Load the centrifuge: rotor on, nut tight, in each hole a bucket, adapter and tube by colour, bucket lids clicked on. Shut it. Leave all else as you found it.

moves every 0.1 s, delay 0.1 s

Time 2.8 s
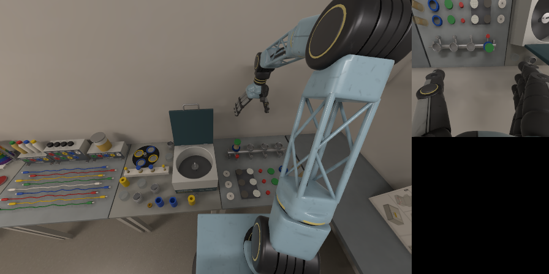C549 R565644427500600500400500501152t500408676i530590678m500590678r470590678e562522325

hold
B500500498
B500500493
B500500485
B500500478
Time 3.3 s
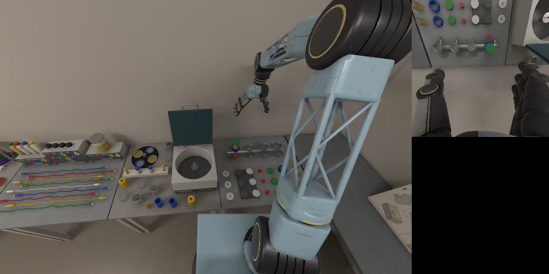C549 R565644427500600500400500501152t500408676i530590678m500590678r470590678e562522325

R502500500 B500500471
B500500464
B500500457
B500500451
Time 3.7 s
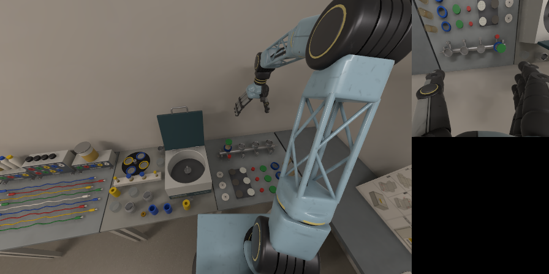C549 R566644427500600500400500501152t500408676i530590678m500590678r470590678e561522325

B500500446
R501500499 B500500441
B500500436
B500500431
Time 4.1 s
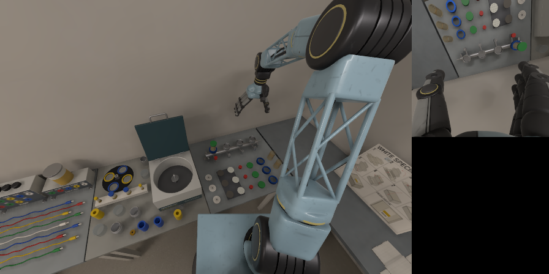C549 R566644427500600500400500501152t500408676i530590678m500590678r470590678e562522325

B500500427
B500500424
R501500500 B500500422
B500500421
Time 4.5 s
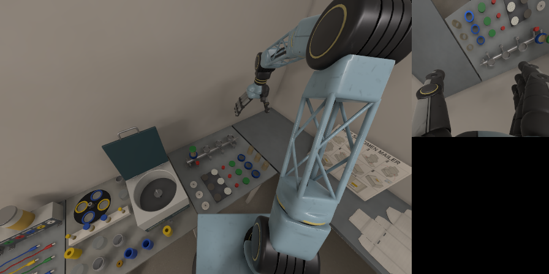C549 R566644427500600500400500501152t500408676i530590678m500590678r470590678e562522325

B500500420
B500500419
B500500419
B500500421
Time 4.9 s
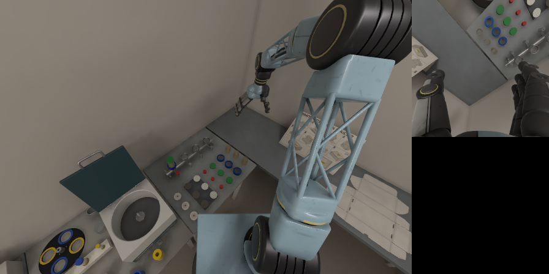C549 R566644427500600500400500501152t500408676i530590678m500590678r470590678e560522325

B500500423
B500500425
B500500427
B500500431
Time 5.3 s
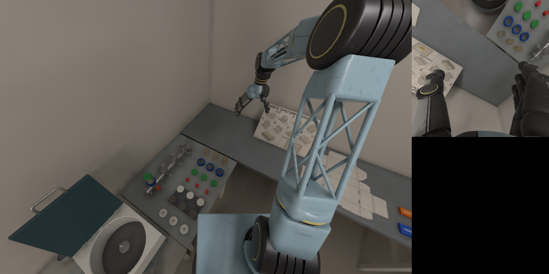C549 R566644427500600500400500501152t500408676i530590678m500590678r470590678e562522325

B500500435
R499499500 B500500440
B500500445
R499500500 B500500451
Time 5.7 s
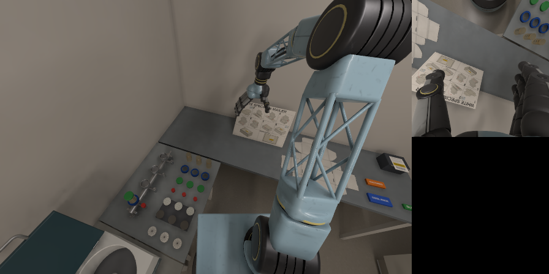C549 R566644427500600500400500501152t500408676i530590678m500590678r470590678e562522325

B500500457
B500500464
R499500500 B500500471
B500500478
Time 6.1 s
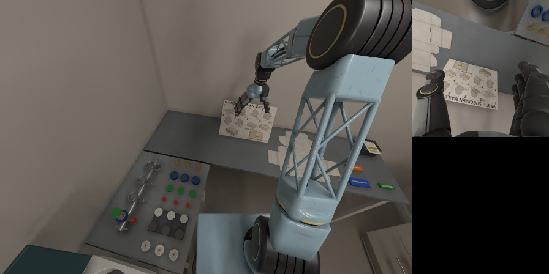C549 R566644427500600500400500501152t500408676i530590678m500590678r470590678e562522325

B500500485
R498499500 B500500492
B499500500
B496500509
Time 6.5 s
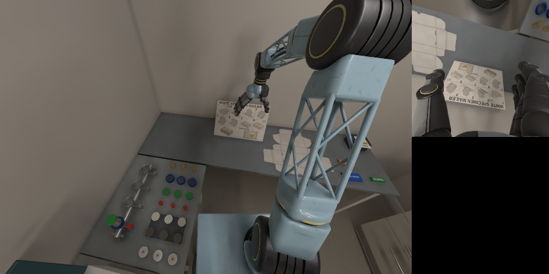C549 R565644427500600500400500501152t500408676i530590678m500590678r470590678e562522325

R500500499 B491500518
B487500527
R499499499 B483499535
B479499544
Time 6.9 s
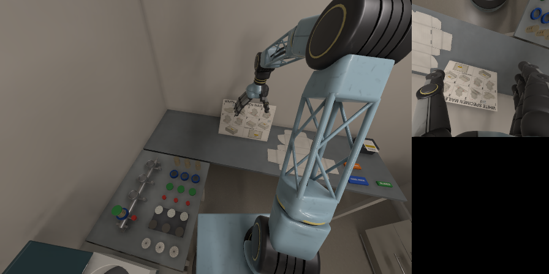C549 R565644427500600500400500501152t500408676i530590678m500590678r470590678e562522325

R498500500 B475499550
B471499556
B468498562
B466498568
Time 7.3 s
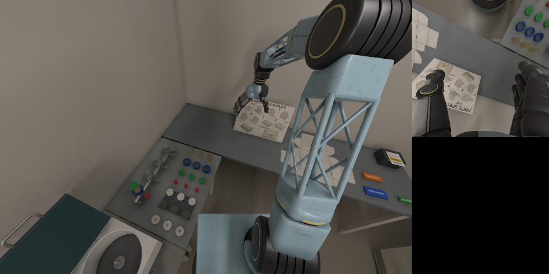C549 R565644427500600500400500501152t500408676i530590678m500590678r470590678e562522325

B465498571
R500500499 B463497574
B461497577
B460497577
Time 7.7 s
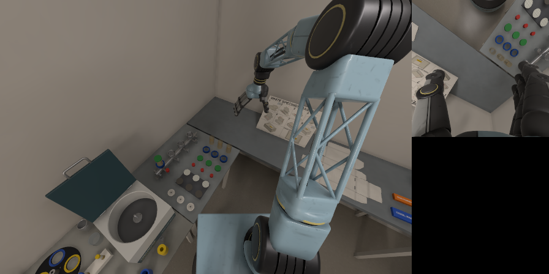C549 R565644427500600500400500501152t500408676i530590678m500590678r470590678e562522325

B461497577
B461497578
B462497575
B463497572
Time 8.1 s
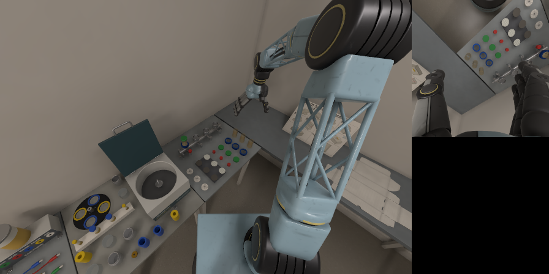C549 R565644427500600500400500501152t500408676i530590678m500590678r470590678e562522325

B465497569
B467498564
B470498558
B474498553
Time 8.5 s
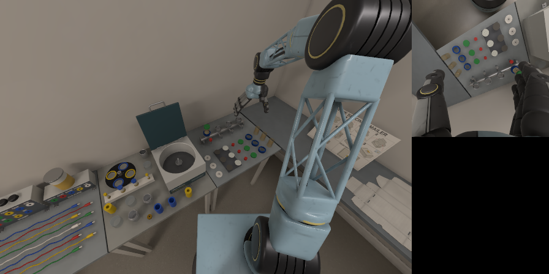C549 R565644427500600500400500501152t500408676i530590678m500590678r470590678e562522325

B477498546
R501500501 B481499537
B484499530
B489499523
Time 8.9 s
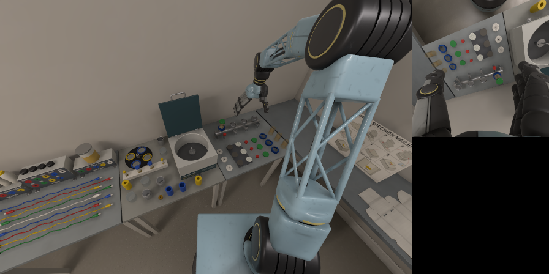C549 R565644427500600500400500501152t500408676i530590678m500590678r470590678e562522325

B493499515
R502500500
hold
hold
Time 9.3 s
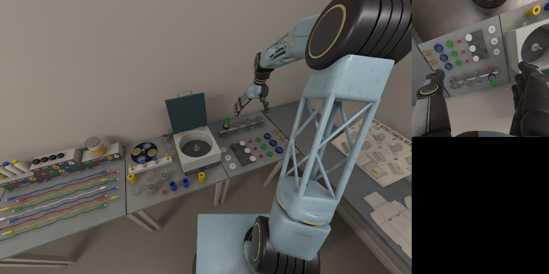C549 R566644427500600500400500501152t500408676i530590678m500590678r470590678e562522325

hold
R499500500
hold
hold
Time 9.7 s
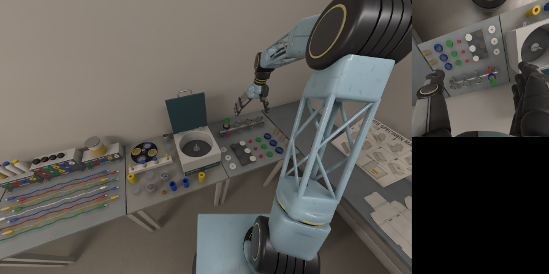C549 R565644427500600500400500501152t500408676i530590678m500590678r470590678e562522325

B500500500
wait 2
R500499500e500503498
Re499505497
Re499506497
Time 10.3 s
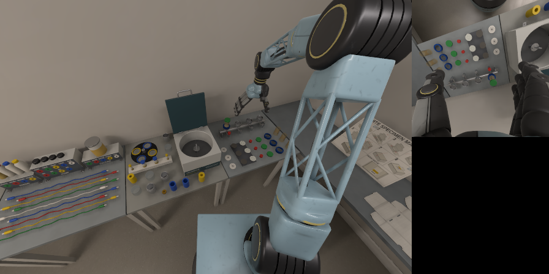C549 R565643427500600500400500501152t500408676i530590678m500590678r470590678e562521324

Re499507496
Re499508496
Re499510495
Re499511495
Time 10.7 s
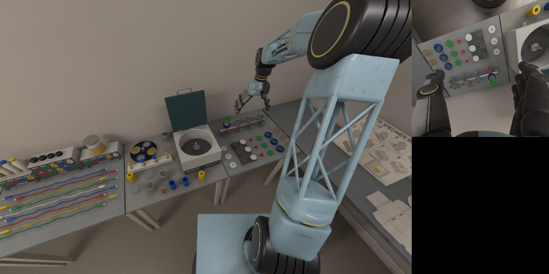C549 R565638427500600500400500501152t500408676i530590678m500590678r470590678e561520322

Re499513495
Re499513494
Re499515494
R500499500e499516494
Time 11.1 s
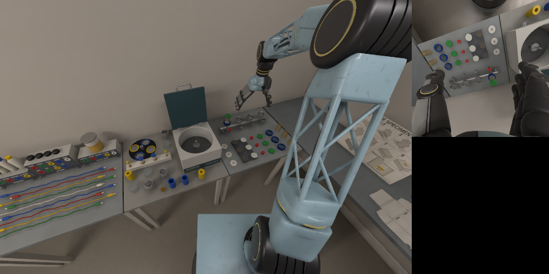C549 R565632427500600500400500501152t500408676i530590678m500590678r470590678e561518321

Re498517494
Re498517494
Re499518495
Re499518495
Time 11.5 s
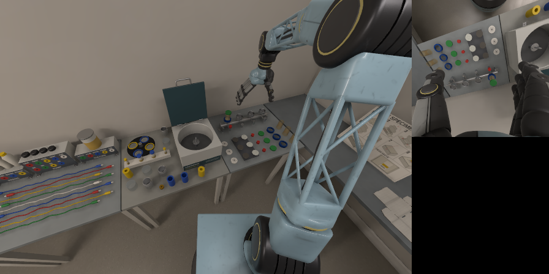C549 R565623427500600500400500501152t500408676i530590678m500590678r470590678e560516318

Re499518495
Re499518495
Re499518496
Re499518496
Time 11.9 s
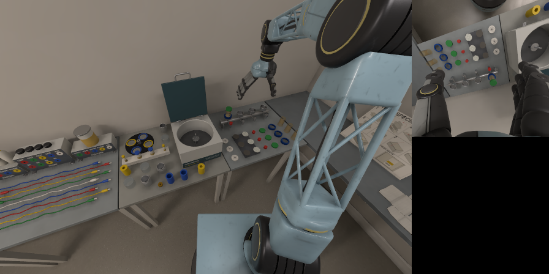C549 R565614427500600500400500501152t500408676i530590678m500590678r470590678e560515316

Re499518496
Re499519497
Re499519497
Re499519497
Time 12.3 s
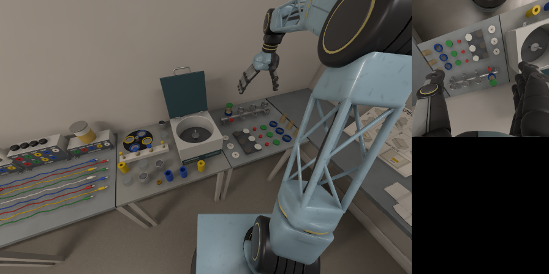C549 R565604427500600500400500501152t500408676i530590678m500590678r470590678e559515313

Re499519497
Re499520498
Re499520498
Re499520499
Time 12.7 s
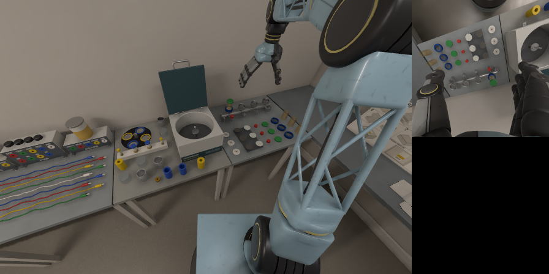C549 R565595427500600500400500501152t500408676i530590678m500590678r470590678e559514312

Re499520499
Re500520499
R500501500e500518500
Re500515500
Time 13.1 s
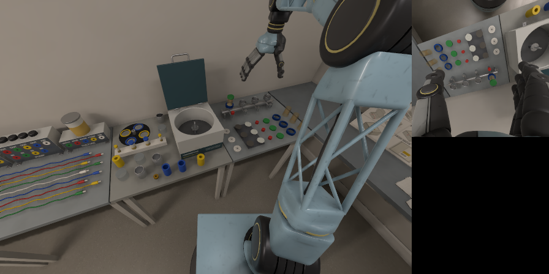C549 R565588427500600500400500501152t500408676i530590678m500590678r470590678e559513312

Re500512500
Re500510500
Re500508500
R500501500
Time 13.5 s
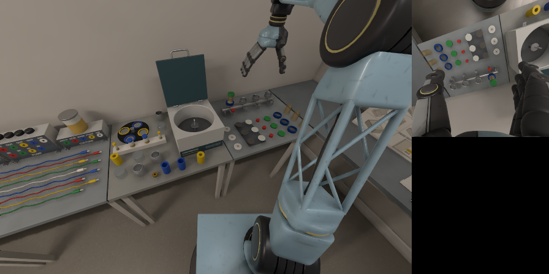C549 R565583427500600500400500501152t500408676i530590678m500590678r470590678e558514312

Re500505500
hold
hold
hold
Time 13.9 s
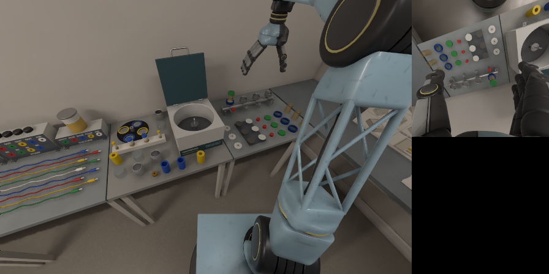C549 R565581427500600500400500501152t500408676i530590678m500590678r470590678e559514312

hold
B500500502
B500500509
B500500522
R498500500 B500500537
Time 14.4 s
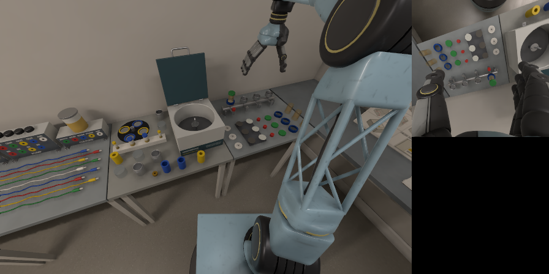C549 R565582427500600500400500501152t500408676i530590678m500590678r470590678e558514312

B500500549
R498500500 B500500559
B500500565
R499500500 B500500569
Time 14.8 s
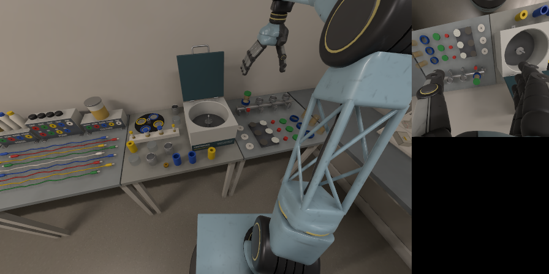C549 R565582427500600500400500501152t500408676i530590678m500590678r470590678e557514312

B500500570
B500500567
B500500561
B500500553
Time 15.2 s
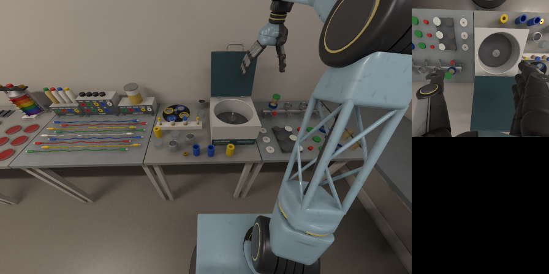C549 R565582427500600500400500501152t500408676i530590678m500590678r470590678e557514312

B501500542
R501500499 B501500528
R502500500 B500500514
R503500500
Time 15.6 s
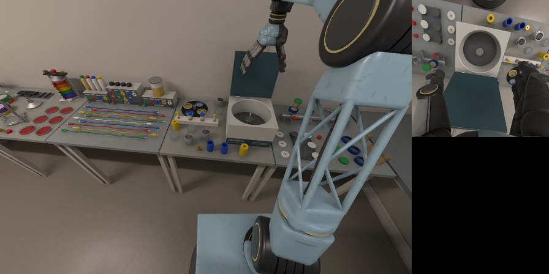C549 R565582427500600500400500501152t500408676i530590678m500590678r470590678e558514312

hold
hold
hold
R498497501
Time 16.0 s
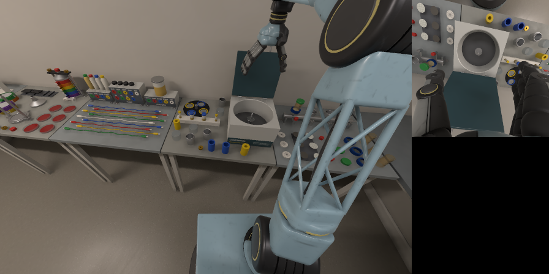C549 R565582427500600500400500501152t500408676i530590678m500590678r470590678e559514312

R496495503500501500500t500501500i500499500m500499500r500499500
R487503509500502500500t500505500i500495500m500495500r500495500
R478515515500503501500t500508500i500492500m500492500r500492500
R467528522500506501500t500510500i500490500m500490500r500490500
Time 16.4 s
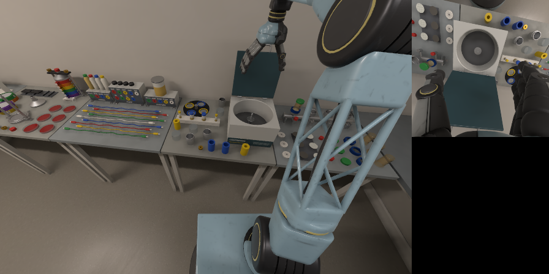C549 R562582430500600500400500503152t500411676i530587679m500587679r470587679e557516316

R461535527500508501500t500510499i500490499m500490499r500490499
R457538529501509501500t500509499i500489499m500489499r500489499
R458539529501510502500t500507500i500489500m500489500r500489500
R458539528501511502500t500506500i500489500m500489500r500489500
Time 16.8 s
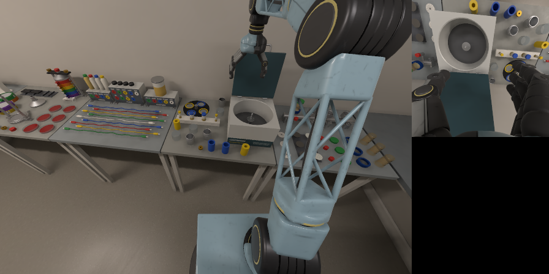C549 R545597441498600500401498515128t500422676i530573678m500573678r470573678e553523328

R458540529501511502500t500506500i500489500m500489500r500489500
R458541529501511502500t500507500i500489500m500489500r500489500
R458540528502511502500t500508499i500489500m500489500r500489500
R458541528502511502500t500509499i500488500m500488500r500488500
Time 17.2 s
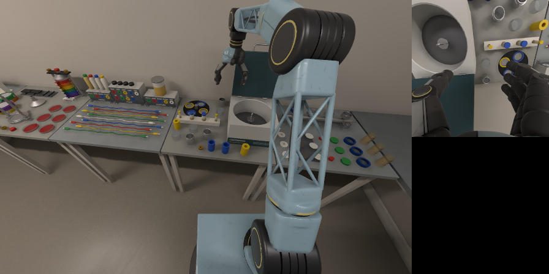C549 R527614454496600500405496531108t500429676i530561678m500561678r470561678e546533342

R458541528502510502500t500509500i500488500m500488500r500488500
R459541528502509501500t500510500i500488500m500488500r500488500
R460541528501508501500t500510500i500488500m500488500r500488500
R459542528501505501500t500511500i500488500m500488500r500488500
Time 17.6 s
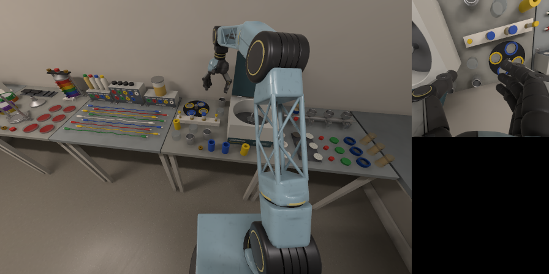C549 R509632466495600502411494545085t500439676i530547678m500547678r470547678e537547355

R460543529t500511500i500488500m500488500r500488500
R461542527t500510500i500488500m500488500r500488500
R462541526t500511500i500495500m500495500r500495500
R465540525t500511500i500495500m500495500r500495500
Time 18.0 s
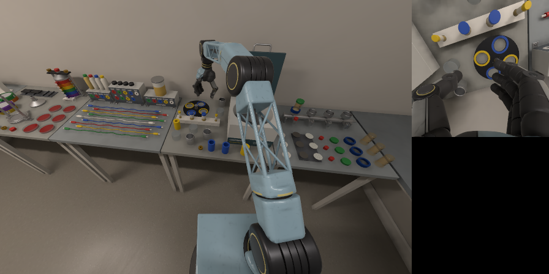C549 R495648476494600502412494547063t500449676i530535678m500535678r470535678e529562365

R469538523t500512500i500497500m500497500
R476532517t500512500
R483526512t500502500
R492517506t500512497i500493498m500493498r500492498
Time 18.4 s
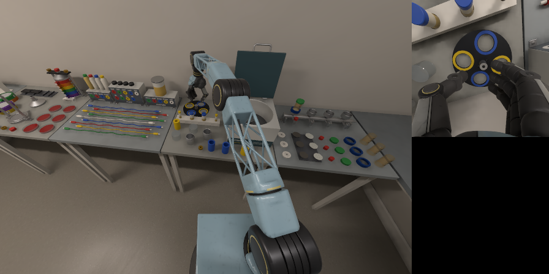C549 R481665486494600502412494547044t500463676i530530678m500530678r470530678e518588375

R498511503t500502500i500499500m500500501r500499500
R500504500t500505500i500501500m500501500
Rt500510498i500497500m500497500r500497500
Rt500502501i500502501m500502500r500502501
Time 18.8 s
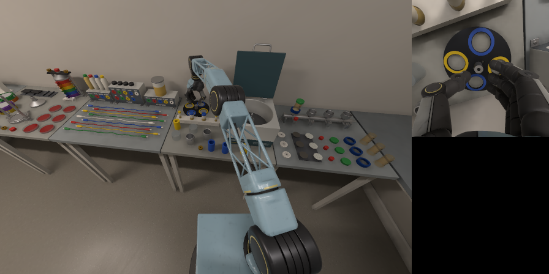C549 R479669487494600503412493547038t500467676i530528678m500528678r470528678e518590375

Rm500501500r500502500
hold
Ri500502500
Rt500499500
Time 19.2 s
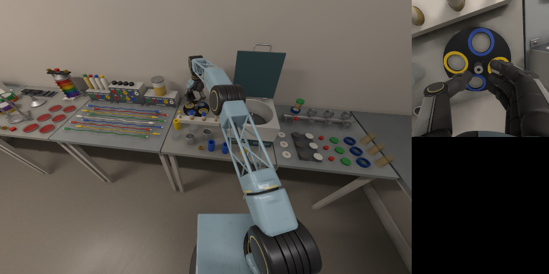C549 R479669487494600503412493547037t500469676i530529678m500529678r470530678e518589375

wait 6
R500506500
R500513500
R500522500
R500526499
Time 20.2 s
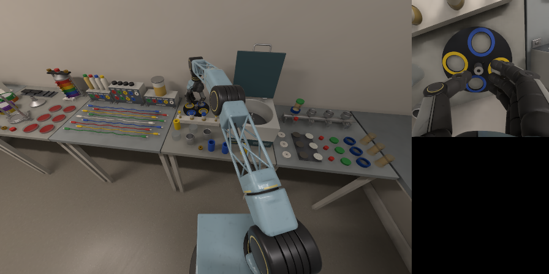C549 R479673487494600503412493547037t500469676i530530678m500529678r470530678e518591376

R500522499
R500513500
R501505500
hold
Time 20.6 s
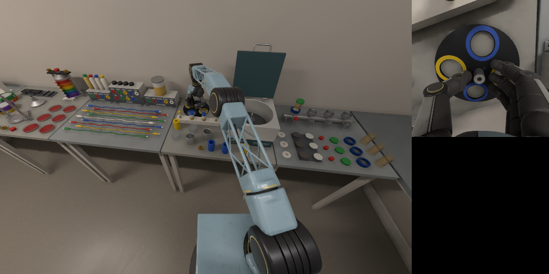C549 R479681487494600503412493547037t500469676i530530678m500529678r470530678e518593376

hold
Rt500502500i500498500m500499500r500499500
Rt500505500i500495500m500495500r500496500
hold
Rt500505500i500495500r500496500
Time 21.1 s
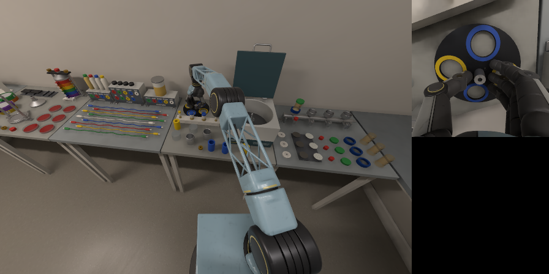C549 R479681487494600503412493547030t500472676i530526678m500526678r470527678e518593376

Rt500505500i500495500m500495500r500496500
Rt500505500i500495500r500496500
Rt500505500i500495500m500496500r500496500
Rt500499500i500495500m500495500r500496500
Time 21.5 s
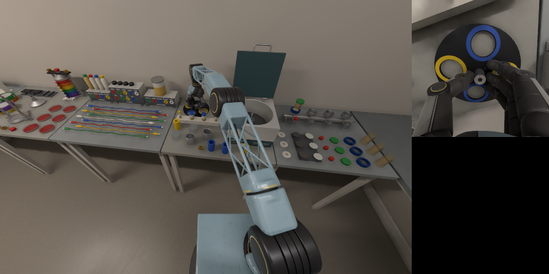C549 R479681487494600503412493547022t500476676i530521678m500521678r470523678e518593376

Rt500499500i500495500r500496500
R498500500i500495500m500501500r500496500
Ri500495500m500501500r500496500
R501501500i500495500r500496501
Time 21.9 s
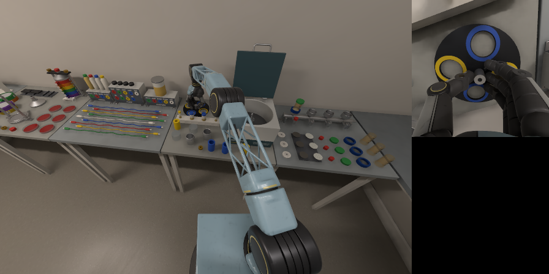C549 R479681487494600503412493547022t500474676i530516678m500520678r470519678e518593376

Ri500495500r500496501
Ri500495500r500495500
Ri500495500r500494500
Ri500495500r500494500
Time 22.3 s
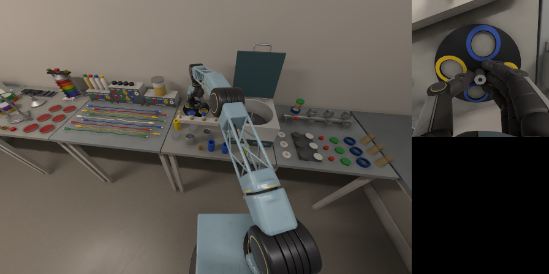C549 R479681487494600503412493547023t500475676i530510678m500521678r470514678e518593376

Ri500497500r500494500
Rt500503499i500499499m500498499r500498499
Rt500509497i500497498m500495499r500497498
Rt500515495i500494497m500492498r500495497
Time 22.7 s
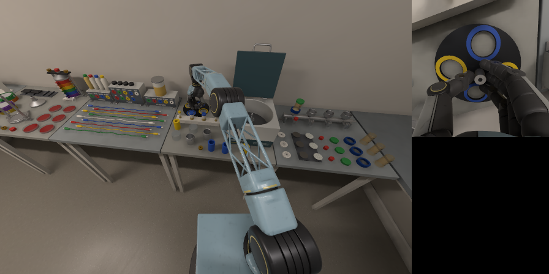C549 R479681487494600503412493547021t500476676i530506677m500520678r470508678e518593376

Rt500516494i500493497m500491497r500494497
Rt500512496i500495498r500496498
Rt500506498i500500501m500491497r500501500
Rt500503499i500503501m500491497r500503501
hold
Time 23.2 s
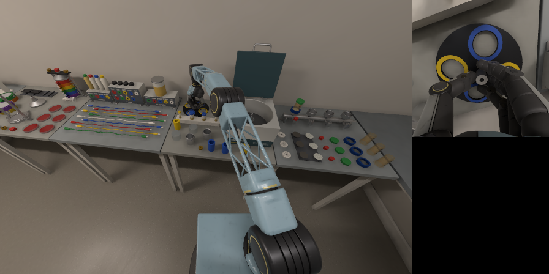C549 R479681487494600503412493547019t500480675i530501676m500522678r470504675e518593376

hold
Rm500492498
R500497500
R500492500
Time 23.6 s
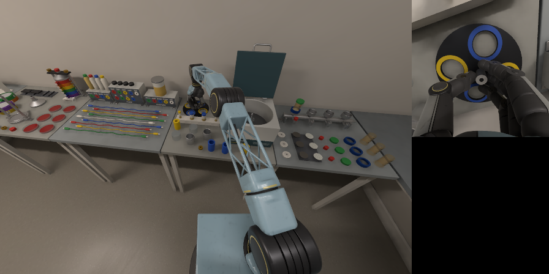C549 R479681487494600503412493547019t500479675i530504676m500522679r470506676e518593376

R500482499
R501471499t500506498i500499500m500491497r500499500
R502460496500501501500t500507498i500498500m500492497r500498500
R503452493500502500500m500498499r500499500
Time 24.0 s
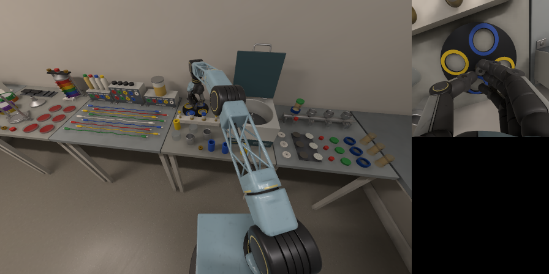C549 R479670487494600503412493548007t500483674i530503676m500514676r470506676e519587375

R506447488500502500500t500505498m500499500r500498499
R509448482500503500500t500497502i500504502m500502502r500501502
R515452476500504500500t500499503m500500502
R517458473500504500500m500499502r500502502
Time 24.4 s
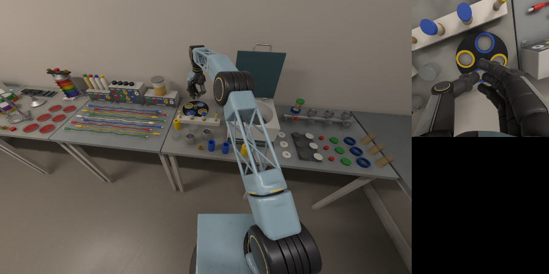C549 R483649479494600505415492551007t500484674i530504677m500514677r470506677e523567367

R511476482499502500500t500501502m500497501
Rt500504500m500495500
Rt500505500m500495500
Rt500505500m500495500
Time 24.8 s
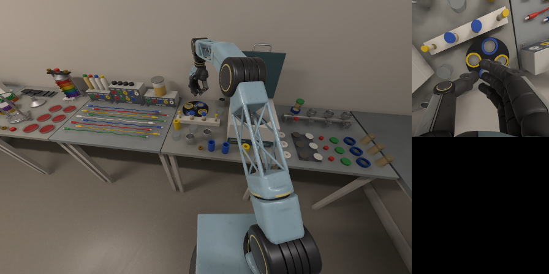C549 R486643475494600504416493553002t500486676i530506678m500511678r470507678e525559362

Rt500501500m500499500r500499500
Rt500507497i500497498m500496498r500496498
R500500500t500513494i500494497m500492497r500493497
R500498500t500515493i500493497m500491496r500493497
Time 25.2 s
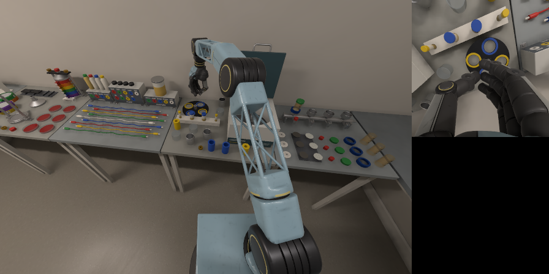C549 R486643475494600504416493553000t500490675i530504677m500509678r470504677e525560363

R499498502t500509496i500497499m500494498r500497499
R497506505t500502498i500504501m500498498r500505501
R494517509t500488501i500518503m500509500r500518503
R489530516500504500500t500477501i500527502m500515499r500526502
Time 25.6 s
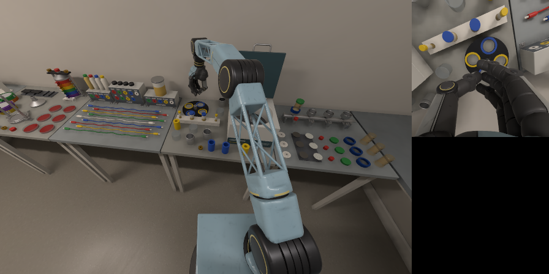C549 R485645477494600504416493553000t500490674i530505676m500511678r470505676e524564365

R484537522500509500500t500477501m500516500r500522501
R483540523500511500500i500516500m500514500r500516500
R486538521501512500500
R492531513501509500500t500497500m500504500
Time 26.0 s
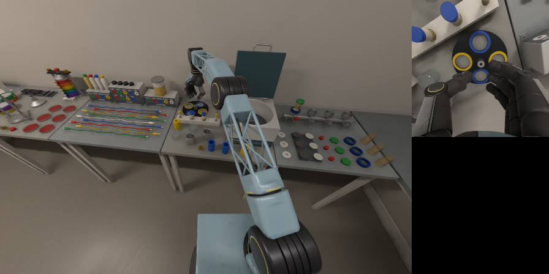C549 R479659485495600504423493563034t500470676i530527678m500527678r470527678e519579371

R496525506501505500500
R499516502
R500509500
hold
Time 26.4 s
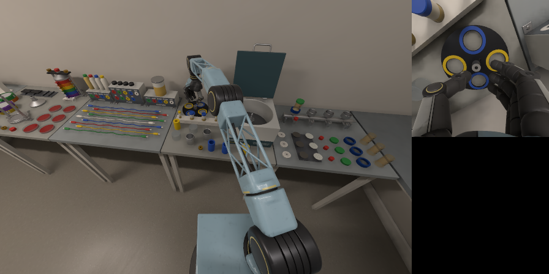C549 R477669488495600505427493569038t500468676i530529678m500530678r470530678e516589375

hold
R501499500
hold
hold
hold
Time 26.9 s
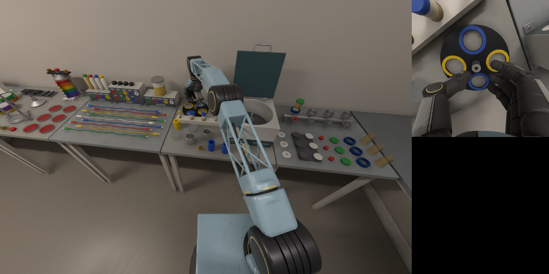C549 R478669488495600505427493568038t500468676i530530678m500530678r470530678e516589375

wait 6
R501500500
hold
hold
hold
R501505497
R501512494499500500500
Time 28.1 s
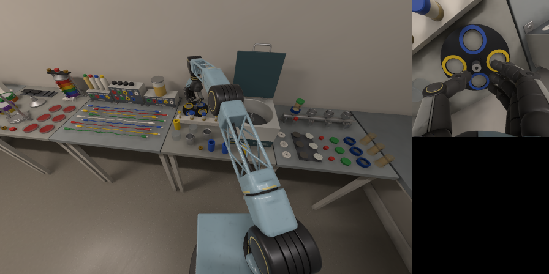C549 R478670487495600505427493568038t500468676i530530678m500530678r470530678e516588374

R501521495
R501526497
R501522498
R501514499
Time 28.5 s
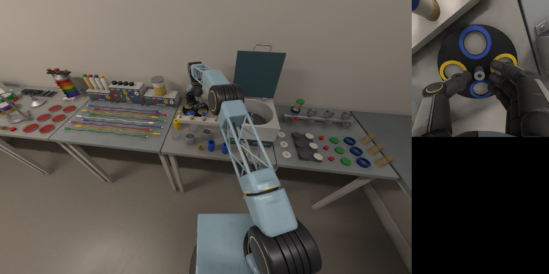C549 R478680486495600504427494568038t500468676i530530678m500530678r470530678e517589375

R500506500
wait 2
Rt500503500i500498500m500497500r500498500
Rt500504500i500496500m500495500r500496500
hold
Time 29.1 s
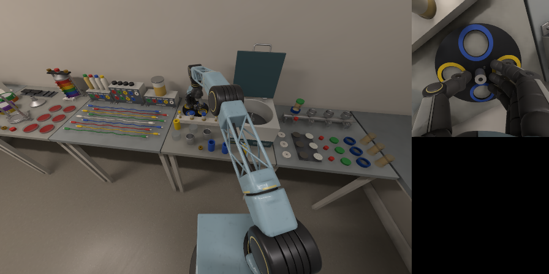C549 R478681486495600504427494568038t500468675i530529678m500529678r470529678e517589375

Rt500504500i500496500m500495500r500496500
Rt500504500i500496500m500495500r500496500
Rt500504500m500495500r500496500
Rt500504500i500496500m500495500r500496500
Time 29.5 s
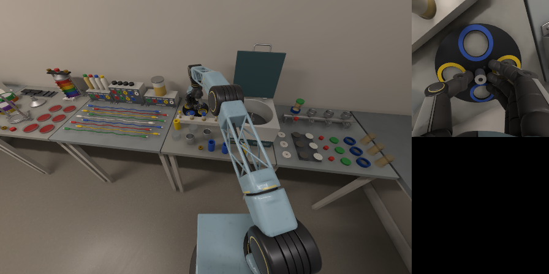C549 R478681486495600504427494568027t500473675i530525678m500523678r470525678e517589375

Rt500504500i500496500m500495500r500496500
Rt500504501m500495500r500496501
Rt500499501i500496501m500500499r500496501
Ri500496500m500500499r500496500
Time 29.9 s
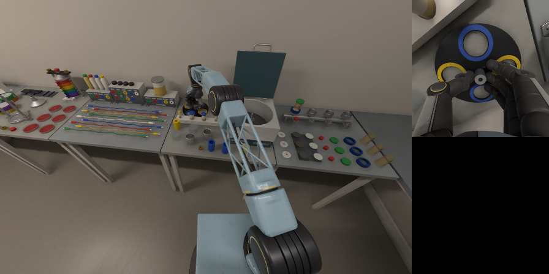C549 R478681486495600504427493568020t500476676i530520678m500520679r470520678e517589375

Rr500494500
R500501500t500499500i500495500r500494500
Rr500495500
Ri500496500r500494500
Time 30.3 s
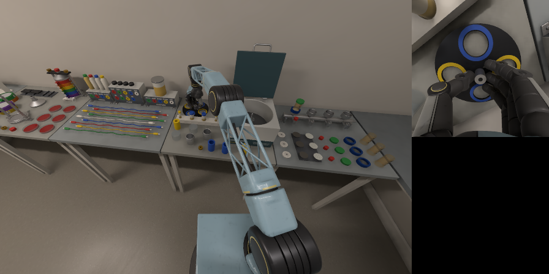C549 R478681486495600504427493568021t500476676i530516678m500520678r470514678e517589375

Ri500495500r500494500
Ri500495500
Ri500495500r500496500
Rt500501500i500498500m500501500r500499500
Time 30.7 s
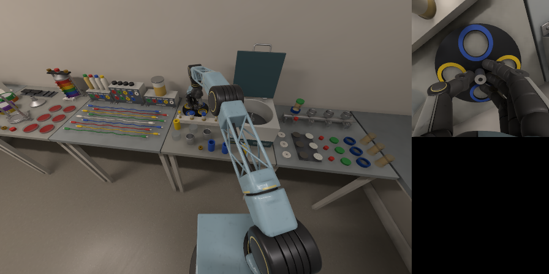C549 R478681486495600504427494568021t500476676i530511678m500520678r470508678e517589375

Rt500508498i500498499m500497499r500496498
Rt500514495i500495497m500493498r500493497
Rt500519492i500492496m500490497r500491495
Rt500517493m500489497
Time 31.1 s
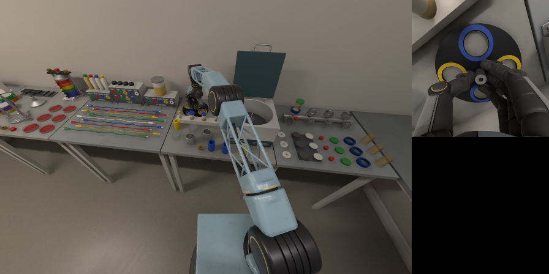C549 R478681486495600504427494568019t500478675i530508677m500521678r470505677e516589375

Ri500495498m500487496r500495498
Rm500485496
Rt500513495m500484495
hold
R500497500r500499500
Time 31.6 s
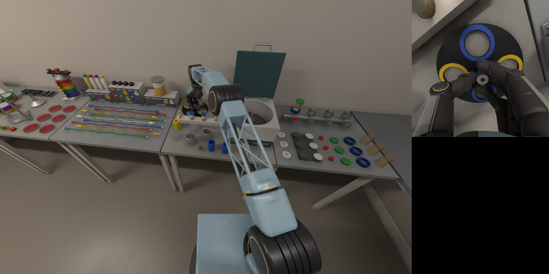C549 R478681486495600504427493569017t500482674i530501674m500522679r470497674e517589375

R500492500
R500483500t500513495i500499500m500483494
R500473499
R501461498m500481493r500499500
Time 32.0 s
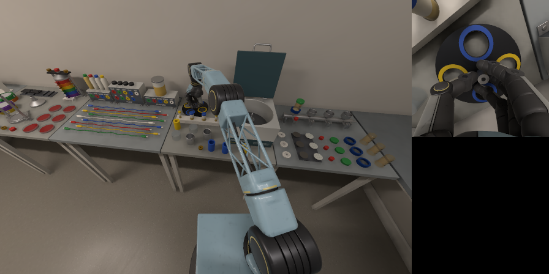C549 R478676486495600504427493568017t500483674i530500674m500523679r470496674e517587374

R503451496
R505445493
R506445489
R509447484
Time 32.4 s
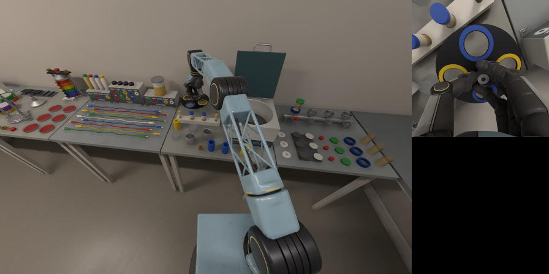C549 R480655483495600505427493568017t500483674i530500674m500523679r470495674e518575370

R513450479
R517455474500502500500
R521462470500504500500i500499500m500480493e520450472
R526469466499507500500
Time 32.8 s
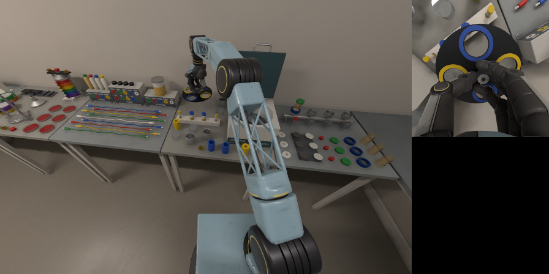C549 R486636472495600505429493570017t500483674i530500674m500523679r470495674e525555359

R531476463499509500500
R533483461499511500500
R536489461499512500500
R539495462499512500500
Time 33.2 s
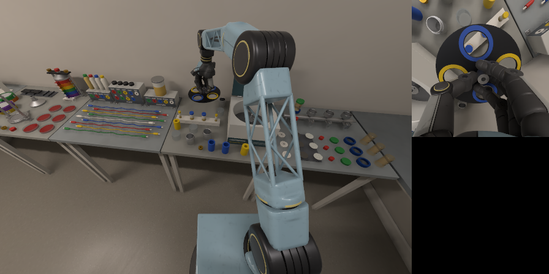C549 R500629456496600506441493581017t500483674i530499674m500523679r470495674e533535343

R541498464500511500500
R542501466500509500500
R544503468499507500500t500512496m500479492
R546504471
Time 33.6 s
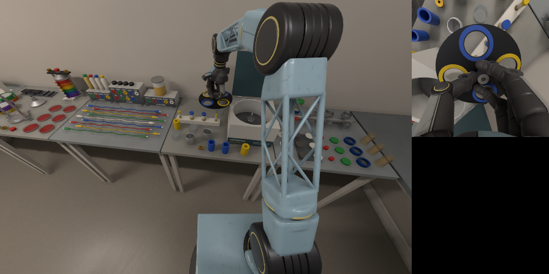C549 R518630441496600507453492588017t500483674i530499674m500523679r470495674e540523329

R548504474499502499500
R549504477
R549504480
R551503483
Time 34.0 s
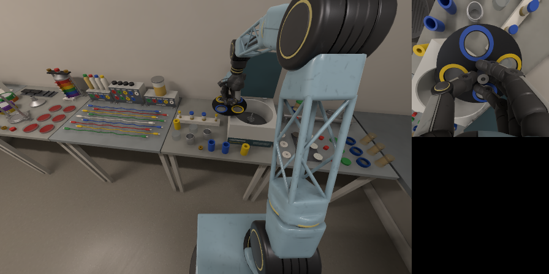C549 R538632431497600506454493589017t500483675i530499674m500523679r470495674e547518320

R552502487
R552500492i500499500m500478492r500499500
R549498497
R541498500
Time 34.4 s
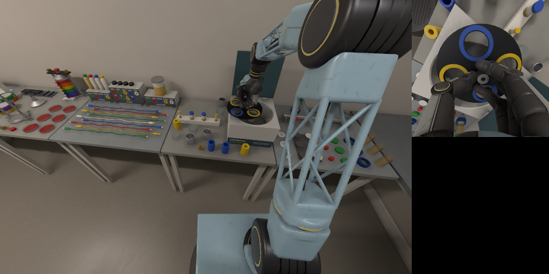C549 R560633427497600506454493589017t500483675i530498674m500523679r470495674e554517317

R529501502
R517503502
R507504501
R501503500
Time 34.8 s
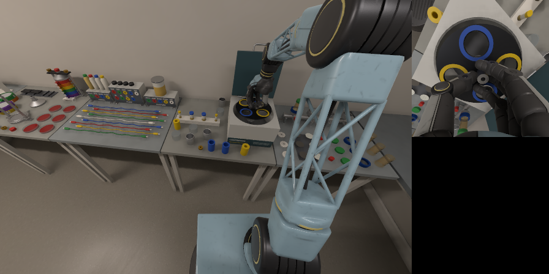C549 R569635427497600506454493589017t500483675i530498674m500523679r470495674e557518319

hold
hold
hold
hold
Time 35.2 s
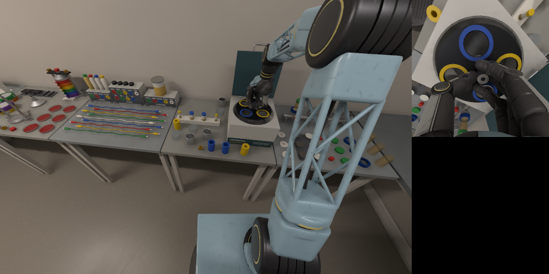C549 R569635427497600506454494589017t500483675i530498674m500523679r470495674e557518319

Rm500477491r500499500
hold
hold
R501504499501501501500
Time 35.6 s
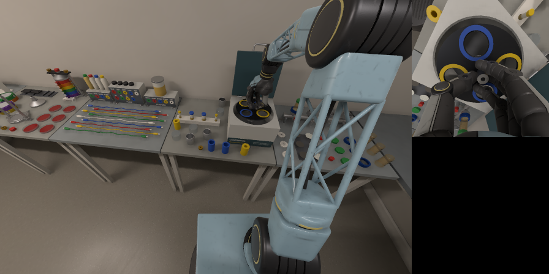C549 R569635427497600506454494589017t500483675i530498674m500523679r470494674e557518319

R502510498501502502500
R502513498501503503500
R502512499501503502500
R501510499501502501500
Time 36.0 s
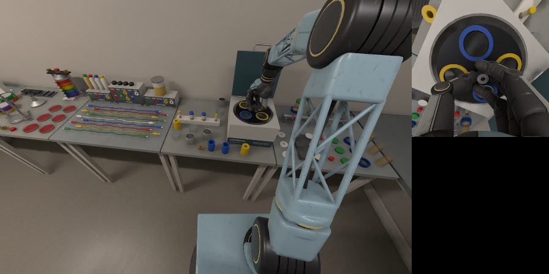C549 R569641427494600507458491590017t500483675i530498674m500523679r470494674e558519320

R500509500
R500510500
R500512500
R500516500
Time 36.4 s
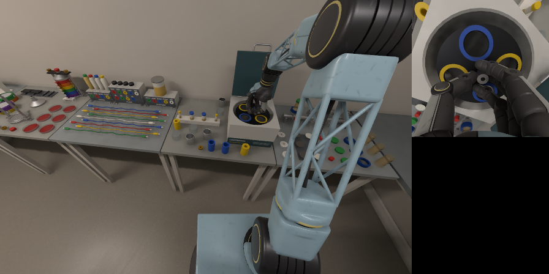C549 R569645427494600508459491591017t500483675i530498674m500523679r470494674e559519321

R500519500
R500517499
R500511499
R499507500
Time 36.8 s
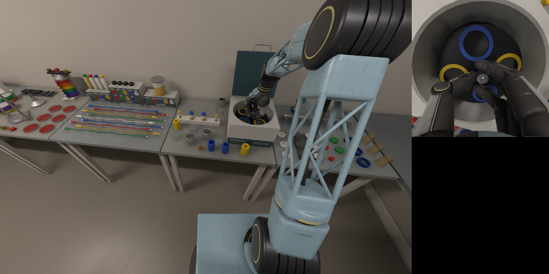C549 R569653427494600508459491590017t500482675i530498674m500523679r470494674e560522325

R499506500
hold
hold
hold
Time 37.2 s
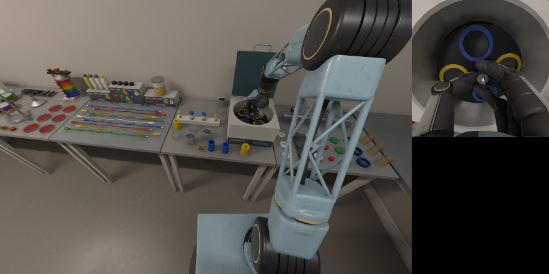C549 R569655427494600508459490590017t500483675i530498674m500523679r470494674e560522326

R500501500t500509497m500482493
Rt500503499m500494498
Rt500499500m500501500
Ri500501500r500501500
Rt500499500i500502500r500502500
Rt500499500m500501500
Rt500496500i500504500m500503500r500504500
Rt500492500i500511502m500506499r500512502
Rt500486500i500520503m500507499r500521503
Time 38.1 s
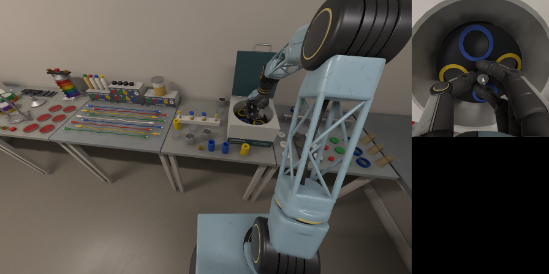C549 R569655427494600508459490590021t500481675i530500674m500525679r470496674e560522326

Rt500484501i500521504m500505499r500523504
Rt500485501i500516503m500501500r500520503
Rt500488501m500498500
Ri500505501m500497500r500507501
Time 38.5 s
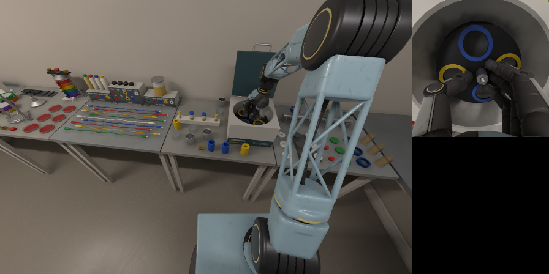C549 R569655427494600508458490590039t500469675i530520677m500531678r470518677e560522326

Rm500497499r500503500
Rt500496501m500497500
Rt500498502i500501500m500497500
Rt500499502m500497500
Rt500500502
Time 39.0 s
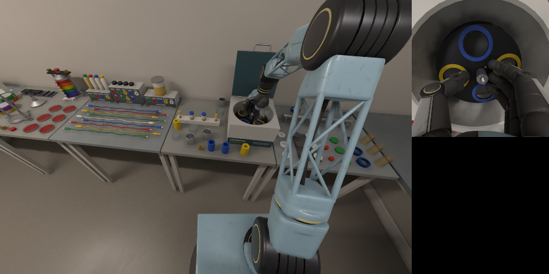C549 R569655427494600507459491591038t500465676i530525678m500526678r470525678e560522326

Rt500500501
Rt500501501
hold
Rt500502501
Rt500502500
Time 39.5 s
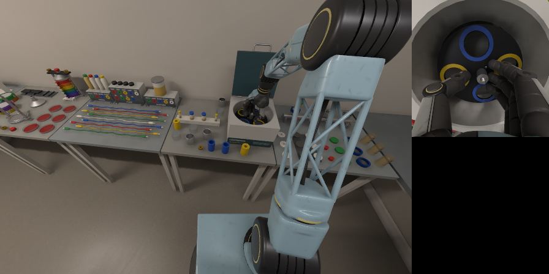C549 R569655427494600507459491591036t500466677i530525678m500526678r470525678e560522326

R500502500t500504500
R500496500t500504499i500499500m500499500r500499500
R500489500t500509497i500495499m500496499r500496499
R495479500501497500500t500507498i500497499m500497499r500498499
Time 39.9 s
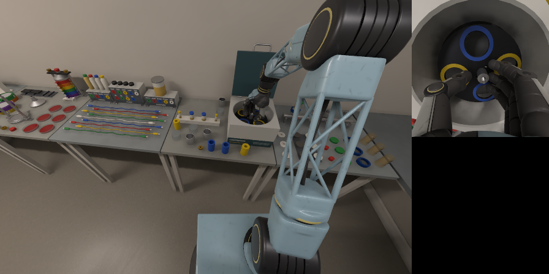C549 R569653427494600507458491591033t500469676i530525678m500526678r470525678e560522326

R487472498500492500500t500502499i500501499m500500499r500501500
R472470495500484500500t500497501i500506500m500504500r500506501
R458472490500477500500t500495501
R448478484499470499500
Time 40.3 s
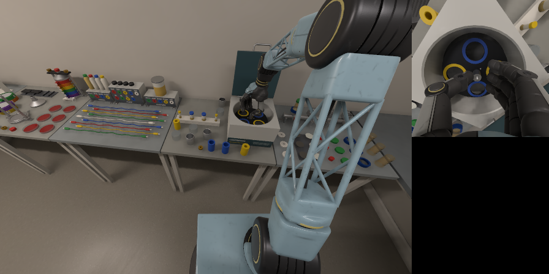C549 R558641425493600507440490579032t500472675i530527678m500527678r470527678e557517318

R445484480499466499500r500502500
R447491479500465499500
R449496477500465499500
R450502476499465500500
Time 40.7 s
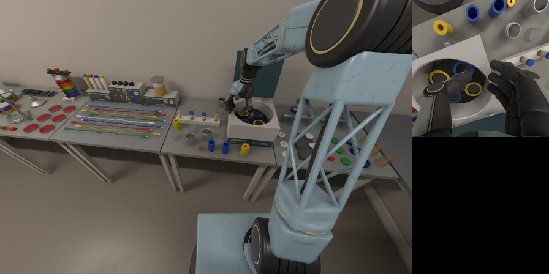C549 R535636416493600503408492539035t500470676i530528678m500528678r470528678e552514312

R452506476499465500500
R454510476500464499500
R453514474500464499500
R453520473500465500500
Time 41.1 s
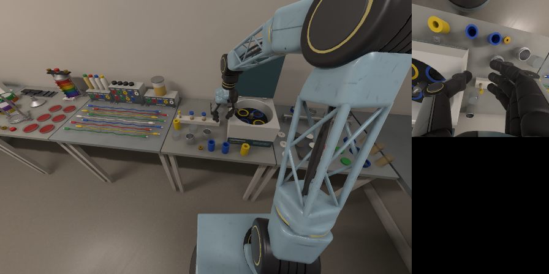C549 R515640406494600499401494487035t500469676i530528678m500528678r470529678e549513311

R455526472500466500500
R457533472501467500500
R460540474501470500500
R468544479500479500500
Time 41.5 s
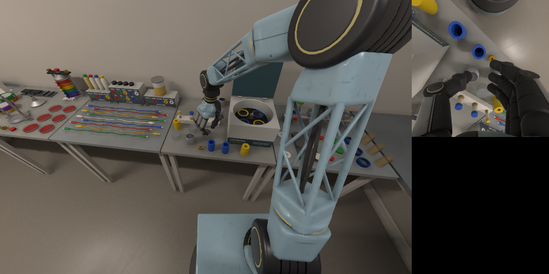C549 R496654394496600497419495442035t500469676i530528678m500528678r470529678e545515316

R477545484500488501500
R487540490500495501500
R494531496
R498520499
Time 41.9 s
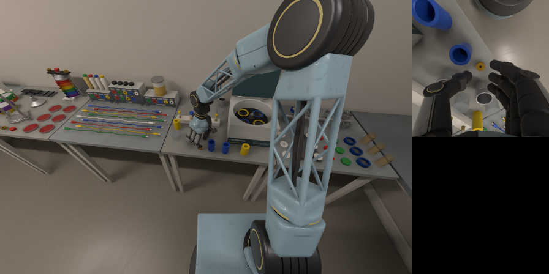C549 R489671389496600496426495433035t500469676i530528678m500528678r470529678e542521326

R500511499
R501504500
hold
hold
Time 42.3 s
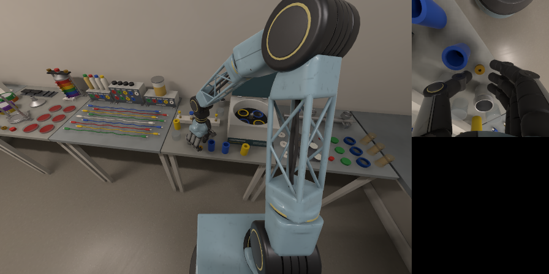C549 R489674389496600496426494433035t500469676i530528678m500528678r470529678e542522327

R500500500
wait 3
R500505500
R499511500
R498517500
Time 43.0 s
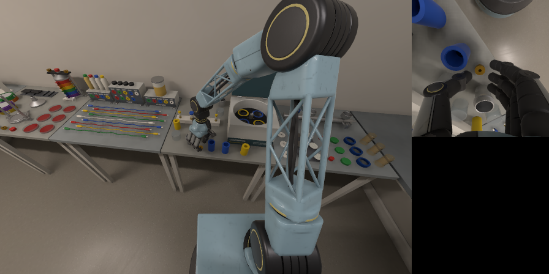C549 R489676389496600496426494433035t500469676i530528678m500528678r470529678e541523329

R498520499t500501500i500499500m500499500r500498500
R499518499t500505500i500495500m500495500r500495500
R500512500t500508500i500492500m500492500
Rt500504500i500496500m500496500r500495500
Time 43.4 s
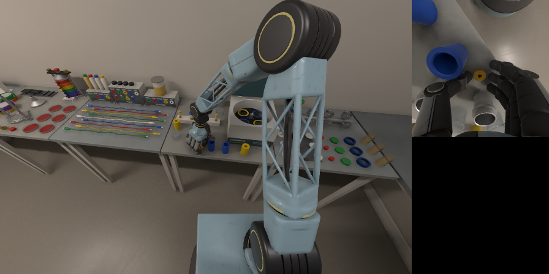C549 R489683390496600497426495433029t500472675i530525678m500524678r470525678e539526333

R500504499500500500500t500504500i500496500m500496500r500495500
Rt500504500i500496500m500496500r500495500
Rr500496500
R499503498t500499500i500501500m500501500r500499500
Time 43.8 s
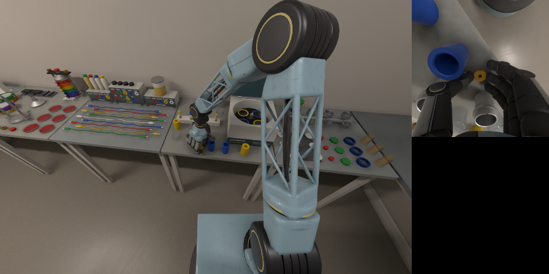C549 R489683390497600498425496433023t500474675i530520678m500521678r470520678e539526333

R499497498t500506498i500499499m500497499r500497499
R499488498t500514495i500495498m500493497r500494497
R499472496499499500500t500518493i500492497m500490496r500492496e503486481
R499457494500498500500t500516494i500492498m500490497r500492497
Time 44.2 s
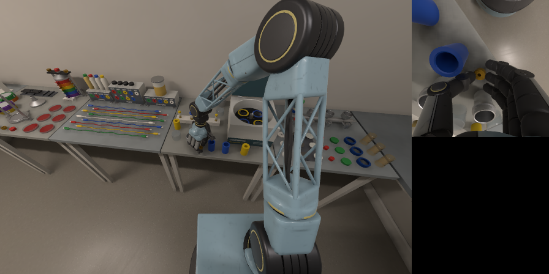C549 R489679389496600497426495433014t500481673i530518677m500518677r470516677e540525331

R504447494500497500500t500510497i500494499m500494499r500494499
R515444498500496500500t500490506i500505503m500506503r500506503
R527447507499494500500m500506503
R537453514499494500500m500506502
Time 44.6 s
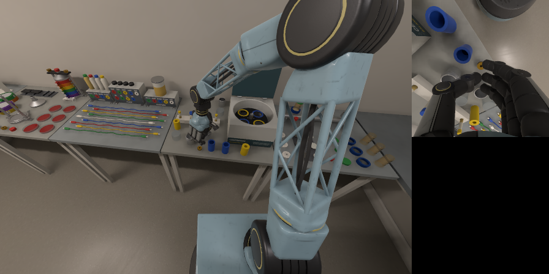C549 R494655388497600497430496428008t500485674i530516677m500516677r470515677e545514313

R545462521499494500500
R550469525499494500500
R553476528499493500500t500499500
R554481530500493500500
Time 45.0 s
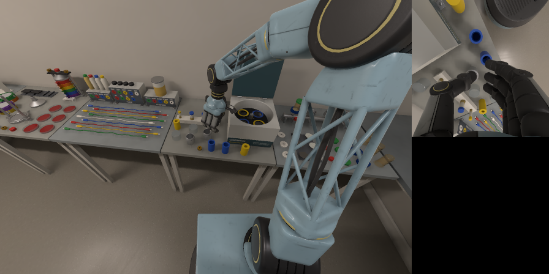C549 R514641398496600496437494422016t500479676i530518678m500519678r470518678e553512308

R555486530500494499500
R555490531500494499500
R555493532500494500500
R554496532500495500500
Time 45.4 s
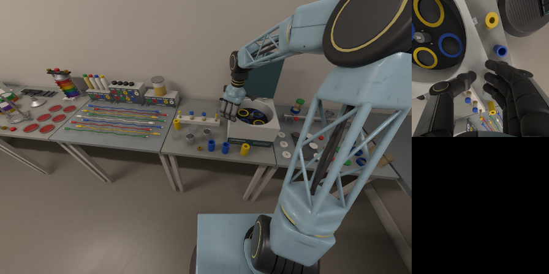C549 R538636411496600495445494417016t500479676i530518678m500519678r470518678e562515312

R554500533501496499500
R553503533501497499500
R549507529
R542511525
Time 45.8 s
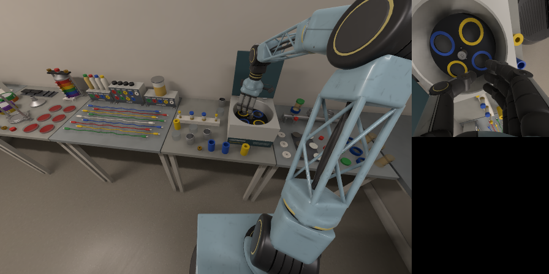C549 R558636423497600496449494414016t500479676i530518678m500519678r470518678e569519319

R529515518
R517517511
R507514505
R502508501
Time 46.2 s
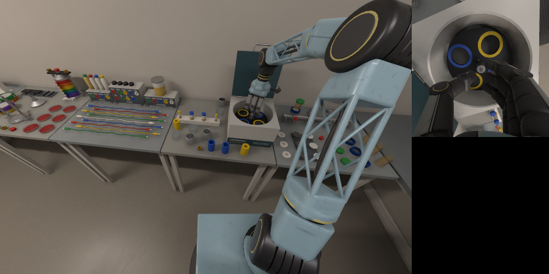C549 R569643430497600496449495414016t500479676i530518678m500519678r470518678e576526327

hold
hold
R500500500
hold
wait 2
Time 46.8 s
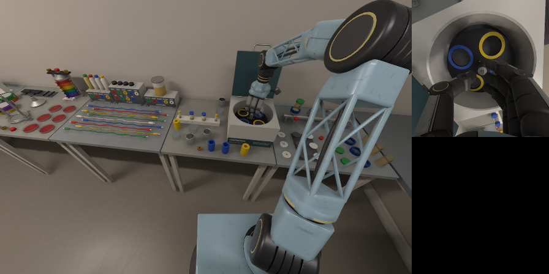C549 R569644429497600496449495414016t500479676i530518678m500519678r470518678e576526327

hold
R498495499
R494489498t500498500i500502500m500502500r500502500
R481485492t500495500i500506500m500505500r500506500
R467485486t500491500i500509500m500509500r500509500
R454487480t500491500i500509500m500508500r500509500
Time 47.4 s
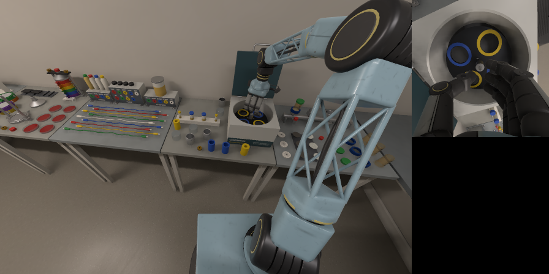C549 R564639427497600496449495414021t500477676i530521678m500521678r470521678e572523323

R446490476i500506500m500506500
R443495474499503500500t500497500
R443499474499506500500
R444504473500508500500
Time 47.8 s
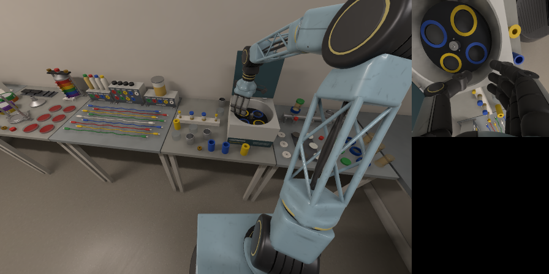C549 R541636417497600496446495416035t500470676i530528678m500528678r470528678e562517317

R445508472500510501500
R446513472499511501500
R447519473499511501500
R449524472499510500500
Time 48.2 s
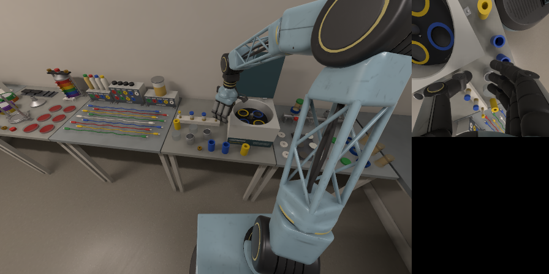C549 R517641406497600496434495425036t500470676i530529678m500528678r470529678e553515314

R451527472500509500500
R456534474500506501500
R460539476500503501500
R468542480
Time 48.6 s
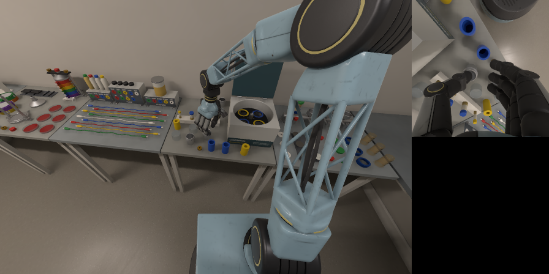C549 R499651396497600496426495433036t500470676i530529678m500528678r470529678e547515316

R476542485
R486536490
R493527495
R498517498
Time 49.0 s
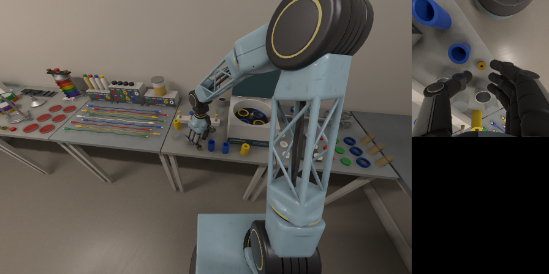C549 R488670389497600496426495433036t500470676i530529678m500529678r470529678e541521326

R500509500
R500504500
hold
hold
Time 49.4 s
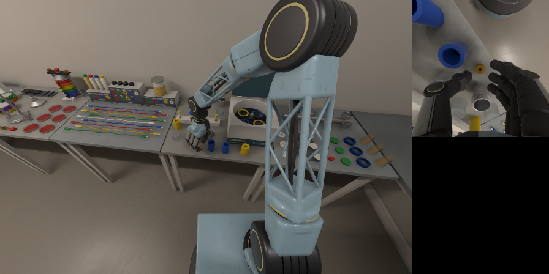C549 R488674389496600496426495433036t500470676i530529678m500529678r470529678e540522327

hold
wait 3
R500504500
R499510500500501500500e494503505
R499518499e493507509
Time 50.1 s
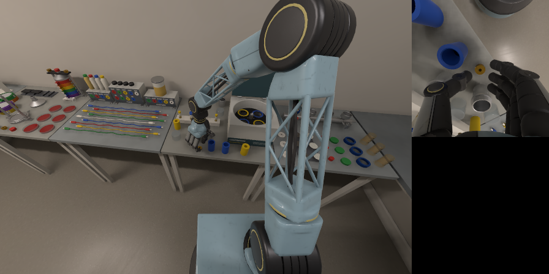C549 R487676389496600496425495434036t500470676i530529678m500529678r470529678e539523328

R499521499e494509512
R500518499
R500511500t500502500i500498500m500499500r500499500
R500505500t500505500i500494500m500495500r500496500
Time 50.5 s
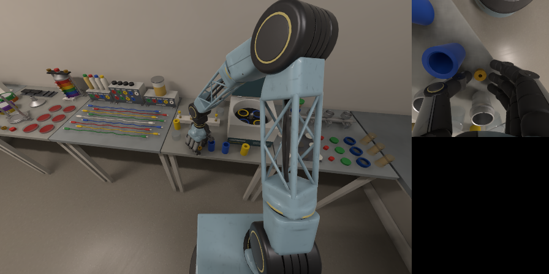C549 R487683389496600497425495434035t500470676i530529678m500528678r470529678e538526332

R500504500m500492500r500492500
Rt500504500i500494500m500496500r500491500
Rt500505500i500494500m500495500r500496500
Rm500496500r500496500
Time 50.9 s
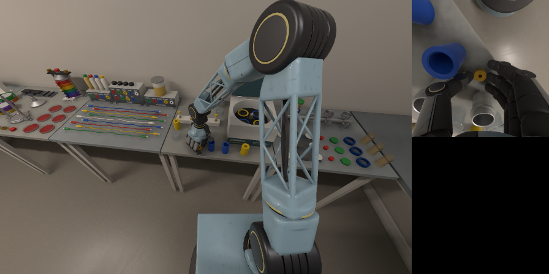C549 R487683389497600497425496434026t500473676i530522678m500523678r470521678e537526332

hold
Rt500499500i500499500m500499500r500501500
R500502498t500507498i500497499m500497499r500498499
R500501498t500514495i500493497m500494497r500495498
Rt500520493i500490496m500491497r500491497
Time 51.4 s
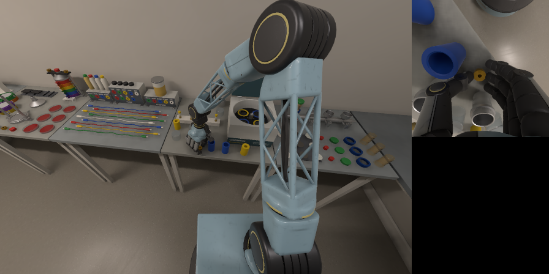C549 R487683389497600497425496434023t500475675i530518678m500521678r470519677e537526332

R500500500t500516494m500489496
Rm500485495r500494498
Rt500511496i500497499m500481494
Ri500498500r500498500
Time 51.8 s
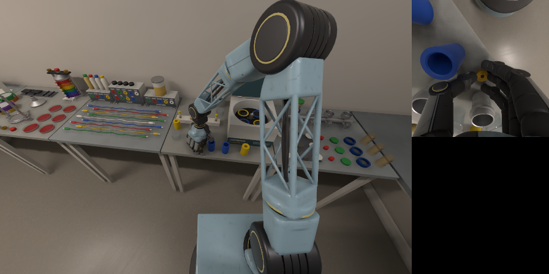C549 R487683388496600497425495434020t500481673i530510675m500525679r470511675e538526332

hold
hold
Rt500506498m500490497
Rt500501500i500501500m500500501
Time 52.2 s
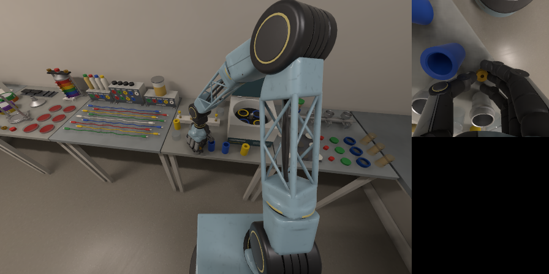C549 R487683388496600496425495434020t500481674i530508674m500524679r470510675e538526332

Rt500499500m500501500r500501500
Ri500502500r500502500
Rt500499500i500502500m500500499
Rt500499500i500502500m500501500r500503500
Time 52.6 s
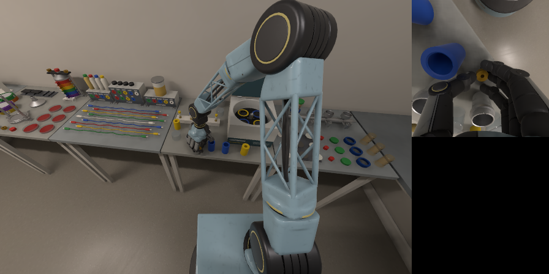C549 R487683388496600496425495434024t500479674i530509674m500527679r470511675e538526332

Rt500495499i500506500m500505499r500506500
Rt500489501i500515502m500506499r500513502
Ri500515503m500504499r500514503
Rt500493502i500513503m500500499
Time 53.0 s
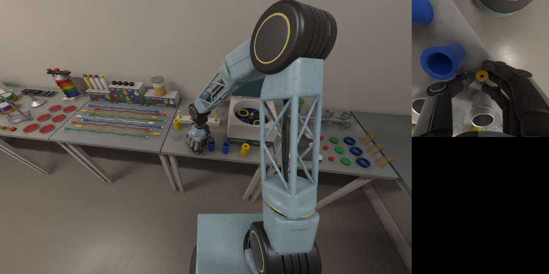C549 R487683388496600496425495434034t500474674i530518675m500531678r470519676e538526332

Rt500497501m500497500r500507502
Ri500504501
Rt500499501
Rt500498501
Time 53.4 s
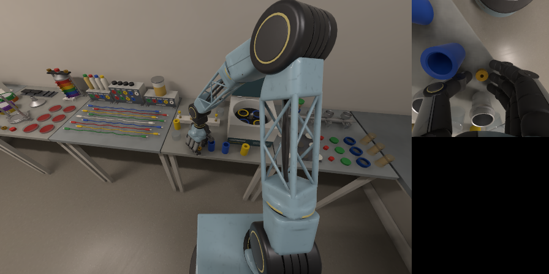C549 R487683388496600497425495434035t500470675i530528678m500529678r470528678e538526332

hold
Rt500498501i500501500
hold
R500501499
R500501497t500498501
R500501497t500503500i500497500m500496500r500496500
R500501497t500505500i500493500m500495500r500495500
Ri500494500m500495500r500495500
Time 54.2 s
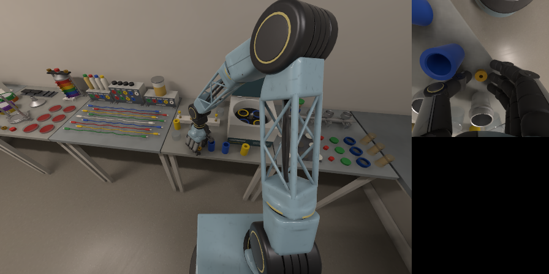C549 R487683388496600497425495434034t500470676i530527678m500527678r470527678e537525332

Rt500505500i500495500m500495500r500495500
Rt500505500i500495500m500495500r500495500
Rt500505500m500495500
Rt500502500i500501500m500499500r500499500
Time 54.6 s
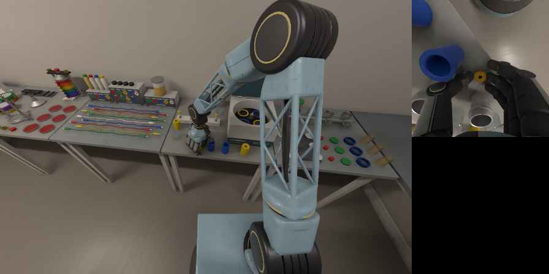C549 R487683387496600497425495434025t500474676i530522678m500522678r470521678e537525332

Rt500507498i500498499m500496499r500497499
Rt500513495i500495498m500492497r500494498
Rt500519492i500491497m500489496r500491497
Rt500516493r500493497
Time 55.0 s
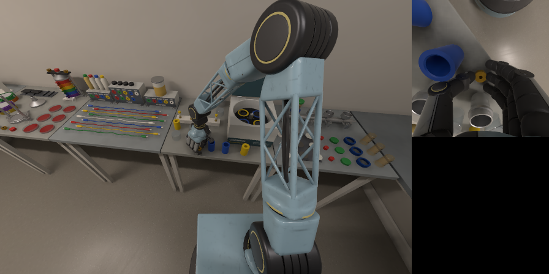C549 R487683387496600496425495434020t500479675i530516676m500523679r470515677e538526332

Rt500515494i500494498m500484495r500494498
Rt500512496m500481494
hold
Rm500480493
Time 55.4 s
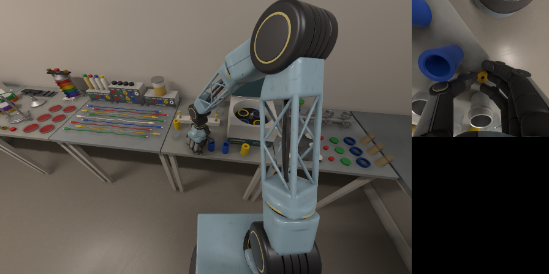C549 R487683387496600496425495434020t500482674i530511675m500525679r470509675e538526332

Rt500510496i500499500
Rt500509497i500500501m500483495r500501501
Rt500508498i500501501m500485496
Rt500507498r500502501
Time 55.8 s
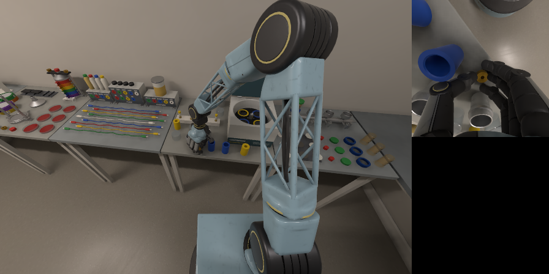C549 R487683387496600496425495434020t500481674i530511675m500525679r470510675e538526332

R500497500t500505499i500502501m500486496r500502501
R500490500t500503499i500503501m500488496r500503501
R501478501500497501500t500502499i500504501r500504501
R503464502499493502500t500501499i500504501m500490497r500504501
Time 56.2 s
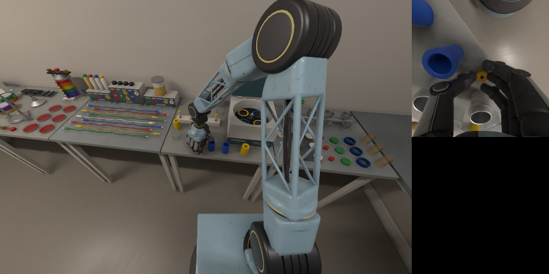C549 R487680387496600496426495433021t500480675i530512676m500524679r470512676e538525331

R509453504498490503500t500501500m500491498
R514446507496487503500t500505499i500501501m500489497r500501501
R522445512496485503500t500510497i500498500m500488497r500498500
R530449517496485503500t500513496i500496499m500488496r500496499
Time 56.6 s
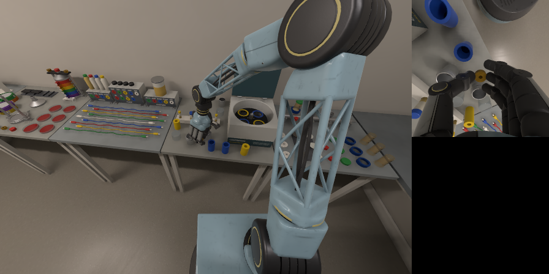C549 R491660389493599492438490422021t500477676i530516677m500522679r470515677e546519322

R539456521496489503500t500511496i500497499
R545464524497494502500t500508498i500499500m500489497r500499500
R550472527t500504499i500502501m500490497r500502501
R552479527t500502499i500503501m500491497r500503501
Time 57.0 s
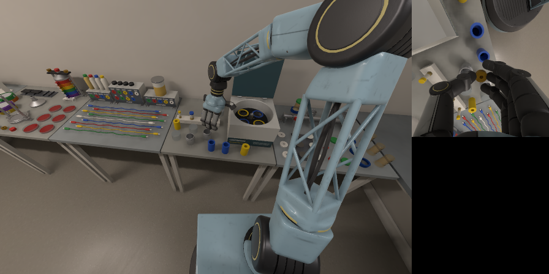C549 R511641400491599487450484415021t500479676i530513677m500523679r470512677e558516316

R554486528r500503501
R555491529t500502499i500502501m500492498
R555495529i500502500m500493498
R555499529r500501500
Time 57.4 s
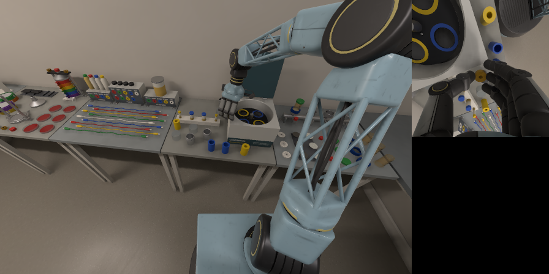C549 R534636412490599487449484415022t500477676i530516678m500522679r470515677e566519319

R556502529i500501500e517513516
R555505529t500504499m500492498
R551507527t500506498i500499500r500499500
R546508524t500507498i500498500m500491498e514515517
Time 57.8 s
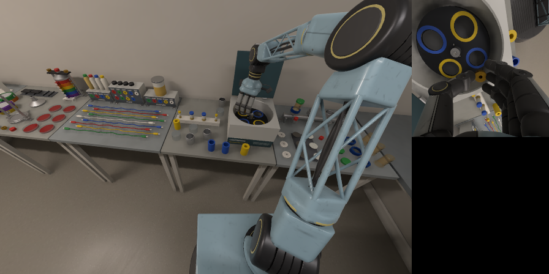C549 R555637422490599487449484415022t500477676i530517677m500522679r470515677e573523324

R536509519e509512514
R523510513t500506498m500492498
R514510507t500504499i500501500
R506508503t500503499m500493497r500501500
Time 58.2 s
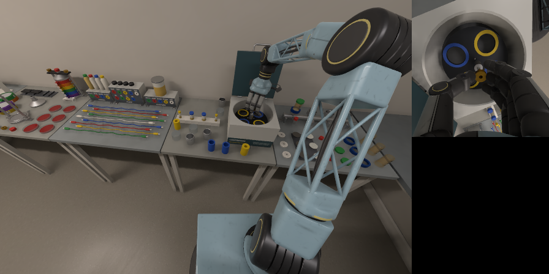C549 R569642430490599487449484415021t500477676i530515677m500522679r470514677e579530331

R500505500m500493498
Rt500502499i500501500m500494498r500502500
Ri500501500
hold
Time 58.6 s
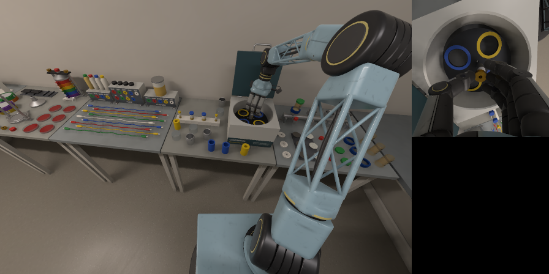C549 R570643430491599487449484415022t500476676i530517677m500522679r470516677e579530332

Rt500505499i500499500m500493498r500499500
Rt500508497i500498499m500491497r500498499
Rt500509497i500497499r500497499
hold
Rt500507498i500499500r500499500
hold
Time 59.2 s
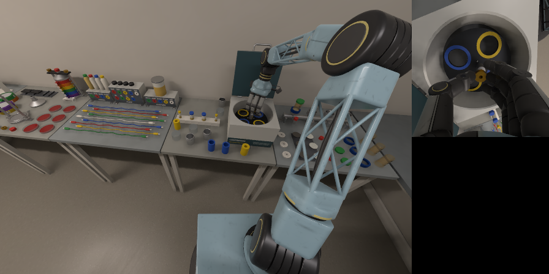C549 R570643430491599487449484415021t500478676i530514677m500522679r470514677e579530332

Rt500506498i500501500m500491497
R499500499501499499500t500505498m500492497r500501500
R498500498503499498500t500504499
R497500497505500497500i500501501m500492498
R498500496505500496500t500506498m500490497
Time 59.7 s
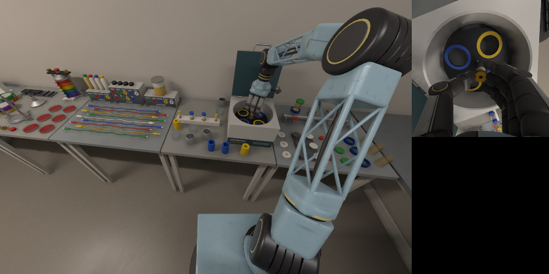C549 R569644429493599491449489414021t500477676i530515677m500522679r470514677e577528329

R498503497504500497500t500507498i500499500r500499500
R499505499
R501506500t500506498i500499499m500491497
R500506500t500505498m500492497r500500501
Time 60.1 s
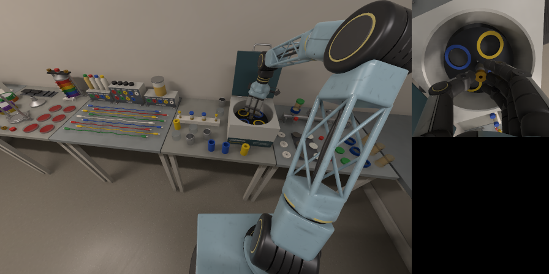C549 R569645429496600495449493414021t500478676i530515677m500522679r470514677e576527328

R500504500500502500500t500504499i500501501m500492498r500501501
R500501500500505500500t500503499i500502501
R500501500500517500500m500492498r500501500
R500501500500534500500
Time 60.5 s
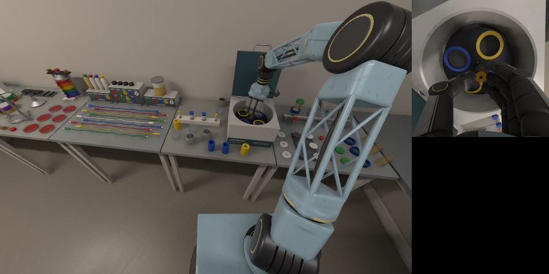C549 R569646428496600495444493417021t500478676i530515677m500523679r470514678e576527328

R500501499500545500500t500502499m500493498r500501500
R500501499500547500500
R500501499500546500500t500503499m500492498
R500500499500546500500t500505499i500499500m500491498r500499500
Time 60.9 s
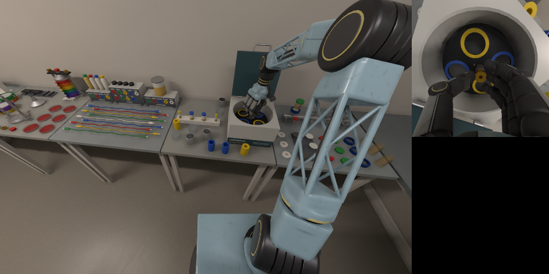C549 R569647428493600498406493467022t500477676i530516678m500522679r470515678e571525327

R500500500501547500500t500508498i500498499m500490497r500498499
R500501499501546500500
R499501499500545501500t500507498m500491497
R499500500500545501500t500505498i500501500m500492497r500501500
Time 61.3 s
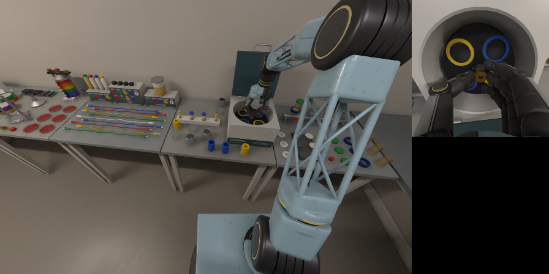C549 R569647428494600504410493542021t500478676i530514677m500522679r470514677e563522324

R499500500500544500500t500504499
R499500500500543500500m500492498
R499500500500543500500t500506498m500491497
R499500500500543500500t500508498i500499500m500490497r500499500
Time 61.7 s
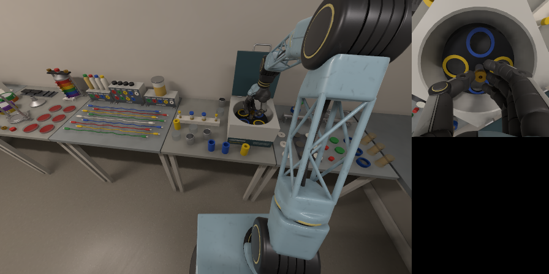C549 R568647428496600506447493584021t500477676i530515677m500522679r470515677e558520324

R499501500501542500500
R499501501501542500500
R499500501500543500500t500507498m500491497
R499501501500543500500t500506498m500492497
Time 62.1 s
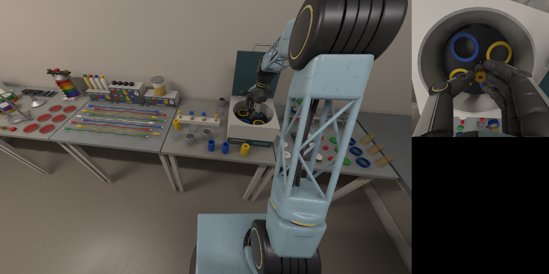C549 R568647428501600507515492599021t500477676i530515677m500522679r470514677e549520324

R499501501500543500500t500505499i500501501m500493498r500501501
R499500501500543500500t500504499
R499501501500543500500t500503499i500502500m500494498r500502500
R499500501500543500500i500501500r500501500e477506507
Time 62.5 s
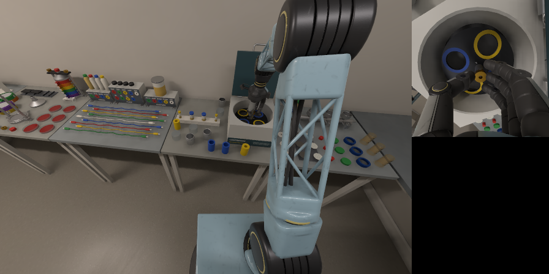C549 R568647428505600505571493570022t500477676i530516678m500522679r470515678e541521326

R499500502500544500500t500503499i500501500r500501500
R499501502500545499500
R500500501500546499500t500505499m500493498
R500500501500547500500m500492498
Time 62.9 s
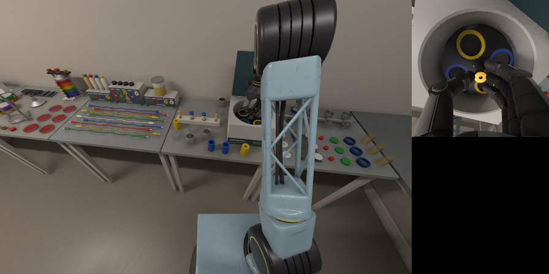C549 R568647428508600500599492511022t500477676i530516678m500522679r470516678e532525330

R500500501500546500500i500499500r500499500
R501501501500546500500t500504499m500493498
R501500501500547500500t500503499i500501500r500501500
R501500500500548500500i500501500r500501500
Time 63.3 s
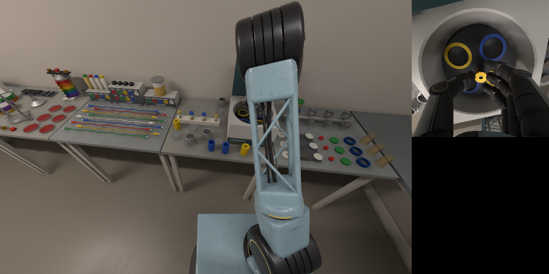C549 R568647429506600496583493445022t500477677i530516678m500523679r470515678e526529334

R501501500500549500500t500502499m500494498
R501501500501549500500
R501500500500549500500t500501499m500497499
R501500500500549500500t500500501m500499500
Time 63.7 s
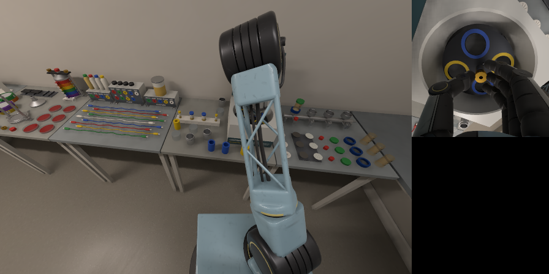C549 R568647429501600493526493404023t500476677i530517678m500523679r470516678e520533338

R501501501500540500500t500499500m500501500
R500500500500521500500i500501500r500501500
R500500500500506500500t500499500i500502500m500501500r500502500
Rt500498500i500503500r500503500
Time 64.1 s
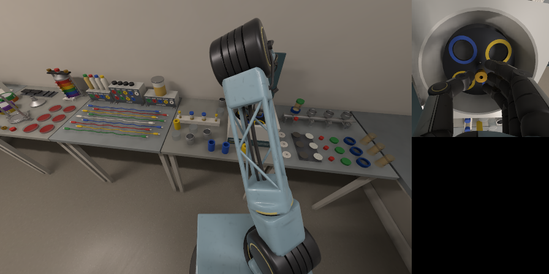C549 R568647429499600493489493401026t500475677i530517678m500525680r470517678e517536340

Rt500495500i500507500m500504499r500507500
R500500500500500500500t500493499i500510500m500507498r500511500
hold
Rm500502499
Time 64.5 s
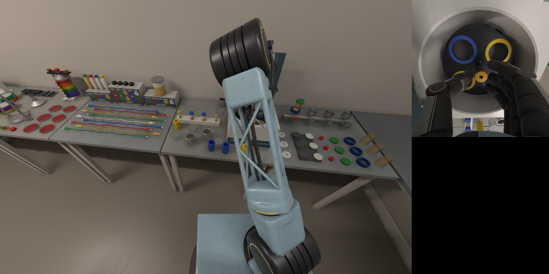C549 R568647429499600493488493401035t500471676i530525678m500529678r470524678e517536339

Ri500503500m500499500
hold
hold
R500501500502480500500
R500503499503461500500t500501500
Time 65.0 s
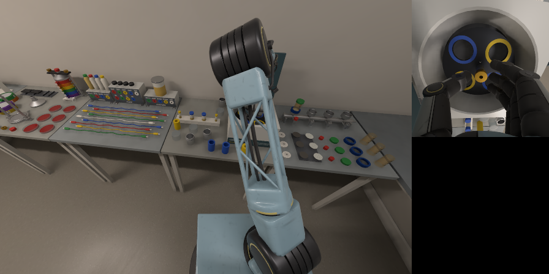C549 R568647429499600493492493401038t500468676i530529678m500529678r470528678e518535339

R500501499503453500500
R499500500501453500500
R499500499500453500500
R499500499500453500500
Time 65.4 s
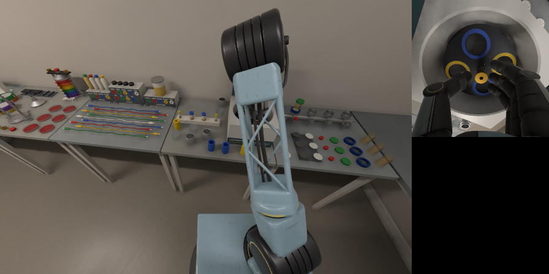C549 R568648429502600497550496413037t500469676i530529678m500529678r470528678e523531335

R500500499500453501500
R499499500500453501500
R500500499500453500500
R500500499500454500500
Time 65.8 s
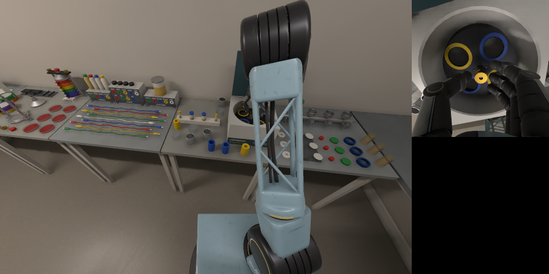C549 R568648428503600499597497474037t500469676i530529678m500529678r470528678e532526332

R500500499500454500500
R501500499500455500500
R500499499500455500500
R500499499500455501500
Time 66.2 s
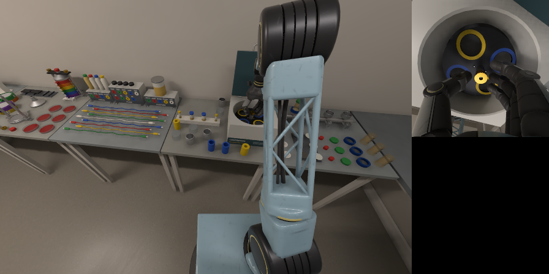C549 R568648428504600501591496541037t500469676i530529678m500529678r470528678e539523329

R501500500500455501500
R501500500500455500500
R500500499500455500500
R500500499500456500500
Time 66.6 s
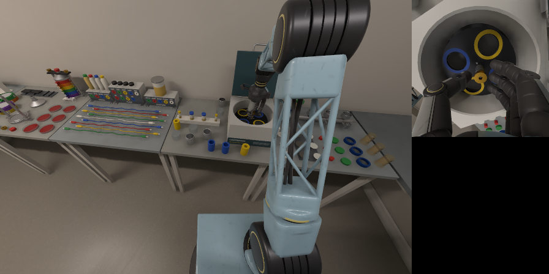C549 R568648428502600503546497589037t500469676i530529678m500529678r470528678e546522327

R502500499500456500500
R501500500500456501500
R501500500500457501500
R501500500500457500500
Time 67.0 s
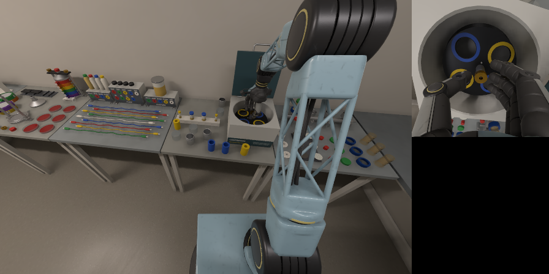C549 R568648428499600503482497598037t500469676i530529678m500529678r470528678e554521326

R500500500500456500500
R500500501500455500500
R501500501500455500500e512502502
R501500501500455500500
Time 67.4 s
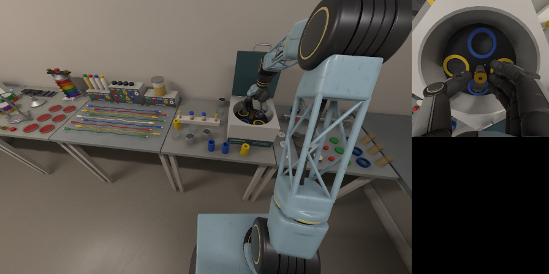C549 R568648428498600503431496573037t500469676i530529678m500529678r470528678e559522326

R500500501500455500500
R501500501500455500500
R500500500500455500500
R500500500500455500500t500502500i500498500m500498500r500498500
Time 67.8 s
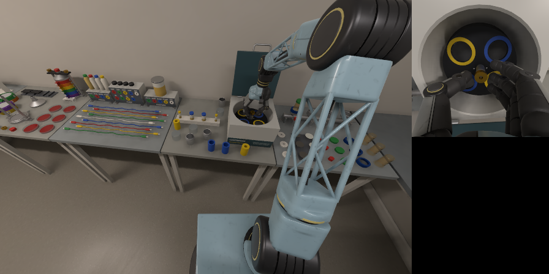C549 R569648428497600501401496514037t500469676i530529678m500529678r470528678e564523326

R500500501500454500500t500506500i500495500m500494500r500495500
R500500501500453500500t500509500i500492500m500491500r500492500
R499500501500453500500t500507500m500494500r500494500
R500500500500453500500t500506498i500498499m500497499r500498499
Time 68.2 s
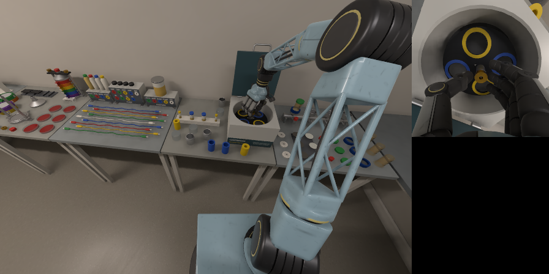C549 R569648428497600498415496448028t500473676i530525678m500525678r470525678e571525327

R500500500500462500500t500516493i500494497m500492496r500494497
R500500500500480500500t500527486i500488495m500485494r500488495
R499500500500503500500t500529485i500486495m500482493r500486495
R499499499500527500500t500528486i500487496m500479493r500487496
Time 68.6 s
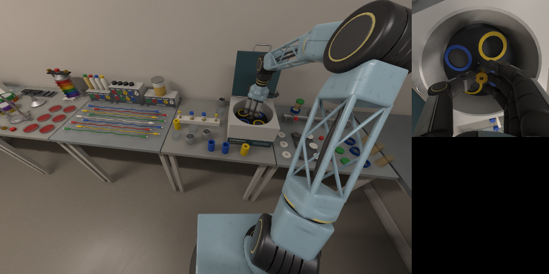C549 R569648429498600497452497412020t500480674i530518675m500524677r470517675e576526327

R499499498500543500500m500477493
R498499497500548500500m500476492
R498499497500549500500t500526487i500497500m500474491r500497500
R497499498500548500500
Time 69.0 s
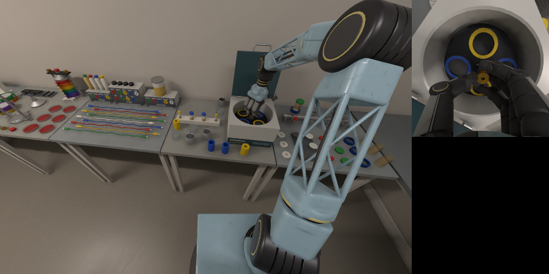C549 R569648428497600498411496454019t500483673i530505671m500526678r470505671e570525327

R497499498500547500500m500473491
R496499499500547500500t500525488
R496499499500547500500t500524489i500501500m500474491r500501500
R496499500501547499500t500522490i500502501m500475492r500502501
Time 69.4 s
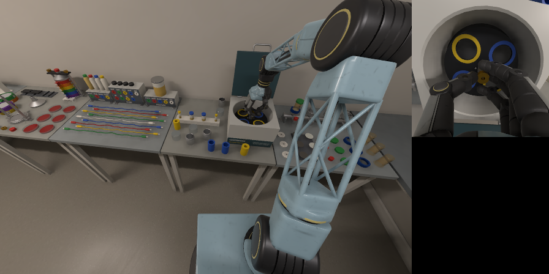C549 R569648428496600500402496521019t500483673i530504672m500526678r470503672e564523327

R496499501501547499500t500520491i500503501m500476492r500503501
R496499501500547500500t500519492i500503502m500477493r500503502
R497500502500546500500t500518492m500478493
R497500502500546500500t500517493i500503501m500479493r500503501
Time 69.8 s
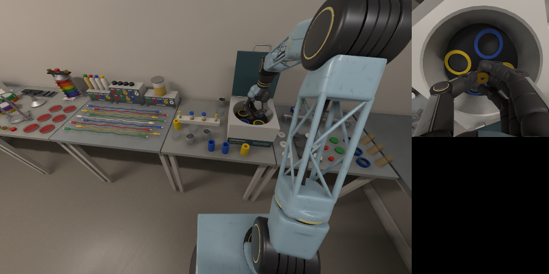C549 R569648427497600502437497577019t500482674i530506673m500525678r470506673e557522326

R497500502500545500500t500516494i500503501m500480494r500503501
R498500503500545500500t500514494i500503501m500482494r500503501
R498500503500545499500t500513495i500503501r500503501
R499500503501545499500t500513495m500483495
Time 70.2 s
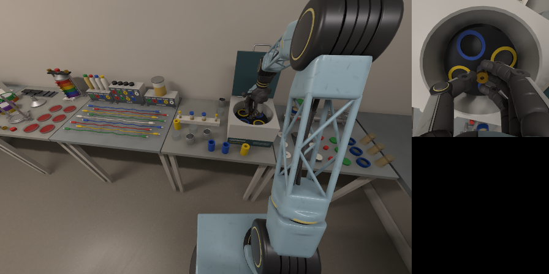C549 R568648427499600503488497599020t500481675i530509674m500524678r470509674e552522326

R499500502501546500500m500484495
R500500502500547500500t500515494m500484495e479503504
R500500503500547500500t500516494i500499500m500482494r500499500
R500500502500547499500
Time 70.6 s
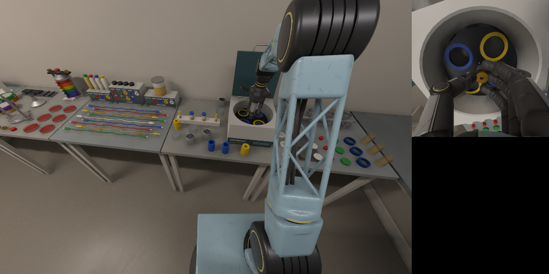C549 R568648427502600502559497581020t500481675i530511675m500524679r470511675e543523328

R501500502501547500500
R501500502501547500500t500515494
R502500502500547500500
R502501502500547499500t500513495i500501500m500483494r500501500
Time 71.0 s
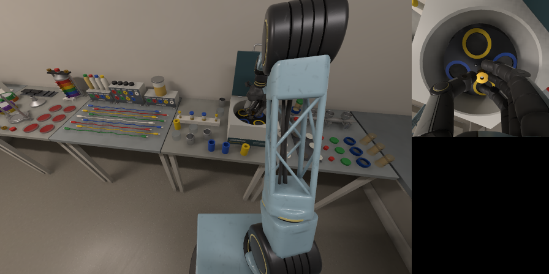C549 R567648428503600501596497527020t500481675i530510675m500524679r470510675e536525330

R502500501500548499500i500501501m500483495r500501501
R502500501500549500500t500512496i500502501r500502501
R502501501500549500500m500484495
R502500500500549500500t500511496m500485495
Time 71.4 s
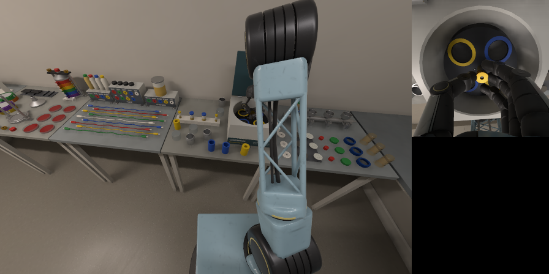C549 R568648428503600498591497459020t500481675i530511675m500524679r470511675e529528333

R502500500500548500500t500505498m500493498
R502501500500548500500t500501500i500499500m500501500r500499500
R502501499500549499500t500499500i500501500r500501500
R502501499500550499500m500501500
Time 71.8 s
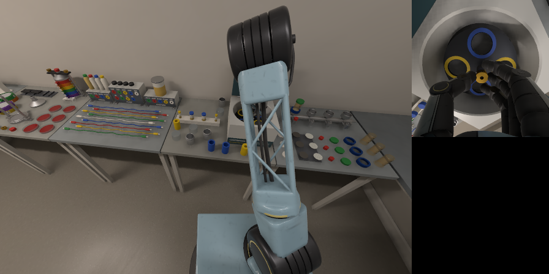C549 R568648429501600497551497414021t500480675i530512675m500525679r470511675e524530335

R502500499500548500500t500500499i500502500m500501500r500502500
R501499499500532500500t500500499i500502500m500502500r500502500
R501499500500513500500t500496499i500507500m500505499r500507500
R500499500500503500500t500492499i500513501m500507499r500513501
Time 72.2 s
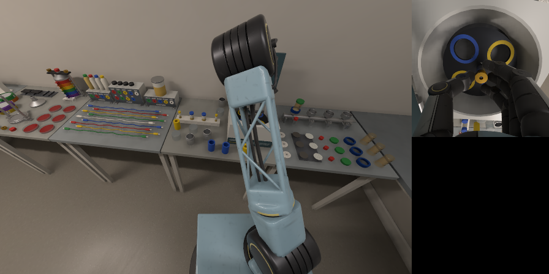C549 R568648429500600497490497401027t500477676i530513675m500527679r470513675e517534338

Rt500489499i500514502r500515502
R500500500t500492500i500511502m500503500r500512502
Rt500496501i500507502m500499500
R500500499500488500500
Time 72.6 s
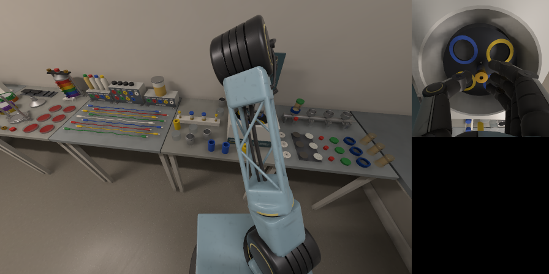C549 R568648429499600497489497401042t500468675i530527677m500532678r470528677e517534338

R499500499500469500500m500498500r500502501
R500500500500456500500t500501500
R500499500500453500500
R499499500500452500500
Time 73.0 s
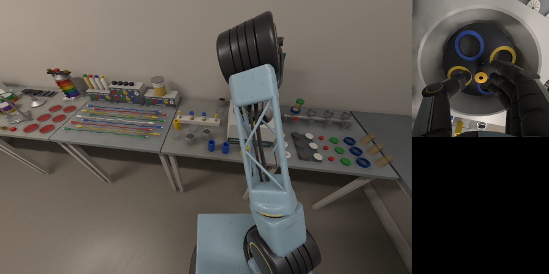C549 R568648429501600497536496407040t500467676i530530678m500531678r470530678e523531336

R499499500500452500500
R500500499500453500500
R500500499500453500500
R500499499500454500500e513493493
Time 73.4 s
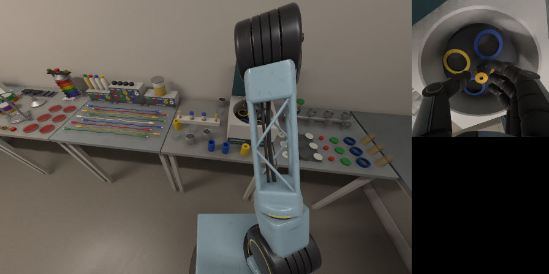C549 R568648428503600498588496452040t500467676i530530678m500530678r470530678e530527332

R500500500500454500500
R499500499500454500500
R501500498500455500500
R501500499500455501500
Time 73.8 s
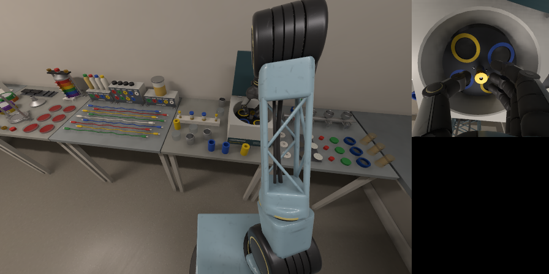C549 R568648428504600500599496511040t500467676i530530678m500530678r470530678e534525330

R500500500500454501500
R501500500500454500500
R500499499500455500500
R501499499500456500500
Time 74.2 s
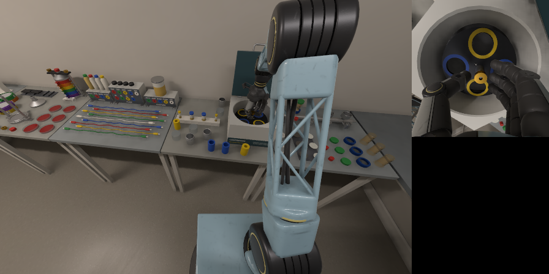C549 R568648428503600502570497571040t500467676i530530678m500530678r470530678e542523328

R501500499500457500500
R501501500500457500500
R501500500500456500500
R501500500500456500500
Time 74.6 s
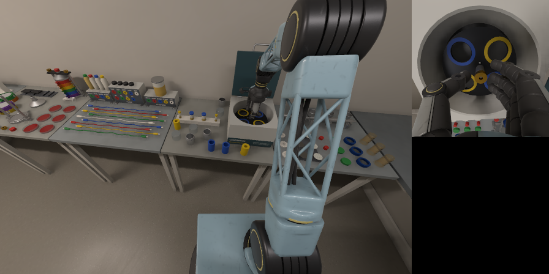C549 R568648428501600504513496599040t500467676i530530678m500530678r470530678e549522327

R501500500500456500500
R501500500500456500500
R501500500499456500500
R501500500499456500500
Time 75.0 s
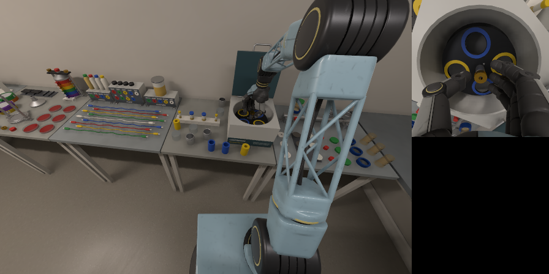C549 R569648428498600503443496582040t500467676i530530678m500530678r470530678e558522326

R501500501500456500500
R501500501500456501500
R500500501500455501500
R500500501500454500500
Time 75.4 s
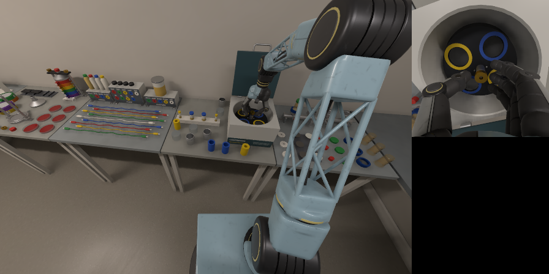C549 R569648428496600501404496529040t500467676i530530678m500530678r470530678e565523327

R500499500500454500500
R500500500500454500500t500503500i500496500m500496500r500496500
R500501501500454500500t500507500i500493500m500493500r500493500e511504502
R499500501500453500500t500510500i500490500m500490500r500490500
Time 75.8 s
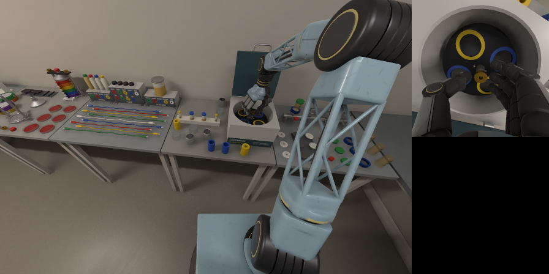C549 R569648428497600499408496462037t500469676i530528678m500529678r470529678e570525327

R499499501500452500500t500511500i500495500m500494500r500495500
R500500501500453500500t500505500i500495500m500495500r500494500
R500500500500467500500t500505500i500496500m500500499r500495500
R500500500500486500500t500507497i500495498m500493498r500495498
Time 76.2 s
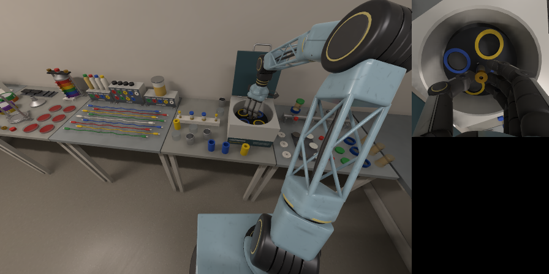C549 R568648429498600497452496412023t500477676i530521678m500524679r470521678e576527328

R500500500500511500500t500520491i500489496m500486495r500490496
R500500499500533500500t500530484i500485493m500480493r500486493
R500500499500545500500t500527486i500488495r500489495
R500499498500548500500t500526487i500492497m500479493r500492497
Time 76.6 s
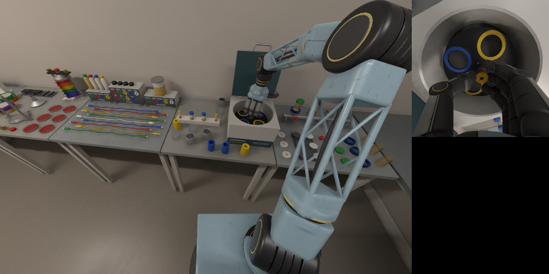C549 R569648429498600497439496421020t500481674i530511675m500524678r470512675e574526327

R499499498500549500500t500524489i500498500r500497500
R498499498500548500500t500522490r500499501
R497499498500547500500t500520491i500501501r500501501
R497499499500546500500t500518492i500502501m500479493r500502501
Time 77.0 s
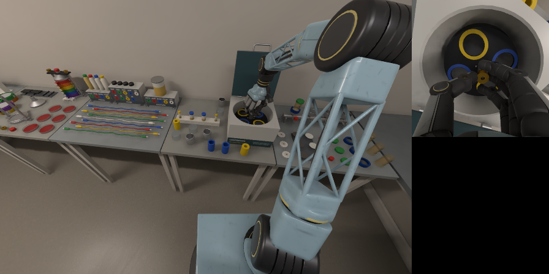C549 R569648428496600499402496480019t500483674i530504672m500525679r470505672e568524327

R497499499500546499500t500516494i500503502m500481494r500503502
R497500500500547499500t500514495i500504502r500504502
R497500500501546500500t500513495i500504502m500482495r500504502
R497500501501545500500t500511495i500504501m500486496r500504501
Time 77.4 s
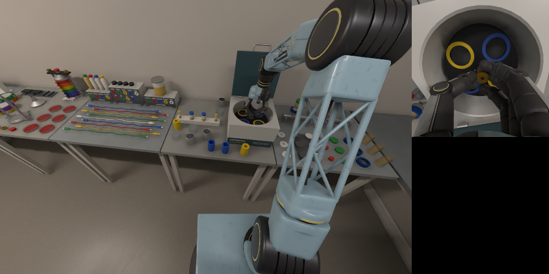C549 R569648428497600501415497553020t500481675i530507674m500525679r470508674e560522326

R497500501500545500500t500509496i500504501m500488496r500504501
R497500501500545500500t500508497m500487496
R498500501500544500500t500511496m500487496
R498500501500544500500t500515494i500498499m500485495r500498499
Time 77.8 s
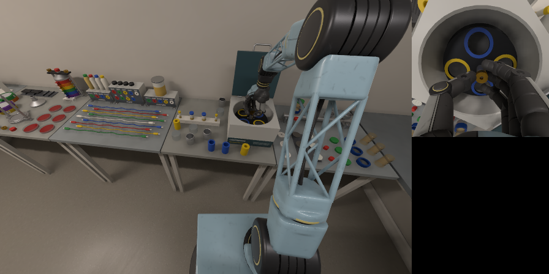C549 R569648427498600503465496594020t500480675i530511675m500524679r470512676e554522326

R499500502500545500500t500517493i500497499m500484495r500497499
R499500502500545500500
R499500502500545499500t500518493i500497500m500483495
R499500502500545499500i500499500
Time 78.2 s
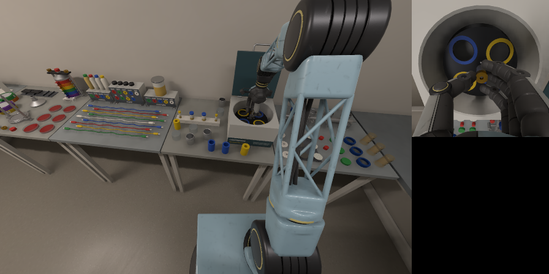C549 R568648427500600503529497596020t500480675i530509675m500524679r470510675e547522327

R500500502500545500500t500516494m500484495
R500500502501546500500t500514495i500501501m500484495r500501501e480504505
R501500502501546499500t500512496i500502501m500485496
R501500502500546499500t500511496i500503501m500486496r500502501
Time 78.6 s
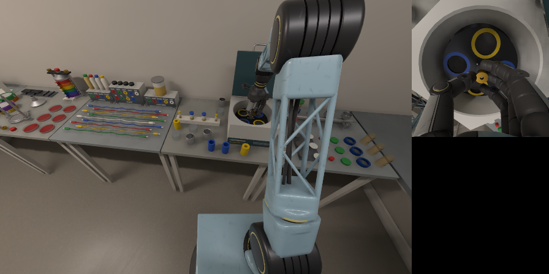C549 R568648428502600502582497557020t500481675i530509675m500524679r470510675e539523329

R501500502500547500500t500509497i500503501m500488497r500502501
R501500502500547500500t500507498i500503501m500489497r500503501
R502500501500546500500t500506498i500503501m500490497r500503501
R502501501500546500500t500506498r500503501
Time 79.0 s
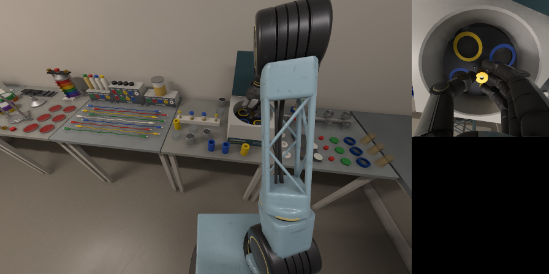C549 R568648428503600500600497492021t500480676i530512676m500524679r470512676e532526332

R501501501500547500500t500506498i500502501
R501501501500548500500
R502501500500549500500t500503499m500495499
R501501500500548500500t500499500i500499500m500500501r500499500
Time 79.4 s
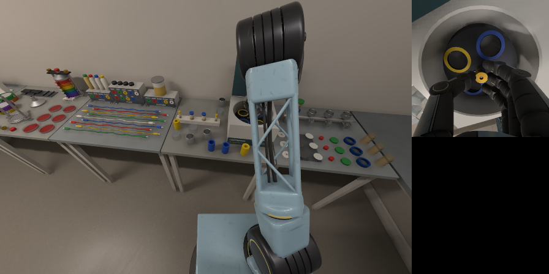C549 R568648428502600498572497430021t500479676i530514677m500523679r470514677e525529335

R501500500500548499500i500500499m500501500r500500499
R501500500499548500500m500501500r500501500
R501500500500546500500t500500499i500502500
R501501500500532500500t500499499i500503500m500501499r500502500
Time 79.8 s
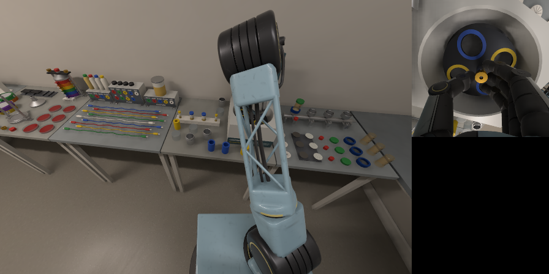C549 R568648429500600496508496400025t500477676i530513676m500525680r470514676e518533337

Rt500495499i500507500m500505499r500506500
R501500500t500491500i500512501m500507499r500512501
Rt500491500i500513501r500513501
R500500499500500500500t500494500m500502499r500510501
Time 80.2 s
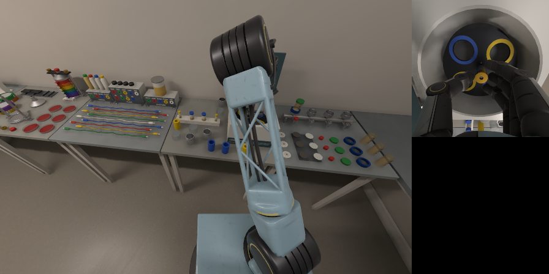C549 R568648429499600497489497401032t500473675i530519677m500529679r470519677e517534338

Ri500506501r500506501
R500500500500488500500m500499500
R499500500500468500500m500499500
R499499500500456500500
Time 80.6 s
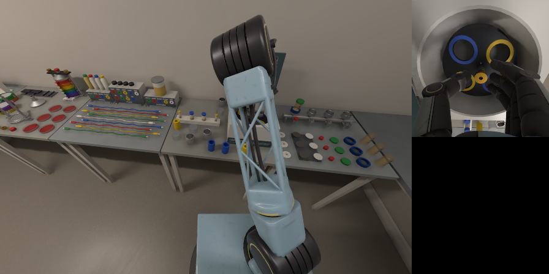C549 R568648428500600497495497400040t500468676i530529678m500531678r470529678e518534338

R500499500500453500500
R500500500500452500500
R500500500500452500500
R499499499500453500500
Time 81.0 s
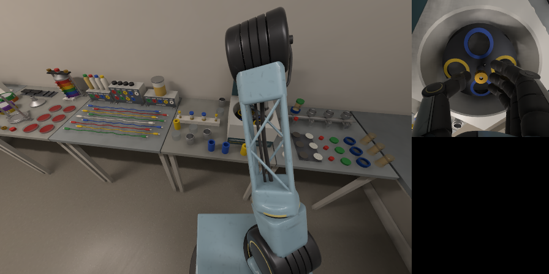C549 R568648428502600497566497425040t500467675i530530678m500530678r470530678e526529334

R499499499500453500500
R500499499500454500500e513493493
R500500499500454500500
R499500499500454500500
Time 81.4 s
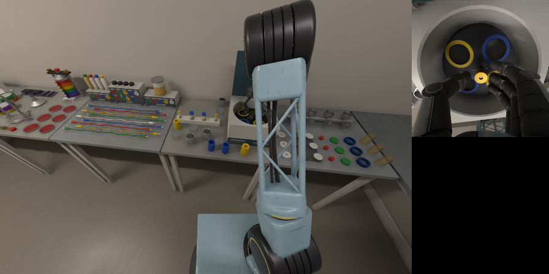C549 R568648428504600499599496485040t500467675i530530678m500530678r470530678e532526331

R501500499500455500500
R501500499500455501500
R500500499500454501500
R501499499500454500500
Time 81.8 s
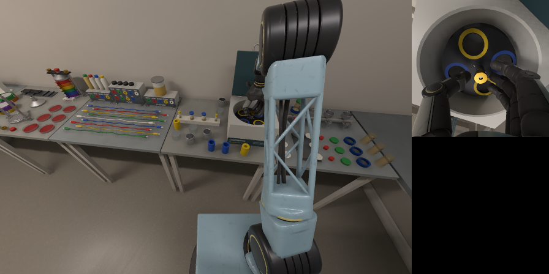C549 R568648428503600501590497543040t500467675i530530678m500530678r470530678e538524329

R501500500500455500500
R501500500500456500500
R501500499500457500500
R500500499500457500500
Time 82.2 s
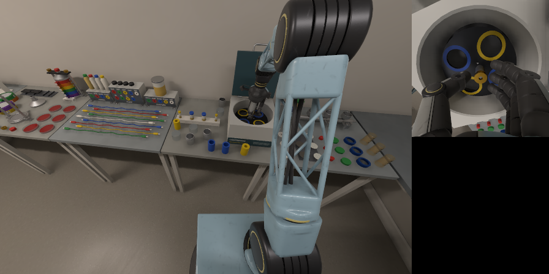C549 R568648428502600503544497590040t500467675i530530678m500530678r470530678e545522327

R501500500500456500500
R501500500500456501500
R501500500500456501500
R501500500500456500500
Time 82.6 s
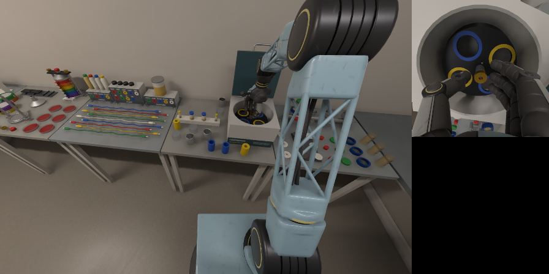C549 R568648428499600503472496596040t500467675i530530678m500530678r470530678e554522326

R501500501500456500500
R501500500500456500500
R501500500500456500500
R500500501500456500500
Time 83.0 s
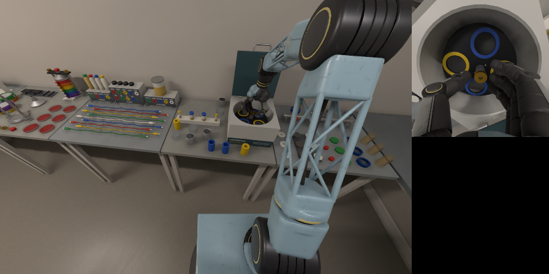C549 R569648428497600502424496565040t500467675i530530678m500530678r470530678e560522326

R500500501500455500500
R501500501500454500500
R500499500500454500500
R500500501500454500500t500503500i500497500m500496500r500496500
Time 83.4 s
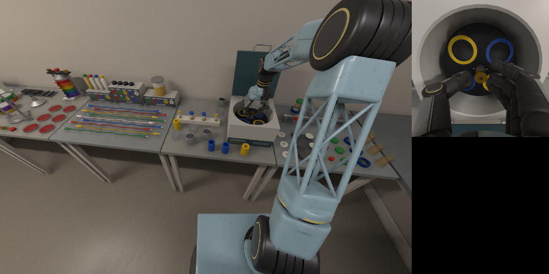C549 R569648428496600500400496495040t500467675i530530678m500530678r470530678e568524327

R500501501500454500500t500506500i500493500m500493500r500493500e511504503
R500500501500453500500t500509500i500490500m500490500r500490500
R499499501500452500500t500511500i500494500m500495500r500495500
R500500500500453500500t500504500i500495500m500495500r500494500
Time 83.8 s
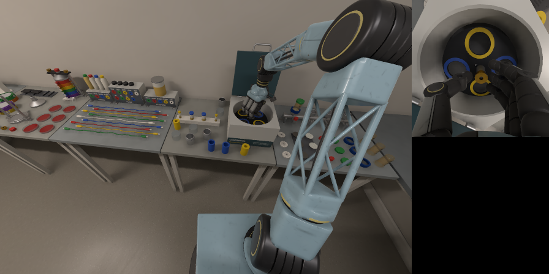C549 R569648428497600498427496432027t500473675i530523678m500524678r470523678e574526327

R500501500500467500500t500504500i500496500m500499499r500496500
R500500500500486500500t500507498i500496499m500493498r500495499
R500500500500511500500t500520492i500490496m500486495r500490496
R500500500500533500500t500531484i500484493m500480492r500484493
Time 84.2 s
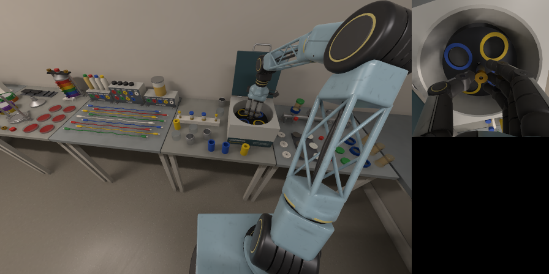C549 R569648428498600497456496410023t500478676i530518678m500524678r470518678e576527328

R500499499500545500500t500529485m500479492
R499499498500548500500t500527487i500491497m500477492
R498499497500549500500t500523489i500497500r500497500
R498499497500548500500t500521490i500501501m500477492r500501501
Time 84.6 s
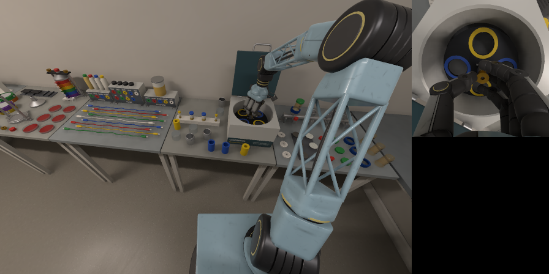C549 R569649429497600498415496447019t500482674i530504672m500525679r470504672e571525327

R497499498500547500500t500518492i500503502m500478493r500503502
R497499499500547500500t500516494i500504502m500482495r500504502
R497499499500547500500t500514495i500504502m500481495r500504502
R497499499500546500500t500513495i500504501r500504501
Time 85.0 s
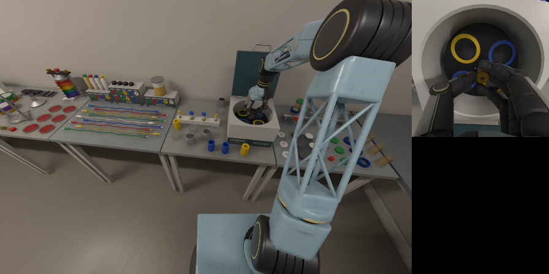C549 R569649428496600501403496522020t500482674i530506674m500525679r470506674e564523327

R497499500500546500500t500511496i500504501m500485496r500503501
R497500500500545500500t500509496i500504501m500487496r500504501
R497500501500545499500t500508497m500486496
R498500501500545499500i500502501r500503501
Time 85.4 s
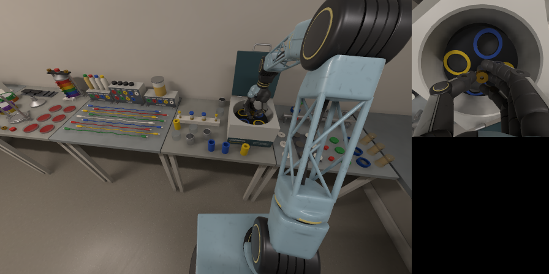C549 R569648428497600503437496577021t500480675i530510675m500524679r470510675e557522326

R498500501500545500500t500511496i500500501r500500501
R498500501500544500500t500515494i500499500m500485495r500499500
R498500501500544500500
R498500501501545500500i500498499r500498499
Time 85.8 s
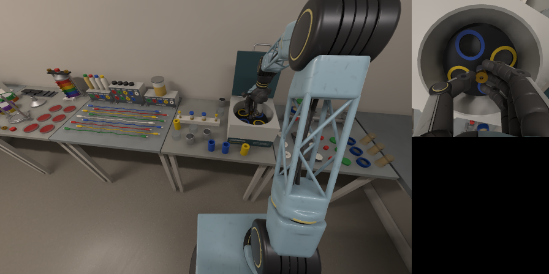C549 R568648427500600503497497600020t500479675i530511676m500523679r470511676e550522327

R499500501501545500500t500513495i500499500r500499500
R499500502500545500500
R499500502500545500500
R500500502500546500500m500486495
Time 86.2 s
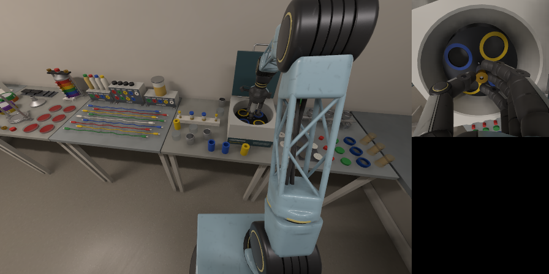C549 R568648427501600503552497586020t500480675i530510675m500523679r470510675e545522328

R500500502500546500500t500511496i500501500m500486496r500501500
R500500502500547500500
R500500502500547499500t500510497m500487496e478507507
R501500502500547499500
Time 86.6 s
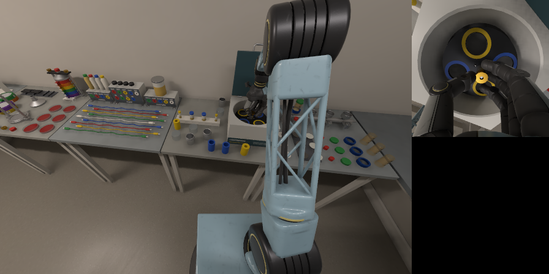C549 R568648428503600501594497534021t500480675i530510675m500523679r470510675e538524330

R501500501500546500500
R501500501500546500500
R501500501500547500500
R501500501500548500500t500509497i500501501m500488497r500501501
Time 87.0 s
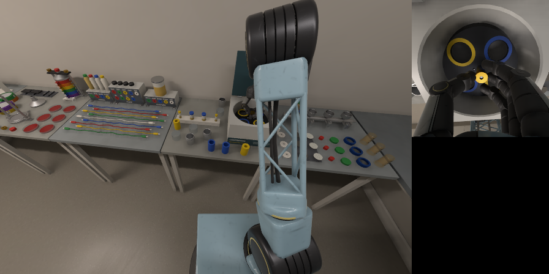C549 R568648428503600499595497468021t500479676i530511675m500523679r470510675e530527332

R502500500500549500500t500504498m500494498
R502500500500549499500t500499500i500500499m500499500r500500499
R501500500500548499500i500500499m500501500r500500499
R501500500500548500500
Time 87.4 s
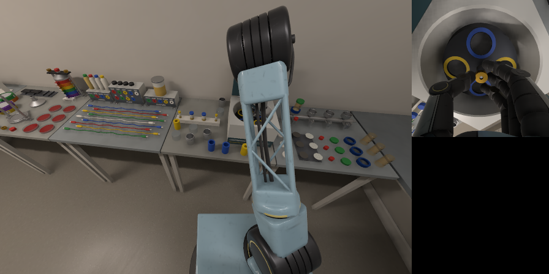C549 R568648428501600497550497414022t500478676i530512676m500524679r470511676e523530335

R502500500500546500500t500500499i500502501m500501500r500502501
R501501500500531500500t500499500i500503501m500502500r500503501
R500500500500513500500t500495499i500507501m500505499r500507501
Rt500491499i500513501m500508498r500514501
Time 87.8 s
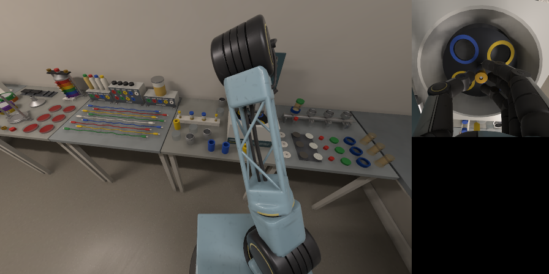C549 R568649429500600497489497401027t500476676i530513676m500526680r470512676e517534338

R500500500t500489500i500515502m500506499r500515502
Rt500494500m500502499r500512501
Ri500507501m500499500r500507501
R500500499500492500500m500498500
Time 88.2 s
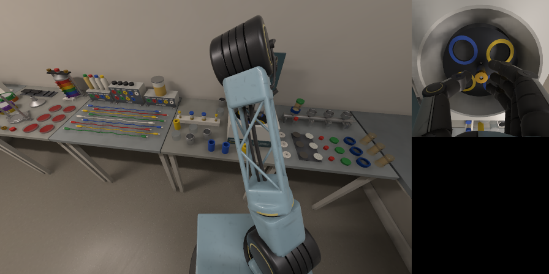C549 R568649429499600497489497401041t500467675i530526678m500532678r470526677e517534338

R499500499500474500500
R500500500500459500500i500501500
R500499500500453500500
R499499500500453500500
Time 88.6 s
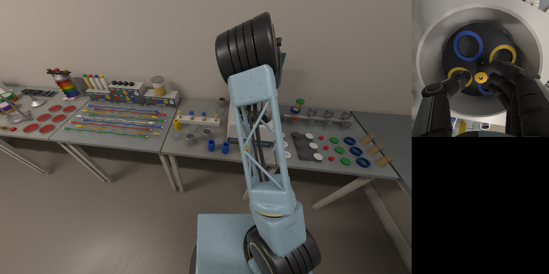C549 R568649428501600497531497405040t500467675i530530678m500530678r470529678e522531336

R499500499500453500500
R500500499500452500500
R500500500500452500500
R500499500500454500500
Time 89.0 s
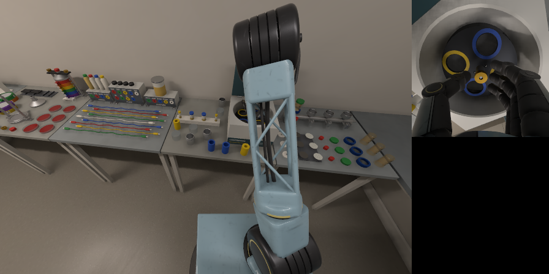C549 R568649428503600498580496441040t500467675i530530678m500530678r470529678e528528334

R500500499500455500500e513493494
R500499499500454500500
R500499499500454500500
R501500499500455500500
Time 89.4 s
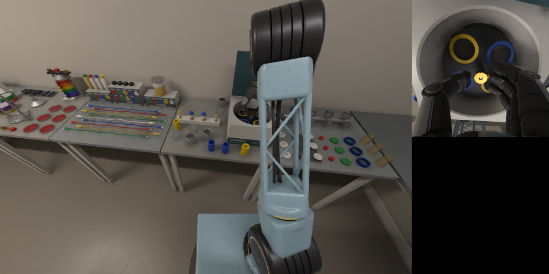C549 R568649428504600500600496506040t500467675i530530678m500530678r470529678e534525331

R500500499500455500500
R500500499500454500500
R501500499500455501500
R501500499500456501500
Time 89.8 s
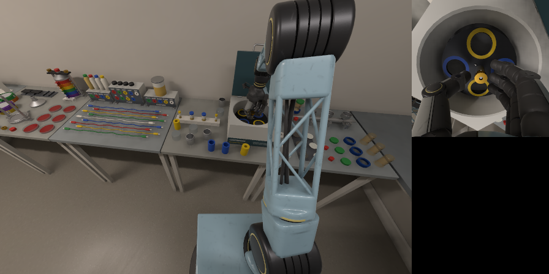C549 R568649428503600502568496573040t500467675i530530678m500530678r470529678e543523328

R501499500500456500500
R500500500500456500500
R501500500500456500500
R501500500500456500500
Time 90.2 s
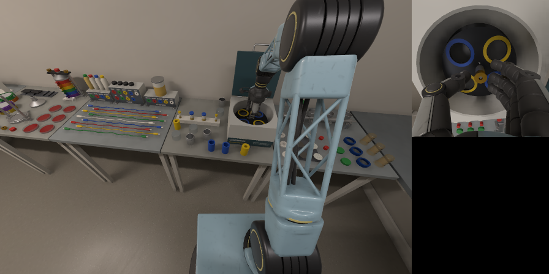C549 R568649428501600503517496598040t500467675i530530678m500530678r470529678e549522327

R501500500500456500500
R501500500500457500500
R501500500500457500500
R500500500500456500500
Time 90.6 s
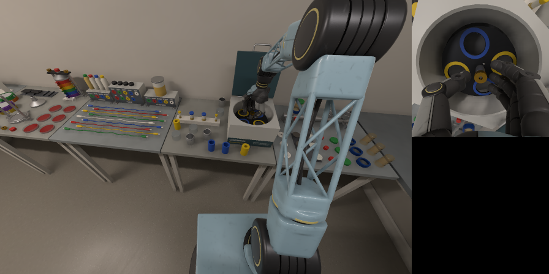C549 R568649428498600503447496585040t500467675i530530678m500530678r470529678e557522326

R501500500499456500500
R501500501499455500500
R500500501500455500500
R500500501500455500500
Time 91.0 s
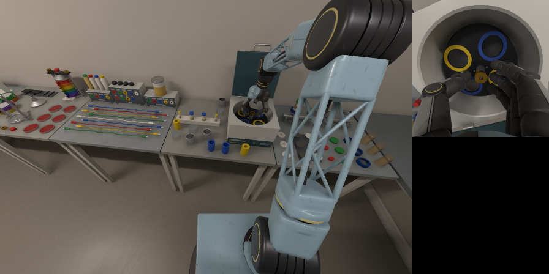C549 R569649428497600501406497534040t500467675i530530678m500530678r470529678e564523327

R500500500500454500500
R500500501500454501500t500502500i500498500m500497500r500498500
R500500501500454501500t500505500i500494500m500494500r500495500e512504502
R500500501500453500500t500509500i500491500m500491500r500492500
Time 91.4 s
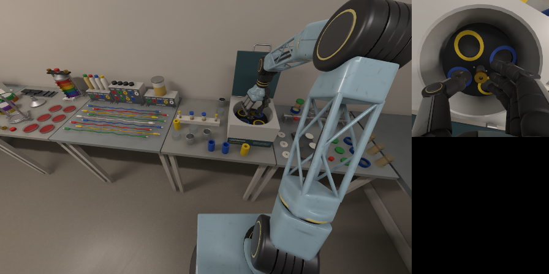C549 R569649428496600499406496467038t500468675i530529678m500529678r470529678e570525327

R499500501500452500500t500510500i500495500m500495500r500496500
R500500500500452500500t500504500i500495500m500495500r500496500
R500500500500462500500t500504500i500497500m500500499r500496500
R500500500500480500500t500505498i500497499m500495498r500497499
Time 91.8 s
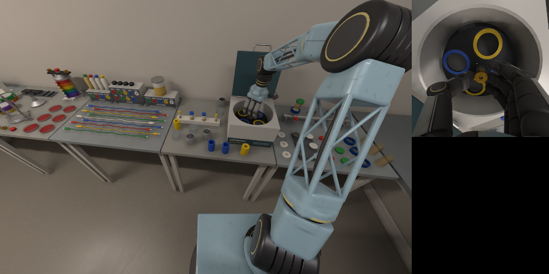C549 R568649428498600497443496418025t500476676i530523678m500524679r470523678e575526328

R500500500500503500500t500515495i500493498m500490497r500493498
R501500500500528500500t500522490i500489496m500486496r500490496
R500500499500543500500t500520491
R500500498500548500500t500520492i500492498m500483495r500492498
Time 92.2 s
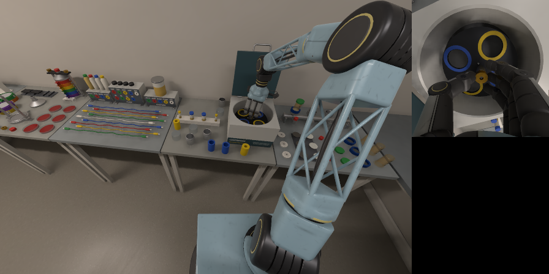C549 R569649429498600497443496418020t500480674i530516676m500524678r470516676e575526328

R499499498500548500500t500517493i500497499r500497500
R499499498500548500500i500499500
R498499498500547500500t500513495i500501501m500485496r500502501
R498499499500547500500t500509497i500504502m500488497r500504502
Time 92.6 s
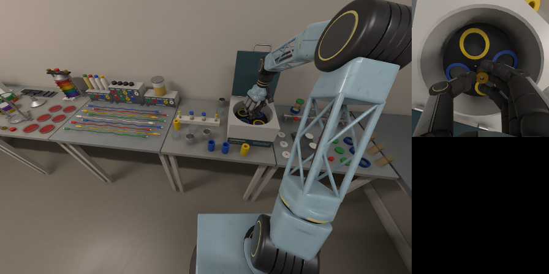C549 R569649428496600499403496474020t500481674i530509674m500524678r470510674e569525327

R498500499500547500500t500507498i500505502m500489498r500505502
R498500499500547499500t500505499i500505502m500490498r500505502
R498500499500547499500t500503499i500505501m500492498r500504501
R498500500500546500500t500502499i500504501m500493498r500504501
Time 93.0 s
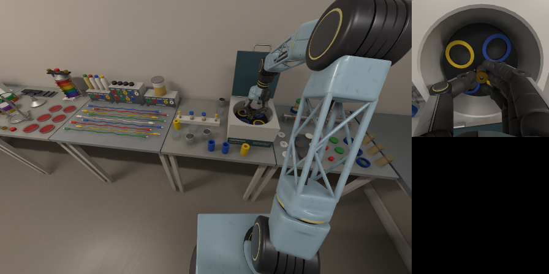C549 R569649428497600501413497549021t500479675i530514676m500524679r470515676e560522326

R499500500500545500500t500501499i500504501m500494498
R499500500500545500500t500503499i500502501m500493498
R499500500500545500500t500506498i500499500m500493498
R499500500500545500500t500510496i500497499m500491497r500498499
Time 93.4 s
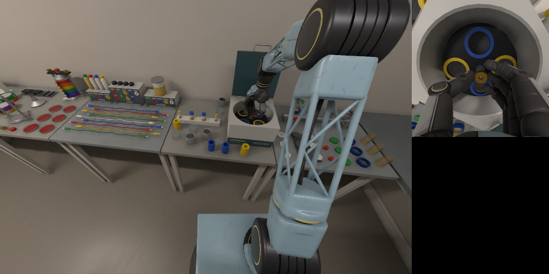C549 R569649428498600503463497593022t500477676i530518677m500523679r470518677e554522327

R499500500500544500500t500512496i500496499m500490497r500497499
R499500500500544500500r500496499
R499500500500545500500i500498499
R499500501500545500500t500510497r500499500
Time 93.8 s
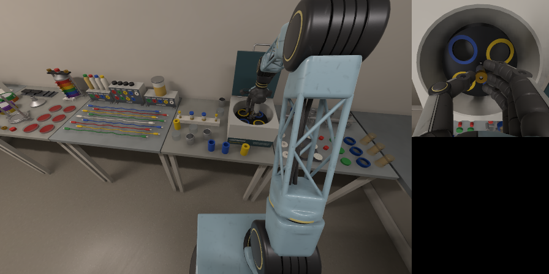C549 R568649428500600503527497596021t500479675i530514676m500523679r470515676e547522327

R499500501500545499500t500508497i500501500m500490497r500501500
R499500502500545499500t500507498m500491498
R498500503500545500500t500506498i500502501m500491497r500502501
R499500502500545500500
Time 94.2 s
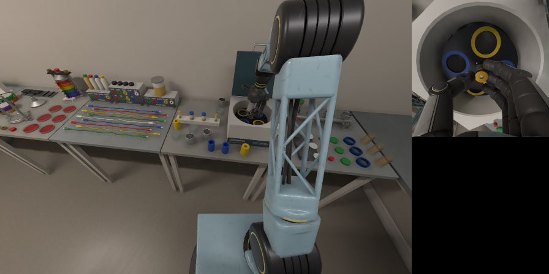C549 R568649428503600502581497559022t500478675i530514676m500523679r470515676e540523329

R500500501500544500500
R500500501500545500500t500505498i500501500r500501500e480507506
R501500501500546500500m500492498
R500500501500536499500m500491497
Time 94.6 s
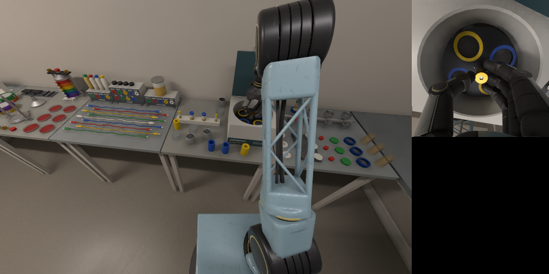C549 R568649428503600500600497496023t500478676i530515677m500524679r470516677e532526332

R500500500500518499500t500507498m500490497
R500500499500505500500t500509498i500499500m500490497r500499500
Rt500510497i500498500m500489497r500498500
hold
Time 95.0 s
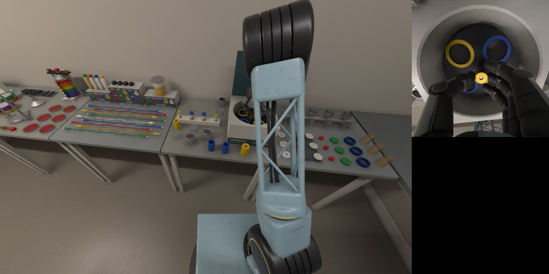C549 R568649428503600499596497471021t500479675i530516677m500523679r470517677e530527332

R501500500500500500500t500517493i500494498m500484495r500494498
R501500500500502500500t500529486i500488495m500478492r500488495
R501500500500506500500t500533482i500487494m500475490r500487494
R501500499500510500500t500533482i500489495m500473489r500489495
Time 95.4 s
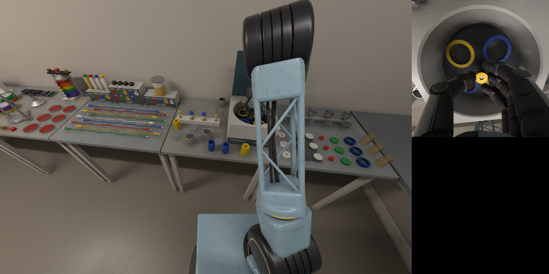C549 R568649428503600499595497469019t500481675i530508674m500524679r470509674e530527333

R502500499500514500500t500531483i500494498m500470489
R503499499500519500500t500530484r500497499
R504499499500523500500t500529485m500468488r500499500
R504499499500525500500
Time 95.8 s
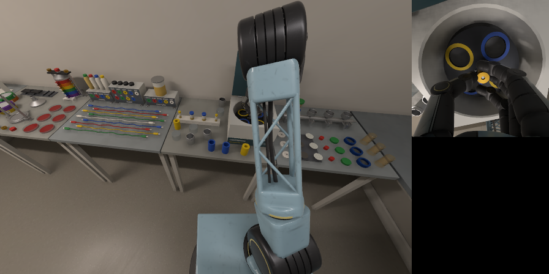C549 R567649428503600498586496449019t500484674i530500671m500526680r470501670e527528333

R504499499500526500500
R504499499500527500500
R505499499500527500500
R506499500500527500500
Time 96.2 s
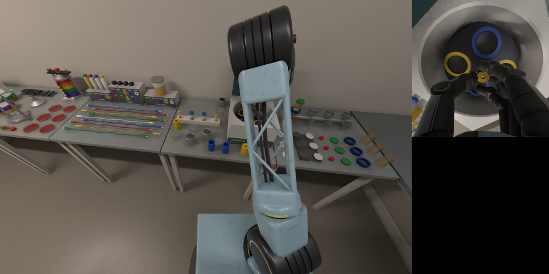C549 R567649429502600497561496421018t500484674i530499671m500526680r470501671e523530335

R507499499500526500500
R508498499501526500500m500467486
R509498499501521500500t500530483m500472490
R509499498500511499500
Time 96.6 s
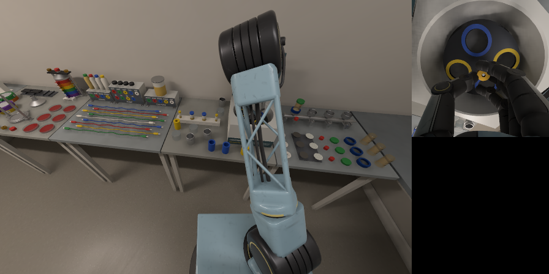C549 R566649429500600496533496406017t500485674i530499670m500526680r470501671e521532336

R509499498500504499500
hold
hold
Rt500515493m500485496
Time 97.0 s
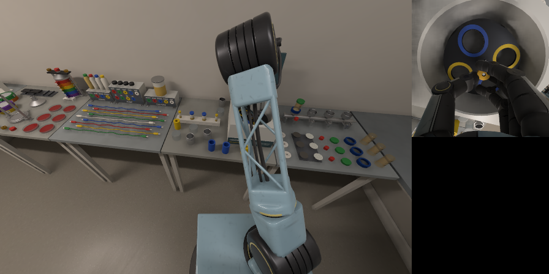C549 R566649429500600496524496403016t500486674i530498670m500526680r470501671e520533337

Rt500499500i500501500m500499500
Rm500501500r500501500
hold
Rt500503498i500502500m500501499r500502500
Rt500503498m500502500r500502500
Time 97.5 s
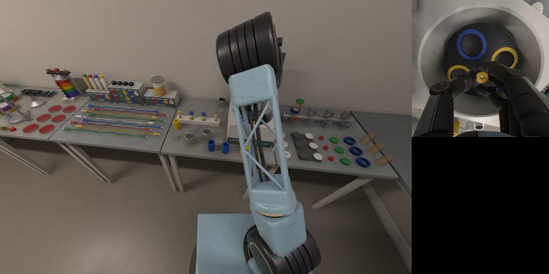C549 R568649429501600497523497403023t500480675i530499670m500527680r470501671e520533337

R501500498t500500498i500506501m500505500r500506501
Rt500494499i500519505m500506499r500517504
Rt500490500i500523506r500521506
Rt500489501i500521506m500502499r500519506
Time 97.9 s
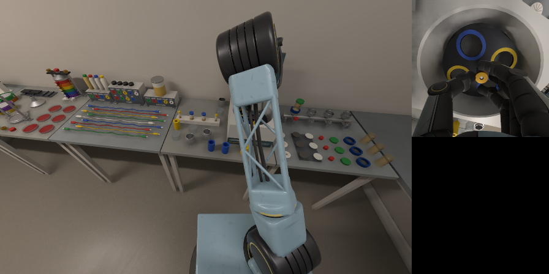C549 R568649429501600497523497403031t500477674i530509673m500531679r470511673e520532337

Rt500493501i500513504m500499499r500512504
R501500500t500498501i500507502m500497500r500507502
Rm500496500
hold
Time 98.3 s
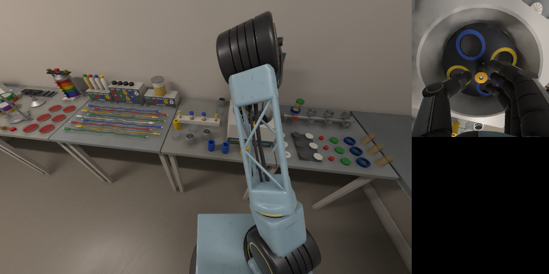C549 R568649428501600497523497403039t500469675i530526678m500531678r470526678e520532337

Ri500501500
hold
hold
R500493500i500501500
R498486500t500498500i500503500m500502499r500503500
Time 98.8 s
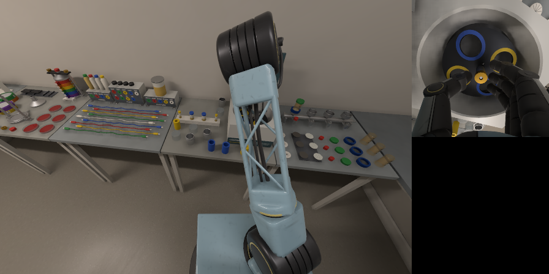C549 R568649428501600497523496403035t500470676i530527678m500528678r470527678e520532336

R491480498500496500500t500495500i500506500m500505499r500506500
R481478496500490500500t500491500i500509500m500508500r500509500e500487483
R465478492500482499500t500489500i500511500m500511500r500511500e506479473
R452480488500476498500t500491500e510475467
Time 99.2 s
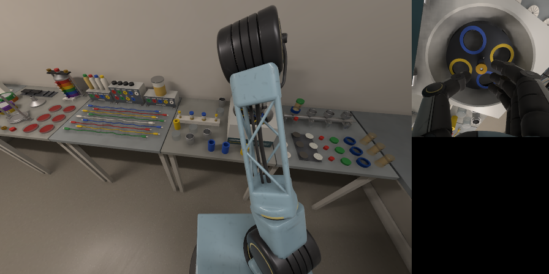C549 R563640427501600497533497406046t500464676i530534678m500534678r470534678e521526329

R446485487501471498500e512477468
R446491487501469499500e509482472
R447497487501468499500e509486477
R445500486501466499500e506489481
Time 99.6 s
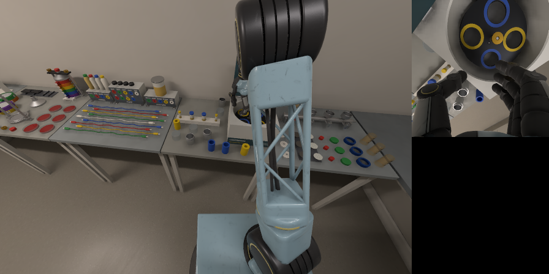C549 R540635422505600500570496428059t500458676i530540678m500541678r470540678e525518316

R445506486501465499500e501492485
R446513486501466499500e502494490
R447521486502467500500e501497495
R450528486502468500500e496501500
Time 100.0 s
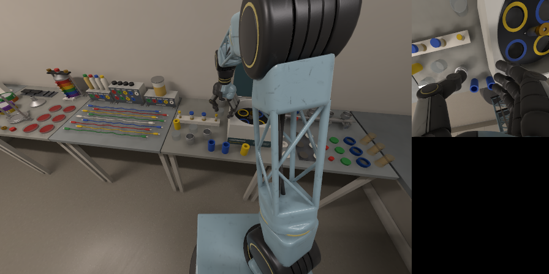C549 R519638417507600504594495466060t500457676i530541678m500541678r470540678e525516312

R458536488502472500500
R469540491501478501500
R483537495501487501500
R492530498500495501500
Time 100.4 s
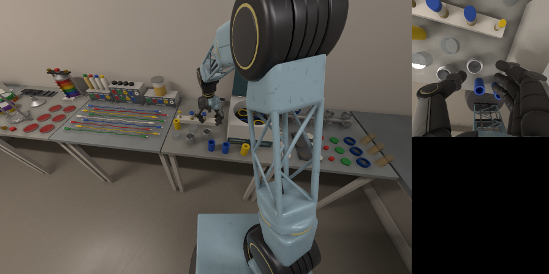C549 R500654412504600509599495510060t500457676i530541678m500541678r470540678e521518316

R498520499
R500510500
R501504499
hold
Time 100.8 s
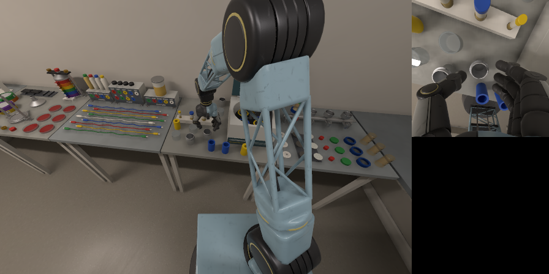C549 R499661412503600509599496512060t500457676i530541678m500541678r470540678e520520319

hold
hold
hold
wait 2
R500505500501500500500
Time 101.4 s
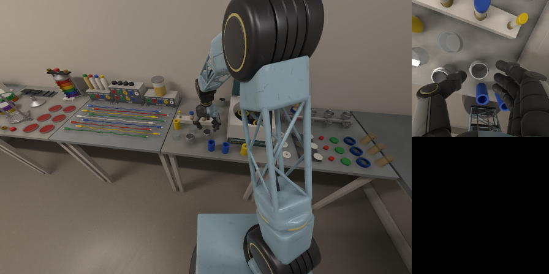C549 R499662412503600509599496512060t500457676i530541678m500541678r470540678e520520319

R500511499
R500519499
R500522499
R500519500
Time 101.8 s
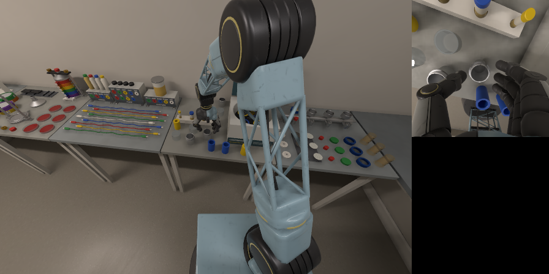C549 R499667412503600509599496511060t500457676i530541678m500541678r470540678e519521321

R500512500t500502500i500499500m500499500r500498500
R501505500t500505500i500495500m500495500r500495500
R501502500t500508500i500492500m500492500r500491500
Rt500511500i500489500m500489500r500489500
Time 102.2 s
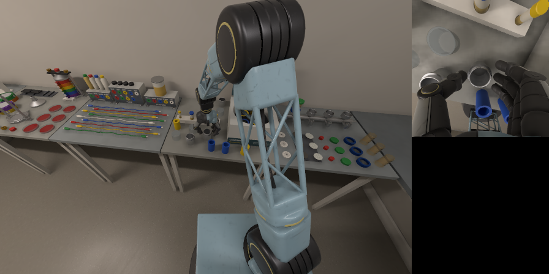C549 R499672412503600509599496512056t500459676i530538678m500539678r470538678e518524324

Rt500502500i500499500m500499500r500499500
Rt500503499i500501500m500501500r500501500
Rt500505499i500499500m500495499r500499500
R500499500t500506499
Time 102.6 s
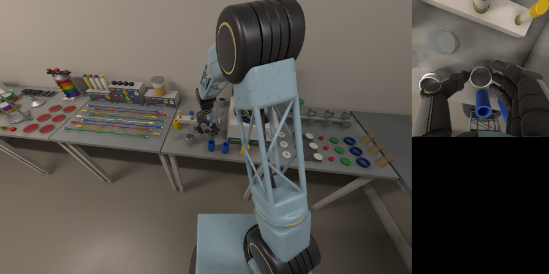C549 R499672412503600509599496511048t500464676i530534678m500536678r470534678e518524324

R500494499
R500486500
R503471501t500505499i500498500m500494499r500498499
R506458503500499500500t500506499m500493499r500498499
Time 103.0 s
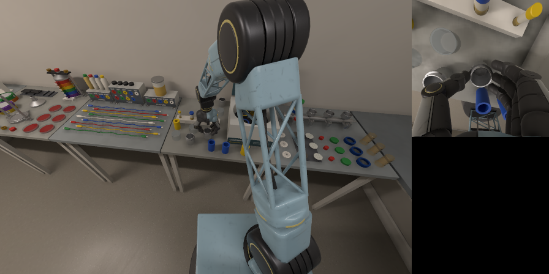C549 R500666411503599510599496512045t500466675i530531678m500535678r470530678e520521320

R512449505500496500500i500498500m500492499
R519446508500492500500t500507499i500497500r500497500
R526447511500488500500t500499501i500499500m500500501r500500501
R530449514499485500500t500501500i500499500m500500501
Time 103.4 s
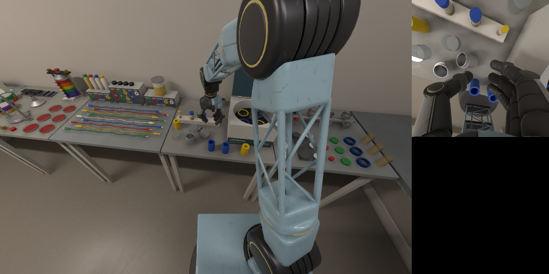C549 R507644415502599511597496522031t500473675i530528678m500528677r470528677e528515311

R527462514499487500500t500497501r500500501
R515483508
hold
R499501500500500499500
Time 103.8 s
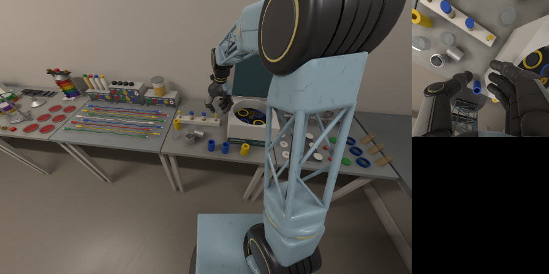C549 R514634418500600510594496534034t500471675i530528678m500528678r470528678e532513309

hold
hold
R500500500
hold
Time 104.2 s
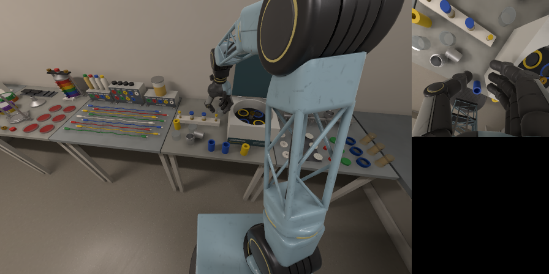C549 R514634418501600510594496534034t500471675i530528678m500528678r470528678e532513309

hold
hold
R499501499500498500500t500496501i500503501m500504500r500504500
R495504498500494500500t500492501i500507501m500507500r500507500
R486512494500484500500t500489500i500510500m500510500r500510500
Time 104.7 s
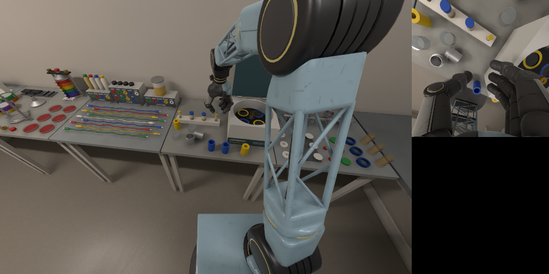C549 R514634418501599510593495536037t500469676i530529678m500529678r470529678e532513309

R477519490500475500500t500489500i500511500m500510500r500510500
R470518487500468500500
R467513486500465500500
R467509486500463500500
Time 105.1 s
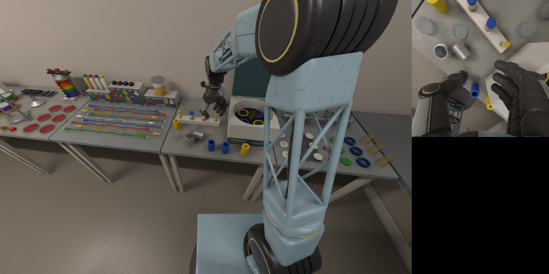C549 R503641414497600510573495569058t500459676i530540678m500540678r470539678e532514311

R467507487500463500500
R468505488499463500500
R468506488499463500500
R469509488500463501500
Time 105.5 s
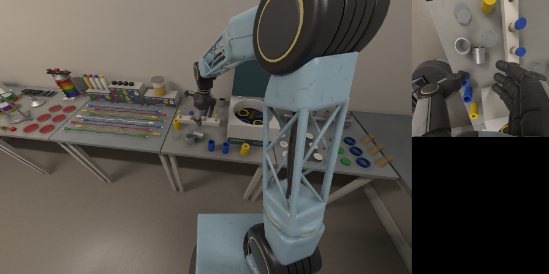C549 R491643409494600507532495595060t500457676i530541678m500540678r470540678e532515312

R469512488500463501500
R471520489500463500500
R475528491500465500500
R484531494499472501500
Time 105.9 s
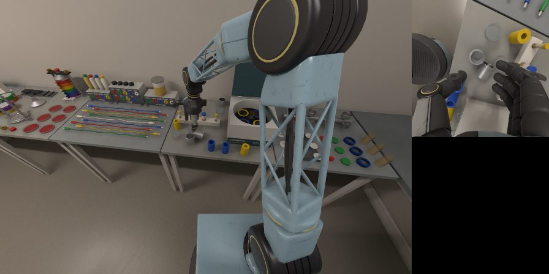C549 R477649404491600503477495597060t500457676i530541678m500540678r470540678e531517317

R493528497499480501500
R498520499500489500500
R500511499
hold
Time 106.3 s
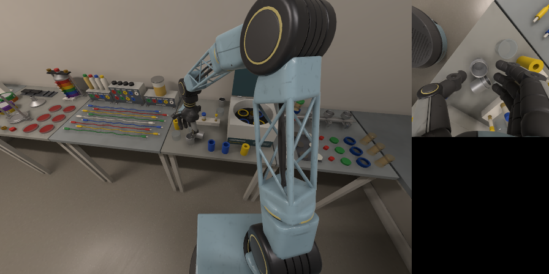C549 R473661402491600499448496585060t500457676i530541678m500540678r470540678e530522326

R501501500
hold
hold
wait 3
R500505500
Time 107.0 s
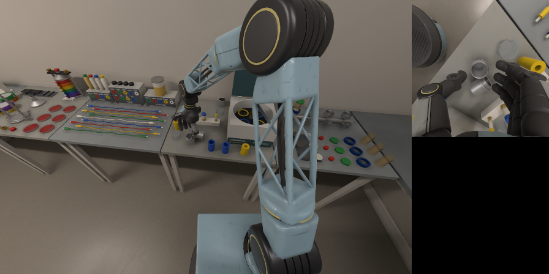C549 R473662402491600499448496585060t500457676i530541678m500540678r470540678e530522326

R500511500500499501500
R500518500
R500522500
R500519500
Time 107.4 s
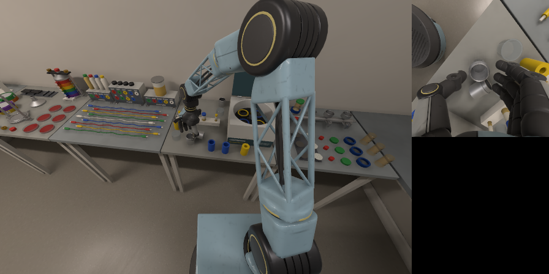C549 R473669402490599499447495585060t500457676i530541678m500540678r470540678e530525330

R500512501t500502500i500498500m500498500r500498500
R501505500t500505500i500494500m500494500r500494500
R500503500t500509500i500491500m500491500r500491500
R500501500t500511500i500489500m500489500r500489500
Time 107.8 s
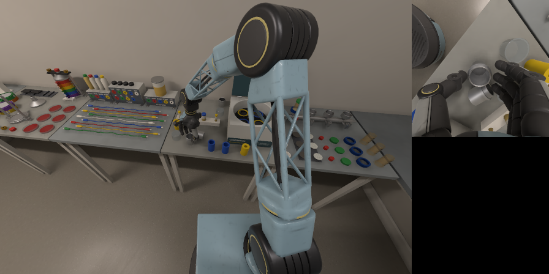C549 R473672402490599499447495585052t500461676i530537678m500536678r470536678e529526332

Rt500499500i500494500m500494500r500494500
Ri500495500m500500499r500495500
Rt500506498i500499499m500496498r500499499
Rm500497499
hold
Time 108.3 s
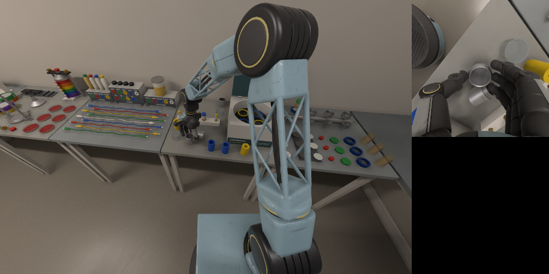C549 R473672402490599499447495585050t500461676i530529678m500535678r470529678e529526332

R500499500m500496500
R500493500m500494499
R500484500
R501473500i500499500m500494499r500499500
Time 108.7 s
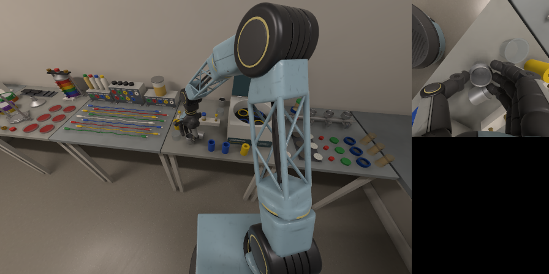C549 R473670402490599499447495585046t500465675i530530677m500535679r470529678e530525330

R503464501t500505500m500493499
R508455502t500506499r500498500
R513449503t500507499i500498500
R521445506t500508498i500497499m500491498r500497499
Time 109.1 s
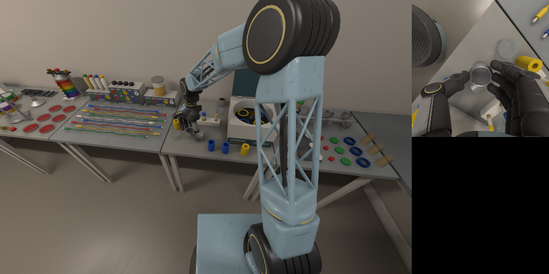C549 R475654403490599500447495585046t500466676i530529677m500535679r470528677e534519320

R531445509t500509498
R542451511t500509498i500497500m500489498r500497500
R550459513t500510498i500498500r500498500
R556469515i500498500m500487497r500498500
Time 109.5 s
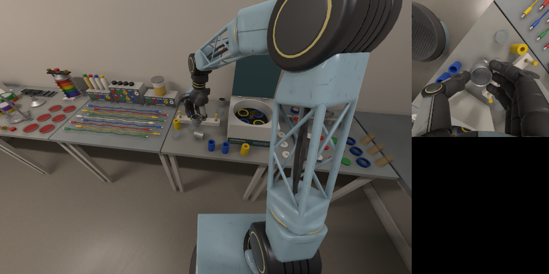C549 R487634406490599500447495585045t500467675i530526677m500535679r470525677e539514313

R560476515499501499500t500511497i500497499r500497499
R563484514499502499500t500512497m500485496r500497499
R565490515500504500500
R566497514500505500500t500513497i500498500m500483496r500498500
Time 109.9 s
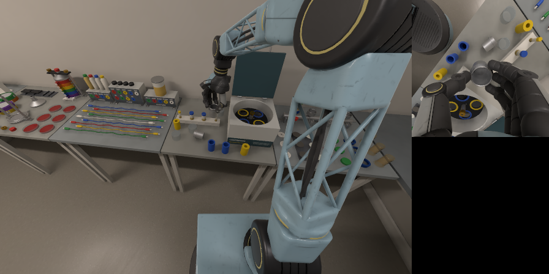C549 R516623413490599499449495586044t500468675i530523676m500536679r470522676e548512308

R566501512500505499500t500514496i500498500m500482496r500497499
R564506511500504499500
R561513508500503499500t500515496i500497500m500481496r500496499
R548525504
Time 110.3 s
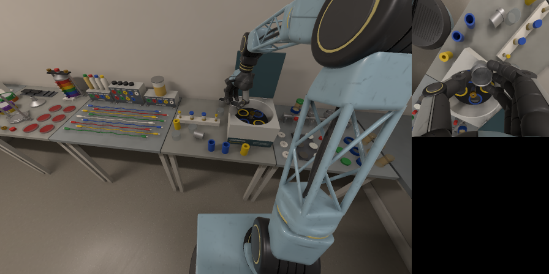C549 R540623417490599500454495589044t500469675i530521676m500536679r470522676e554513309

R531534500m500480495
R515536499t500513496i500500499m500484496
R505531498t500511497i500501500m500485497r500497499
R500520499t500509498i500502501m500486497
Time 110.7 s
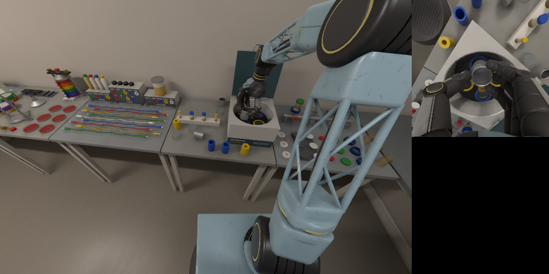C549 R555636418490599500455496589044t500469675i530520676m500537679r470522677e559516314

R499511499500500500500i500502501r500498500
R500504500t500508498m500484497r500499500
Ri500501500m500485497
Rt500507498i500502500m500487497
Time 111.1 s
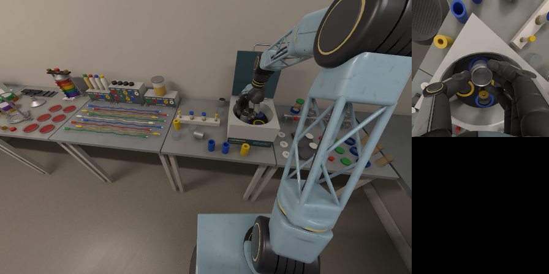C549 R555642417490599500455496589045t500469676i530522677m500537679r470522677e560517317

hold
Rt500506499r500500499
Rt500508498m500484496
Rt500510498i500499500m500483496r500499500
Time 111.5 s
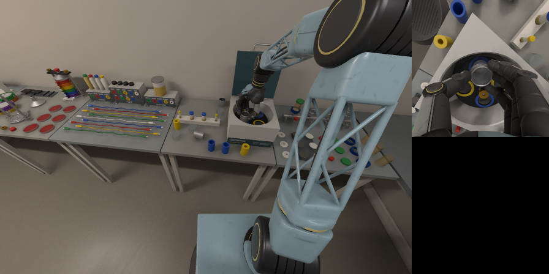C549 R555642417490599500455496589045t500468676i530523677m500536679r470522676e560517317

Rt500511497i500498500r500498500
Rt500513497m500483496
Rt500512497
R500500500t500510497m500486497r500499500
R500503500500500499500t500508498i500501500m500487497
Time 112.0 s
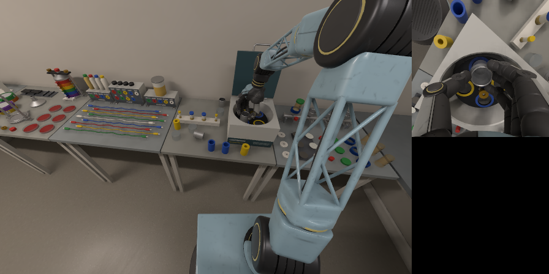C549 R555642417490599500455496589044t500468676i530522677m500536679r470522677e560517317

R500508500500500498500t500507498i500502500m500488497r500501500
R500512500t500506498
R501516500t500504499m500491498
R501521499t500502500i500499500m500497500r500499500
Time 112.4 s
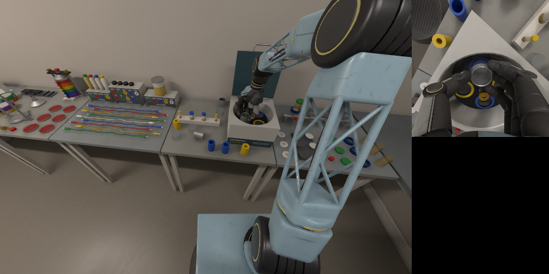C549 R555645417492600500455497589045t500468676i530523677m500536679r470522677e559517318

R500524499t500501500i500499500m500501500r500499500
R500519500t500500499r500501500
R500511500t500501500r500501500
Rt500499500i500501500m500500499
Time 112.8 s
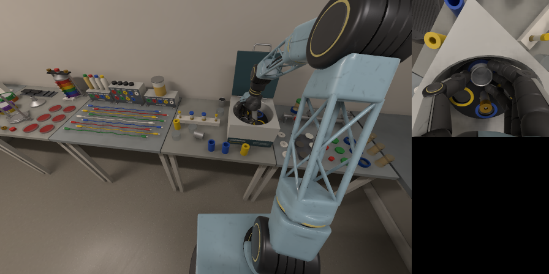C549 R555654417492600500455497589048t500467676i530523677m500538679r470522677e560520322

R500502500t500497500i500503500m500502500r500503500
Rt500493500i500509500m500505499r500508500
Rt500489500i500514501m500507500r500514501
Rt500489500m500504499
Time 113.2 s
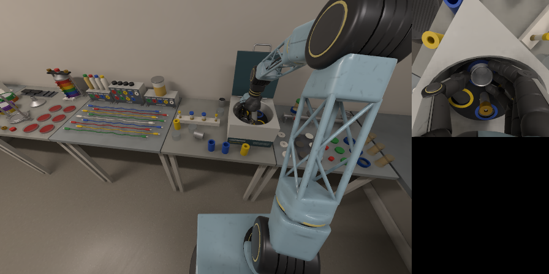C549 R556655418492600500455497589053t500465675i530527677m500541679r470527677e560520323

R500501499t500490500i500508501m500500499r500509501
Rt500492501m500497500r500506501
Ri500502500m500497500r500505501
Rt500501500r500503500
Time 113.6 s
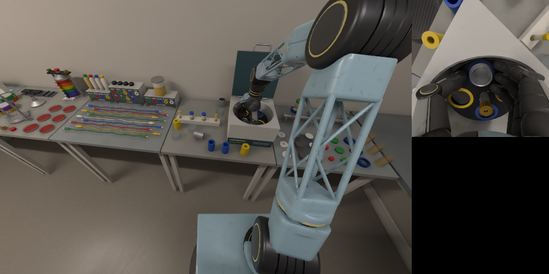C549 R556655418492600500455497589063t500456675i530537678m500543678r470536678e560520323

Ri500499500r500499500
Rt500511498i500495499m500496499r500495499
Rt500518497i500491499m500492499r500491499
R500500500t500520496i500491498m500490498r500490498
R500494500t500514497i500495499m500491499r500495499
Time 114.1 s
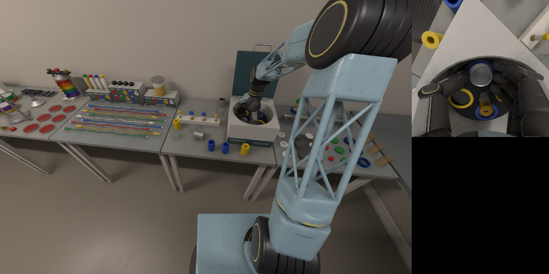C549 R555655418492600500455497589048t500465674i530532677m500537677r470533677e560520323

R500486500t500505500i500496500m500495500r500495500
R499477500t500499500i500501501m500497500r500502501
R498472500501499500500t500496501i500504501m500499500r500504501
R493466500500492499500t500496500r500505500
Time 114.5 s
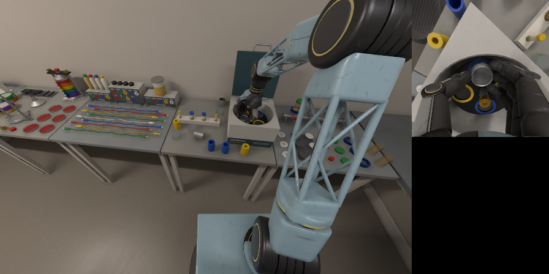C549 R555649417492600500455496589047t500468674i530529677m500538678r470529677e559519320

R487463500500483499500t500497500i500504500m500500499r500505500
R474467501500474499500t500494501i500507501m500504500r500507501
R464475501500468499500t500490501i500510501m500508500r500510501
R458487501500465499500t500489502i500511501m500509501r500510501
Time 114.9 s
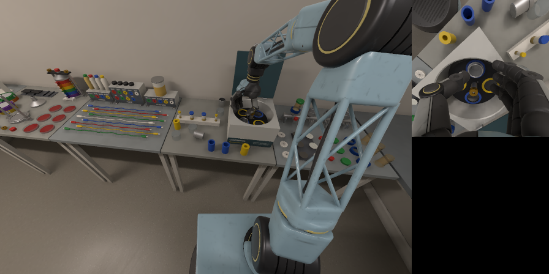C549 R547634418493600499431496573052t500463675i530535678m500539678r470536677e557515315

R458497500501464499500t500491501i500508500m500506500
R459505499501464500500i500505500m500502500r500504500
R461508498501465500500
R463510498501465500500m500499500
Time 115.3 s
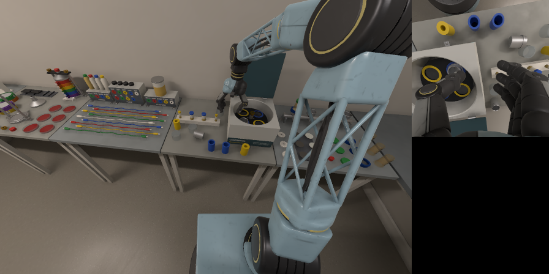C549 R528634417496600497402497521068t500454676i530544678m500546678r470544678e554517317

R463511497501465500500
R464512496501465500500
R465514496501465500500e501508514
R465515496501465501500e501509515
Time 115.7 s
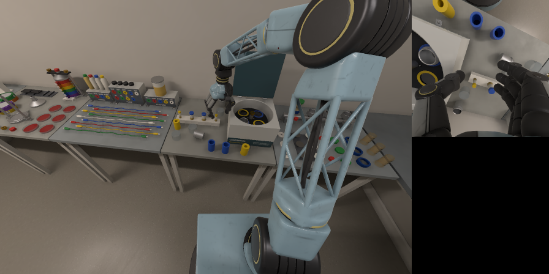C549 R512639416498600497405497469068t500453676i530545678m500545678r470545678e553519322

R465517496501465501500
R464520495501464501500
R465524494501465501500
R468530494500466501500
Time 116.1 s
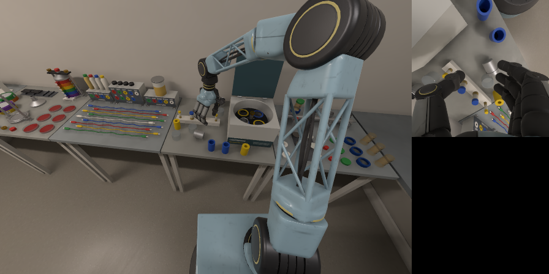C549 R497648414499600497434497425068t500453676i530545678m500545678r470545678e552524330

R472534494500468501500
R482533496501476501500
R492527498501484501500
R497517499500492501500
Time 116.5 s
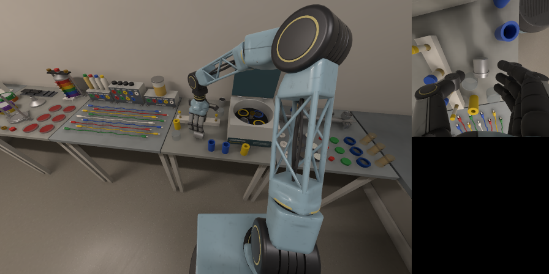C549 R489660413500600497464497407068t500453676i530545678m500545678r470545678e552530337

R500510500
R501504500
hold
hold
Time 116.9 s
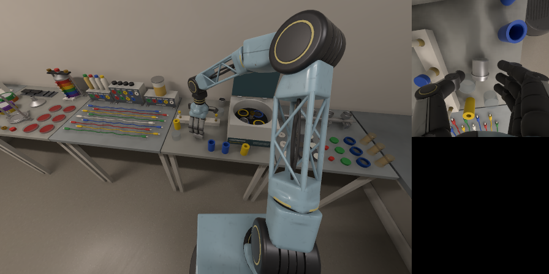C549 R489664413499600497468496405068t500453676i530545678m500545678r470545678e552532340

hold
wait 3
R500505499501499500500
R499512498501498500500
R499520498
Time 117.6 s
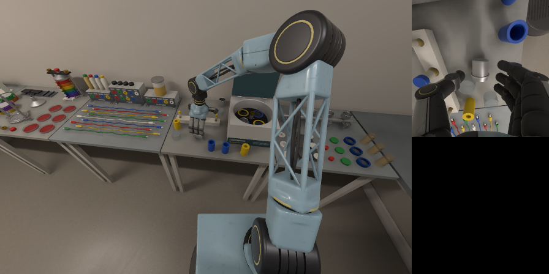C549 R488666412499600497469497405068t500453676i530545678m500545678r470545678e552532341

R499526499500499500500
R500527500
R500524500
R500518500
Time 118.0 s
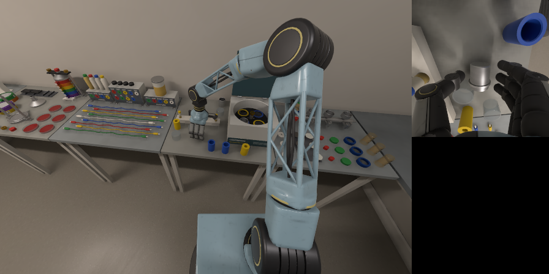C549 R488676412499600497470497405068t500453676i530545678m500545678r470545678e551536345

R500511500
R500504500500500500500
hold
hold
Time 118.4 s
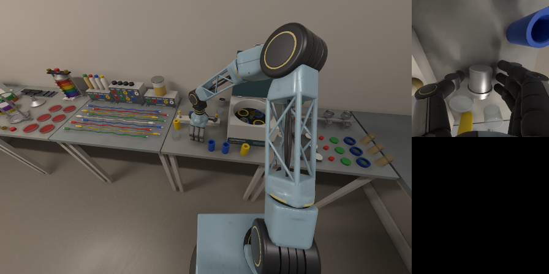C549 R488680412499600497470497405068t500453676i530545678m500545678r470545678e550539348

R500500499t500502500i500498500m500498500r500498500
Rt500505500i500495500m500495500r500495500
R500500500t500509500i500491500m500491500r500491500
Rt500511500i500489500m500489500r500489500
Rt500512500i500488500m500488500r500488500
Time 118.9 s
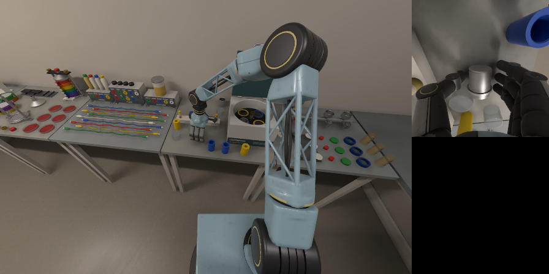C549 R488680412499600497470497405061t500457676i530541678m500541678r470541678e550538348

Rt500508500i500493500m500493500r500493500
Rt500506498i500498499m500498499r500498499
Rt500517495i500495498m500494498r500492498
Rt500527490i500490497m500488496r500486496
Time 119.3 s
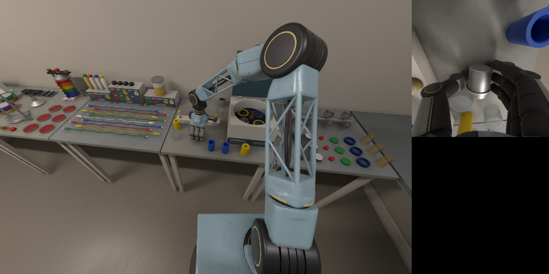C549 R488680412499600497470497405046t500464676i530531678m500533678r470535679e550538348

Ri500490497m500487496r500484496
Rt500527491i500490498m500481496r500479495
Ri500495499m500479495
Ri500498500r500478494
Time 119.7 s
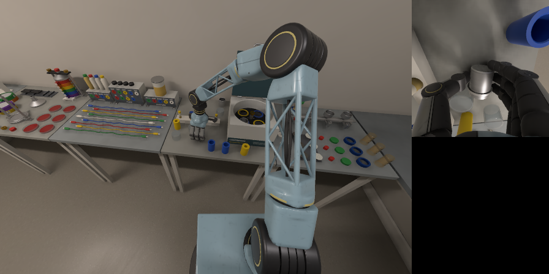C549 R488680412499600497470497405043t500468675i530521675m500535678r470536678e550539348

hold
hold
R500493500
R500486500
R500482498
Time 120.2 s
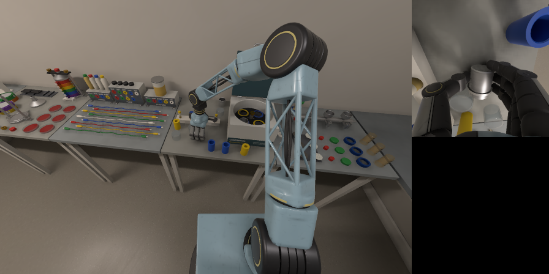C549 R488679412499600497470497405043t500468675i530521675m500535678r470536678e550538347

R499483493
R497490482
R495498473i500501500
R494504473499500500500
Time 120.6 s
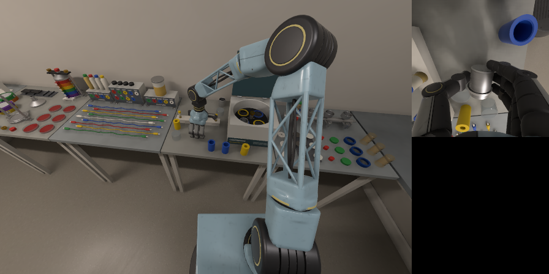C549 R487673407499600497470497405043t500468675i530521675m500535678r470536678e550533341

R495507479
R497511489
R499512496
R500511500
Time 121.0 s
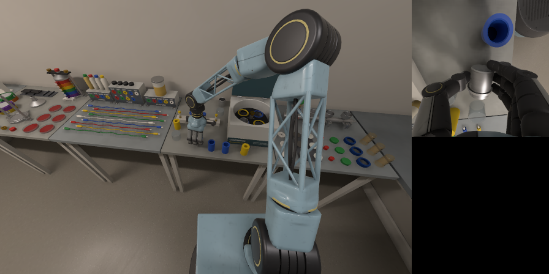C549 R485677400499600497470497405043t500468675i530521675m500535678r470536678e549532341

R501509500
R500505500
hold
hold
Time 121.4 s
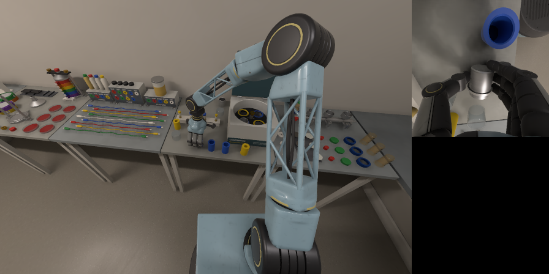C549 R485680400499600496470496405043t500468675i530521675m500535678r470536678e548534342

hold
Rt500513496m500489497r500488497
Rt500499500m500499500r500499500
Rm500501500r500501500
Ri500501500
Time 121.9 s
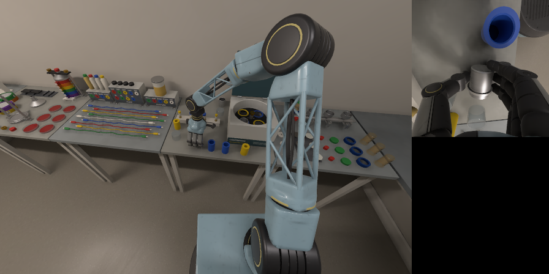C549 R485680400499600496470496405045t500467675i530521675m500535678r470536678e548534342

Rt500500499i500502500m500501500r500501500
Ri500503500m500501500r500501500
Rt500496500i500507501m500505500r500505500
Rt500490501i500518502m500509500r500508500
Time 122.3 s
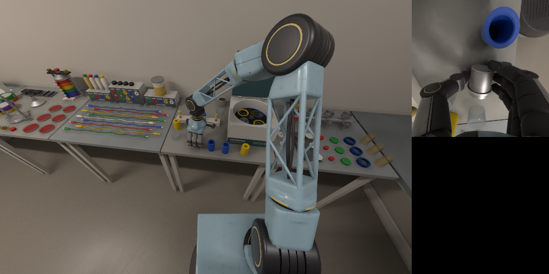C549 R485680400499600496470496405049t500465675i530524675m500538678r470538679e548534342

Rt500489501i500517502
Rt500492501m500504500r500503500
Ri500506501m500499500r500499500
hold
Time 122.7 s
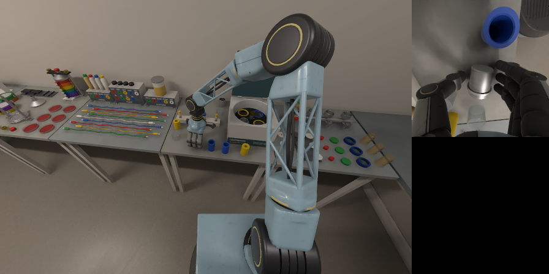C549 R485680400499600496470496405065t500456676i530541678m500544678r470544679e548534342

hold
Ri500501500
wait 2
R501493500
R500484500
R500472500500500499500
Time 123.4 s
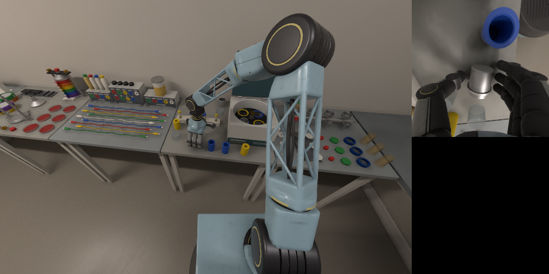C549 R486678400499600497470496405064t500456676i530542678m500543679r470543679e549532341

R498465500499500497500t500498500i500502500m500501499r500501499
R492468502497500490500t500497500i500503500m500502499r500502499e488498498
R486478505495500483500m500502500
R481485508493500479500
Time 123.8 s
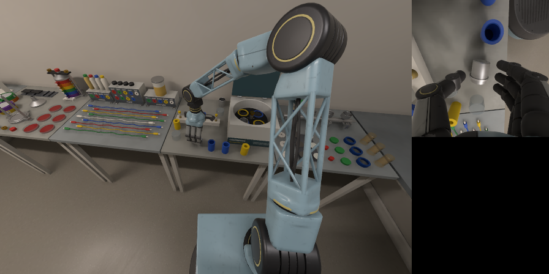C549 R483665400508599494470497405066t500454676i530544678m500544678r470544678e544531340

R479491507493500478500
R478498507494499478500
R477504508494499478500
R480509506495500481500
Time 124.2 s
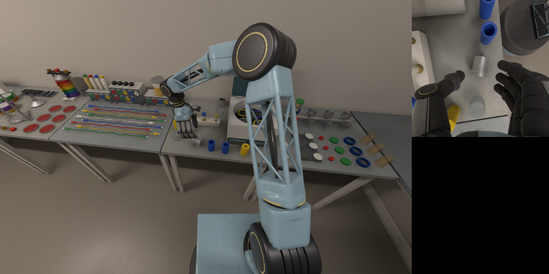C549 R476662403538591484470496405069t500453676i530545678m500545678r470545678e524544350

R487514503496500485500
R495513501498499490500
R500509500
R502504499
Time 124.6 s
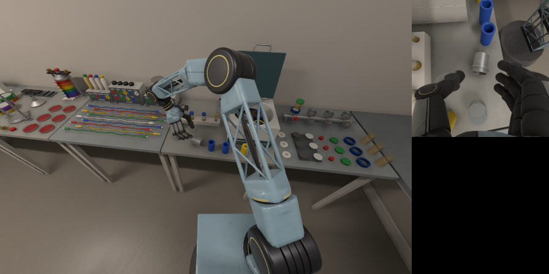C549 R471666405554582480469497405069t500453676i530545678m500545678r470545678e513553354

hold
R501501500
hold
hold
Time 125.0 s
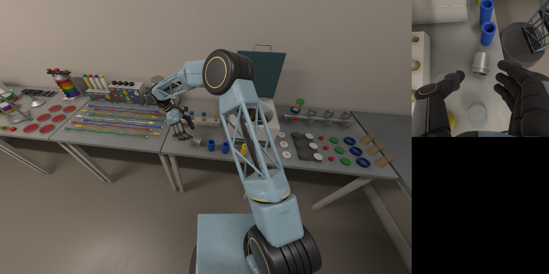C549 R472667404554582480470497405069t500453676i530545678m500545678r470545678e513553355

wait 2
R502503500500504500500
R505506500500508500500
R511513499499509500500
R514519496499508501500
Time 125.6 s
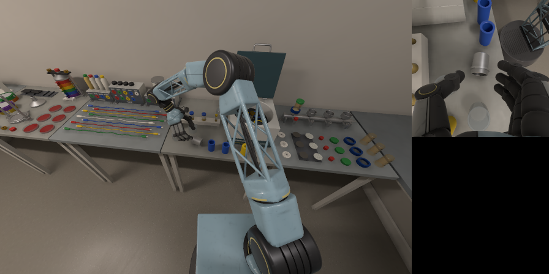C549 R473669404552582476463497407069t500453676i530545678m500545678r470545678e515555356

R516524494
R515524493
R511518493
R507511496
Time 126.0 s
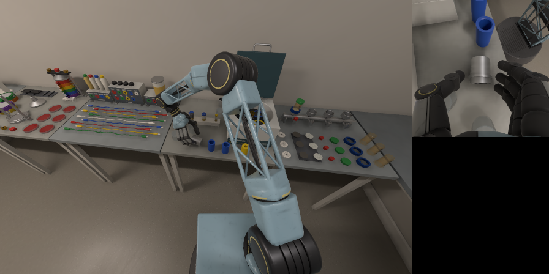C549 R480678402551582473458496409069t500453676i530545678m500545678r470545678e517556358

R503505498
Rr500500501
Rt500504500i500497500m500496500r500497501
Rt500507500i500493500m500493500r500494501
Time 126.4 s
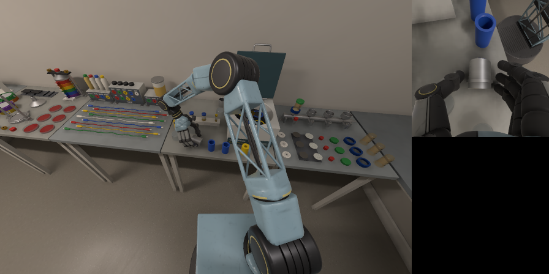C549 R481680401550582473458495409069t500453676i530545678m500545678r470545677e518556358

Rt500510500i500490500m500490500r500490501
R502503500501500498500t500512500i500488500m500489500r500488501
Rt500512500i500488500m500488500
Rt500510500i500495500m500494500r500488500
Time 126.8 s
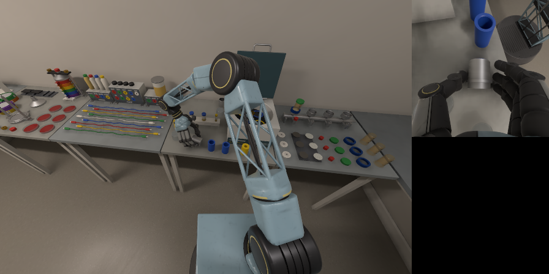C549 R480680401550582472458495410048t500463676i530534678m500535678r470542678e518556359

Rt500499500i500495500m500500499r500488500
Ri500496500r500488500
Rt500503499i500499500m500496499r500499500
Rt500515496i500496499m500492499r500495499
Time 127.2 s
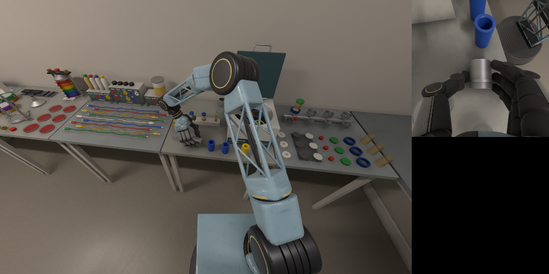C549 R480679401550582472458495409048t500463676i530528678m500535678r470538679e518556359

Rt500526492i500491497m500487497r500490497
Rt500531489i500487496m500482496r500484497
Ri500487496m500479495r500484497
Ri500486495m500477494r500489498
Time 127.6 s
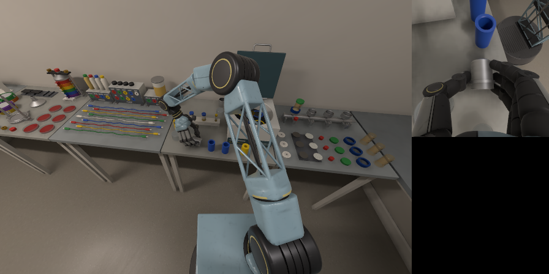C549 R481680401550582472458495409043t500470675i530527678m500536679r470534677e518556359

Rt500526490
R501503500
hold
R501500500
R501494500
R501487500501500500500
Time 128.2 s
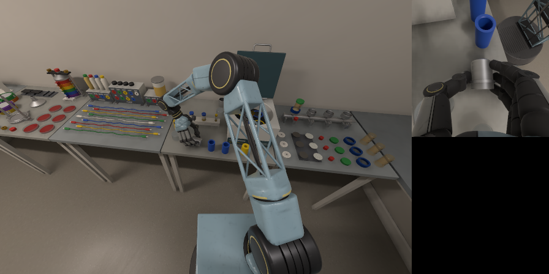C549 R481679401550582473458496409043t500470675i530527677m500536679r470533677e518556358

R500483500501501501500m500476494r500491499
R500485499504502507500
R501489499508503517500
R503490498512504524500
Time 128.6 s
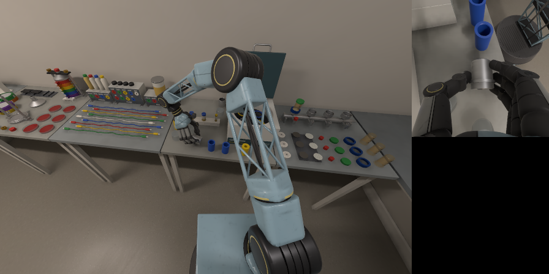C549 R481674401544586475456497410043t500470675i530526677m500536679r470533677e525547353

R503491497514505527500
R500493496515506527500
R500494496515506527500
R500496496514505526500
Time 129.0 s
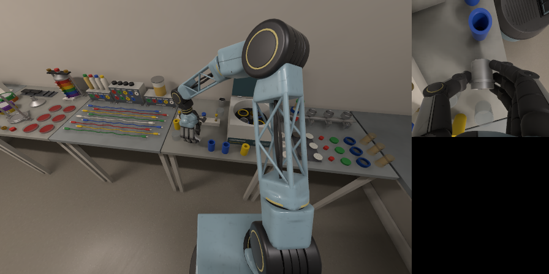C549 R481672400513599491451498413043t500470675i530526677m500536679r470533677e539534343

R500498496515504525500
R500500496515504524500
R500501496515504523500e539493485
R500503497514504523500
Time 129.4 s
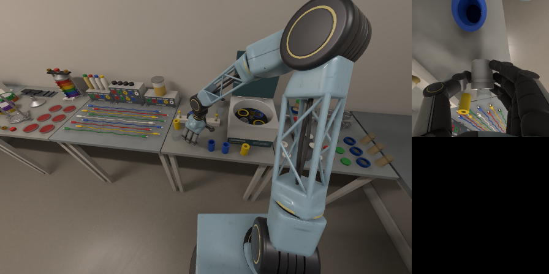C549 R479671399474595516445499416043t500470675i530526677m500536679r470533677e558524329

R499503497514504522500
R499504497515504521500
R498505496515504520500e521512511
R500506497513503518500e524519519
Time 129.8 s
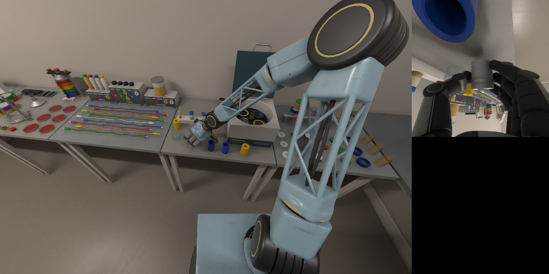C549 R478672398452580535441500419043t500470675i530526677m500536679r470533677e566525329

R501506499509502512500e519518518
R501506500505501507500
R500506500
R500505500
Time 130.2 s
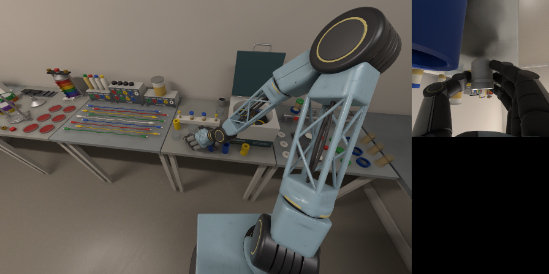C549 R478674398440565547438500421043t500470675i530526677m500536679r470533677e573531335

R500503500
R500501500
R500500500
hold
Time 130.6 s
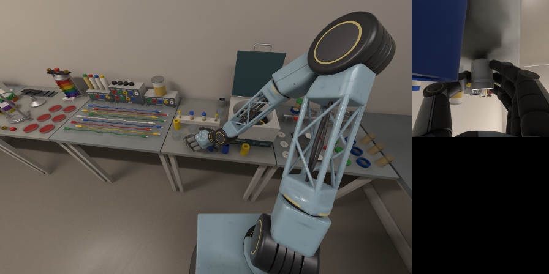C549 R478676398439564547438499421043t500470675i530526677m500536679r470533677e574533336

hold
hold
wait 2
Re493497499
Re488495497
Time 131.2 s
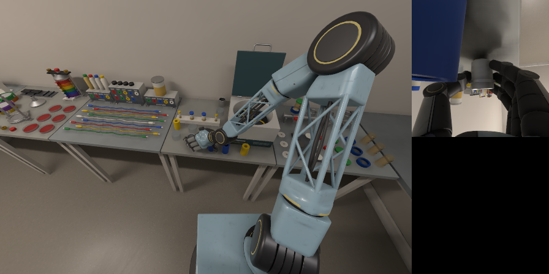C549 R478676398439564547438499421043t500470675i530526677m500536679r470533677e573532336

Re486494497
R501500500
R502503500497499502500
R503505501495498503500
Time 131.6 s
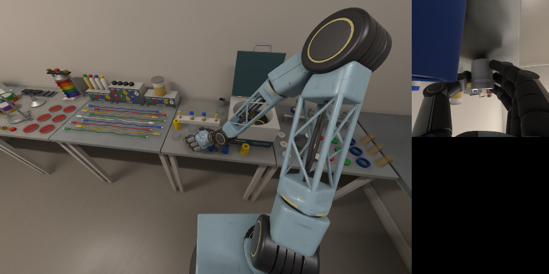C549 R478676398438564546439498421043t500470675i530526677m500536679r470533677e572532337

R504506502495498503500
R501505500497498502500
hold
R501501500
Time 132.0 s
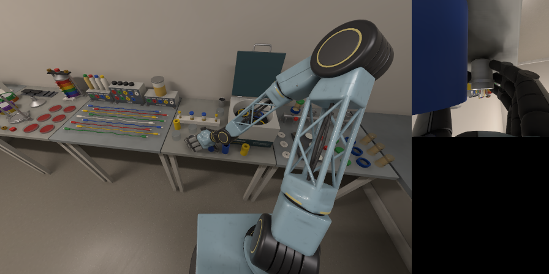C549 R479678398435564541441492420043t500470675i530526677m500536679r470532677e579537339

hold
hold
Rt500518495i500491498m500483496r500494499
Rt500505498i500497499m500495499r500498499
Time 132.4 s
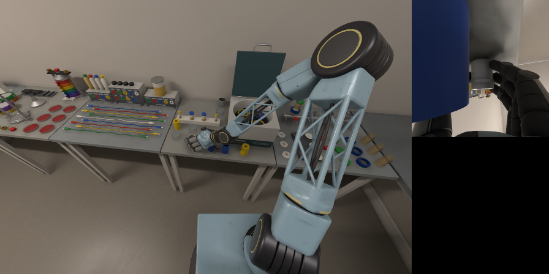C549 R479679398435564541441492420043t500470675i530526677m500536679r470533677e579537339

Rt500499500i500501500m500501500r500501500
hold
Ri500502500m500501500r500501500
R500500500t500500499m500501500r500501500
Rt500497500i500504500m500503500r500504500
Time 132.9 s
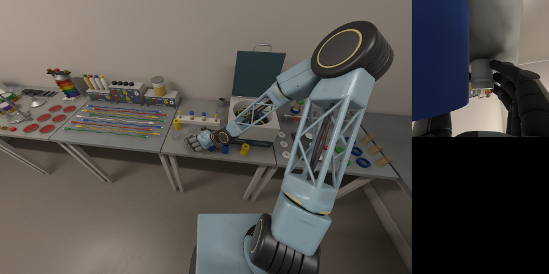C549 R479679398435564541441492420047t500468675i530528677m500538679r470534677e579537339

Rt500491500i500511500m500506499r500508500
Rt500486500i500513500m500509499r500511500
Rt500490501i500511501m500506500r500507501
Rm500502500
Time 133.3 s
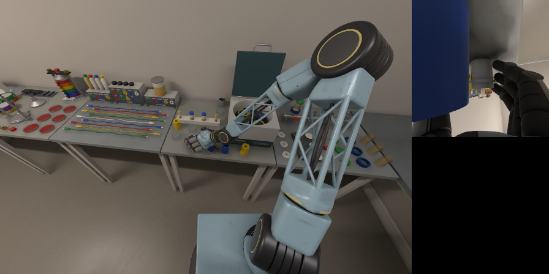C549 R479679398435564541441492420062t500459675i530538677m500545678r470542677e579537339

Rm500498500r500499501
Rm500496500r500498500
hold
hold
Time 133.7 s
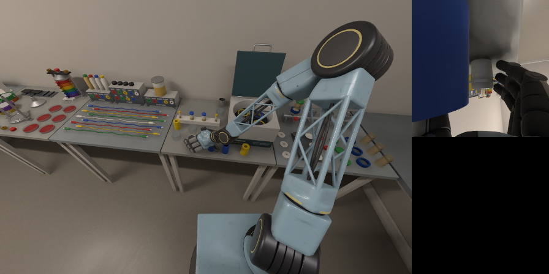C549 R479679398435564541441492420065t500455676i530542678m500544678r470543678e579537339

Re496498499
Re491496498
Re487494497
Re485493497
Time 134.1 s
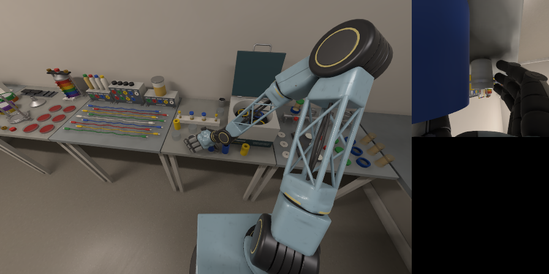C549 R479678398435564541441492420064t500455676i530542678m500542678r470543678e578536339

Re484493497
Re483493497
Re482493496
R501498499e484491494
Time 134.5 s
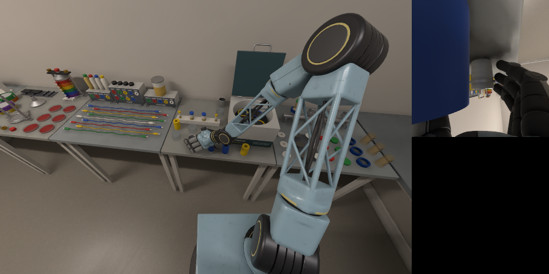C549 R479678398435564541441492420064t500455676i530542678m500542678r470543678e569532338

R506494496499500500500e491489489
R512488493
R518482489
R519481490501500499500
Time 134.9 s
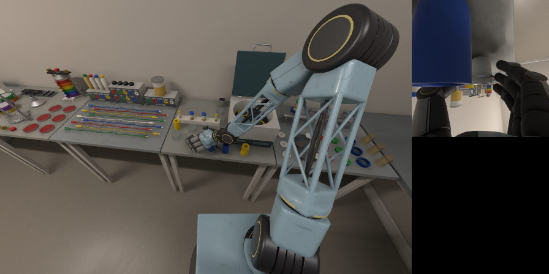C549 R483674395435565541441491420064t500455676i530542678m500542678r470543678e569527330

R515484499501500497500
R508489507501500496500
Re491493492
hold
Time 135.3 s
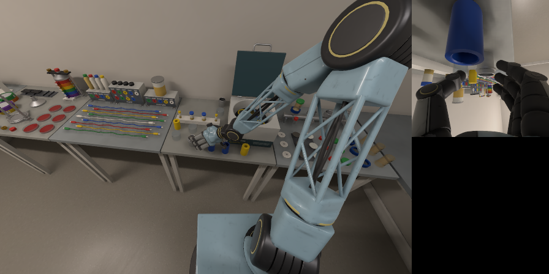C549 R488669396438567542440495420064t500455676i530542678m500542678r470543678e570523324

R500500500e485495497
Re482494497
hold
Re486496498
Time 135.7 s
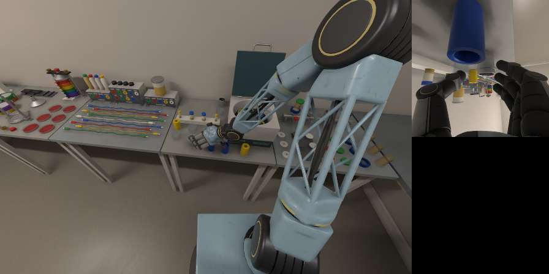C549 R488669396438566542441495420064t500455676i530542678m500542678r470543678e564521323

Re483496497
Re483496496
Re485497497
Re486497497
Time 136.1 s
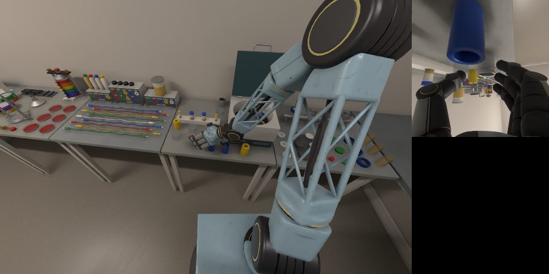C549 R488669396438566542441495420064t500455676i530542678m500542678r470543678e557519322

Re487497498
R501497505501501497500t500501500
R504488522502502491500t500505500i500498500m500497500r500497500
R505481532502503487500t500501500i500499500m500499500r500499500
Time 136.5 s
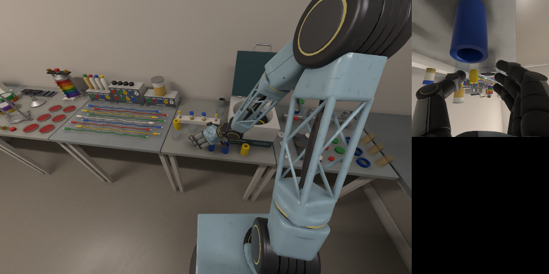C549 R489667400442569543440499420063t500456676i530542678m500542678r470542678e552517319

R503483526501503489500
R501488515500502493500
R501491511500502495500
R500491511500502495500
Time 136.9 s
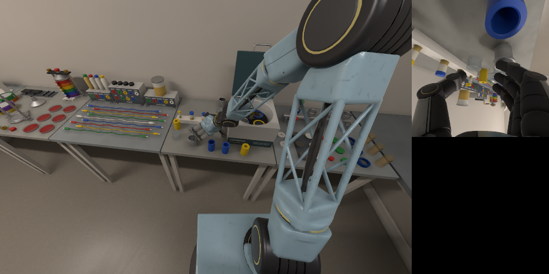C549 R490662408452575545438507422061t500457676i530541678m500541678r470541678e551516316

R499491510500501495500e499498496
R499491510499501495500e497498496
R499491510499502495500
R498493507499502496500
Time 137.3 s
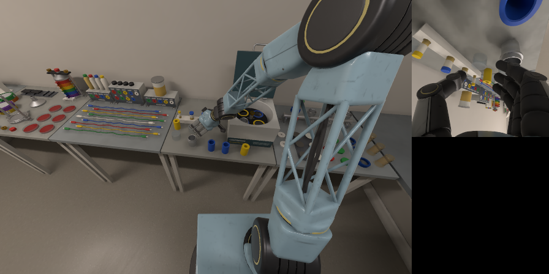C549 R490658413459579545437511424061t500457676i530541678m500541678r470541678e550514313

R498495504498501496500e483497494
R498496502498501496500e481497494
R498497503498502496500e478498494
R497497502497502497500
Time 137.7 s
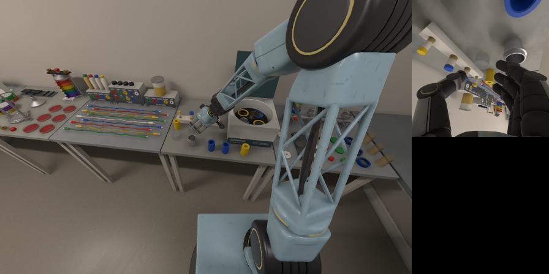C549 R489656414464582544436513424061t500457676i530541678m500541678r470541678e542513311

R497496502497502497500
R497495502498501497500
R497496502498501496500
R498498502497502496500
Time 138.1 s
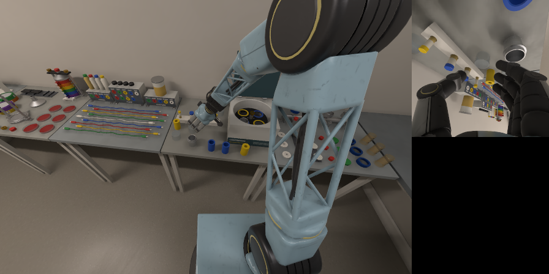C549 R488654415469585541435513425061t500457676i530541678m500541678r470541678e533513308

R494499499495502496500e480501497
R492502495493502495500e480503499
R494502495494502495500e484503499
R497501497e491502499
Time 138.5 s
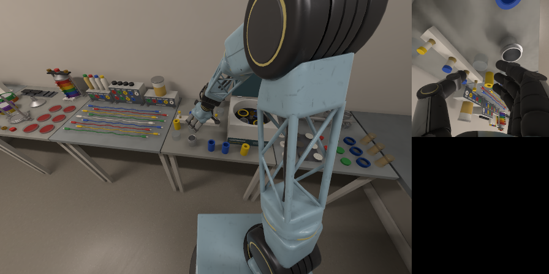C549 R485655414475590535434510426061t500457676i530541678m500541678r470541678e525514307

hold
R500500500499500500500
hold
hold
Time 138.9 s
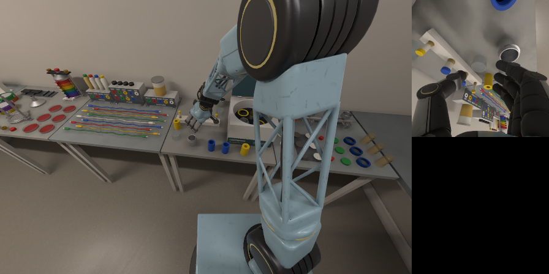C549 R485655414476591534434510426061t500457676i530541678m500541678r470541678e524514307

hold
hold
R499500501501500501500
R499499501
R498499502501500501500
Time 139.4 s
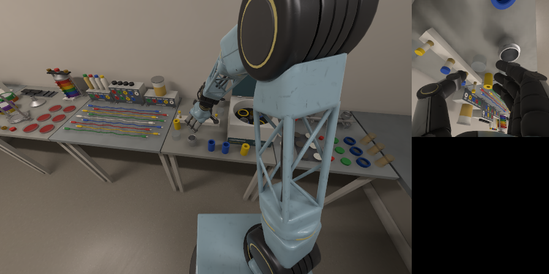C549 R485655414475591534433510426061t500457676i530541678m500541678r470541678e525514308

R497498502502500502500
R497498503502500502500
R497497504502501502500e500500500
R496498504502501503500e499500500
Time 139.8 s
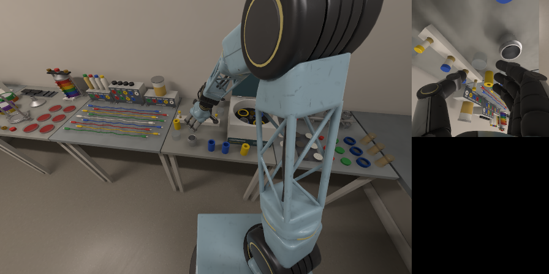C549 R484654415473589537433510427061t500457676i530541678m500541678r470541678e525514308

R496498505503501503500e501500500
R498497506504501503500e503500501
R498496506504501503500
R498496506504501502500
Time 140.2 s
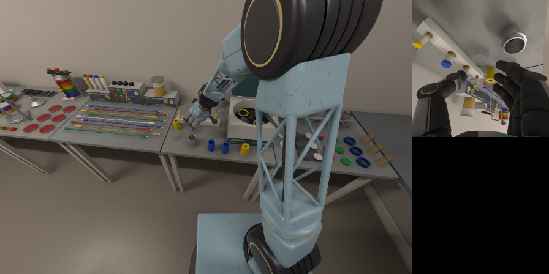C549 R482653417470586541431511428061t500457676i530541678m500541678r470541678e526514308

R499496507504502502500e503500501
R499496507504503502500e502500500
R500497507504503502500e503500501
R502497508504503502500e504500501
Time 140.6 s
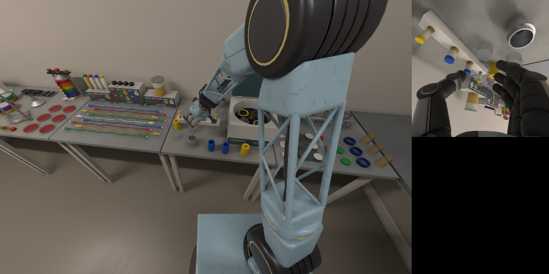C549 R482651421470583547429513431061t500457676i530541678m500541678r470541678e527514308

R504497508504504502500e505500501
R506496508504504501500e506499501
R507497507504504500500e506499501
R509498507504505499500e505499501
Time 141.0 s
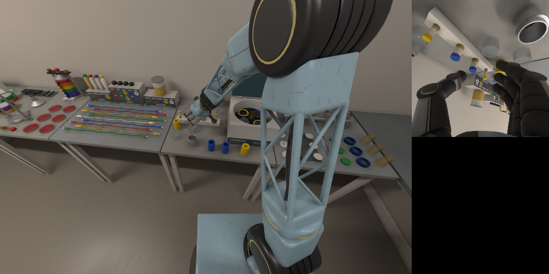C549 R484650424471579554424516437061t500457676i530541678m500541678r470541678e530513309

R510499506504505499500e505500501
R511499505503505498500e505500501
R513500505502506497500e505500501
R512500505502506497500e504500501
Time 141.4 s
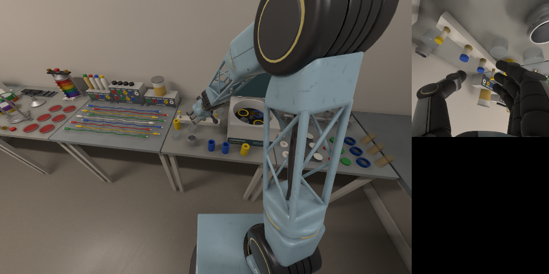C549 R489650427478578559420521443061t500457676i530541678m500541678r470541678e531513309

R511500504501505496500e503501502
R511501504500505495500e502501502
R511502503499505494500e502501503
R510503501498505494500e502501504
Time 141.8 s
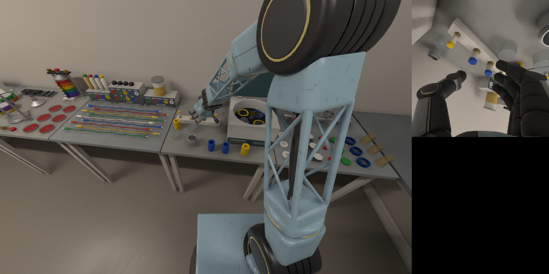C549 R493650428486578561418525449061t500457676i530541678m500541678r470541678e532513310

R508503500498504494500e501501504
R506503499497503494500e500502504
R504504498496503494500e500502505
R502504496494502495500e500502505
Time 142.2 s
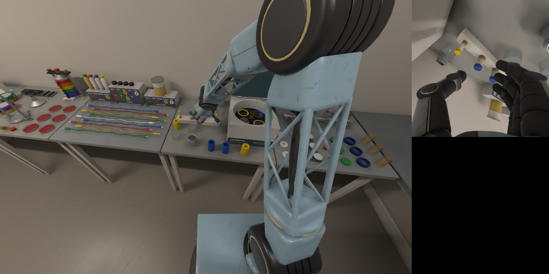C549 R497651428496581558418530452061t500457676i530541678m500541678r470541678e533514311

R501505494493501495500e499502505
R498505492493500495500e499503505
R497506489492500496500e500503505
R495506488491500497500e500502505
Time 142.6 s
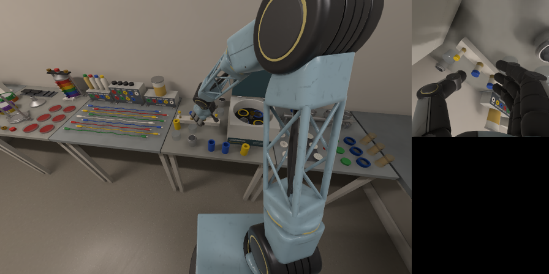C549 R497654425503587550420531450061t500457676i530541678m500541678r470541678e533515314

R493505487491499498500e500502505
R491505485490498498500e500502505
R491505484490498499500e500503505
R489505484490497500500e500503505
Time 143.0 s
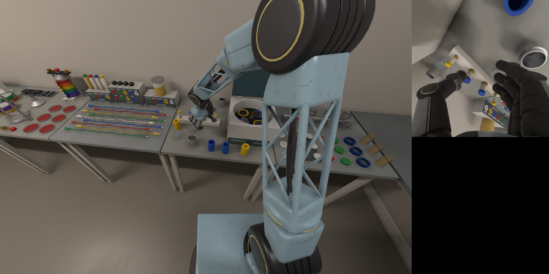C549 R493656418504593536422526443061t500457676i530541678m500541678r470541678e532516316

R488504484490497501500e500502504
R487503484490497501500e500502504
R486502484491496502500e500502504
R486501485491496502500e501502504
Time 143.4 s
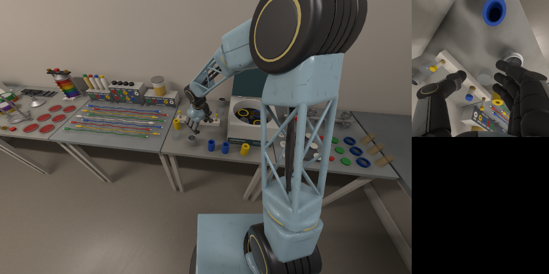C549 R487658410501597523424516436061t500457676i530541678m500541678r470541678e532517317

R487501486492496503500e501502504
R488501487493496503500e501502503
R488500487493497503500e500501503
R488499488494497503500e500501503
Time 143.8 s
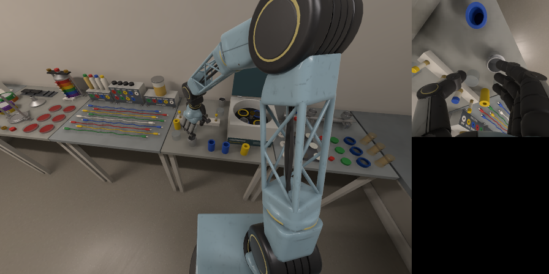C549 R482658405497599514427507432061t500457676i530541678m500541678r470541678e532518318

R489499490494497503500e500501503
R491499491495497502500
R493499493496498502500
R494499495497498502500
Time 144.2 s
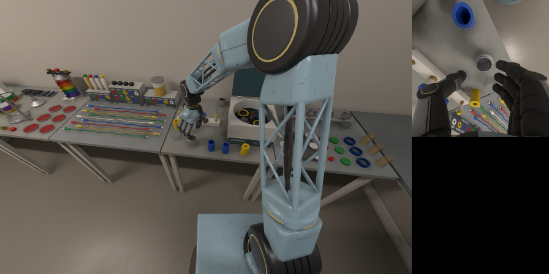C549 R477658400493600505430498428061t500457676i530541678m500541678r470541678e532518320

R496498496
R496499497499499501500
hold
hold
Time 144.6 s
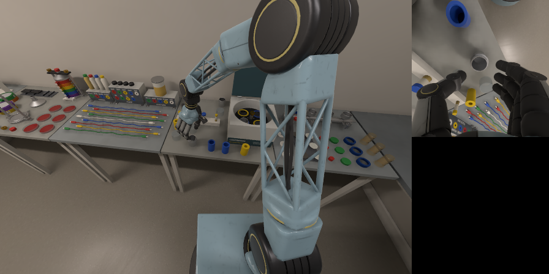C549 R475657399491600503432496427061t500457676i530541678m500541678r470541678e533519320

hold
hold
R501507499
R502516499
R502527499e494508512
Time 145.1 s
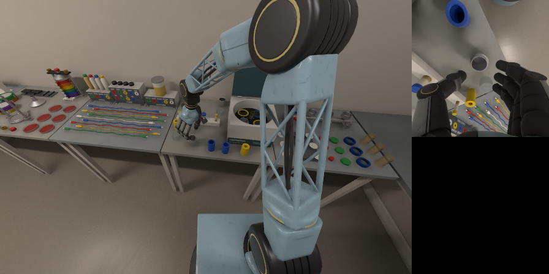C549 R476659399491600503432496427061t500457676i530541678m500541678r470541678e533519322

R502532499499500501500e493511516
R501527498e495510514
R501517500500500500500t500502500i500498500m500498500r500498500e497506509
R500508500t500505500i500495500m500494500r500495500
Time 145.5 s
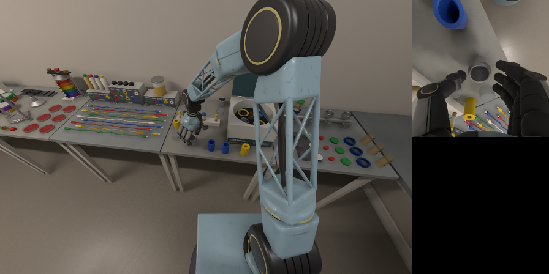C549 R476671398490599502432495427061t500457676i530541678m500541678r470541678e530523327

R500504500t500509500i500491500m500491500r500491500
Rt500511500i500489500m500489500r500489500
Rt500502500i500500499m500499500r500499500
Rt500503499i500502500m500499499r500501500
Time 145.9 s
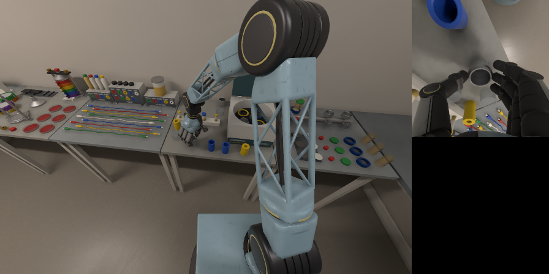C549 R476672398490600502432495427050t500463676i530532678m500535679r470532678e530524328

Rt500506498i500499499m500494498r500499499
Rt500508498i500496500m500493499r500496499
hold
Rt500506499
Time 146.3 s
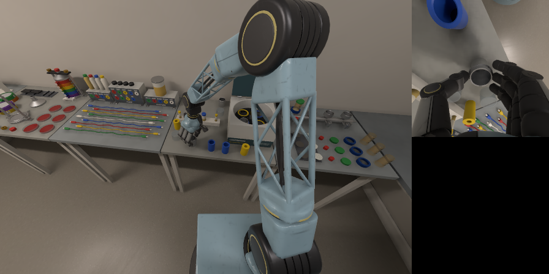C549 R476672398490600502432495427048t500464676i530532678m500535678r470532678e530524328

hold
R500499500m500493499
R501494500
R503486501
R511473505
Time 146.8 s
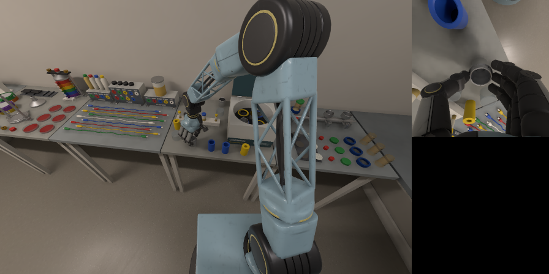C549 R477671398490600502432495427045t500465676i530531678m500534679r470531677e531522326

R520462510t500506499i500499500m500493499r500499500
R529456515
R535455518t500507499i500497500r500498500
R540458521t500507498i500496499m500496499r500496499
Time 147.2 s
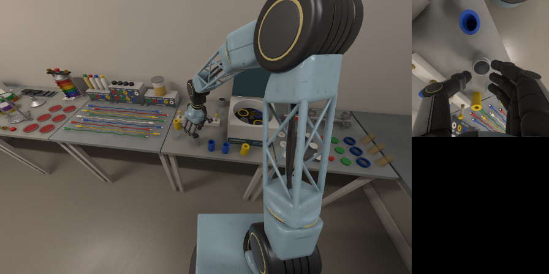C549 R486655403490599503432495427035t500470675i530530678m500528678r470530677e539517318

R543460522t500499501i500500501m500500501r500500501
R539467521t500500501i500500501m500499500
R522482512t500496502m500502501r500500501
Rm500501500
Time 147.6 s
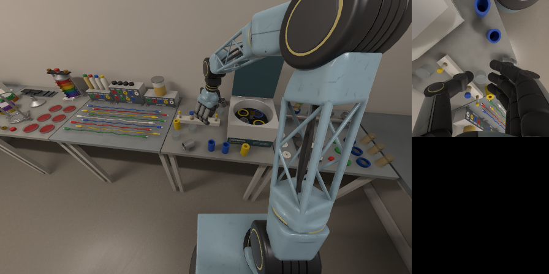C549 R501640411490599503432495427032t500472675i530529678m500527678r470529678e544515315

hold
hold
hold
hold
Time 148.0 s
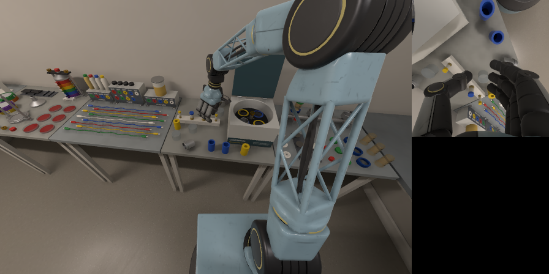C549 R503639412490600502432495427035t500470676i530528678m500528678r470528678e545515315

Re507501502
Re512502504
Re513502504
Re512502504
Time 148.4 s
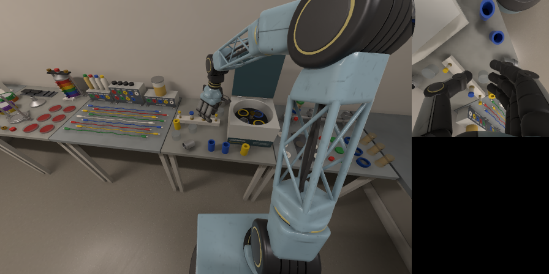C549 R503639412490600502432495427035t500470676i530528678m500528678r470528678e547515315

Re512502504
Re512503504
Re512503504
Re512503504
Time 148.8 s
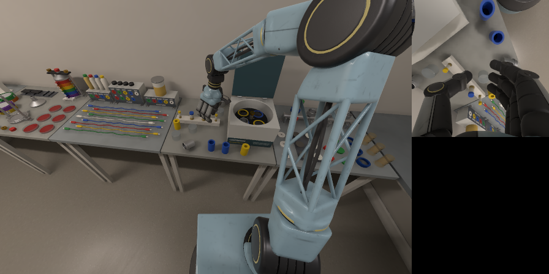C549 R503639412490600502432495427035t500470676i530528678m500528678r470528678e554517317

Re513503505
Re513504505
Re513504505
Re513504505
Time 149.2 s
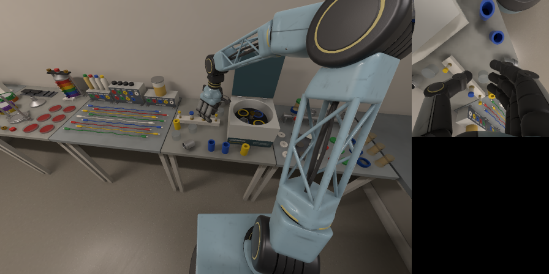C549 R503639412491600502432495427035t500470676i530528678m500528678r470528678e558518319

Re514504505
R499499499t500498500i500501500m500502500r500502500e512504504
R496497497500503501500t500494500i500505500m500505500r500505500e506500499
R491495493501507502500t500491500i500508500m500509500r500509500
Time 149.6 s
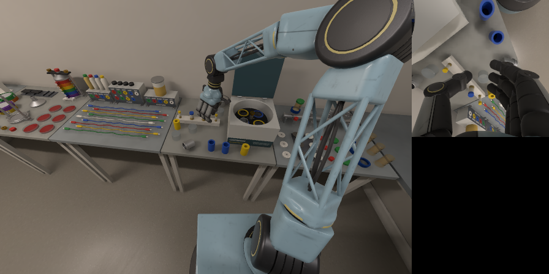C549 R502639411490600502431495427036t500469676i530529678m500529678r470529678e563519321

R480498486504516503500t500489500i500511500m500511500r500511500
R472502480506524504500t500488500i500512500m500512500r500512500e483486475
R470504478507527504500t500490500i500510500m500509500r500510500
R473506480508528504500m500506500r500506500
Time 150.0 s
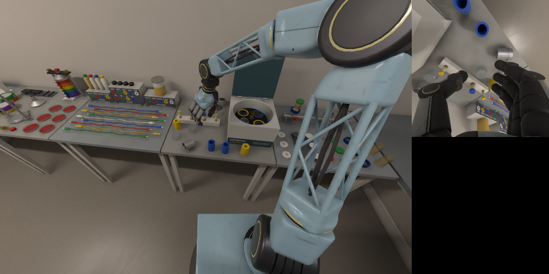C549 R492639405488598514412496452062t500457676i530542679m500542678r470542678e556514311

R477507483508525503500
R480506486507522502500
R484506488506520502500
R484507488505519501500
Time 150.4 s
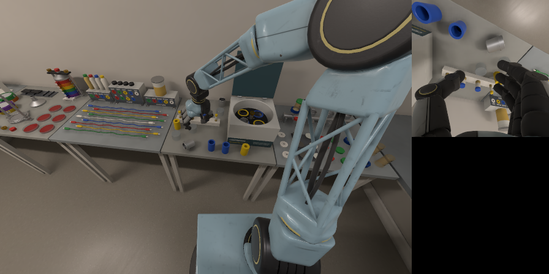C549 R483642399492596528401496485068t500453676i530545678m500545678r470544678e545510303

R485507489505518500500
R485507490505517500500
R486507490506517500500
R486508490506518499500
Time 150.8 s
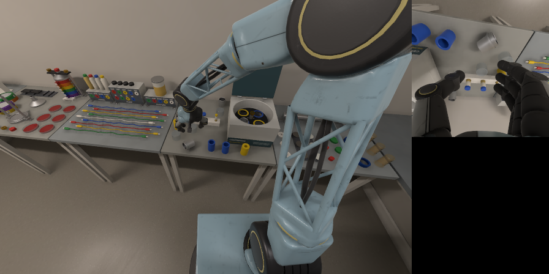C549 R477645395500593536401496511068t500453676i530545678m500545678r470545678e536509300

R485509490505519499500
R485510490505519498500
R485511490506519498500
R482513489506521497500
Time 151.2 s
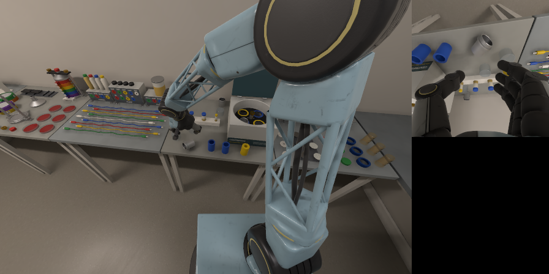C549 R471649391513590542407496537068t500453676i530545678m500545678r470545678e526511302

R481516489506524496500e470515523
R481521489506524496500e472521534
R482525490506524495500e472527541
R484526491505523495500e473531543
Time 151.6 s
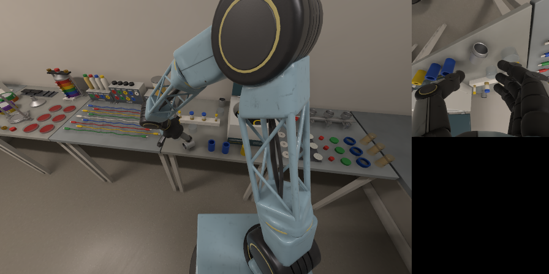C549 R464656386530586541423497563068t500453676i530545678m500545678r470545678e517517310

R490525495504518496500e481529538
R498520499502511498500e489522528
R502513501501505499500e493511513
R501506501e495503502
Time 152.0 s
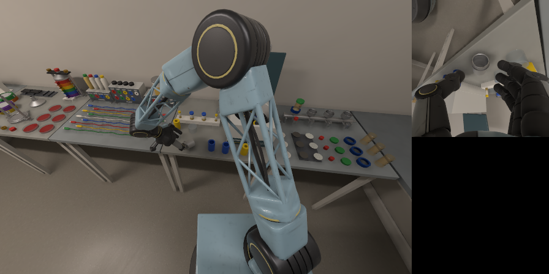C549 R461666385544582537440497580068t500453676i530545678m500545678r470545678e508529327

R501502501e497500498
hold
hold
hold
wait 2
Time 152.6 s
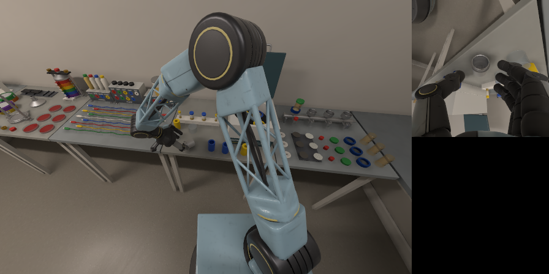C549 R461666385544582537439497580068t500453676i530545678m500545678r470545678e507529326

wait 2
Re504502505
Re508503509
Re508504511
Re508504511
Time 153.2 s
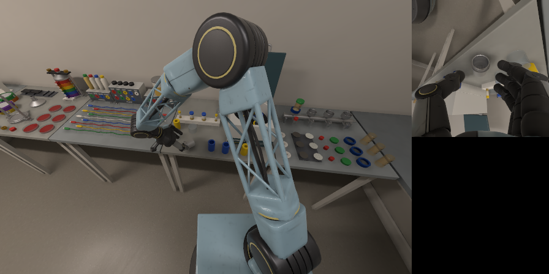C549 R462666385544582537439497579068t500453676i530545678m500545678r470545678e510530329

R500502500501500499500
R501506501503500496500
R502511502504500495500
R507517506503500496500
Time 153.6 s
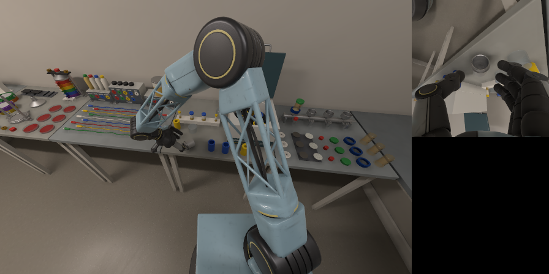C549 R462669386547579540439497579068t500453676i530545678m500545678r470545678e508533332

R513521510502500497500
R514522512
R512519510
R509513507
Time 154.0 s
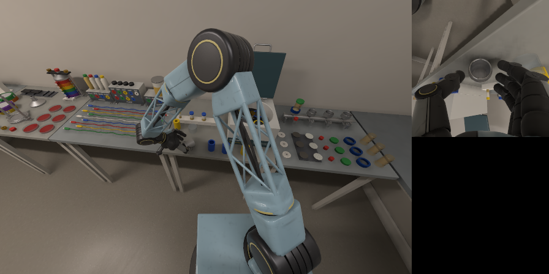C549 R467677390550577541439497580068t500453676i530545678m500545678r470545678e505537335

R505508504
hold
R502502500i500501500
hold
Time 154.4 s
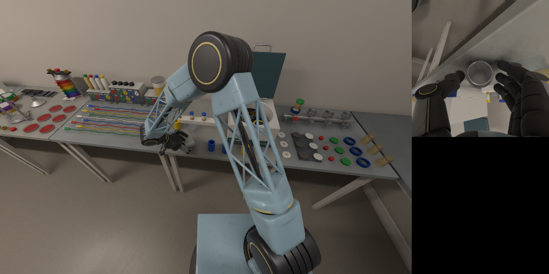C549 R468679391549577541439496579068t500453676i530544678m500545678r470545678e505538337

Rt500503500i500497500m500497500r500497500
Rt500506500i500493500m500494500r500494500
Rt500510500i500490500m500490500r500490500
Rt500512500i500488500m500489500r500489500
Rt500512500i500488500m500488500r500488500
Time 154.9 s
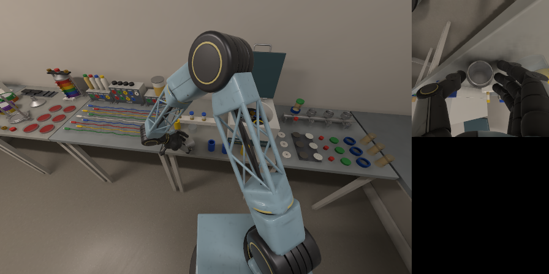C549 R468679391549577541439496579059t500457676i530542678m500540678r470540678e506538337

Rt500511500i500488500m500495500r500495500
Rt500500499i500489500m500500499r500495500
Rt500499499i500495500m500500499r500496500
Ri500495500
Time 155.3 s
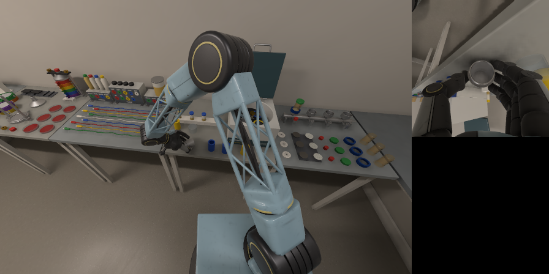C549 R468679391549577541439496579047t500465676i530532678m500535679r470530678e506538337

Rt500505499i500498499m500498499r500499499
Rt500517496i500493498m500493498r500495498
Rt500527492i500487497m500487497r500490497
Rt500529489i500484495m500483496r500488496
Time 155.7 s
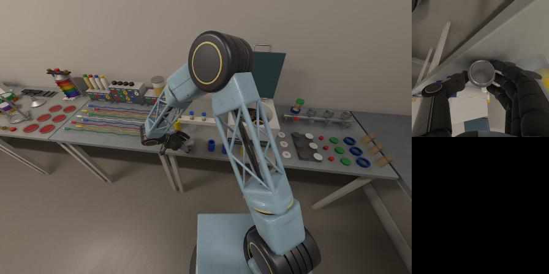C549 R468679391549577541440496580043t500469675i530532678m500536678r470525677e505538337

Rt500526490i500483496m500482496r500489497
Rt500526490i500482495m500480495r500488496
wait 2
R500495499
R500489499
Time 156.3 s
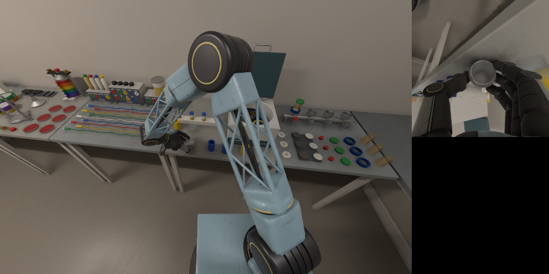C549 R469679391549577541439496579042t500470675i530532678m500536678r470525677e506538337

R501485500499500501500
R501484501497501503500
R502487501492503509500e522486493
R503491502488506516500e533484495
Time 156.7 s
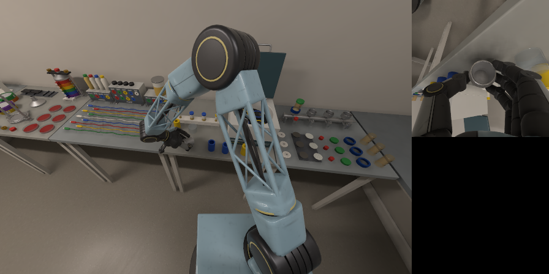C549 R469673391547580538440497580042t500470675i530531678m500535678r470524677e511533334

R505492503485508521500e538483494
R506493504484508523500e537483491
R506494504485508525500e535485491
R506495505486508525500e535489495
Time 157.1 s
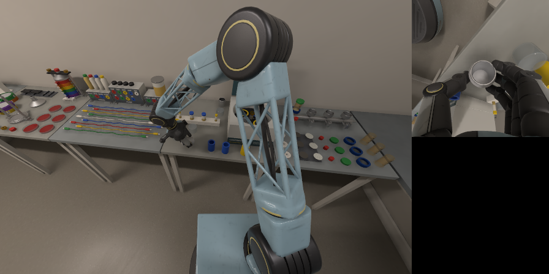C549 R470671392523596516450498586042t500470675i530531678m500535678r470524677e526526330

R507497506486508525500e537494501
R507499505487508525500e538499505
R508500504488508526500e541503509
R508501504489508526500e544507513
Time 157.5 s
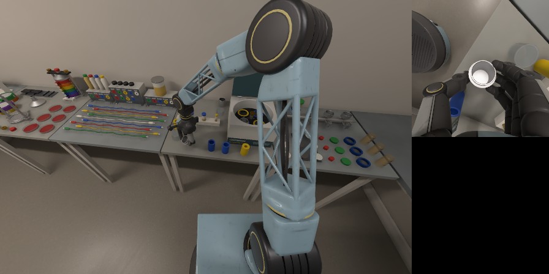C549 R472670393489599497461499592042t500470675i530531678m500535678r470524677e541525332

R508503504490508526500e547511516
R507505503490508526500e549516519
R507506502491508527500e552522521
R507507503492508526500e552526522
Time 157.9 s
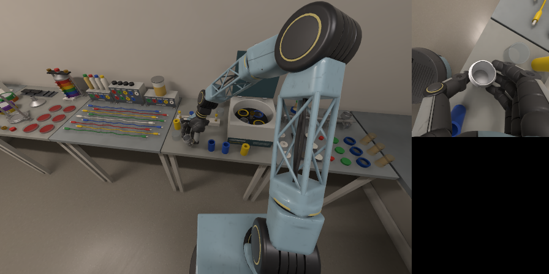C549 R474671394453587487472499596042t500470675i530531678m500535678r470524677e560531339

R506507502494506520500e544525519
R503506501496504513500e532521515
R501506500498502507500e519514509
R500506500
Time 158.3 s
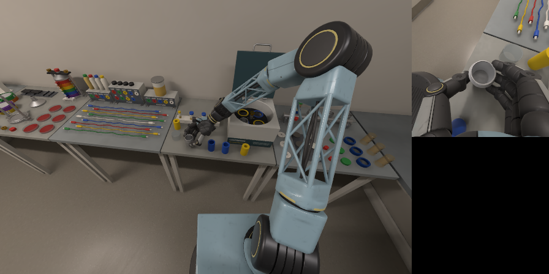C549 R475674394432572485479500598042t500470675i530531678m500535678r470524677e573540344

hold
hold
hold
hold
hold
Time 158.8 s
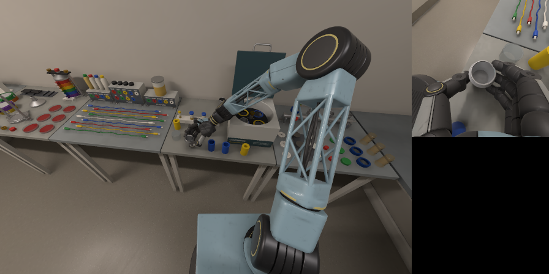C549 R475675394431571485479500598042t500470675i530531678m500535678r470524677e574540345

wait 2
R500504499503501498500t500525491i500483496r500488496
R500507498506502497500
R500508497506502498500
R501507499504502498500
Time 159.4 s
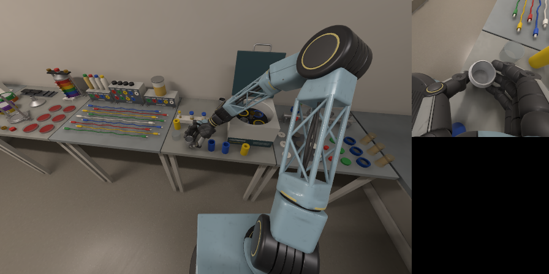C549 R475677394433573491482494598042t500470675i530531678m500535678r470524677e574540344

hold
hold
hold
R500502500t500513496i500492498m500490498r500494498
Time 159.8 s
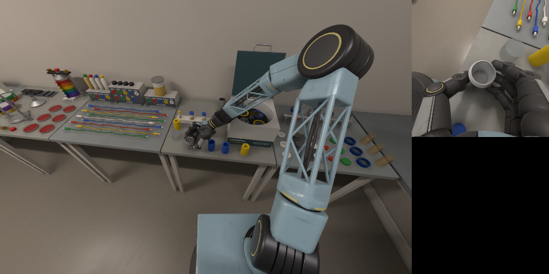C549 R475678394433574493482494598042t500470675i530531678m500535678r470524677e574539344

Rt500501500i500499500m500499500r500501500
Rt500499500i500501500m500501500
hold
Rt500499500i500501500m500501500r500502500
R500501500r500502500
Rt500495500i500504500m500505500r500506500
Rt500489500i500509500m500509500r500513501
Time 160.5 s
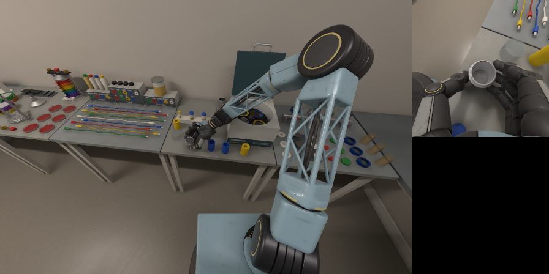C549 R475678394433574493482493598048t500467675i530534678m500538678r470526677e574539344

Rt500486500i500512500m500509500r500515501
Rt500491500i500509500m500505500r500512501
Ri500503500m500501500
Rt500499500i500499500m500498500
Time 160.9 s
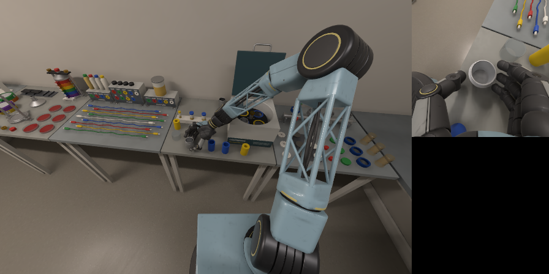C549 R475678394433574493482493598067t500456675i530545678m500546678r470540678e574539344

Ri500498500
Rm500497500r500501500
hold
Ri500499500
hold
R502498500
R506493501
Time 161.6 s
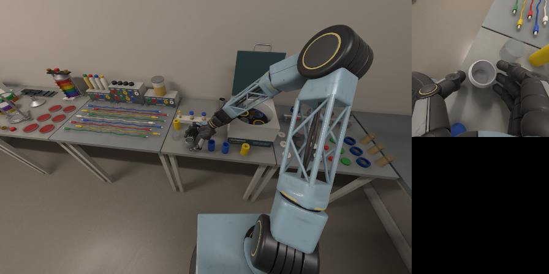C549 R475678394433574493482493598064t500455675i530543678m500543678r470542678e574539344

R513486501
R520478502
R520473502501496496500t500501500i500499500m500499500r500499500e495479477
R514473502503490487500t500507500i500496500m500496500r500496500e477474477
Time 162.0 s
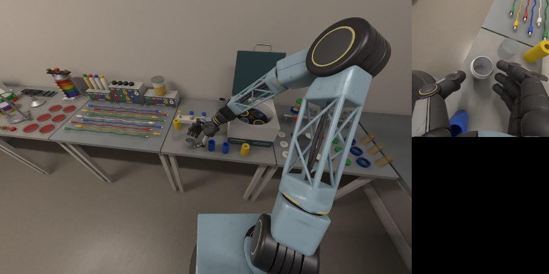C549 R482670395435576492480493598064t500455675i530542678m500543678r470542678e574533336

R503476501505485480500t500502500i500499500m500499500r500499500e464476480
R494481500507483477500t500508499i500495499m500495499r500496499e460481485
R488485500509482477500t500498500i500501500m500500499r500501500e461487489
R483488500511481477500i500501500m500501500e464491492
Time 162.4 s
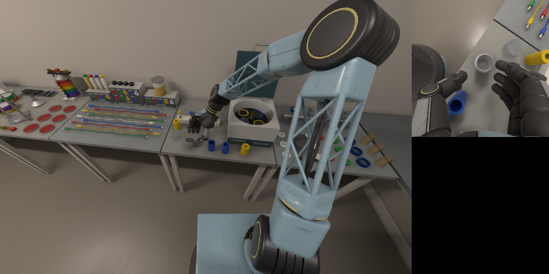C549 R482662395463592489456493590055t500461675i530539678m500539678r470539677e560525330

R480490499513481477500t500496501e467494495
R479492498515482478500e469496496
R478495498515483481500e471498498
R482501498512487486500e474500499
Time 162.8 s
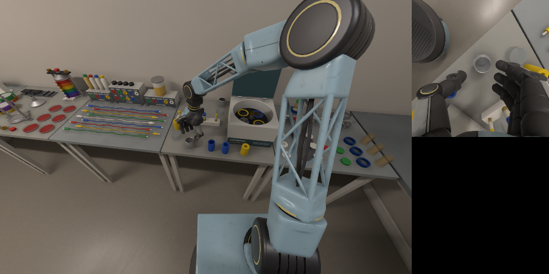C549 R476659395491600500435495576061t500457676i530541678m500541678r470540678e551523328

R488506499508492491500e479500500
R495507499504496495500e487501501
R498506499
hold
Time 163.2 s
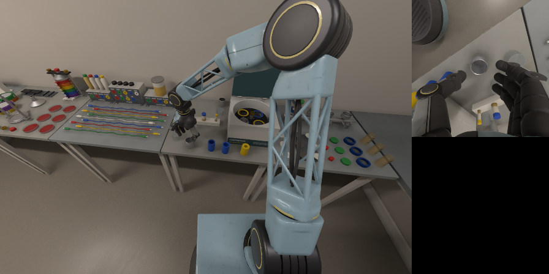C549 R472661394503600509427496568061t500457676i530541678m500541678r470540678e542523329

R500501500
hold
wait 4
R500505499
R500512499501500500500
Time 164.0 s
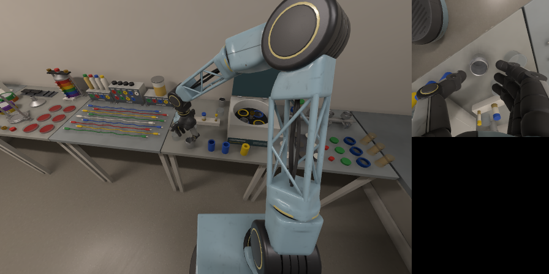C549 R472662394503600509427496568061t500457676i530541678m500541678r470540678e542523329

R501519499
R500521499
R500518499
R500512500
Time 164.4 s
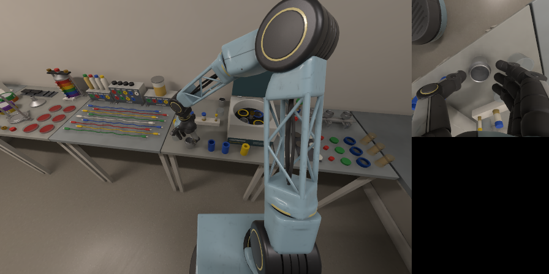C549 R472670394503600510427495568061t500457676i530541678m500541678r470540678e539526333

R500505500
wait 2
Rt500502500i500499500m500498500r500498500
Rt500505500i500495500m500495500r500495500
Rt500509500i500492500m500491500r500492500
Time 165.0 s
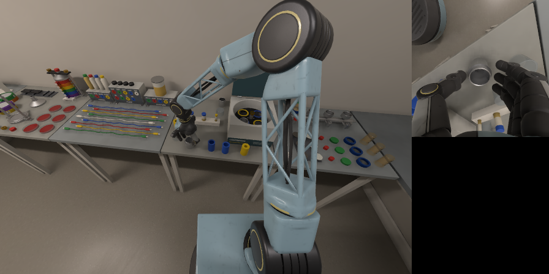C549 R472672394503599510427495568060t500457676i530541678m500541678r470540678e539527333

Rt500511500i500489500m500489500r500489500
Rt500503500i500499500m500499500r500499500
Rt500504499i500500499m500499500r500500499
Rt500507499i500498500m500494499r500497500
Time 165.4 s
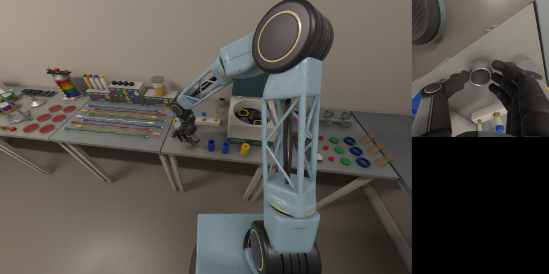C549 R472672394503599510427495568048t500464676i530534678m500535679r470533678e539527333

Rt500508498
Ri500495500m500492499r500495500
Rt500507498i500496499m500491498r500497499
Rt500508498i500497499m500490498r500497499
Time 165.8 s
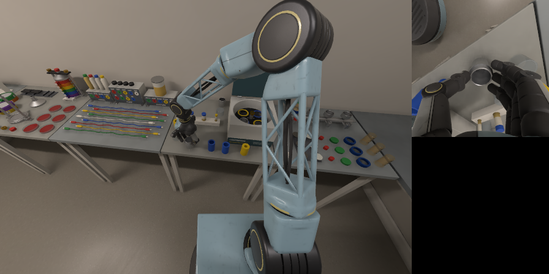C549 R472672394503599510427495568045t500467675i530529677m500535679r470528678e539527333

R500499500t500509498i500497499
R500496500m500489498r500498500
R501491500t500510498i500498500m500488498r500498500
R504483502t500511497i500498500m500487497r500497499
R508476506
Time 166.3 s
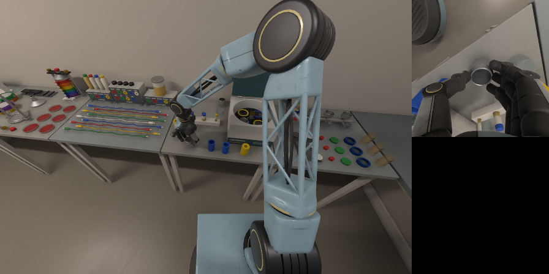C549 R472669394503599510427495568044t500468675i530527677m500536679r470526677e540525331

R519467513t500512497i500497500m500485497r500497500
R530460518e525488483
R539457521t500513496i500497499m500484496r500498500
R544458523t500514496i500497499m500482496r500497499
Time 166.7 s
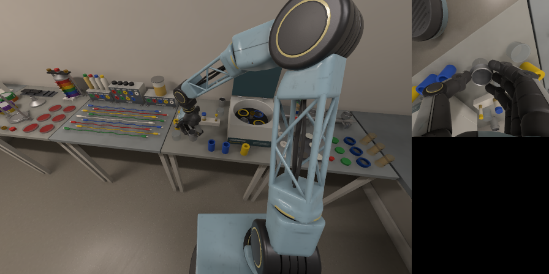C549 R482654400502599510427495568044t500469675i530524677m500536679r470523677e549520324

R547461523
R550463523t500516496i500498500m500480495r500497499
R552466523
R553468523t500515496
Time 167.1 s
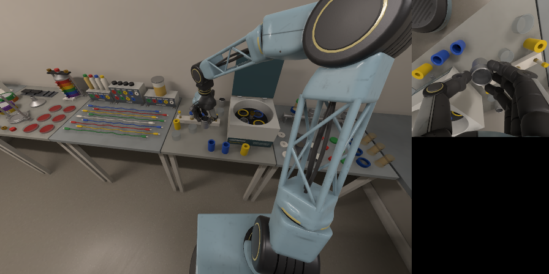C549 R502638410502599510427495568043t500470675i530522676m500536679r470521676e558516315

R555470523t500513496i500499500m500484496r500499500e520498491
R556472522t500511497i500501500m500486497r500501501e518499493
R557476522t500509498r500502501e510498493
R557478521t500508498i500502500m500487497e503498495
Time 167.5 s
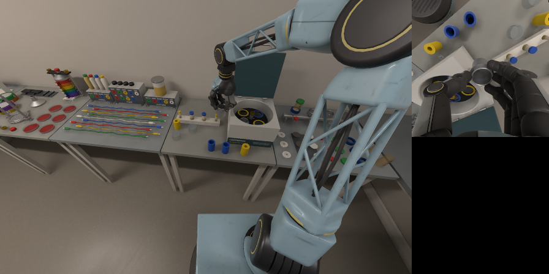C549 R523627418502600510427495568043t500470676i530522676m500536679r470522676e564515312

R559481521t500507498r500502500e503500499
R561486522t500506498i500502500e503502503
R561492521i500502501m500486497e507505508
R561499520t500508498i500500501m500484496r500499500e508507512
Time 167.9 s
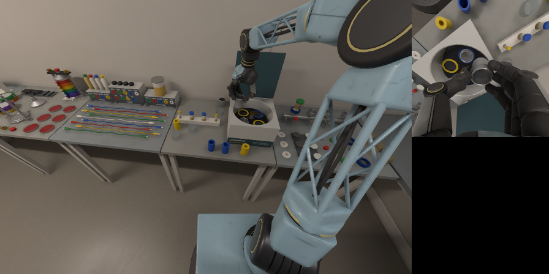C549 R551618428502600509427495568044t500469676i530524676m500536679r470524677e567516312

R561511519t500513497i500498500m500482496r500497500e512510516
R555522518t500515496i500496499r500496499e514513519
R543536513t500514496m500482496e514514520
R529543509t500512497i500499500m500485497r500499500
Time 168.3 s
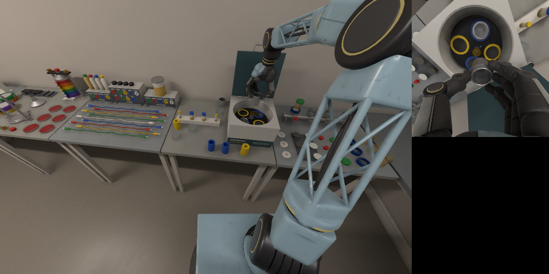C549 R576624435502600509427495568043t500469676i530523676m500536679r470522677e573521320

R514540504t500509497i500501500m500486497r500501500
R505532502t500507498i500502500m500487497r500502500
R500520500t500506499i500503501r500502501
R499511499t500506499r500502501
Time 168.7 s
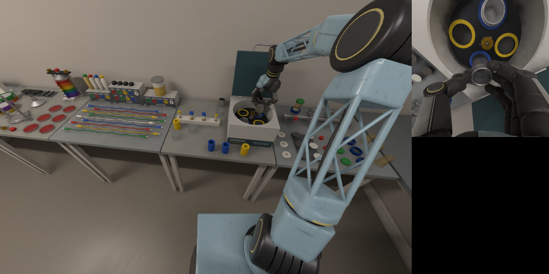C549 R582640437502600509427495568044t500469676i530523676m500536679r470523676e576525325

R499503499t500507498i500501500m500484496r500501500
Rm500485497
Rm500488498
Rt500509498m500485497
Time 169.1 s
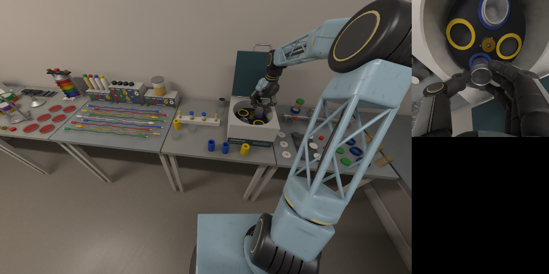C549 R582642437502600510427495568044t500468676i530525677m500535679r470524677e576525325

Rt500511497i500499500m500484496r500498500
Rt500512497i500498500m500483496
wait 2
Rt500510497i500501500m500486497r500501500
Rt500508498m500487497
R500500500t500506498i500503500m500488497r500502500
R499504499t500506499i500502501
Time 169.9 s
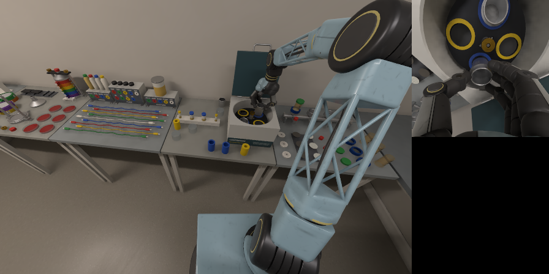C549 R582642437502599510427495568044t500468676i530524677m500536679r470523677e576525325

R499508499500501499500m500486497
R499511499t500511497i500498500m500484496r500499500
R499515500500500500500t500510497m500488497
R500520500t500503499i500499499m500496499r500499500
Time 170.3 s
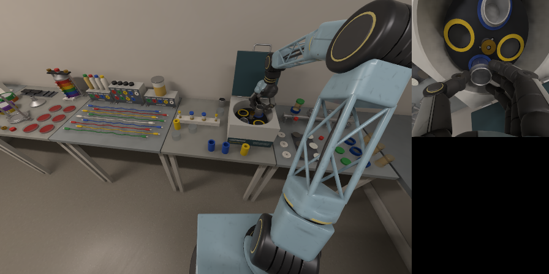C549 R582646437503599510428496569044t500468676i530525677m500535679r470524677e576525326

R501524500t500499500i500502500m500501500r500501500
R500519499r500502500
R500512499r500501500
Rr500501500
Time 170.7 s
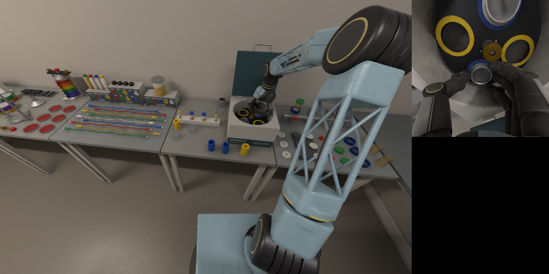C549 R582655437503599510427495569047t500467676i530525677m500537679r470524677e577528330

R500502500t500498500i500503500m500501500r500503500
Rt500493500i500508501m500505500r500508501
Rt500490500i500511501m500508499r500512501
Rt500490500i500510501m500506499r500511501
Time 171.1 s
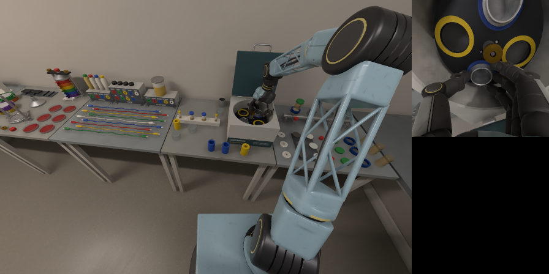C549 R582655437503599510427496569051t500465676i530530677m500539679r470529677e577528330

Rt500491499m500501499
Rm500498499
Rm500496500
Rt500501500m500498500r500501500
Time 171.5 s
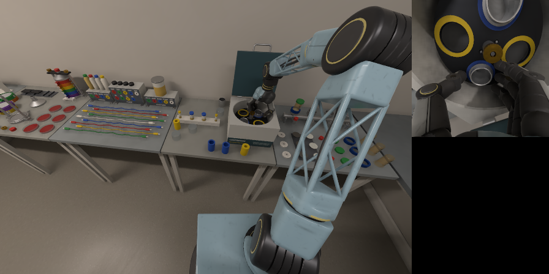C549 R582655437503599510427496569062t500456675i530537678m500542678r470537678e577528330

Ri500499500r500499500
Rt500510499i500496499m500497499r500496499
Rt500516498i500492499m500493499r500492499
R500500501t500518497i500491499m500491499r500492499
R500493500t500497502i500504501m500500501r500504501
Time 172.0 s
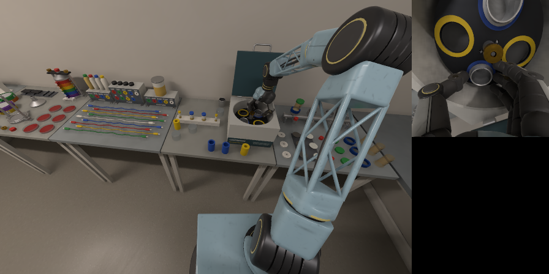C549 R582655437503599510427496569046t500467674i530532677m500536677r470531677e577528330

R499485500t500493502i500506501m500501501r500506501
R493475500t500486502i500510501m500504501r500510501
R484469500500501500500t500491501m500504500
R467467501501502499500t500495500i500504500m500503500
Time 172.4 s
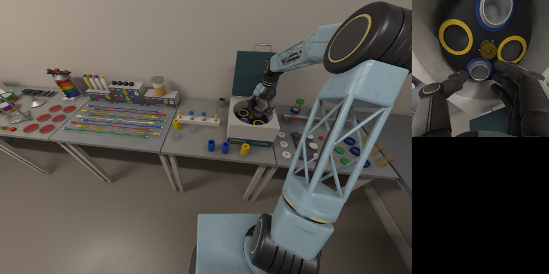C549 R578646437503599510428495569059t500458676i530539678m500540678r470539678e574525326

R452469502501502499500t500499500
R443476505501503499500
R440482509501503499500
R439488514501503499500
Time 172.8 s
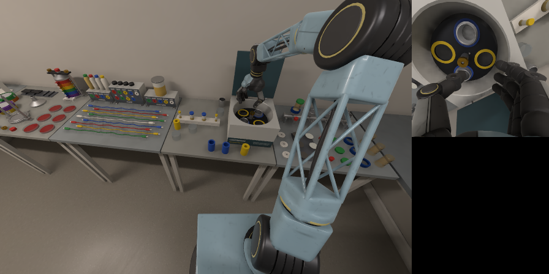C549 R556635439505599512431495572061t500456676i530541678m500541678r470541678e563522325

R439494518501503499500
R442500525501504499500
R445505531501504499500
R453512540501503499500
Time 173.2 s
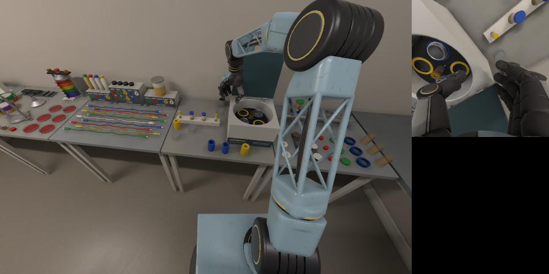C549 R534634448507599512434496575061t500456676i530541678m500541678r470541678e555525332

R463518546501503499500
R477524551502503499500
R488527553502503499500e480545542
R501528552502503499500e477547539
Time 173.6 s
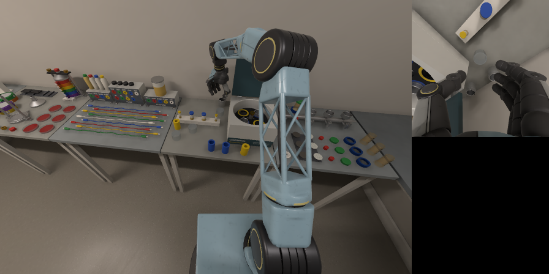C549 R520643471510599513438496579061t500456676i530541678m500541678r470541678e543546354

R509529551502502499500e474549535
R515527547e482549532
R519526543
R520523533
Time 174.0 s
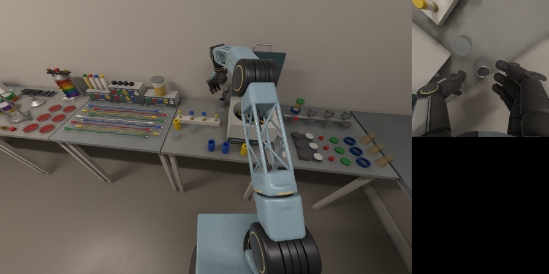C549 R525655491511599513440496580061t500456676i530541678m500541678r470541678e536568369

R517520523
R510513512
R504509505
R502504501
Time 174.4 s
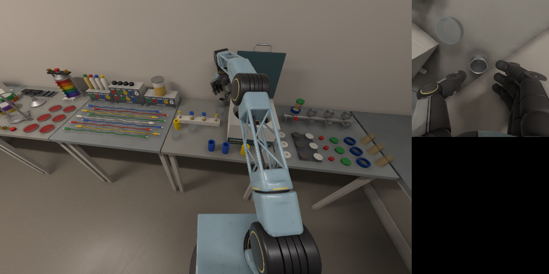C549 R529661497511598514440496580061t500456676i530541678m500541678r470541678e537578374

hold
hold
hold
R500500500
hold
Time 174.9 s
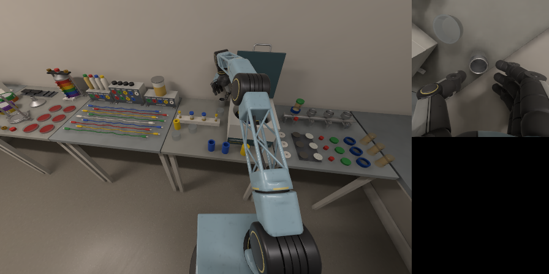C549 R529662497511598514440495580061t500456676i530541678m500541678r470541678e538577374

hold
R499497499
R499494498
R499493497500497500500
R500496498500494499500
R501499499500494499500
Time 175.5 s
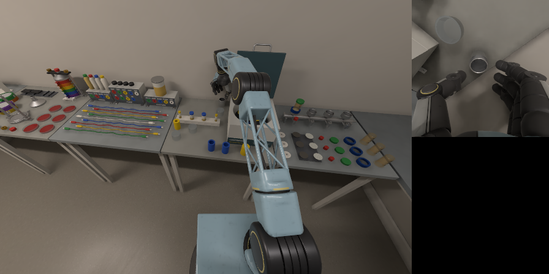C549 R529660496511598514437496578061t500456676i530541678m500541678r470541678e538575373

R501503499500496500500
R501505500
R500505500
hold
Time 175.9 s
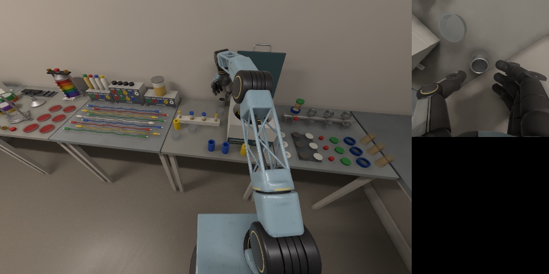C549 R529661496510598515434496575061t500456676i530541678m500541678r470541678e538575373

hold
hold
hold
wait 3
R501505500500499500500
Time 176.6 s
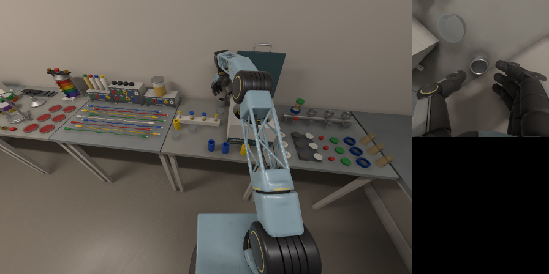C549 R529662496510598515434496575061t500456676i530541678m500541678r470541678e538575373

R501512499
R501520499
R500522500
R500518500
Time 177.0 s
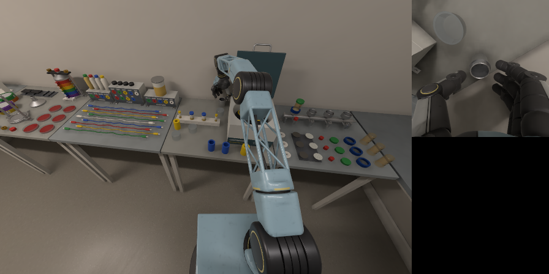C549 R529669496510598515433496574061t500456676i530541678m500541678r470541678e539577374

R500511500
R500505499
R500502500
hold
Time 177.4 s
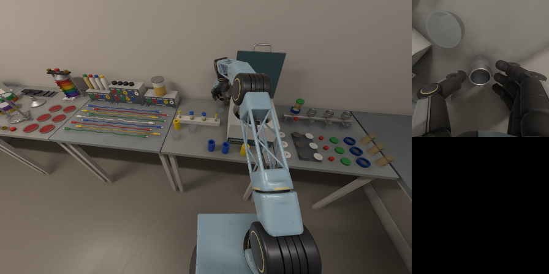C549 R529672496510598515433496574061t500456676i530541678m500541678r470541678e538578374

Rt500502500i500498500m500498500r500498500
Rt500506500i500495500m500495500r500495500
Rt500509500i500491500m500491500r500491500
Rt500511500i500489500m500489500r500489500
Rt500503500i500498500m500498500r500499500
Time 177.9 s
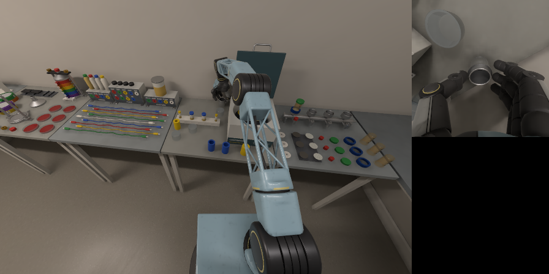C549 R529672496510598515433496574050t500462676i530535678m500535678r470535678e538578374

Rt500504498i500499499m500498499r500500499
Rt500508498i500497499m500494498r500497499
hold
Rt500508499m500492499
Ri500497500r500497500
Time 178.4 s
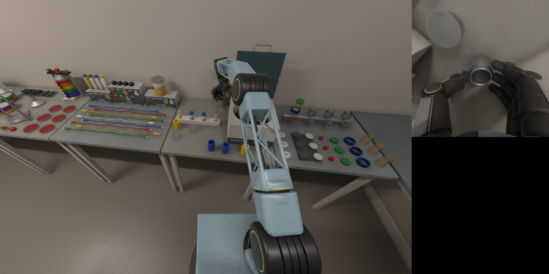C549 R529672496510598515433496574045t500466675i530530677m500535678r470530677e538578374

Rt500508499m500490499
R500499500t500508498i500497500m500489498r500498500
R500496500t500509498m500488498r500497500
R500491499t500510497i500497499m500487497
R498482497t500511497i500497499m500486497r500497499
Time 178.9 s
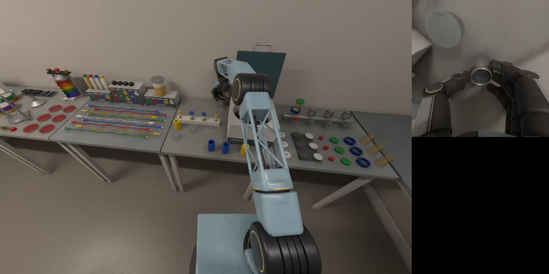C549 R529672496510598515433496574044t500467676i530526677m500535679r470527677e538578374

R494475492t500512497m500485497r500497499
R487467480
R481462468499499500500t500513497i500498500m500484497r500498500
R482459460499496500500t500514496i500497500m500483496r500498500e503448469
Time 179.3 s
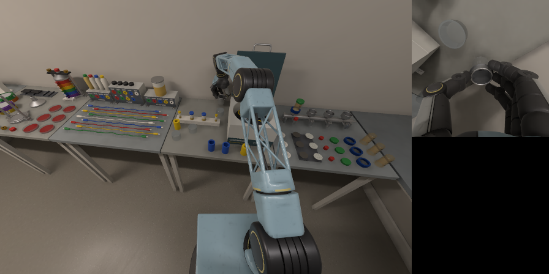C549 R527662492510598515433496574044t500468676i530524676m500536679r470524676e538569369

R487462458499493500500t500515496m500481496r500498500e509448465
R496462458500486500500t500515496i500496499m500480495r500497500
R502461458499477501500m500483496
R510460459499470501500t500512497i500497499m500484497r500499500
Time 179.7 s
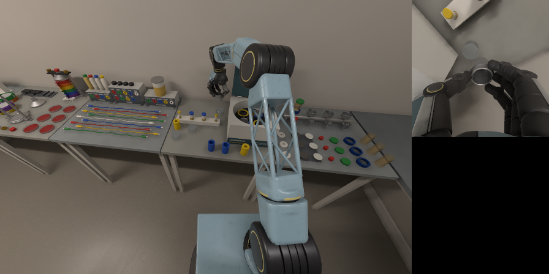C549 R521644473508598517422496562043t500469676i530523677m500536679r470521676e543541350

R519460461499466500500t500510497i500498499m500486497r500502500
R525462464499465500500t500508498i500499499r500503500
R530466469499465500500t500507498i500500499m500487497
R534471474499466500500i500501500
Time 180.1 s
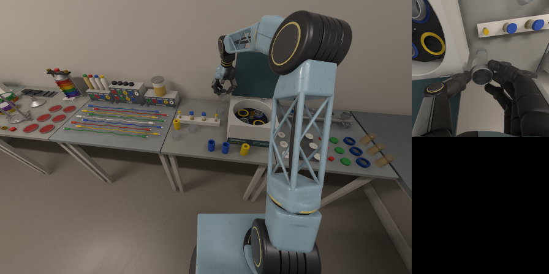C549 R528628457499598519402496518044t500469676i530524677m500536679r470523676e556527333

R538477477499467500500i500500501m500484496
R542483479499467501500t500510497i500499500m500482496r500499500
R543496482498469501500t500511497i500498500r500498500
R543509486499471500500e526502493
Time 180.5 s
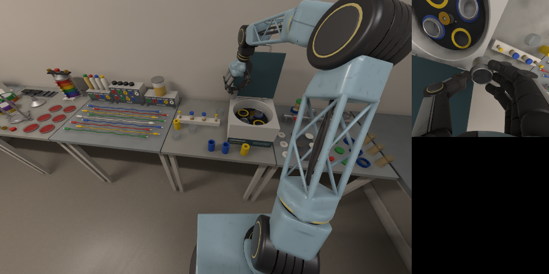C549 R542619447492598517403496475044t500469676i530524677m500536679r470524677e566523325

R537524490499474500500e516504500
R528538493499476500500m500486497e510508508
R518544496499482500500t500509498r500501500e509511513
R509540499500491500500
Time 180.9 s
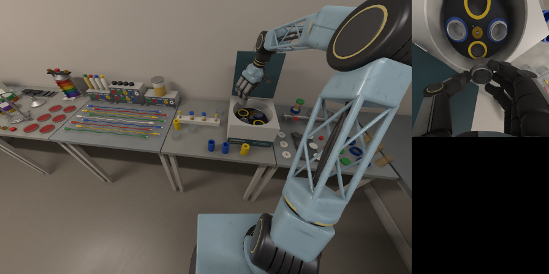C549 R557628442486598511421495439044t500469676i530523677m500536679r470522676e574524325

R503527499t500508498i500501500m500487497r500502500
R500516499t500507498
R500507500m500486496
Rt500508498m500484496
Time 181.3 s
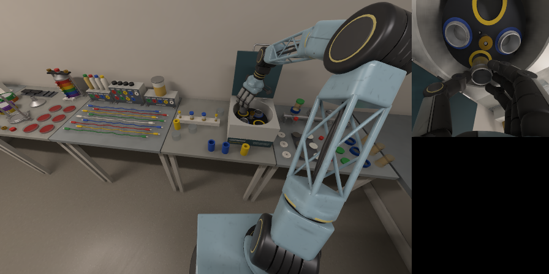C549 R559642442485598510426495433044t500469676i530523677m500536679r470524677e577528329

R500500500t500510498i500499500m500483496r500499500
Rt500513497i500498500m500483496r500498500
hold
Rt500512497m500485497
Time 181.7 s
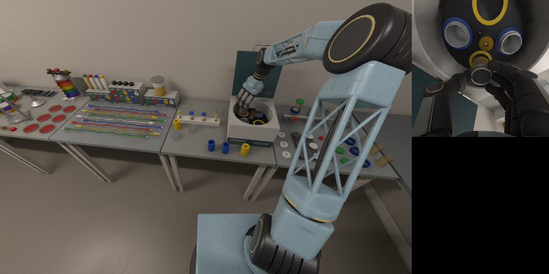C549 R559642442485598510426495433043t500469676i530523677m500535679r470523677e577528329

Rt500510497m500486497r500501500
Rt500507498i500501500m500487497
Rt500506499m500488497r500503501
Rt500505499i500502500
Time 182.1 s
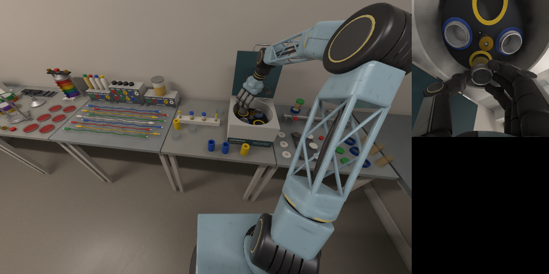C549 R559642442485598510426495433044t500469676i530523677m500536679r470523677e577528329

Rt500505499
R500501499499499499500
R500504499498499498500m500486497
R500508499498500497500t500507498
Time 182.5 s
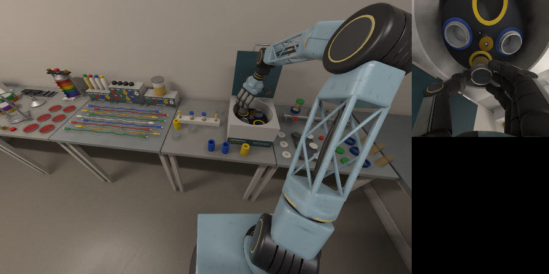C549 R559642442485598509426495433044t500468676i530524677m500535679r470525677e577528329

R500511500t500508498i500499500m500485497r500499500
R500516500t500505499m500492499
R500523500t500501500i500499500m500499500r500500499
R500523500t500499500i500501500m500501500r500501500
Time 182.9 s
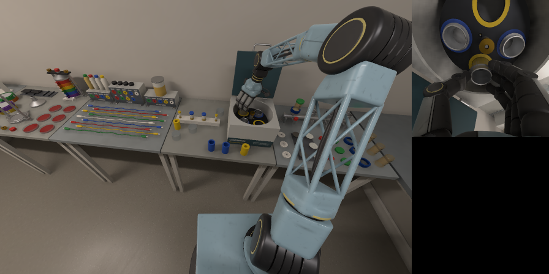C549 R559648441488599508426496433044t500467676i530524677m500535679r470524677e576530333

R500517499i500502500r500502500
R501509499i500501500r500501501
Ri500501500r500501500
R500501500t500497500i500504500m500503500r500504500
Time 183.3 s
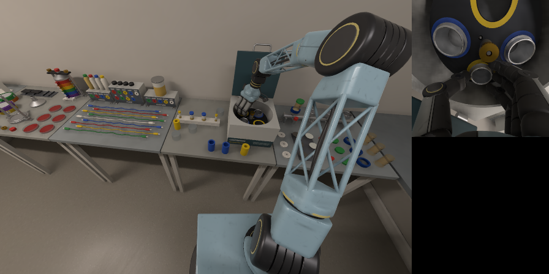C549 R559655441488599508426496433047t500466677i530525677m500537679r470525677e577532334

Rt500493499i500511500m500507499r500510500
Rt500490499i500513501m500508499r500512501
Rt500491499i500514501m500504499
Rt500497500i500511501m500499500
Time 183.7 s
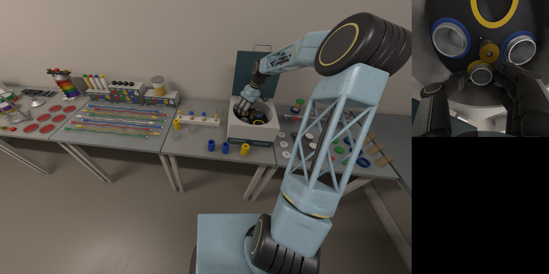C549 R559655441488599508426496433057t500461676i530532677m500542679r470533678e577532334

Rt500501500i500508501m500497500
Ri500506501m500496500
Ri500503501m500496500r500501500
hold
Ri500501501
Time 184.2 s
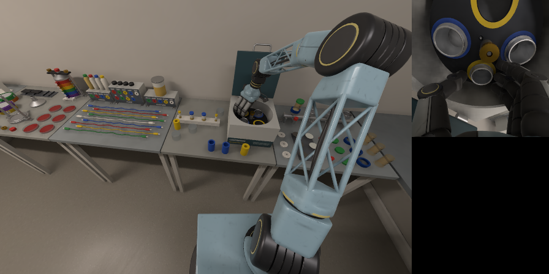C549 R559655441488599507426496433056t500459676i530542678m500539678r470538678e577532334

Ri500500501
R500497500i500499500
R500491500i500499500
R501482499500503501500t500503500i500497500m500496500r500497500
R503472498499508501500t500507500i500493500m500493500r500493500
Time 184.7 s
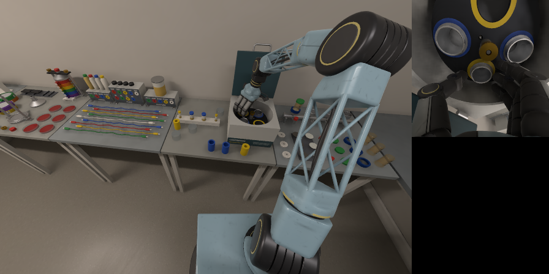C549 R559651441487599508425495434055t500459676i530541678m500538678r470538678e577530333

R506464497498515502500t500510500i500490500m500490500r500490500
R508455495497523503500t500512500i500488500m500488500r500488500
R511450494496529504500t500510500i500488500m500494500r500495500
R512448496496533505500t500505500i500494500m500494500r500495500
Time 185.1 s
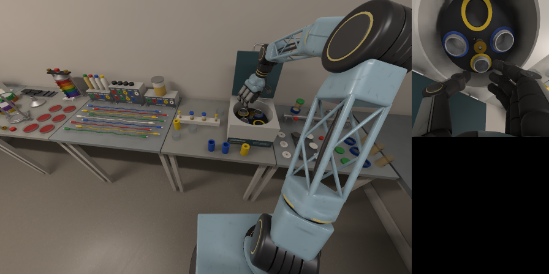C549 R563633439486599508408490461033t500470676i530529679m500526679r470527678e573524325

R512450498496534506500t500504500i500495500r500497500
R512452500497535506500t500503499i500498499m500496499r500497499
R511454502497535507500t500501500m500499500r500499500
R511455504498535507500t500501500i500498500r500499500
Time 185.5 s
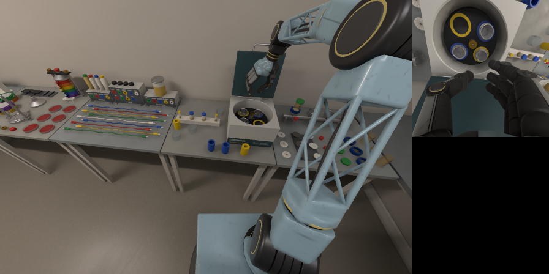C549 R568612439482598512403480512026t500474675i530524678m500523678r470524678e570519318

R511457506500534507500i500499500
R509457508501534507500
R508458510501535507500
R508459514502535506500
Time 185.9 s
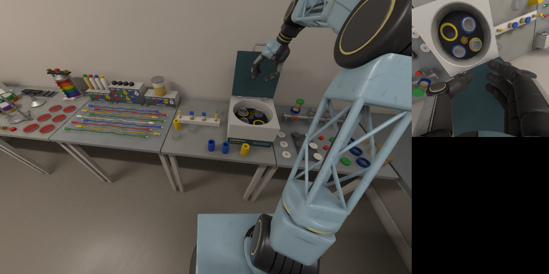C549 R571595442480596521420472553026t500474676i530524678m500524678r470524678e568517314

R507459517503535505500
R505459520504535505500
R504461526505535505500
R503461532506535504500
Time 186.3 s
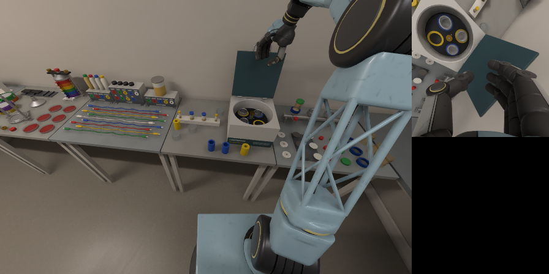C549 R574578450487593534460464584026t500474676i530524678m500524678r470524678e563515313

R501465538506533503500
R499473541506529502500
R499483539505523501500
R499495531504516500500
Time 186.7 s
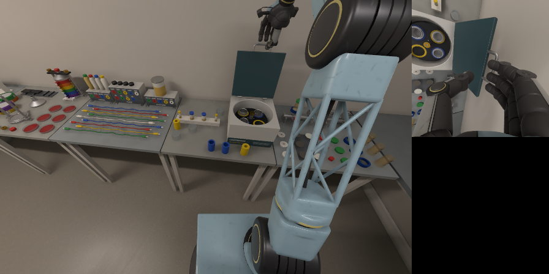C549 R575564466501590543502457590026t500474676i530524678m500524678r470524678e558519321

R499507523502509500500
R501518517501504500500
R501521513
R501518508
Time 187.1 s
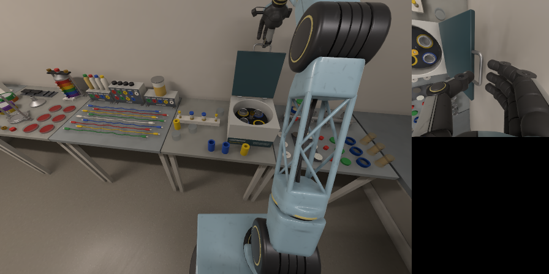C549 R575569476506589545513455588026t500474676i530524678m500524678r470524678e556526332

R501510505t500503500i500497500m500496500r500497500
Rt500504500i500495500m500494500r500495500
Rt500504500r500495500
Rt500504500i500495500m500494499r500495500
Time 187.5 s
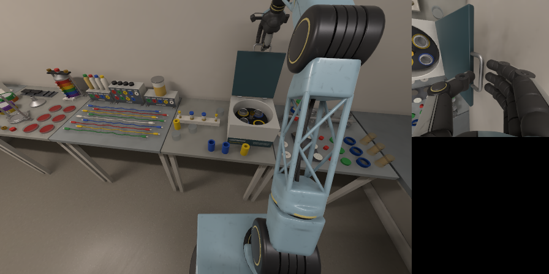C549 R576572477506589545513455588019t500477676i530520678m500519679r470520678e556526333

Rt500504500i500495500m500494499r500495500
Rt500504500i500495500m500494500r500495500
Rt500504500i500495500m500495500r500495500
Rt500504500i500495500m500501500r500495500
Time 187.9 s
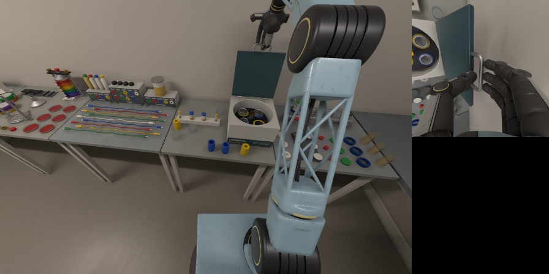C549 R576571477506589545513454588011t500481676i530516678m500515678r470515678e557526333

Rt500504501i500500499r500499500
Rt500504501i500501500
Rt500503499i500497499m500496499r500497499
Rt500507496i500493498m500493498r500493497
Rt500511494i500489497m500490497r500490496
Ri500491497m500492498
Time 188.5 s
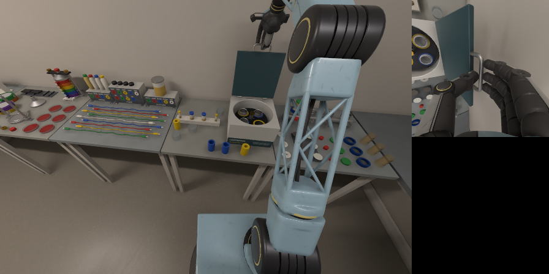C549 R576572477506589545513454588005t500484675i530513678m500513678r470513678e557526333

Rt500512495
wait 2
R498499493
R497497484
R495495469501500499500
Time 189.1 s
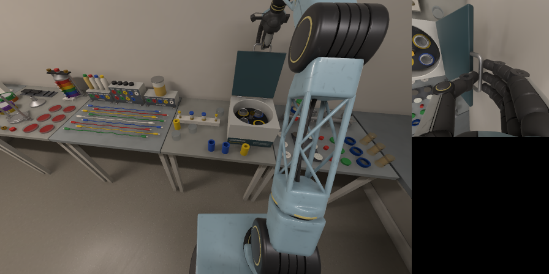C549 R575571475506589545513454588005t500485675i530513678m500513678r470513678e556524329

R493495457
R492497448501500500500
R492501445501500500500
R492505444
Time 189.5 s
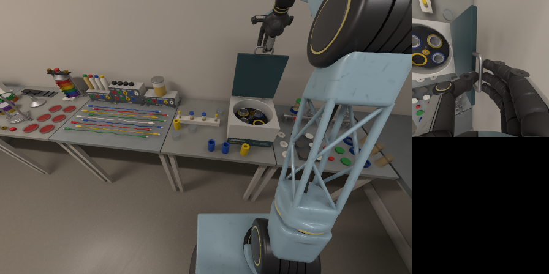C549 R572570455507587548513452587004t500485675i530512678m500513678r470512678e552512307

R492508445500500500500
R492513447500500500500
R492516447501500500500
R492520449
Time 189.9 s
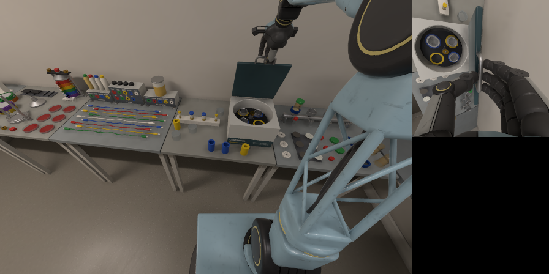C549 R569575432508586550512450586004t500485675i530512678m500512678r470512677e549504283

R492523451500500500500
R493527453500500500500
R493530455501500500500
R493534458
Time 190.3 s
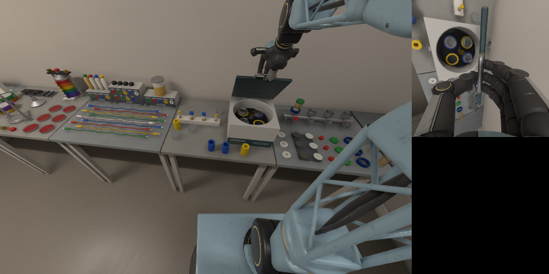C549 R566587412508585551512448585004t500484676i530511677m500511678r470512677e547502265

R494537460500500500500
R494540464501500500500
R494542466t500513494i500495499r500494499
R495544470
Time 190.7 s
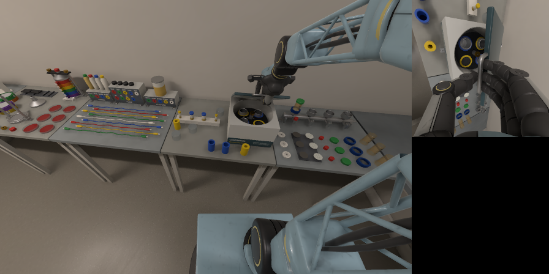C549 R564603399508584553512446584003t500484676i530511677m500511678r470512677e546502256

R496547474501500500500
R496549479
R497549482501500500500
R498543487
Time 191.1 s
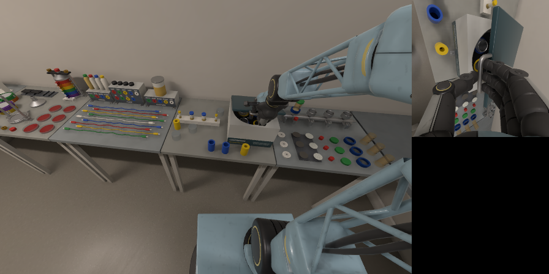C549 R563626388508583555512445582003t500485675i530511678m500512678r470512679e546502256

R498535491
R499525494500500500500
R499518496i500494497m500493497r500492496
R499514497
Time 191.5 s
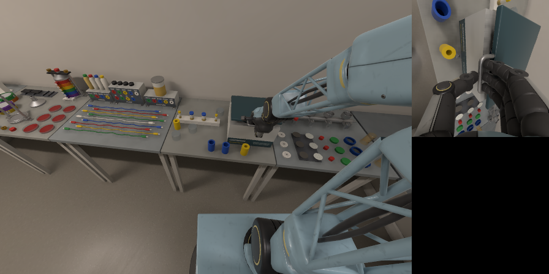C549 R562638386508583555512444582004t500485675i530512679m500513678r470513679e546502262

R499513498500500500500
R499511498
R499508498
hold
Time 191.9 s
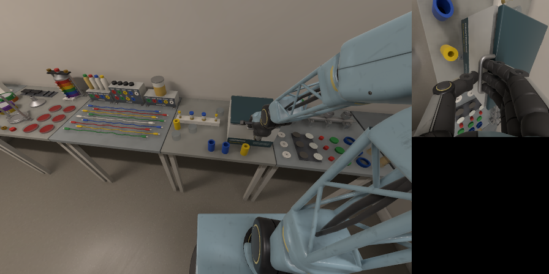C549 R562644386508583556512444582004t500485675i530512678m500513678r470513678e547502268

R499501498
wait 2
Rt500508496i500495498m500494498r500493498
Rt500503499i500498499m500498499r500498499
Rt500499500i500501500m500501500r500501500
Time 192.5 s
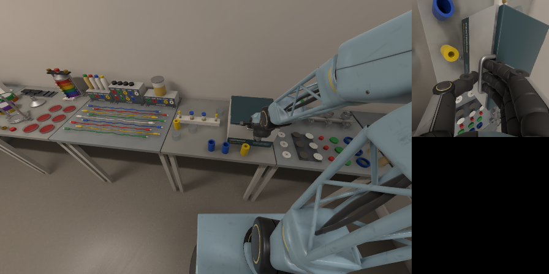C549 R562644386508583556512444582004t500486675i530513678m500513678r470514679e547502268

hold
Rt500499500
Rt500498500i500500499m500500499r500500499
R499500500t500496500i500502499m500502499r500502499
Rt500494500i500506499m500505499r500505499
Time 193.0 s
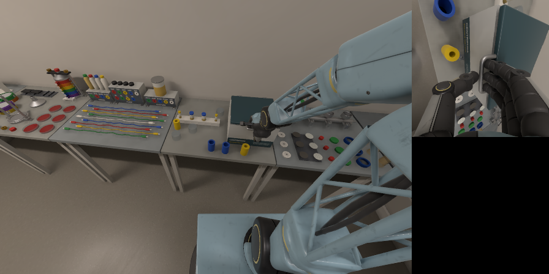C549 R562644385508583555512444582009t500484675i530515678m500516679r470517679e547502268

Ri500506499m500505499
Ri500506499r500504499
Ri500504500m500501500r500501500
Rt500499500
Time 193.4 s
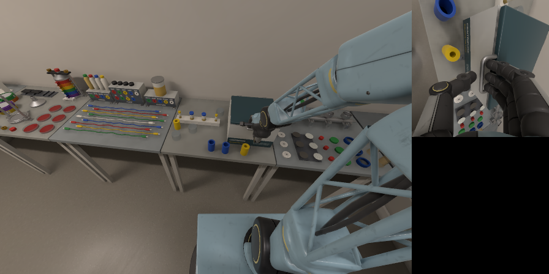C549 R562644385508583555512444582018t500479675i530521677m500521678r470521678e547502268

Ri500501501r500499500
Ri500499501r500499500
hold
R500499499i500498500
R500494496i500498500
R499487492t500497500i500501500m500502500r500502500
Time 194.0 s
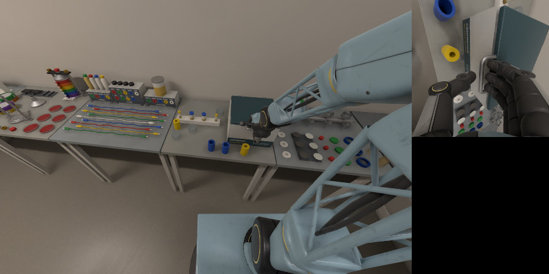C549 R562644385508583555512444582019t500478675i530522678m500521678r470521678e547502268

R499476488t500493500i500505500m500506500r500506500
R501468489t500490500i500509500m500509500r500509500
R506467504t500488500i500511500m500511500r500511500
R512473524t500488500i500512500m500512500r500512500
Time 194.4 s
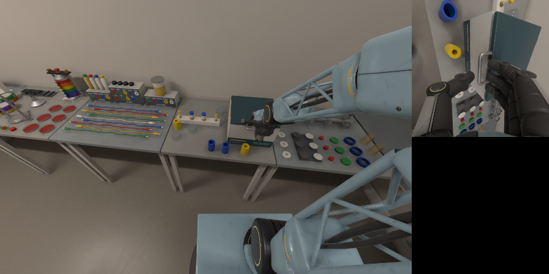C549 R562633382508583556512444582031t500472675i530527678m500527678r470526678e546502254

R517482545t500487500i500512500m500512500r500512500
R519488556t500487500i500512500m500512500r500512500
R520494561i500509500m500509500r500509500
R521497561499500500500r500506500
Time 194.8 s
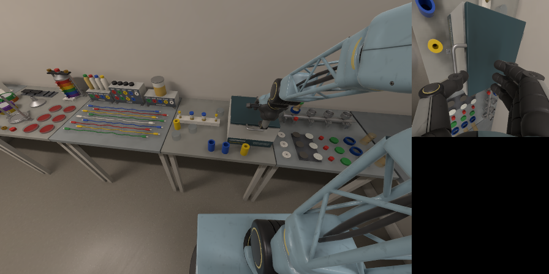C549 R569625400508583555512445582059t500458676i530540678m500540678r470540678e548503271

R520499559495500501500
R519501556491500501500
R518502552489500501500
R516502548488500502500
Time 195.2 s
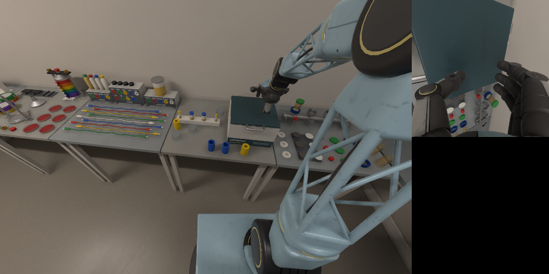C549 R578625425507589546512454588066t500454675i530544678m500544678r470544678e551508298

R515502546488500502500
R515503543488500501500
R514504540488500501500
R513504539489500501500
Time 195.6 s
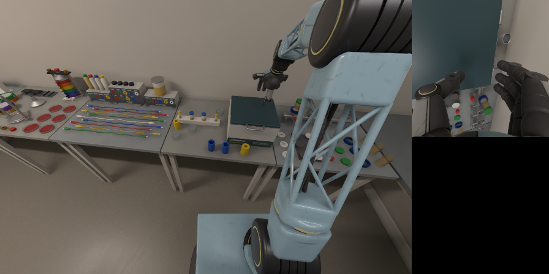C549 R584626443504596528513472595067t500454675i530544678m500544678r470544678e555520323

R512505537490500501500
R512506535492500501500
R512506534492500501500
R512507534493500501500
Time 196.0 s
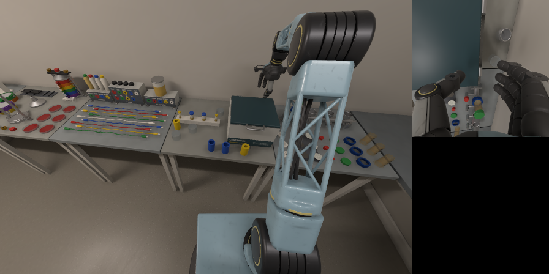C549 R590629459502599513514487598067t500454675i530544678m500544678r470544678e560535343

R512511534495500501500
R513514533
R513517533499501500500
R513530532
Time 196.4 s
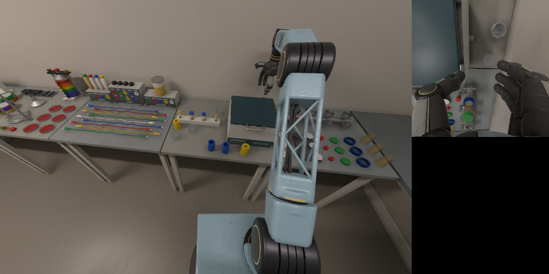C549 R595633473501600506514494599067t500454675i530544678m500544678r470544678e566555359

R513546529500500500500
R510554518
R505553508
R501543501
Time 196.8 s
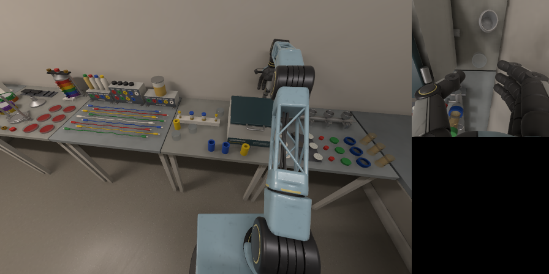C549 R600653482500600504514496599067t500454675i530544678m500544678r470544678e569571369

R500533500
R500520500
R499510500
hold
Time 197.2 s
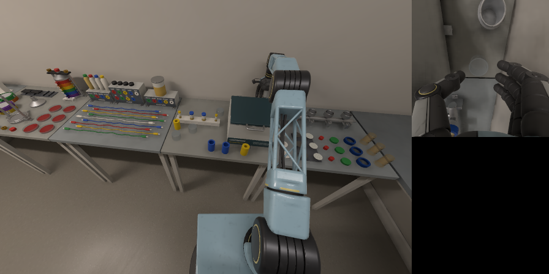C549 R600665483501600505514495599067t500454675i530544678m500544678r470544678e570573370

R500501499
hold
R500500500
hold
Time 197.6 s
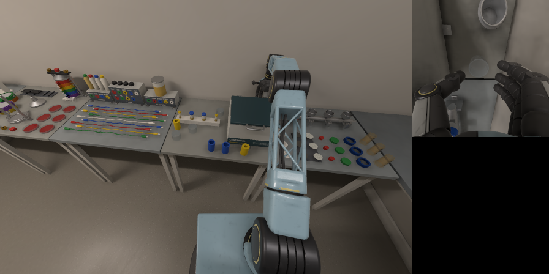C549 R600666483501600505514494599067t500454675i530544678m500544678r470544678e570573370

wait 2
R499505499
R498512499
R498520500
R499525500
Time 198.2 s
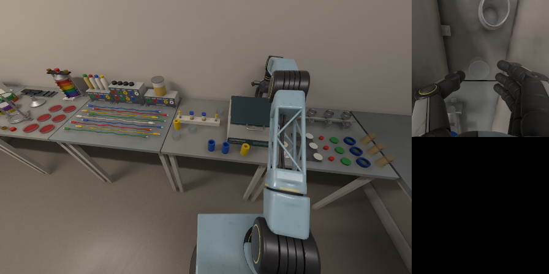C549 R599670483501600506514494599067t500454675i530544678m500544678r470544678e569574370

R500521499
R500514499t500502500i500498500m500498500r500498500
R500505500500500500500t500505500i500495500m500495500r500495500
R500502500t500508500i500491500m500492500r500492500
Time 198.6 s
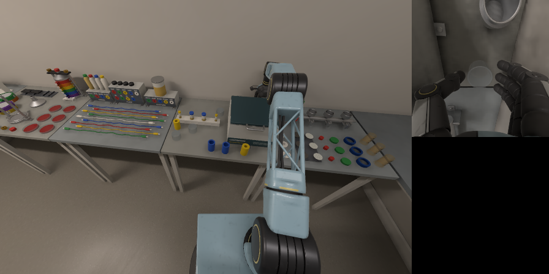C549 R599677482501600505514495599064t500455676i530543678m500543678r470543678e570577371

Rt500511500i500489500m500489500r500489500
Rt500507499i500496499m500496499r500496499
R500500500t500499500i500499500m500501500r500499500
Rt500498500i500498500m500501500r500499500
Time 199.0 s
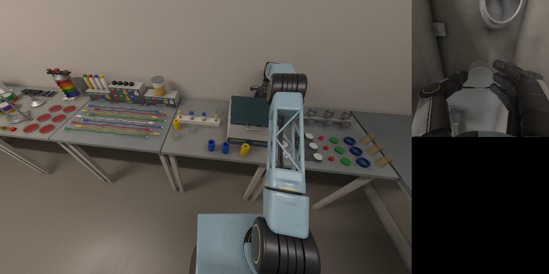C549 R599677482501600505514495599053t500462676i530535678m500538678r470535678e570577371

Rt500505499m500497500
Rt500518496i500491498m500490498r500491498
Rt500530491i500486496m500484497r500486497
Rt500531489i500485496m500481496r500485496
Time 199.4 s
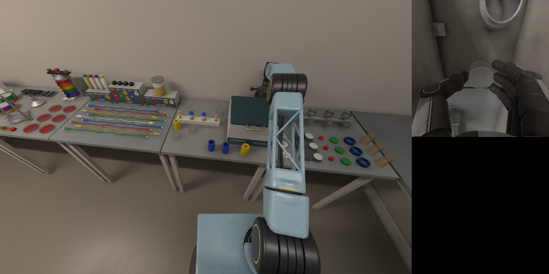C549 R599677482501600505514495599051t500465675i530530677m500539678r470531677e569577371

R500499500t500528490i500488497m500475494r500487497
R500496500t500523493i500493499m500476495r500489498
R500491500t500519495i500497500m500480497r500491499
R498484500t500515496i500499500m500483497r500493499
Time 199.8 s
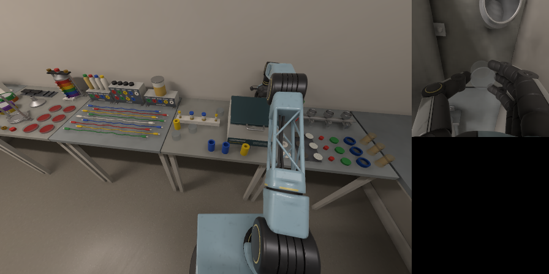C549 R599676482501600505514495599049t500468674i530524676m500541678r470528677e569576371

R493478501t500513497i500501500m500484497r500495499
R482470503t500509498i500502501m500486498r500497499
R470464505t500507499i500503501m500488498r500499500
R457463507t500505499i500503501
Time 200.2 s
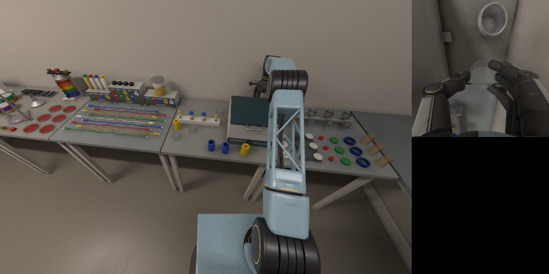C549 R594666483500600505515495599051t500467675i530525677m500541679r470528677e567573370

R449466507t500504499i500503500m500489498r500500499
R444472507t500504499i500503500m500490498r500500499
R443476505t500503499i500502500r500501500
R441481504t500506499i500499500m500486498r500500501
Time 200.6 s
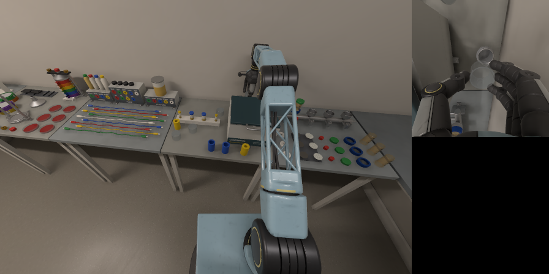C549 R569651487501600505514495599051t500466676i530529677m500540678r470529677e554568369

R439485503t500511498i500497500m500484498r500497500
R438489501t500514496i500495499m500484497r500495499
R438493500m500485497r500496499
R438498498t500511497m500487497
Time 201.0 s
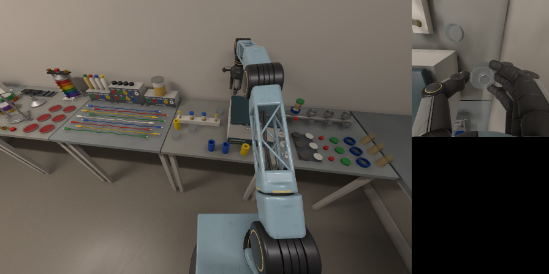C549 R546646488501600505514495599050t500466676i530526677m500540679r470528677e545567369

R438504496t500508498i500501500m500489498r500499500
R439510494t500506499
R441516492i500502501m500490498r500500501
R444524490t500505499i500502501
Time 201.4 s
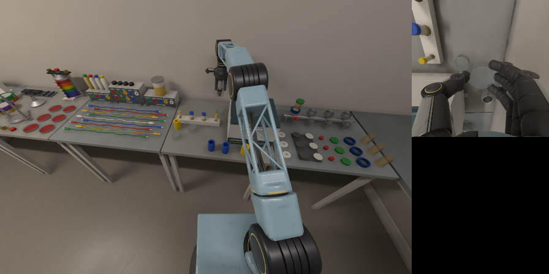C549 R520649486501600505515495599051t500466676i530526677m500540679r470528677e532567368

R450532488
R461538489t500505499r500500499
R472540490t500504499i500501500m500491498r500501499
R484534493m500492499r500502500
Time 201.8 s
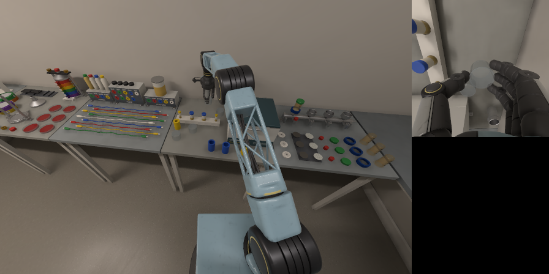C549 R499665481501600505514495599051t500465676i530528677m500540678r470528677e519570367

R493526497m500491499r500501500
R498517499t500507499i500499500m500488498r500499500
R500510499t500510498i500498499m500487498r500497499
hold
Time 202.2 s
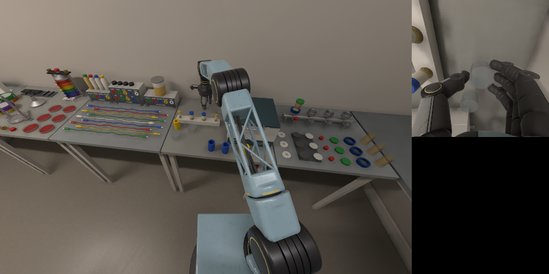C549 R497674480501600505514495599051t500465676i530527677m500539679r470529677e518572368

R501500500t500509498m500488498
Rt500508498m500490498r500499500
Rt500507498i500501500
Rt500506499i500501501r500500501
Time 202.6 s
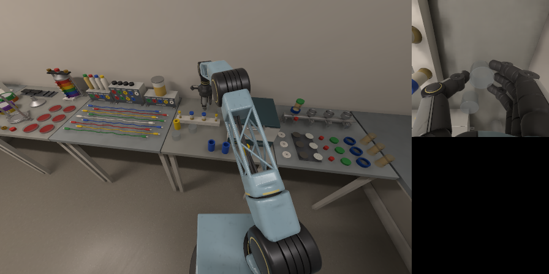C549 R497674480501600505514495599051t500465676i530526677m500540679r470528677e518572368

hold
hold
R500503500501500501500t500503499m500495499r500500499
R500507501t500501500i500499499m500501500
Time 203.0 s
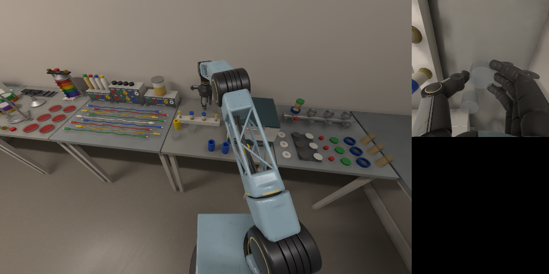C549 R497674480500600506514494599051t500465676i530527678m500540679r470528678e518571368

R500508501501500501500t500499500i500500499r500501500
R500507500t500501500
Rt500500499i500501500
Rt500499500i500502500m500500499r500501500
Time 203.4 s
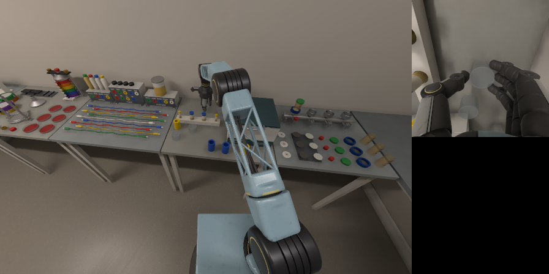C549 R497677481499600507514494599054t500464676i530527677m500541679r470529678e518572368

R500500500t500495500i500505500m500504500r500504500
Rt500491500i500512501m500508500r500511500
Ri500512501m500507500r500511500
Rt500495500i500510501m500503500
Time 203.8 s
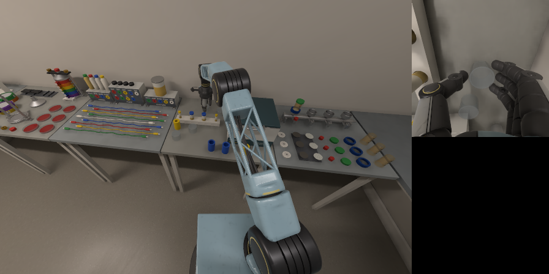C549 R497677481499600507514494599066t500458676i530536677m500547679r470537678e518572368

Rm500499500r500504500
Rm500497499r500502500
hold
Rm500497500
Rm500497500
Rm500497500
R500499500
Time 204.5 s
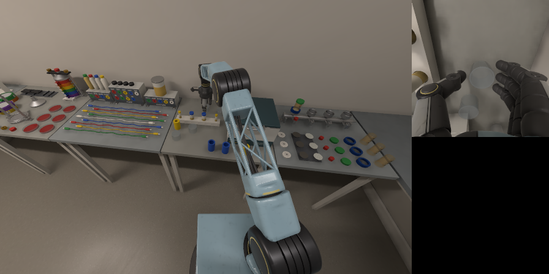C549 R497677481499600507514494599064t500456676i530541678m500543678r470541678e518572368

R500493500
R501486501500499500500t500501500m500499500r500499500
R506482503500497500500m500498500
R514482506500494500500
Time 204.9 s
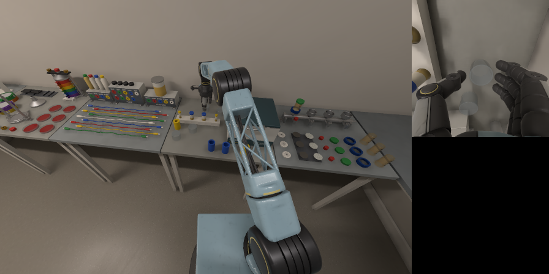C549 R498672481499600507512493599062t500456676i530541678m500542678r470541678e519570368

R528484511499485499500
R542486515499477498500
R550490515500470498500
R552491513500466497500
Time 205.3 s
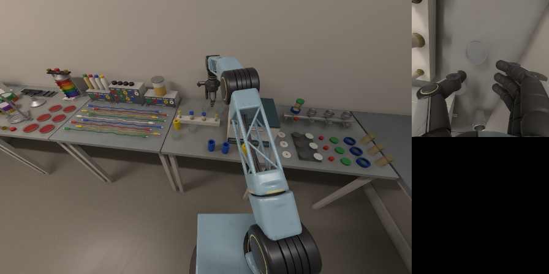C549 R511667486500600506487494599061t500457676i530541678m500541678r470541678e526572370

R551490511501465497500
R550493510501465497500
R552492508501465497500
R553492507501465497500
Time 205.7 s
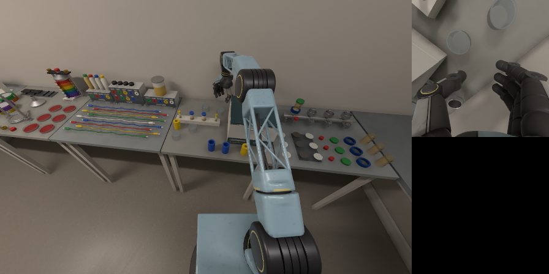C549 R533663490500600507439495579061t500457676i530541678m500541678r470541678e540573372

R556492506502466498500
R558492505502470498500
R554493503501480499500
R544496502500491499500
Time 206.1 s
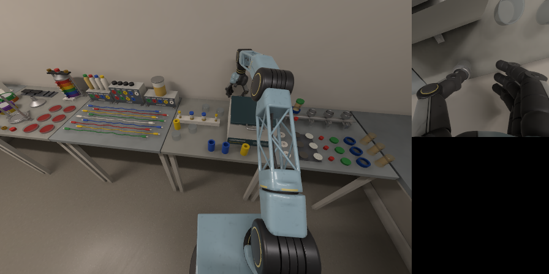C549 R560660493499600509409495541061t500457676i530541678m500541678r470541678e558573372

R531500501500497500500
R520504501
R509507500
R503506500
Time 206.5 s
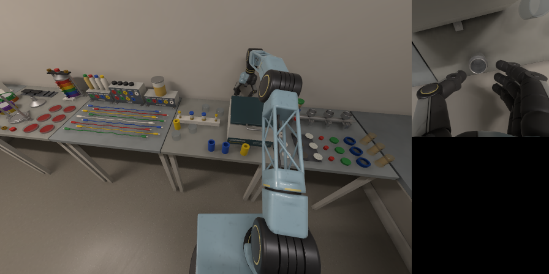C549 R569661493499600509408495539061t500457676i530541678m500541678r470541678e563575372

R500503500
hold
hold
hold
hold
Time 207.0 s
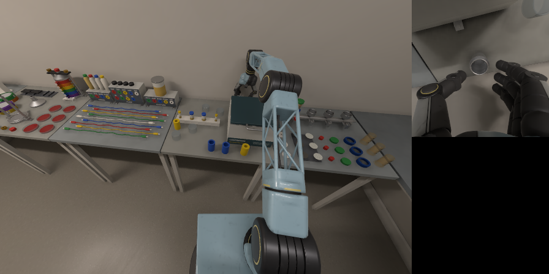C549 R569662493499600509408495539061t500457676i530541678m500541678r470541678e563576372

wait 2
R499505499
R499511497501500499500
R499518497
R500520498
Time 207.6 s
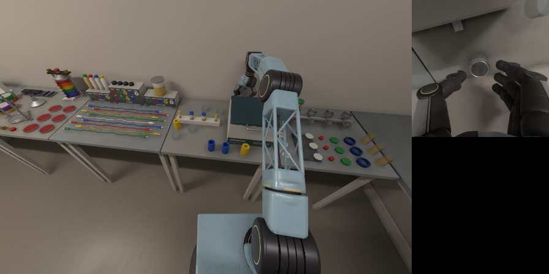C549 R569665492500600510408496539061t500457676i530541678m500541678r470541678e563575372

R500519500500501500500
R500512500
R500504499
R500501500
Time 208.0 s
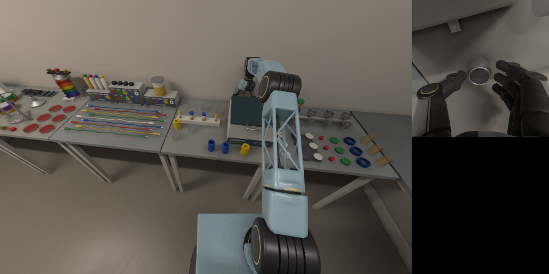C549 R569672492500600510408496540061t500457676i530541678m500541678r470541678e563576372

hold
Rt500502500i500499500m500499500r500499500
Rt500505500i500495500m500495500r500495500
Rt500509500i500492500m500492500r500492500
Rt500511500i500489500m500489500r500489500
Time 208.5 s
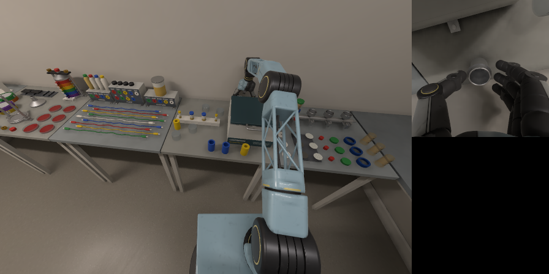C549 R569672492500599510408496540057t500459676i530539678m500539678r470539678e563576372

Rt500502499i500499500m500499500r500499500
Rt500504499i500500499m500499500r500499500
Ri500502500
Rt500508498i500496499m500495499r500496499
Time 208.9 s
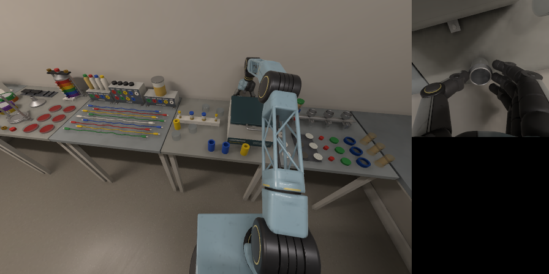C549 R569672492500599510408496540047t500465676i530534677m500535678r470534678e563576372

Rt500508498i500495500m500494499r500495499
Rt500508499m500493499
Rt500508499i500497500r500497500
R500499500i500498500m500491499r500498500
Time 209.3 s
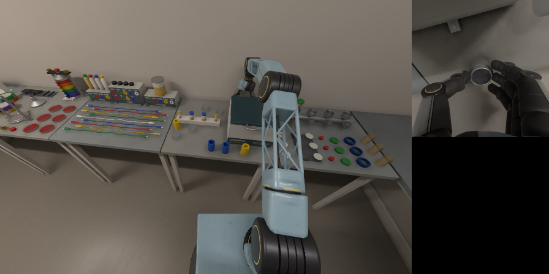C549 R569672492500599510408496540045t500468675i530530677m500536678r470529677e563576372

R500496500t500509498i500497500m500490498r500497500
R499491499t500510498i500497500m500488498r500497500
R491487499t500510497i500497499m500487497r500497499
R480485499t500511497i500497499m500486497r500497499
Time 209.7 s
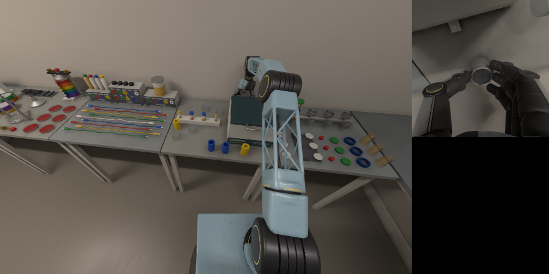C549 R568668492500599510408496540044t500469675i530527677m500536679r470526677e562575372

R463484498t500512497i500497499m500485497r500497499
R449483497i500497500m500484497
R440482496t500513497r500498500
R437484495t500514496i500498500m500482496r500498500
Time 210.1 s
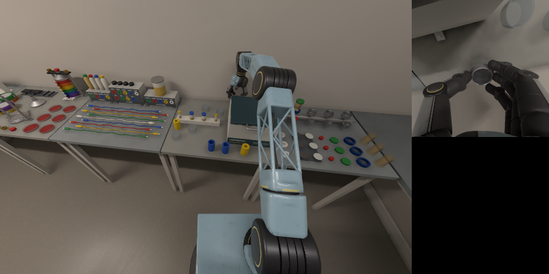C549 R548662491500599510408496540044t500470675i530524676m500537679r470523676e553570370

R437486494t500514496i500497500m500481496r500497500
R436486494t500515495i500497499
R435489493t500513496m500483496
R435491493500499501500t500511497i500499499m500484497r500501500
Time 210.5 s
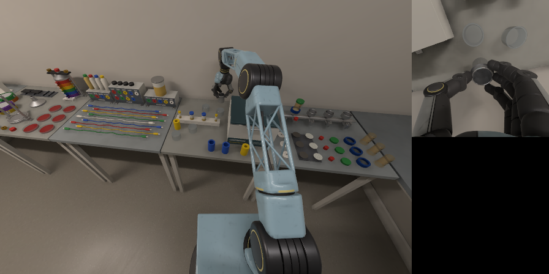C549 R521656489500599510408496540043t500471675i530523677m500537679r470521676e539567369

R435494492t500509498m500485497
R436497492t500508498i500501500m500486497r500502500
R435501491
R436505491t500508498m500484497
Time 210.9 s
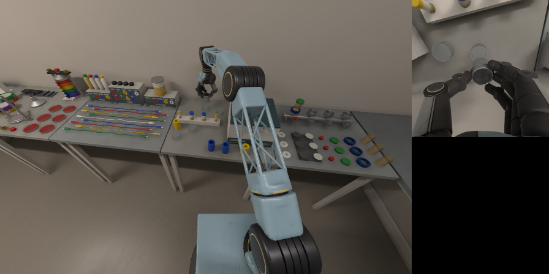C549 R493655485500599510408496539044t500470676i530523676m500537679r470523676e525570368

R442512492m500483496
R451521492t500509497
R468526494
R484524497
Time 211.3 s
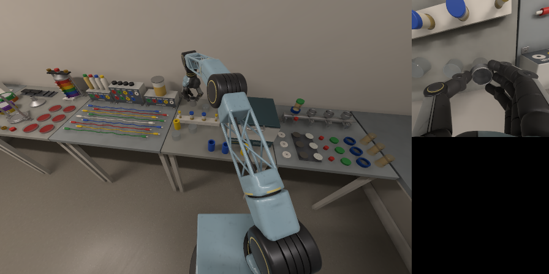C549 R472663482500600510408496539044t500470676i530524676m500537679r470523676e514576369

R495517500
R499510500t500511497i500499500m500483496r500499500
Rm500482496
Rt500512497
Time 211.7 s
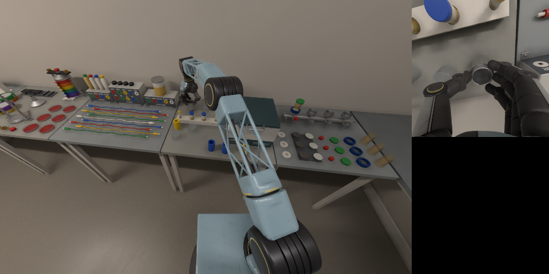C549 R470668482500599510408496539044t500470675i530523676m500537679r470523676e513578370

R501499500r500499500
hold
Rt500510497m500485496
Rt500509498i500501500m500486497r500501500
Rt500508498
Rt500507498
Rm500485497r500501501
Rt500508498m500484496
R500501500t500506498m500488497
R501504500t500502499m500496499r500499499
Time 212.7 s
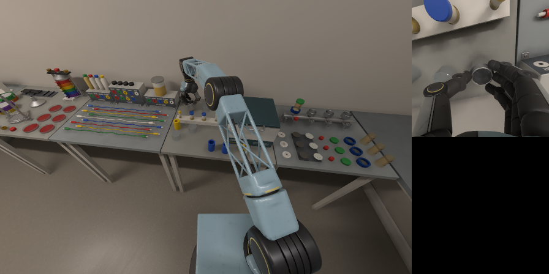C549 R471668482499599510408495539044t500469676i530524676m500537679r470524677e513578369

R502507499501500501500t500499500m500501500r500500499
R502508499501500502500i500501500
R502505500
R501503501m500501500r500501500
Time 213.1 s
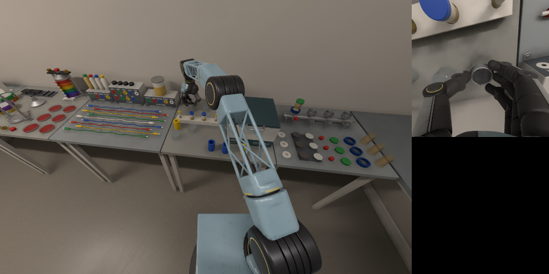C549 R471671482498599511408494539047t500468676i530524676m500538679r470523676e514577370

Rt500498500i500503500m500502500r500503500
Rt500493500i500509501m500506500r500509501
Rt500490500i500512501m500507499r500513501
Rt500493500m500504499r500511501
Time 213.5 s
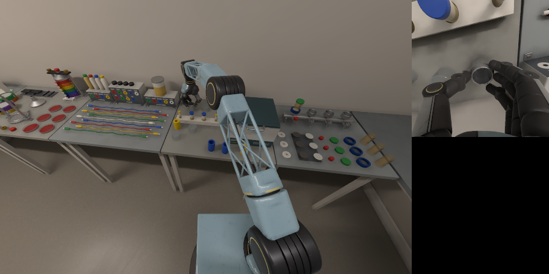C549 R471671483498599511408493539053t500465676i530529677m500541679r470528677e514578370

Ri500507501m500500499r500507501
Rm500497500r500504501
Rm500496500
Rm500496500
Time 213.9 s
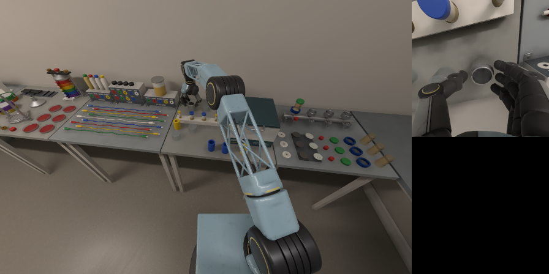C549 R471671483498599511408493539060t500460676i530538678m500543678r470537678e514578370

Rm500497500
Rm500497500
hold
R500499499
R500493499
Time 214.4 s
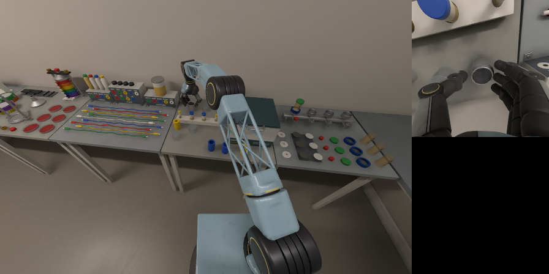C549 R471671483498599511408493539056t500460676i530538678m500539678r470538678e514578370

R500485498t500502500i500498500m500498500r500498500
R503480488t500505500i500495500m500495500r500495500
R507479476500501500500t500509500i500491500m500492500r500491500
R511479466501505502500t500511500i500489500m500489500r500489500e520450477
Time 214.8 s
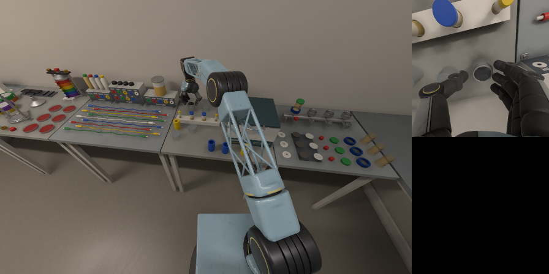C549 R472664477498599511408493539048t500463676i530534678m500535678r470534678e516568365

R514480462501509504500t500508500i500494500m500493500r500494500e532448476
R516481460501511505500t500504499m500497499e536452475
R517481460501513505500t500501500i500499500m500499500r500499500e530453470
R518483459501514505500t500503500i500496500m500496500r500496500
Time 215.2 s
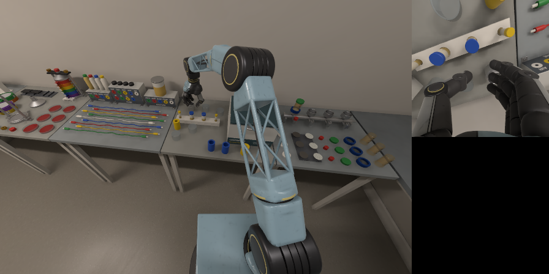C549 R477657463494599514415487551034t500471676i530528678m500528678r470528678e526551356

R521483458502516506500t500503500i500498500m500498500r500498500
R524484457503518507500t500509498i500496499m500496499r500496499
R527483457503519507500t500502500i500498500m500498500r500498500
R528484457504519506500t500502500
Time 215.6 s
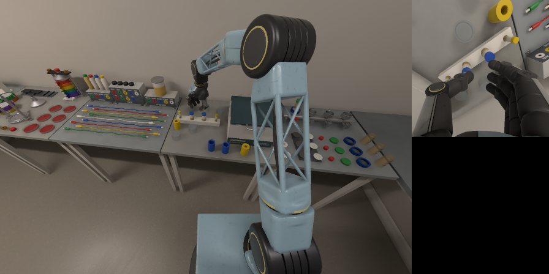C549 R486651445489597522432477569027t500475675i530524678m500525678r470525678e534531339

R529485456505520506500t500505498i500496499m500496499r500496499
R532485455506521506500t500499500i500500501m500500501r500499500e517469446
R536485454506523506500t500498501i500501500m500500501e523472445
R540486454507523505500i500502501m500501501r500502501e521475443
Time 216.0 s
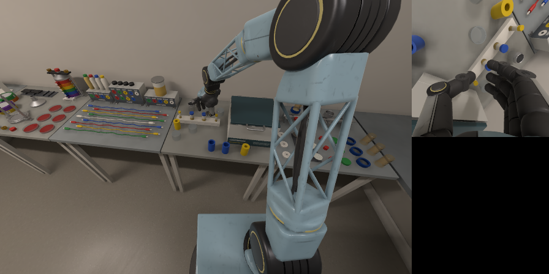C549 R499644426489593534458465584023t500477674i530522678m500523678r470522677e540516316

R540487454508523504500t500498501e514478441
R541489456508522503500r500501500e504482441
R544490458507521503500
R545491460507520502500
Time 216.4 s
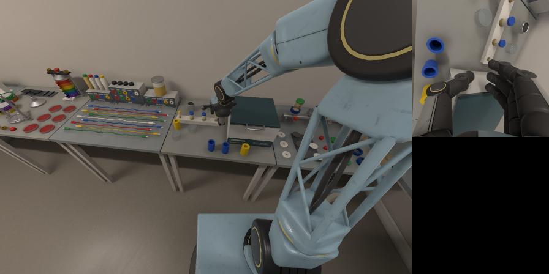C549 R520638405498587549493451587026t500475676i530524678m500524679r470523678e545505284

R548492461506518501500
R551493463505514500500
R555494466503509499500
R555496470501504499500
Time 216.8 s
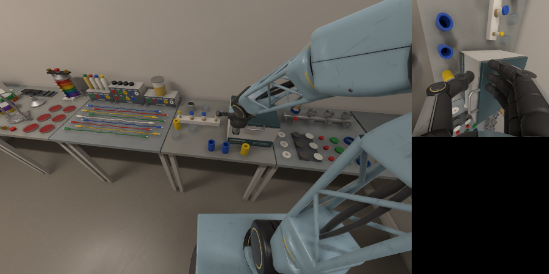C549 R541635389507583556512444582026t500475676i530524678m500524679r470524678e545502263

R550499476
R542501483
R530503491
R519508499
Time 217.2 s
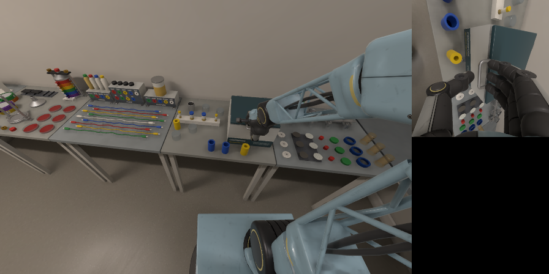C549 R558635380508583556512444582026t500475676i530524678m500524679r470524678e548502255

R510515508
R505519512
R503516512
R502510507t500502500i500496499m500496499r500498500
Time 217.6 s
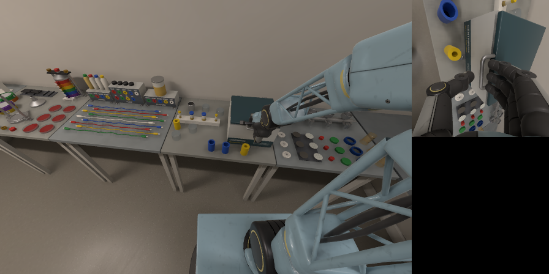C549 R561642384508583555512444582026t500475676i530524678m500524679r470524678e548502265

R501505503t500505500i500494499m500494499r500495500
Ri500494500m500494500
Rt500504500i500495500m500495500r500495500
Rt500504500i500495500m500496500r500495500
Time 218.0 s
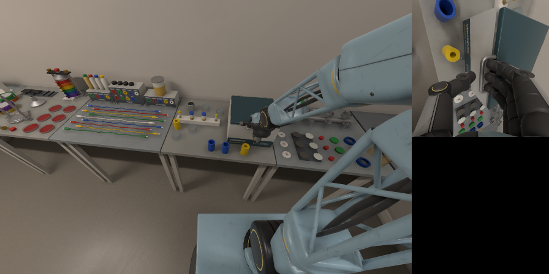C549 R562643385508583556512444582016t500479676i530520678m500518678r470519678e548502267

Rt500504500i500494500m500495500r500495500
Rt500504500i500494500m500499500r500501500
Rt500504500i500493499r500501500
Rt500504500i500492499m500501499
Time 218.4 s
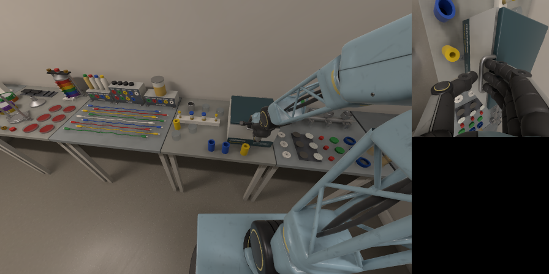C549 R562643385508583556512444582011t500483676i530517679m500517679r470518678e548502267

Rt500504501i500492499
Rt500504501i500492499
Rt500505500i500497498
Rt500503498i500494497m500498500r500497499
Rt500508496i500491496m500495499r500495498
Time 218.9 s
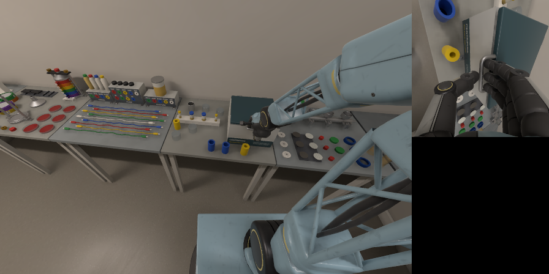C549 R562643385508583556513444582007t500487676i530516680m500518678r470518678e548502267

Rt500512493i500487495m500493497r500492497
Rt500512494
Ri500487496m500493498
Rm500494498
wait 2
R500492500
R500483502499499500500
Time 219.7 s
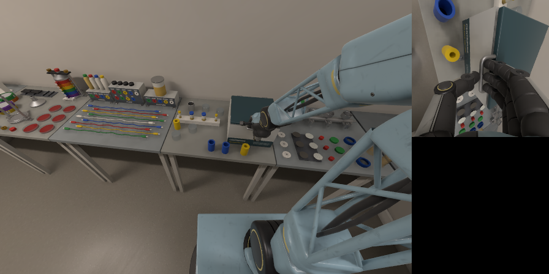C549 R562643385508583556513444582005t500488675i530515679m500516677r470517678e547502267

R500467504498499500500
R501455507
R501446512499499499500
R502445516499499500500
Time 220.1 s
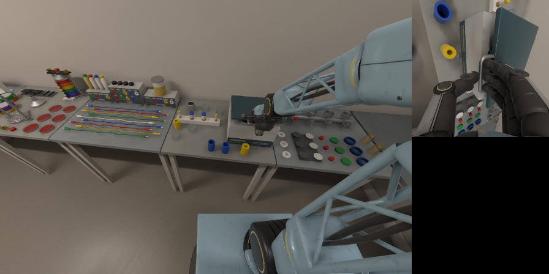C549 R562628387508584554512446583005t500487675i530514679m500515677r470515677e549502255

R502446521499500500500
R503447526499500500500
R504449531499500500500
R504452535499500500500
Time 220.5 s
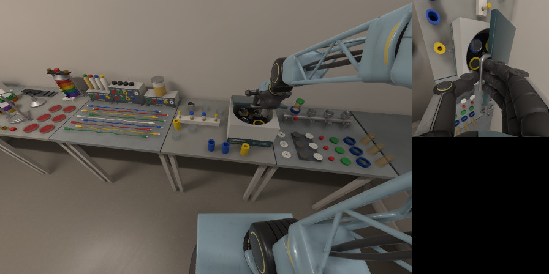C549 R563606395508585552512448584005t500487675i530514680m500515677r470515677e549502254

R505456538499500500500
R505459542499499500500
R506463545
R506466548500500500500
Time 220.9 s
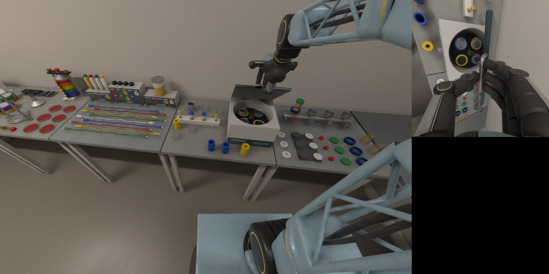C549 R565587411507587549512450586004t500488674i530515680m500516677r470516677e548502266

R506471551499500500500
R507475554
R507480555500500500500t500510497i500487494m500494498r500495499
R507484556500500500500
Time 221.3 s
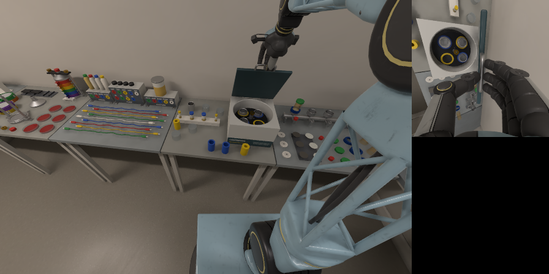C549 R568574431507588548512452587004t500489674i530515680m500516678r470516678e547505287

R507489558499499500500
R507494558t500508497i500485493m500493497r500493497
R507500558500500500500
R507503554500500500500
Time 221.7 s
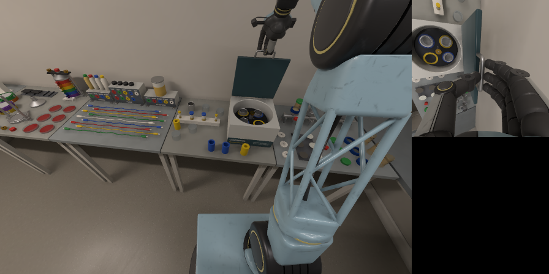C549 R571569454507589546512454588003t500490674i530516680m500516678r470516678e547514312

R506506546
R504508535500499501500
R503507525
R502507520500500500500
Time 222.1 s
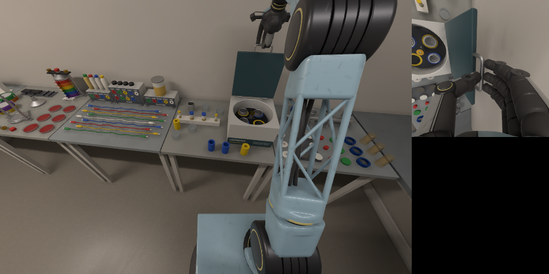C549 R574569470507589545513455588002t500490673i530516680m500516677r470516678e549521326

R501507515t500506499i500484493m500493498
R501507512
hold
R499505503r500496499
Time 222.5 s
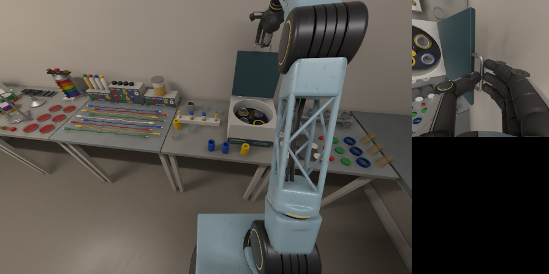C549 R575570477507589545513455588002t500490674i530515679m500515677r470515677e550526334

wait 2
Rt500506498i500489496m500496499r500498500
Rt500502500i500496499m500499500r500499500
Rt500499500i500501500m500501500r500501500
hold
Rt500499500i500501500m500501500r500501500
Rt500499500m500501500r500501500
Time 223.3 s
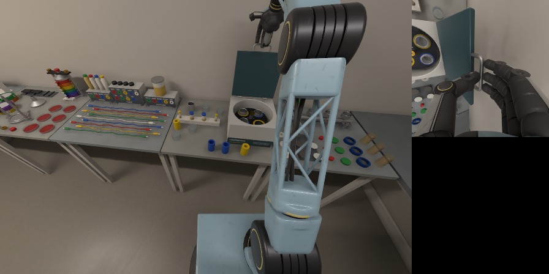C549 R575571477507589545513455588005t500488675i530516679m500516677r470515677e550526334

Rt500497500i500503500m500503500r500503500
Rt500492500i500506499m500507500r500507500
Rt500490500m500507500r500508500
R501501500i500502499m500504501r500505501
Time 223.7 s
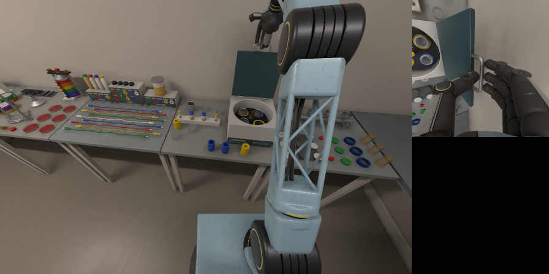C549 R574572478507589545512455588014t500483675i530520679m500520677r470519677e550527334

Rt500496501m500500501r500501501
Rt500499501r500498501
Ri500499500m500497500r500497500
Rt500501500
hold
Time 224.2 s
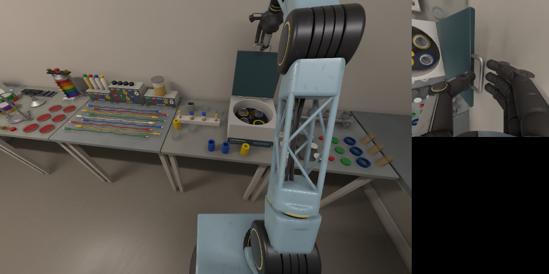C549 R575572478507589545513455588020t500477676i530521678m500520678r470521678e550527334

R500499499
R500494497
R498487493t500498500i500501500m500502500r500501500
R494482487t500495500i500505500m500505500r500505500
R488482482t500491500i500508500m500509500r500508500
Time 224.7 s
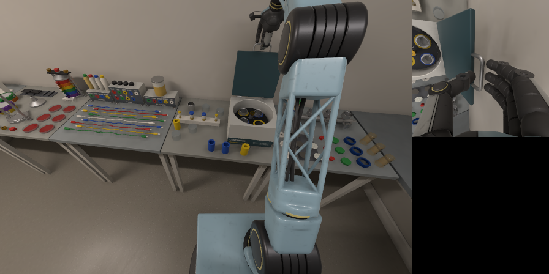C549 R574568475507589545513455588020t500477676i530521678m500521678r470521678e550525331

R475490476t500489500i500511500m500511500r500511500
R461503473t500488500i500512500m500512500r500512500
R451515475t500488500i500512500m500512500r500512500
R448523481t500489500i500510500m500510500r500510500
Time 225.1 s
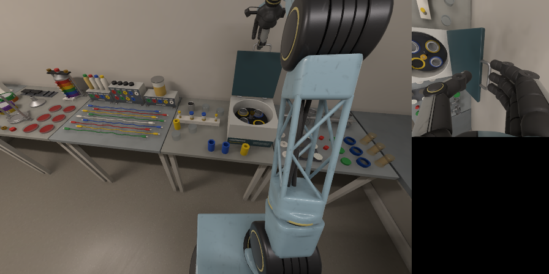C549 R561566466507589545512454588044t500466676i530533679m500533678r470533678e543517319

R448531487t500493500
R448534492
R449536497497499501500
R451538500494499501500
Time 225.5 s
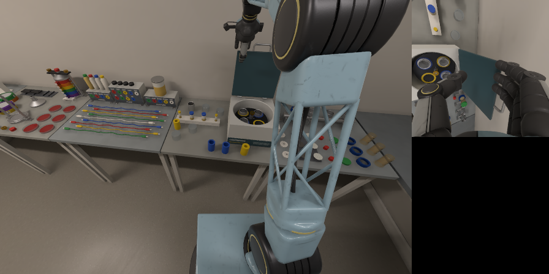C549 R539580461507589545512455588059t500458676i530540679m500540678r470540678e536516315

R453540504490498501500
R453541507487497502500
R456542510485497502500
R458542511484497502500
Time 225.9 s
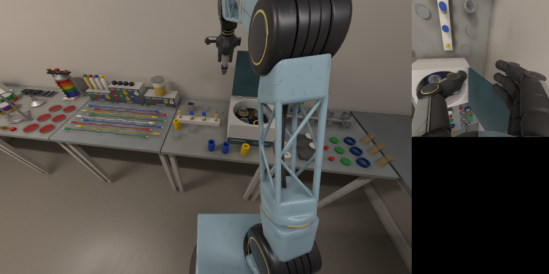C549 R519597463504595530510469595060t500457676i530541679m500541678r470541678e529525329

R460540512486497502500
R463540513487497502500
R463541513489497501500e489544543
R462544515492498501500
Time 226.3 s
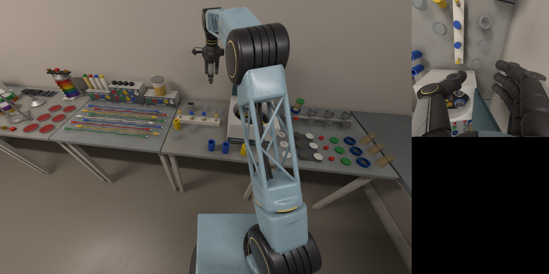C549 R502614467501599510507490599060t500457676i530541679m500541678r470541678e523543349

R462545516496499501500
R462546516
R463548517500500500500
R465548518
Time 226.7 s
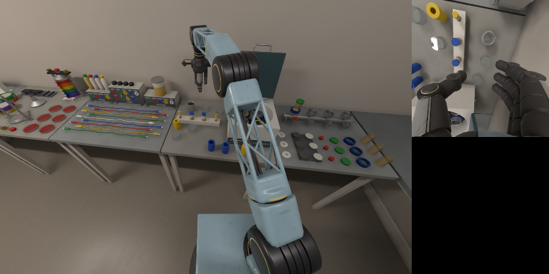C549 R486634474500600504505496600060t500457676i530541679m500541678r470541678e515562361

R467547517
R472544516
R479537512
R486530508
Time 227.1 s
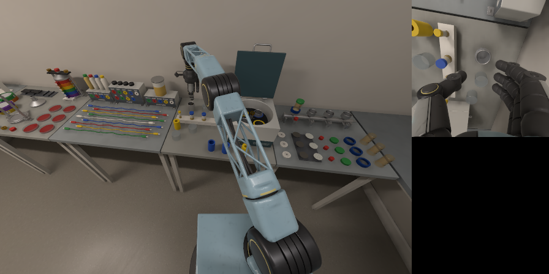C549 R472654481501600504505496600060t500457676i530541679m500541678r470541678e508582370

R494519504
R498511502
R500505501
hold
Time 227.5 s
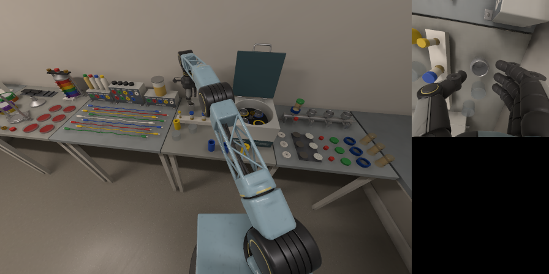C549 R470661483501600504506496600060t500457676i530541679m500541678r470541678e507586371

hold
hold
hold
hold
hold
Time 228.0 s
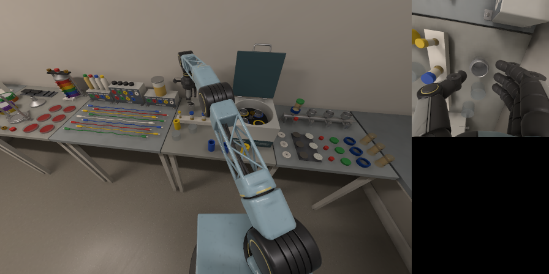C549 R470661483500600504506496600060t500457676i530541679m500541678r470541678e507586371

R501505500
R501512500
R501520500
R500523500
R500518500
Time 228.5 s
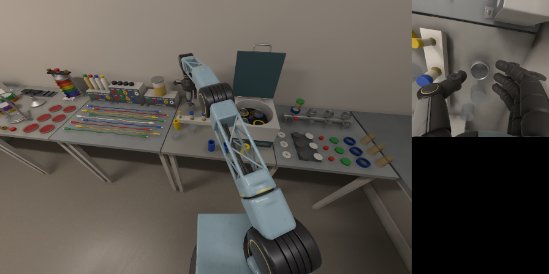C549 R470666483500600504506496600060t500457676i530541679m500541678r470541678e507587371

R500511500
R500504500
hold
hold
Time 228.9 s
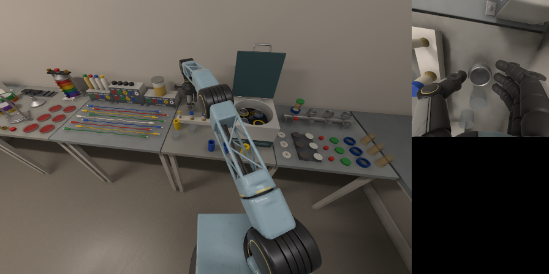C549 R470672483500600504506496600060t500457676i530541679m500541678r470541678e507588371

Rt500504500i500496500m500496500r500496500
Rt500507500i500492500m500493500r500493500
Rt500510500i500489500m500490500r500490500
Rt500502500i500498500m500499500r500499500
Rt500505499i500498499m500498499r500498499
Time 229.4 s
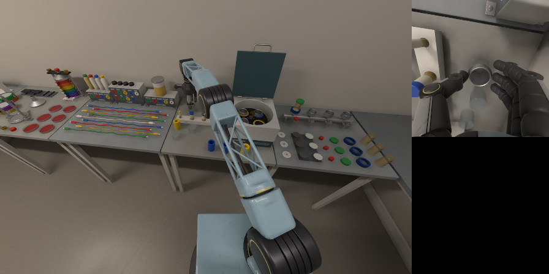C549 R470672483500600504506496600049t500462676i530534679m500535678r470535678e507588371

Rt500504499m500498499
Rt500508498i500496499m500494499r500495499
Ri500496499
Rt500507499m500493499r500496500
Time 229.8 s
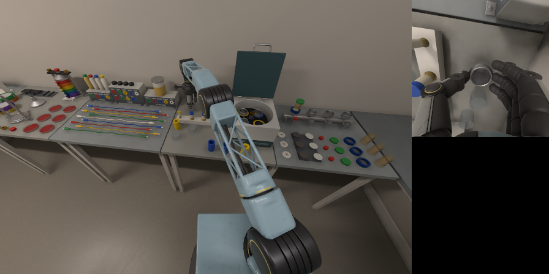C549 R470672483500600504506496600045t500466675i530531678m500535678r470531677e507588371

Rt500507499i500497500m500492499r500497500
Rt500508499i500497500r500497500
R500498500t500509498i500497500m500490499
R501494500t500510498i500497500m500489498r500497500
R503489498t500510497i500497499m500487497r500497499
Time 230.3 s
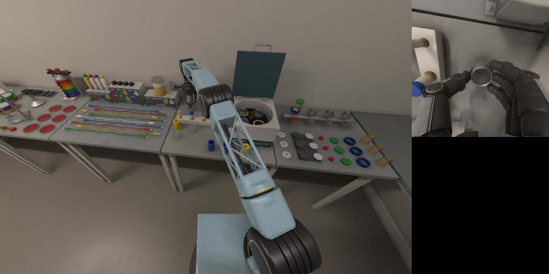C549 R470672483500600504506496600044t500468675i530527677m500536679r470527677e507588371

R507483494t500511497i500496499m500486497r500496499
R514478489t500512497m500485497
R523473483i500497500m500484497r500497500
R530468479500501500500t500513497
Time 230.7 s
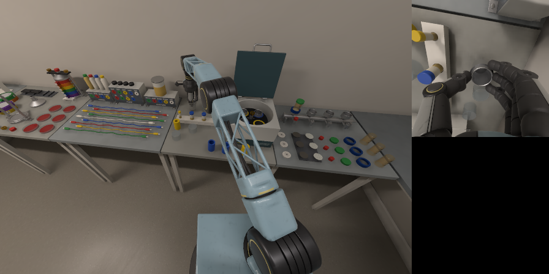C549 R476663479500600504506496600044t500469675i530523676m500536679r470524676e510574367

R534465475500503500500t500514496i500497500m500482496r500497500
R538465472500504500500t500515496i500497499m500480495r500497499
R542465470500507500500t500513496i500498499m500483496
R544466469499510500500t500511497i500499500m500485497r500499499
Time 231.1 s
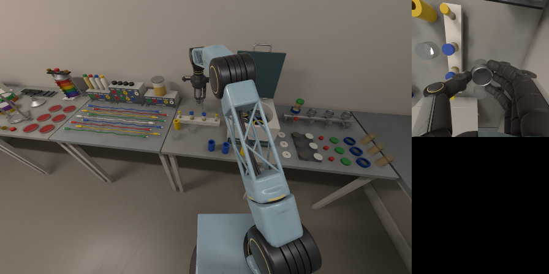C549 R492648467500600506512495599043t500470675i530522676m500537679r470523677e518551354

R544468469499512500500t500508498i500501500m500486497
R545469470499513500500t500507498r500501500
R547470469499513500500i500502501
R548472469499514500500t500506499m500487498r500502501
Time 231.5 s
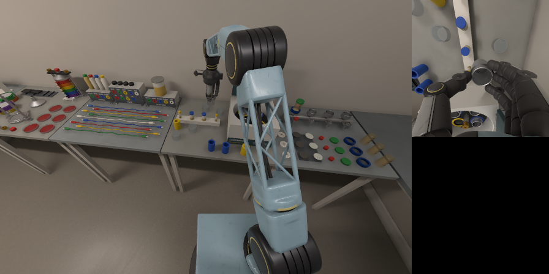C549 R511635453500600505530495595044t500469676i530522677m500537679r470523676e527534340

R548474469499514499500m500484497
R549476470499514499500t500507499
R550479469499514500500t500508498m500487497
R552482469499514500500t500507498m500488497
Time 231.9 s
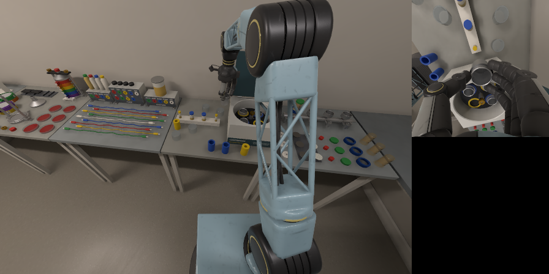C549 R531625440501600505549495587044t500468676i530524677m500535679r470524677e534522326

R553485469499513500500t500506499i500501500m500489498r500501501
R553490469499512499500t500505499i500502500m500490498r500502501
R554495470499511499500t500504499
R554502471499509500500i500502500r500502500
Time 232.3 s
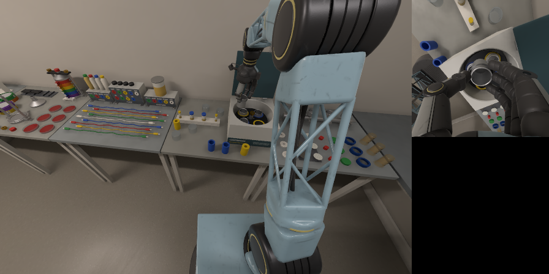C549 R551621428502600504563495578044t500468677i530525677m500535679r470525678e539516317

R552512472499506500500t500504499m500491498
R548522474499503499500t500505499m500489498
R537532481t500508498i500499500m500488497r500498499
R526538488t500511497i500497499m500487497r500497499
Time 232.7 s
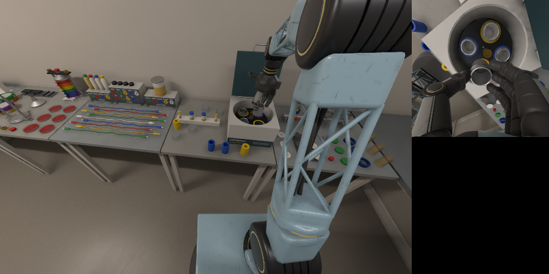C549 R574630415502600504568496573044t500467677i530526677m500535679r470527678e546513311

R514535494m500486497
R505526497t500511497
R501516499m500487497
R500509500
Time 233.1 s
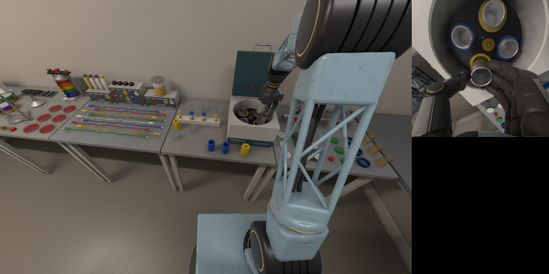C549 R578642414503600503568496573044t500468676i530523677m500535679r470524677e548515315

Rt500509498m500488497
hold
Rt500508498
hold
Ri500501500
Rm500487497
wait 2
R500503501
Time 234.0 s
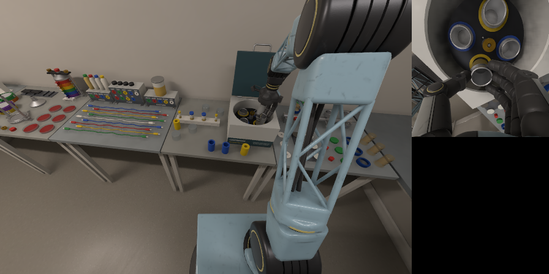C549 R577643414503600503568496573044t500468676i530524677m500536679r470524677e547515315

R499507502500501499500t500509498i500499500m500486497
R499512502
R499516500t500507498m500489497
R500521500t500502499i500501500m500496499
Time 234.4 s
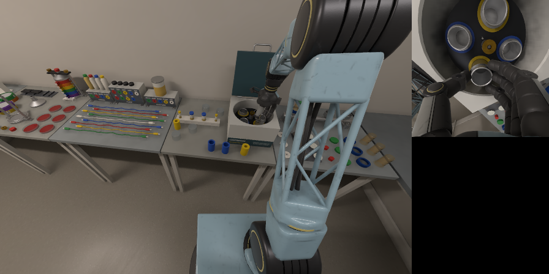C549 R577647414504600503569495572044t500468676i530523677m500536679r470524677e547517318

R500522500t500499500m500501500
R500517500i500502500r500501500
R500511499i500501500
R500505500i500501500
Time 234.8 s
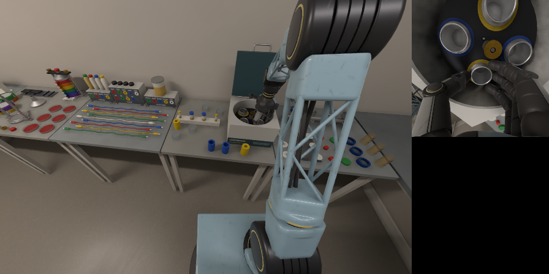C549 R577654414504600503569495572047t500467676i530525677m500537679r470524677e547519321

Rt500498500i500503500m500502500r500503500
Rt500493500i500508501m500505500r500508501
Rt500490500i500511501m500508499r500512501
Rt500489500i500510501m500504499
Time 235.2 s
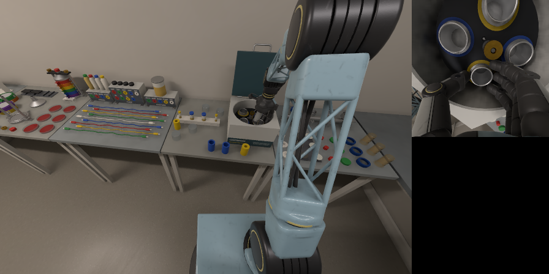C549 R577655414504600503569495572054t500464676i530531677m500541679r470531678e547519322

Rt500491500m500500499
Rt500493499i500504500m500497499r500503500
Rm500496499r500502500
Rt500497500m500496500
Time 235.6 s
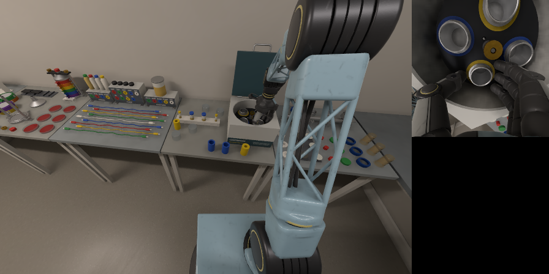C549 R577655414504600503569495572061t500456675i530538678m500540678r470537678e547519322

Rt500499500
hold
Rt500501501
R500499500t500502501
R500493500t500503501
R500486500t500501500i500499500
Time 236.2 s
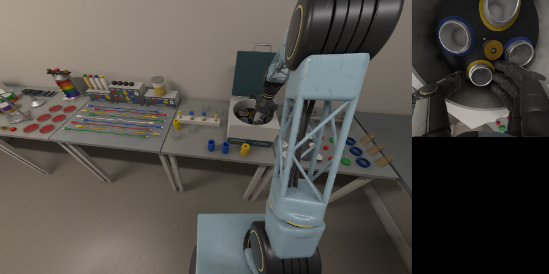C549 R577655414504600503569495572059t500456676i530538678m500538678r470538678e547519322

R499478499t500503500
R497473498t500505499i500498500m500497500r500497500
R491466494t500501500i500500501m500499500r500499500
R482460489500499500500t500503500i500499500m500498500r500498500
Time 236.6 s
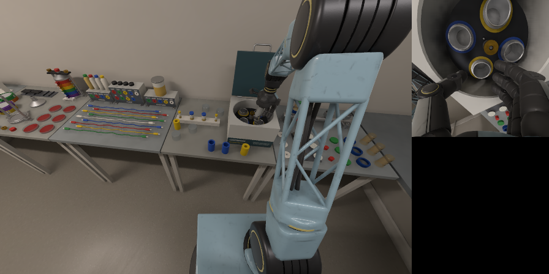C549 R575643413504600503569495572053t500460676i530537678m500537678r470537678e546515314

R468463481500493500500t500500501i500501500m500501500r500501500
R456472474500485500500
R446485471499477500500
R442495473499471500500
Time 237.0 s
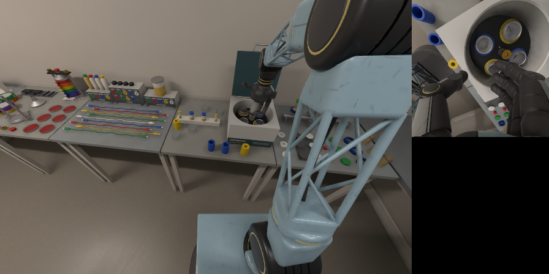C549 R558631403503600505553494585054t500460676i530538678m500537678r470537678e544508298

R441503476499467500500
R441508477499466501500t500500499
R441513479499468501500
R441518482499472501500
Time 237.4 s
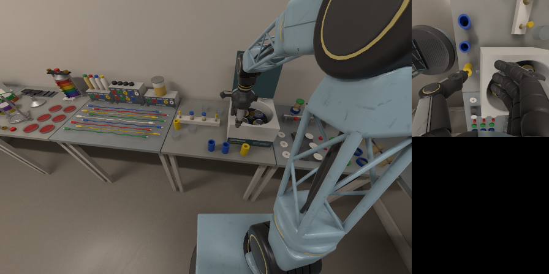C549 R533634394501600505507495600054t500460676i530538678m500537678r470537678e541506291

R442524485499481501500
R446531488499490501500
R457538492
R469542496
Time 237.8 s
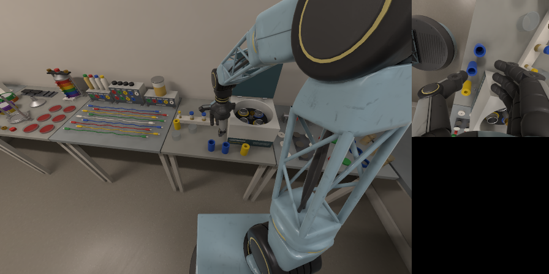C549 R510646389500600504488496599054t500460675i530538678m500537678r470537678e535508297

R483538498
R493530499
R499518500
R500510500
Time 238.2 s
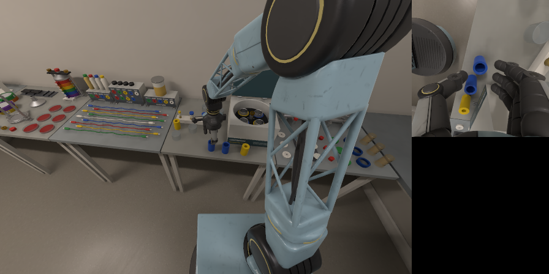C549 R505660388500600504488496599054t500460675i530538678m500537678r470537678e531512305

R500504500
hold
hold
hold
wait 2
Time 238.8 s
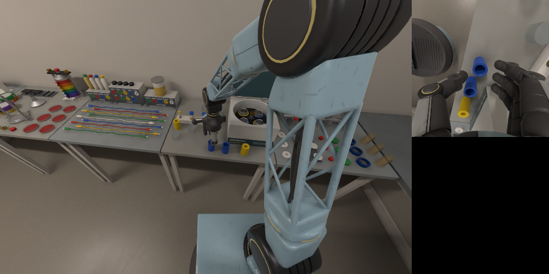C549 R505661388499600504488496599054t500460675i530538678m500537678r470537678e531512305

hold
R501505501
R501511501
R500518501
R500521501
R500518501
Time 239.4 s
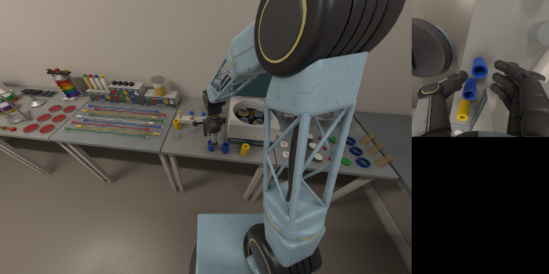C549 R505666388500600504488496599054t500460675i530538678m500537678r470537678e530514310

R501511500
R500505500
hold
R500500500
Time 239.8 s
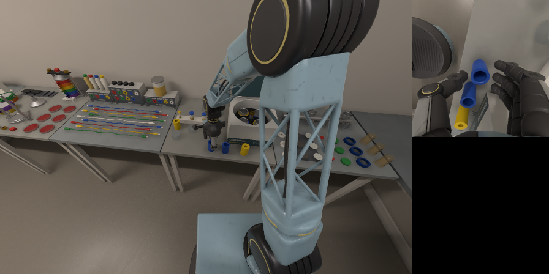C549 R505671389500600504488496599054t500460675i530538678m500537678r470537678e529515312

Rt500501500i500499500m500498500r500499500
Rt500505500i500495500m500495500r500495500
Rt500508500i500492500m500491500r500492500
R500501500t500511500i500489500m500490500r500489500
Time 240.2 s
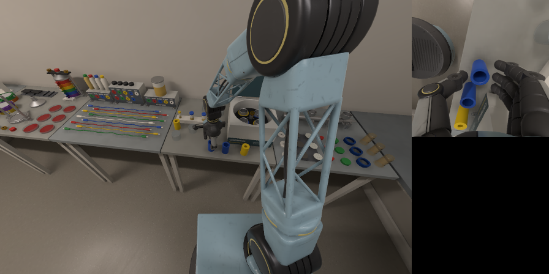C549 R505671389499600504488496599050t500462676i530536678m500535678r470535678e529515312

Rt500506500i500495500m500495500r500495500
R500500500t500501500i500495500m500499500r500495500
Rt500503499i500499500m500497499r500499500
Rt500510497i500496499m500493498r500496499
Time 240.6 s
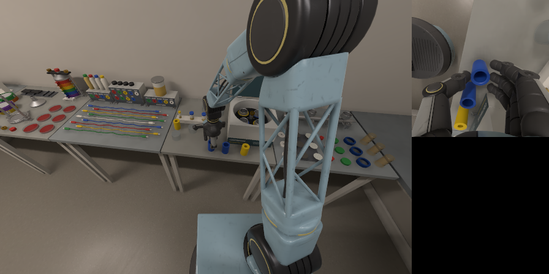C549 R505671389499600504488496599040t500467676i530528678m500530679r470527678e529515312

Rt500517495i500493498m500489497r500493498
Rt500518495i500492498m500488497r500492498
Rt500517495i500493498m500485496r500493498
Ri500495499m500481496r500495499
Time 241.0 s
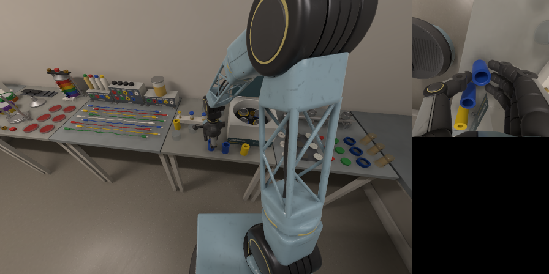C549 R505671389499600504488496599037t500472675i530522676m500532679r470522676e529515312

Ri500496499m500479495
Rt500513496r500498500
Rt500512497i500499500m500482496
Rt500510497i500501500m500483496r500501500
Rt500508498i500502501m500484497r500502501
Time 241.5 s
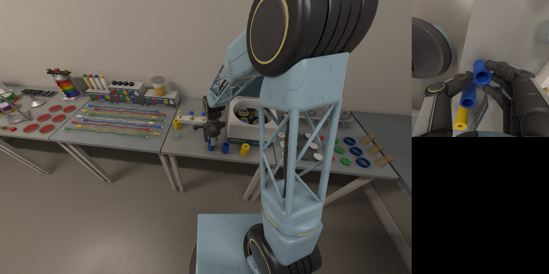C549 R505671389499600504488496599037t500474675i530517675m500534679r470517675e529515312

Rt500505499i500503501m500485497r500503501
Rt500504499i500504501m500486497r500503501
R500500500t500503499i500504501m500487497r500503501
R500497500t500503499r500503501
R500492500t500505499m500486497
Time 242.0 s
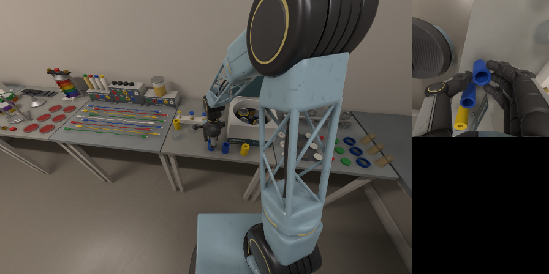C549 R505670389499600504488496599037t500471675i530521676m500532679r470520677e529515312

R500485500500499500500t500509498i500499500m500485496r500499500
R501478502t500512497i500497500m500484496r500497499
R502467505500498500500m500485496
R503455509500496500500t500511497i500499500m500487497r500499500
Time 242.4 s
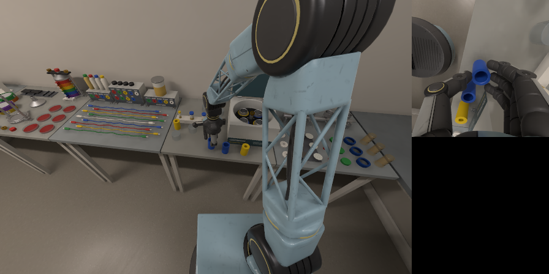C549 R506663389499600504487496599037t500471676i530520677m500531679r470520677e532512306

R507448514500495499500t500508498i500501500m500488497r500501500
R511446519500494499500t500505499i500503501r500503501
R518448524500494500500t500503499i500503501m500489497r500503501
R525452527499493500500i500503501m500490498r500503501
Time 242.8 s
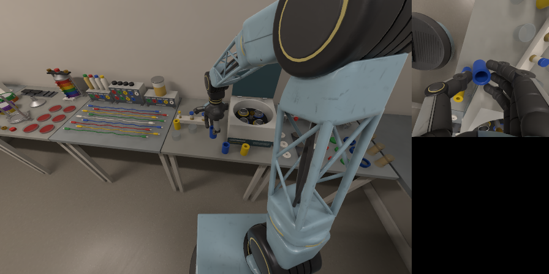C549 R508644394500600505480495598037t500471676i530520677m500532679r470520677e535509300

R533459528499493500500t500503499
R540466528500493500500t500504499m500489497
R548474527500494500500t500507498i500499500m500488497r500499500
R552483525500494500500t500509497i500498499r500498499e508504512
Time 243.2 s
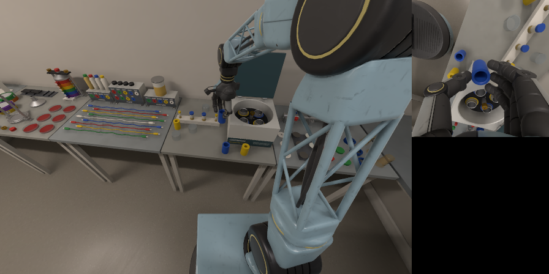C549 R524624407499600504469496595038t500469676i530523678m500530679r470522677e541509300

R555496522500495499500t500510497m500488497
R555506518500496499500
R548519513t500510498m500487497r500499500
R536527509t500511497i500498500m500486496r500498500
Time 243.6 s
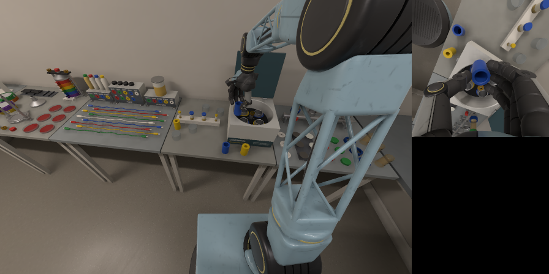C549 R547623416499600503463496593037t500470676i530521677m500531679r470521677e545512307

R520529504
R509525501i500499500m500487497r500499500
R502517500t500508498i500501500m500488497r500501500
R499508500t500506498i500502500m500489497r500502500
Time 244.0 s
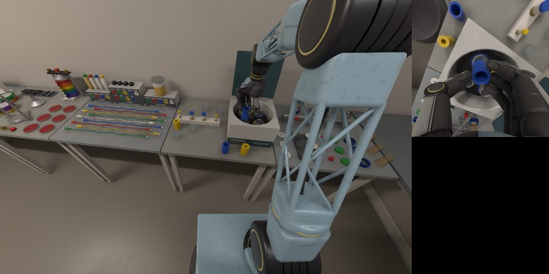C549 R555635417499600503463497593037t500471676i530520677m500531679r470519677e547514312

Rt500505499i500503500m500490497r500503500
R500501500t500504499
R500500500t500506499m500488497
Rt500510497i500498500m500486496r500498500
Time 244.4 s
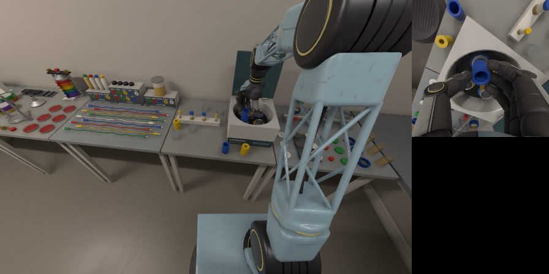C549 R555636418499600504463496593037t500470676i530523677m500531679r470522677e547514313

Rt500513496i500496499m500485496r500497499
Rr500496499
Rr500498500
Rt500510497i500500501m500487496
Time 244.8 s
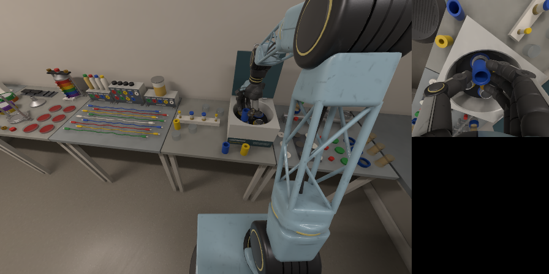C549 R555636418499600504463496593037t500471676i530519676m500531679r470519676e547514312

Rt500509498i500501501m500487497r500501501
Rt500508499i500502501m500488497
R500500500t500505499i500502500r500503500
R500504500501500501500t500504499i500503500m500489497r500503500
R501507501502500502500t500503499m500490498r500503501
R501509501502500501500t500503499i500503501m500491498r500503501
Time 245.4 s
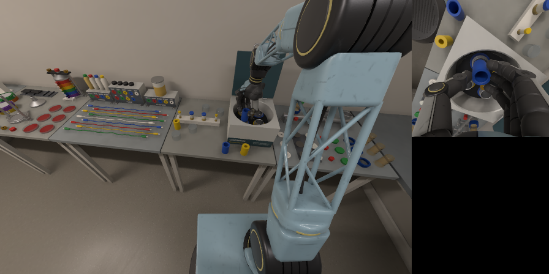C549 R555637418499600504463496593037t500470676i530521677m500531679r470521677e547514313

R500510500t500506498i500501500m500489497r500501500
R499515500t500509498i500498500m500488497r500498500
R500521500t500508498m500490498
R501525500t500502499i500499500m500497499r500499500
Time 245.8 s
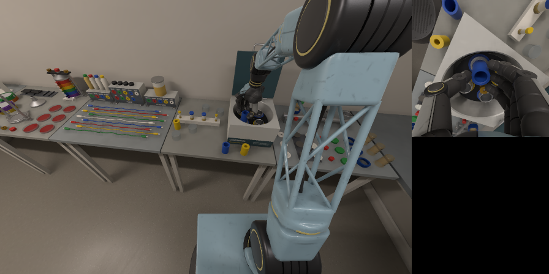C549 R555643418498600506463494593037t500470676i530523677m500530679r470522677e547515315

R500524500t500499500i500502500m500501500r500502500
R500517500t500498500
R500511499t500500501m500499500
Rt500499500m500499500
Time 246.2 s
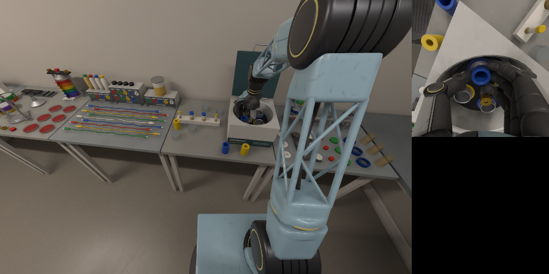C549 R555652418498600506463494593041t500468676i530523677m500532679r470523677e548517319

R500501500t500498500i500503500m500501500r500503500
R500500500t500494499i500507500m500505499r500507500
Rt500492499i500510501m500506499r500510501
Rt500495500m500504499r500509501
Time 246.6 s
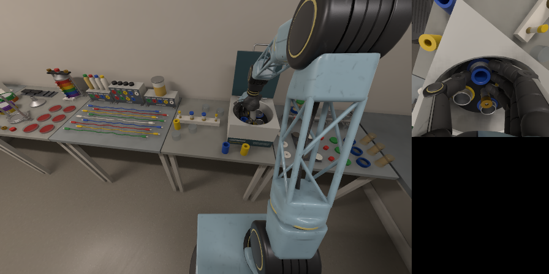C549 R555652418498600506463494593043t500467676i530526677m500533679r470526677e548517319

Rt500499500m500500499
Ri500503500m500498500r500503500
Rm500498500
hold
hold
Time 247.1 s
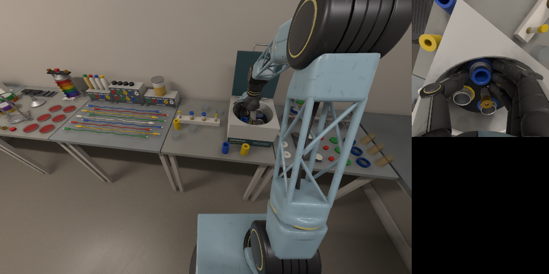C549 R555652418498600506463494593049t500463676i530535678m500535678r470534678e548517319

R500493500
R500483500t500499500i500502500m500501500r500502500
R497469498t500497500i500503500m500502500r500503500
R492459494
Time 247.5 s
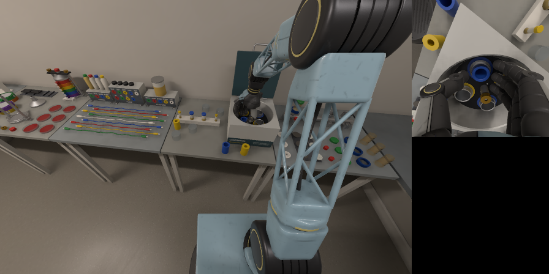C549 R555646417498600506463494593050t500462676i530536678m500536678r470536678e547515315

R480458485t500498500m500502500
R469465476500499500500
R464480472500494500500
R466495472499488500500
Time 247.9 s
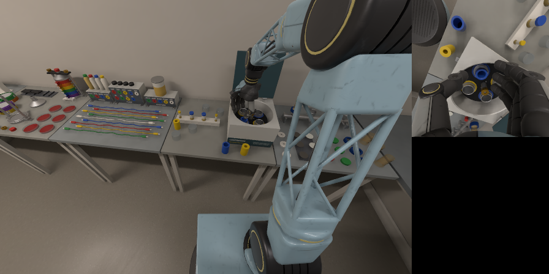C549 R543631409498600507460493591053t500461676i530538678m500537678r470537678e545509301

R472505475498484500500
R476509478498482500500
R479512479499481500500
R480515479499481500500
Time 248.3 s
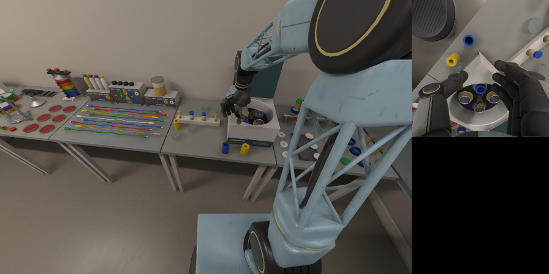C549 R533634400497600505441494580053t500461676i530538678m500537678r470537678e544508297

R482520476499482499500
R484526474499484499500
R490535474499490500500
R496541476
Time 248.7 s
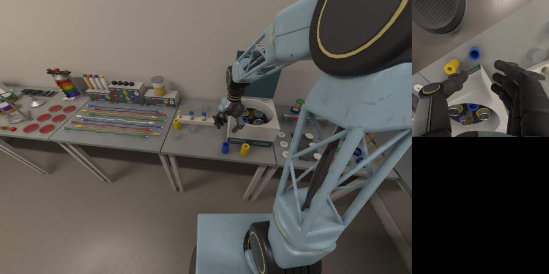C549 R525646388497600503422496562054t500461676i530538678m500537678r470537678e542507295

R501539484
R503530493
R503519498
R502510500
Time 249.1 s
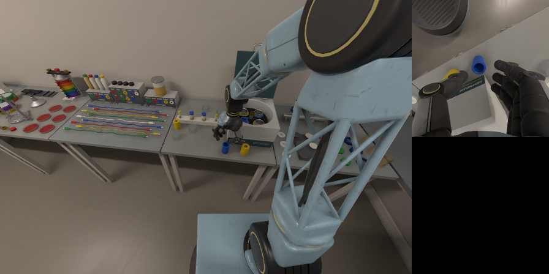C549 R526659384497600502422496562054t500461676i530538678m500537678r470537678e542509299

R500503500
hold
hold
hold
hold
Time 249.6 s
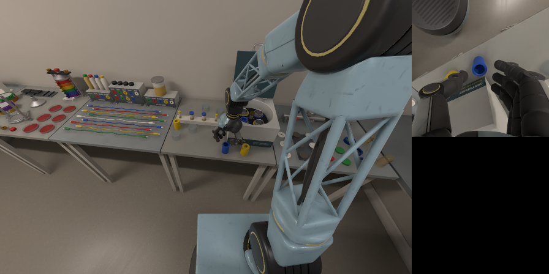C549 R526660384497600502422496562054t500461676i530538678m500537678r470537678e542509301

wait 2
R500505500
R500511500
R500518500
R501522500500499500500
R501518500
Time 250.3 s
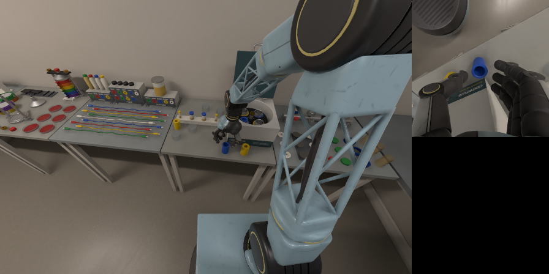C549 R526664384497600502422496562054t500461676i530538678m500537678r470537678e542511305

R500512500t500502500i500499500m500498500r500498500
R500506499t500506500i500495500m500495500r500495500
R500503500t500509500i500492500m500491500r500491500
Rt500507500i500489500m500490500r500490500
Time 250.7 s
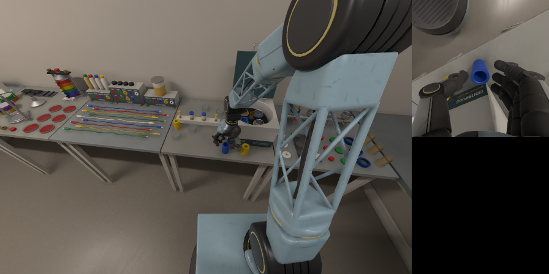C549 R526671384497600502421496562048t500463676i530535678m500535678r470535678e541513309

R500500500t500506500i500495500m500495500r500495500
Rt500501500i500495500m500499500r500495500
Rt500505499i500500499m500497499r500499500
Rt500512497i500496499m500493498r500495499
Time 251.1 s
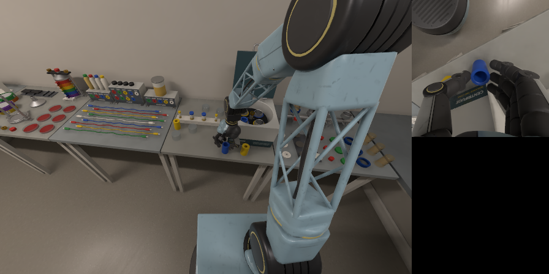C549 R526671384497600502421496561039t500468676i530527678m500530679r470527678e541513309

Rt500519494i500493498m500489497r500493498
Rt500519493i500493498m500488496r500492497
Rt500518494i500493498m500483496r500493498
R500499500t500515495i500495499m500480495r500495499
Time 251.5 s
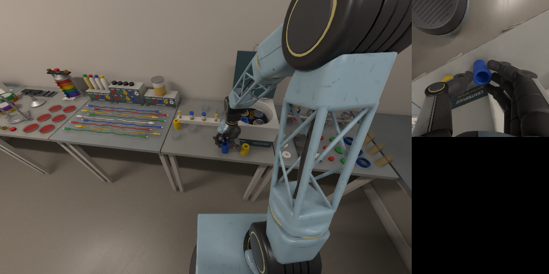C549 R526671384497600502421496561036t500474674i530521676m500534679r470520676e541513309

R500496500t500513496m500478495
R500491500t500511497
R499485501t500509497i500501500m500482496r500501500
R498477502t500507498i500502501m500484497r500502501
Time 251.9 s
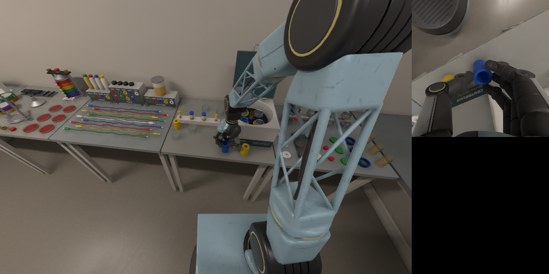C549 R526667384497600502421496561036t500474675i530518675m500534679r470516675e542511307

R493466506t500505499i500504502m500486497r500504501
R488455512t500504499r500504501
R484449521t500503499i500503501m500487497
R484448528t500503499i500503500m500488497r500503501
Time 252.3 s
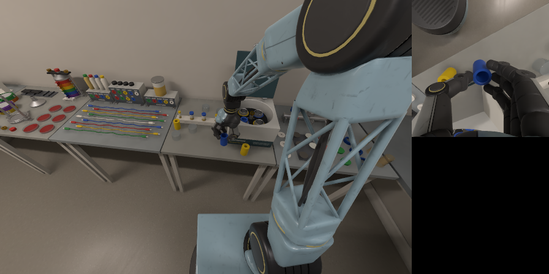C549 R522649389497600503421496562037t500472675i530521677m500533679r470520676e541508298

R489451534m500489498
R497454539t500505499i500501500m500487497
R510459543t500510498i500498500m500485497r500498500
R522465545t500512497m500485496r500497499
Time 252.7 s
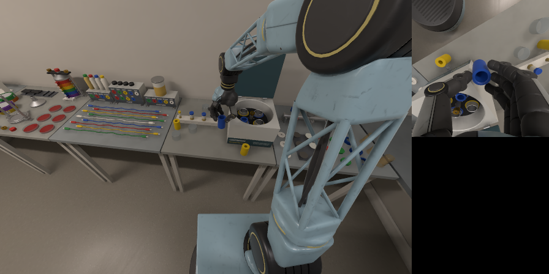C549 R520631403497600502421496561037t500471676i530523677m500532679r470522677e541509299

R535474543
R545482539500501500500t500509498m500487497r500499500
R552489534t500506498i500501500m500488497r500501500
R555494530t500504499i500502501m500489498r500503501e510510522
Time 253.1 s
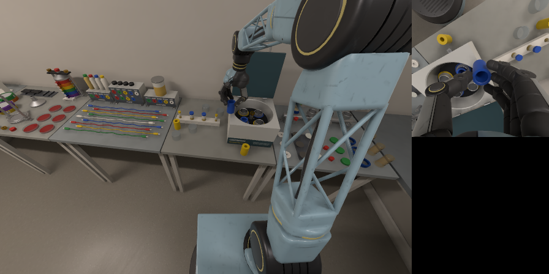C549 R538620421497600502422496562037t500472676i530521677m500532679r470520677e546513311

R557500527t500503499i500503501m500490498
R557504524501500499500t500503499i500503501m500491498r500503501
R559509520t500503499
R557514517
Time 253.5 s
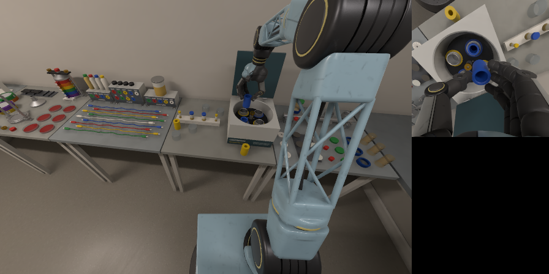C549 R563622432497600502422496562038t500470676i530524678m500531679r470523677e552518320

R552520514t500506499i500499500m500489497r500499500
R543523511t500508498i500498499m500488497
R528524506t500509498r500498499
R514522503m500489497
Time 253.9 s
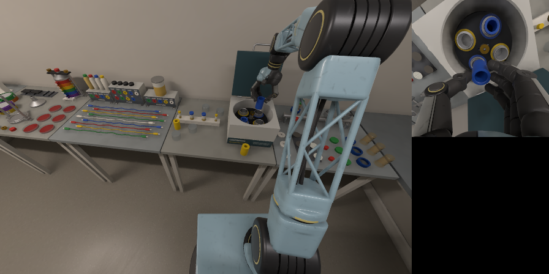C549 R581631436497600502422496562037t500470676i530523677m500531679r470522677e559524328

R504516501t500507498m500490498
R501509500t500506498i500501500r500501500
hold
Rt500505499
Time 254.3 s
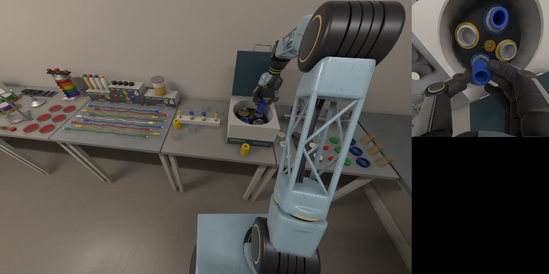C549 R583636437497600502422496562037t500471676i530523677m500531679r470521677e560525330

R499500500t500506499m500488497
Rt500507498i500499500r500499500
R500500500t500508498m500488497
Rm500489497
Rt500507498
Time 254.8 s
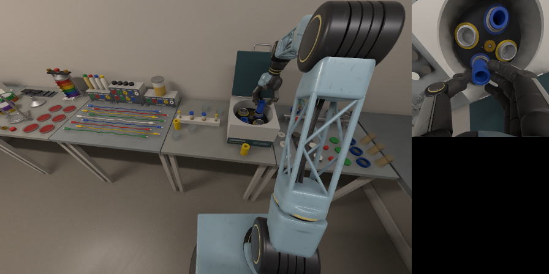C549 R582636437497600503422496562037t500471676i530523677m500531679r470521677e560525330

Rt500506498m500490497r500501500
Ri500501500
Rt500505499
R500500500t500506498m500489497
R500503501501500502500t500509498i500499500m500487497r500499500
R499507502501500503500t500510497i500498500r500498500
R500509501t500511497
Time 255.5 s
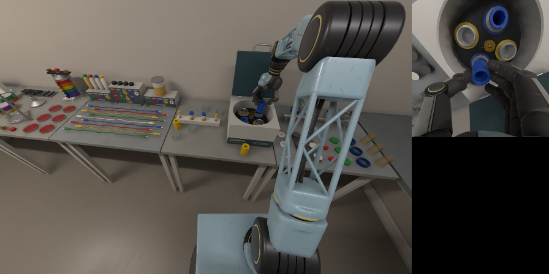C549 R582637437496600503422494562037t500470676i530523677m500531679r470522677e561525330

R499510500t500510497
R499515500t500508498m500489497
R500521500t500505499i500501500m500492498r500501500
R500525501t500502499m500497499
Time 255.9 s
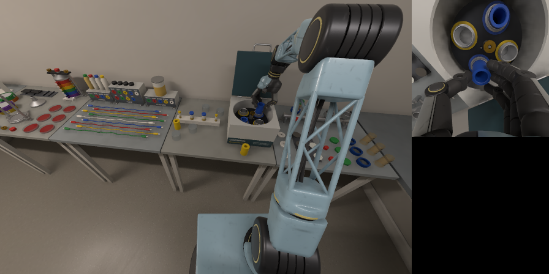C549 R582643437495600503422494562037t500471676i530521677m500531679r470520677e562527332

R500524500t500499500m500499500
R500518500m500501500
R500511499m500499500
Ri500501500m500500499r500501500
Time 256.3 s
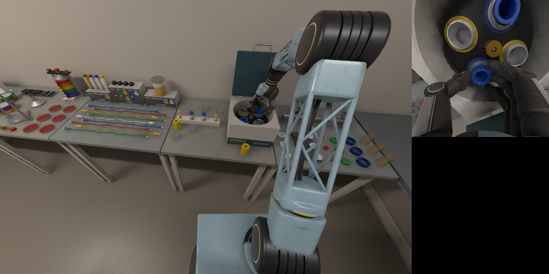C549 R582652437495600503422494562040t500470676i530522677m500533679r470521677e563529335

R500501500t500498500i500503500m500502500r500503500
Rt500494499i500508500m500505499r500508500
Rt500491500i500511501m500507499r500512501
Rt500493500m500503499
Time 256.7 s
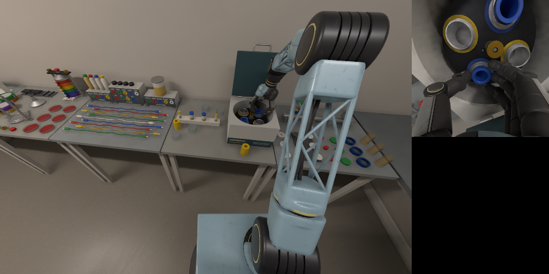C549 R582652437495600504422494562045t500467676i530527677m500536679r470525677e563529335

Rt500497500i500506501m500500499r500507501
Rm500497500
Rt500501500m500497500
hold
Rr500501500
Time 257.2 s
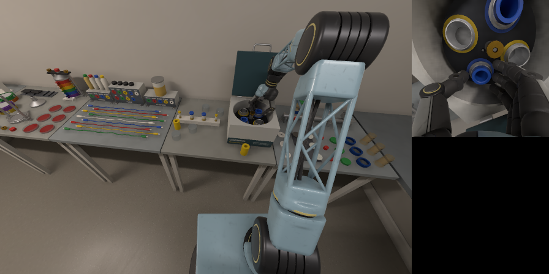C549 R582652437495600504422494562049t500463676i530534678m500535678r470534678e563529335

Rm500499500
hold
R500499500
R500493500
R498484500t500498500i500502500m500501500r500502500
R489473499t500497500i500503500m500503500r500503500
R476466500i500503500
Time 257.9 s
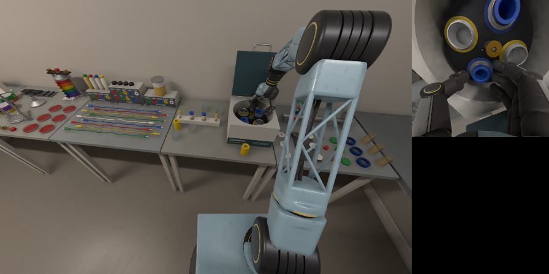C549 R581648437495600504422494562049t500463676i530535678m500535678r470535678e561527333

R458469499500499500500m500502500
R444478499500498500500
R435487499500495500500
R433493499500491500500
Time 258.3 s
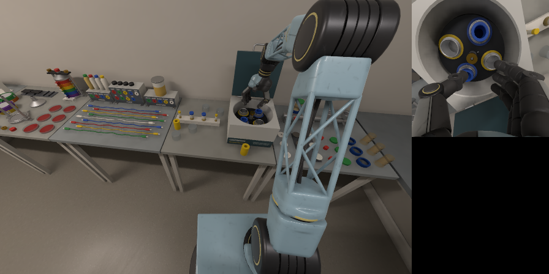C549 R562636437495600504420493560054t500460676i530537678m500537678r470537678e553523328

R434498499500489500500
R434501499499487500500
R433504499499486499500
R433506499500485499500e476505506
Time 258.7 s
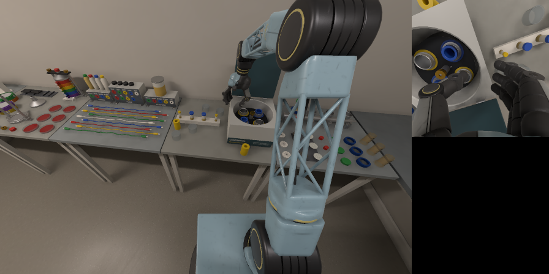C549 R534636437495600502411494546054t500460676i530537678m500537678r470537678e544523329

R434508498500485500500e476506507
R434510498500485500500
R435512498500485500500
R435513498500486500500
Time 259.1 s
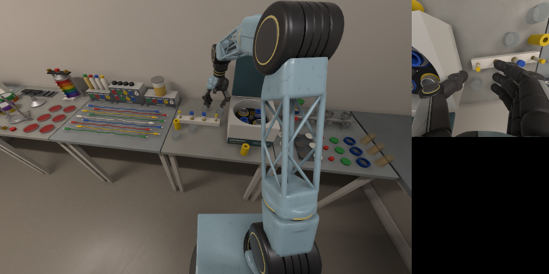C549 R505640436496600501403496525054t500460676i530537678m500537678r470537678e534527333

R435515497500488500500
R436517498501490500500
R436519498501493500500
R438519498500496500500
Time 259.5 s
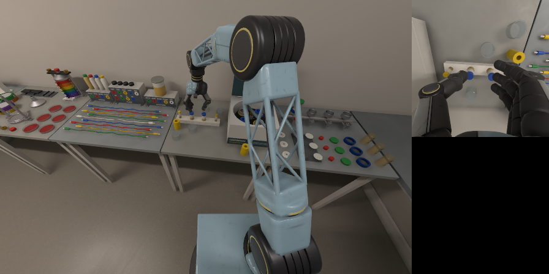C549 R481645436496600500400496509054t500460676i530537678m500537678r470537678e526532337

R442521498
R448521497
R460519498501500501500
R473517499
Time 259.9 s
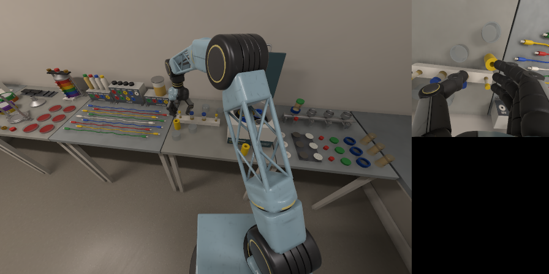C549 R454655435497600500400497506054t500460676i530537678m500537678r470537678e511542344

R487512499
R496508499
R500503500
hold
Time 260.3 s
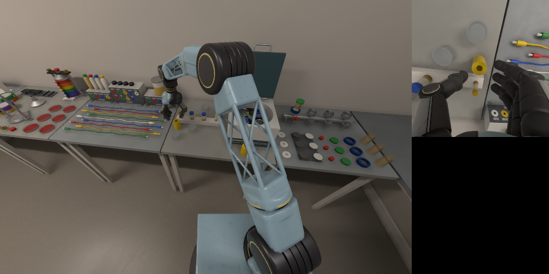C549 R448660435497600500400497506054t500460676i530537678m500537678r470537678e509545346

hold
hold
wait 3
R501505499
R501511498
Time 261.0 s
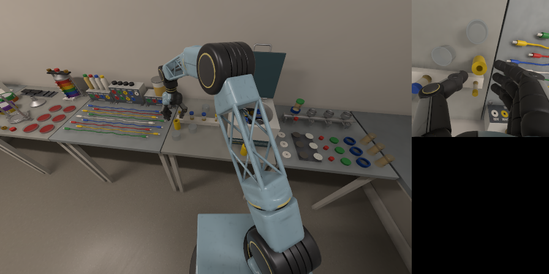C549 R449660435496600501400496506054t500460676i530537678m500537678r470537678e509544345

R500519499
R500522499
R500519500
R500511500t500502500i500498500m500498500r500499500
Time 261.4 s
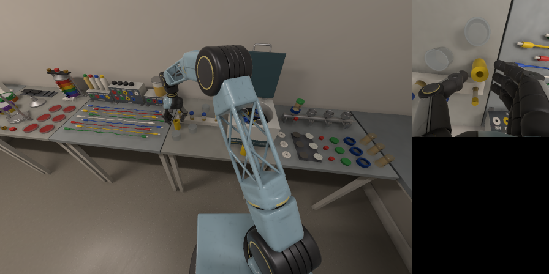C549 R449669434496600500400496506054t500460676i530537678m500537678r470537678e508547348

R500506500t500505500i500495500m500495500r500495500
Rt500509500i500491500m500491500r500492500
R501501499t500511500i500490500m500490500r500489500
Rt500505499i500498500m500498500r500498500
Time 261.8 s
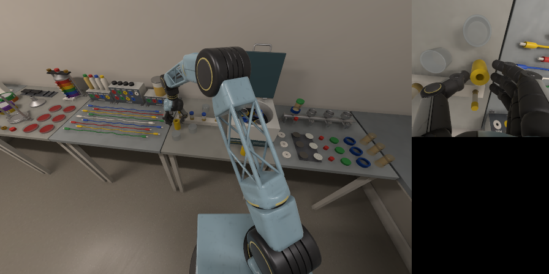C549 R449671434496600501400496506040t500467676i530530678m500531678r470531678e508548348

Rt500511497i500495499m500495499r500496499
R500500500t500517494i500493498m500491497r500494498
Rm500488497r500492498
Rt500516495i500492498m500484496r500492498
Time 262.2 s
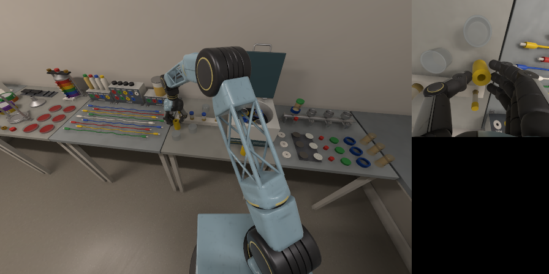C549 R449671434496600501400496506037t500473674i530523677m500534678r470524676e508548348

Rm500481496
Ri500496499m500480495r500496499
R500499500m500479495
R500496500t500513496i500498500r500498500
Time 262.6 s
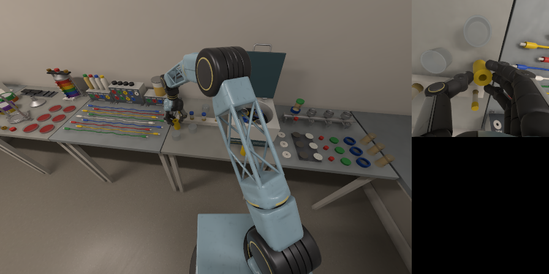C549 R449671434496600501400496506037t500474674i530519675m500534679r470520675e508548348

R501491500
R506483499500499501500
R513476499500498501500
R526467497500497500500t500511497m500481495e516479486
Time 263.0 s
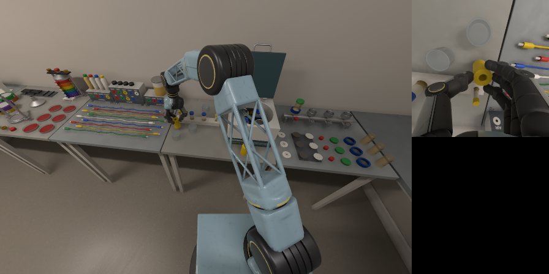C549 R451664434495600501400495504037t500474674i530517676m500534679r470518675e511544346

R538461496499496500500t500510497i500501500m500483496r500501500
R548458494499495500500t500509498r500502501
R553460494500494500500t500508498i500502501m500484497
R556463492500493499500t500507499i500502501m500482496r500502501
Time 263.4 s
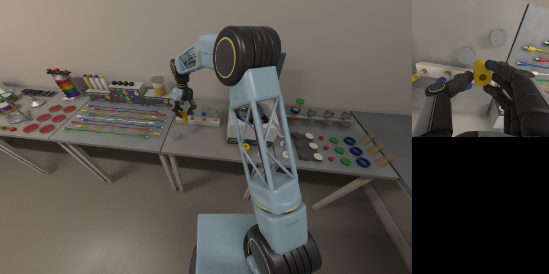C549 R467650432495600500400495498037t500474675i530518676m500534679r470519676e519535340

R558466492499493499500m500483496
R559469492499493500500t500507498i500502500m500486496r500502500
R560472492499493500500t500506498i500502500m500488497
R562474492499493499500t500505499i500503501r500503501
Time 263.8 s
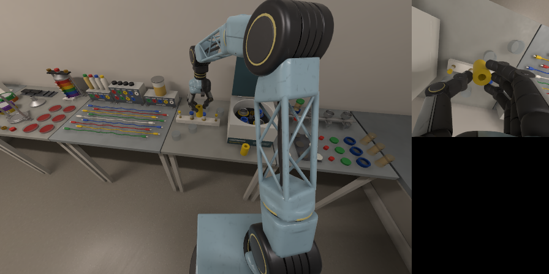C549 R491636428495600500401495487037t500472676i530520676m500533679r470521676e533524329

R562477492499493499500t500504499m500489498
R563480492499493500500t500507498i500501500m500486496r500501500
R564482491500494500500
R565485491500494499500r500499500
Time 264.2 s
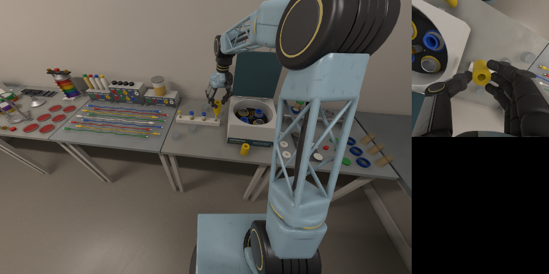C549 R522625424495600499403495476038t500471676i530521677m500532679r470523677e547516318

R565487491500495499500t500508498i500499500m500486497
R565491491499497499500t500510497m500485496r500499500
R566495491i500498500
R565501491i500499500m500487497
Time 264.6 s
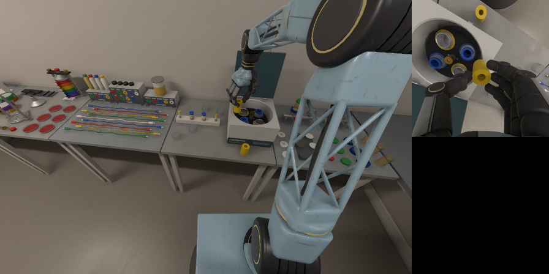C549 R549621420496600499404496471037t500471676i530521677m500532679r470522677e555514311

R564507491500500500500t500509498m500488497
R558516492t500508498i500501500e513501501
R549524493t500507498
R531528495m500488497r500501500
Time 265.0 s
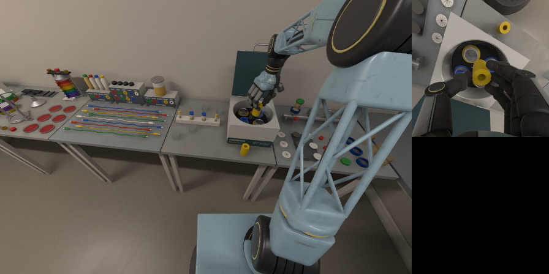C549 R572626416495600499404495471038t500471676i530520677m500532679r470522677e560514310

R515527497t500506498i500501500
R504519499
R500511500t500507498m500486497
R500504500t500510497i500499500r500499500
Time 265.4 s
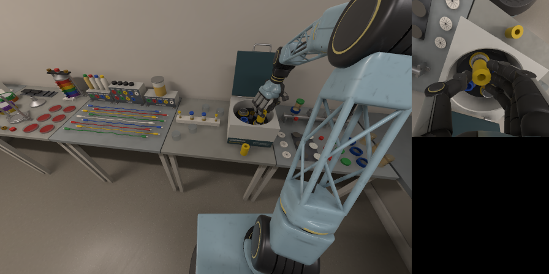C549 R578636415496600499404495471038t500471676i530521677m500532679r470523677e563516314

Rt500511497i500498500m500485496r500498500
hold
Ri500499500
Rt500509498m500487497
Rt500507498i500502500m500488497r500501500
Rt500506498m500489497r500502500
Rt500505499i500503501r500503501
Rm500490498
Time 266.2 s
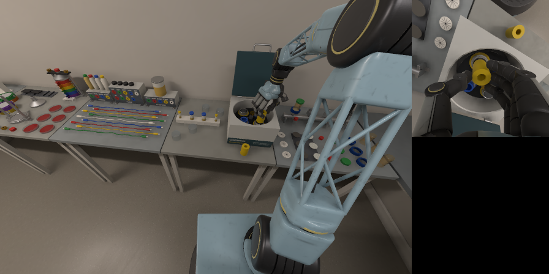C549 R578637415496600499404496471038t500471676i530521677m500532679r470522677e563516314

Rt500507498i500500501m500487497r500501500
Rt500509498i500499500r500499500
R501503499500500501500t500508498
R502506499500500502500m500489497
R502508499t500506498r500501500
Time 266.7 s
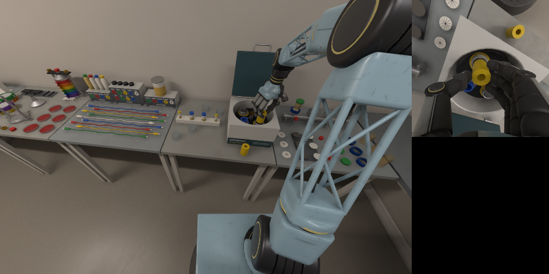C549 R578638415495600499404495471038t500471676i530522677m500532679r470522677e564516314

R500510499i500501500m500490498
R499515500t500505499
R500521500t500504499m500493498
R500524500t500501500m500497500
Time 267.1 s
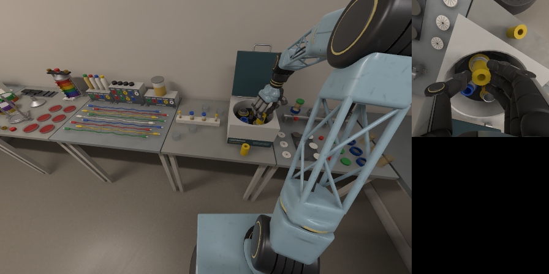C549 R578643415494600499404494471038t500470676i530522677m500532679r470523677e565518317

R500523499t500499500m500501500
R500517500
R500510500
R500504500
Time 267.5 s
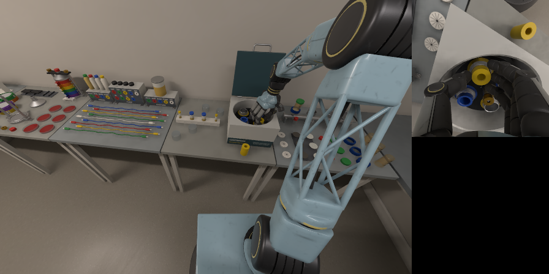C549 R578652415494600499404494471041t500469677i530522677m500533679r470523677e566520320

Rt500498500i500503500m500502500r500503500
Rt500494499i500507500m500506499r500507500
Rt500491499i500511500m500507499r500510500
Rt500494499m500504499
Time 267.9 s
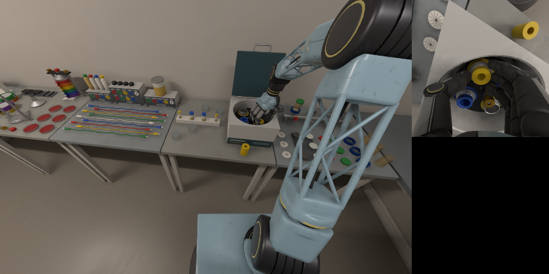C549 R578653415494600499404494471046t500466676i530526677m500536679r470527677e566520320

Rt500498500i500507501m500500499r500506501
Rm500497500
Rm500496500
hold
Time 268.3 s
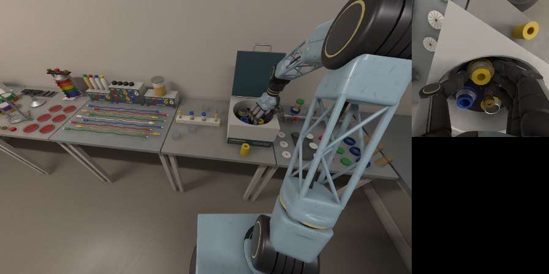C549 R578653415494600499404494471052t500462676i530534678m500537678r470534678e566520320

hold
hold
R500493500
R500484499t500499500i500502500m500502500r500502500
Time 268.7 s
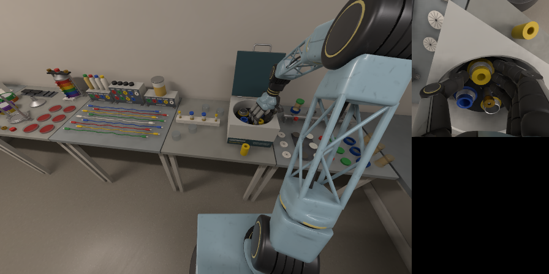C549 R578652415494600499404494471049t500463676i530535678m500535678r470535678e566520320

R498470495t500497500i500503500m500503500r500503500
R494461488
R485462473501500500500t500498500
R476471459502500500500
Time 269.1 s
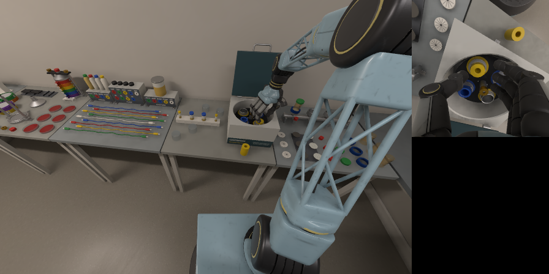C549 R577639411494600500404494471053t500461676i530537678m500537678r470537678e564516313

R469485451502500500500
R465499450502500500500
R465518454503500501500
R468532460503500501500
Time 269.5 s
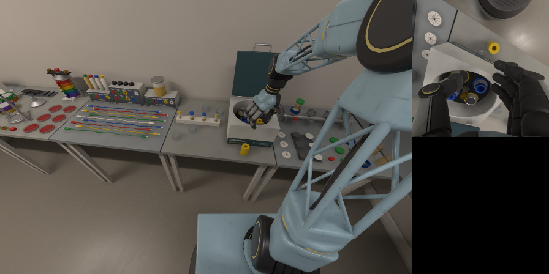C549 R561637389494600505404496471054t500461676i530537678m500538678r470537678e554506289

R478543472
R487546485501500500500
R494540493
R497529497
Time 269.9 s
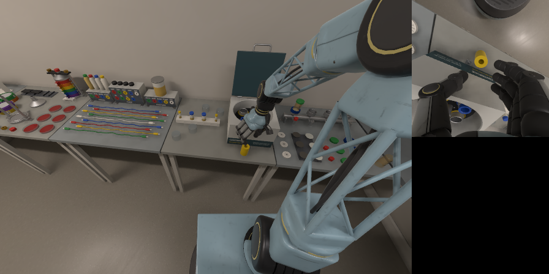C549 R554655381494600507404497471054t500461676i530537678m500538678r470537678e554506292

R499518499
R500510501
R501504500
hold
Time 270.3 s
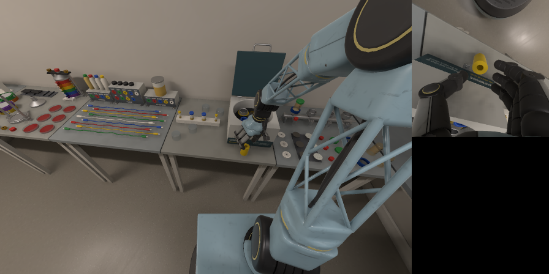C549 R554660381494600507404496471054t500461676i530537678m500538678r470537678e555508296

hold
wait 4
R499505499
R499510499
R499518499500501501500
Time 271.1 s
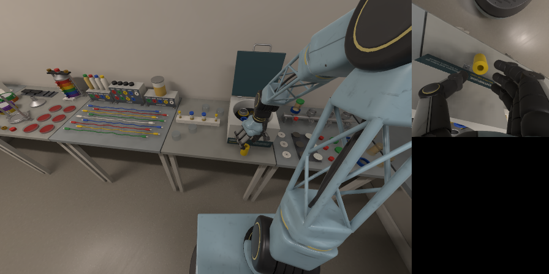C549 R554661381494600507404496471054t500461676i530537678m500538678r470537678e555508296

R500522499
R500519499
R500511500t500502500i500498500m500498500r500498500
R500505499t500505500i500494500m500495500r500495500
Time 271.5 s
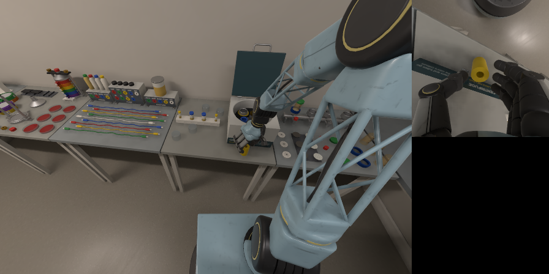C549 R554669380493600507404495472054t500461676i530537678m500538678r470537678e557510303

R500503500t500509500i500491500m500491500r500491500
Rt500511500i500494500m500489500r500490500
Rt500505500i500494500m500495500r500495500
Rt500505500i500495500m500495500r500495500
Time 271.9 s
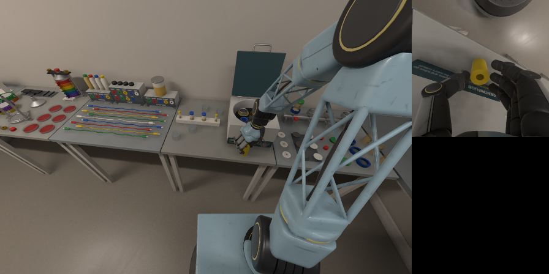C549 R554671380493600507404496472040t500467676i530530678m500530678r470530678e557511304

Rt500506498i500496499m500497499r500498499
Rt500513496i500494498m500493498r500494498
Rt500518493i500492497m500490497r500492497
Rt500516494m500489497
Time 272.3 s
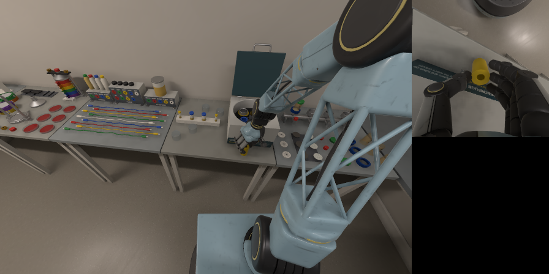C549 R554671380493600507404496472035t500472675i530524677m500530678r470524677e557511304

Rt500516495i500493499m500484496r500494499
R500499500t500512496i500496499m500481495
R500496500t500511497i500498500
R500491500t500508498m500484496
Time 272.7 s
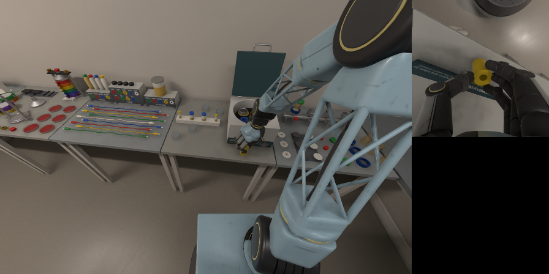C549 R554670380493600507404496472034t500476674i530517675m500533679r470518675e557510303

R500483500t500505499i500502501m500486497r500502501
R500474500500498500500t500503499i500504501m500488497r500504501
R498460500500495500500t500502500i500505502m500489498r500505502
R497447501500492500500t500501500m500490498
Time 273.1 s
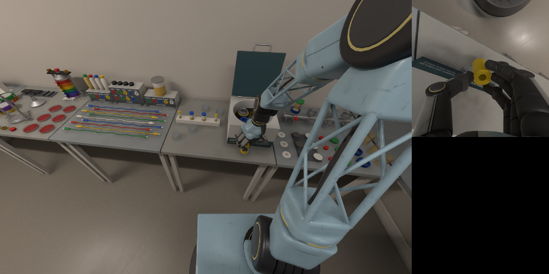C549 R554662380493600507405496470035t500474675i530519676m500532679r470519676e555507294

R495439504500489500500t500501500i500503501m500491498r500503501
R494437509500487500500
R493439519499485500500t500502499i500502500m500493498r500502500
R493446530499484500500
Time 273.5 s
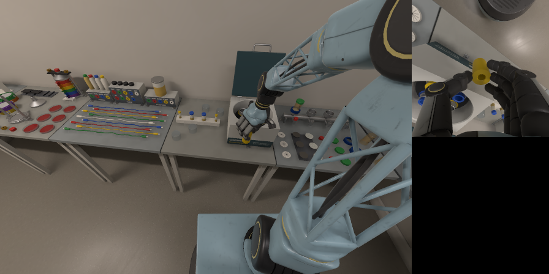C549 R551636383492599507411496454035t500472676i530523677m500530679r470523677e551504281

R496462546499484500500t500504499i500500499m500491498
R500478558500485500500t500507499i500498500m500490498r500498500
R505495565500485500500t500512497i500496499m500488497r500496499
R509507565500486500500t500513496i500496499m500488497r500495499
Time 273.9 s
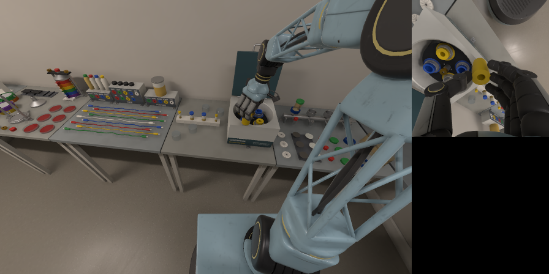C549 R550621403491600504424496435035t500471676i530522677m500530679r470523677e556508297

R511515564500489500500t500511497m500489497r500497499
R513519562501492500500t500507498i500500501m500490497r500499500
R512521555t500504499i500502501m500491498r500502501e509528551
R511521547t500502500i500503501m500491498r500503501
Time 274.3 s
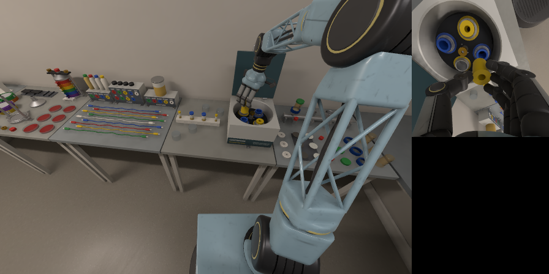C549 R555626426491600502434495425034t500473676i530519676m500531679r470520677e561517316

R508518533t500502500m500492499r500503501
R506516521501500500500t500502499i500502500r500503500
R503512509t500502499i500502500m500494498
R501509503m500494498r500502500
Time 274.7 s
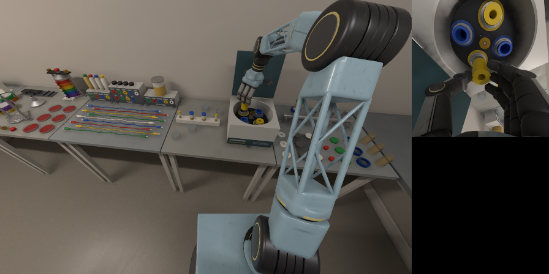C549 R559633441490600502435495424035t500471676i530522677m500530679r470522678e564526331

R501505500
Rt500504499m500493498r500500501
Rt500507498i500498500m500492498r500498500
Rt500510497i500497499m500491497r500497499
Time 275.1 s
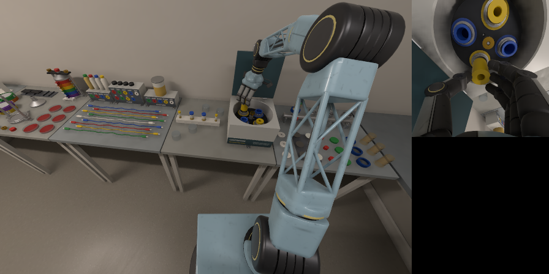C549 R559636442491600502435496424036t500470676i530524677m500529679r470524678e564527332

Ri500497500m500491498
Rt500507498i500499500m500492498
hold
Rt500504499i500501500m500492498r500501500
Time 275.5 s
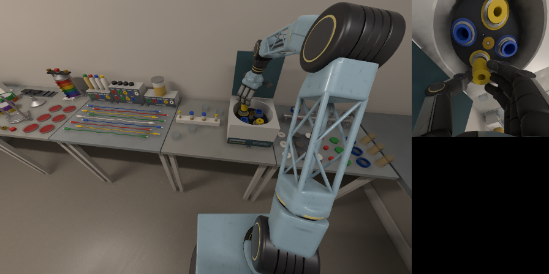C549 R559636442491600503435496424035t500472676i530521677m500530679r470522677e564527332

Rt500503499
Rr500502501
R500500500i500501501m500493499
R500503500499500501500t500505499m500491498r500500501
R501507500t500506499i500499500m500490498r500499500
R501509500499500501500m500492498
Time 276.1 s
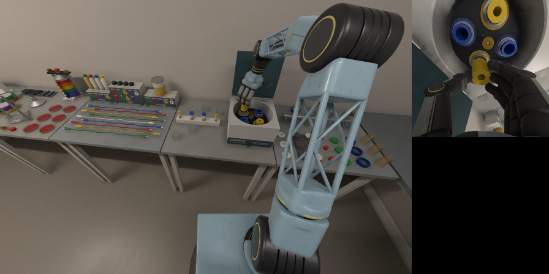C549 R559638442490599502435495424035t500471676i530523678m500530679r470523678e565527332

R500509500t500505499i500500499
R500515500t500504499i500501500m500493498r500501500
R500522500t500502499m500495499
R500525500t500501500i500500501m500498500r500501500
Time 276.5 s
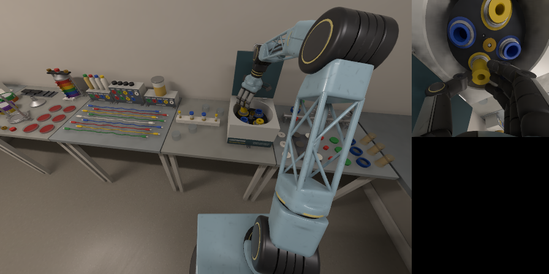C549 R559643442489599501435494424035t500471676i530522677m500530679r470523678e566529334

R500523500t500499500m500501500
R501517500
R501511499
R500505500i500501500
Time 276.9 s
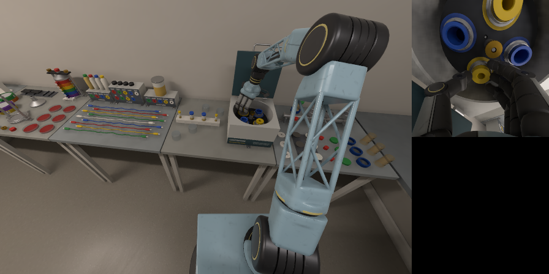C549 R559652442489599501435494424038t500470676i530522678m500531679r470523678e567532337

Rt500498500i500503499m500502500r500503500
Rt500494499i500508499m500506499r500507500
Rt500490499i500511500m500509499r500511500
Rm500506499
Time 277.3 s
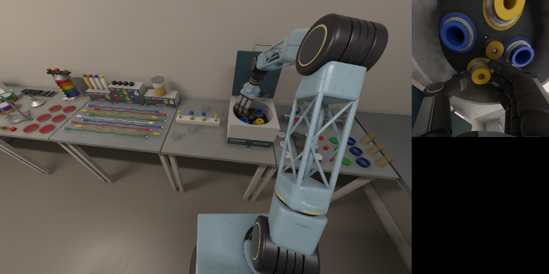C549 R559652442489599501435494424047t500466676i530528677m500536678r470529678e567532338

Rt500496500i500506501m500501500
Rt500501500m500497500
Ri500502500m500496500
hold
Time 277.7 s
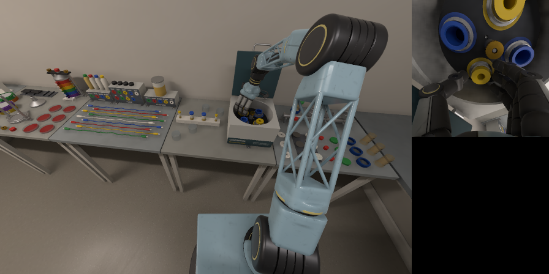C549 R559652442489599501435494424050t500463676i530534678m500536678r470534678e567532338

hold
R500493499
R499484499t500501500i500498500m500498500r500499500
R495472495t500505500i500495500m500495500r500496500
R487465492t500508500m500495500r500492500
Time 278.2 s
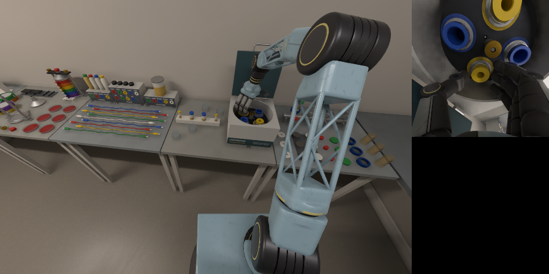C549 R559648442489599501435494424048t500463676i530534678m500534678r470534678e566529335

R469466491t500504500i500495500m500495500r500496500
R451475494499499499500t500504500i500495500m500495500r500496500
R440487498t500504500i500495500m500495500r500496500
R438494501499499499500t500502500i500499500m500499500r500499500
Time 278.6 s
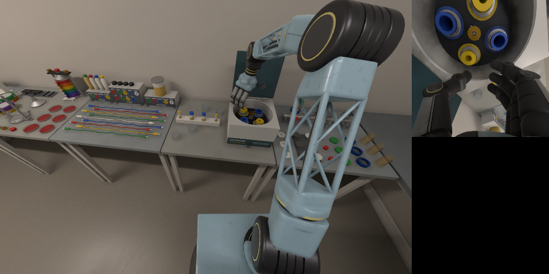C549 R543636439490599501436494424036t500469676i530528678m500528678r470528678e558525331

R438501504499499499500t500508498i500497499m500497499r500496499e471505510
R436505506499499498500t500501500i500499500m500498500r500499500
R436508508t500504499i500497500m500497500r500498500
R438509509500499499500t500510497i500494499m500494499r500495499
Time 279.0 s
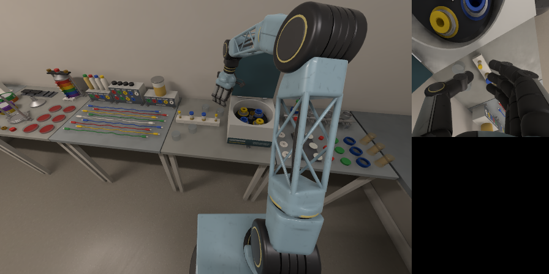C549 R517636441493600499436495423028t500474675i530525678m500525678r470525677e546529336

R439511510500499498500t500499501i500501500m500501500r500501501
R438513510500499498500i500501500m500501500r500501500
R438514511500499499500i500503501r500502501
R440515511500499499500
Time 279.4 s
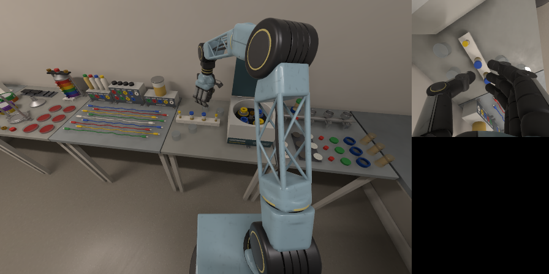C549 R490641445495600498437496422026t500475675i530524677m500524678r470525678e533537345

R440517512500499499500
R441517512500499499500
R447516511
R455516509501500499500
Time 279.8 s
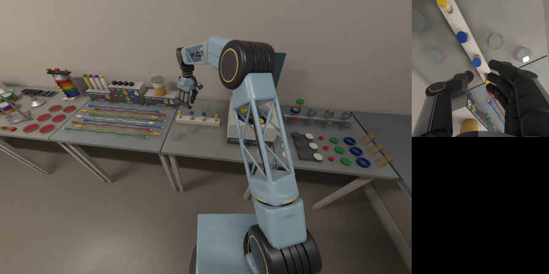C549 R465648451497600497438496422028t500473676i530525678m500524678r470525678e518551355

R467514507
R478512505
R490509503
R498507501
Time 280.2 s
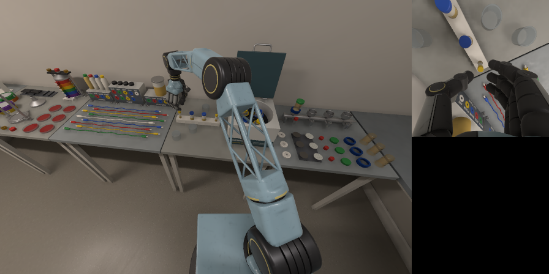C549 R453653453499600498438497422028t500473676i530525678m500524678r470525678e512558358

hold
R501500499
hold
hold
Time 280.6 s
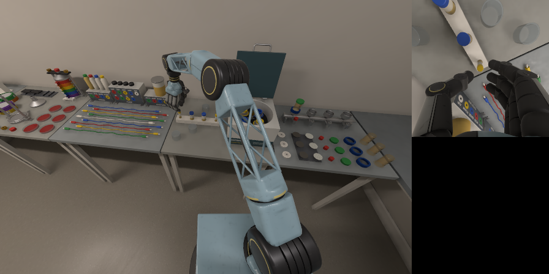C549 R452655454498600498438497422028t500473676i530525678m500524678r470525678e511559358

hold
R500500500
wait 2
R501505500
R501511499499499500500
R501520499
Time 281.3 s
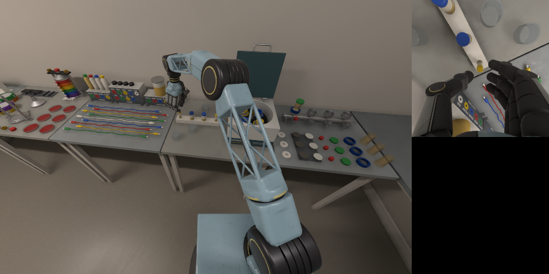C549 R452658453498600498438497421028t500473676i530525678m500524678r470525678e511560359

R500523500500500500500
R500520500
R500513500t500502500i500498500m500499500r500499500
R500506500t500505500i500495500m500496500r500495500
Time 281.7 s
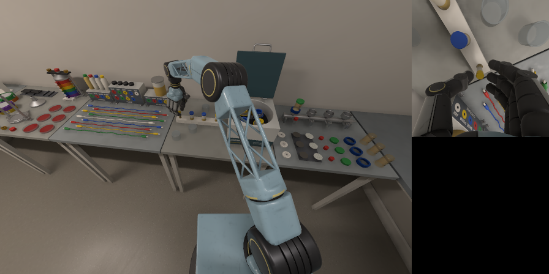C549 R452666453498600498438497421028t500473676i530525678m500524678r470525678e511562360

R501502500t500508500i500491500m500492500r500492500
Rt500505500i500495500m500495500r500494500
R500500500t500505500i500495500m500496500r500495500
Rt500505500i500496500m500496500r500495500
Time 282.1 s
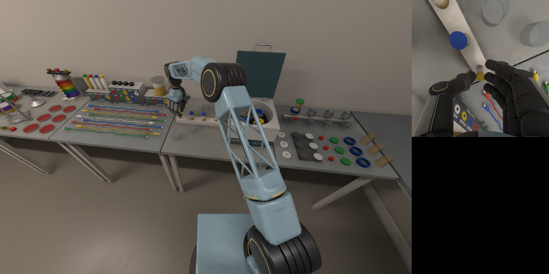C549 R452666454498600498438497421017t500479676i530518678m500519678r470518678e511563361

Rt500506498i500497499m500497499r500497499
Rt500512495i500494498m500493498r500495498
Rt500517492i500492497m500490496r500493497
Ri500493497m500489496
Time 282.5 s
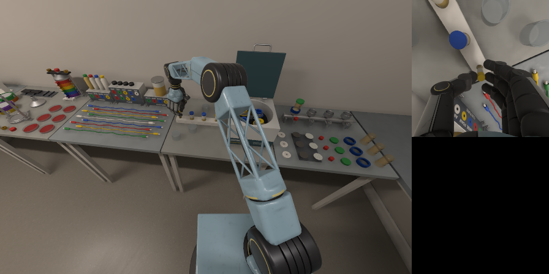C549 R452666453498600498438497421013t500484675i530512677m500520678r470513676e511563361

Rt500515494i500494498m500486495r500494498
R501498500t500513495m500483495
R501492500t500512495m500482494
R501483500i500498500
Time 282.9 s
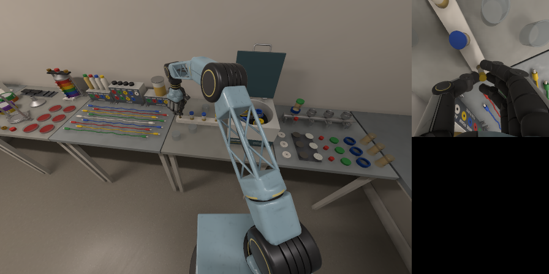C549 R452666453498600497438497421012t500486674i530507675m500522679r470508675e511563360

R504467499t500512495m500481494r500499500
R511455498t500511495i500499500e505480488
R526451496t500510496
R540454494t500509497i500501501m500484495r500501501
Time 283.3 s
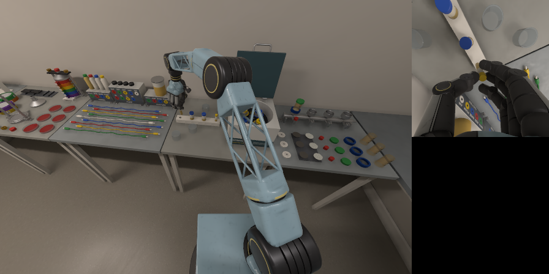C549 R457648452498600498439497421012t500486674i530506675m500522679r470507675e515554356

R553460494t500507498i500502501m500486496
R557465494t500507498r500502501
R559471494t500505498i500503501m500487496r500502501
R561474494t500503499i500503501m500489496r500503501
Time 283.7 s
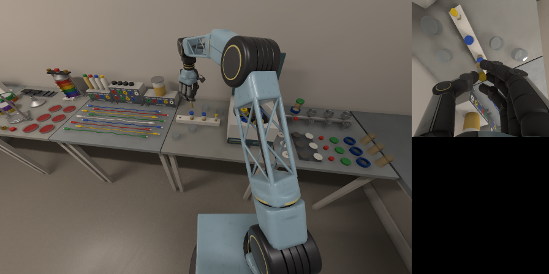C549 R481633450498600498439497421013t500485675i530507676m500521679r470508676e528540347

R562477493t500501499i500504501r500504501
R562480494t500501500i500504501m500491497r500504501
R564482494
R565484495499501499500t500505498i500500501m500489496r500500501
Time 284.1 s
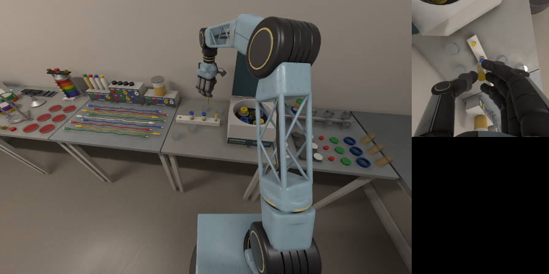C549 R504625447498600498439497421014t500483676i530511677m500520679r470512677e538533341

R565486494t500510496i500497499m500487495r500497499
R565490494m500488496
R566494495t500509497r500498499e521491488
R565498495t500507497
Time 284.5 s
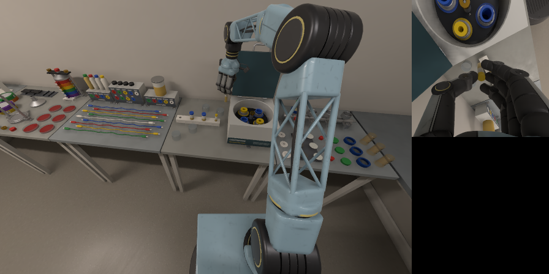C549 R532620444498600498438497422013t500483676i530509676m500519679r470510676e550527335

R560505495t500507498
R553513496t500506498i500501500m500488496
R536521498
R518523499i500501501r500501501
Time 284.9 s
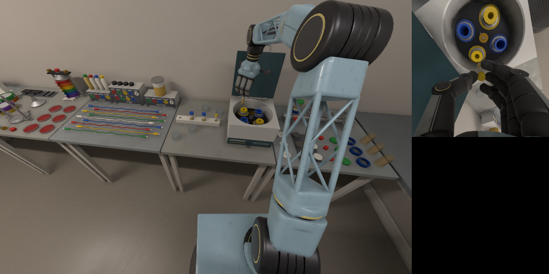C549 R557625442498600497438497422013t500483676i530509676m500519679r470510676e560526332

R506518499t500506498
R502510500
R500504500t500505498m500490497
Rt500504499i500501500m500491497r500501500
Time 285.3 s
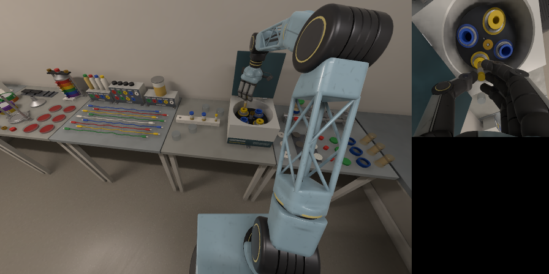C549 R559630442498600497438497422013t500483676i530510677m500519679r470511677e561527333

Rt500503499
Rm500492497
Rt500503499i500501501m500492498
Rm500491497r500501500
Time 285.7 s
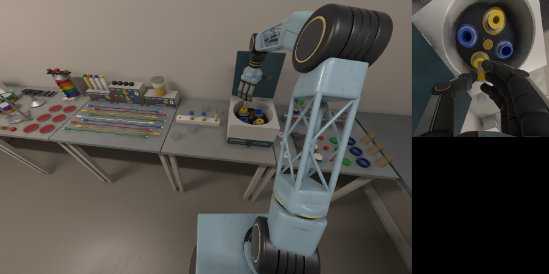C549 R559630442498600497438497422014t500482676i530511677m500519679r470512677e561527333

Rt500505498
Rt500504498m500492497
hold
Rt500504499
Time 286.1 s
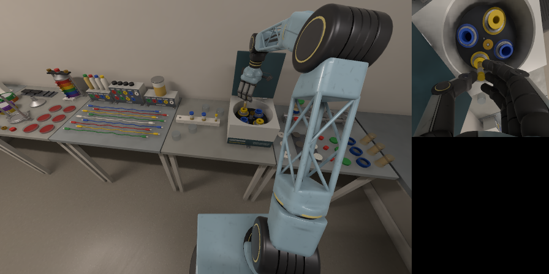C549 R559630442498600497438497422014t500482676i530512678m500519679r470512677e561527333

R500501500t500506498i500499499m500490497r500499500
R500504500500500501500t500508497i500498498m500489496r500498499
R500508500
R500511500i500499500
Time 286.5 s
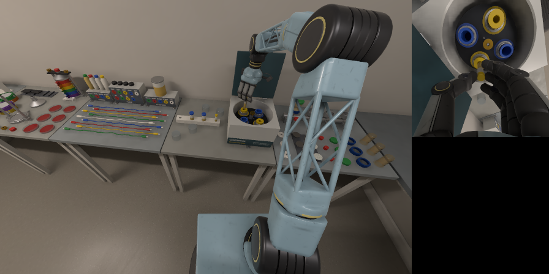C549 R559632442498600497438497422013t500482676i530510676m500519679r470512677e561527333

R500513500t500508497
R500519500t500510497i500499500m500488496r500498500
R500525500t500508498m500491497
R500529500t500502499i500500499m500497499r500499500
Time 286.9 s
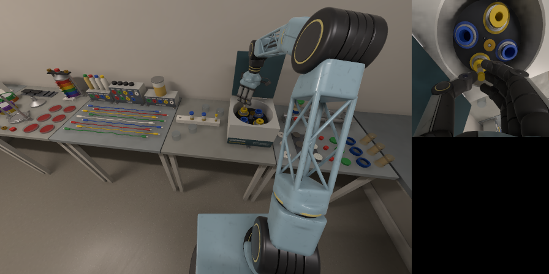C549 R559640442498600497438496422013t500483676i530509676m500519679r470510676e562529336

R500527500t500499500i500501500m500500499r500501500
R500519500t500498500i500502500m500500499r500503500
R500512500t500501500i500500501m500498500r500501500
Rt500500499i500501500m500499500r500501500
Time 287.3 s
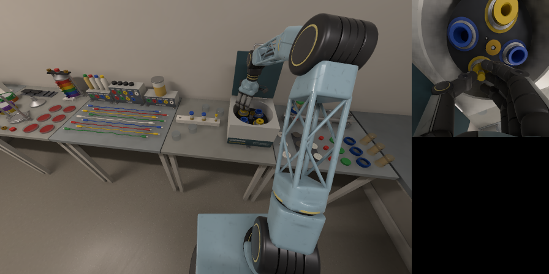C549 R559649442498600497438496422016t500481676i530510676m500521679r470511676e563532338

R500502500t500499499i500502500m500501500r500502500
Rt500494499i500506500m500505500r500506500
Rt500493500i500510501m500506500r500509501
Ri500509501m500506500r500508501
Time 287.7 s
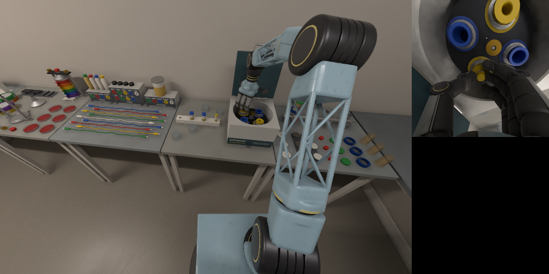C549 R559649442498600497438496422019t500479675i530513676m500521678r470514676e563532339

Rt500498500i500507501r500506501
Rm500504501r500504501
Ri500502501
hold
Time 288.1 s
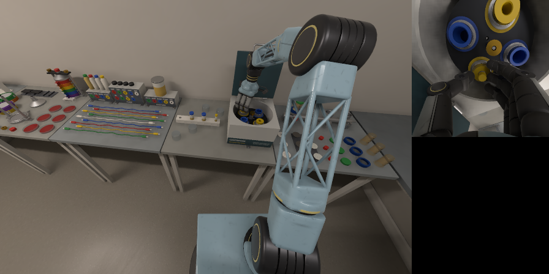C549 R559649442498600497438496422026t500475676i530522678m500524677r470522678e563532339

hold
R500495500
R499487499t500498501i500503500m500506502r500503501
R494476499m500503501
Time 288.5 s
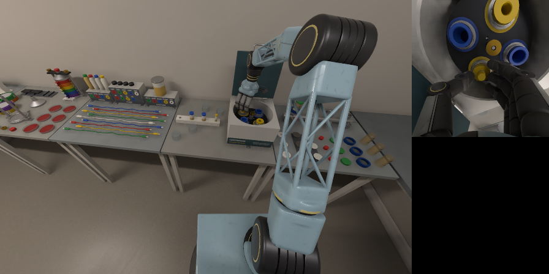C549 R559648442498600497438496422028t500475676i530522678m500526678r470522678e563532338

R487469499t500498500m500499500r500503500
R471470500500499500500m500497499r500501500
R456477501
R446492502
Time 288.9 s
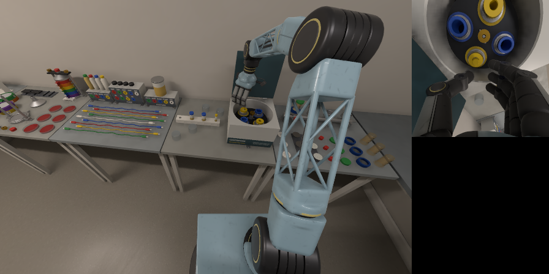C549 R550636442497600498438497421030t500473676i530525678m500527678r470525678e560528335

R443505502m500499500e474503505
R445517502501500500500m500499500
R450526503
R461532503
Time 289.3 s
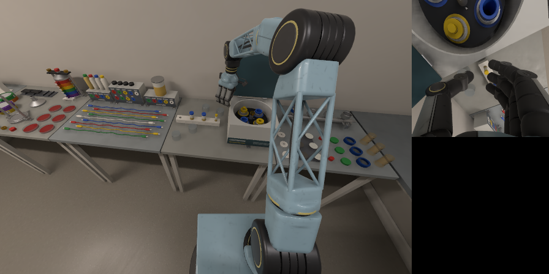C549 R527639443498600498438497421029t500473676i530525678m500526678r470525678e550529337

R471533503500500500500
R482529502
R491523502
R497515501
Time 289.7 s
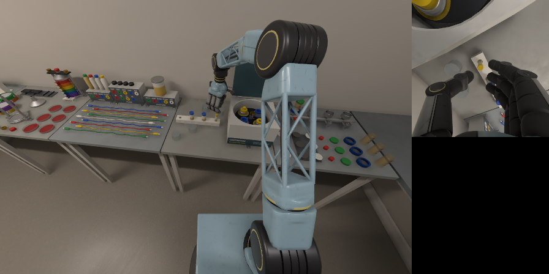C549 R516653445498600498438497421029t500473676i530525678m500525678r470525678e544535344

R499507500
R500503499
R501501500
hold
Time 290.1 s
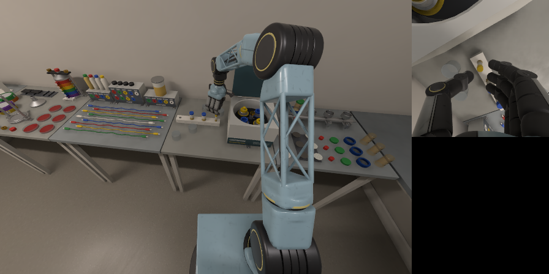C549 R515656445498600498438498421029t500473676i530525678m500525678r470525678e544536345

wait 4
R500505499
R500511498
R500518499
R500521499
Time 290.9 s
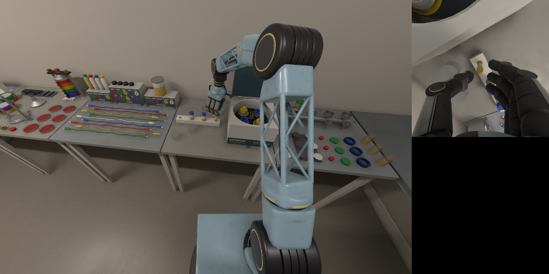C549 R515659444498600498439497421029t500473676i530525678m500525678r470525678e544537347

R500519499
R500512499t500501500i500498500m500498500r500498500
R500506500t500505500i500494500m500495500r500495500
R500503500t500508500i500491500m500492500r500495500
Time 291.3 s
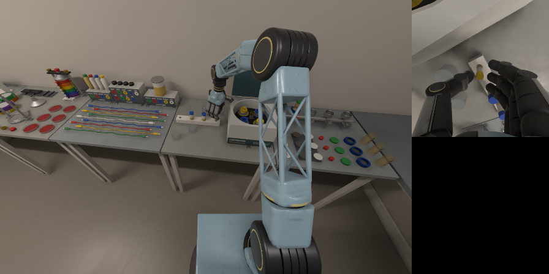C549 R515666444498600498438498421028t500473676i530525678m500525678r470524678e544539349

Rt500504500i500495500m500495500r500495500
Rt500505500i500494500m500495500r500495500
Rt500505500m500495500r500495500
Rt500504499i500498499m500498499r500498499
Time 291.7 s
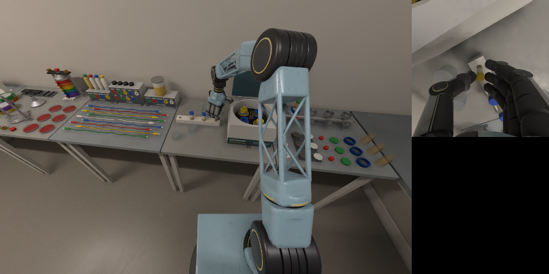C549 R515666444498600498438498421016t500479676i530517678m500519678r470518678e544539349

Rt500510496i500495498m500494498r500496498
Rt500516493i500493497m500491496r500494497
Rt500516493i500493497m500489496r500493497
Rt500515494i500493498m500486496r500493498
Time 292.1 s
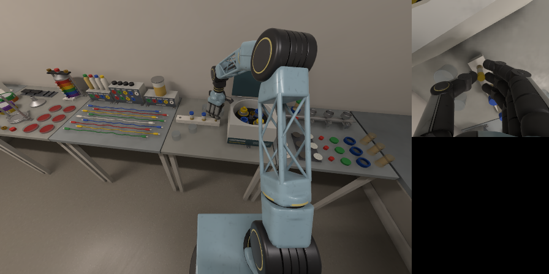C549 R515666444498600498438498421013t500483675i530513677m500519678r470514677e544539349

R500499500m500484495
R500493500m500482494
R501484500i500498500r500498500
R501470500m500481494r500499500
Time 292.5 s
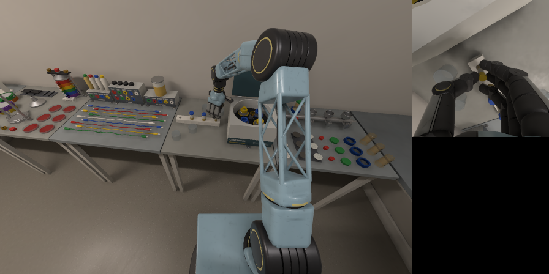C549 R515664444498600498439497421012t500486674i530506675m500521679r470508675e544538347

R501458500t500511496
R504447498t500509496i500501500m500483494r500501500
R509442496499501500500t500508498m500485496r500502501
R516441492499503500500t500506498i500502501m500486496
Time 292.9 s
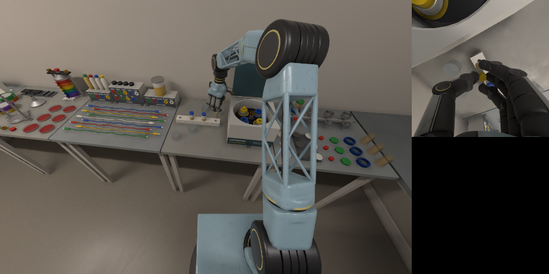C549 R516649444498600499438498421012t500486674i530505675m500521679r470507675e545533342

R523445488500505500500t500505498i500503501m500487496r500503501
R534453482500509500500t500504498m500488496r500503501e507478470
R542463478499514500500t500502499i500503501m500489496r500503501
R549475476499516500500i500503501r500503501
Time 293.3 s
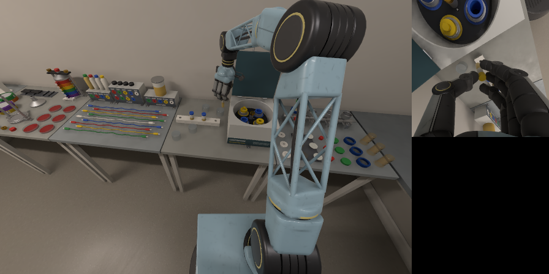C549 R526625439498600499432498426013t500485675i530508676m500521680r470510676e548524330

R554486475499517499500i500502501m500487496r500502501
R556496474499518499500t500507498i500499500m500487495r500499500
R555503474499518500500t500509496m500486495r500498499
R556509475500516500500t500510496
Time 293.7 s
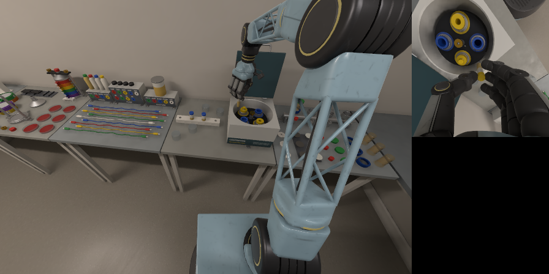C549 R551618426498600499414498449013t500483676i530510676m500519679r470512677e554515315

R555513477500514500500t500509497
R547515481499511500500m500487495
R539516484499507499500
R527516489500503499500t500508497
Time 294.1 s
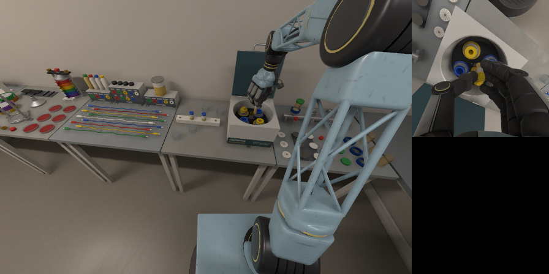C549 R572624417497600499406497466013t500483675i530508676m500519679r470510676e559514310

R516514494t500507497m500489496
R507511498t500506498i500501500r500501501
R502507500
R500503500m500488496
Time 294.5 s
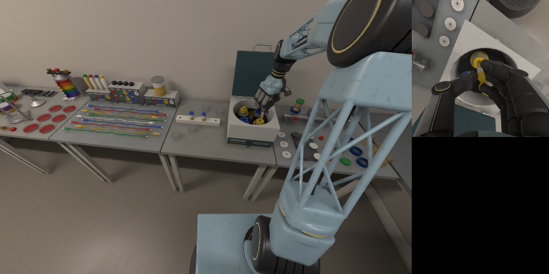C549 R578629414497600499406497467013t500483675i530508676m500519679r470510676e560514310

hold
Rt500505498m500489496
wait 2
Rm500488496
hold
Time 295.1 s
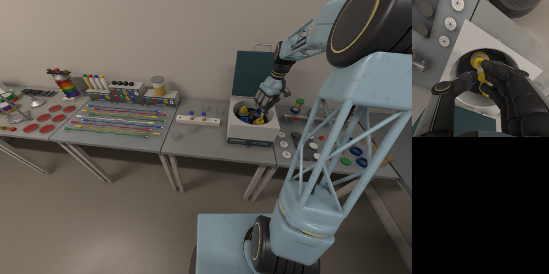C549 R578630415498600499406498467013t500483676i530509676m500519679r470511677e560514311

hold
R502504500499501503500
R502508501498501505500
R502511502498500504500
R500511501
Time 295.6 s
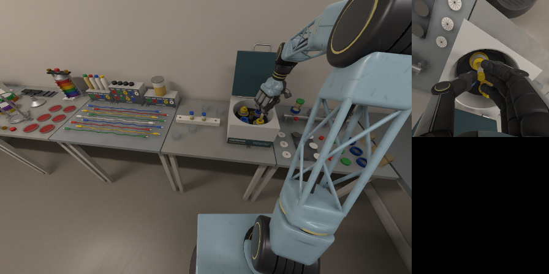C549 R578633415493600497406492468013t500482676i530509676m500519679r470511677e562516314

R500517500500500501500
R501525500t500505498m500491497
R500529500t500502499m500497499
R499527499t500499500m500501500
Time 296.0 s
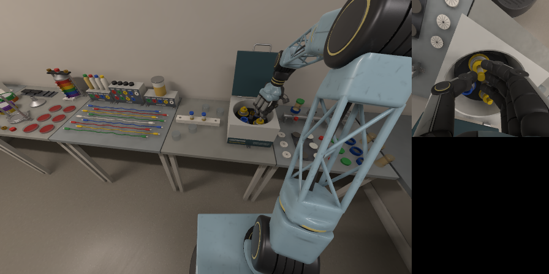C549 R579641415492600497406491468013t500482676i530509676m500519679r470511677e564517316

R500521499i500501500r500501500
R501514500
R500506500
Rt500498500i500503500m500501500r500503500
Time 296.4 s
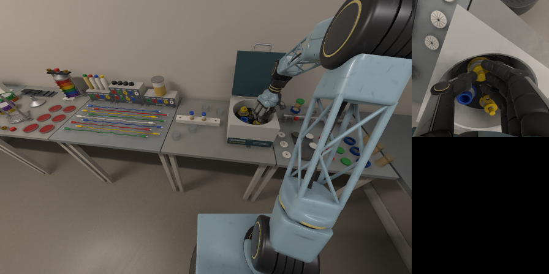C549 R579649415492600497406492468016t500481676i530510676m500521679r470512677e565519320

Rt500493500i500508501m500505500r500507501
Rt500492500i500510501m500505499r500508501
Rt500492500i500509501m500505499r500507501
Rt500494500i500506501m500504499
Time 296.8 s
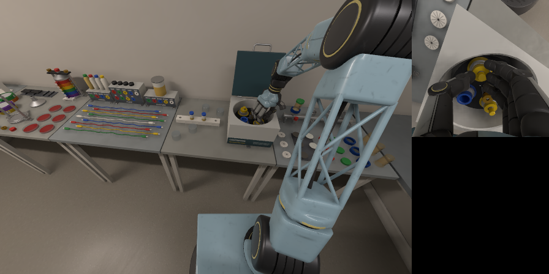C549 R579649415492600497406492468026t500475676i530519677m500524678r470519678e565519320

Rt500499500r500503500
Rt500502500m500501500r500502500
Rm500497500
hold
hold
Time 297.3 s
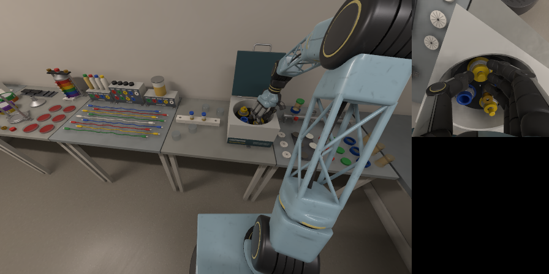C549 R579649415492600497406492468026t500475676i530522678m500524678r470522678e565519320

hold
R500493500t500504499i500499500r500498500
R499485500t500505499i500498500m500499500
R492480502t500501499i500501500m500501500r500501500
R482479506t500494500i500506500m500505500r500506500
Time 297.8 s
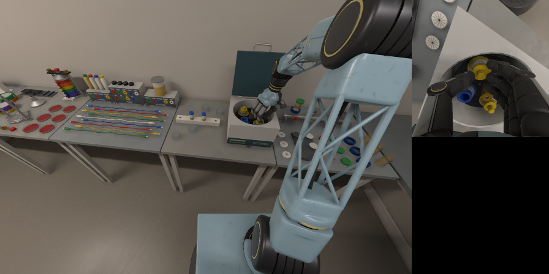C549 R578645415492600497406492468022t500478675i530521678m500523678r470521678e564518318

R466481512t500489501i500510501m500508501r500510501
R452483517t500490501i500509500r500509500
R443487519500500499500
R441491520m500502500e476503510
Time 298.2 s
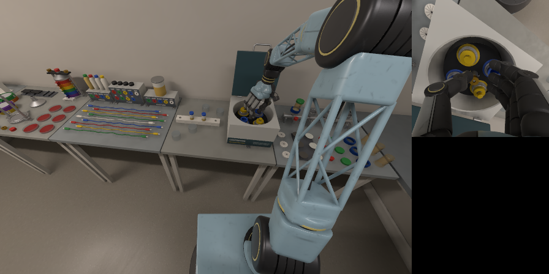C549 R562637421492600497406492468037t500469676i530529678m500530678r470530678e558518319

R440496520501501499500i500501500
R439499520
R439502520501501499500
R440505520
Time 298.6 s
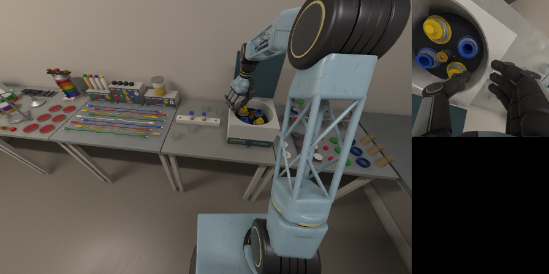C549 R537636429494600498405494469040t500467676i530531678m500531678r470531678e548521326

R439508520
R440510519500500499500
R440512519501501499500
R440515519
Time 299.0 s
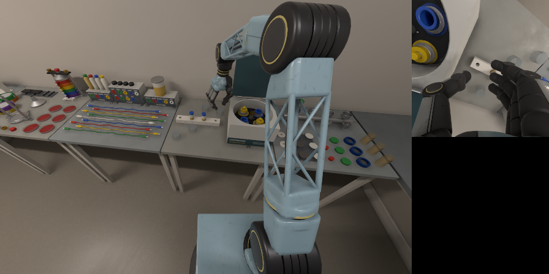C549 R511639438496600498405496470040t500467676i530531678m500531678r470531678e537529336

R442517519501501500500
R444519519501500499500
R448520517
R455520514501500500500
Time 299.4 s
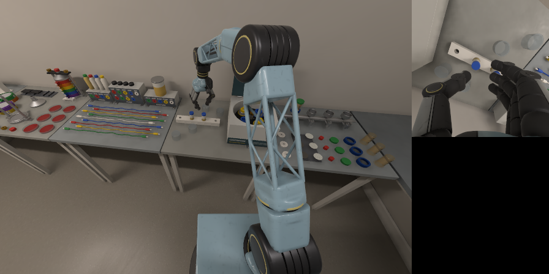C549 R489646446497600498404497471040t500467676i530531678m500531678r470531678e528537344

R468518511
R479516507
R490511503
R497507501e494502500
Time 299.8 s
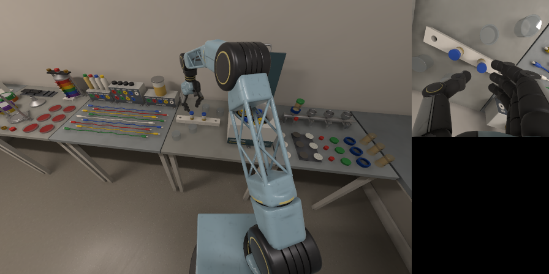C549 R473654451498600499404498471040t500467676i530531678m500531678r470531678e519547352

R500503500e496499498
Re499499499
hold
hold
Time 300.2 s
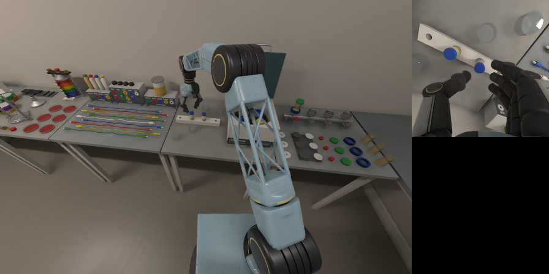C549 R473656451497600499404497471040t500467676i530531678m500531678r470531678e518547352

hold
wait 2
R500505499500501500500
R500511498
R500518498
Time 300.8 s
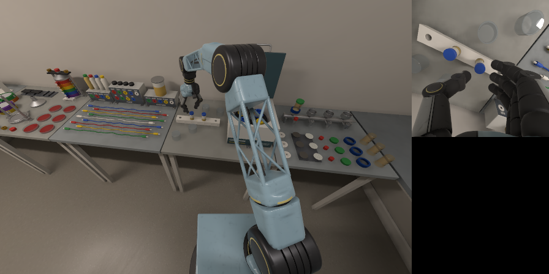C549 R473657451497600499404497471040t500467676i530531678m500531678r470531678e518547352

R501522499
R501519500
R500512500t500502500i500499500m500498500r500499500
R500506499t500505500i500495500m500494500r500495500
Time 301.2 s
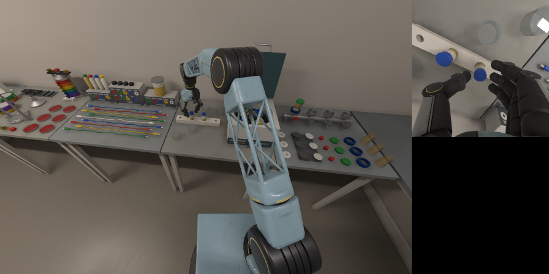C549 R473665450497600499404497471040t500467676i530531678m500531678r470531678e518550353

Rt500508500i500492500m500491500r500492500
R500501500t500505500i500490500m500495500r500490500
Rt500505500i500495500m500494500r500496500
Rt500499500i500496500m500499500r500496500
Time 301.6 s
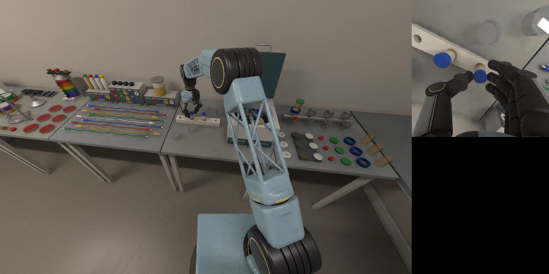C549 R473666450497600499404497471028t500473676i530522678m500525678r470523678e517550354

Rt500504499i500500499m500497499r500500499
Rt500511497i500496499m500494498r500496499
Rt500518493i500493497m500490496r500493497
Rt500518493i500493498m500489496r500493498
Rt500516494i500493498m500485496r500493498
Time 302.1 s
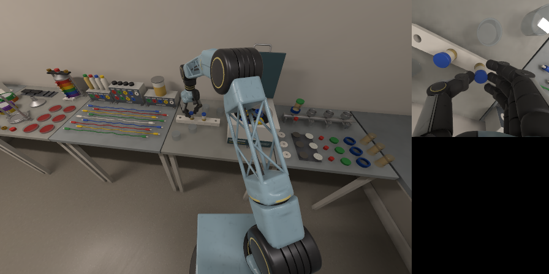C549 R473666450497600499404497471025t500478675i530517676m500526679r470518676e517550354

R501499500t500513495m500482495
R501492500t500512496m500480495
R501483500m500479494
R505468500i500499500r500499500
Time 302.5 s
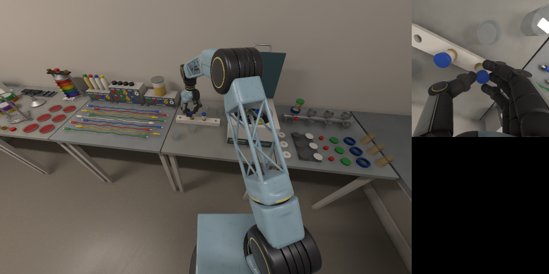C549 R473665450497600499404497471024t500480674i530512675m500528679r470513675e518550353

R512457500
R525451499
R537451498500501500500t500511496m500481494
R546456497500506500500t500510497i500501501r500501501
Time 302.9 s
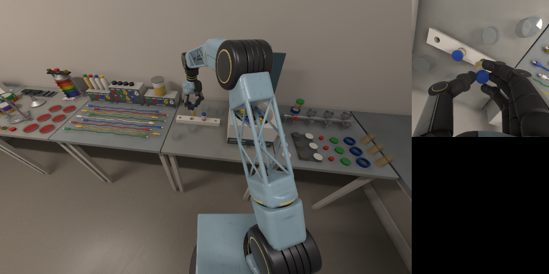C549 R479649450497600500404497471024t500480674i530512675m500527679r470512675e522543349

R549462495500512500500t500509498m500482495
R547470495499516499500
R545475496499518499500t500508497i500502500m500486496r500501500
R542480496499519500500t500506498i500503501m500487497r500502501
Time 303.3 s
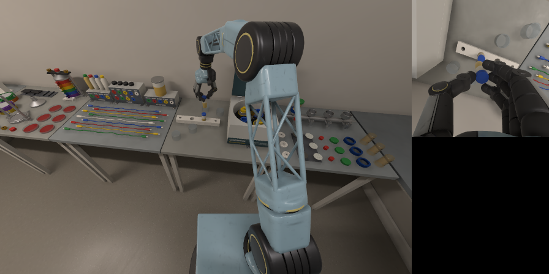C549 R501631448498600500401498490025t500479675i530513676m500527679r470513676e533532339

R541482496500519500500t500503499i500504501m500489497r500504501
R540484495500519500500t500502499
R539486495500519500500t500502499i500503501m500490497r500504501
R540488495500519500500m500488496
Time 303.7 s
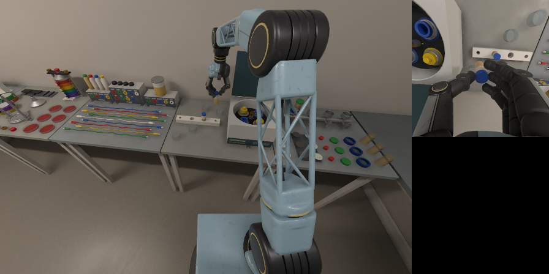C549 R516625446497600501401497515025t500477676i530516677m500526679r470516677e537528335

R542489495499519499500t500507498i500499500m500488496r500499500
R545491495499519499500t500512496i500497499m500486496r500497499
R549491495500519500500t500514495i500495498m500485495r500495498e509494491
R555493493500516500500r500496499
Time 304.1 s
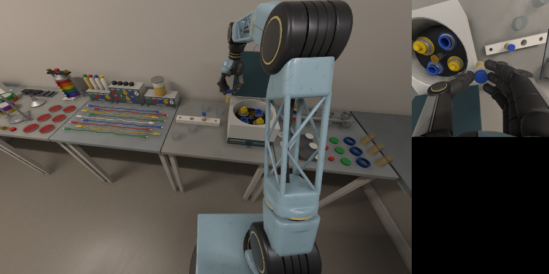C549 R537619443498600501411497545025t500477676i530516677m500525679r470516677e543524329

R560495492500513499500t500511496i500498500m500486496
R564500492t500510497m500486496r500500501
R564504491500502500500t500508498i500501501m500487497
R559512492t500507498i500502500r500502500
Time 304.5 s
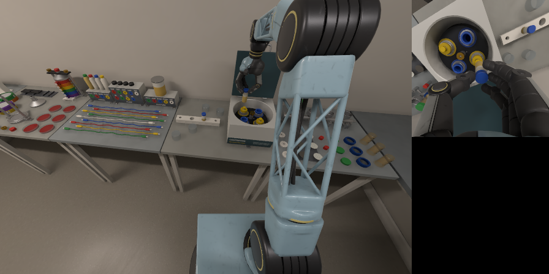C549 R563618440498600502419497558025t500478675i530513676m500526679r470514676e551522327

R550518493t500505499i500503501m500488497r500503501
R533522495t500503499i500504501m500489497r500503501
R518523497t500502499m500490497r500503501
R507517499i500503501m500492498r500503501
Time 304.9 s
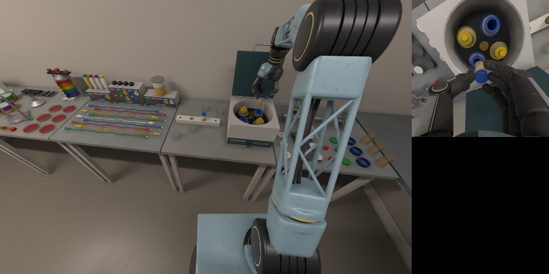C549 R580625437498600502419497558025t500477676i530515677m500526679r470516677e556523328

R502510500t500502500
Rt500505498i500501500m500491497r500501500
R499501500t500508498i500499500m500489497r500499500
Rm500490497r500498499
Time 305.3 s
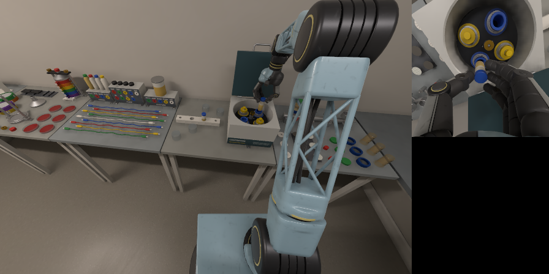C549 R582630437498600502419497558026t500475676i530518677m500524679r470519678e557524329

Rt500508497i500498499
hold
Rt500506498m500491497
Ri500501500
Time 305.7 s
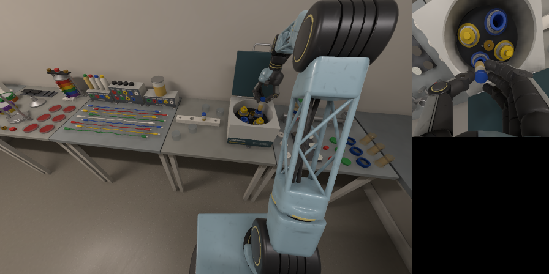C549 R582630437498600502419497558025t500476676i530516677m500525679r470517677e557524329

Rt500507498i500500501m500488497
Rt500508497i500499500m500488496r500499500
hold
R500500500
R500504500501501502500t500507498m500489497
R500508499503501503500
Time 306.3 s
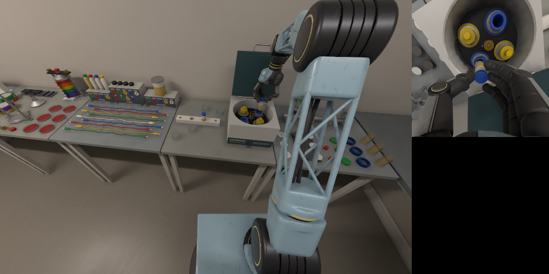C549 R582630437498600502419497558025t500477676i530515677m500525679r470516677e557524329

R501511499
R500513500i500501500r500501500
R499521500t500506498
R500528500t500505499m500492498
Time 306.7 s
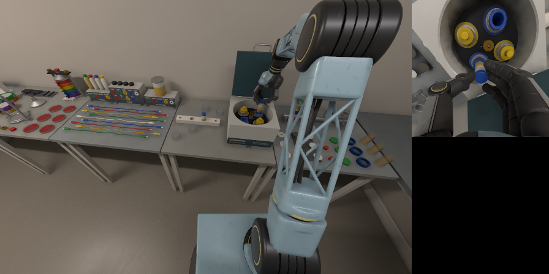C549 R582635437496600504419494559025t500477676i530515677m500525679r470516677e558524329

R501528500t500502499i500499500m500497499r500499500
R501525500t500499500i500499500m500501500r500499500
R500518499i500501500r500501500
R500511500i500501500r500501500
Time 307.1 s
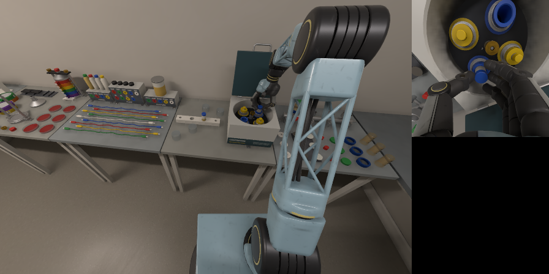C549 R582646437496600504419494559027t500476676i530515677m500526679r470516677e559527333

R500505500
Rt500498500i500503500m500502500r500503500
Rt500494499i500507500m500505499r500507500
Rt500492500i500510501m500506499r500510501
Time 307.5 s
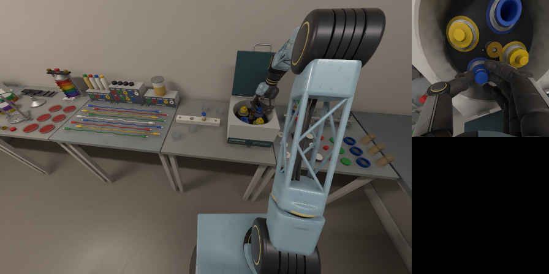C549 R582649437496600504419494559029t500475676i530517677m500527679r470517677e559528334

Rt500494500i500509501m500502499
Rt500498500i500506501m500499499
Rm500497499
Rm500497500r500502500
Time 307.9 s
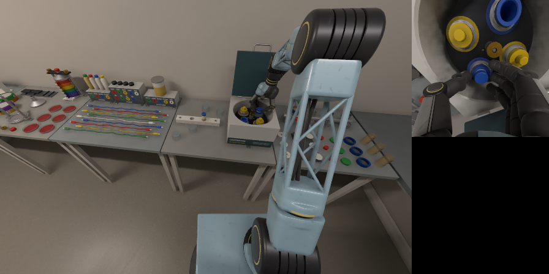C549 R582649437496600505419494559038t500469676i530527678m500530678r470527678e559528334

Ri500501500
hold
hold
R500493500
R499486500t500498500i500503500m500502500r500502500
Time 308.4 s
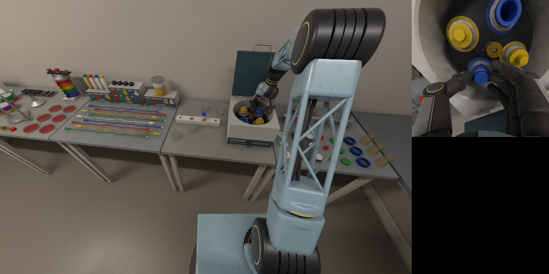C549 R582649437496600504419494559036t500469676i530528678m500528678r470528678e559528334

R492481501m500503500r500503500e493495495
R482481502e489495495
R466482504e484495494
R453483505500501500500e480495495
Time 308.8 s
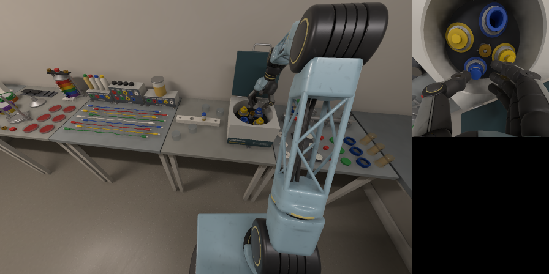C549 R574641438496600505420494559040t500467676i530530678m500531678r470531678e555525331

R446487506500507500500
R446491506499513500500
R451494505499516500500
R456496505499517500500
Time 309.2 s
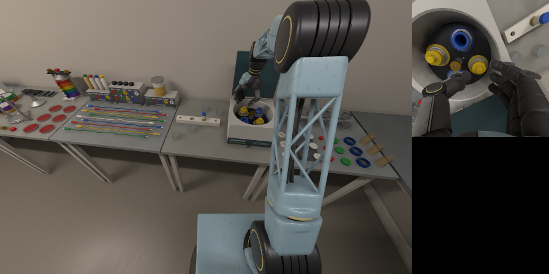C549 R552636441497600504430495571041t500467676i530531678m500531678r470531678e545524330

R460498504499518500500
R460500505499518500500
R459501505499518500500
R458502505499518500500
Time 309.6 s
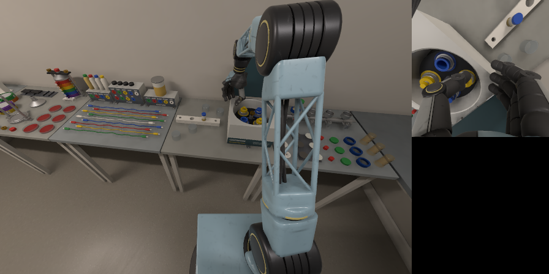C549 R535636443498600503452496587041t500467676i530531678m500531678r470531678e535526332

R453506505499517500500
R448510506499515500500
R444514507500509500500
R444518506
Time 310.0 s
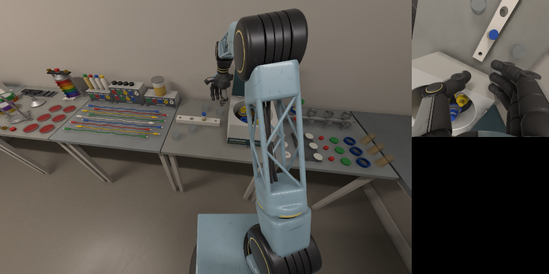C549 R513640446499600502471498596041t500467676i530531678m500531678r470531678e524531336

R449523506e474517511
R459527505e477517512
R474527503
R487523501
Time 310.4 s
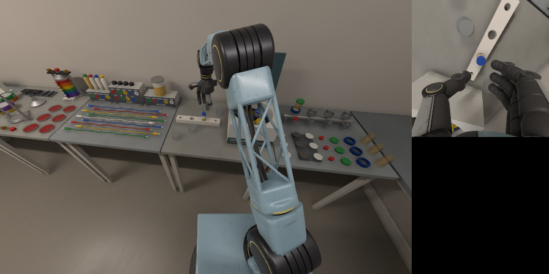C549 R496650448500600502471498596041t500467676i530531678m500531678r470531678e515537341

R495516500
R498509500
R501504500
hold
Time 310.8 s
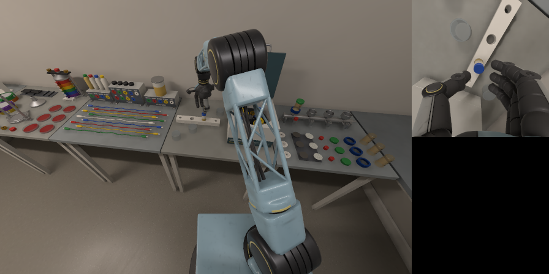C549 R494655448499600503471497596041t500467676i530531678m500531678r470531678e514539342

hold
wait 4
R500505499
R499511499
R499519499
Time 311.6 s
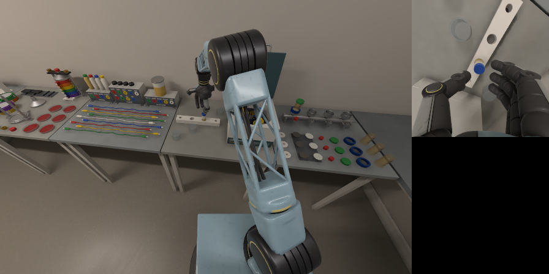C549 R494657448499600503471497596041t500467676i530531678m500531678r470531678e514539342

R499522499
R500519499499501500500
R500512500t500501500i500499500m500498500r500499500
R501506500500500500500t500505500i500495500m500494500r500495500
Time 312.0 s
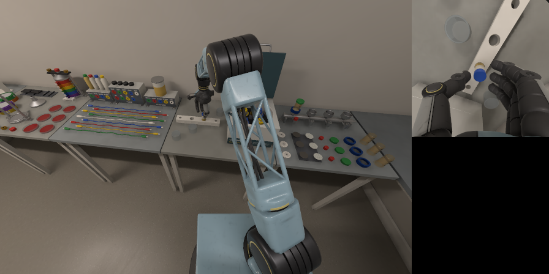C549 R494665447499600502472498596041t500467676i530531678m500531678r470531678e513542345

R501503500t500508500i500492500m500491500r500492500
Rt500510500i500490500m500495500r500490500
Rt500505500i500495500m500494500r500496500
Rt500499500i500496500m500499500r500496500
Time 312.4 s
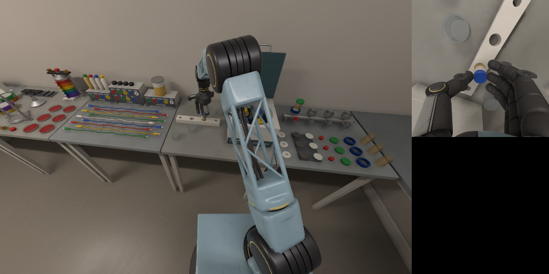C549 R494666448499600502471498596027t500474676i530522678m500525679r470523678e513543346

Rt500505498i500499499m500494498r500499499
Rt500513495i500495498m500491497r500495498
Rt500520492i500493497m500489496r500492497
Rt500518493
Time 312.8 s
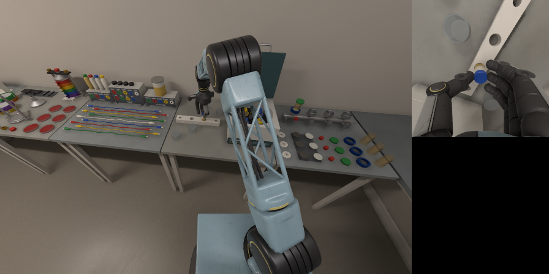C549 R494666448499600502471498596025t500477674i530518676m500526679r470519676e513543346

Rt500515495i500495499m500485496
R500498499t500512496m500481495
R500492499i500498500m500480494r500498500
R500484500t500512496i500498500m500479494
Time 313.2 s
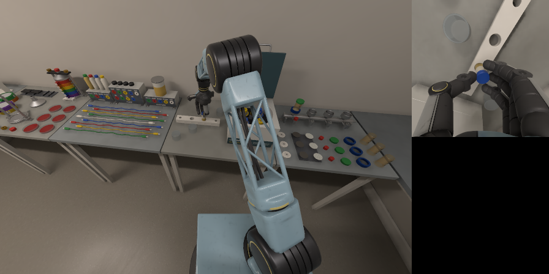C549 R494665447499600502471498596024t500480674i530513675m500528679r470514675e514542345

R503470499
R507457497
R515447492
R524446488500499500500t500510497i500501501m500483496
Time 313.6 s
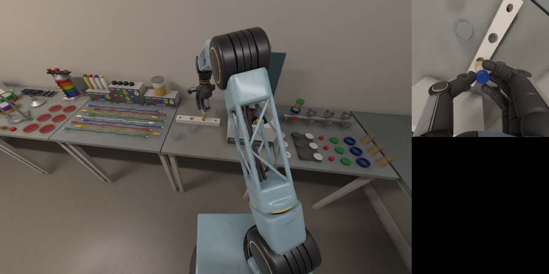C549 R497649446499600502471497596024t500480674i530512675m500528679r470513675e517535339

R533450484499498500500t500508498m500484496r500501501
R539454481499498500500t500507498i500502501m500485496r500502501
R544460479t500505498i500502500m500486496r500503501
R548465477499498500500t500503499i500504501m500487496r500504501e520478471
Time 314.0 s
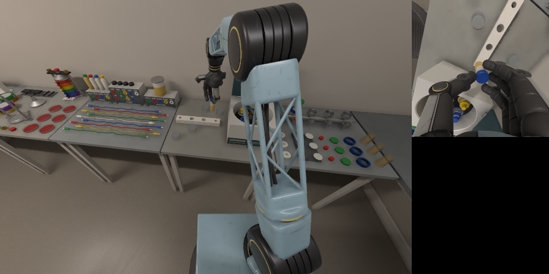C549 R513629438499600503469497595025t500479675i530514676m500528680r470514676e526524327

R552473476t500501500i500504501m500488497r500504501
R554481475m500489497r500503501
R556490474t500505498i500501500m500487496r500501500
R556498474500499499500t500507498r500499500
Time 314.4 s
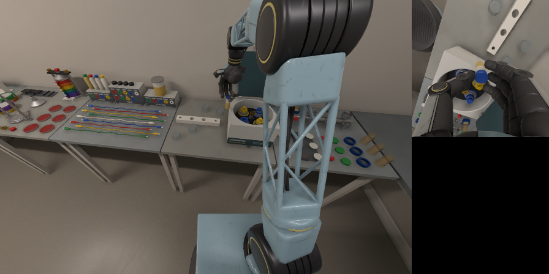C549 R535620427498600502467497595026t500476676i530517677m500525679r470518677e535516315

R551507477i500499500
R544515481t500509497m500487496
R529521488i500498500r500499500
R515522493i500499500
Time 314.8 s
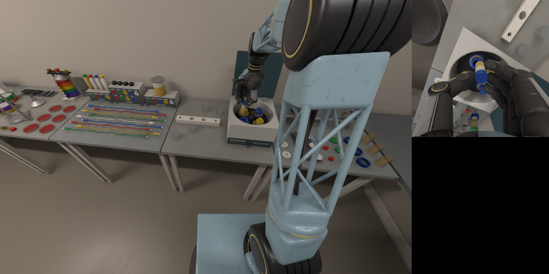C549 R553624419499600503467497594025t500477676i530516677m500525679r470517677e540513310

R504516497t500508497m500489497
R501509499t500507498
R500503500t500506498i500501500r500501500
Rm500489497
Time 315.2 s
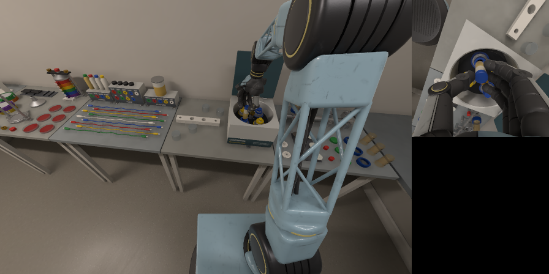C549 R555630418499600502467498594025t500477676i530515677m500525679r470516677e541514312

hold
Rm500488496
hold
Rt500507498m500487496r500499500
Rt500508498i500499500
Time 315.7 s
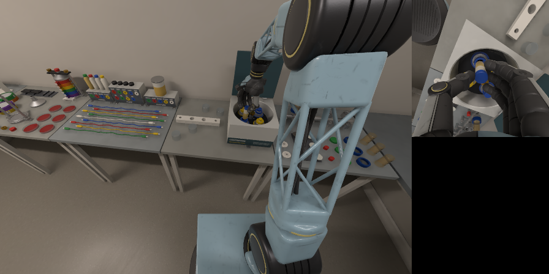C549 R555630418499600502467498594025t500477676i530516677m500525679r470517677e541514312

Rt500509497m500487496
hold
Rt500507498m500489497
R500501500t500506498i500501500r500501500
R500504500502501501500t500505498
R501508500503501501500m500490497
R501510500m500489497
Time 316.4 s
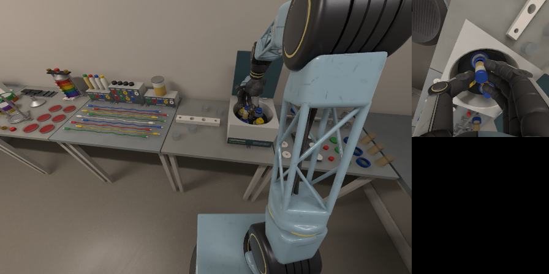C549 R555631418499600503467497594025t500477676i530516677m500525679r470517677e541514311

R500513500501500501500t500508498m500487496
R499520500t500510497i500499500m500486496r500498500
R500527499t500508498m500490497r500499500
R500530500t500502499m500496499
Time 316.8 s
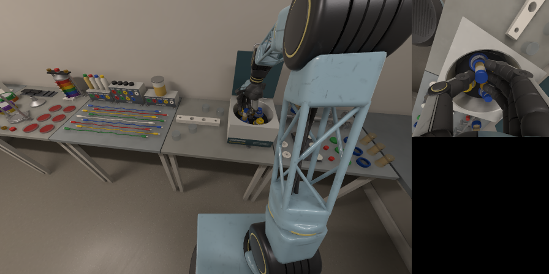C549 R555639418498600505467494594025t500477676i530516677m500525679r470516677e542515315

R500526500t500499500i500501500m500501500r500501500
R500518499i500502500r500502500
R500511500i500501500m500499500r500501500
Rm500499500r500501500
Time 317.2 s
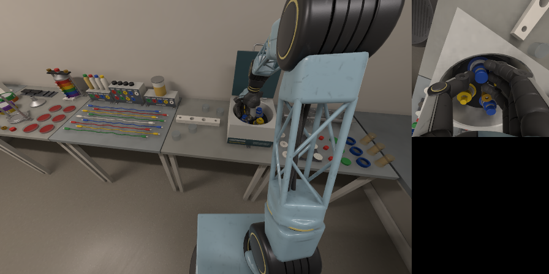C549 R555648418498600505468494594028t500476676i530516677m500527679r470517677e541517318

R500501500t500498500i500502500m500501500r500503500
Rt500494500i500506500m500505499r500507500
Rt500492500i500510501m500505499r500509501
Rt500492500i500509501m500503499r500508501
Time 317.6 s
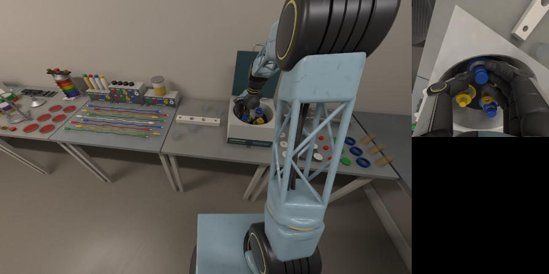C549 R555649418498600505468494594030t500474676i530518677m500528679r470520677e542517319

Rt500496500m500499499r500505501
Rt500500499i500503501r500503501
Rt500502500m500498500
Ri500501500
Ri500501500m500499500
hold
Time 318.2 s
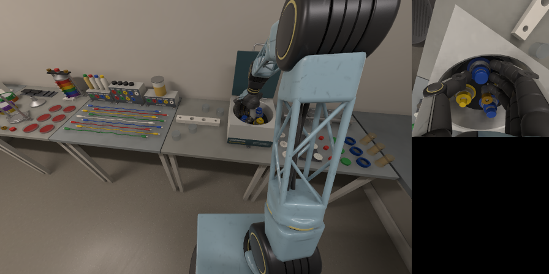C549 R555649418498600505468494594036t500470676i530528678m500529678r470528678e542517319

hold
R500492500
R499483501t500498500i500502500m500501500r500502500
R493473507t500495500i500505500m500505500r500505500
R483468515t500491500i500509500m500508500r500509500
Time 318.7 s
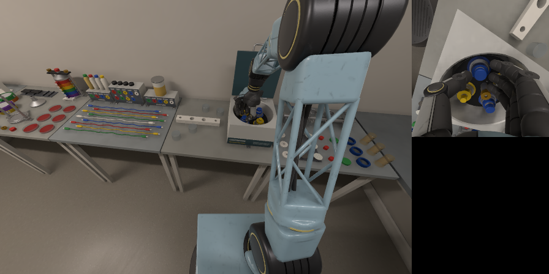C549 R554643419498600506468494594038t500468676i530530678m500530678r470529678e541516316

R469473528t500489500i500511500m500511500r500511500
R459482539t500488500i500512500m500511500r500512500e480514523
R454495546t500490500i500509500m500509500r500509500e477521533
R453503548500501499500t500494500
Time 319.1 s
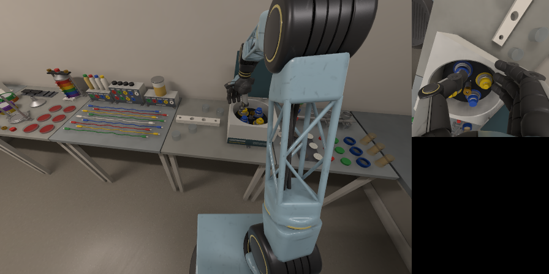C549 R538634434498600505467495594062t500457676i530542678m500542678r470542678e535521324

R455511548
R455517548501501500500
R457522547501501501500
R459525546501501501500
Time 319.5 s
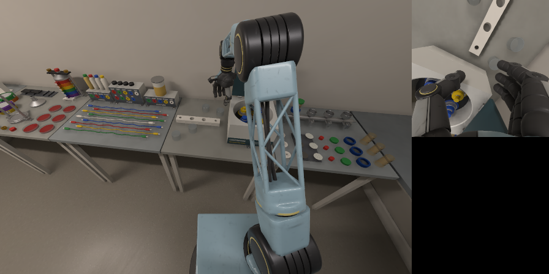C549 R519640455499600504469495595067t500454676i530544678m500544678r470544678e526535342

R462529545501501500500
R464532543501501500500
R467534540
R471535536501501500500
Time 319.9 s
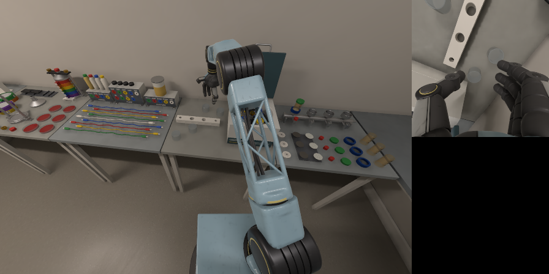C549 R504653473499600504470496595067t500454676i530544678m500544678r470544678e519556359

R479532527
R487527518
R494518509
R498511503501500501500
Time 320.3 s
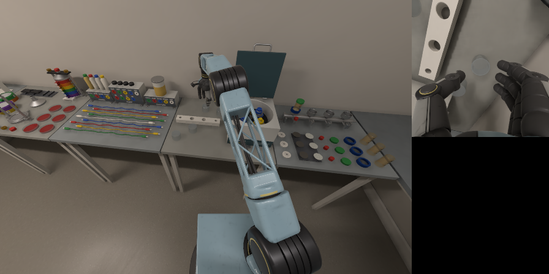C549 R497665481499600504471496596067t500454676i530544678m500544678r470544678e516571367

R500505500
hold
hold
hold
hold
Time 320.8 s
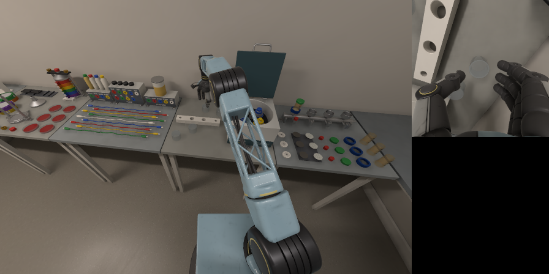C549 R497666482499600505471495596067t500454676i530544678m500544678r470544678e516571367

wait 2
R500505500
R500512500
R500520500
R501524500
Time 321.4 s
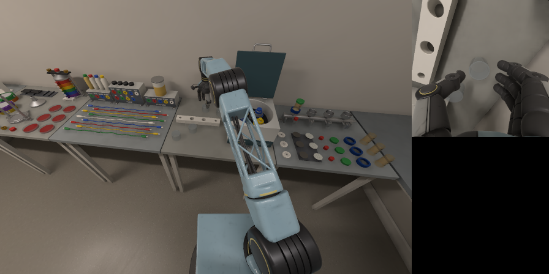C549 R497671482499600505471495596067t500454676i530544678m500544678r470544678e516572368

R501520500
R500513500t500502500i500498500m500498500r500498500
R500506500t500505500i500495500m500495500r500495500
R500503500t500509500i500491500m500491500r500491500
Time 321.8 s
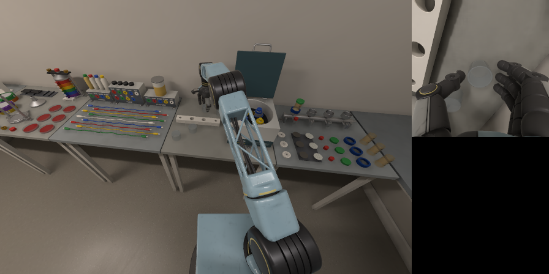C549 R497677482499600505471495596066t500454676i530544678m500544678r470543678e515575369

Rt500511500i500489500m500489500r500489500
Rt500508498i500496499m500496499r500496499
Rt500519495i500491498m500491498r500491498
Rt500529490i500487496m500484496r500487496
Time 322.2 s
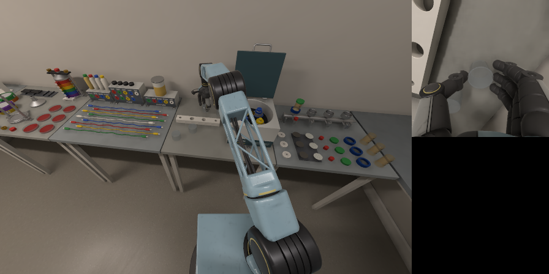C549 R497677482499600505471495596052t500463675i530534677m500539678r470534677e515575369

Rt500529489i500486496m500480495r500486496
Rt500528490i500487497m500472493r500487497
Rt500524492i500493499m500470493r500489498
Rt500521494i500495500m500471494r500490499
Rt500517495i500498500m500480496r500493498
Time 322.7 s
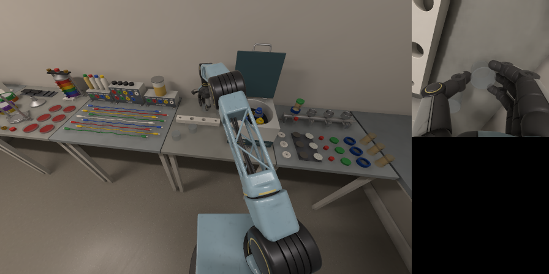C549 R498677482499600505471495596049t500469674i530525676m500541678r470527676e515575369

R500496500t500515496i500500501m500482497r500495499
R501491499t500518495i500499500m500476495
R502484497t500527491i500494498m500471493r500490497
R505478493t500528490i500492498m500470493r500489497
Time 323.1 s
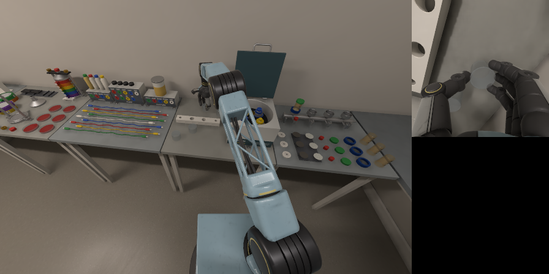C549 R498675481499600505471495596050t500468675i530525676m500541679r470527677e516573368

R511468485t500529489m500469492r500488496
R517459477i500492498
R523453471
R526453468499499500500
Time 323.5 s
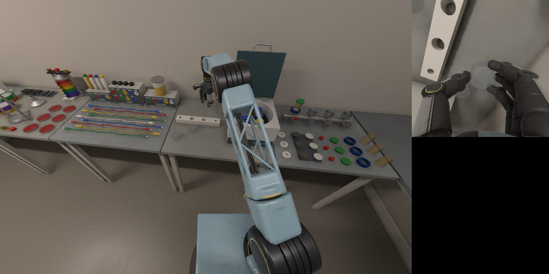C549 R502663476499600505471494596049t500468675i530524676m500541679r470526676e518561362

R529455465499498500500
R531457463
R534461461499499500500
R536465460
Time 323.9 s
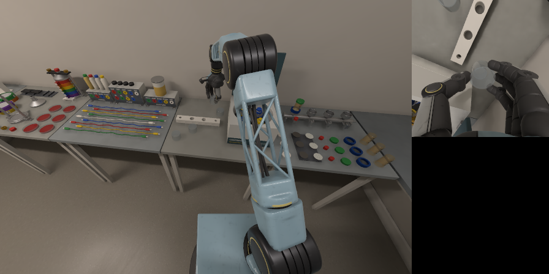C549 R515642459498600506470494595049t500468675i530524676m500541679r470526676e526536343

R538470459499498499500
R540474458
R542480456
R543486456
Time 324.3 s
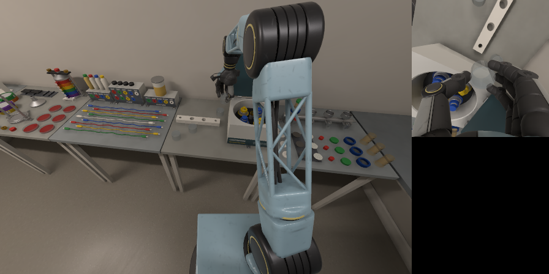C549 R529631443499600506467494594049t500468675i530524676m500541679r470526676e532525330

R544495456
R544505458
R538516466
R528523475
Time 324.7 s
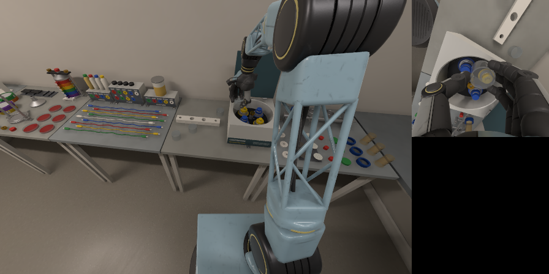C549 R547629425498600506467494594049t500468675i530524676m500541679r470526676e540515314

R515526486
R506523494
R501517499
R500510500
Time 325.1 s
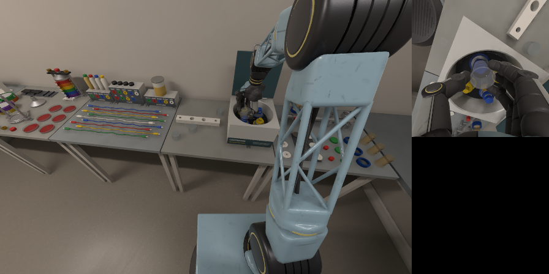C549 R555640417499600505468495594049t500468675i530524676m500541679r470526676e542515314

hold
R500500500
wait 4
Rt500528490m500468491
hold
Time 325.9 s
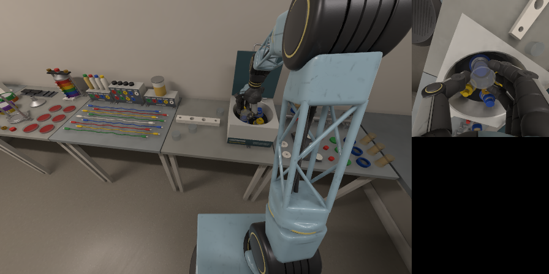C549 R555641417499600505468495594049t500468675i530524676m500541679r470526676e542515314

hold
R501505499500499501500
R501510499500499502500
R501512499
R500510500500500501500
R499510500
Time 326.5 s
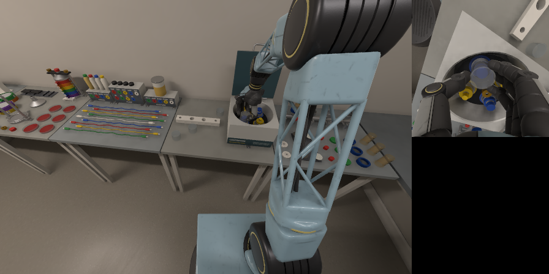C549 R555644417497600505467494594049t500468675i530524676m500541679r470526676e543515316

R500511500
R500512500
R500512500
R500513500
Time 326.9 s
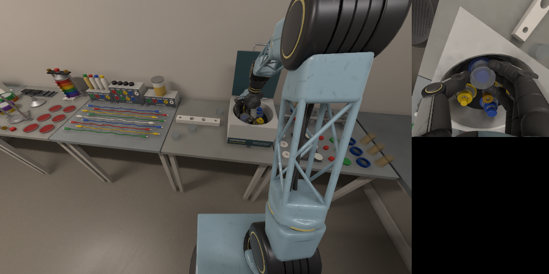C549 R555649417497600505467494594049t500468675i530523676m500540678r470526676e543517318

R500516500t500530488i500492497m500474494r500489497
R500516500
R500514500
R500508500
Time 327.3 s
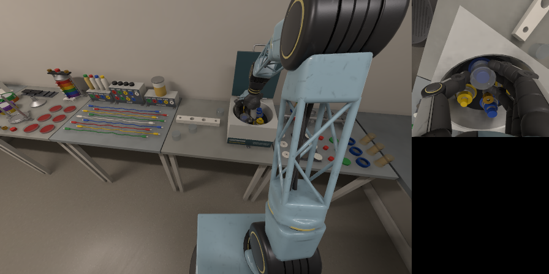C549 R555649418497600506467493594049t500469674i530524675m500541678r470526676e543517319

R500501501
R500495501
R500491500
R500491500
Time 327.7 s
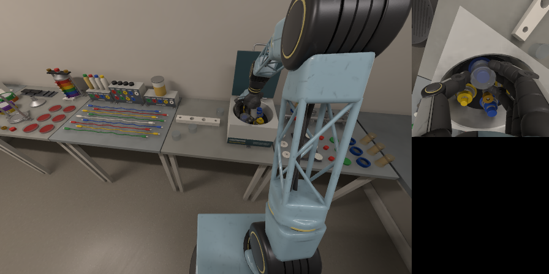C549 R555648417497600505467494594049t500469674i530524676m500541679r470527676e543516317

hold
hold
R500499500
hold
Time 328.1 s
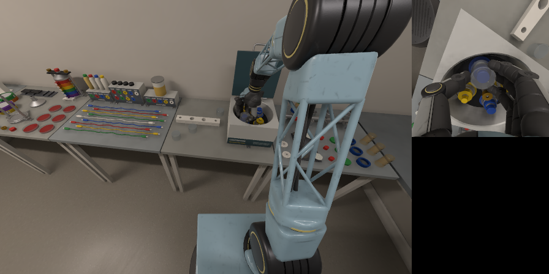C549 R555646417497600505467494594049t500469674i530524676m500541679r470527676e544516317

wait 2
R500503500t500515496i500496499m500486498r500494499
R500506500t500499500i500499500m500499500r500499500
R500507500i500501500m500501500r500501500
R500505500t500501500i500500499m500499500r500500499
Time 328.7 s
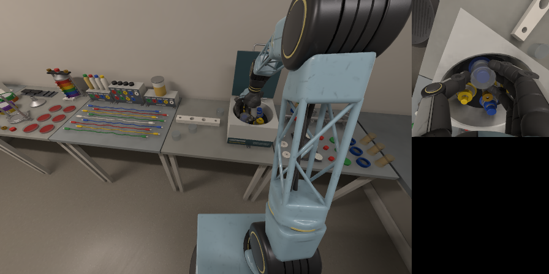C549 R555648417497600505467494594052t500467675i530524676m500542679r470527677e543516318

Rt500501500m500499500
Ri500501500m500500499r500501500
Rt500497500i500505501m500504500r500505501
Rt500491500i500515501m500508499r500513501
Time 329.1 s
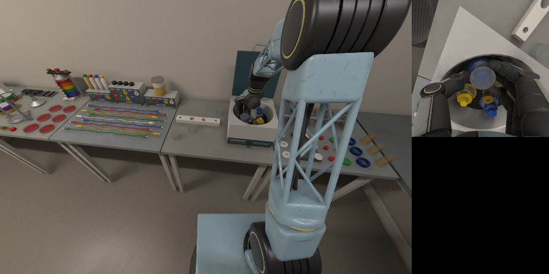C549 R555649417497600505467494594054t500466675i530525675m500544678r470529676e544517318

Rt500488500i500520502r500516501
Rt500491501i500517502m500503500r500511501
Rt500496501i500507501m500499500r500504501
Ri500500501m500497500
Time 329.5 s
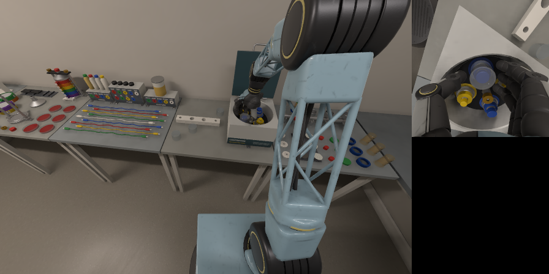C549 R555649417496600505467494594069t500456675i530544678m500548678r470543678e544517318

Rm500496500
hold
Rm500497500
Rm500497500
R500499499m500496500
R500493499
R499486500t500498500i500502500m500500499r500502500
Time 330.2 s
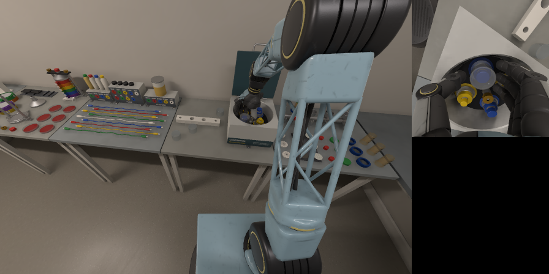C549 R555648417496600505467494594064t500456676i530542678m500543678r470542678e544516317

R494477500t500497500i500503500m500501500
R486472499
R469474499500499500500
R452481498500498500500r500501500e483496489
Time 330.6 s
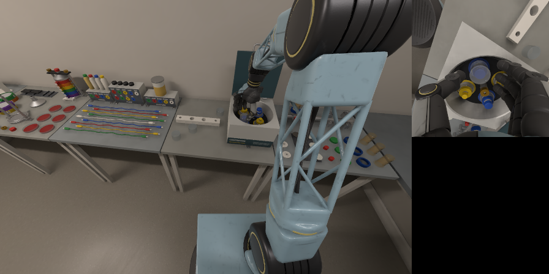C549 R551638417496600505467494594067t500454676i530544678m500544678r470544678e543514313

R441491498500497499500
R437498497500496499500
R438504497500496500500
R438508496500495500500
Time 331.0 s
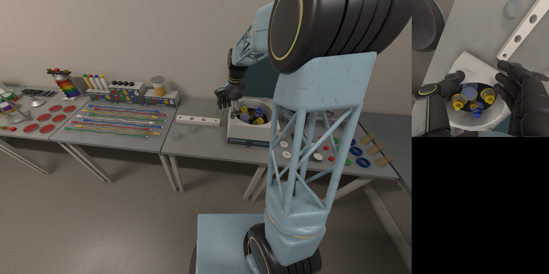C549 R526635416497600505462494592067t500454676i530544678m500544678r470544678e535513310

R438512495500495500500
R439515496500495500500
R440518496500495500500
R440519496500494500500
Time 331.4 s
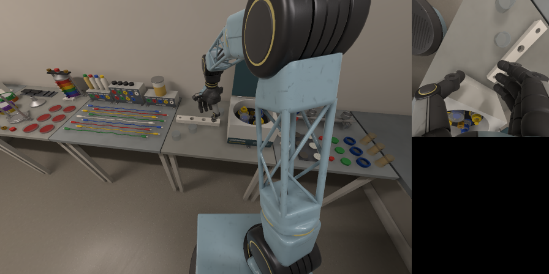C549 R496642414498600505455495589067t500454676i530545678m500544678r470544678e525517314

R441522496500495500500e480512515
R442524496500495501500e483514518
R443525496500496501500e485515520
R444526495500497500500e484517521
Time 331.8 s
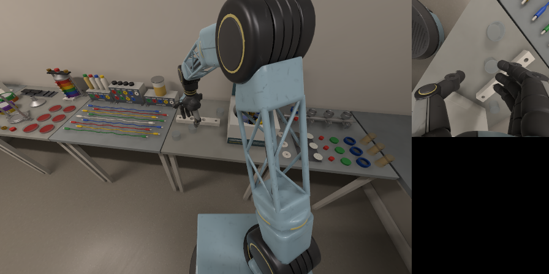C549 R471652413498600504448495586067t500454676i530545678m500544678r470544678e516523321

R449526496e486518521
R456525496e489517520
R468521497e490514515
R479517498
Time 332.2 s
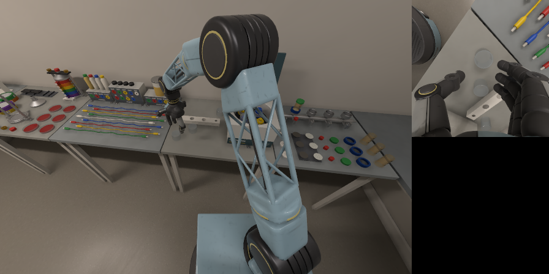C549 R452662412499600504447496585067t500454676i530545678m500544678r470544678e510530330

R490512499
R498507500e503503505
R501503500
R501501500500500501500
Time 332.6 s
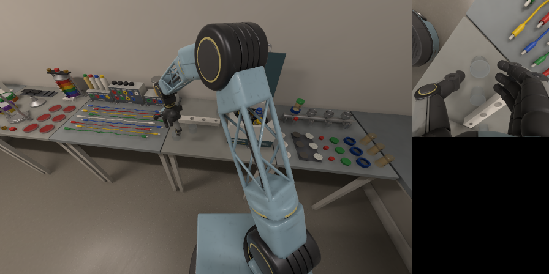C549 R450666411498600504447495585067t500454676i530545678m500544678r470544678e509532332

R500500499
hold
hold
hold
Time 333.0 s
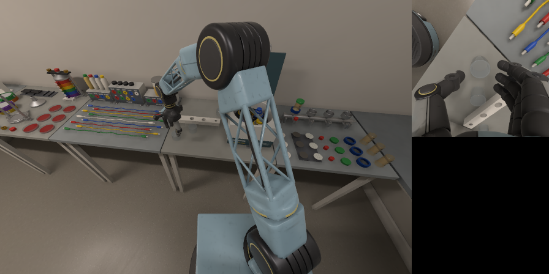C549 R450666411497600504447495585067t500454676i530545678m500544678r470544678e510532332

hold
R500505501
R499511501
R499519501
R500523501501500500500
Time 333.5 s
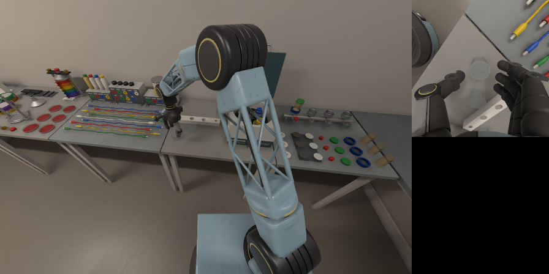C549 R449670412497600504447495585067t500454676i530545678m500544678r470544678e509534334

R500520500
R500512500t500502500i500498500m500498500r500498500
R500506500t500505500i500495500m500495500r500495500
Rt500508500i500491500m500491500r500491500
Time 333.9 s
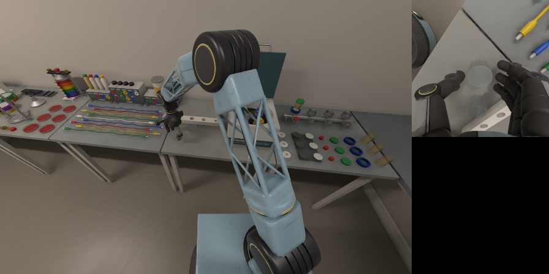C549 R449677412498600505447495585065t500455676i530543678m500543678r470543678e507537336

R500501500t500511500i500489500m500489500r500489500
Rt500508499i500496499m500496499r500496499
Rt500519496i500491498m500491498r500491498
Rt500528491i500487497m500484496r500487497
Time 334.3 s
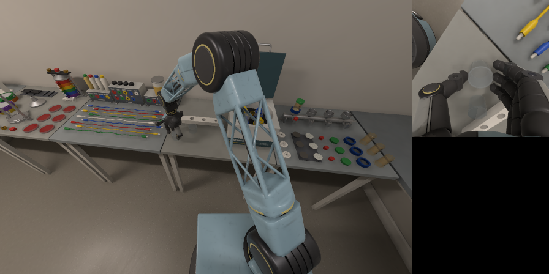C549 R449677412498600505447495585052t500463675i530534677m500538678r470534677e507537336

Rt500530490i500486497m500480496r500486497
Rt500528490i500486497m500473494r500487497
Rt500524492i500491498m500471493
Rt500520494i500494499m500478496r500491498
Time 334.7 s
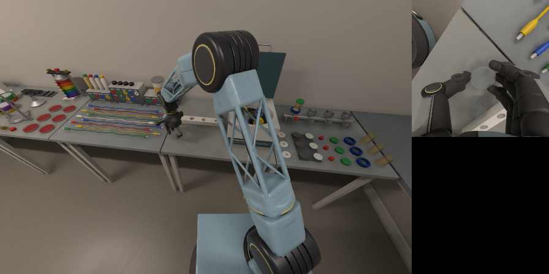C549 R449677412498600505447495585049t500468674i530526676m500541679r470527676e507537336

Rt500516496i500497500m500481497r500494499
R500496500t500513497i500499500m500483497r500496500
R501491500t500515496i500498499m500476495r500495499
R505484501t500526491i500492497m500471492r500489497
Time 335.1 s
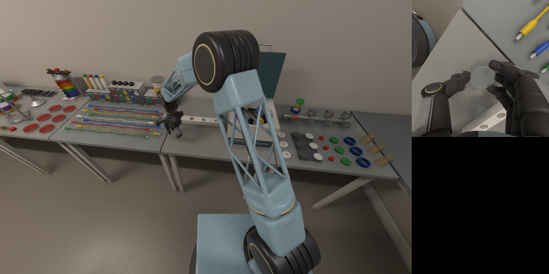C549 R449676412498600505447495585050t500467675i530526677m500541679r470527677e507536336

R511479503500499500500t500529489i500491497m500470492r500488496
R523470507500497500500t500530489i500490497m500469492r500488496
R534463510500496500500i500491498
R544460512499495500500r500489497
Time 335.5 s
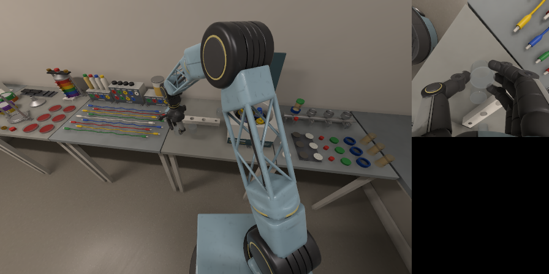C549 R459663414497600505444494583049t500467675i530524676m500540679r470526676e515530331

R549462512499495500500i500492498
R553466512499494500500
R554468512500494500500
R556471513500494500500
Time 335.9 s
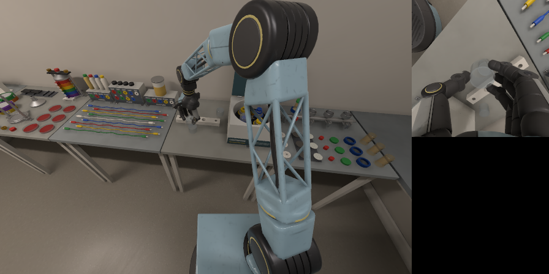C549 R480648419496600505437494578049t500467675i530524676m500540679r470526676e529523326

R557473512500493499500
R558475512500493499500
R559477512499494500500
R560480512499494500500
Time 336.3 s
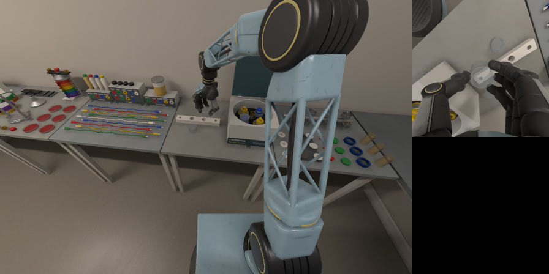C549 R502638424496600505431494572049t500467675i530524676m500540679r470526676e538519323

R561482512500494499500
R560483511500494499500
R561485511500495500500
R563489511500496500500
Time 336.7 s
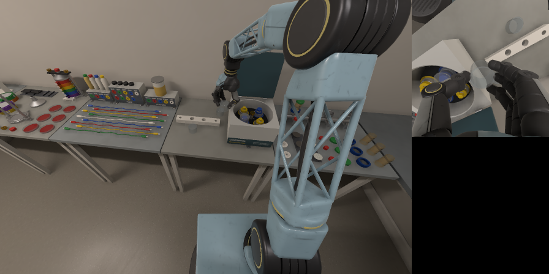C549 R528631428496600504424494565049t500467675i530524676m500540679r470526676e548518320

R563491511500496499500
R562494511
R563497511
R563501511
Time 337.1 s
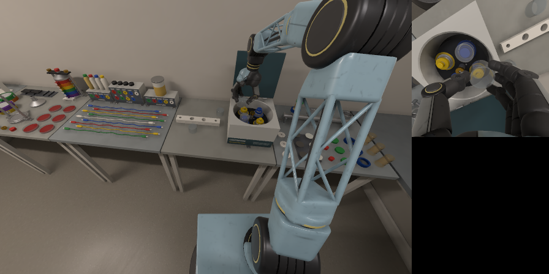C549 R555627433496600504421494562049t500467675i530524676m500540679r470526676e557519321

R561507510
R551516508
R539523506
R522526503
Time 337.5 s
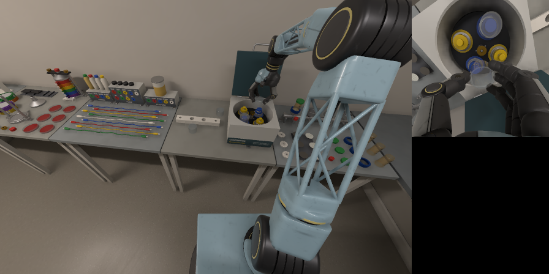C549 R580633437496600503422494562049t500467675i530524676m500540679r470526676e568524327

R508525501
R501517500
R500509500
R500503500
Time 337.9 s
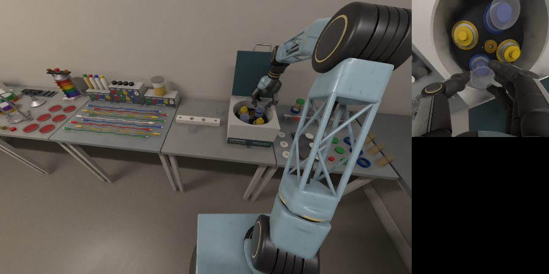C549 R583641437496600504422495562049t500467675i530524676m500540679r470526676e570526329

hold
hold
hold
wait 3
R500505499501500502500
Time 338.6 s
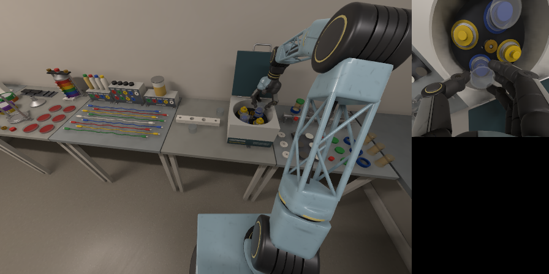C549 R582641437496600504422495562049t500467675i530524676m500540679r470526676e569526329

R500510499502500503500
R501511499
R500509500
R499510500
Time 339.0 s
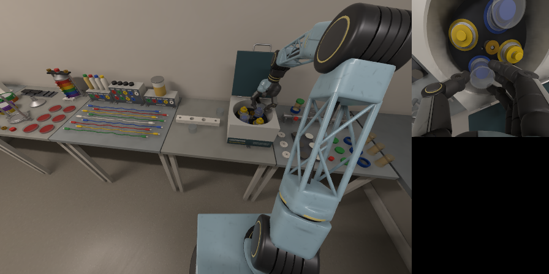C549 R582645437494600505422492562049t500467675i530524676m500540679r470526676e571527330

R500511500
R500511500
R500511499
R500515499
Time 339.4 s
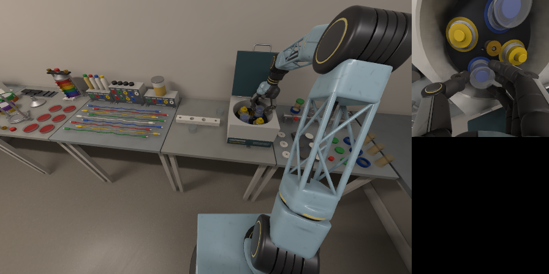C549 R583648437494600506422491562049t500467675i530524676m500540679r470526676e572527331

R500517500t500530488i500491497m500474494
R499517500
R499515500
R499509500
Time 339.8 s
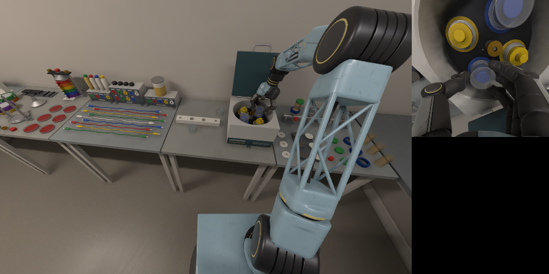C549 R583649437493600507422491562049t500469674i530525676m500541678r470526676e572528331

R499502500499500500500
R499496500
R499491500
R500491500
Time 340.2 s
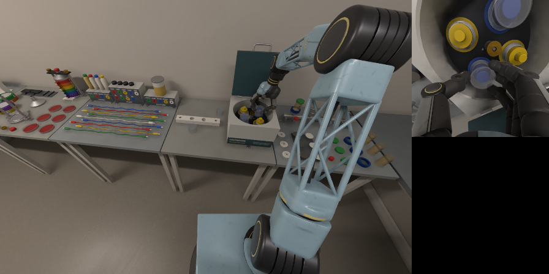C549 R582648437493600506422491562049t500469674i530525676m500541679r470527677e572527330

hold
hold
hold
hold
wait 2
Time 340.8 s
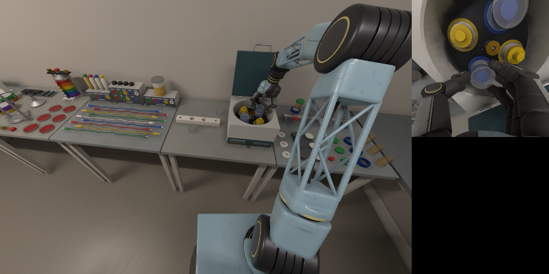C549 R583646437493600506422491562049t500469674i530525676m500541679r470527677e571527330

R500502500t500515496i500495499m500486498r500494499
R500506500t500499500i500499500m500499500r500499500
R500507500i500501500m500501500r500501500
R500505500t500501500i500500499m500499500r500500499
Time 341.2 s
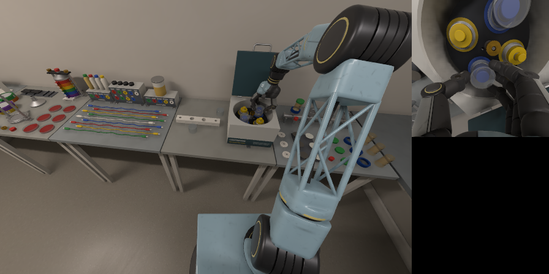C549 R583648437493600506422491562053t500466675i530526677m500542679r470527677e572527330

Rt500501500m500499500
Ri500501500m500500499r500501500
Rt500497500i500505501m500504500r500504501
Rt500492500i500514501m500508499r500513501
Rt500489501i500518502r500517501
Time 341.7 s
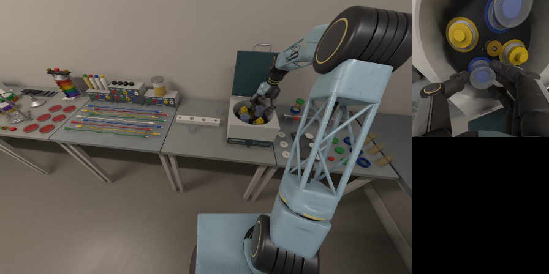C549 R583649437493600506422491562056t500465675i530529676m500544679r470530677e572528331

Rt500491501i500512501m500503500r500512501
Rt500495501i500505501m500499500r500505501
R500500500m500497500
Rm500496500r500499500
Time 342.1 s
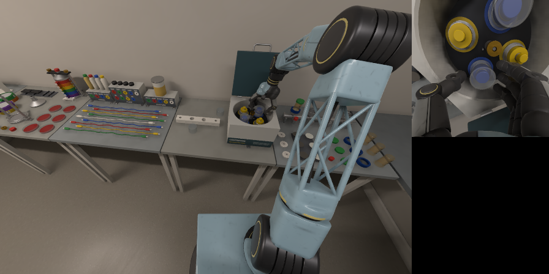C549 R583649437493600506422491562069t500456676i530542678m500549678r470543678e572528331

Rm500496500
hold
Rm500497500
R500499500m500497500
R500493500
R498485500t500498500i500502500m500501500r500502500
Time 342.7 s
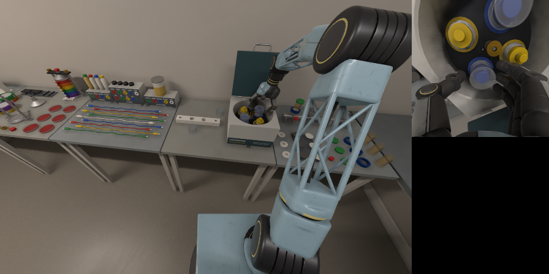C549 R583649437493600506422491562064t500456676i530542678m500543678r470542678e572528331

R492478500
R482475500
R464477499500499500500
R448480498500498500500t500499500i500501500
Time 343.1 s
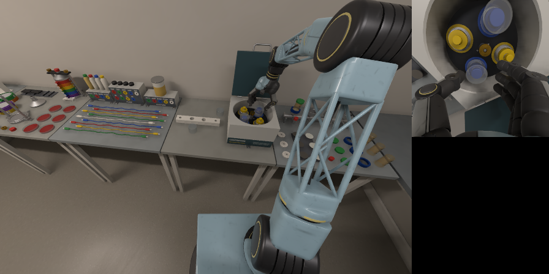C549 R577639437493600506422491562066t500454676i530544678m500544678r470544678e569525328

R439486497499497500500
R436491496499496499500
R435496495499496499500
R434499494499495500500
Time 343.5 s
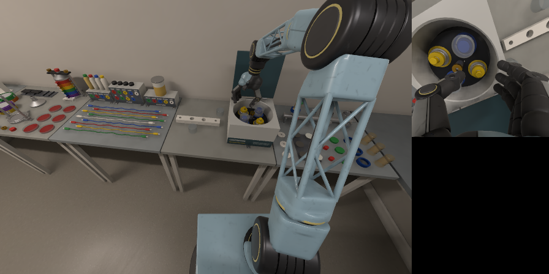C549 R548634435494600505418493557067t500454676i530544678m500544678r470544678e557521325

R435503494499495500500
R436506493499495500500
R436510493500495499500
R437513493500495499500
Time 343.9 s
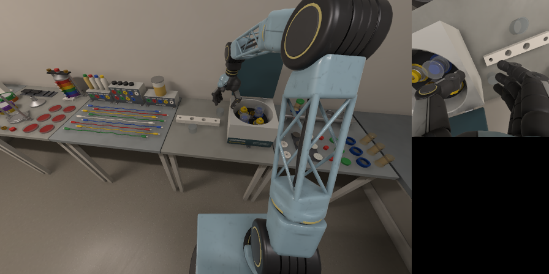C549 R523636433495600503415494552067t500454676i530544678m500544678r470544678e550521326

R437517492499496500500
R438520492499497500500
R440525492
R443529492
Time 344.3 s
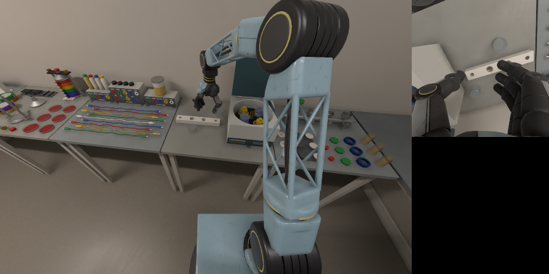C549 R496643430496600502412496547067t500454676i530544678m500544678r470544678e540525331

R451534492501500501500
R461536494
R475534496
R487529498
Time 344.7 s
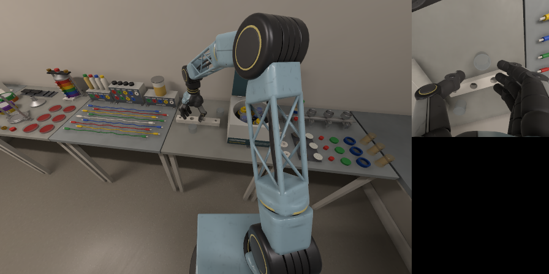C549 R476660427496600502412495548067t500454676i530544678m500544678r470544678e528532338

R497519499
R499510499
hold
hold
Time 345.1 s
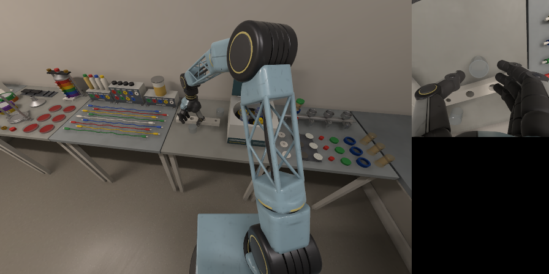C549 R475665427495600503412495548067t500454676i530544678m500544678r470544678e527534341

hold
R501500500
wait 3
R500505500
R500512501
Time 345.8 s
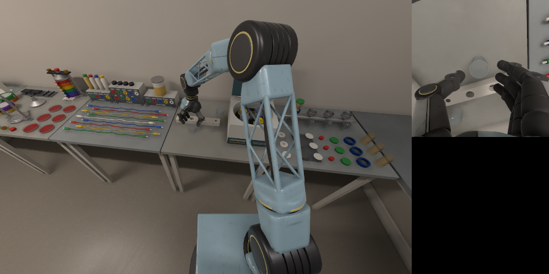C549 R475666427495600503412494548067t500454676i530544678m500544678r470544678e527534341

R501521501
R501524500
R501520500
R500514500t500502500i500498500m500498500r500498500
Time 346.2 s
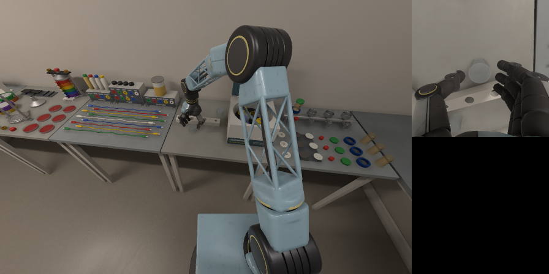C549 R475673427495600502412495548067t500454676i530544678m500544678r470544678e526537344

R500507500t500505500i500495500m500495500r500495500
R500503500t500509500i500491500m500491500r500491500
Rt500511500i500489500m500489500r500489500
Rt500508499i500496499m500496499r500496499
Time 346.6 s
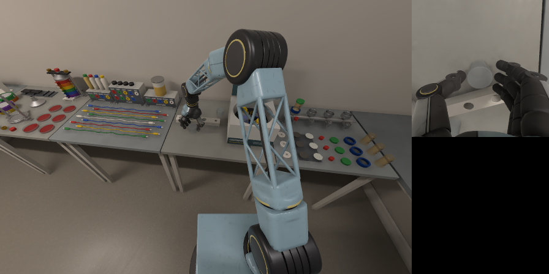C549 R475677427495600503412494547057t500459676i530539678m500539678r470538678e526539345

Rt500518495i500491498m500491498r500491498
Rt500529490i500487496m500484495r500487496
Rt500530489i500486496m500480495r500486496
Rt500528491i500487497m500473494r500487497
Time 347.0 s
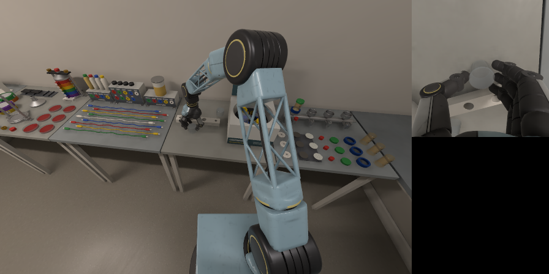C549 R475677427495600503412494547050t500468674i530527676m500541678r470528676e526539345

Rt500525492i500491498m500470493
Rt500523493i500493499m500471494r500490498
R500499500t500520494i500496499m500476495r500493498
R500495500t500517495i500498500m500481497r500495499
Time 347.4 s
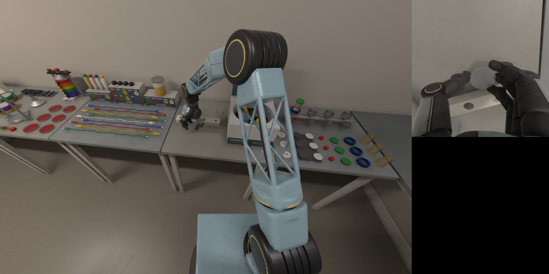C549 R475677427495600503412494548049t500468674i530526676m500540678r470527676e526539345

R501490500t500520494i500496500m500475495r500494499
R503483500t500527490i500492498m500472493r500490497
R507476500t500528490m500471493r500489497
R516464500t500529490i500490497m500469492r500488497
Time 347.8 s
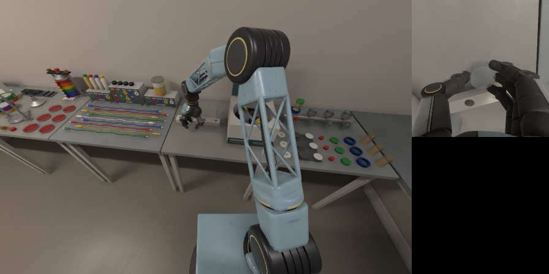C549 R476672427495600503412494548049t500467675i530525676m500540679r470527676e527536342

R526454500499499500500
R536450500499496500500
R542453499499492500500
R544459498500487500500
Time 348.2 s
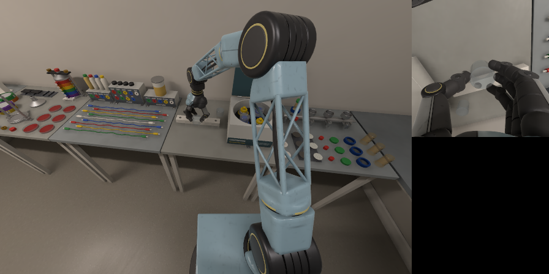C549 R488653427495600502410494544049t500467675i530525676m500540679r470526677e537526333

R543465498500483499500
R542471498499481499500
R540476497499481500500
R541479496499481500500
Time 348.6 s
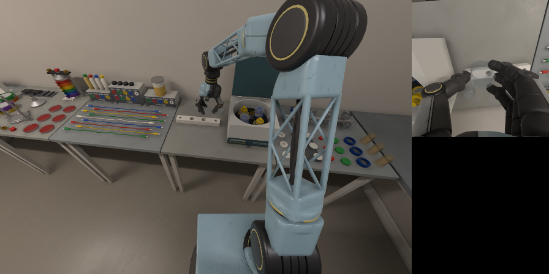C549 R506639426495600501402495520049t500467675i530525676m500540679r470526677e547521325

R542481496499481500500
R546483496499481499500
R551485495500482499500
R556487493500486500500
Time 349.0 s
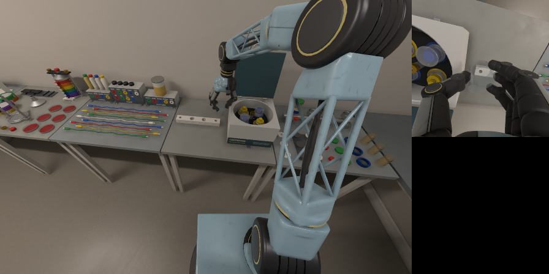C549 R525631424495600499400495492049t500467675i530525676m500540679r470526677e556518319

R561489492500490500500
R564494491499495500500
R564498491
R564505491
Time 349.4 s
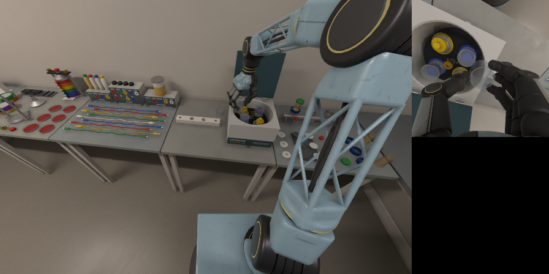C549 R548627420494600499402494479049t500467675i530525676m500540679r470526677e562516314

R561510491500500499500
R550515492e510501499
R537519493e507502502
R521521496
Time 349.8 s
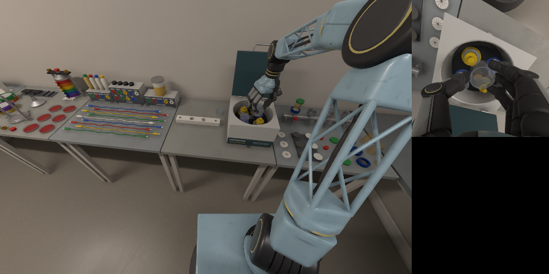C549 R574632416494600498402494479049t500467675i530525676m500540679r470526677e570516312

R510521498
R502516500
R500510500
R500504500
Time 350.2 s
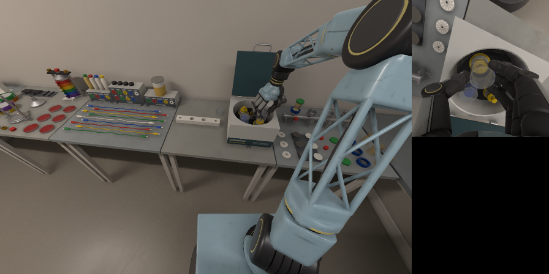C549 R579640415495600498402494479049t500467675i530525676m500540679r470526677e572517314

hold
hold
hold
hold
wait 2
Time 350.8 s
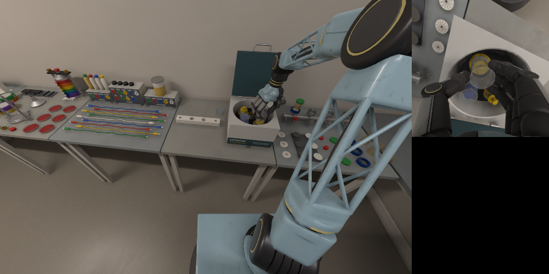C549 R579641415495600498402495479049t500467675i530525676m500540679r470526677e572518314

R501505499500500502500
R502510499499501504500e503503505
R503512499e502504506
R500511500500500502500e501503505
R500511499e502503504
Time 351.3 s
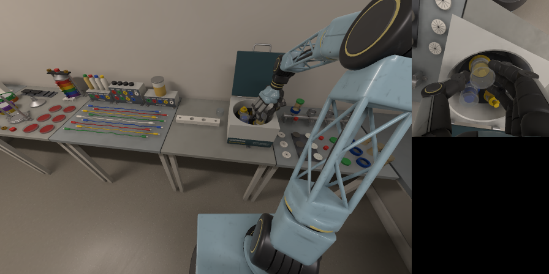C549 R579644415492600498402491480049t500467675i530525676m500540679r470526677e573519316

R500511499500500500500
R500512500
R499512500
R500513500
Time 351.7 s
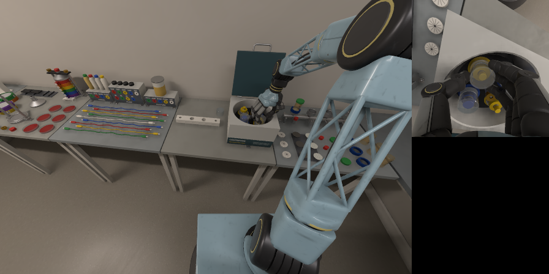C549 R579649415491600498402491480049t500467675i530525676m500540679r470526677e573520318

R500516500t500530489m500475495
hold
hold
R499508500
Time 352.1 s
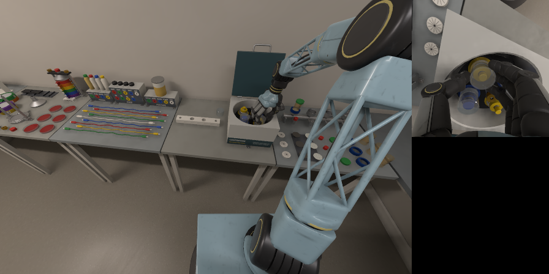C549 R579649415491600498402490480049t500468674i530525676m500541678r470526676e574520319

R499501500
R499495500
R499490500
R499490499
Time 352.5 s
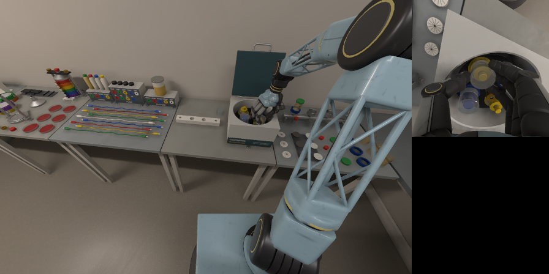C549 R579648415491600498402490480049t500469674i530526676m500541679r470526677e573520317

hold
R500499500
hold
hold
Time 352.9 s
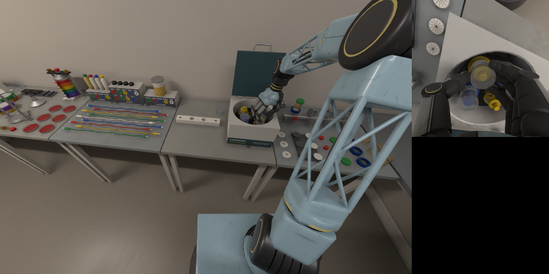C549 R579646415491600498402491480049t500469674i530526676m500541679r470526677e573519317

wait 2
R500503500t500515496i500495499m500486498r500494499
R500506500t500500499i500499500m500499500r500499500
R500507500t500499500i500501500m500501500r500501500
R500505500t500501500i500500499m500499500r500500499
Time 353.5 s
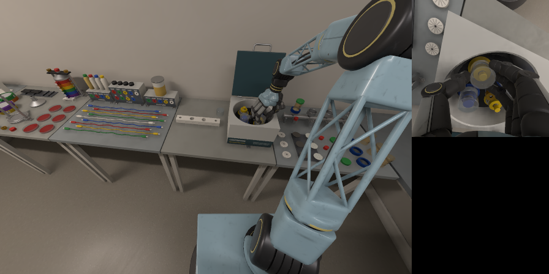C549 R579648415491600498402491480053t500466675i530526677m500542679r470527678e573520318

Rt500501500m500499500
Ri500501500m500500499r500501500
R500501500t500497500i500504501m500504500r500504501
Rt500491500i500513501m500508499r500513501
Rt500488500i500518501r500517500
Rt500491501i500513501m500503499r500512500
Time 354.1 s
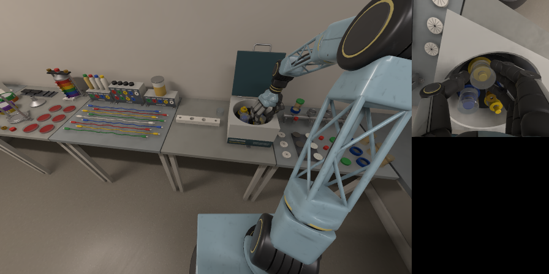C549 R579649415491600498402491480062t500462675i530533677m500547679r470534678e573520318

Rt500496501i500505501m500499500r500505500
Rm500497500
Rm500496500
Rm500496500r500499500
Rm500496500
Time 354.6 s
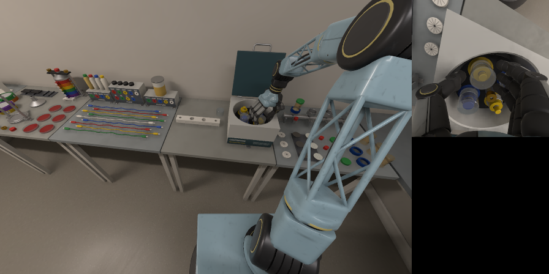C549 R579649415491600498402491480066t500456676i530542678m500545678r470542678e573520318

Rm500497500
R500499500m500497500
R500493500
R499486500t500498500i500502500m500501500r500502500
R494478503500503500500t500497500i500503500
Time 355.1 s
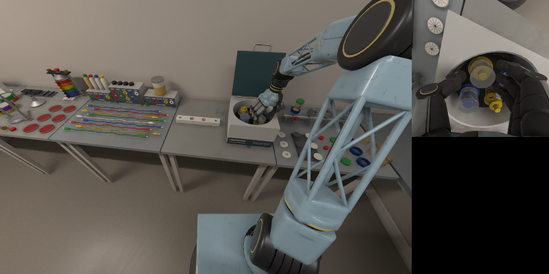C549 R579646415491600498402491480064t500456676i530542678m500543678r470542678e573519317

R487475508500507500500
R473475517501514500500
R460478525502521499500
R451482531501527499500
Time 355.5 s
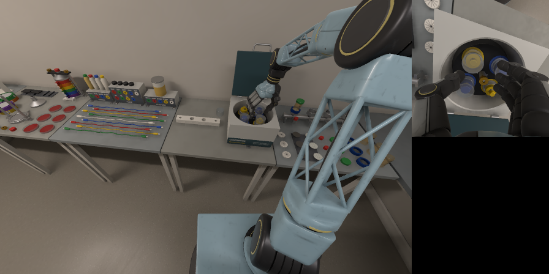C549 R571637420491600500401491495067t500454676i530544678m500544678r470544678e569518316

R449486533501531499500
R451491534502532499500
R452494534503532499500
R454499535502532499500
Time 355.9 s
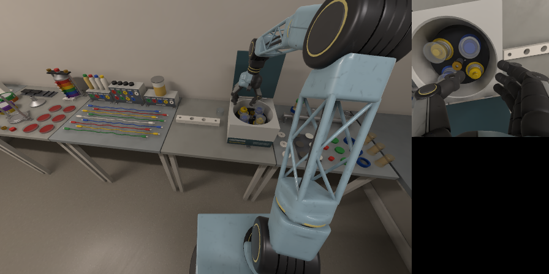C549 R548631437495600506411493545067t500454676i530544678m500544678r470544678e556521324

R456504536502533498500
R457512538502533498500
R458519540502533498500
R465530541501532498500
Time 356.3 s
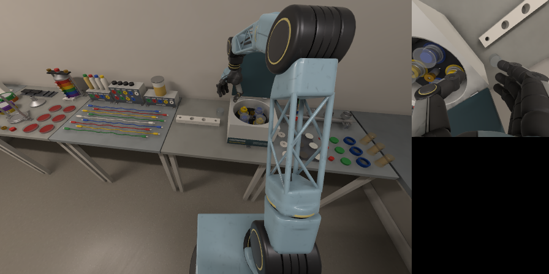C549 R529635453502600508442494581067t500454676i530544678m500544678r470544678e542530338

R474541539501530498500
R486548533501525498500
R498551524501518499500
R505545515501511500500
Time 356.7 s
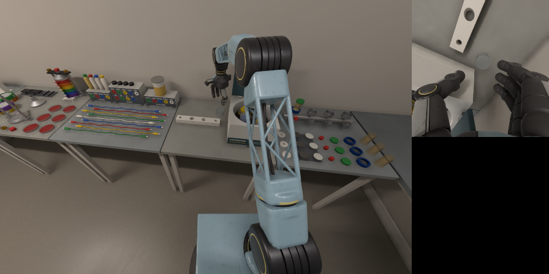C549 R522652466507600507473496596067t500454676i530545678m500544678r470544678e533543351

R508535508
R506523503
R503513500
R501506500
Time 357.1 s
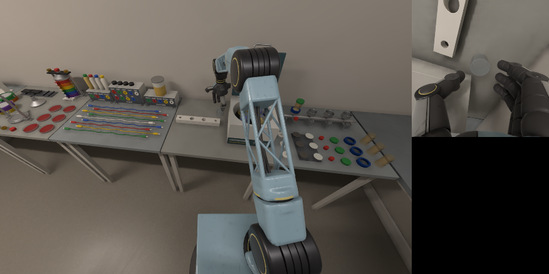C549 R524665469507600507479495598067t500454676i530544678m500544678r470544678e532552358

hold
R501500500
hold
hold
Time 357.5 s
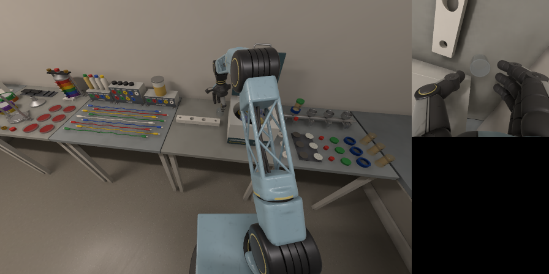C549 R524666469507599507479495598067t500454676i530544678m500544678r470544678e532552359

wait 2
R500505501
R500512501
R499520501
R499523501
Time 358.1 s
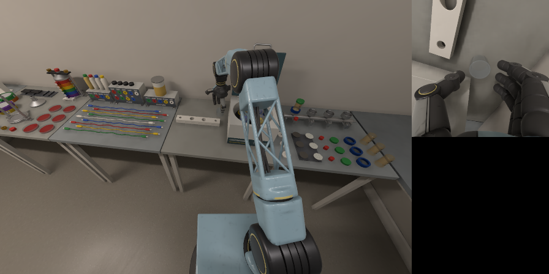C549 R524670470507599507479495598067t500454676i530544678m500544678r470544678e531554360

R500520500
R501514500t500502500i500498500m500498500r500499500
R501506500t500505500i500495500m500495500r500495500
R500503500t500508500i500491500m500491500r500492500
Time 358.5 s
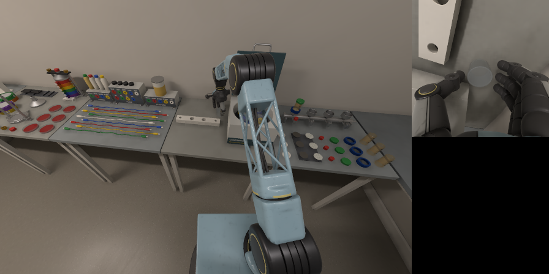C549 R524677470507599507479495598066t500454676i530544678m500544678r470544678e531557362

Rt500511500i500489500m500489500r500489500
Rt500508499i500496499m500496499r500497500
Rt500519496i500491498m500491498r500492499
Rt500529491i500487497m500484496r500488497
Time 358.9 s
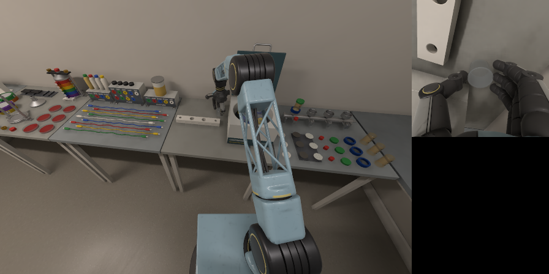C549 R524677470507599507479495598052t500463675i530534677m500538678r470535678e531557362

Rt500529490i500486497m500480495r500486496
Rt500528490i500487497m500472494r500486497
Rt500524492i500491498m500469493
Rt500520494i500494499m500475495r500491499
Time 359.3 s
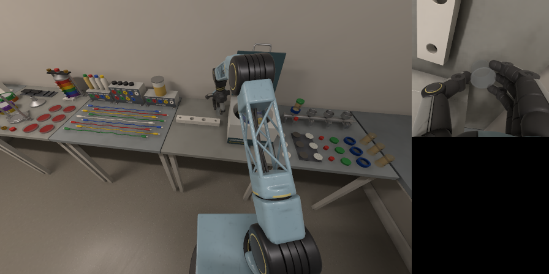C549 R524677470507599507479495598049t500468674i530526676m500541679r470527676e531557362

Rt500516496i500497500m500480497r500495499
R500496500t500513497i500499500m500482497r500497499
R500491499t500516496i500498500m500475495r500496499
R498484497t500526491i500492498m500470492r500490497
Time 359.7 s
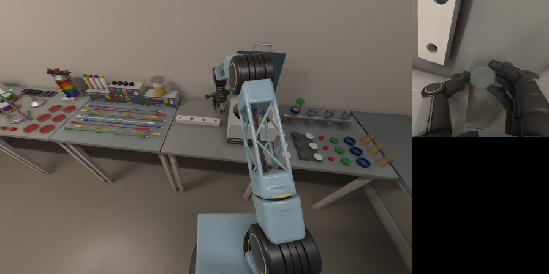C549 R524676470507599507479495598050t500467675i530526677m500541679r470527677e531556361

R494478493500502500500t500529489i500491497m500469492r500489497
R489467486500509500500t500530489i500490497m500468492r500488497
R485457478500517500500
R487449472500525500500
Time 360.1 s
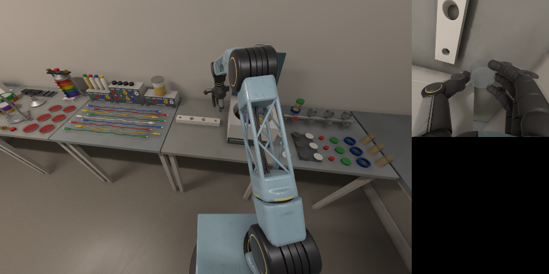C549 R520662464508599506492494600049t500467675i530524676m500540679r470526677e528548354

R493448470500531499500
R502449471499535500500
R510452472499536500500
R521456475499536500500
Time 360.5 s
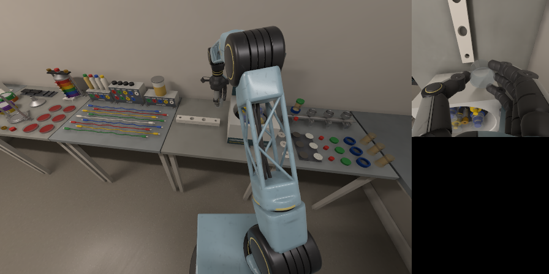C549 R520641452510599502540494591049t500467675i530524676m500540679r470526677e524535341

R530460479499536500500
R540466482499536500500
R550474485499536500500
R557486489499534500500
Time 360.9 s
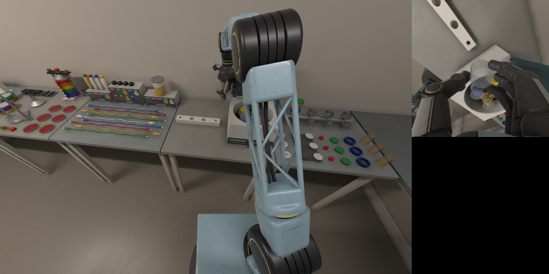C549 R535626443509600497581494559049t500467675i530524676m500540679r470526677e527528334

R558499493499530500500
R548517497500521499500
R534530499500511499500
R518534500500504499500
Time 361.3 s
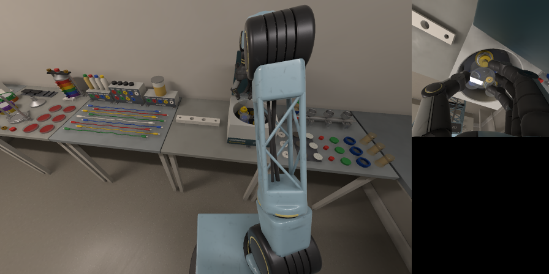C549 R555632441508599493595495530049t500467675i530524676m500540679r470526677e532530336

R507529501
R500518499500500500500
R499510500
hold
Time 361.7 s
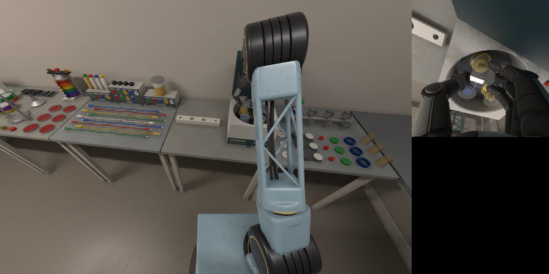C549 R557640441508599493596495528049t500467675i530524676m500540679r470526677e532532339

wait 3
R500500500
hold
hold
R500505500502500499500
R500510500503499498500
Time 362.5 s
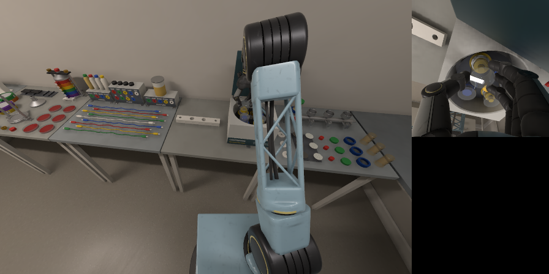C549 R557641441508599494596494529049t500467675i530524676m500540679r470526677e532532339

R499511499502499498500
R499510500
R500510500
R501511500
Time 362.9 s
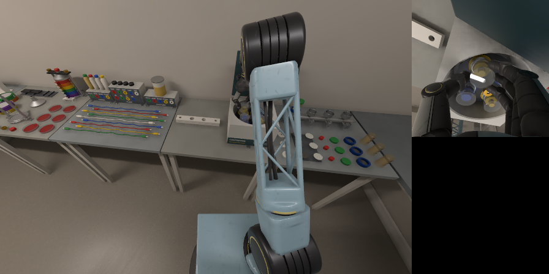C549 R557645441510599496595492529049t500467675i530524676m500540679r470526677e531532339

R501511500m500468491
R500511500
R500513500
R500516500t500531488m500473494
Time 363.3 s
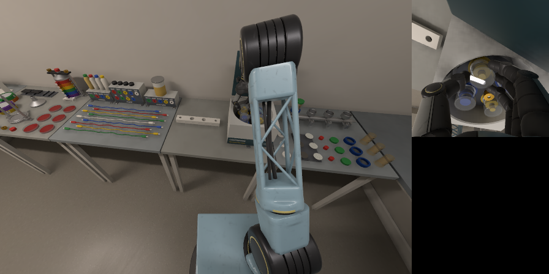C549 R557649442510599497595491529049t500467675i530524676m500540679r470525676e531533341

hold
hold
R501508500
R501500500
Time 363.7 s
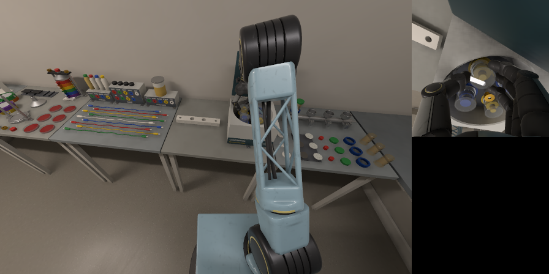C549 R557649442511599497595491529049t500468674i530525676m500541679r470526676e531533341

R501495500
R501490500
R501490500
hold
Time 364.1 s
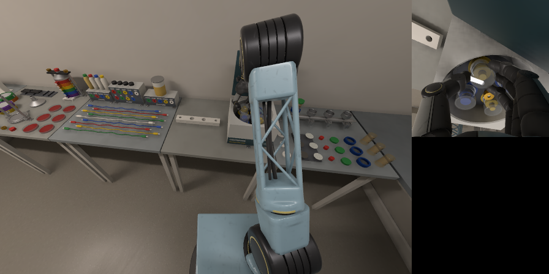C549 R557646441510599496595491529049t500468674i530525677m500541679r470526677e531532339

hold
hold
hold
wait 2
R500502500t500516496i500495499m500486498r500494499
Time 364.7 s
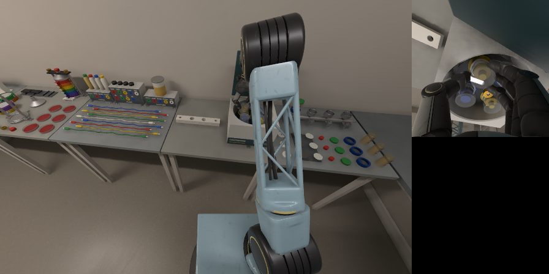C549 R557646441510599496595492529049t500468674i530525677m500541679r470526677e531532339

R500506500t500501500i500499500m500499500r500499500
R500507500t500499500i500501500m500501500r500501500
R500505499t500501500i500500499m500499500r500500499
Rt500501500m500499500
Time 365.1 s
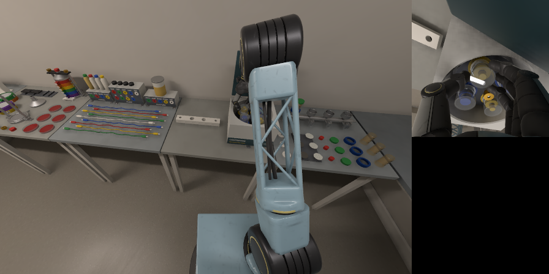C549 R557648441510599496595492529053t500466675i530526677m500543679r470527677e531533340

R500501500i500501500m500499500r500501500
Rt500497499i500504500m500504500r500504500
Rt500491500i500513501m500507499r500513501
Rt500488500i500518501m500508499r500518501
Rt500491501m500504499
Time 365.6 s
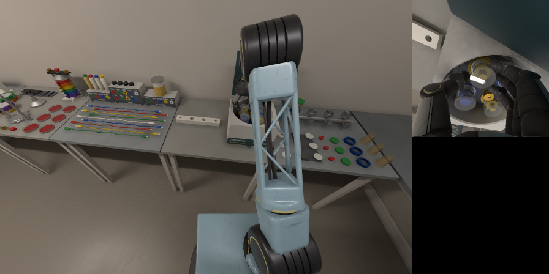C549 R557649441510599496595491529058t500464675i530530677m500546679r470531677e531533340

Rt500496501i500506501m500499500r500506501
Rm500496500r500499500
hold
Rm500496500
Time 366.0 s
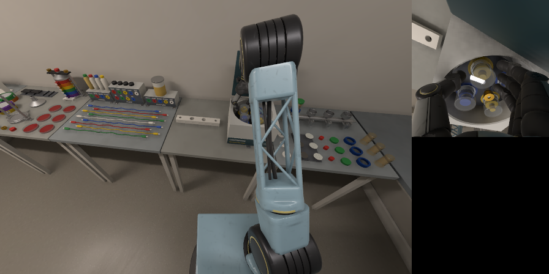C549 R557649441510599496595491529069t500456676i530543678m500548679r470544678e531533340

hold
Rm500496500
R500498500
R500492500
R500483500t500502500i500498500m500498499r500498500
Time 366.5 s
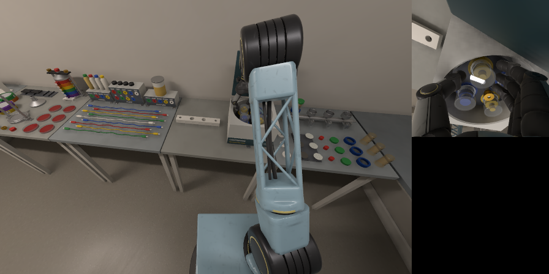C549 R557647441510599496595491529064t500456676i530542678m500543679r470542678e531532340

R502466500t500505500i500495500m500495499r500495500
R504451501500499499500t500509500i500491500m500492500r500492500
R506441502501492497500t500511500i500489500m500490500r500489500
R507437504503483495500t500512500i500488500m500488500r500488500
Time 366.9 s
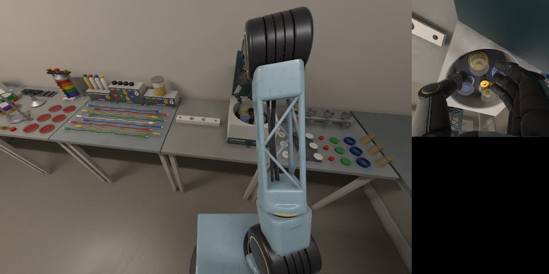C549 R559629442512599498594489534051t500462676i530535678m500536678r470535678e532528334

R509436506505474493500t500512500i500489500m500488500r500489500
R510438508507468492500t500503500i500499500m500499500r500499500
R510442510508465492500t500507498i500496499m500497499r500497499
R510444512510465493500t500502500i500497500m500498500r500498500
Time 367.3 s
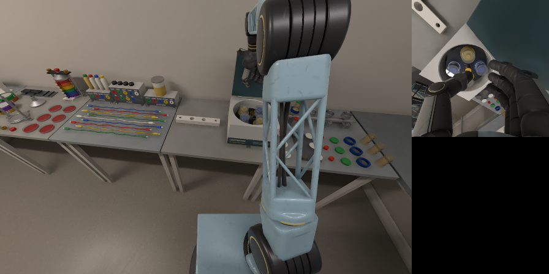C549 R562605445519597512573477564034t500471676i530527678m500528678r470527678e535521325

R511444516511465495500i500499500m500499500r500499500
R514444520511466496500t500505499i500498500m500497500r500497500
R516446527511469497500t500501500m500499500r500499500
R516449533510473499500i500499500m500499500r500499500
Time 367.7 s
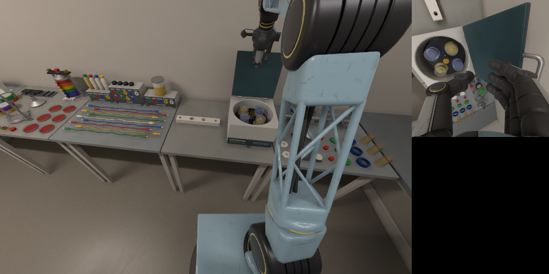C549 R568578455513591538526460588027t500475675i530525678m500526678r470525678e544515314

R515457537506483500500t500505499i500497499m500498499r500498499
R514468539t500499500i500499500m500499500r500499500
R509484535t500501500
R506497529t500497501m500498501
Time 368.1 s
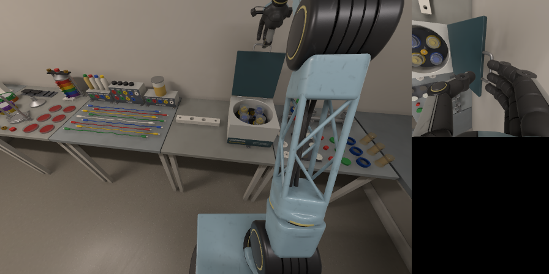C549 R574563470507590544513455589025t500476675i530523678m500525678r470524678e550522327

R504510521t500498501
R503520516501500500500
R502521511
R501515507t500501500i500499500m500498500r500499500
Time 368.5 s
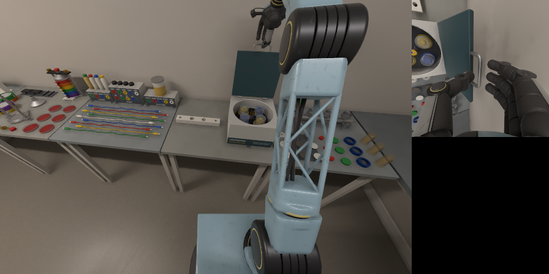C549 R575569477507589544513455588025t500475676i530523678m500523678r470524678e551527334

R500509504t500505500i500496500m500495500r500496500
Ri500495500m500494500
Rt500505500m500494500r500496500
Rt500505500i500495500m500494500r500496500
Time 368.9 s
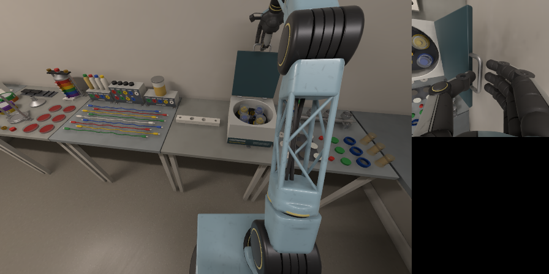C549 R575572479507589545513455588016t500479676i530519678m500518678r470520678e551527335

Rt500505500i500495500m500494500r500496500
Rt500505500m500494500r500496500
Rt500505500i500495500m500494500r500496500
Rt500499500i500495500m500494500r500496500
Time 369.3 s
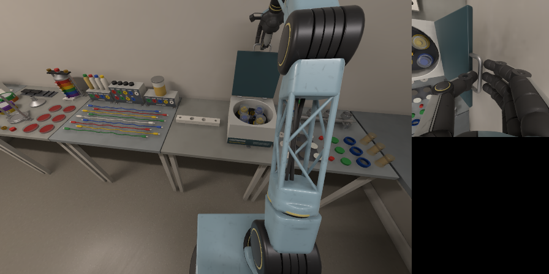C549 R575572478507589545513455588006t500483676i530515678m500512679r470516678e551527335

Ri500495500m500499499r500496500
Rt500499499i500498500r500496500
Ri500501500r500496501
Rr500495500
Rt500503499i500497499m500497499r500499499
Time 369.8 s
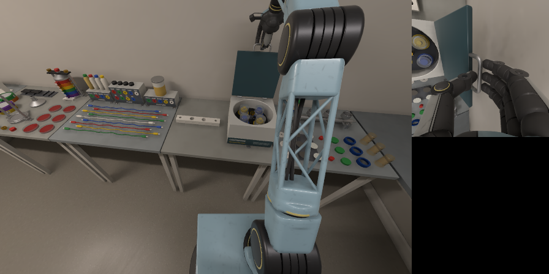C549 R575572479507589545513455588006t500482676i530511678m500511678r470511678e551527335

Rt500508497i500494498m500495498r500497497
Rt500513495i500492497m500492497r500495497
Rt500514494r500494497
Rt500513495
hold
Ri500493498
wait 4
R500498499
hold
hold
R499496493
R498494484
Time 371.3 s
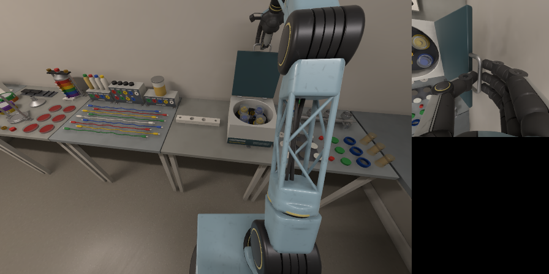C549 R575572478507589545513455588004t500483675i530510678m500511678r470511677e551527335

R496492469501500500500
R495492457
R493493448501500500500
R493496447501500499500
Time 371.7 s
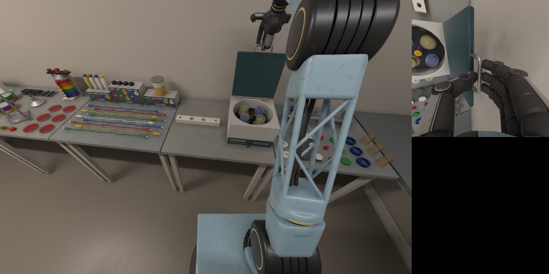C549 R573570464507588546513453587004t500483676i530510678m500510678r470511677e549515315

R493501446501500500500
R493505445501500500500
R493509445
R493513447500500500500
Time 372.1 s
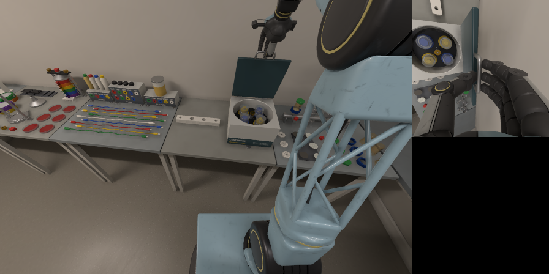C549 R570572441507587549513451586004t500482676i530509678m500510677r470510677e547506290

R493517448500500500500
R493521449500500500500
R494525451500500500500
R494529454500500500500
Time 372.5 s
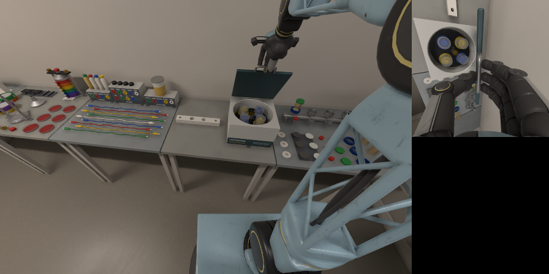C549 R567581420508586551513449585004t500482676i530509678m500510677r470510677e548502269

R494533457500500500500m500495499r500496499
R494536459500500500500
R495540463500499500500
R495543466500500500500
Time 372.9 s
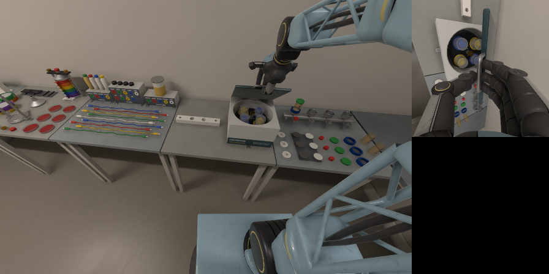C549 R564596403508585552512447584005t500482676i530510678m500511678r470511678e548502255

R496546471500500500500
R497548474
R497550479500500500500
R497550483501500500500
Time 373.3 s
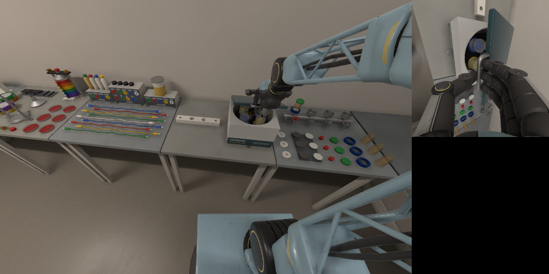C549 R563616391508584553512446583005t500482676i530510678m500511678r470511678e548502253

R498545488
R499538492
R499528495500500500500
R499519497
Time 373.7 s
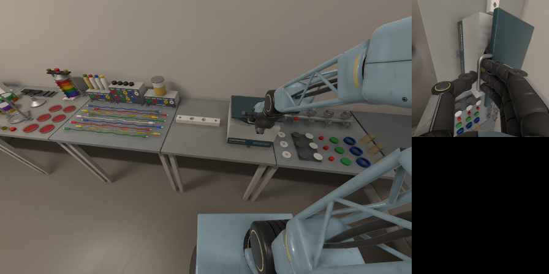C549 R562634386508583554512445583005t500483676i530510678m500511678r470511678e548502261

R500513498
R499512499
R499511499501500500500
R499509499
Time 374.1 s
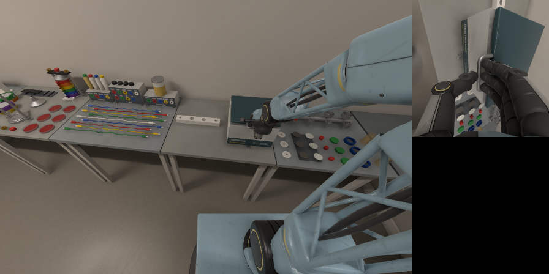C549 R562640386508583555512445582004t500483676i530510678m500511679r470511678e548502265

R499505499
hold
Ri500492496m500493497r500493498
hold
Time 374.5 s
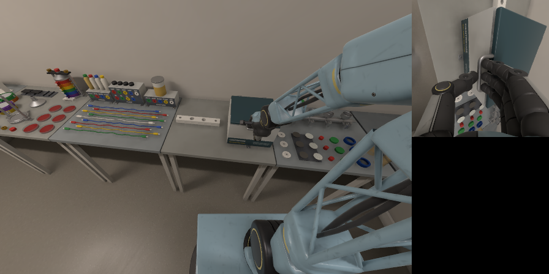C549 R562642386509582556512443582004t500484675i530511679m500511679r470512678e547502266

R500504500t500509496i500493497m500494497r500495498
Rt500503499i500497499m500498499r500498499
Rt500499500i500500501m500500501r500501500
Ri500501500m500501500
Rt500499500r500501500
Rt500499500i500501500m500500499
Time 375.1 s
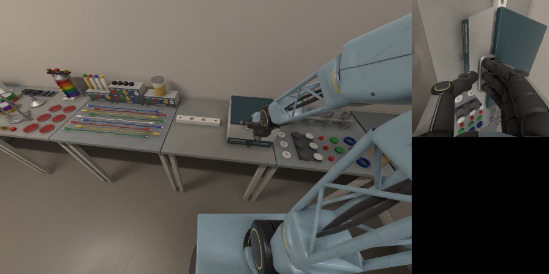C549 R562643386508583556512444582008t500483675i530513679m500514679r470514678e547502267

Rt500497500i500502500m500502500r500502500
Rt500493500i500507500m500507500r500506500
Rt500494500i500509499m500508499r500507499
Rt500497500i500509499m500506499r500505499
R500500501m500502499r500502500
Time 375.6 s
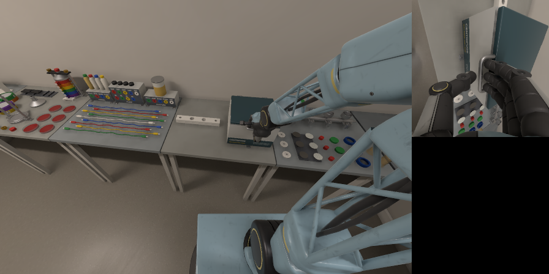C549 R562643385508583556512444582019t500477676i530520678m500520678r470520678e547502267

Ri500501500
Ri500498500m500499500
Rr500499500
Ri500498500
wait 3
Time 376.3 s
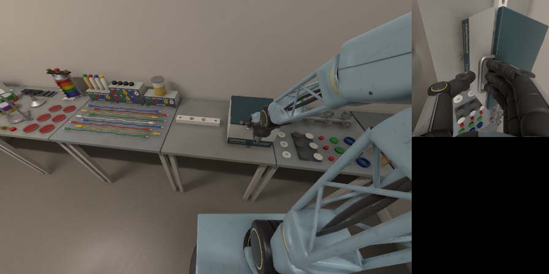C549 R562643386508583555512444582020t500477676i530521678m500520678r470520678e548502268

R500501500
hold
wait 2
R500495497
R500489493499500500500
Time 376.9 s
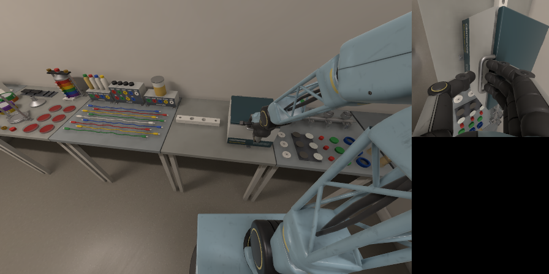C549 R562643386508583555512444582020t500477676i530521678m500520678r470520678e547502268

R499479488497500500500
R498472488494500501500t500498500i500502500m500503500r500503500
R499468493490500502500t500494500i500506500m500506500r500506500
R500467500485500502500t500491500i500509500m500509500r500509500
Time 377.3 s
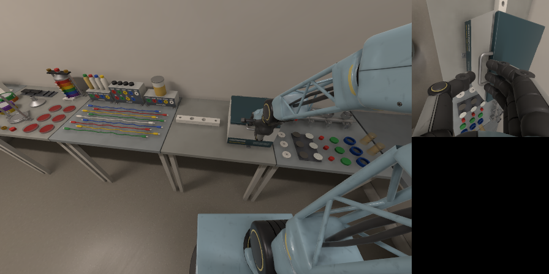C549 R562635381508585552512447584020t500477676i530521678m500521678r470521678e548502257

R500469507483500502500t500489500i500511500m500511500r500511500
R501470511482500502500t500488500i500512500m500512500r500512500
R502471512483500502500t500487500i500512500m500512500r500512500
R502472511486500502500
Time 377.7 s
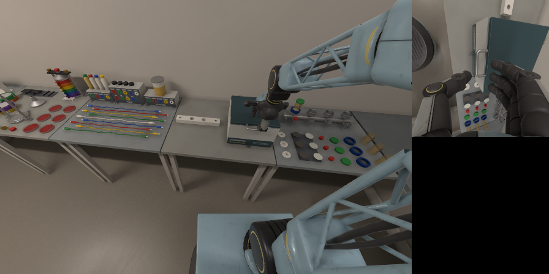C549 R562622383505595532514468594042t500467676i530532678m500532678r470532678e548502259

R501478506491500502500t500494500
R501486503495500501500
R501494501
hold
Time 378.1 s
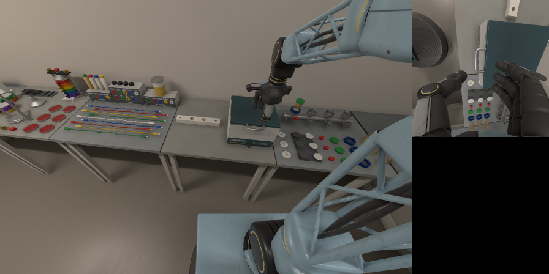C549 R562612385502598517514483597059t500458676i530540678m500540678r470540678e548502266

hold
hold
hold
hold
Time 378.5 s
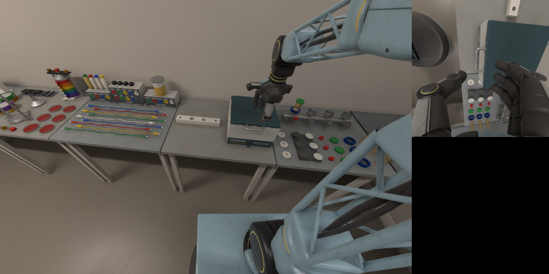C549 R562612385502598517514483597059t500458676i530540678m500540678r470540678e548502266

hold
hold
hold
hold
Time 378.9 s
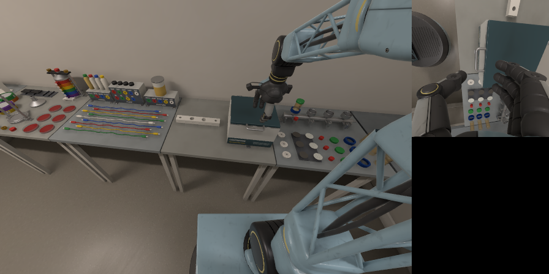C549 R562612385502598517514483597059t500458676i530540678m500540678r470540678e548502266

done
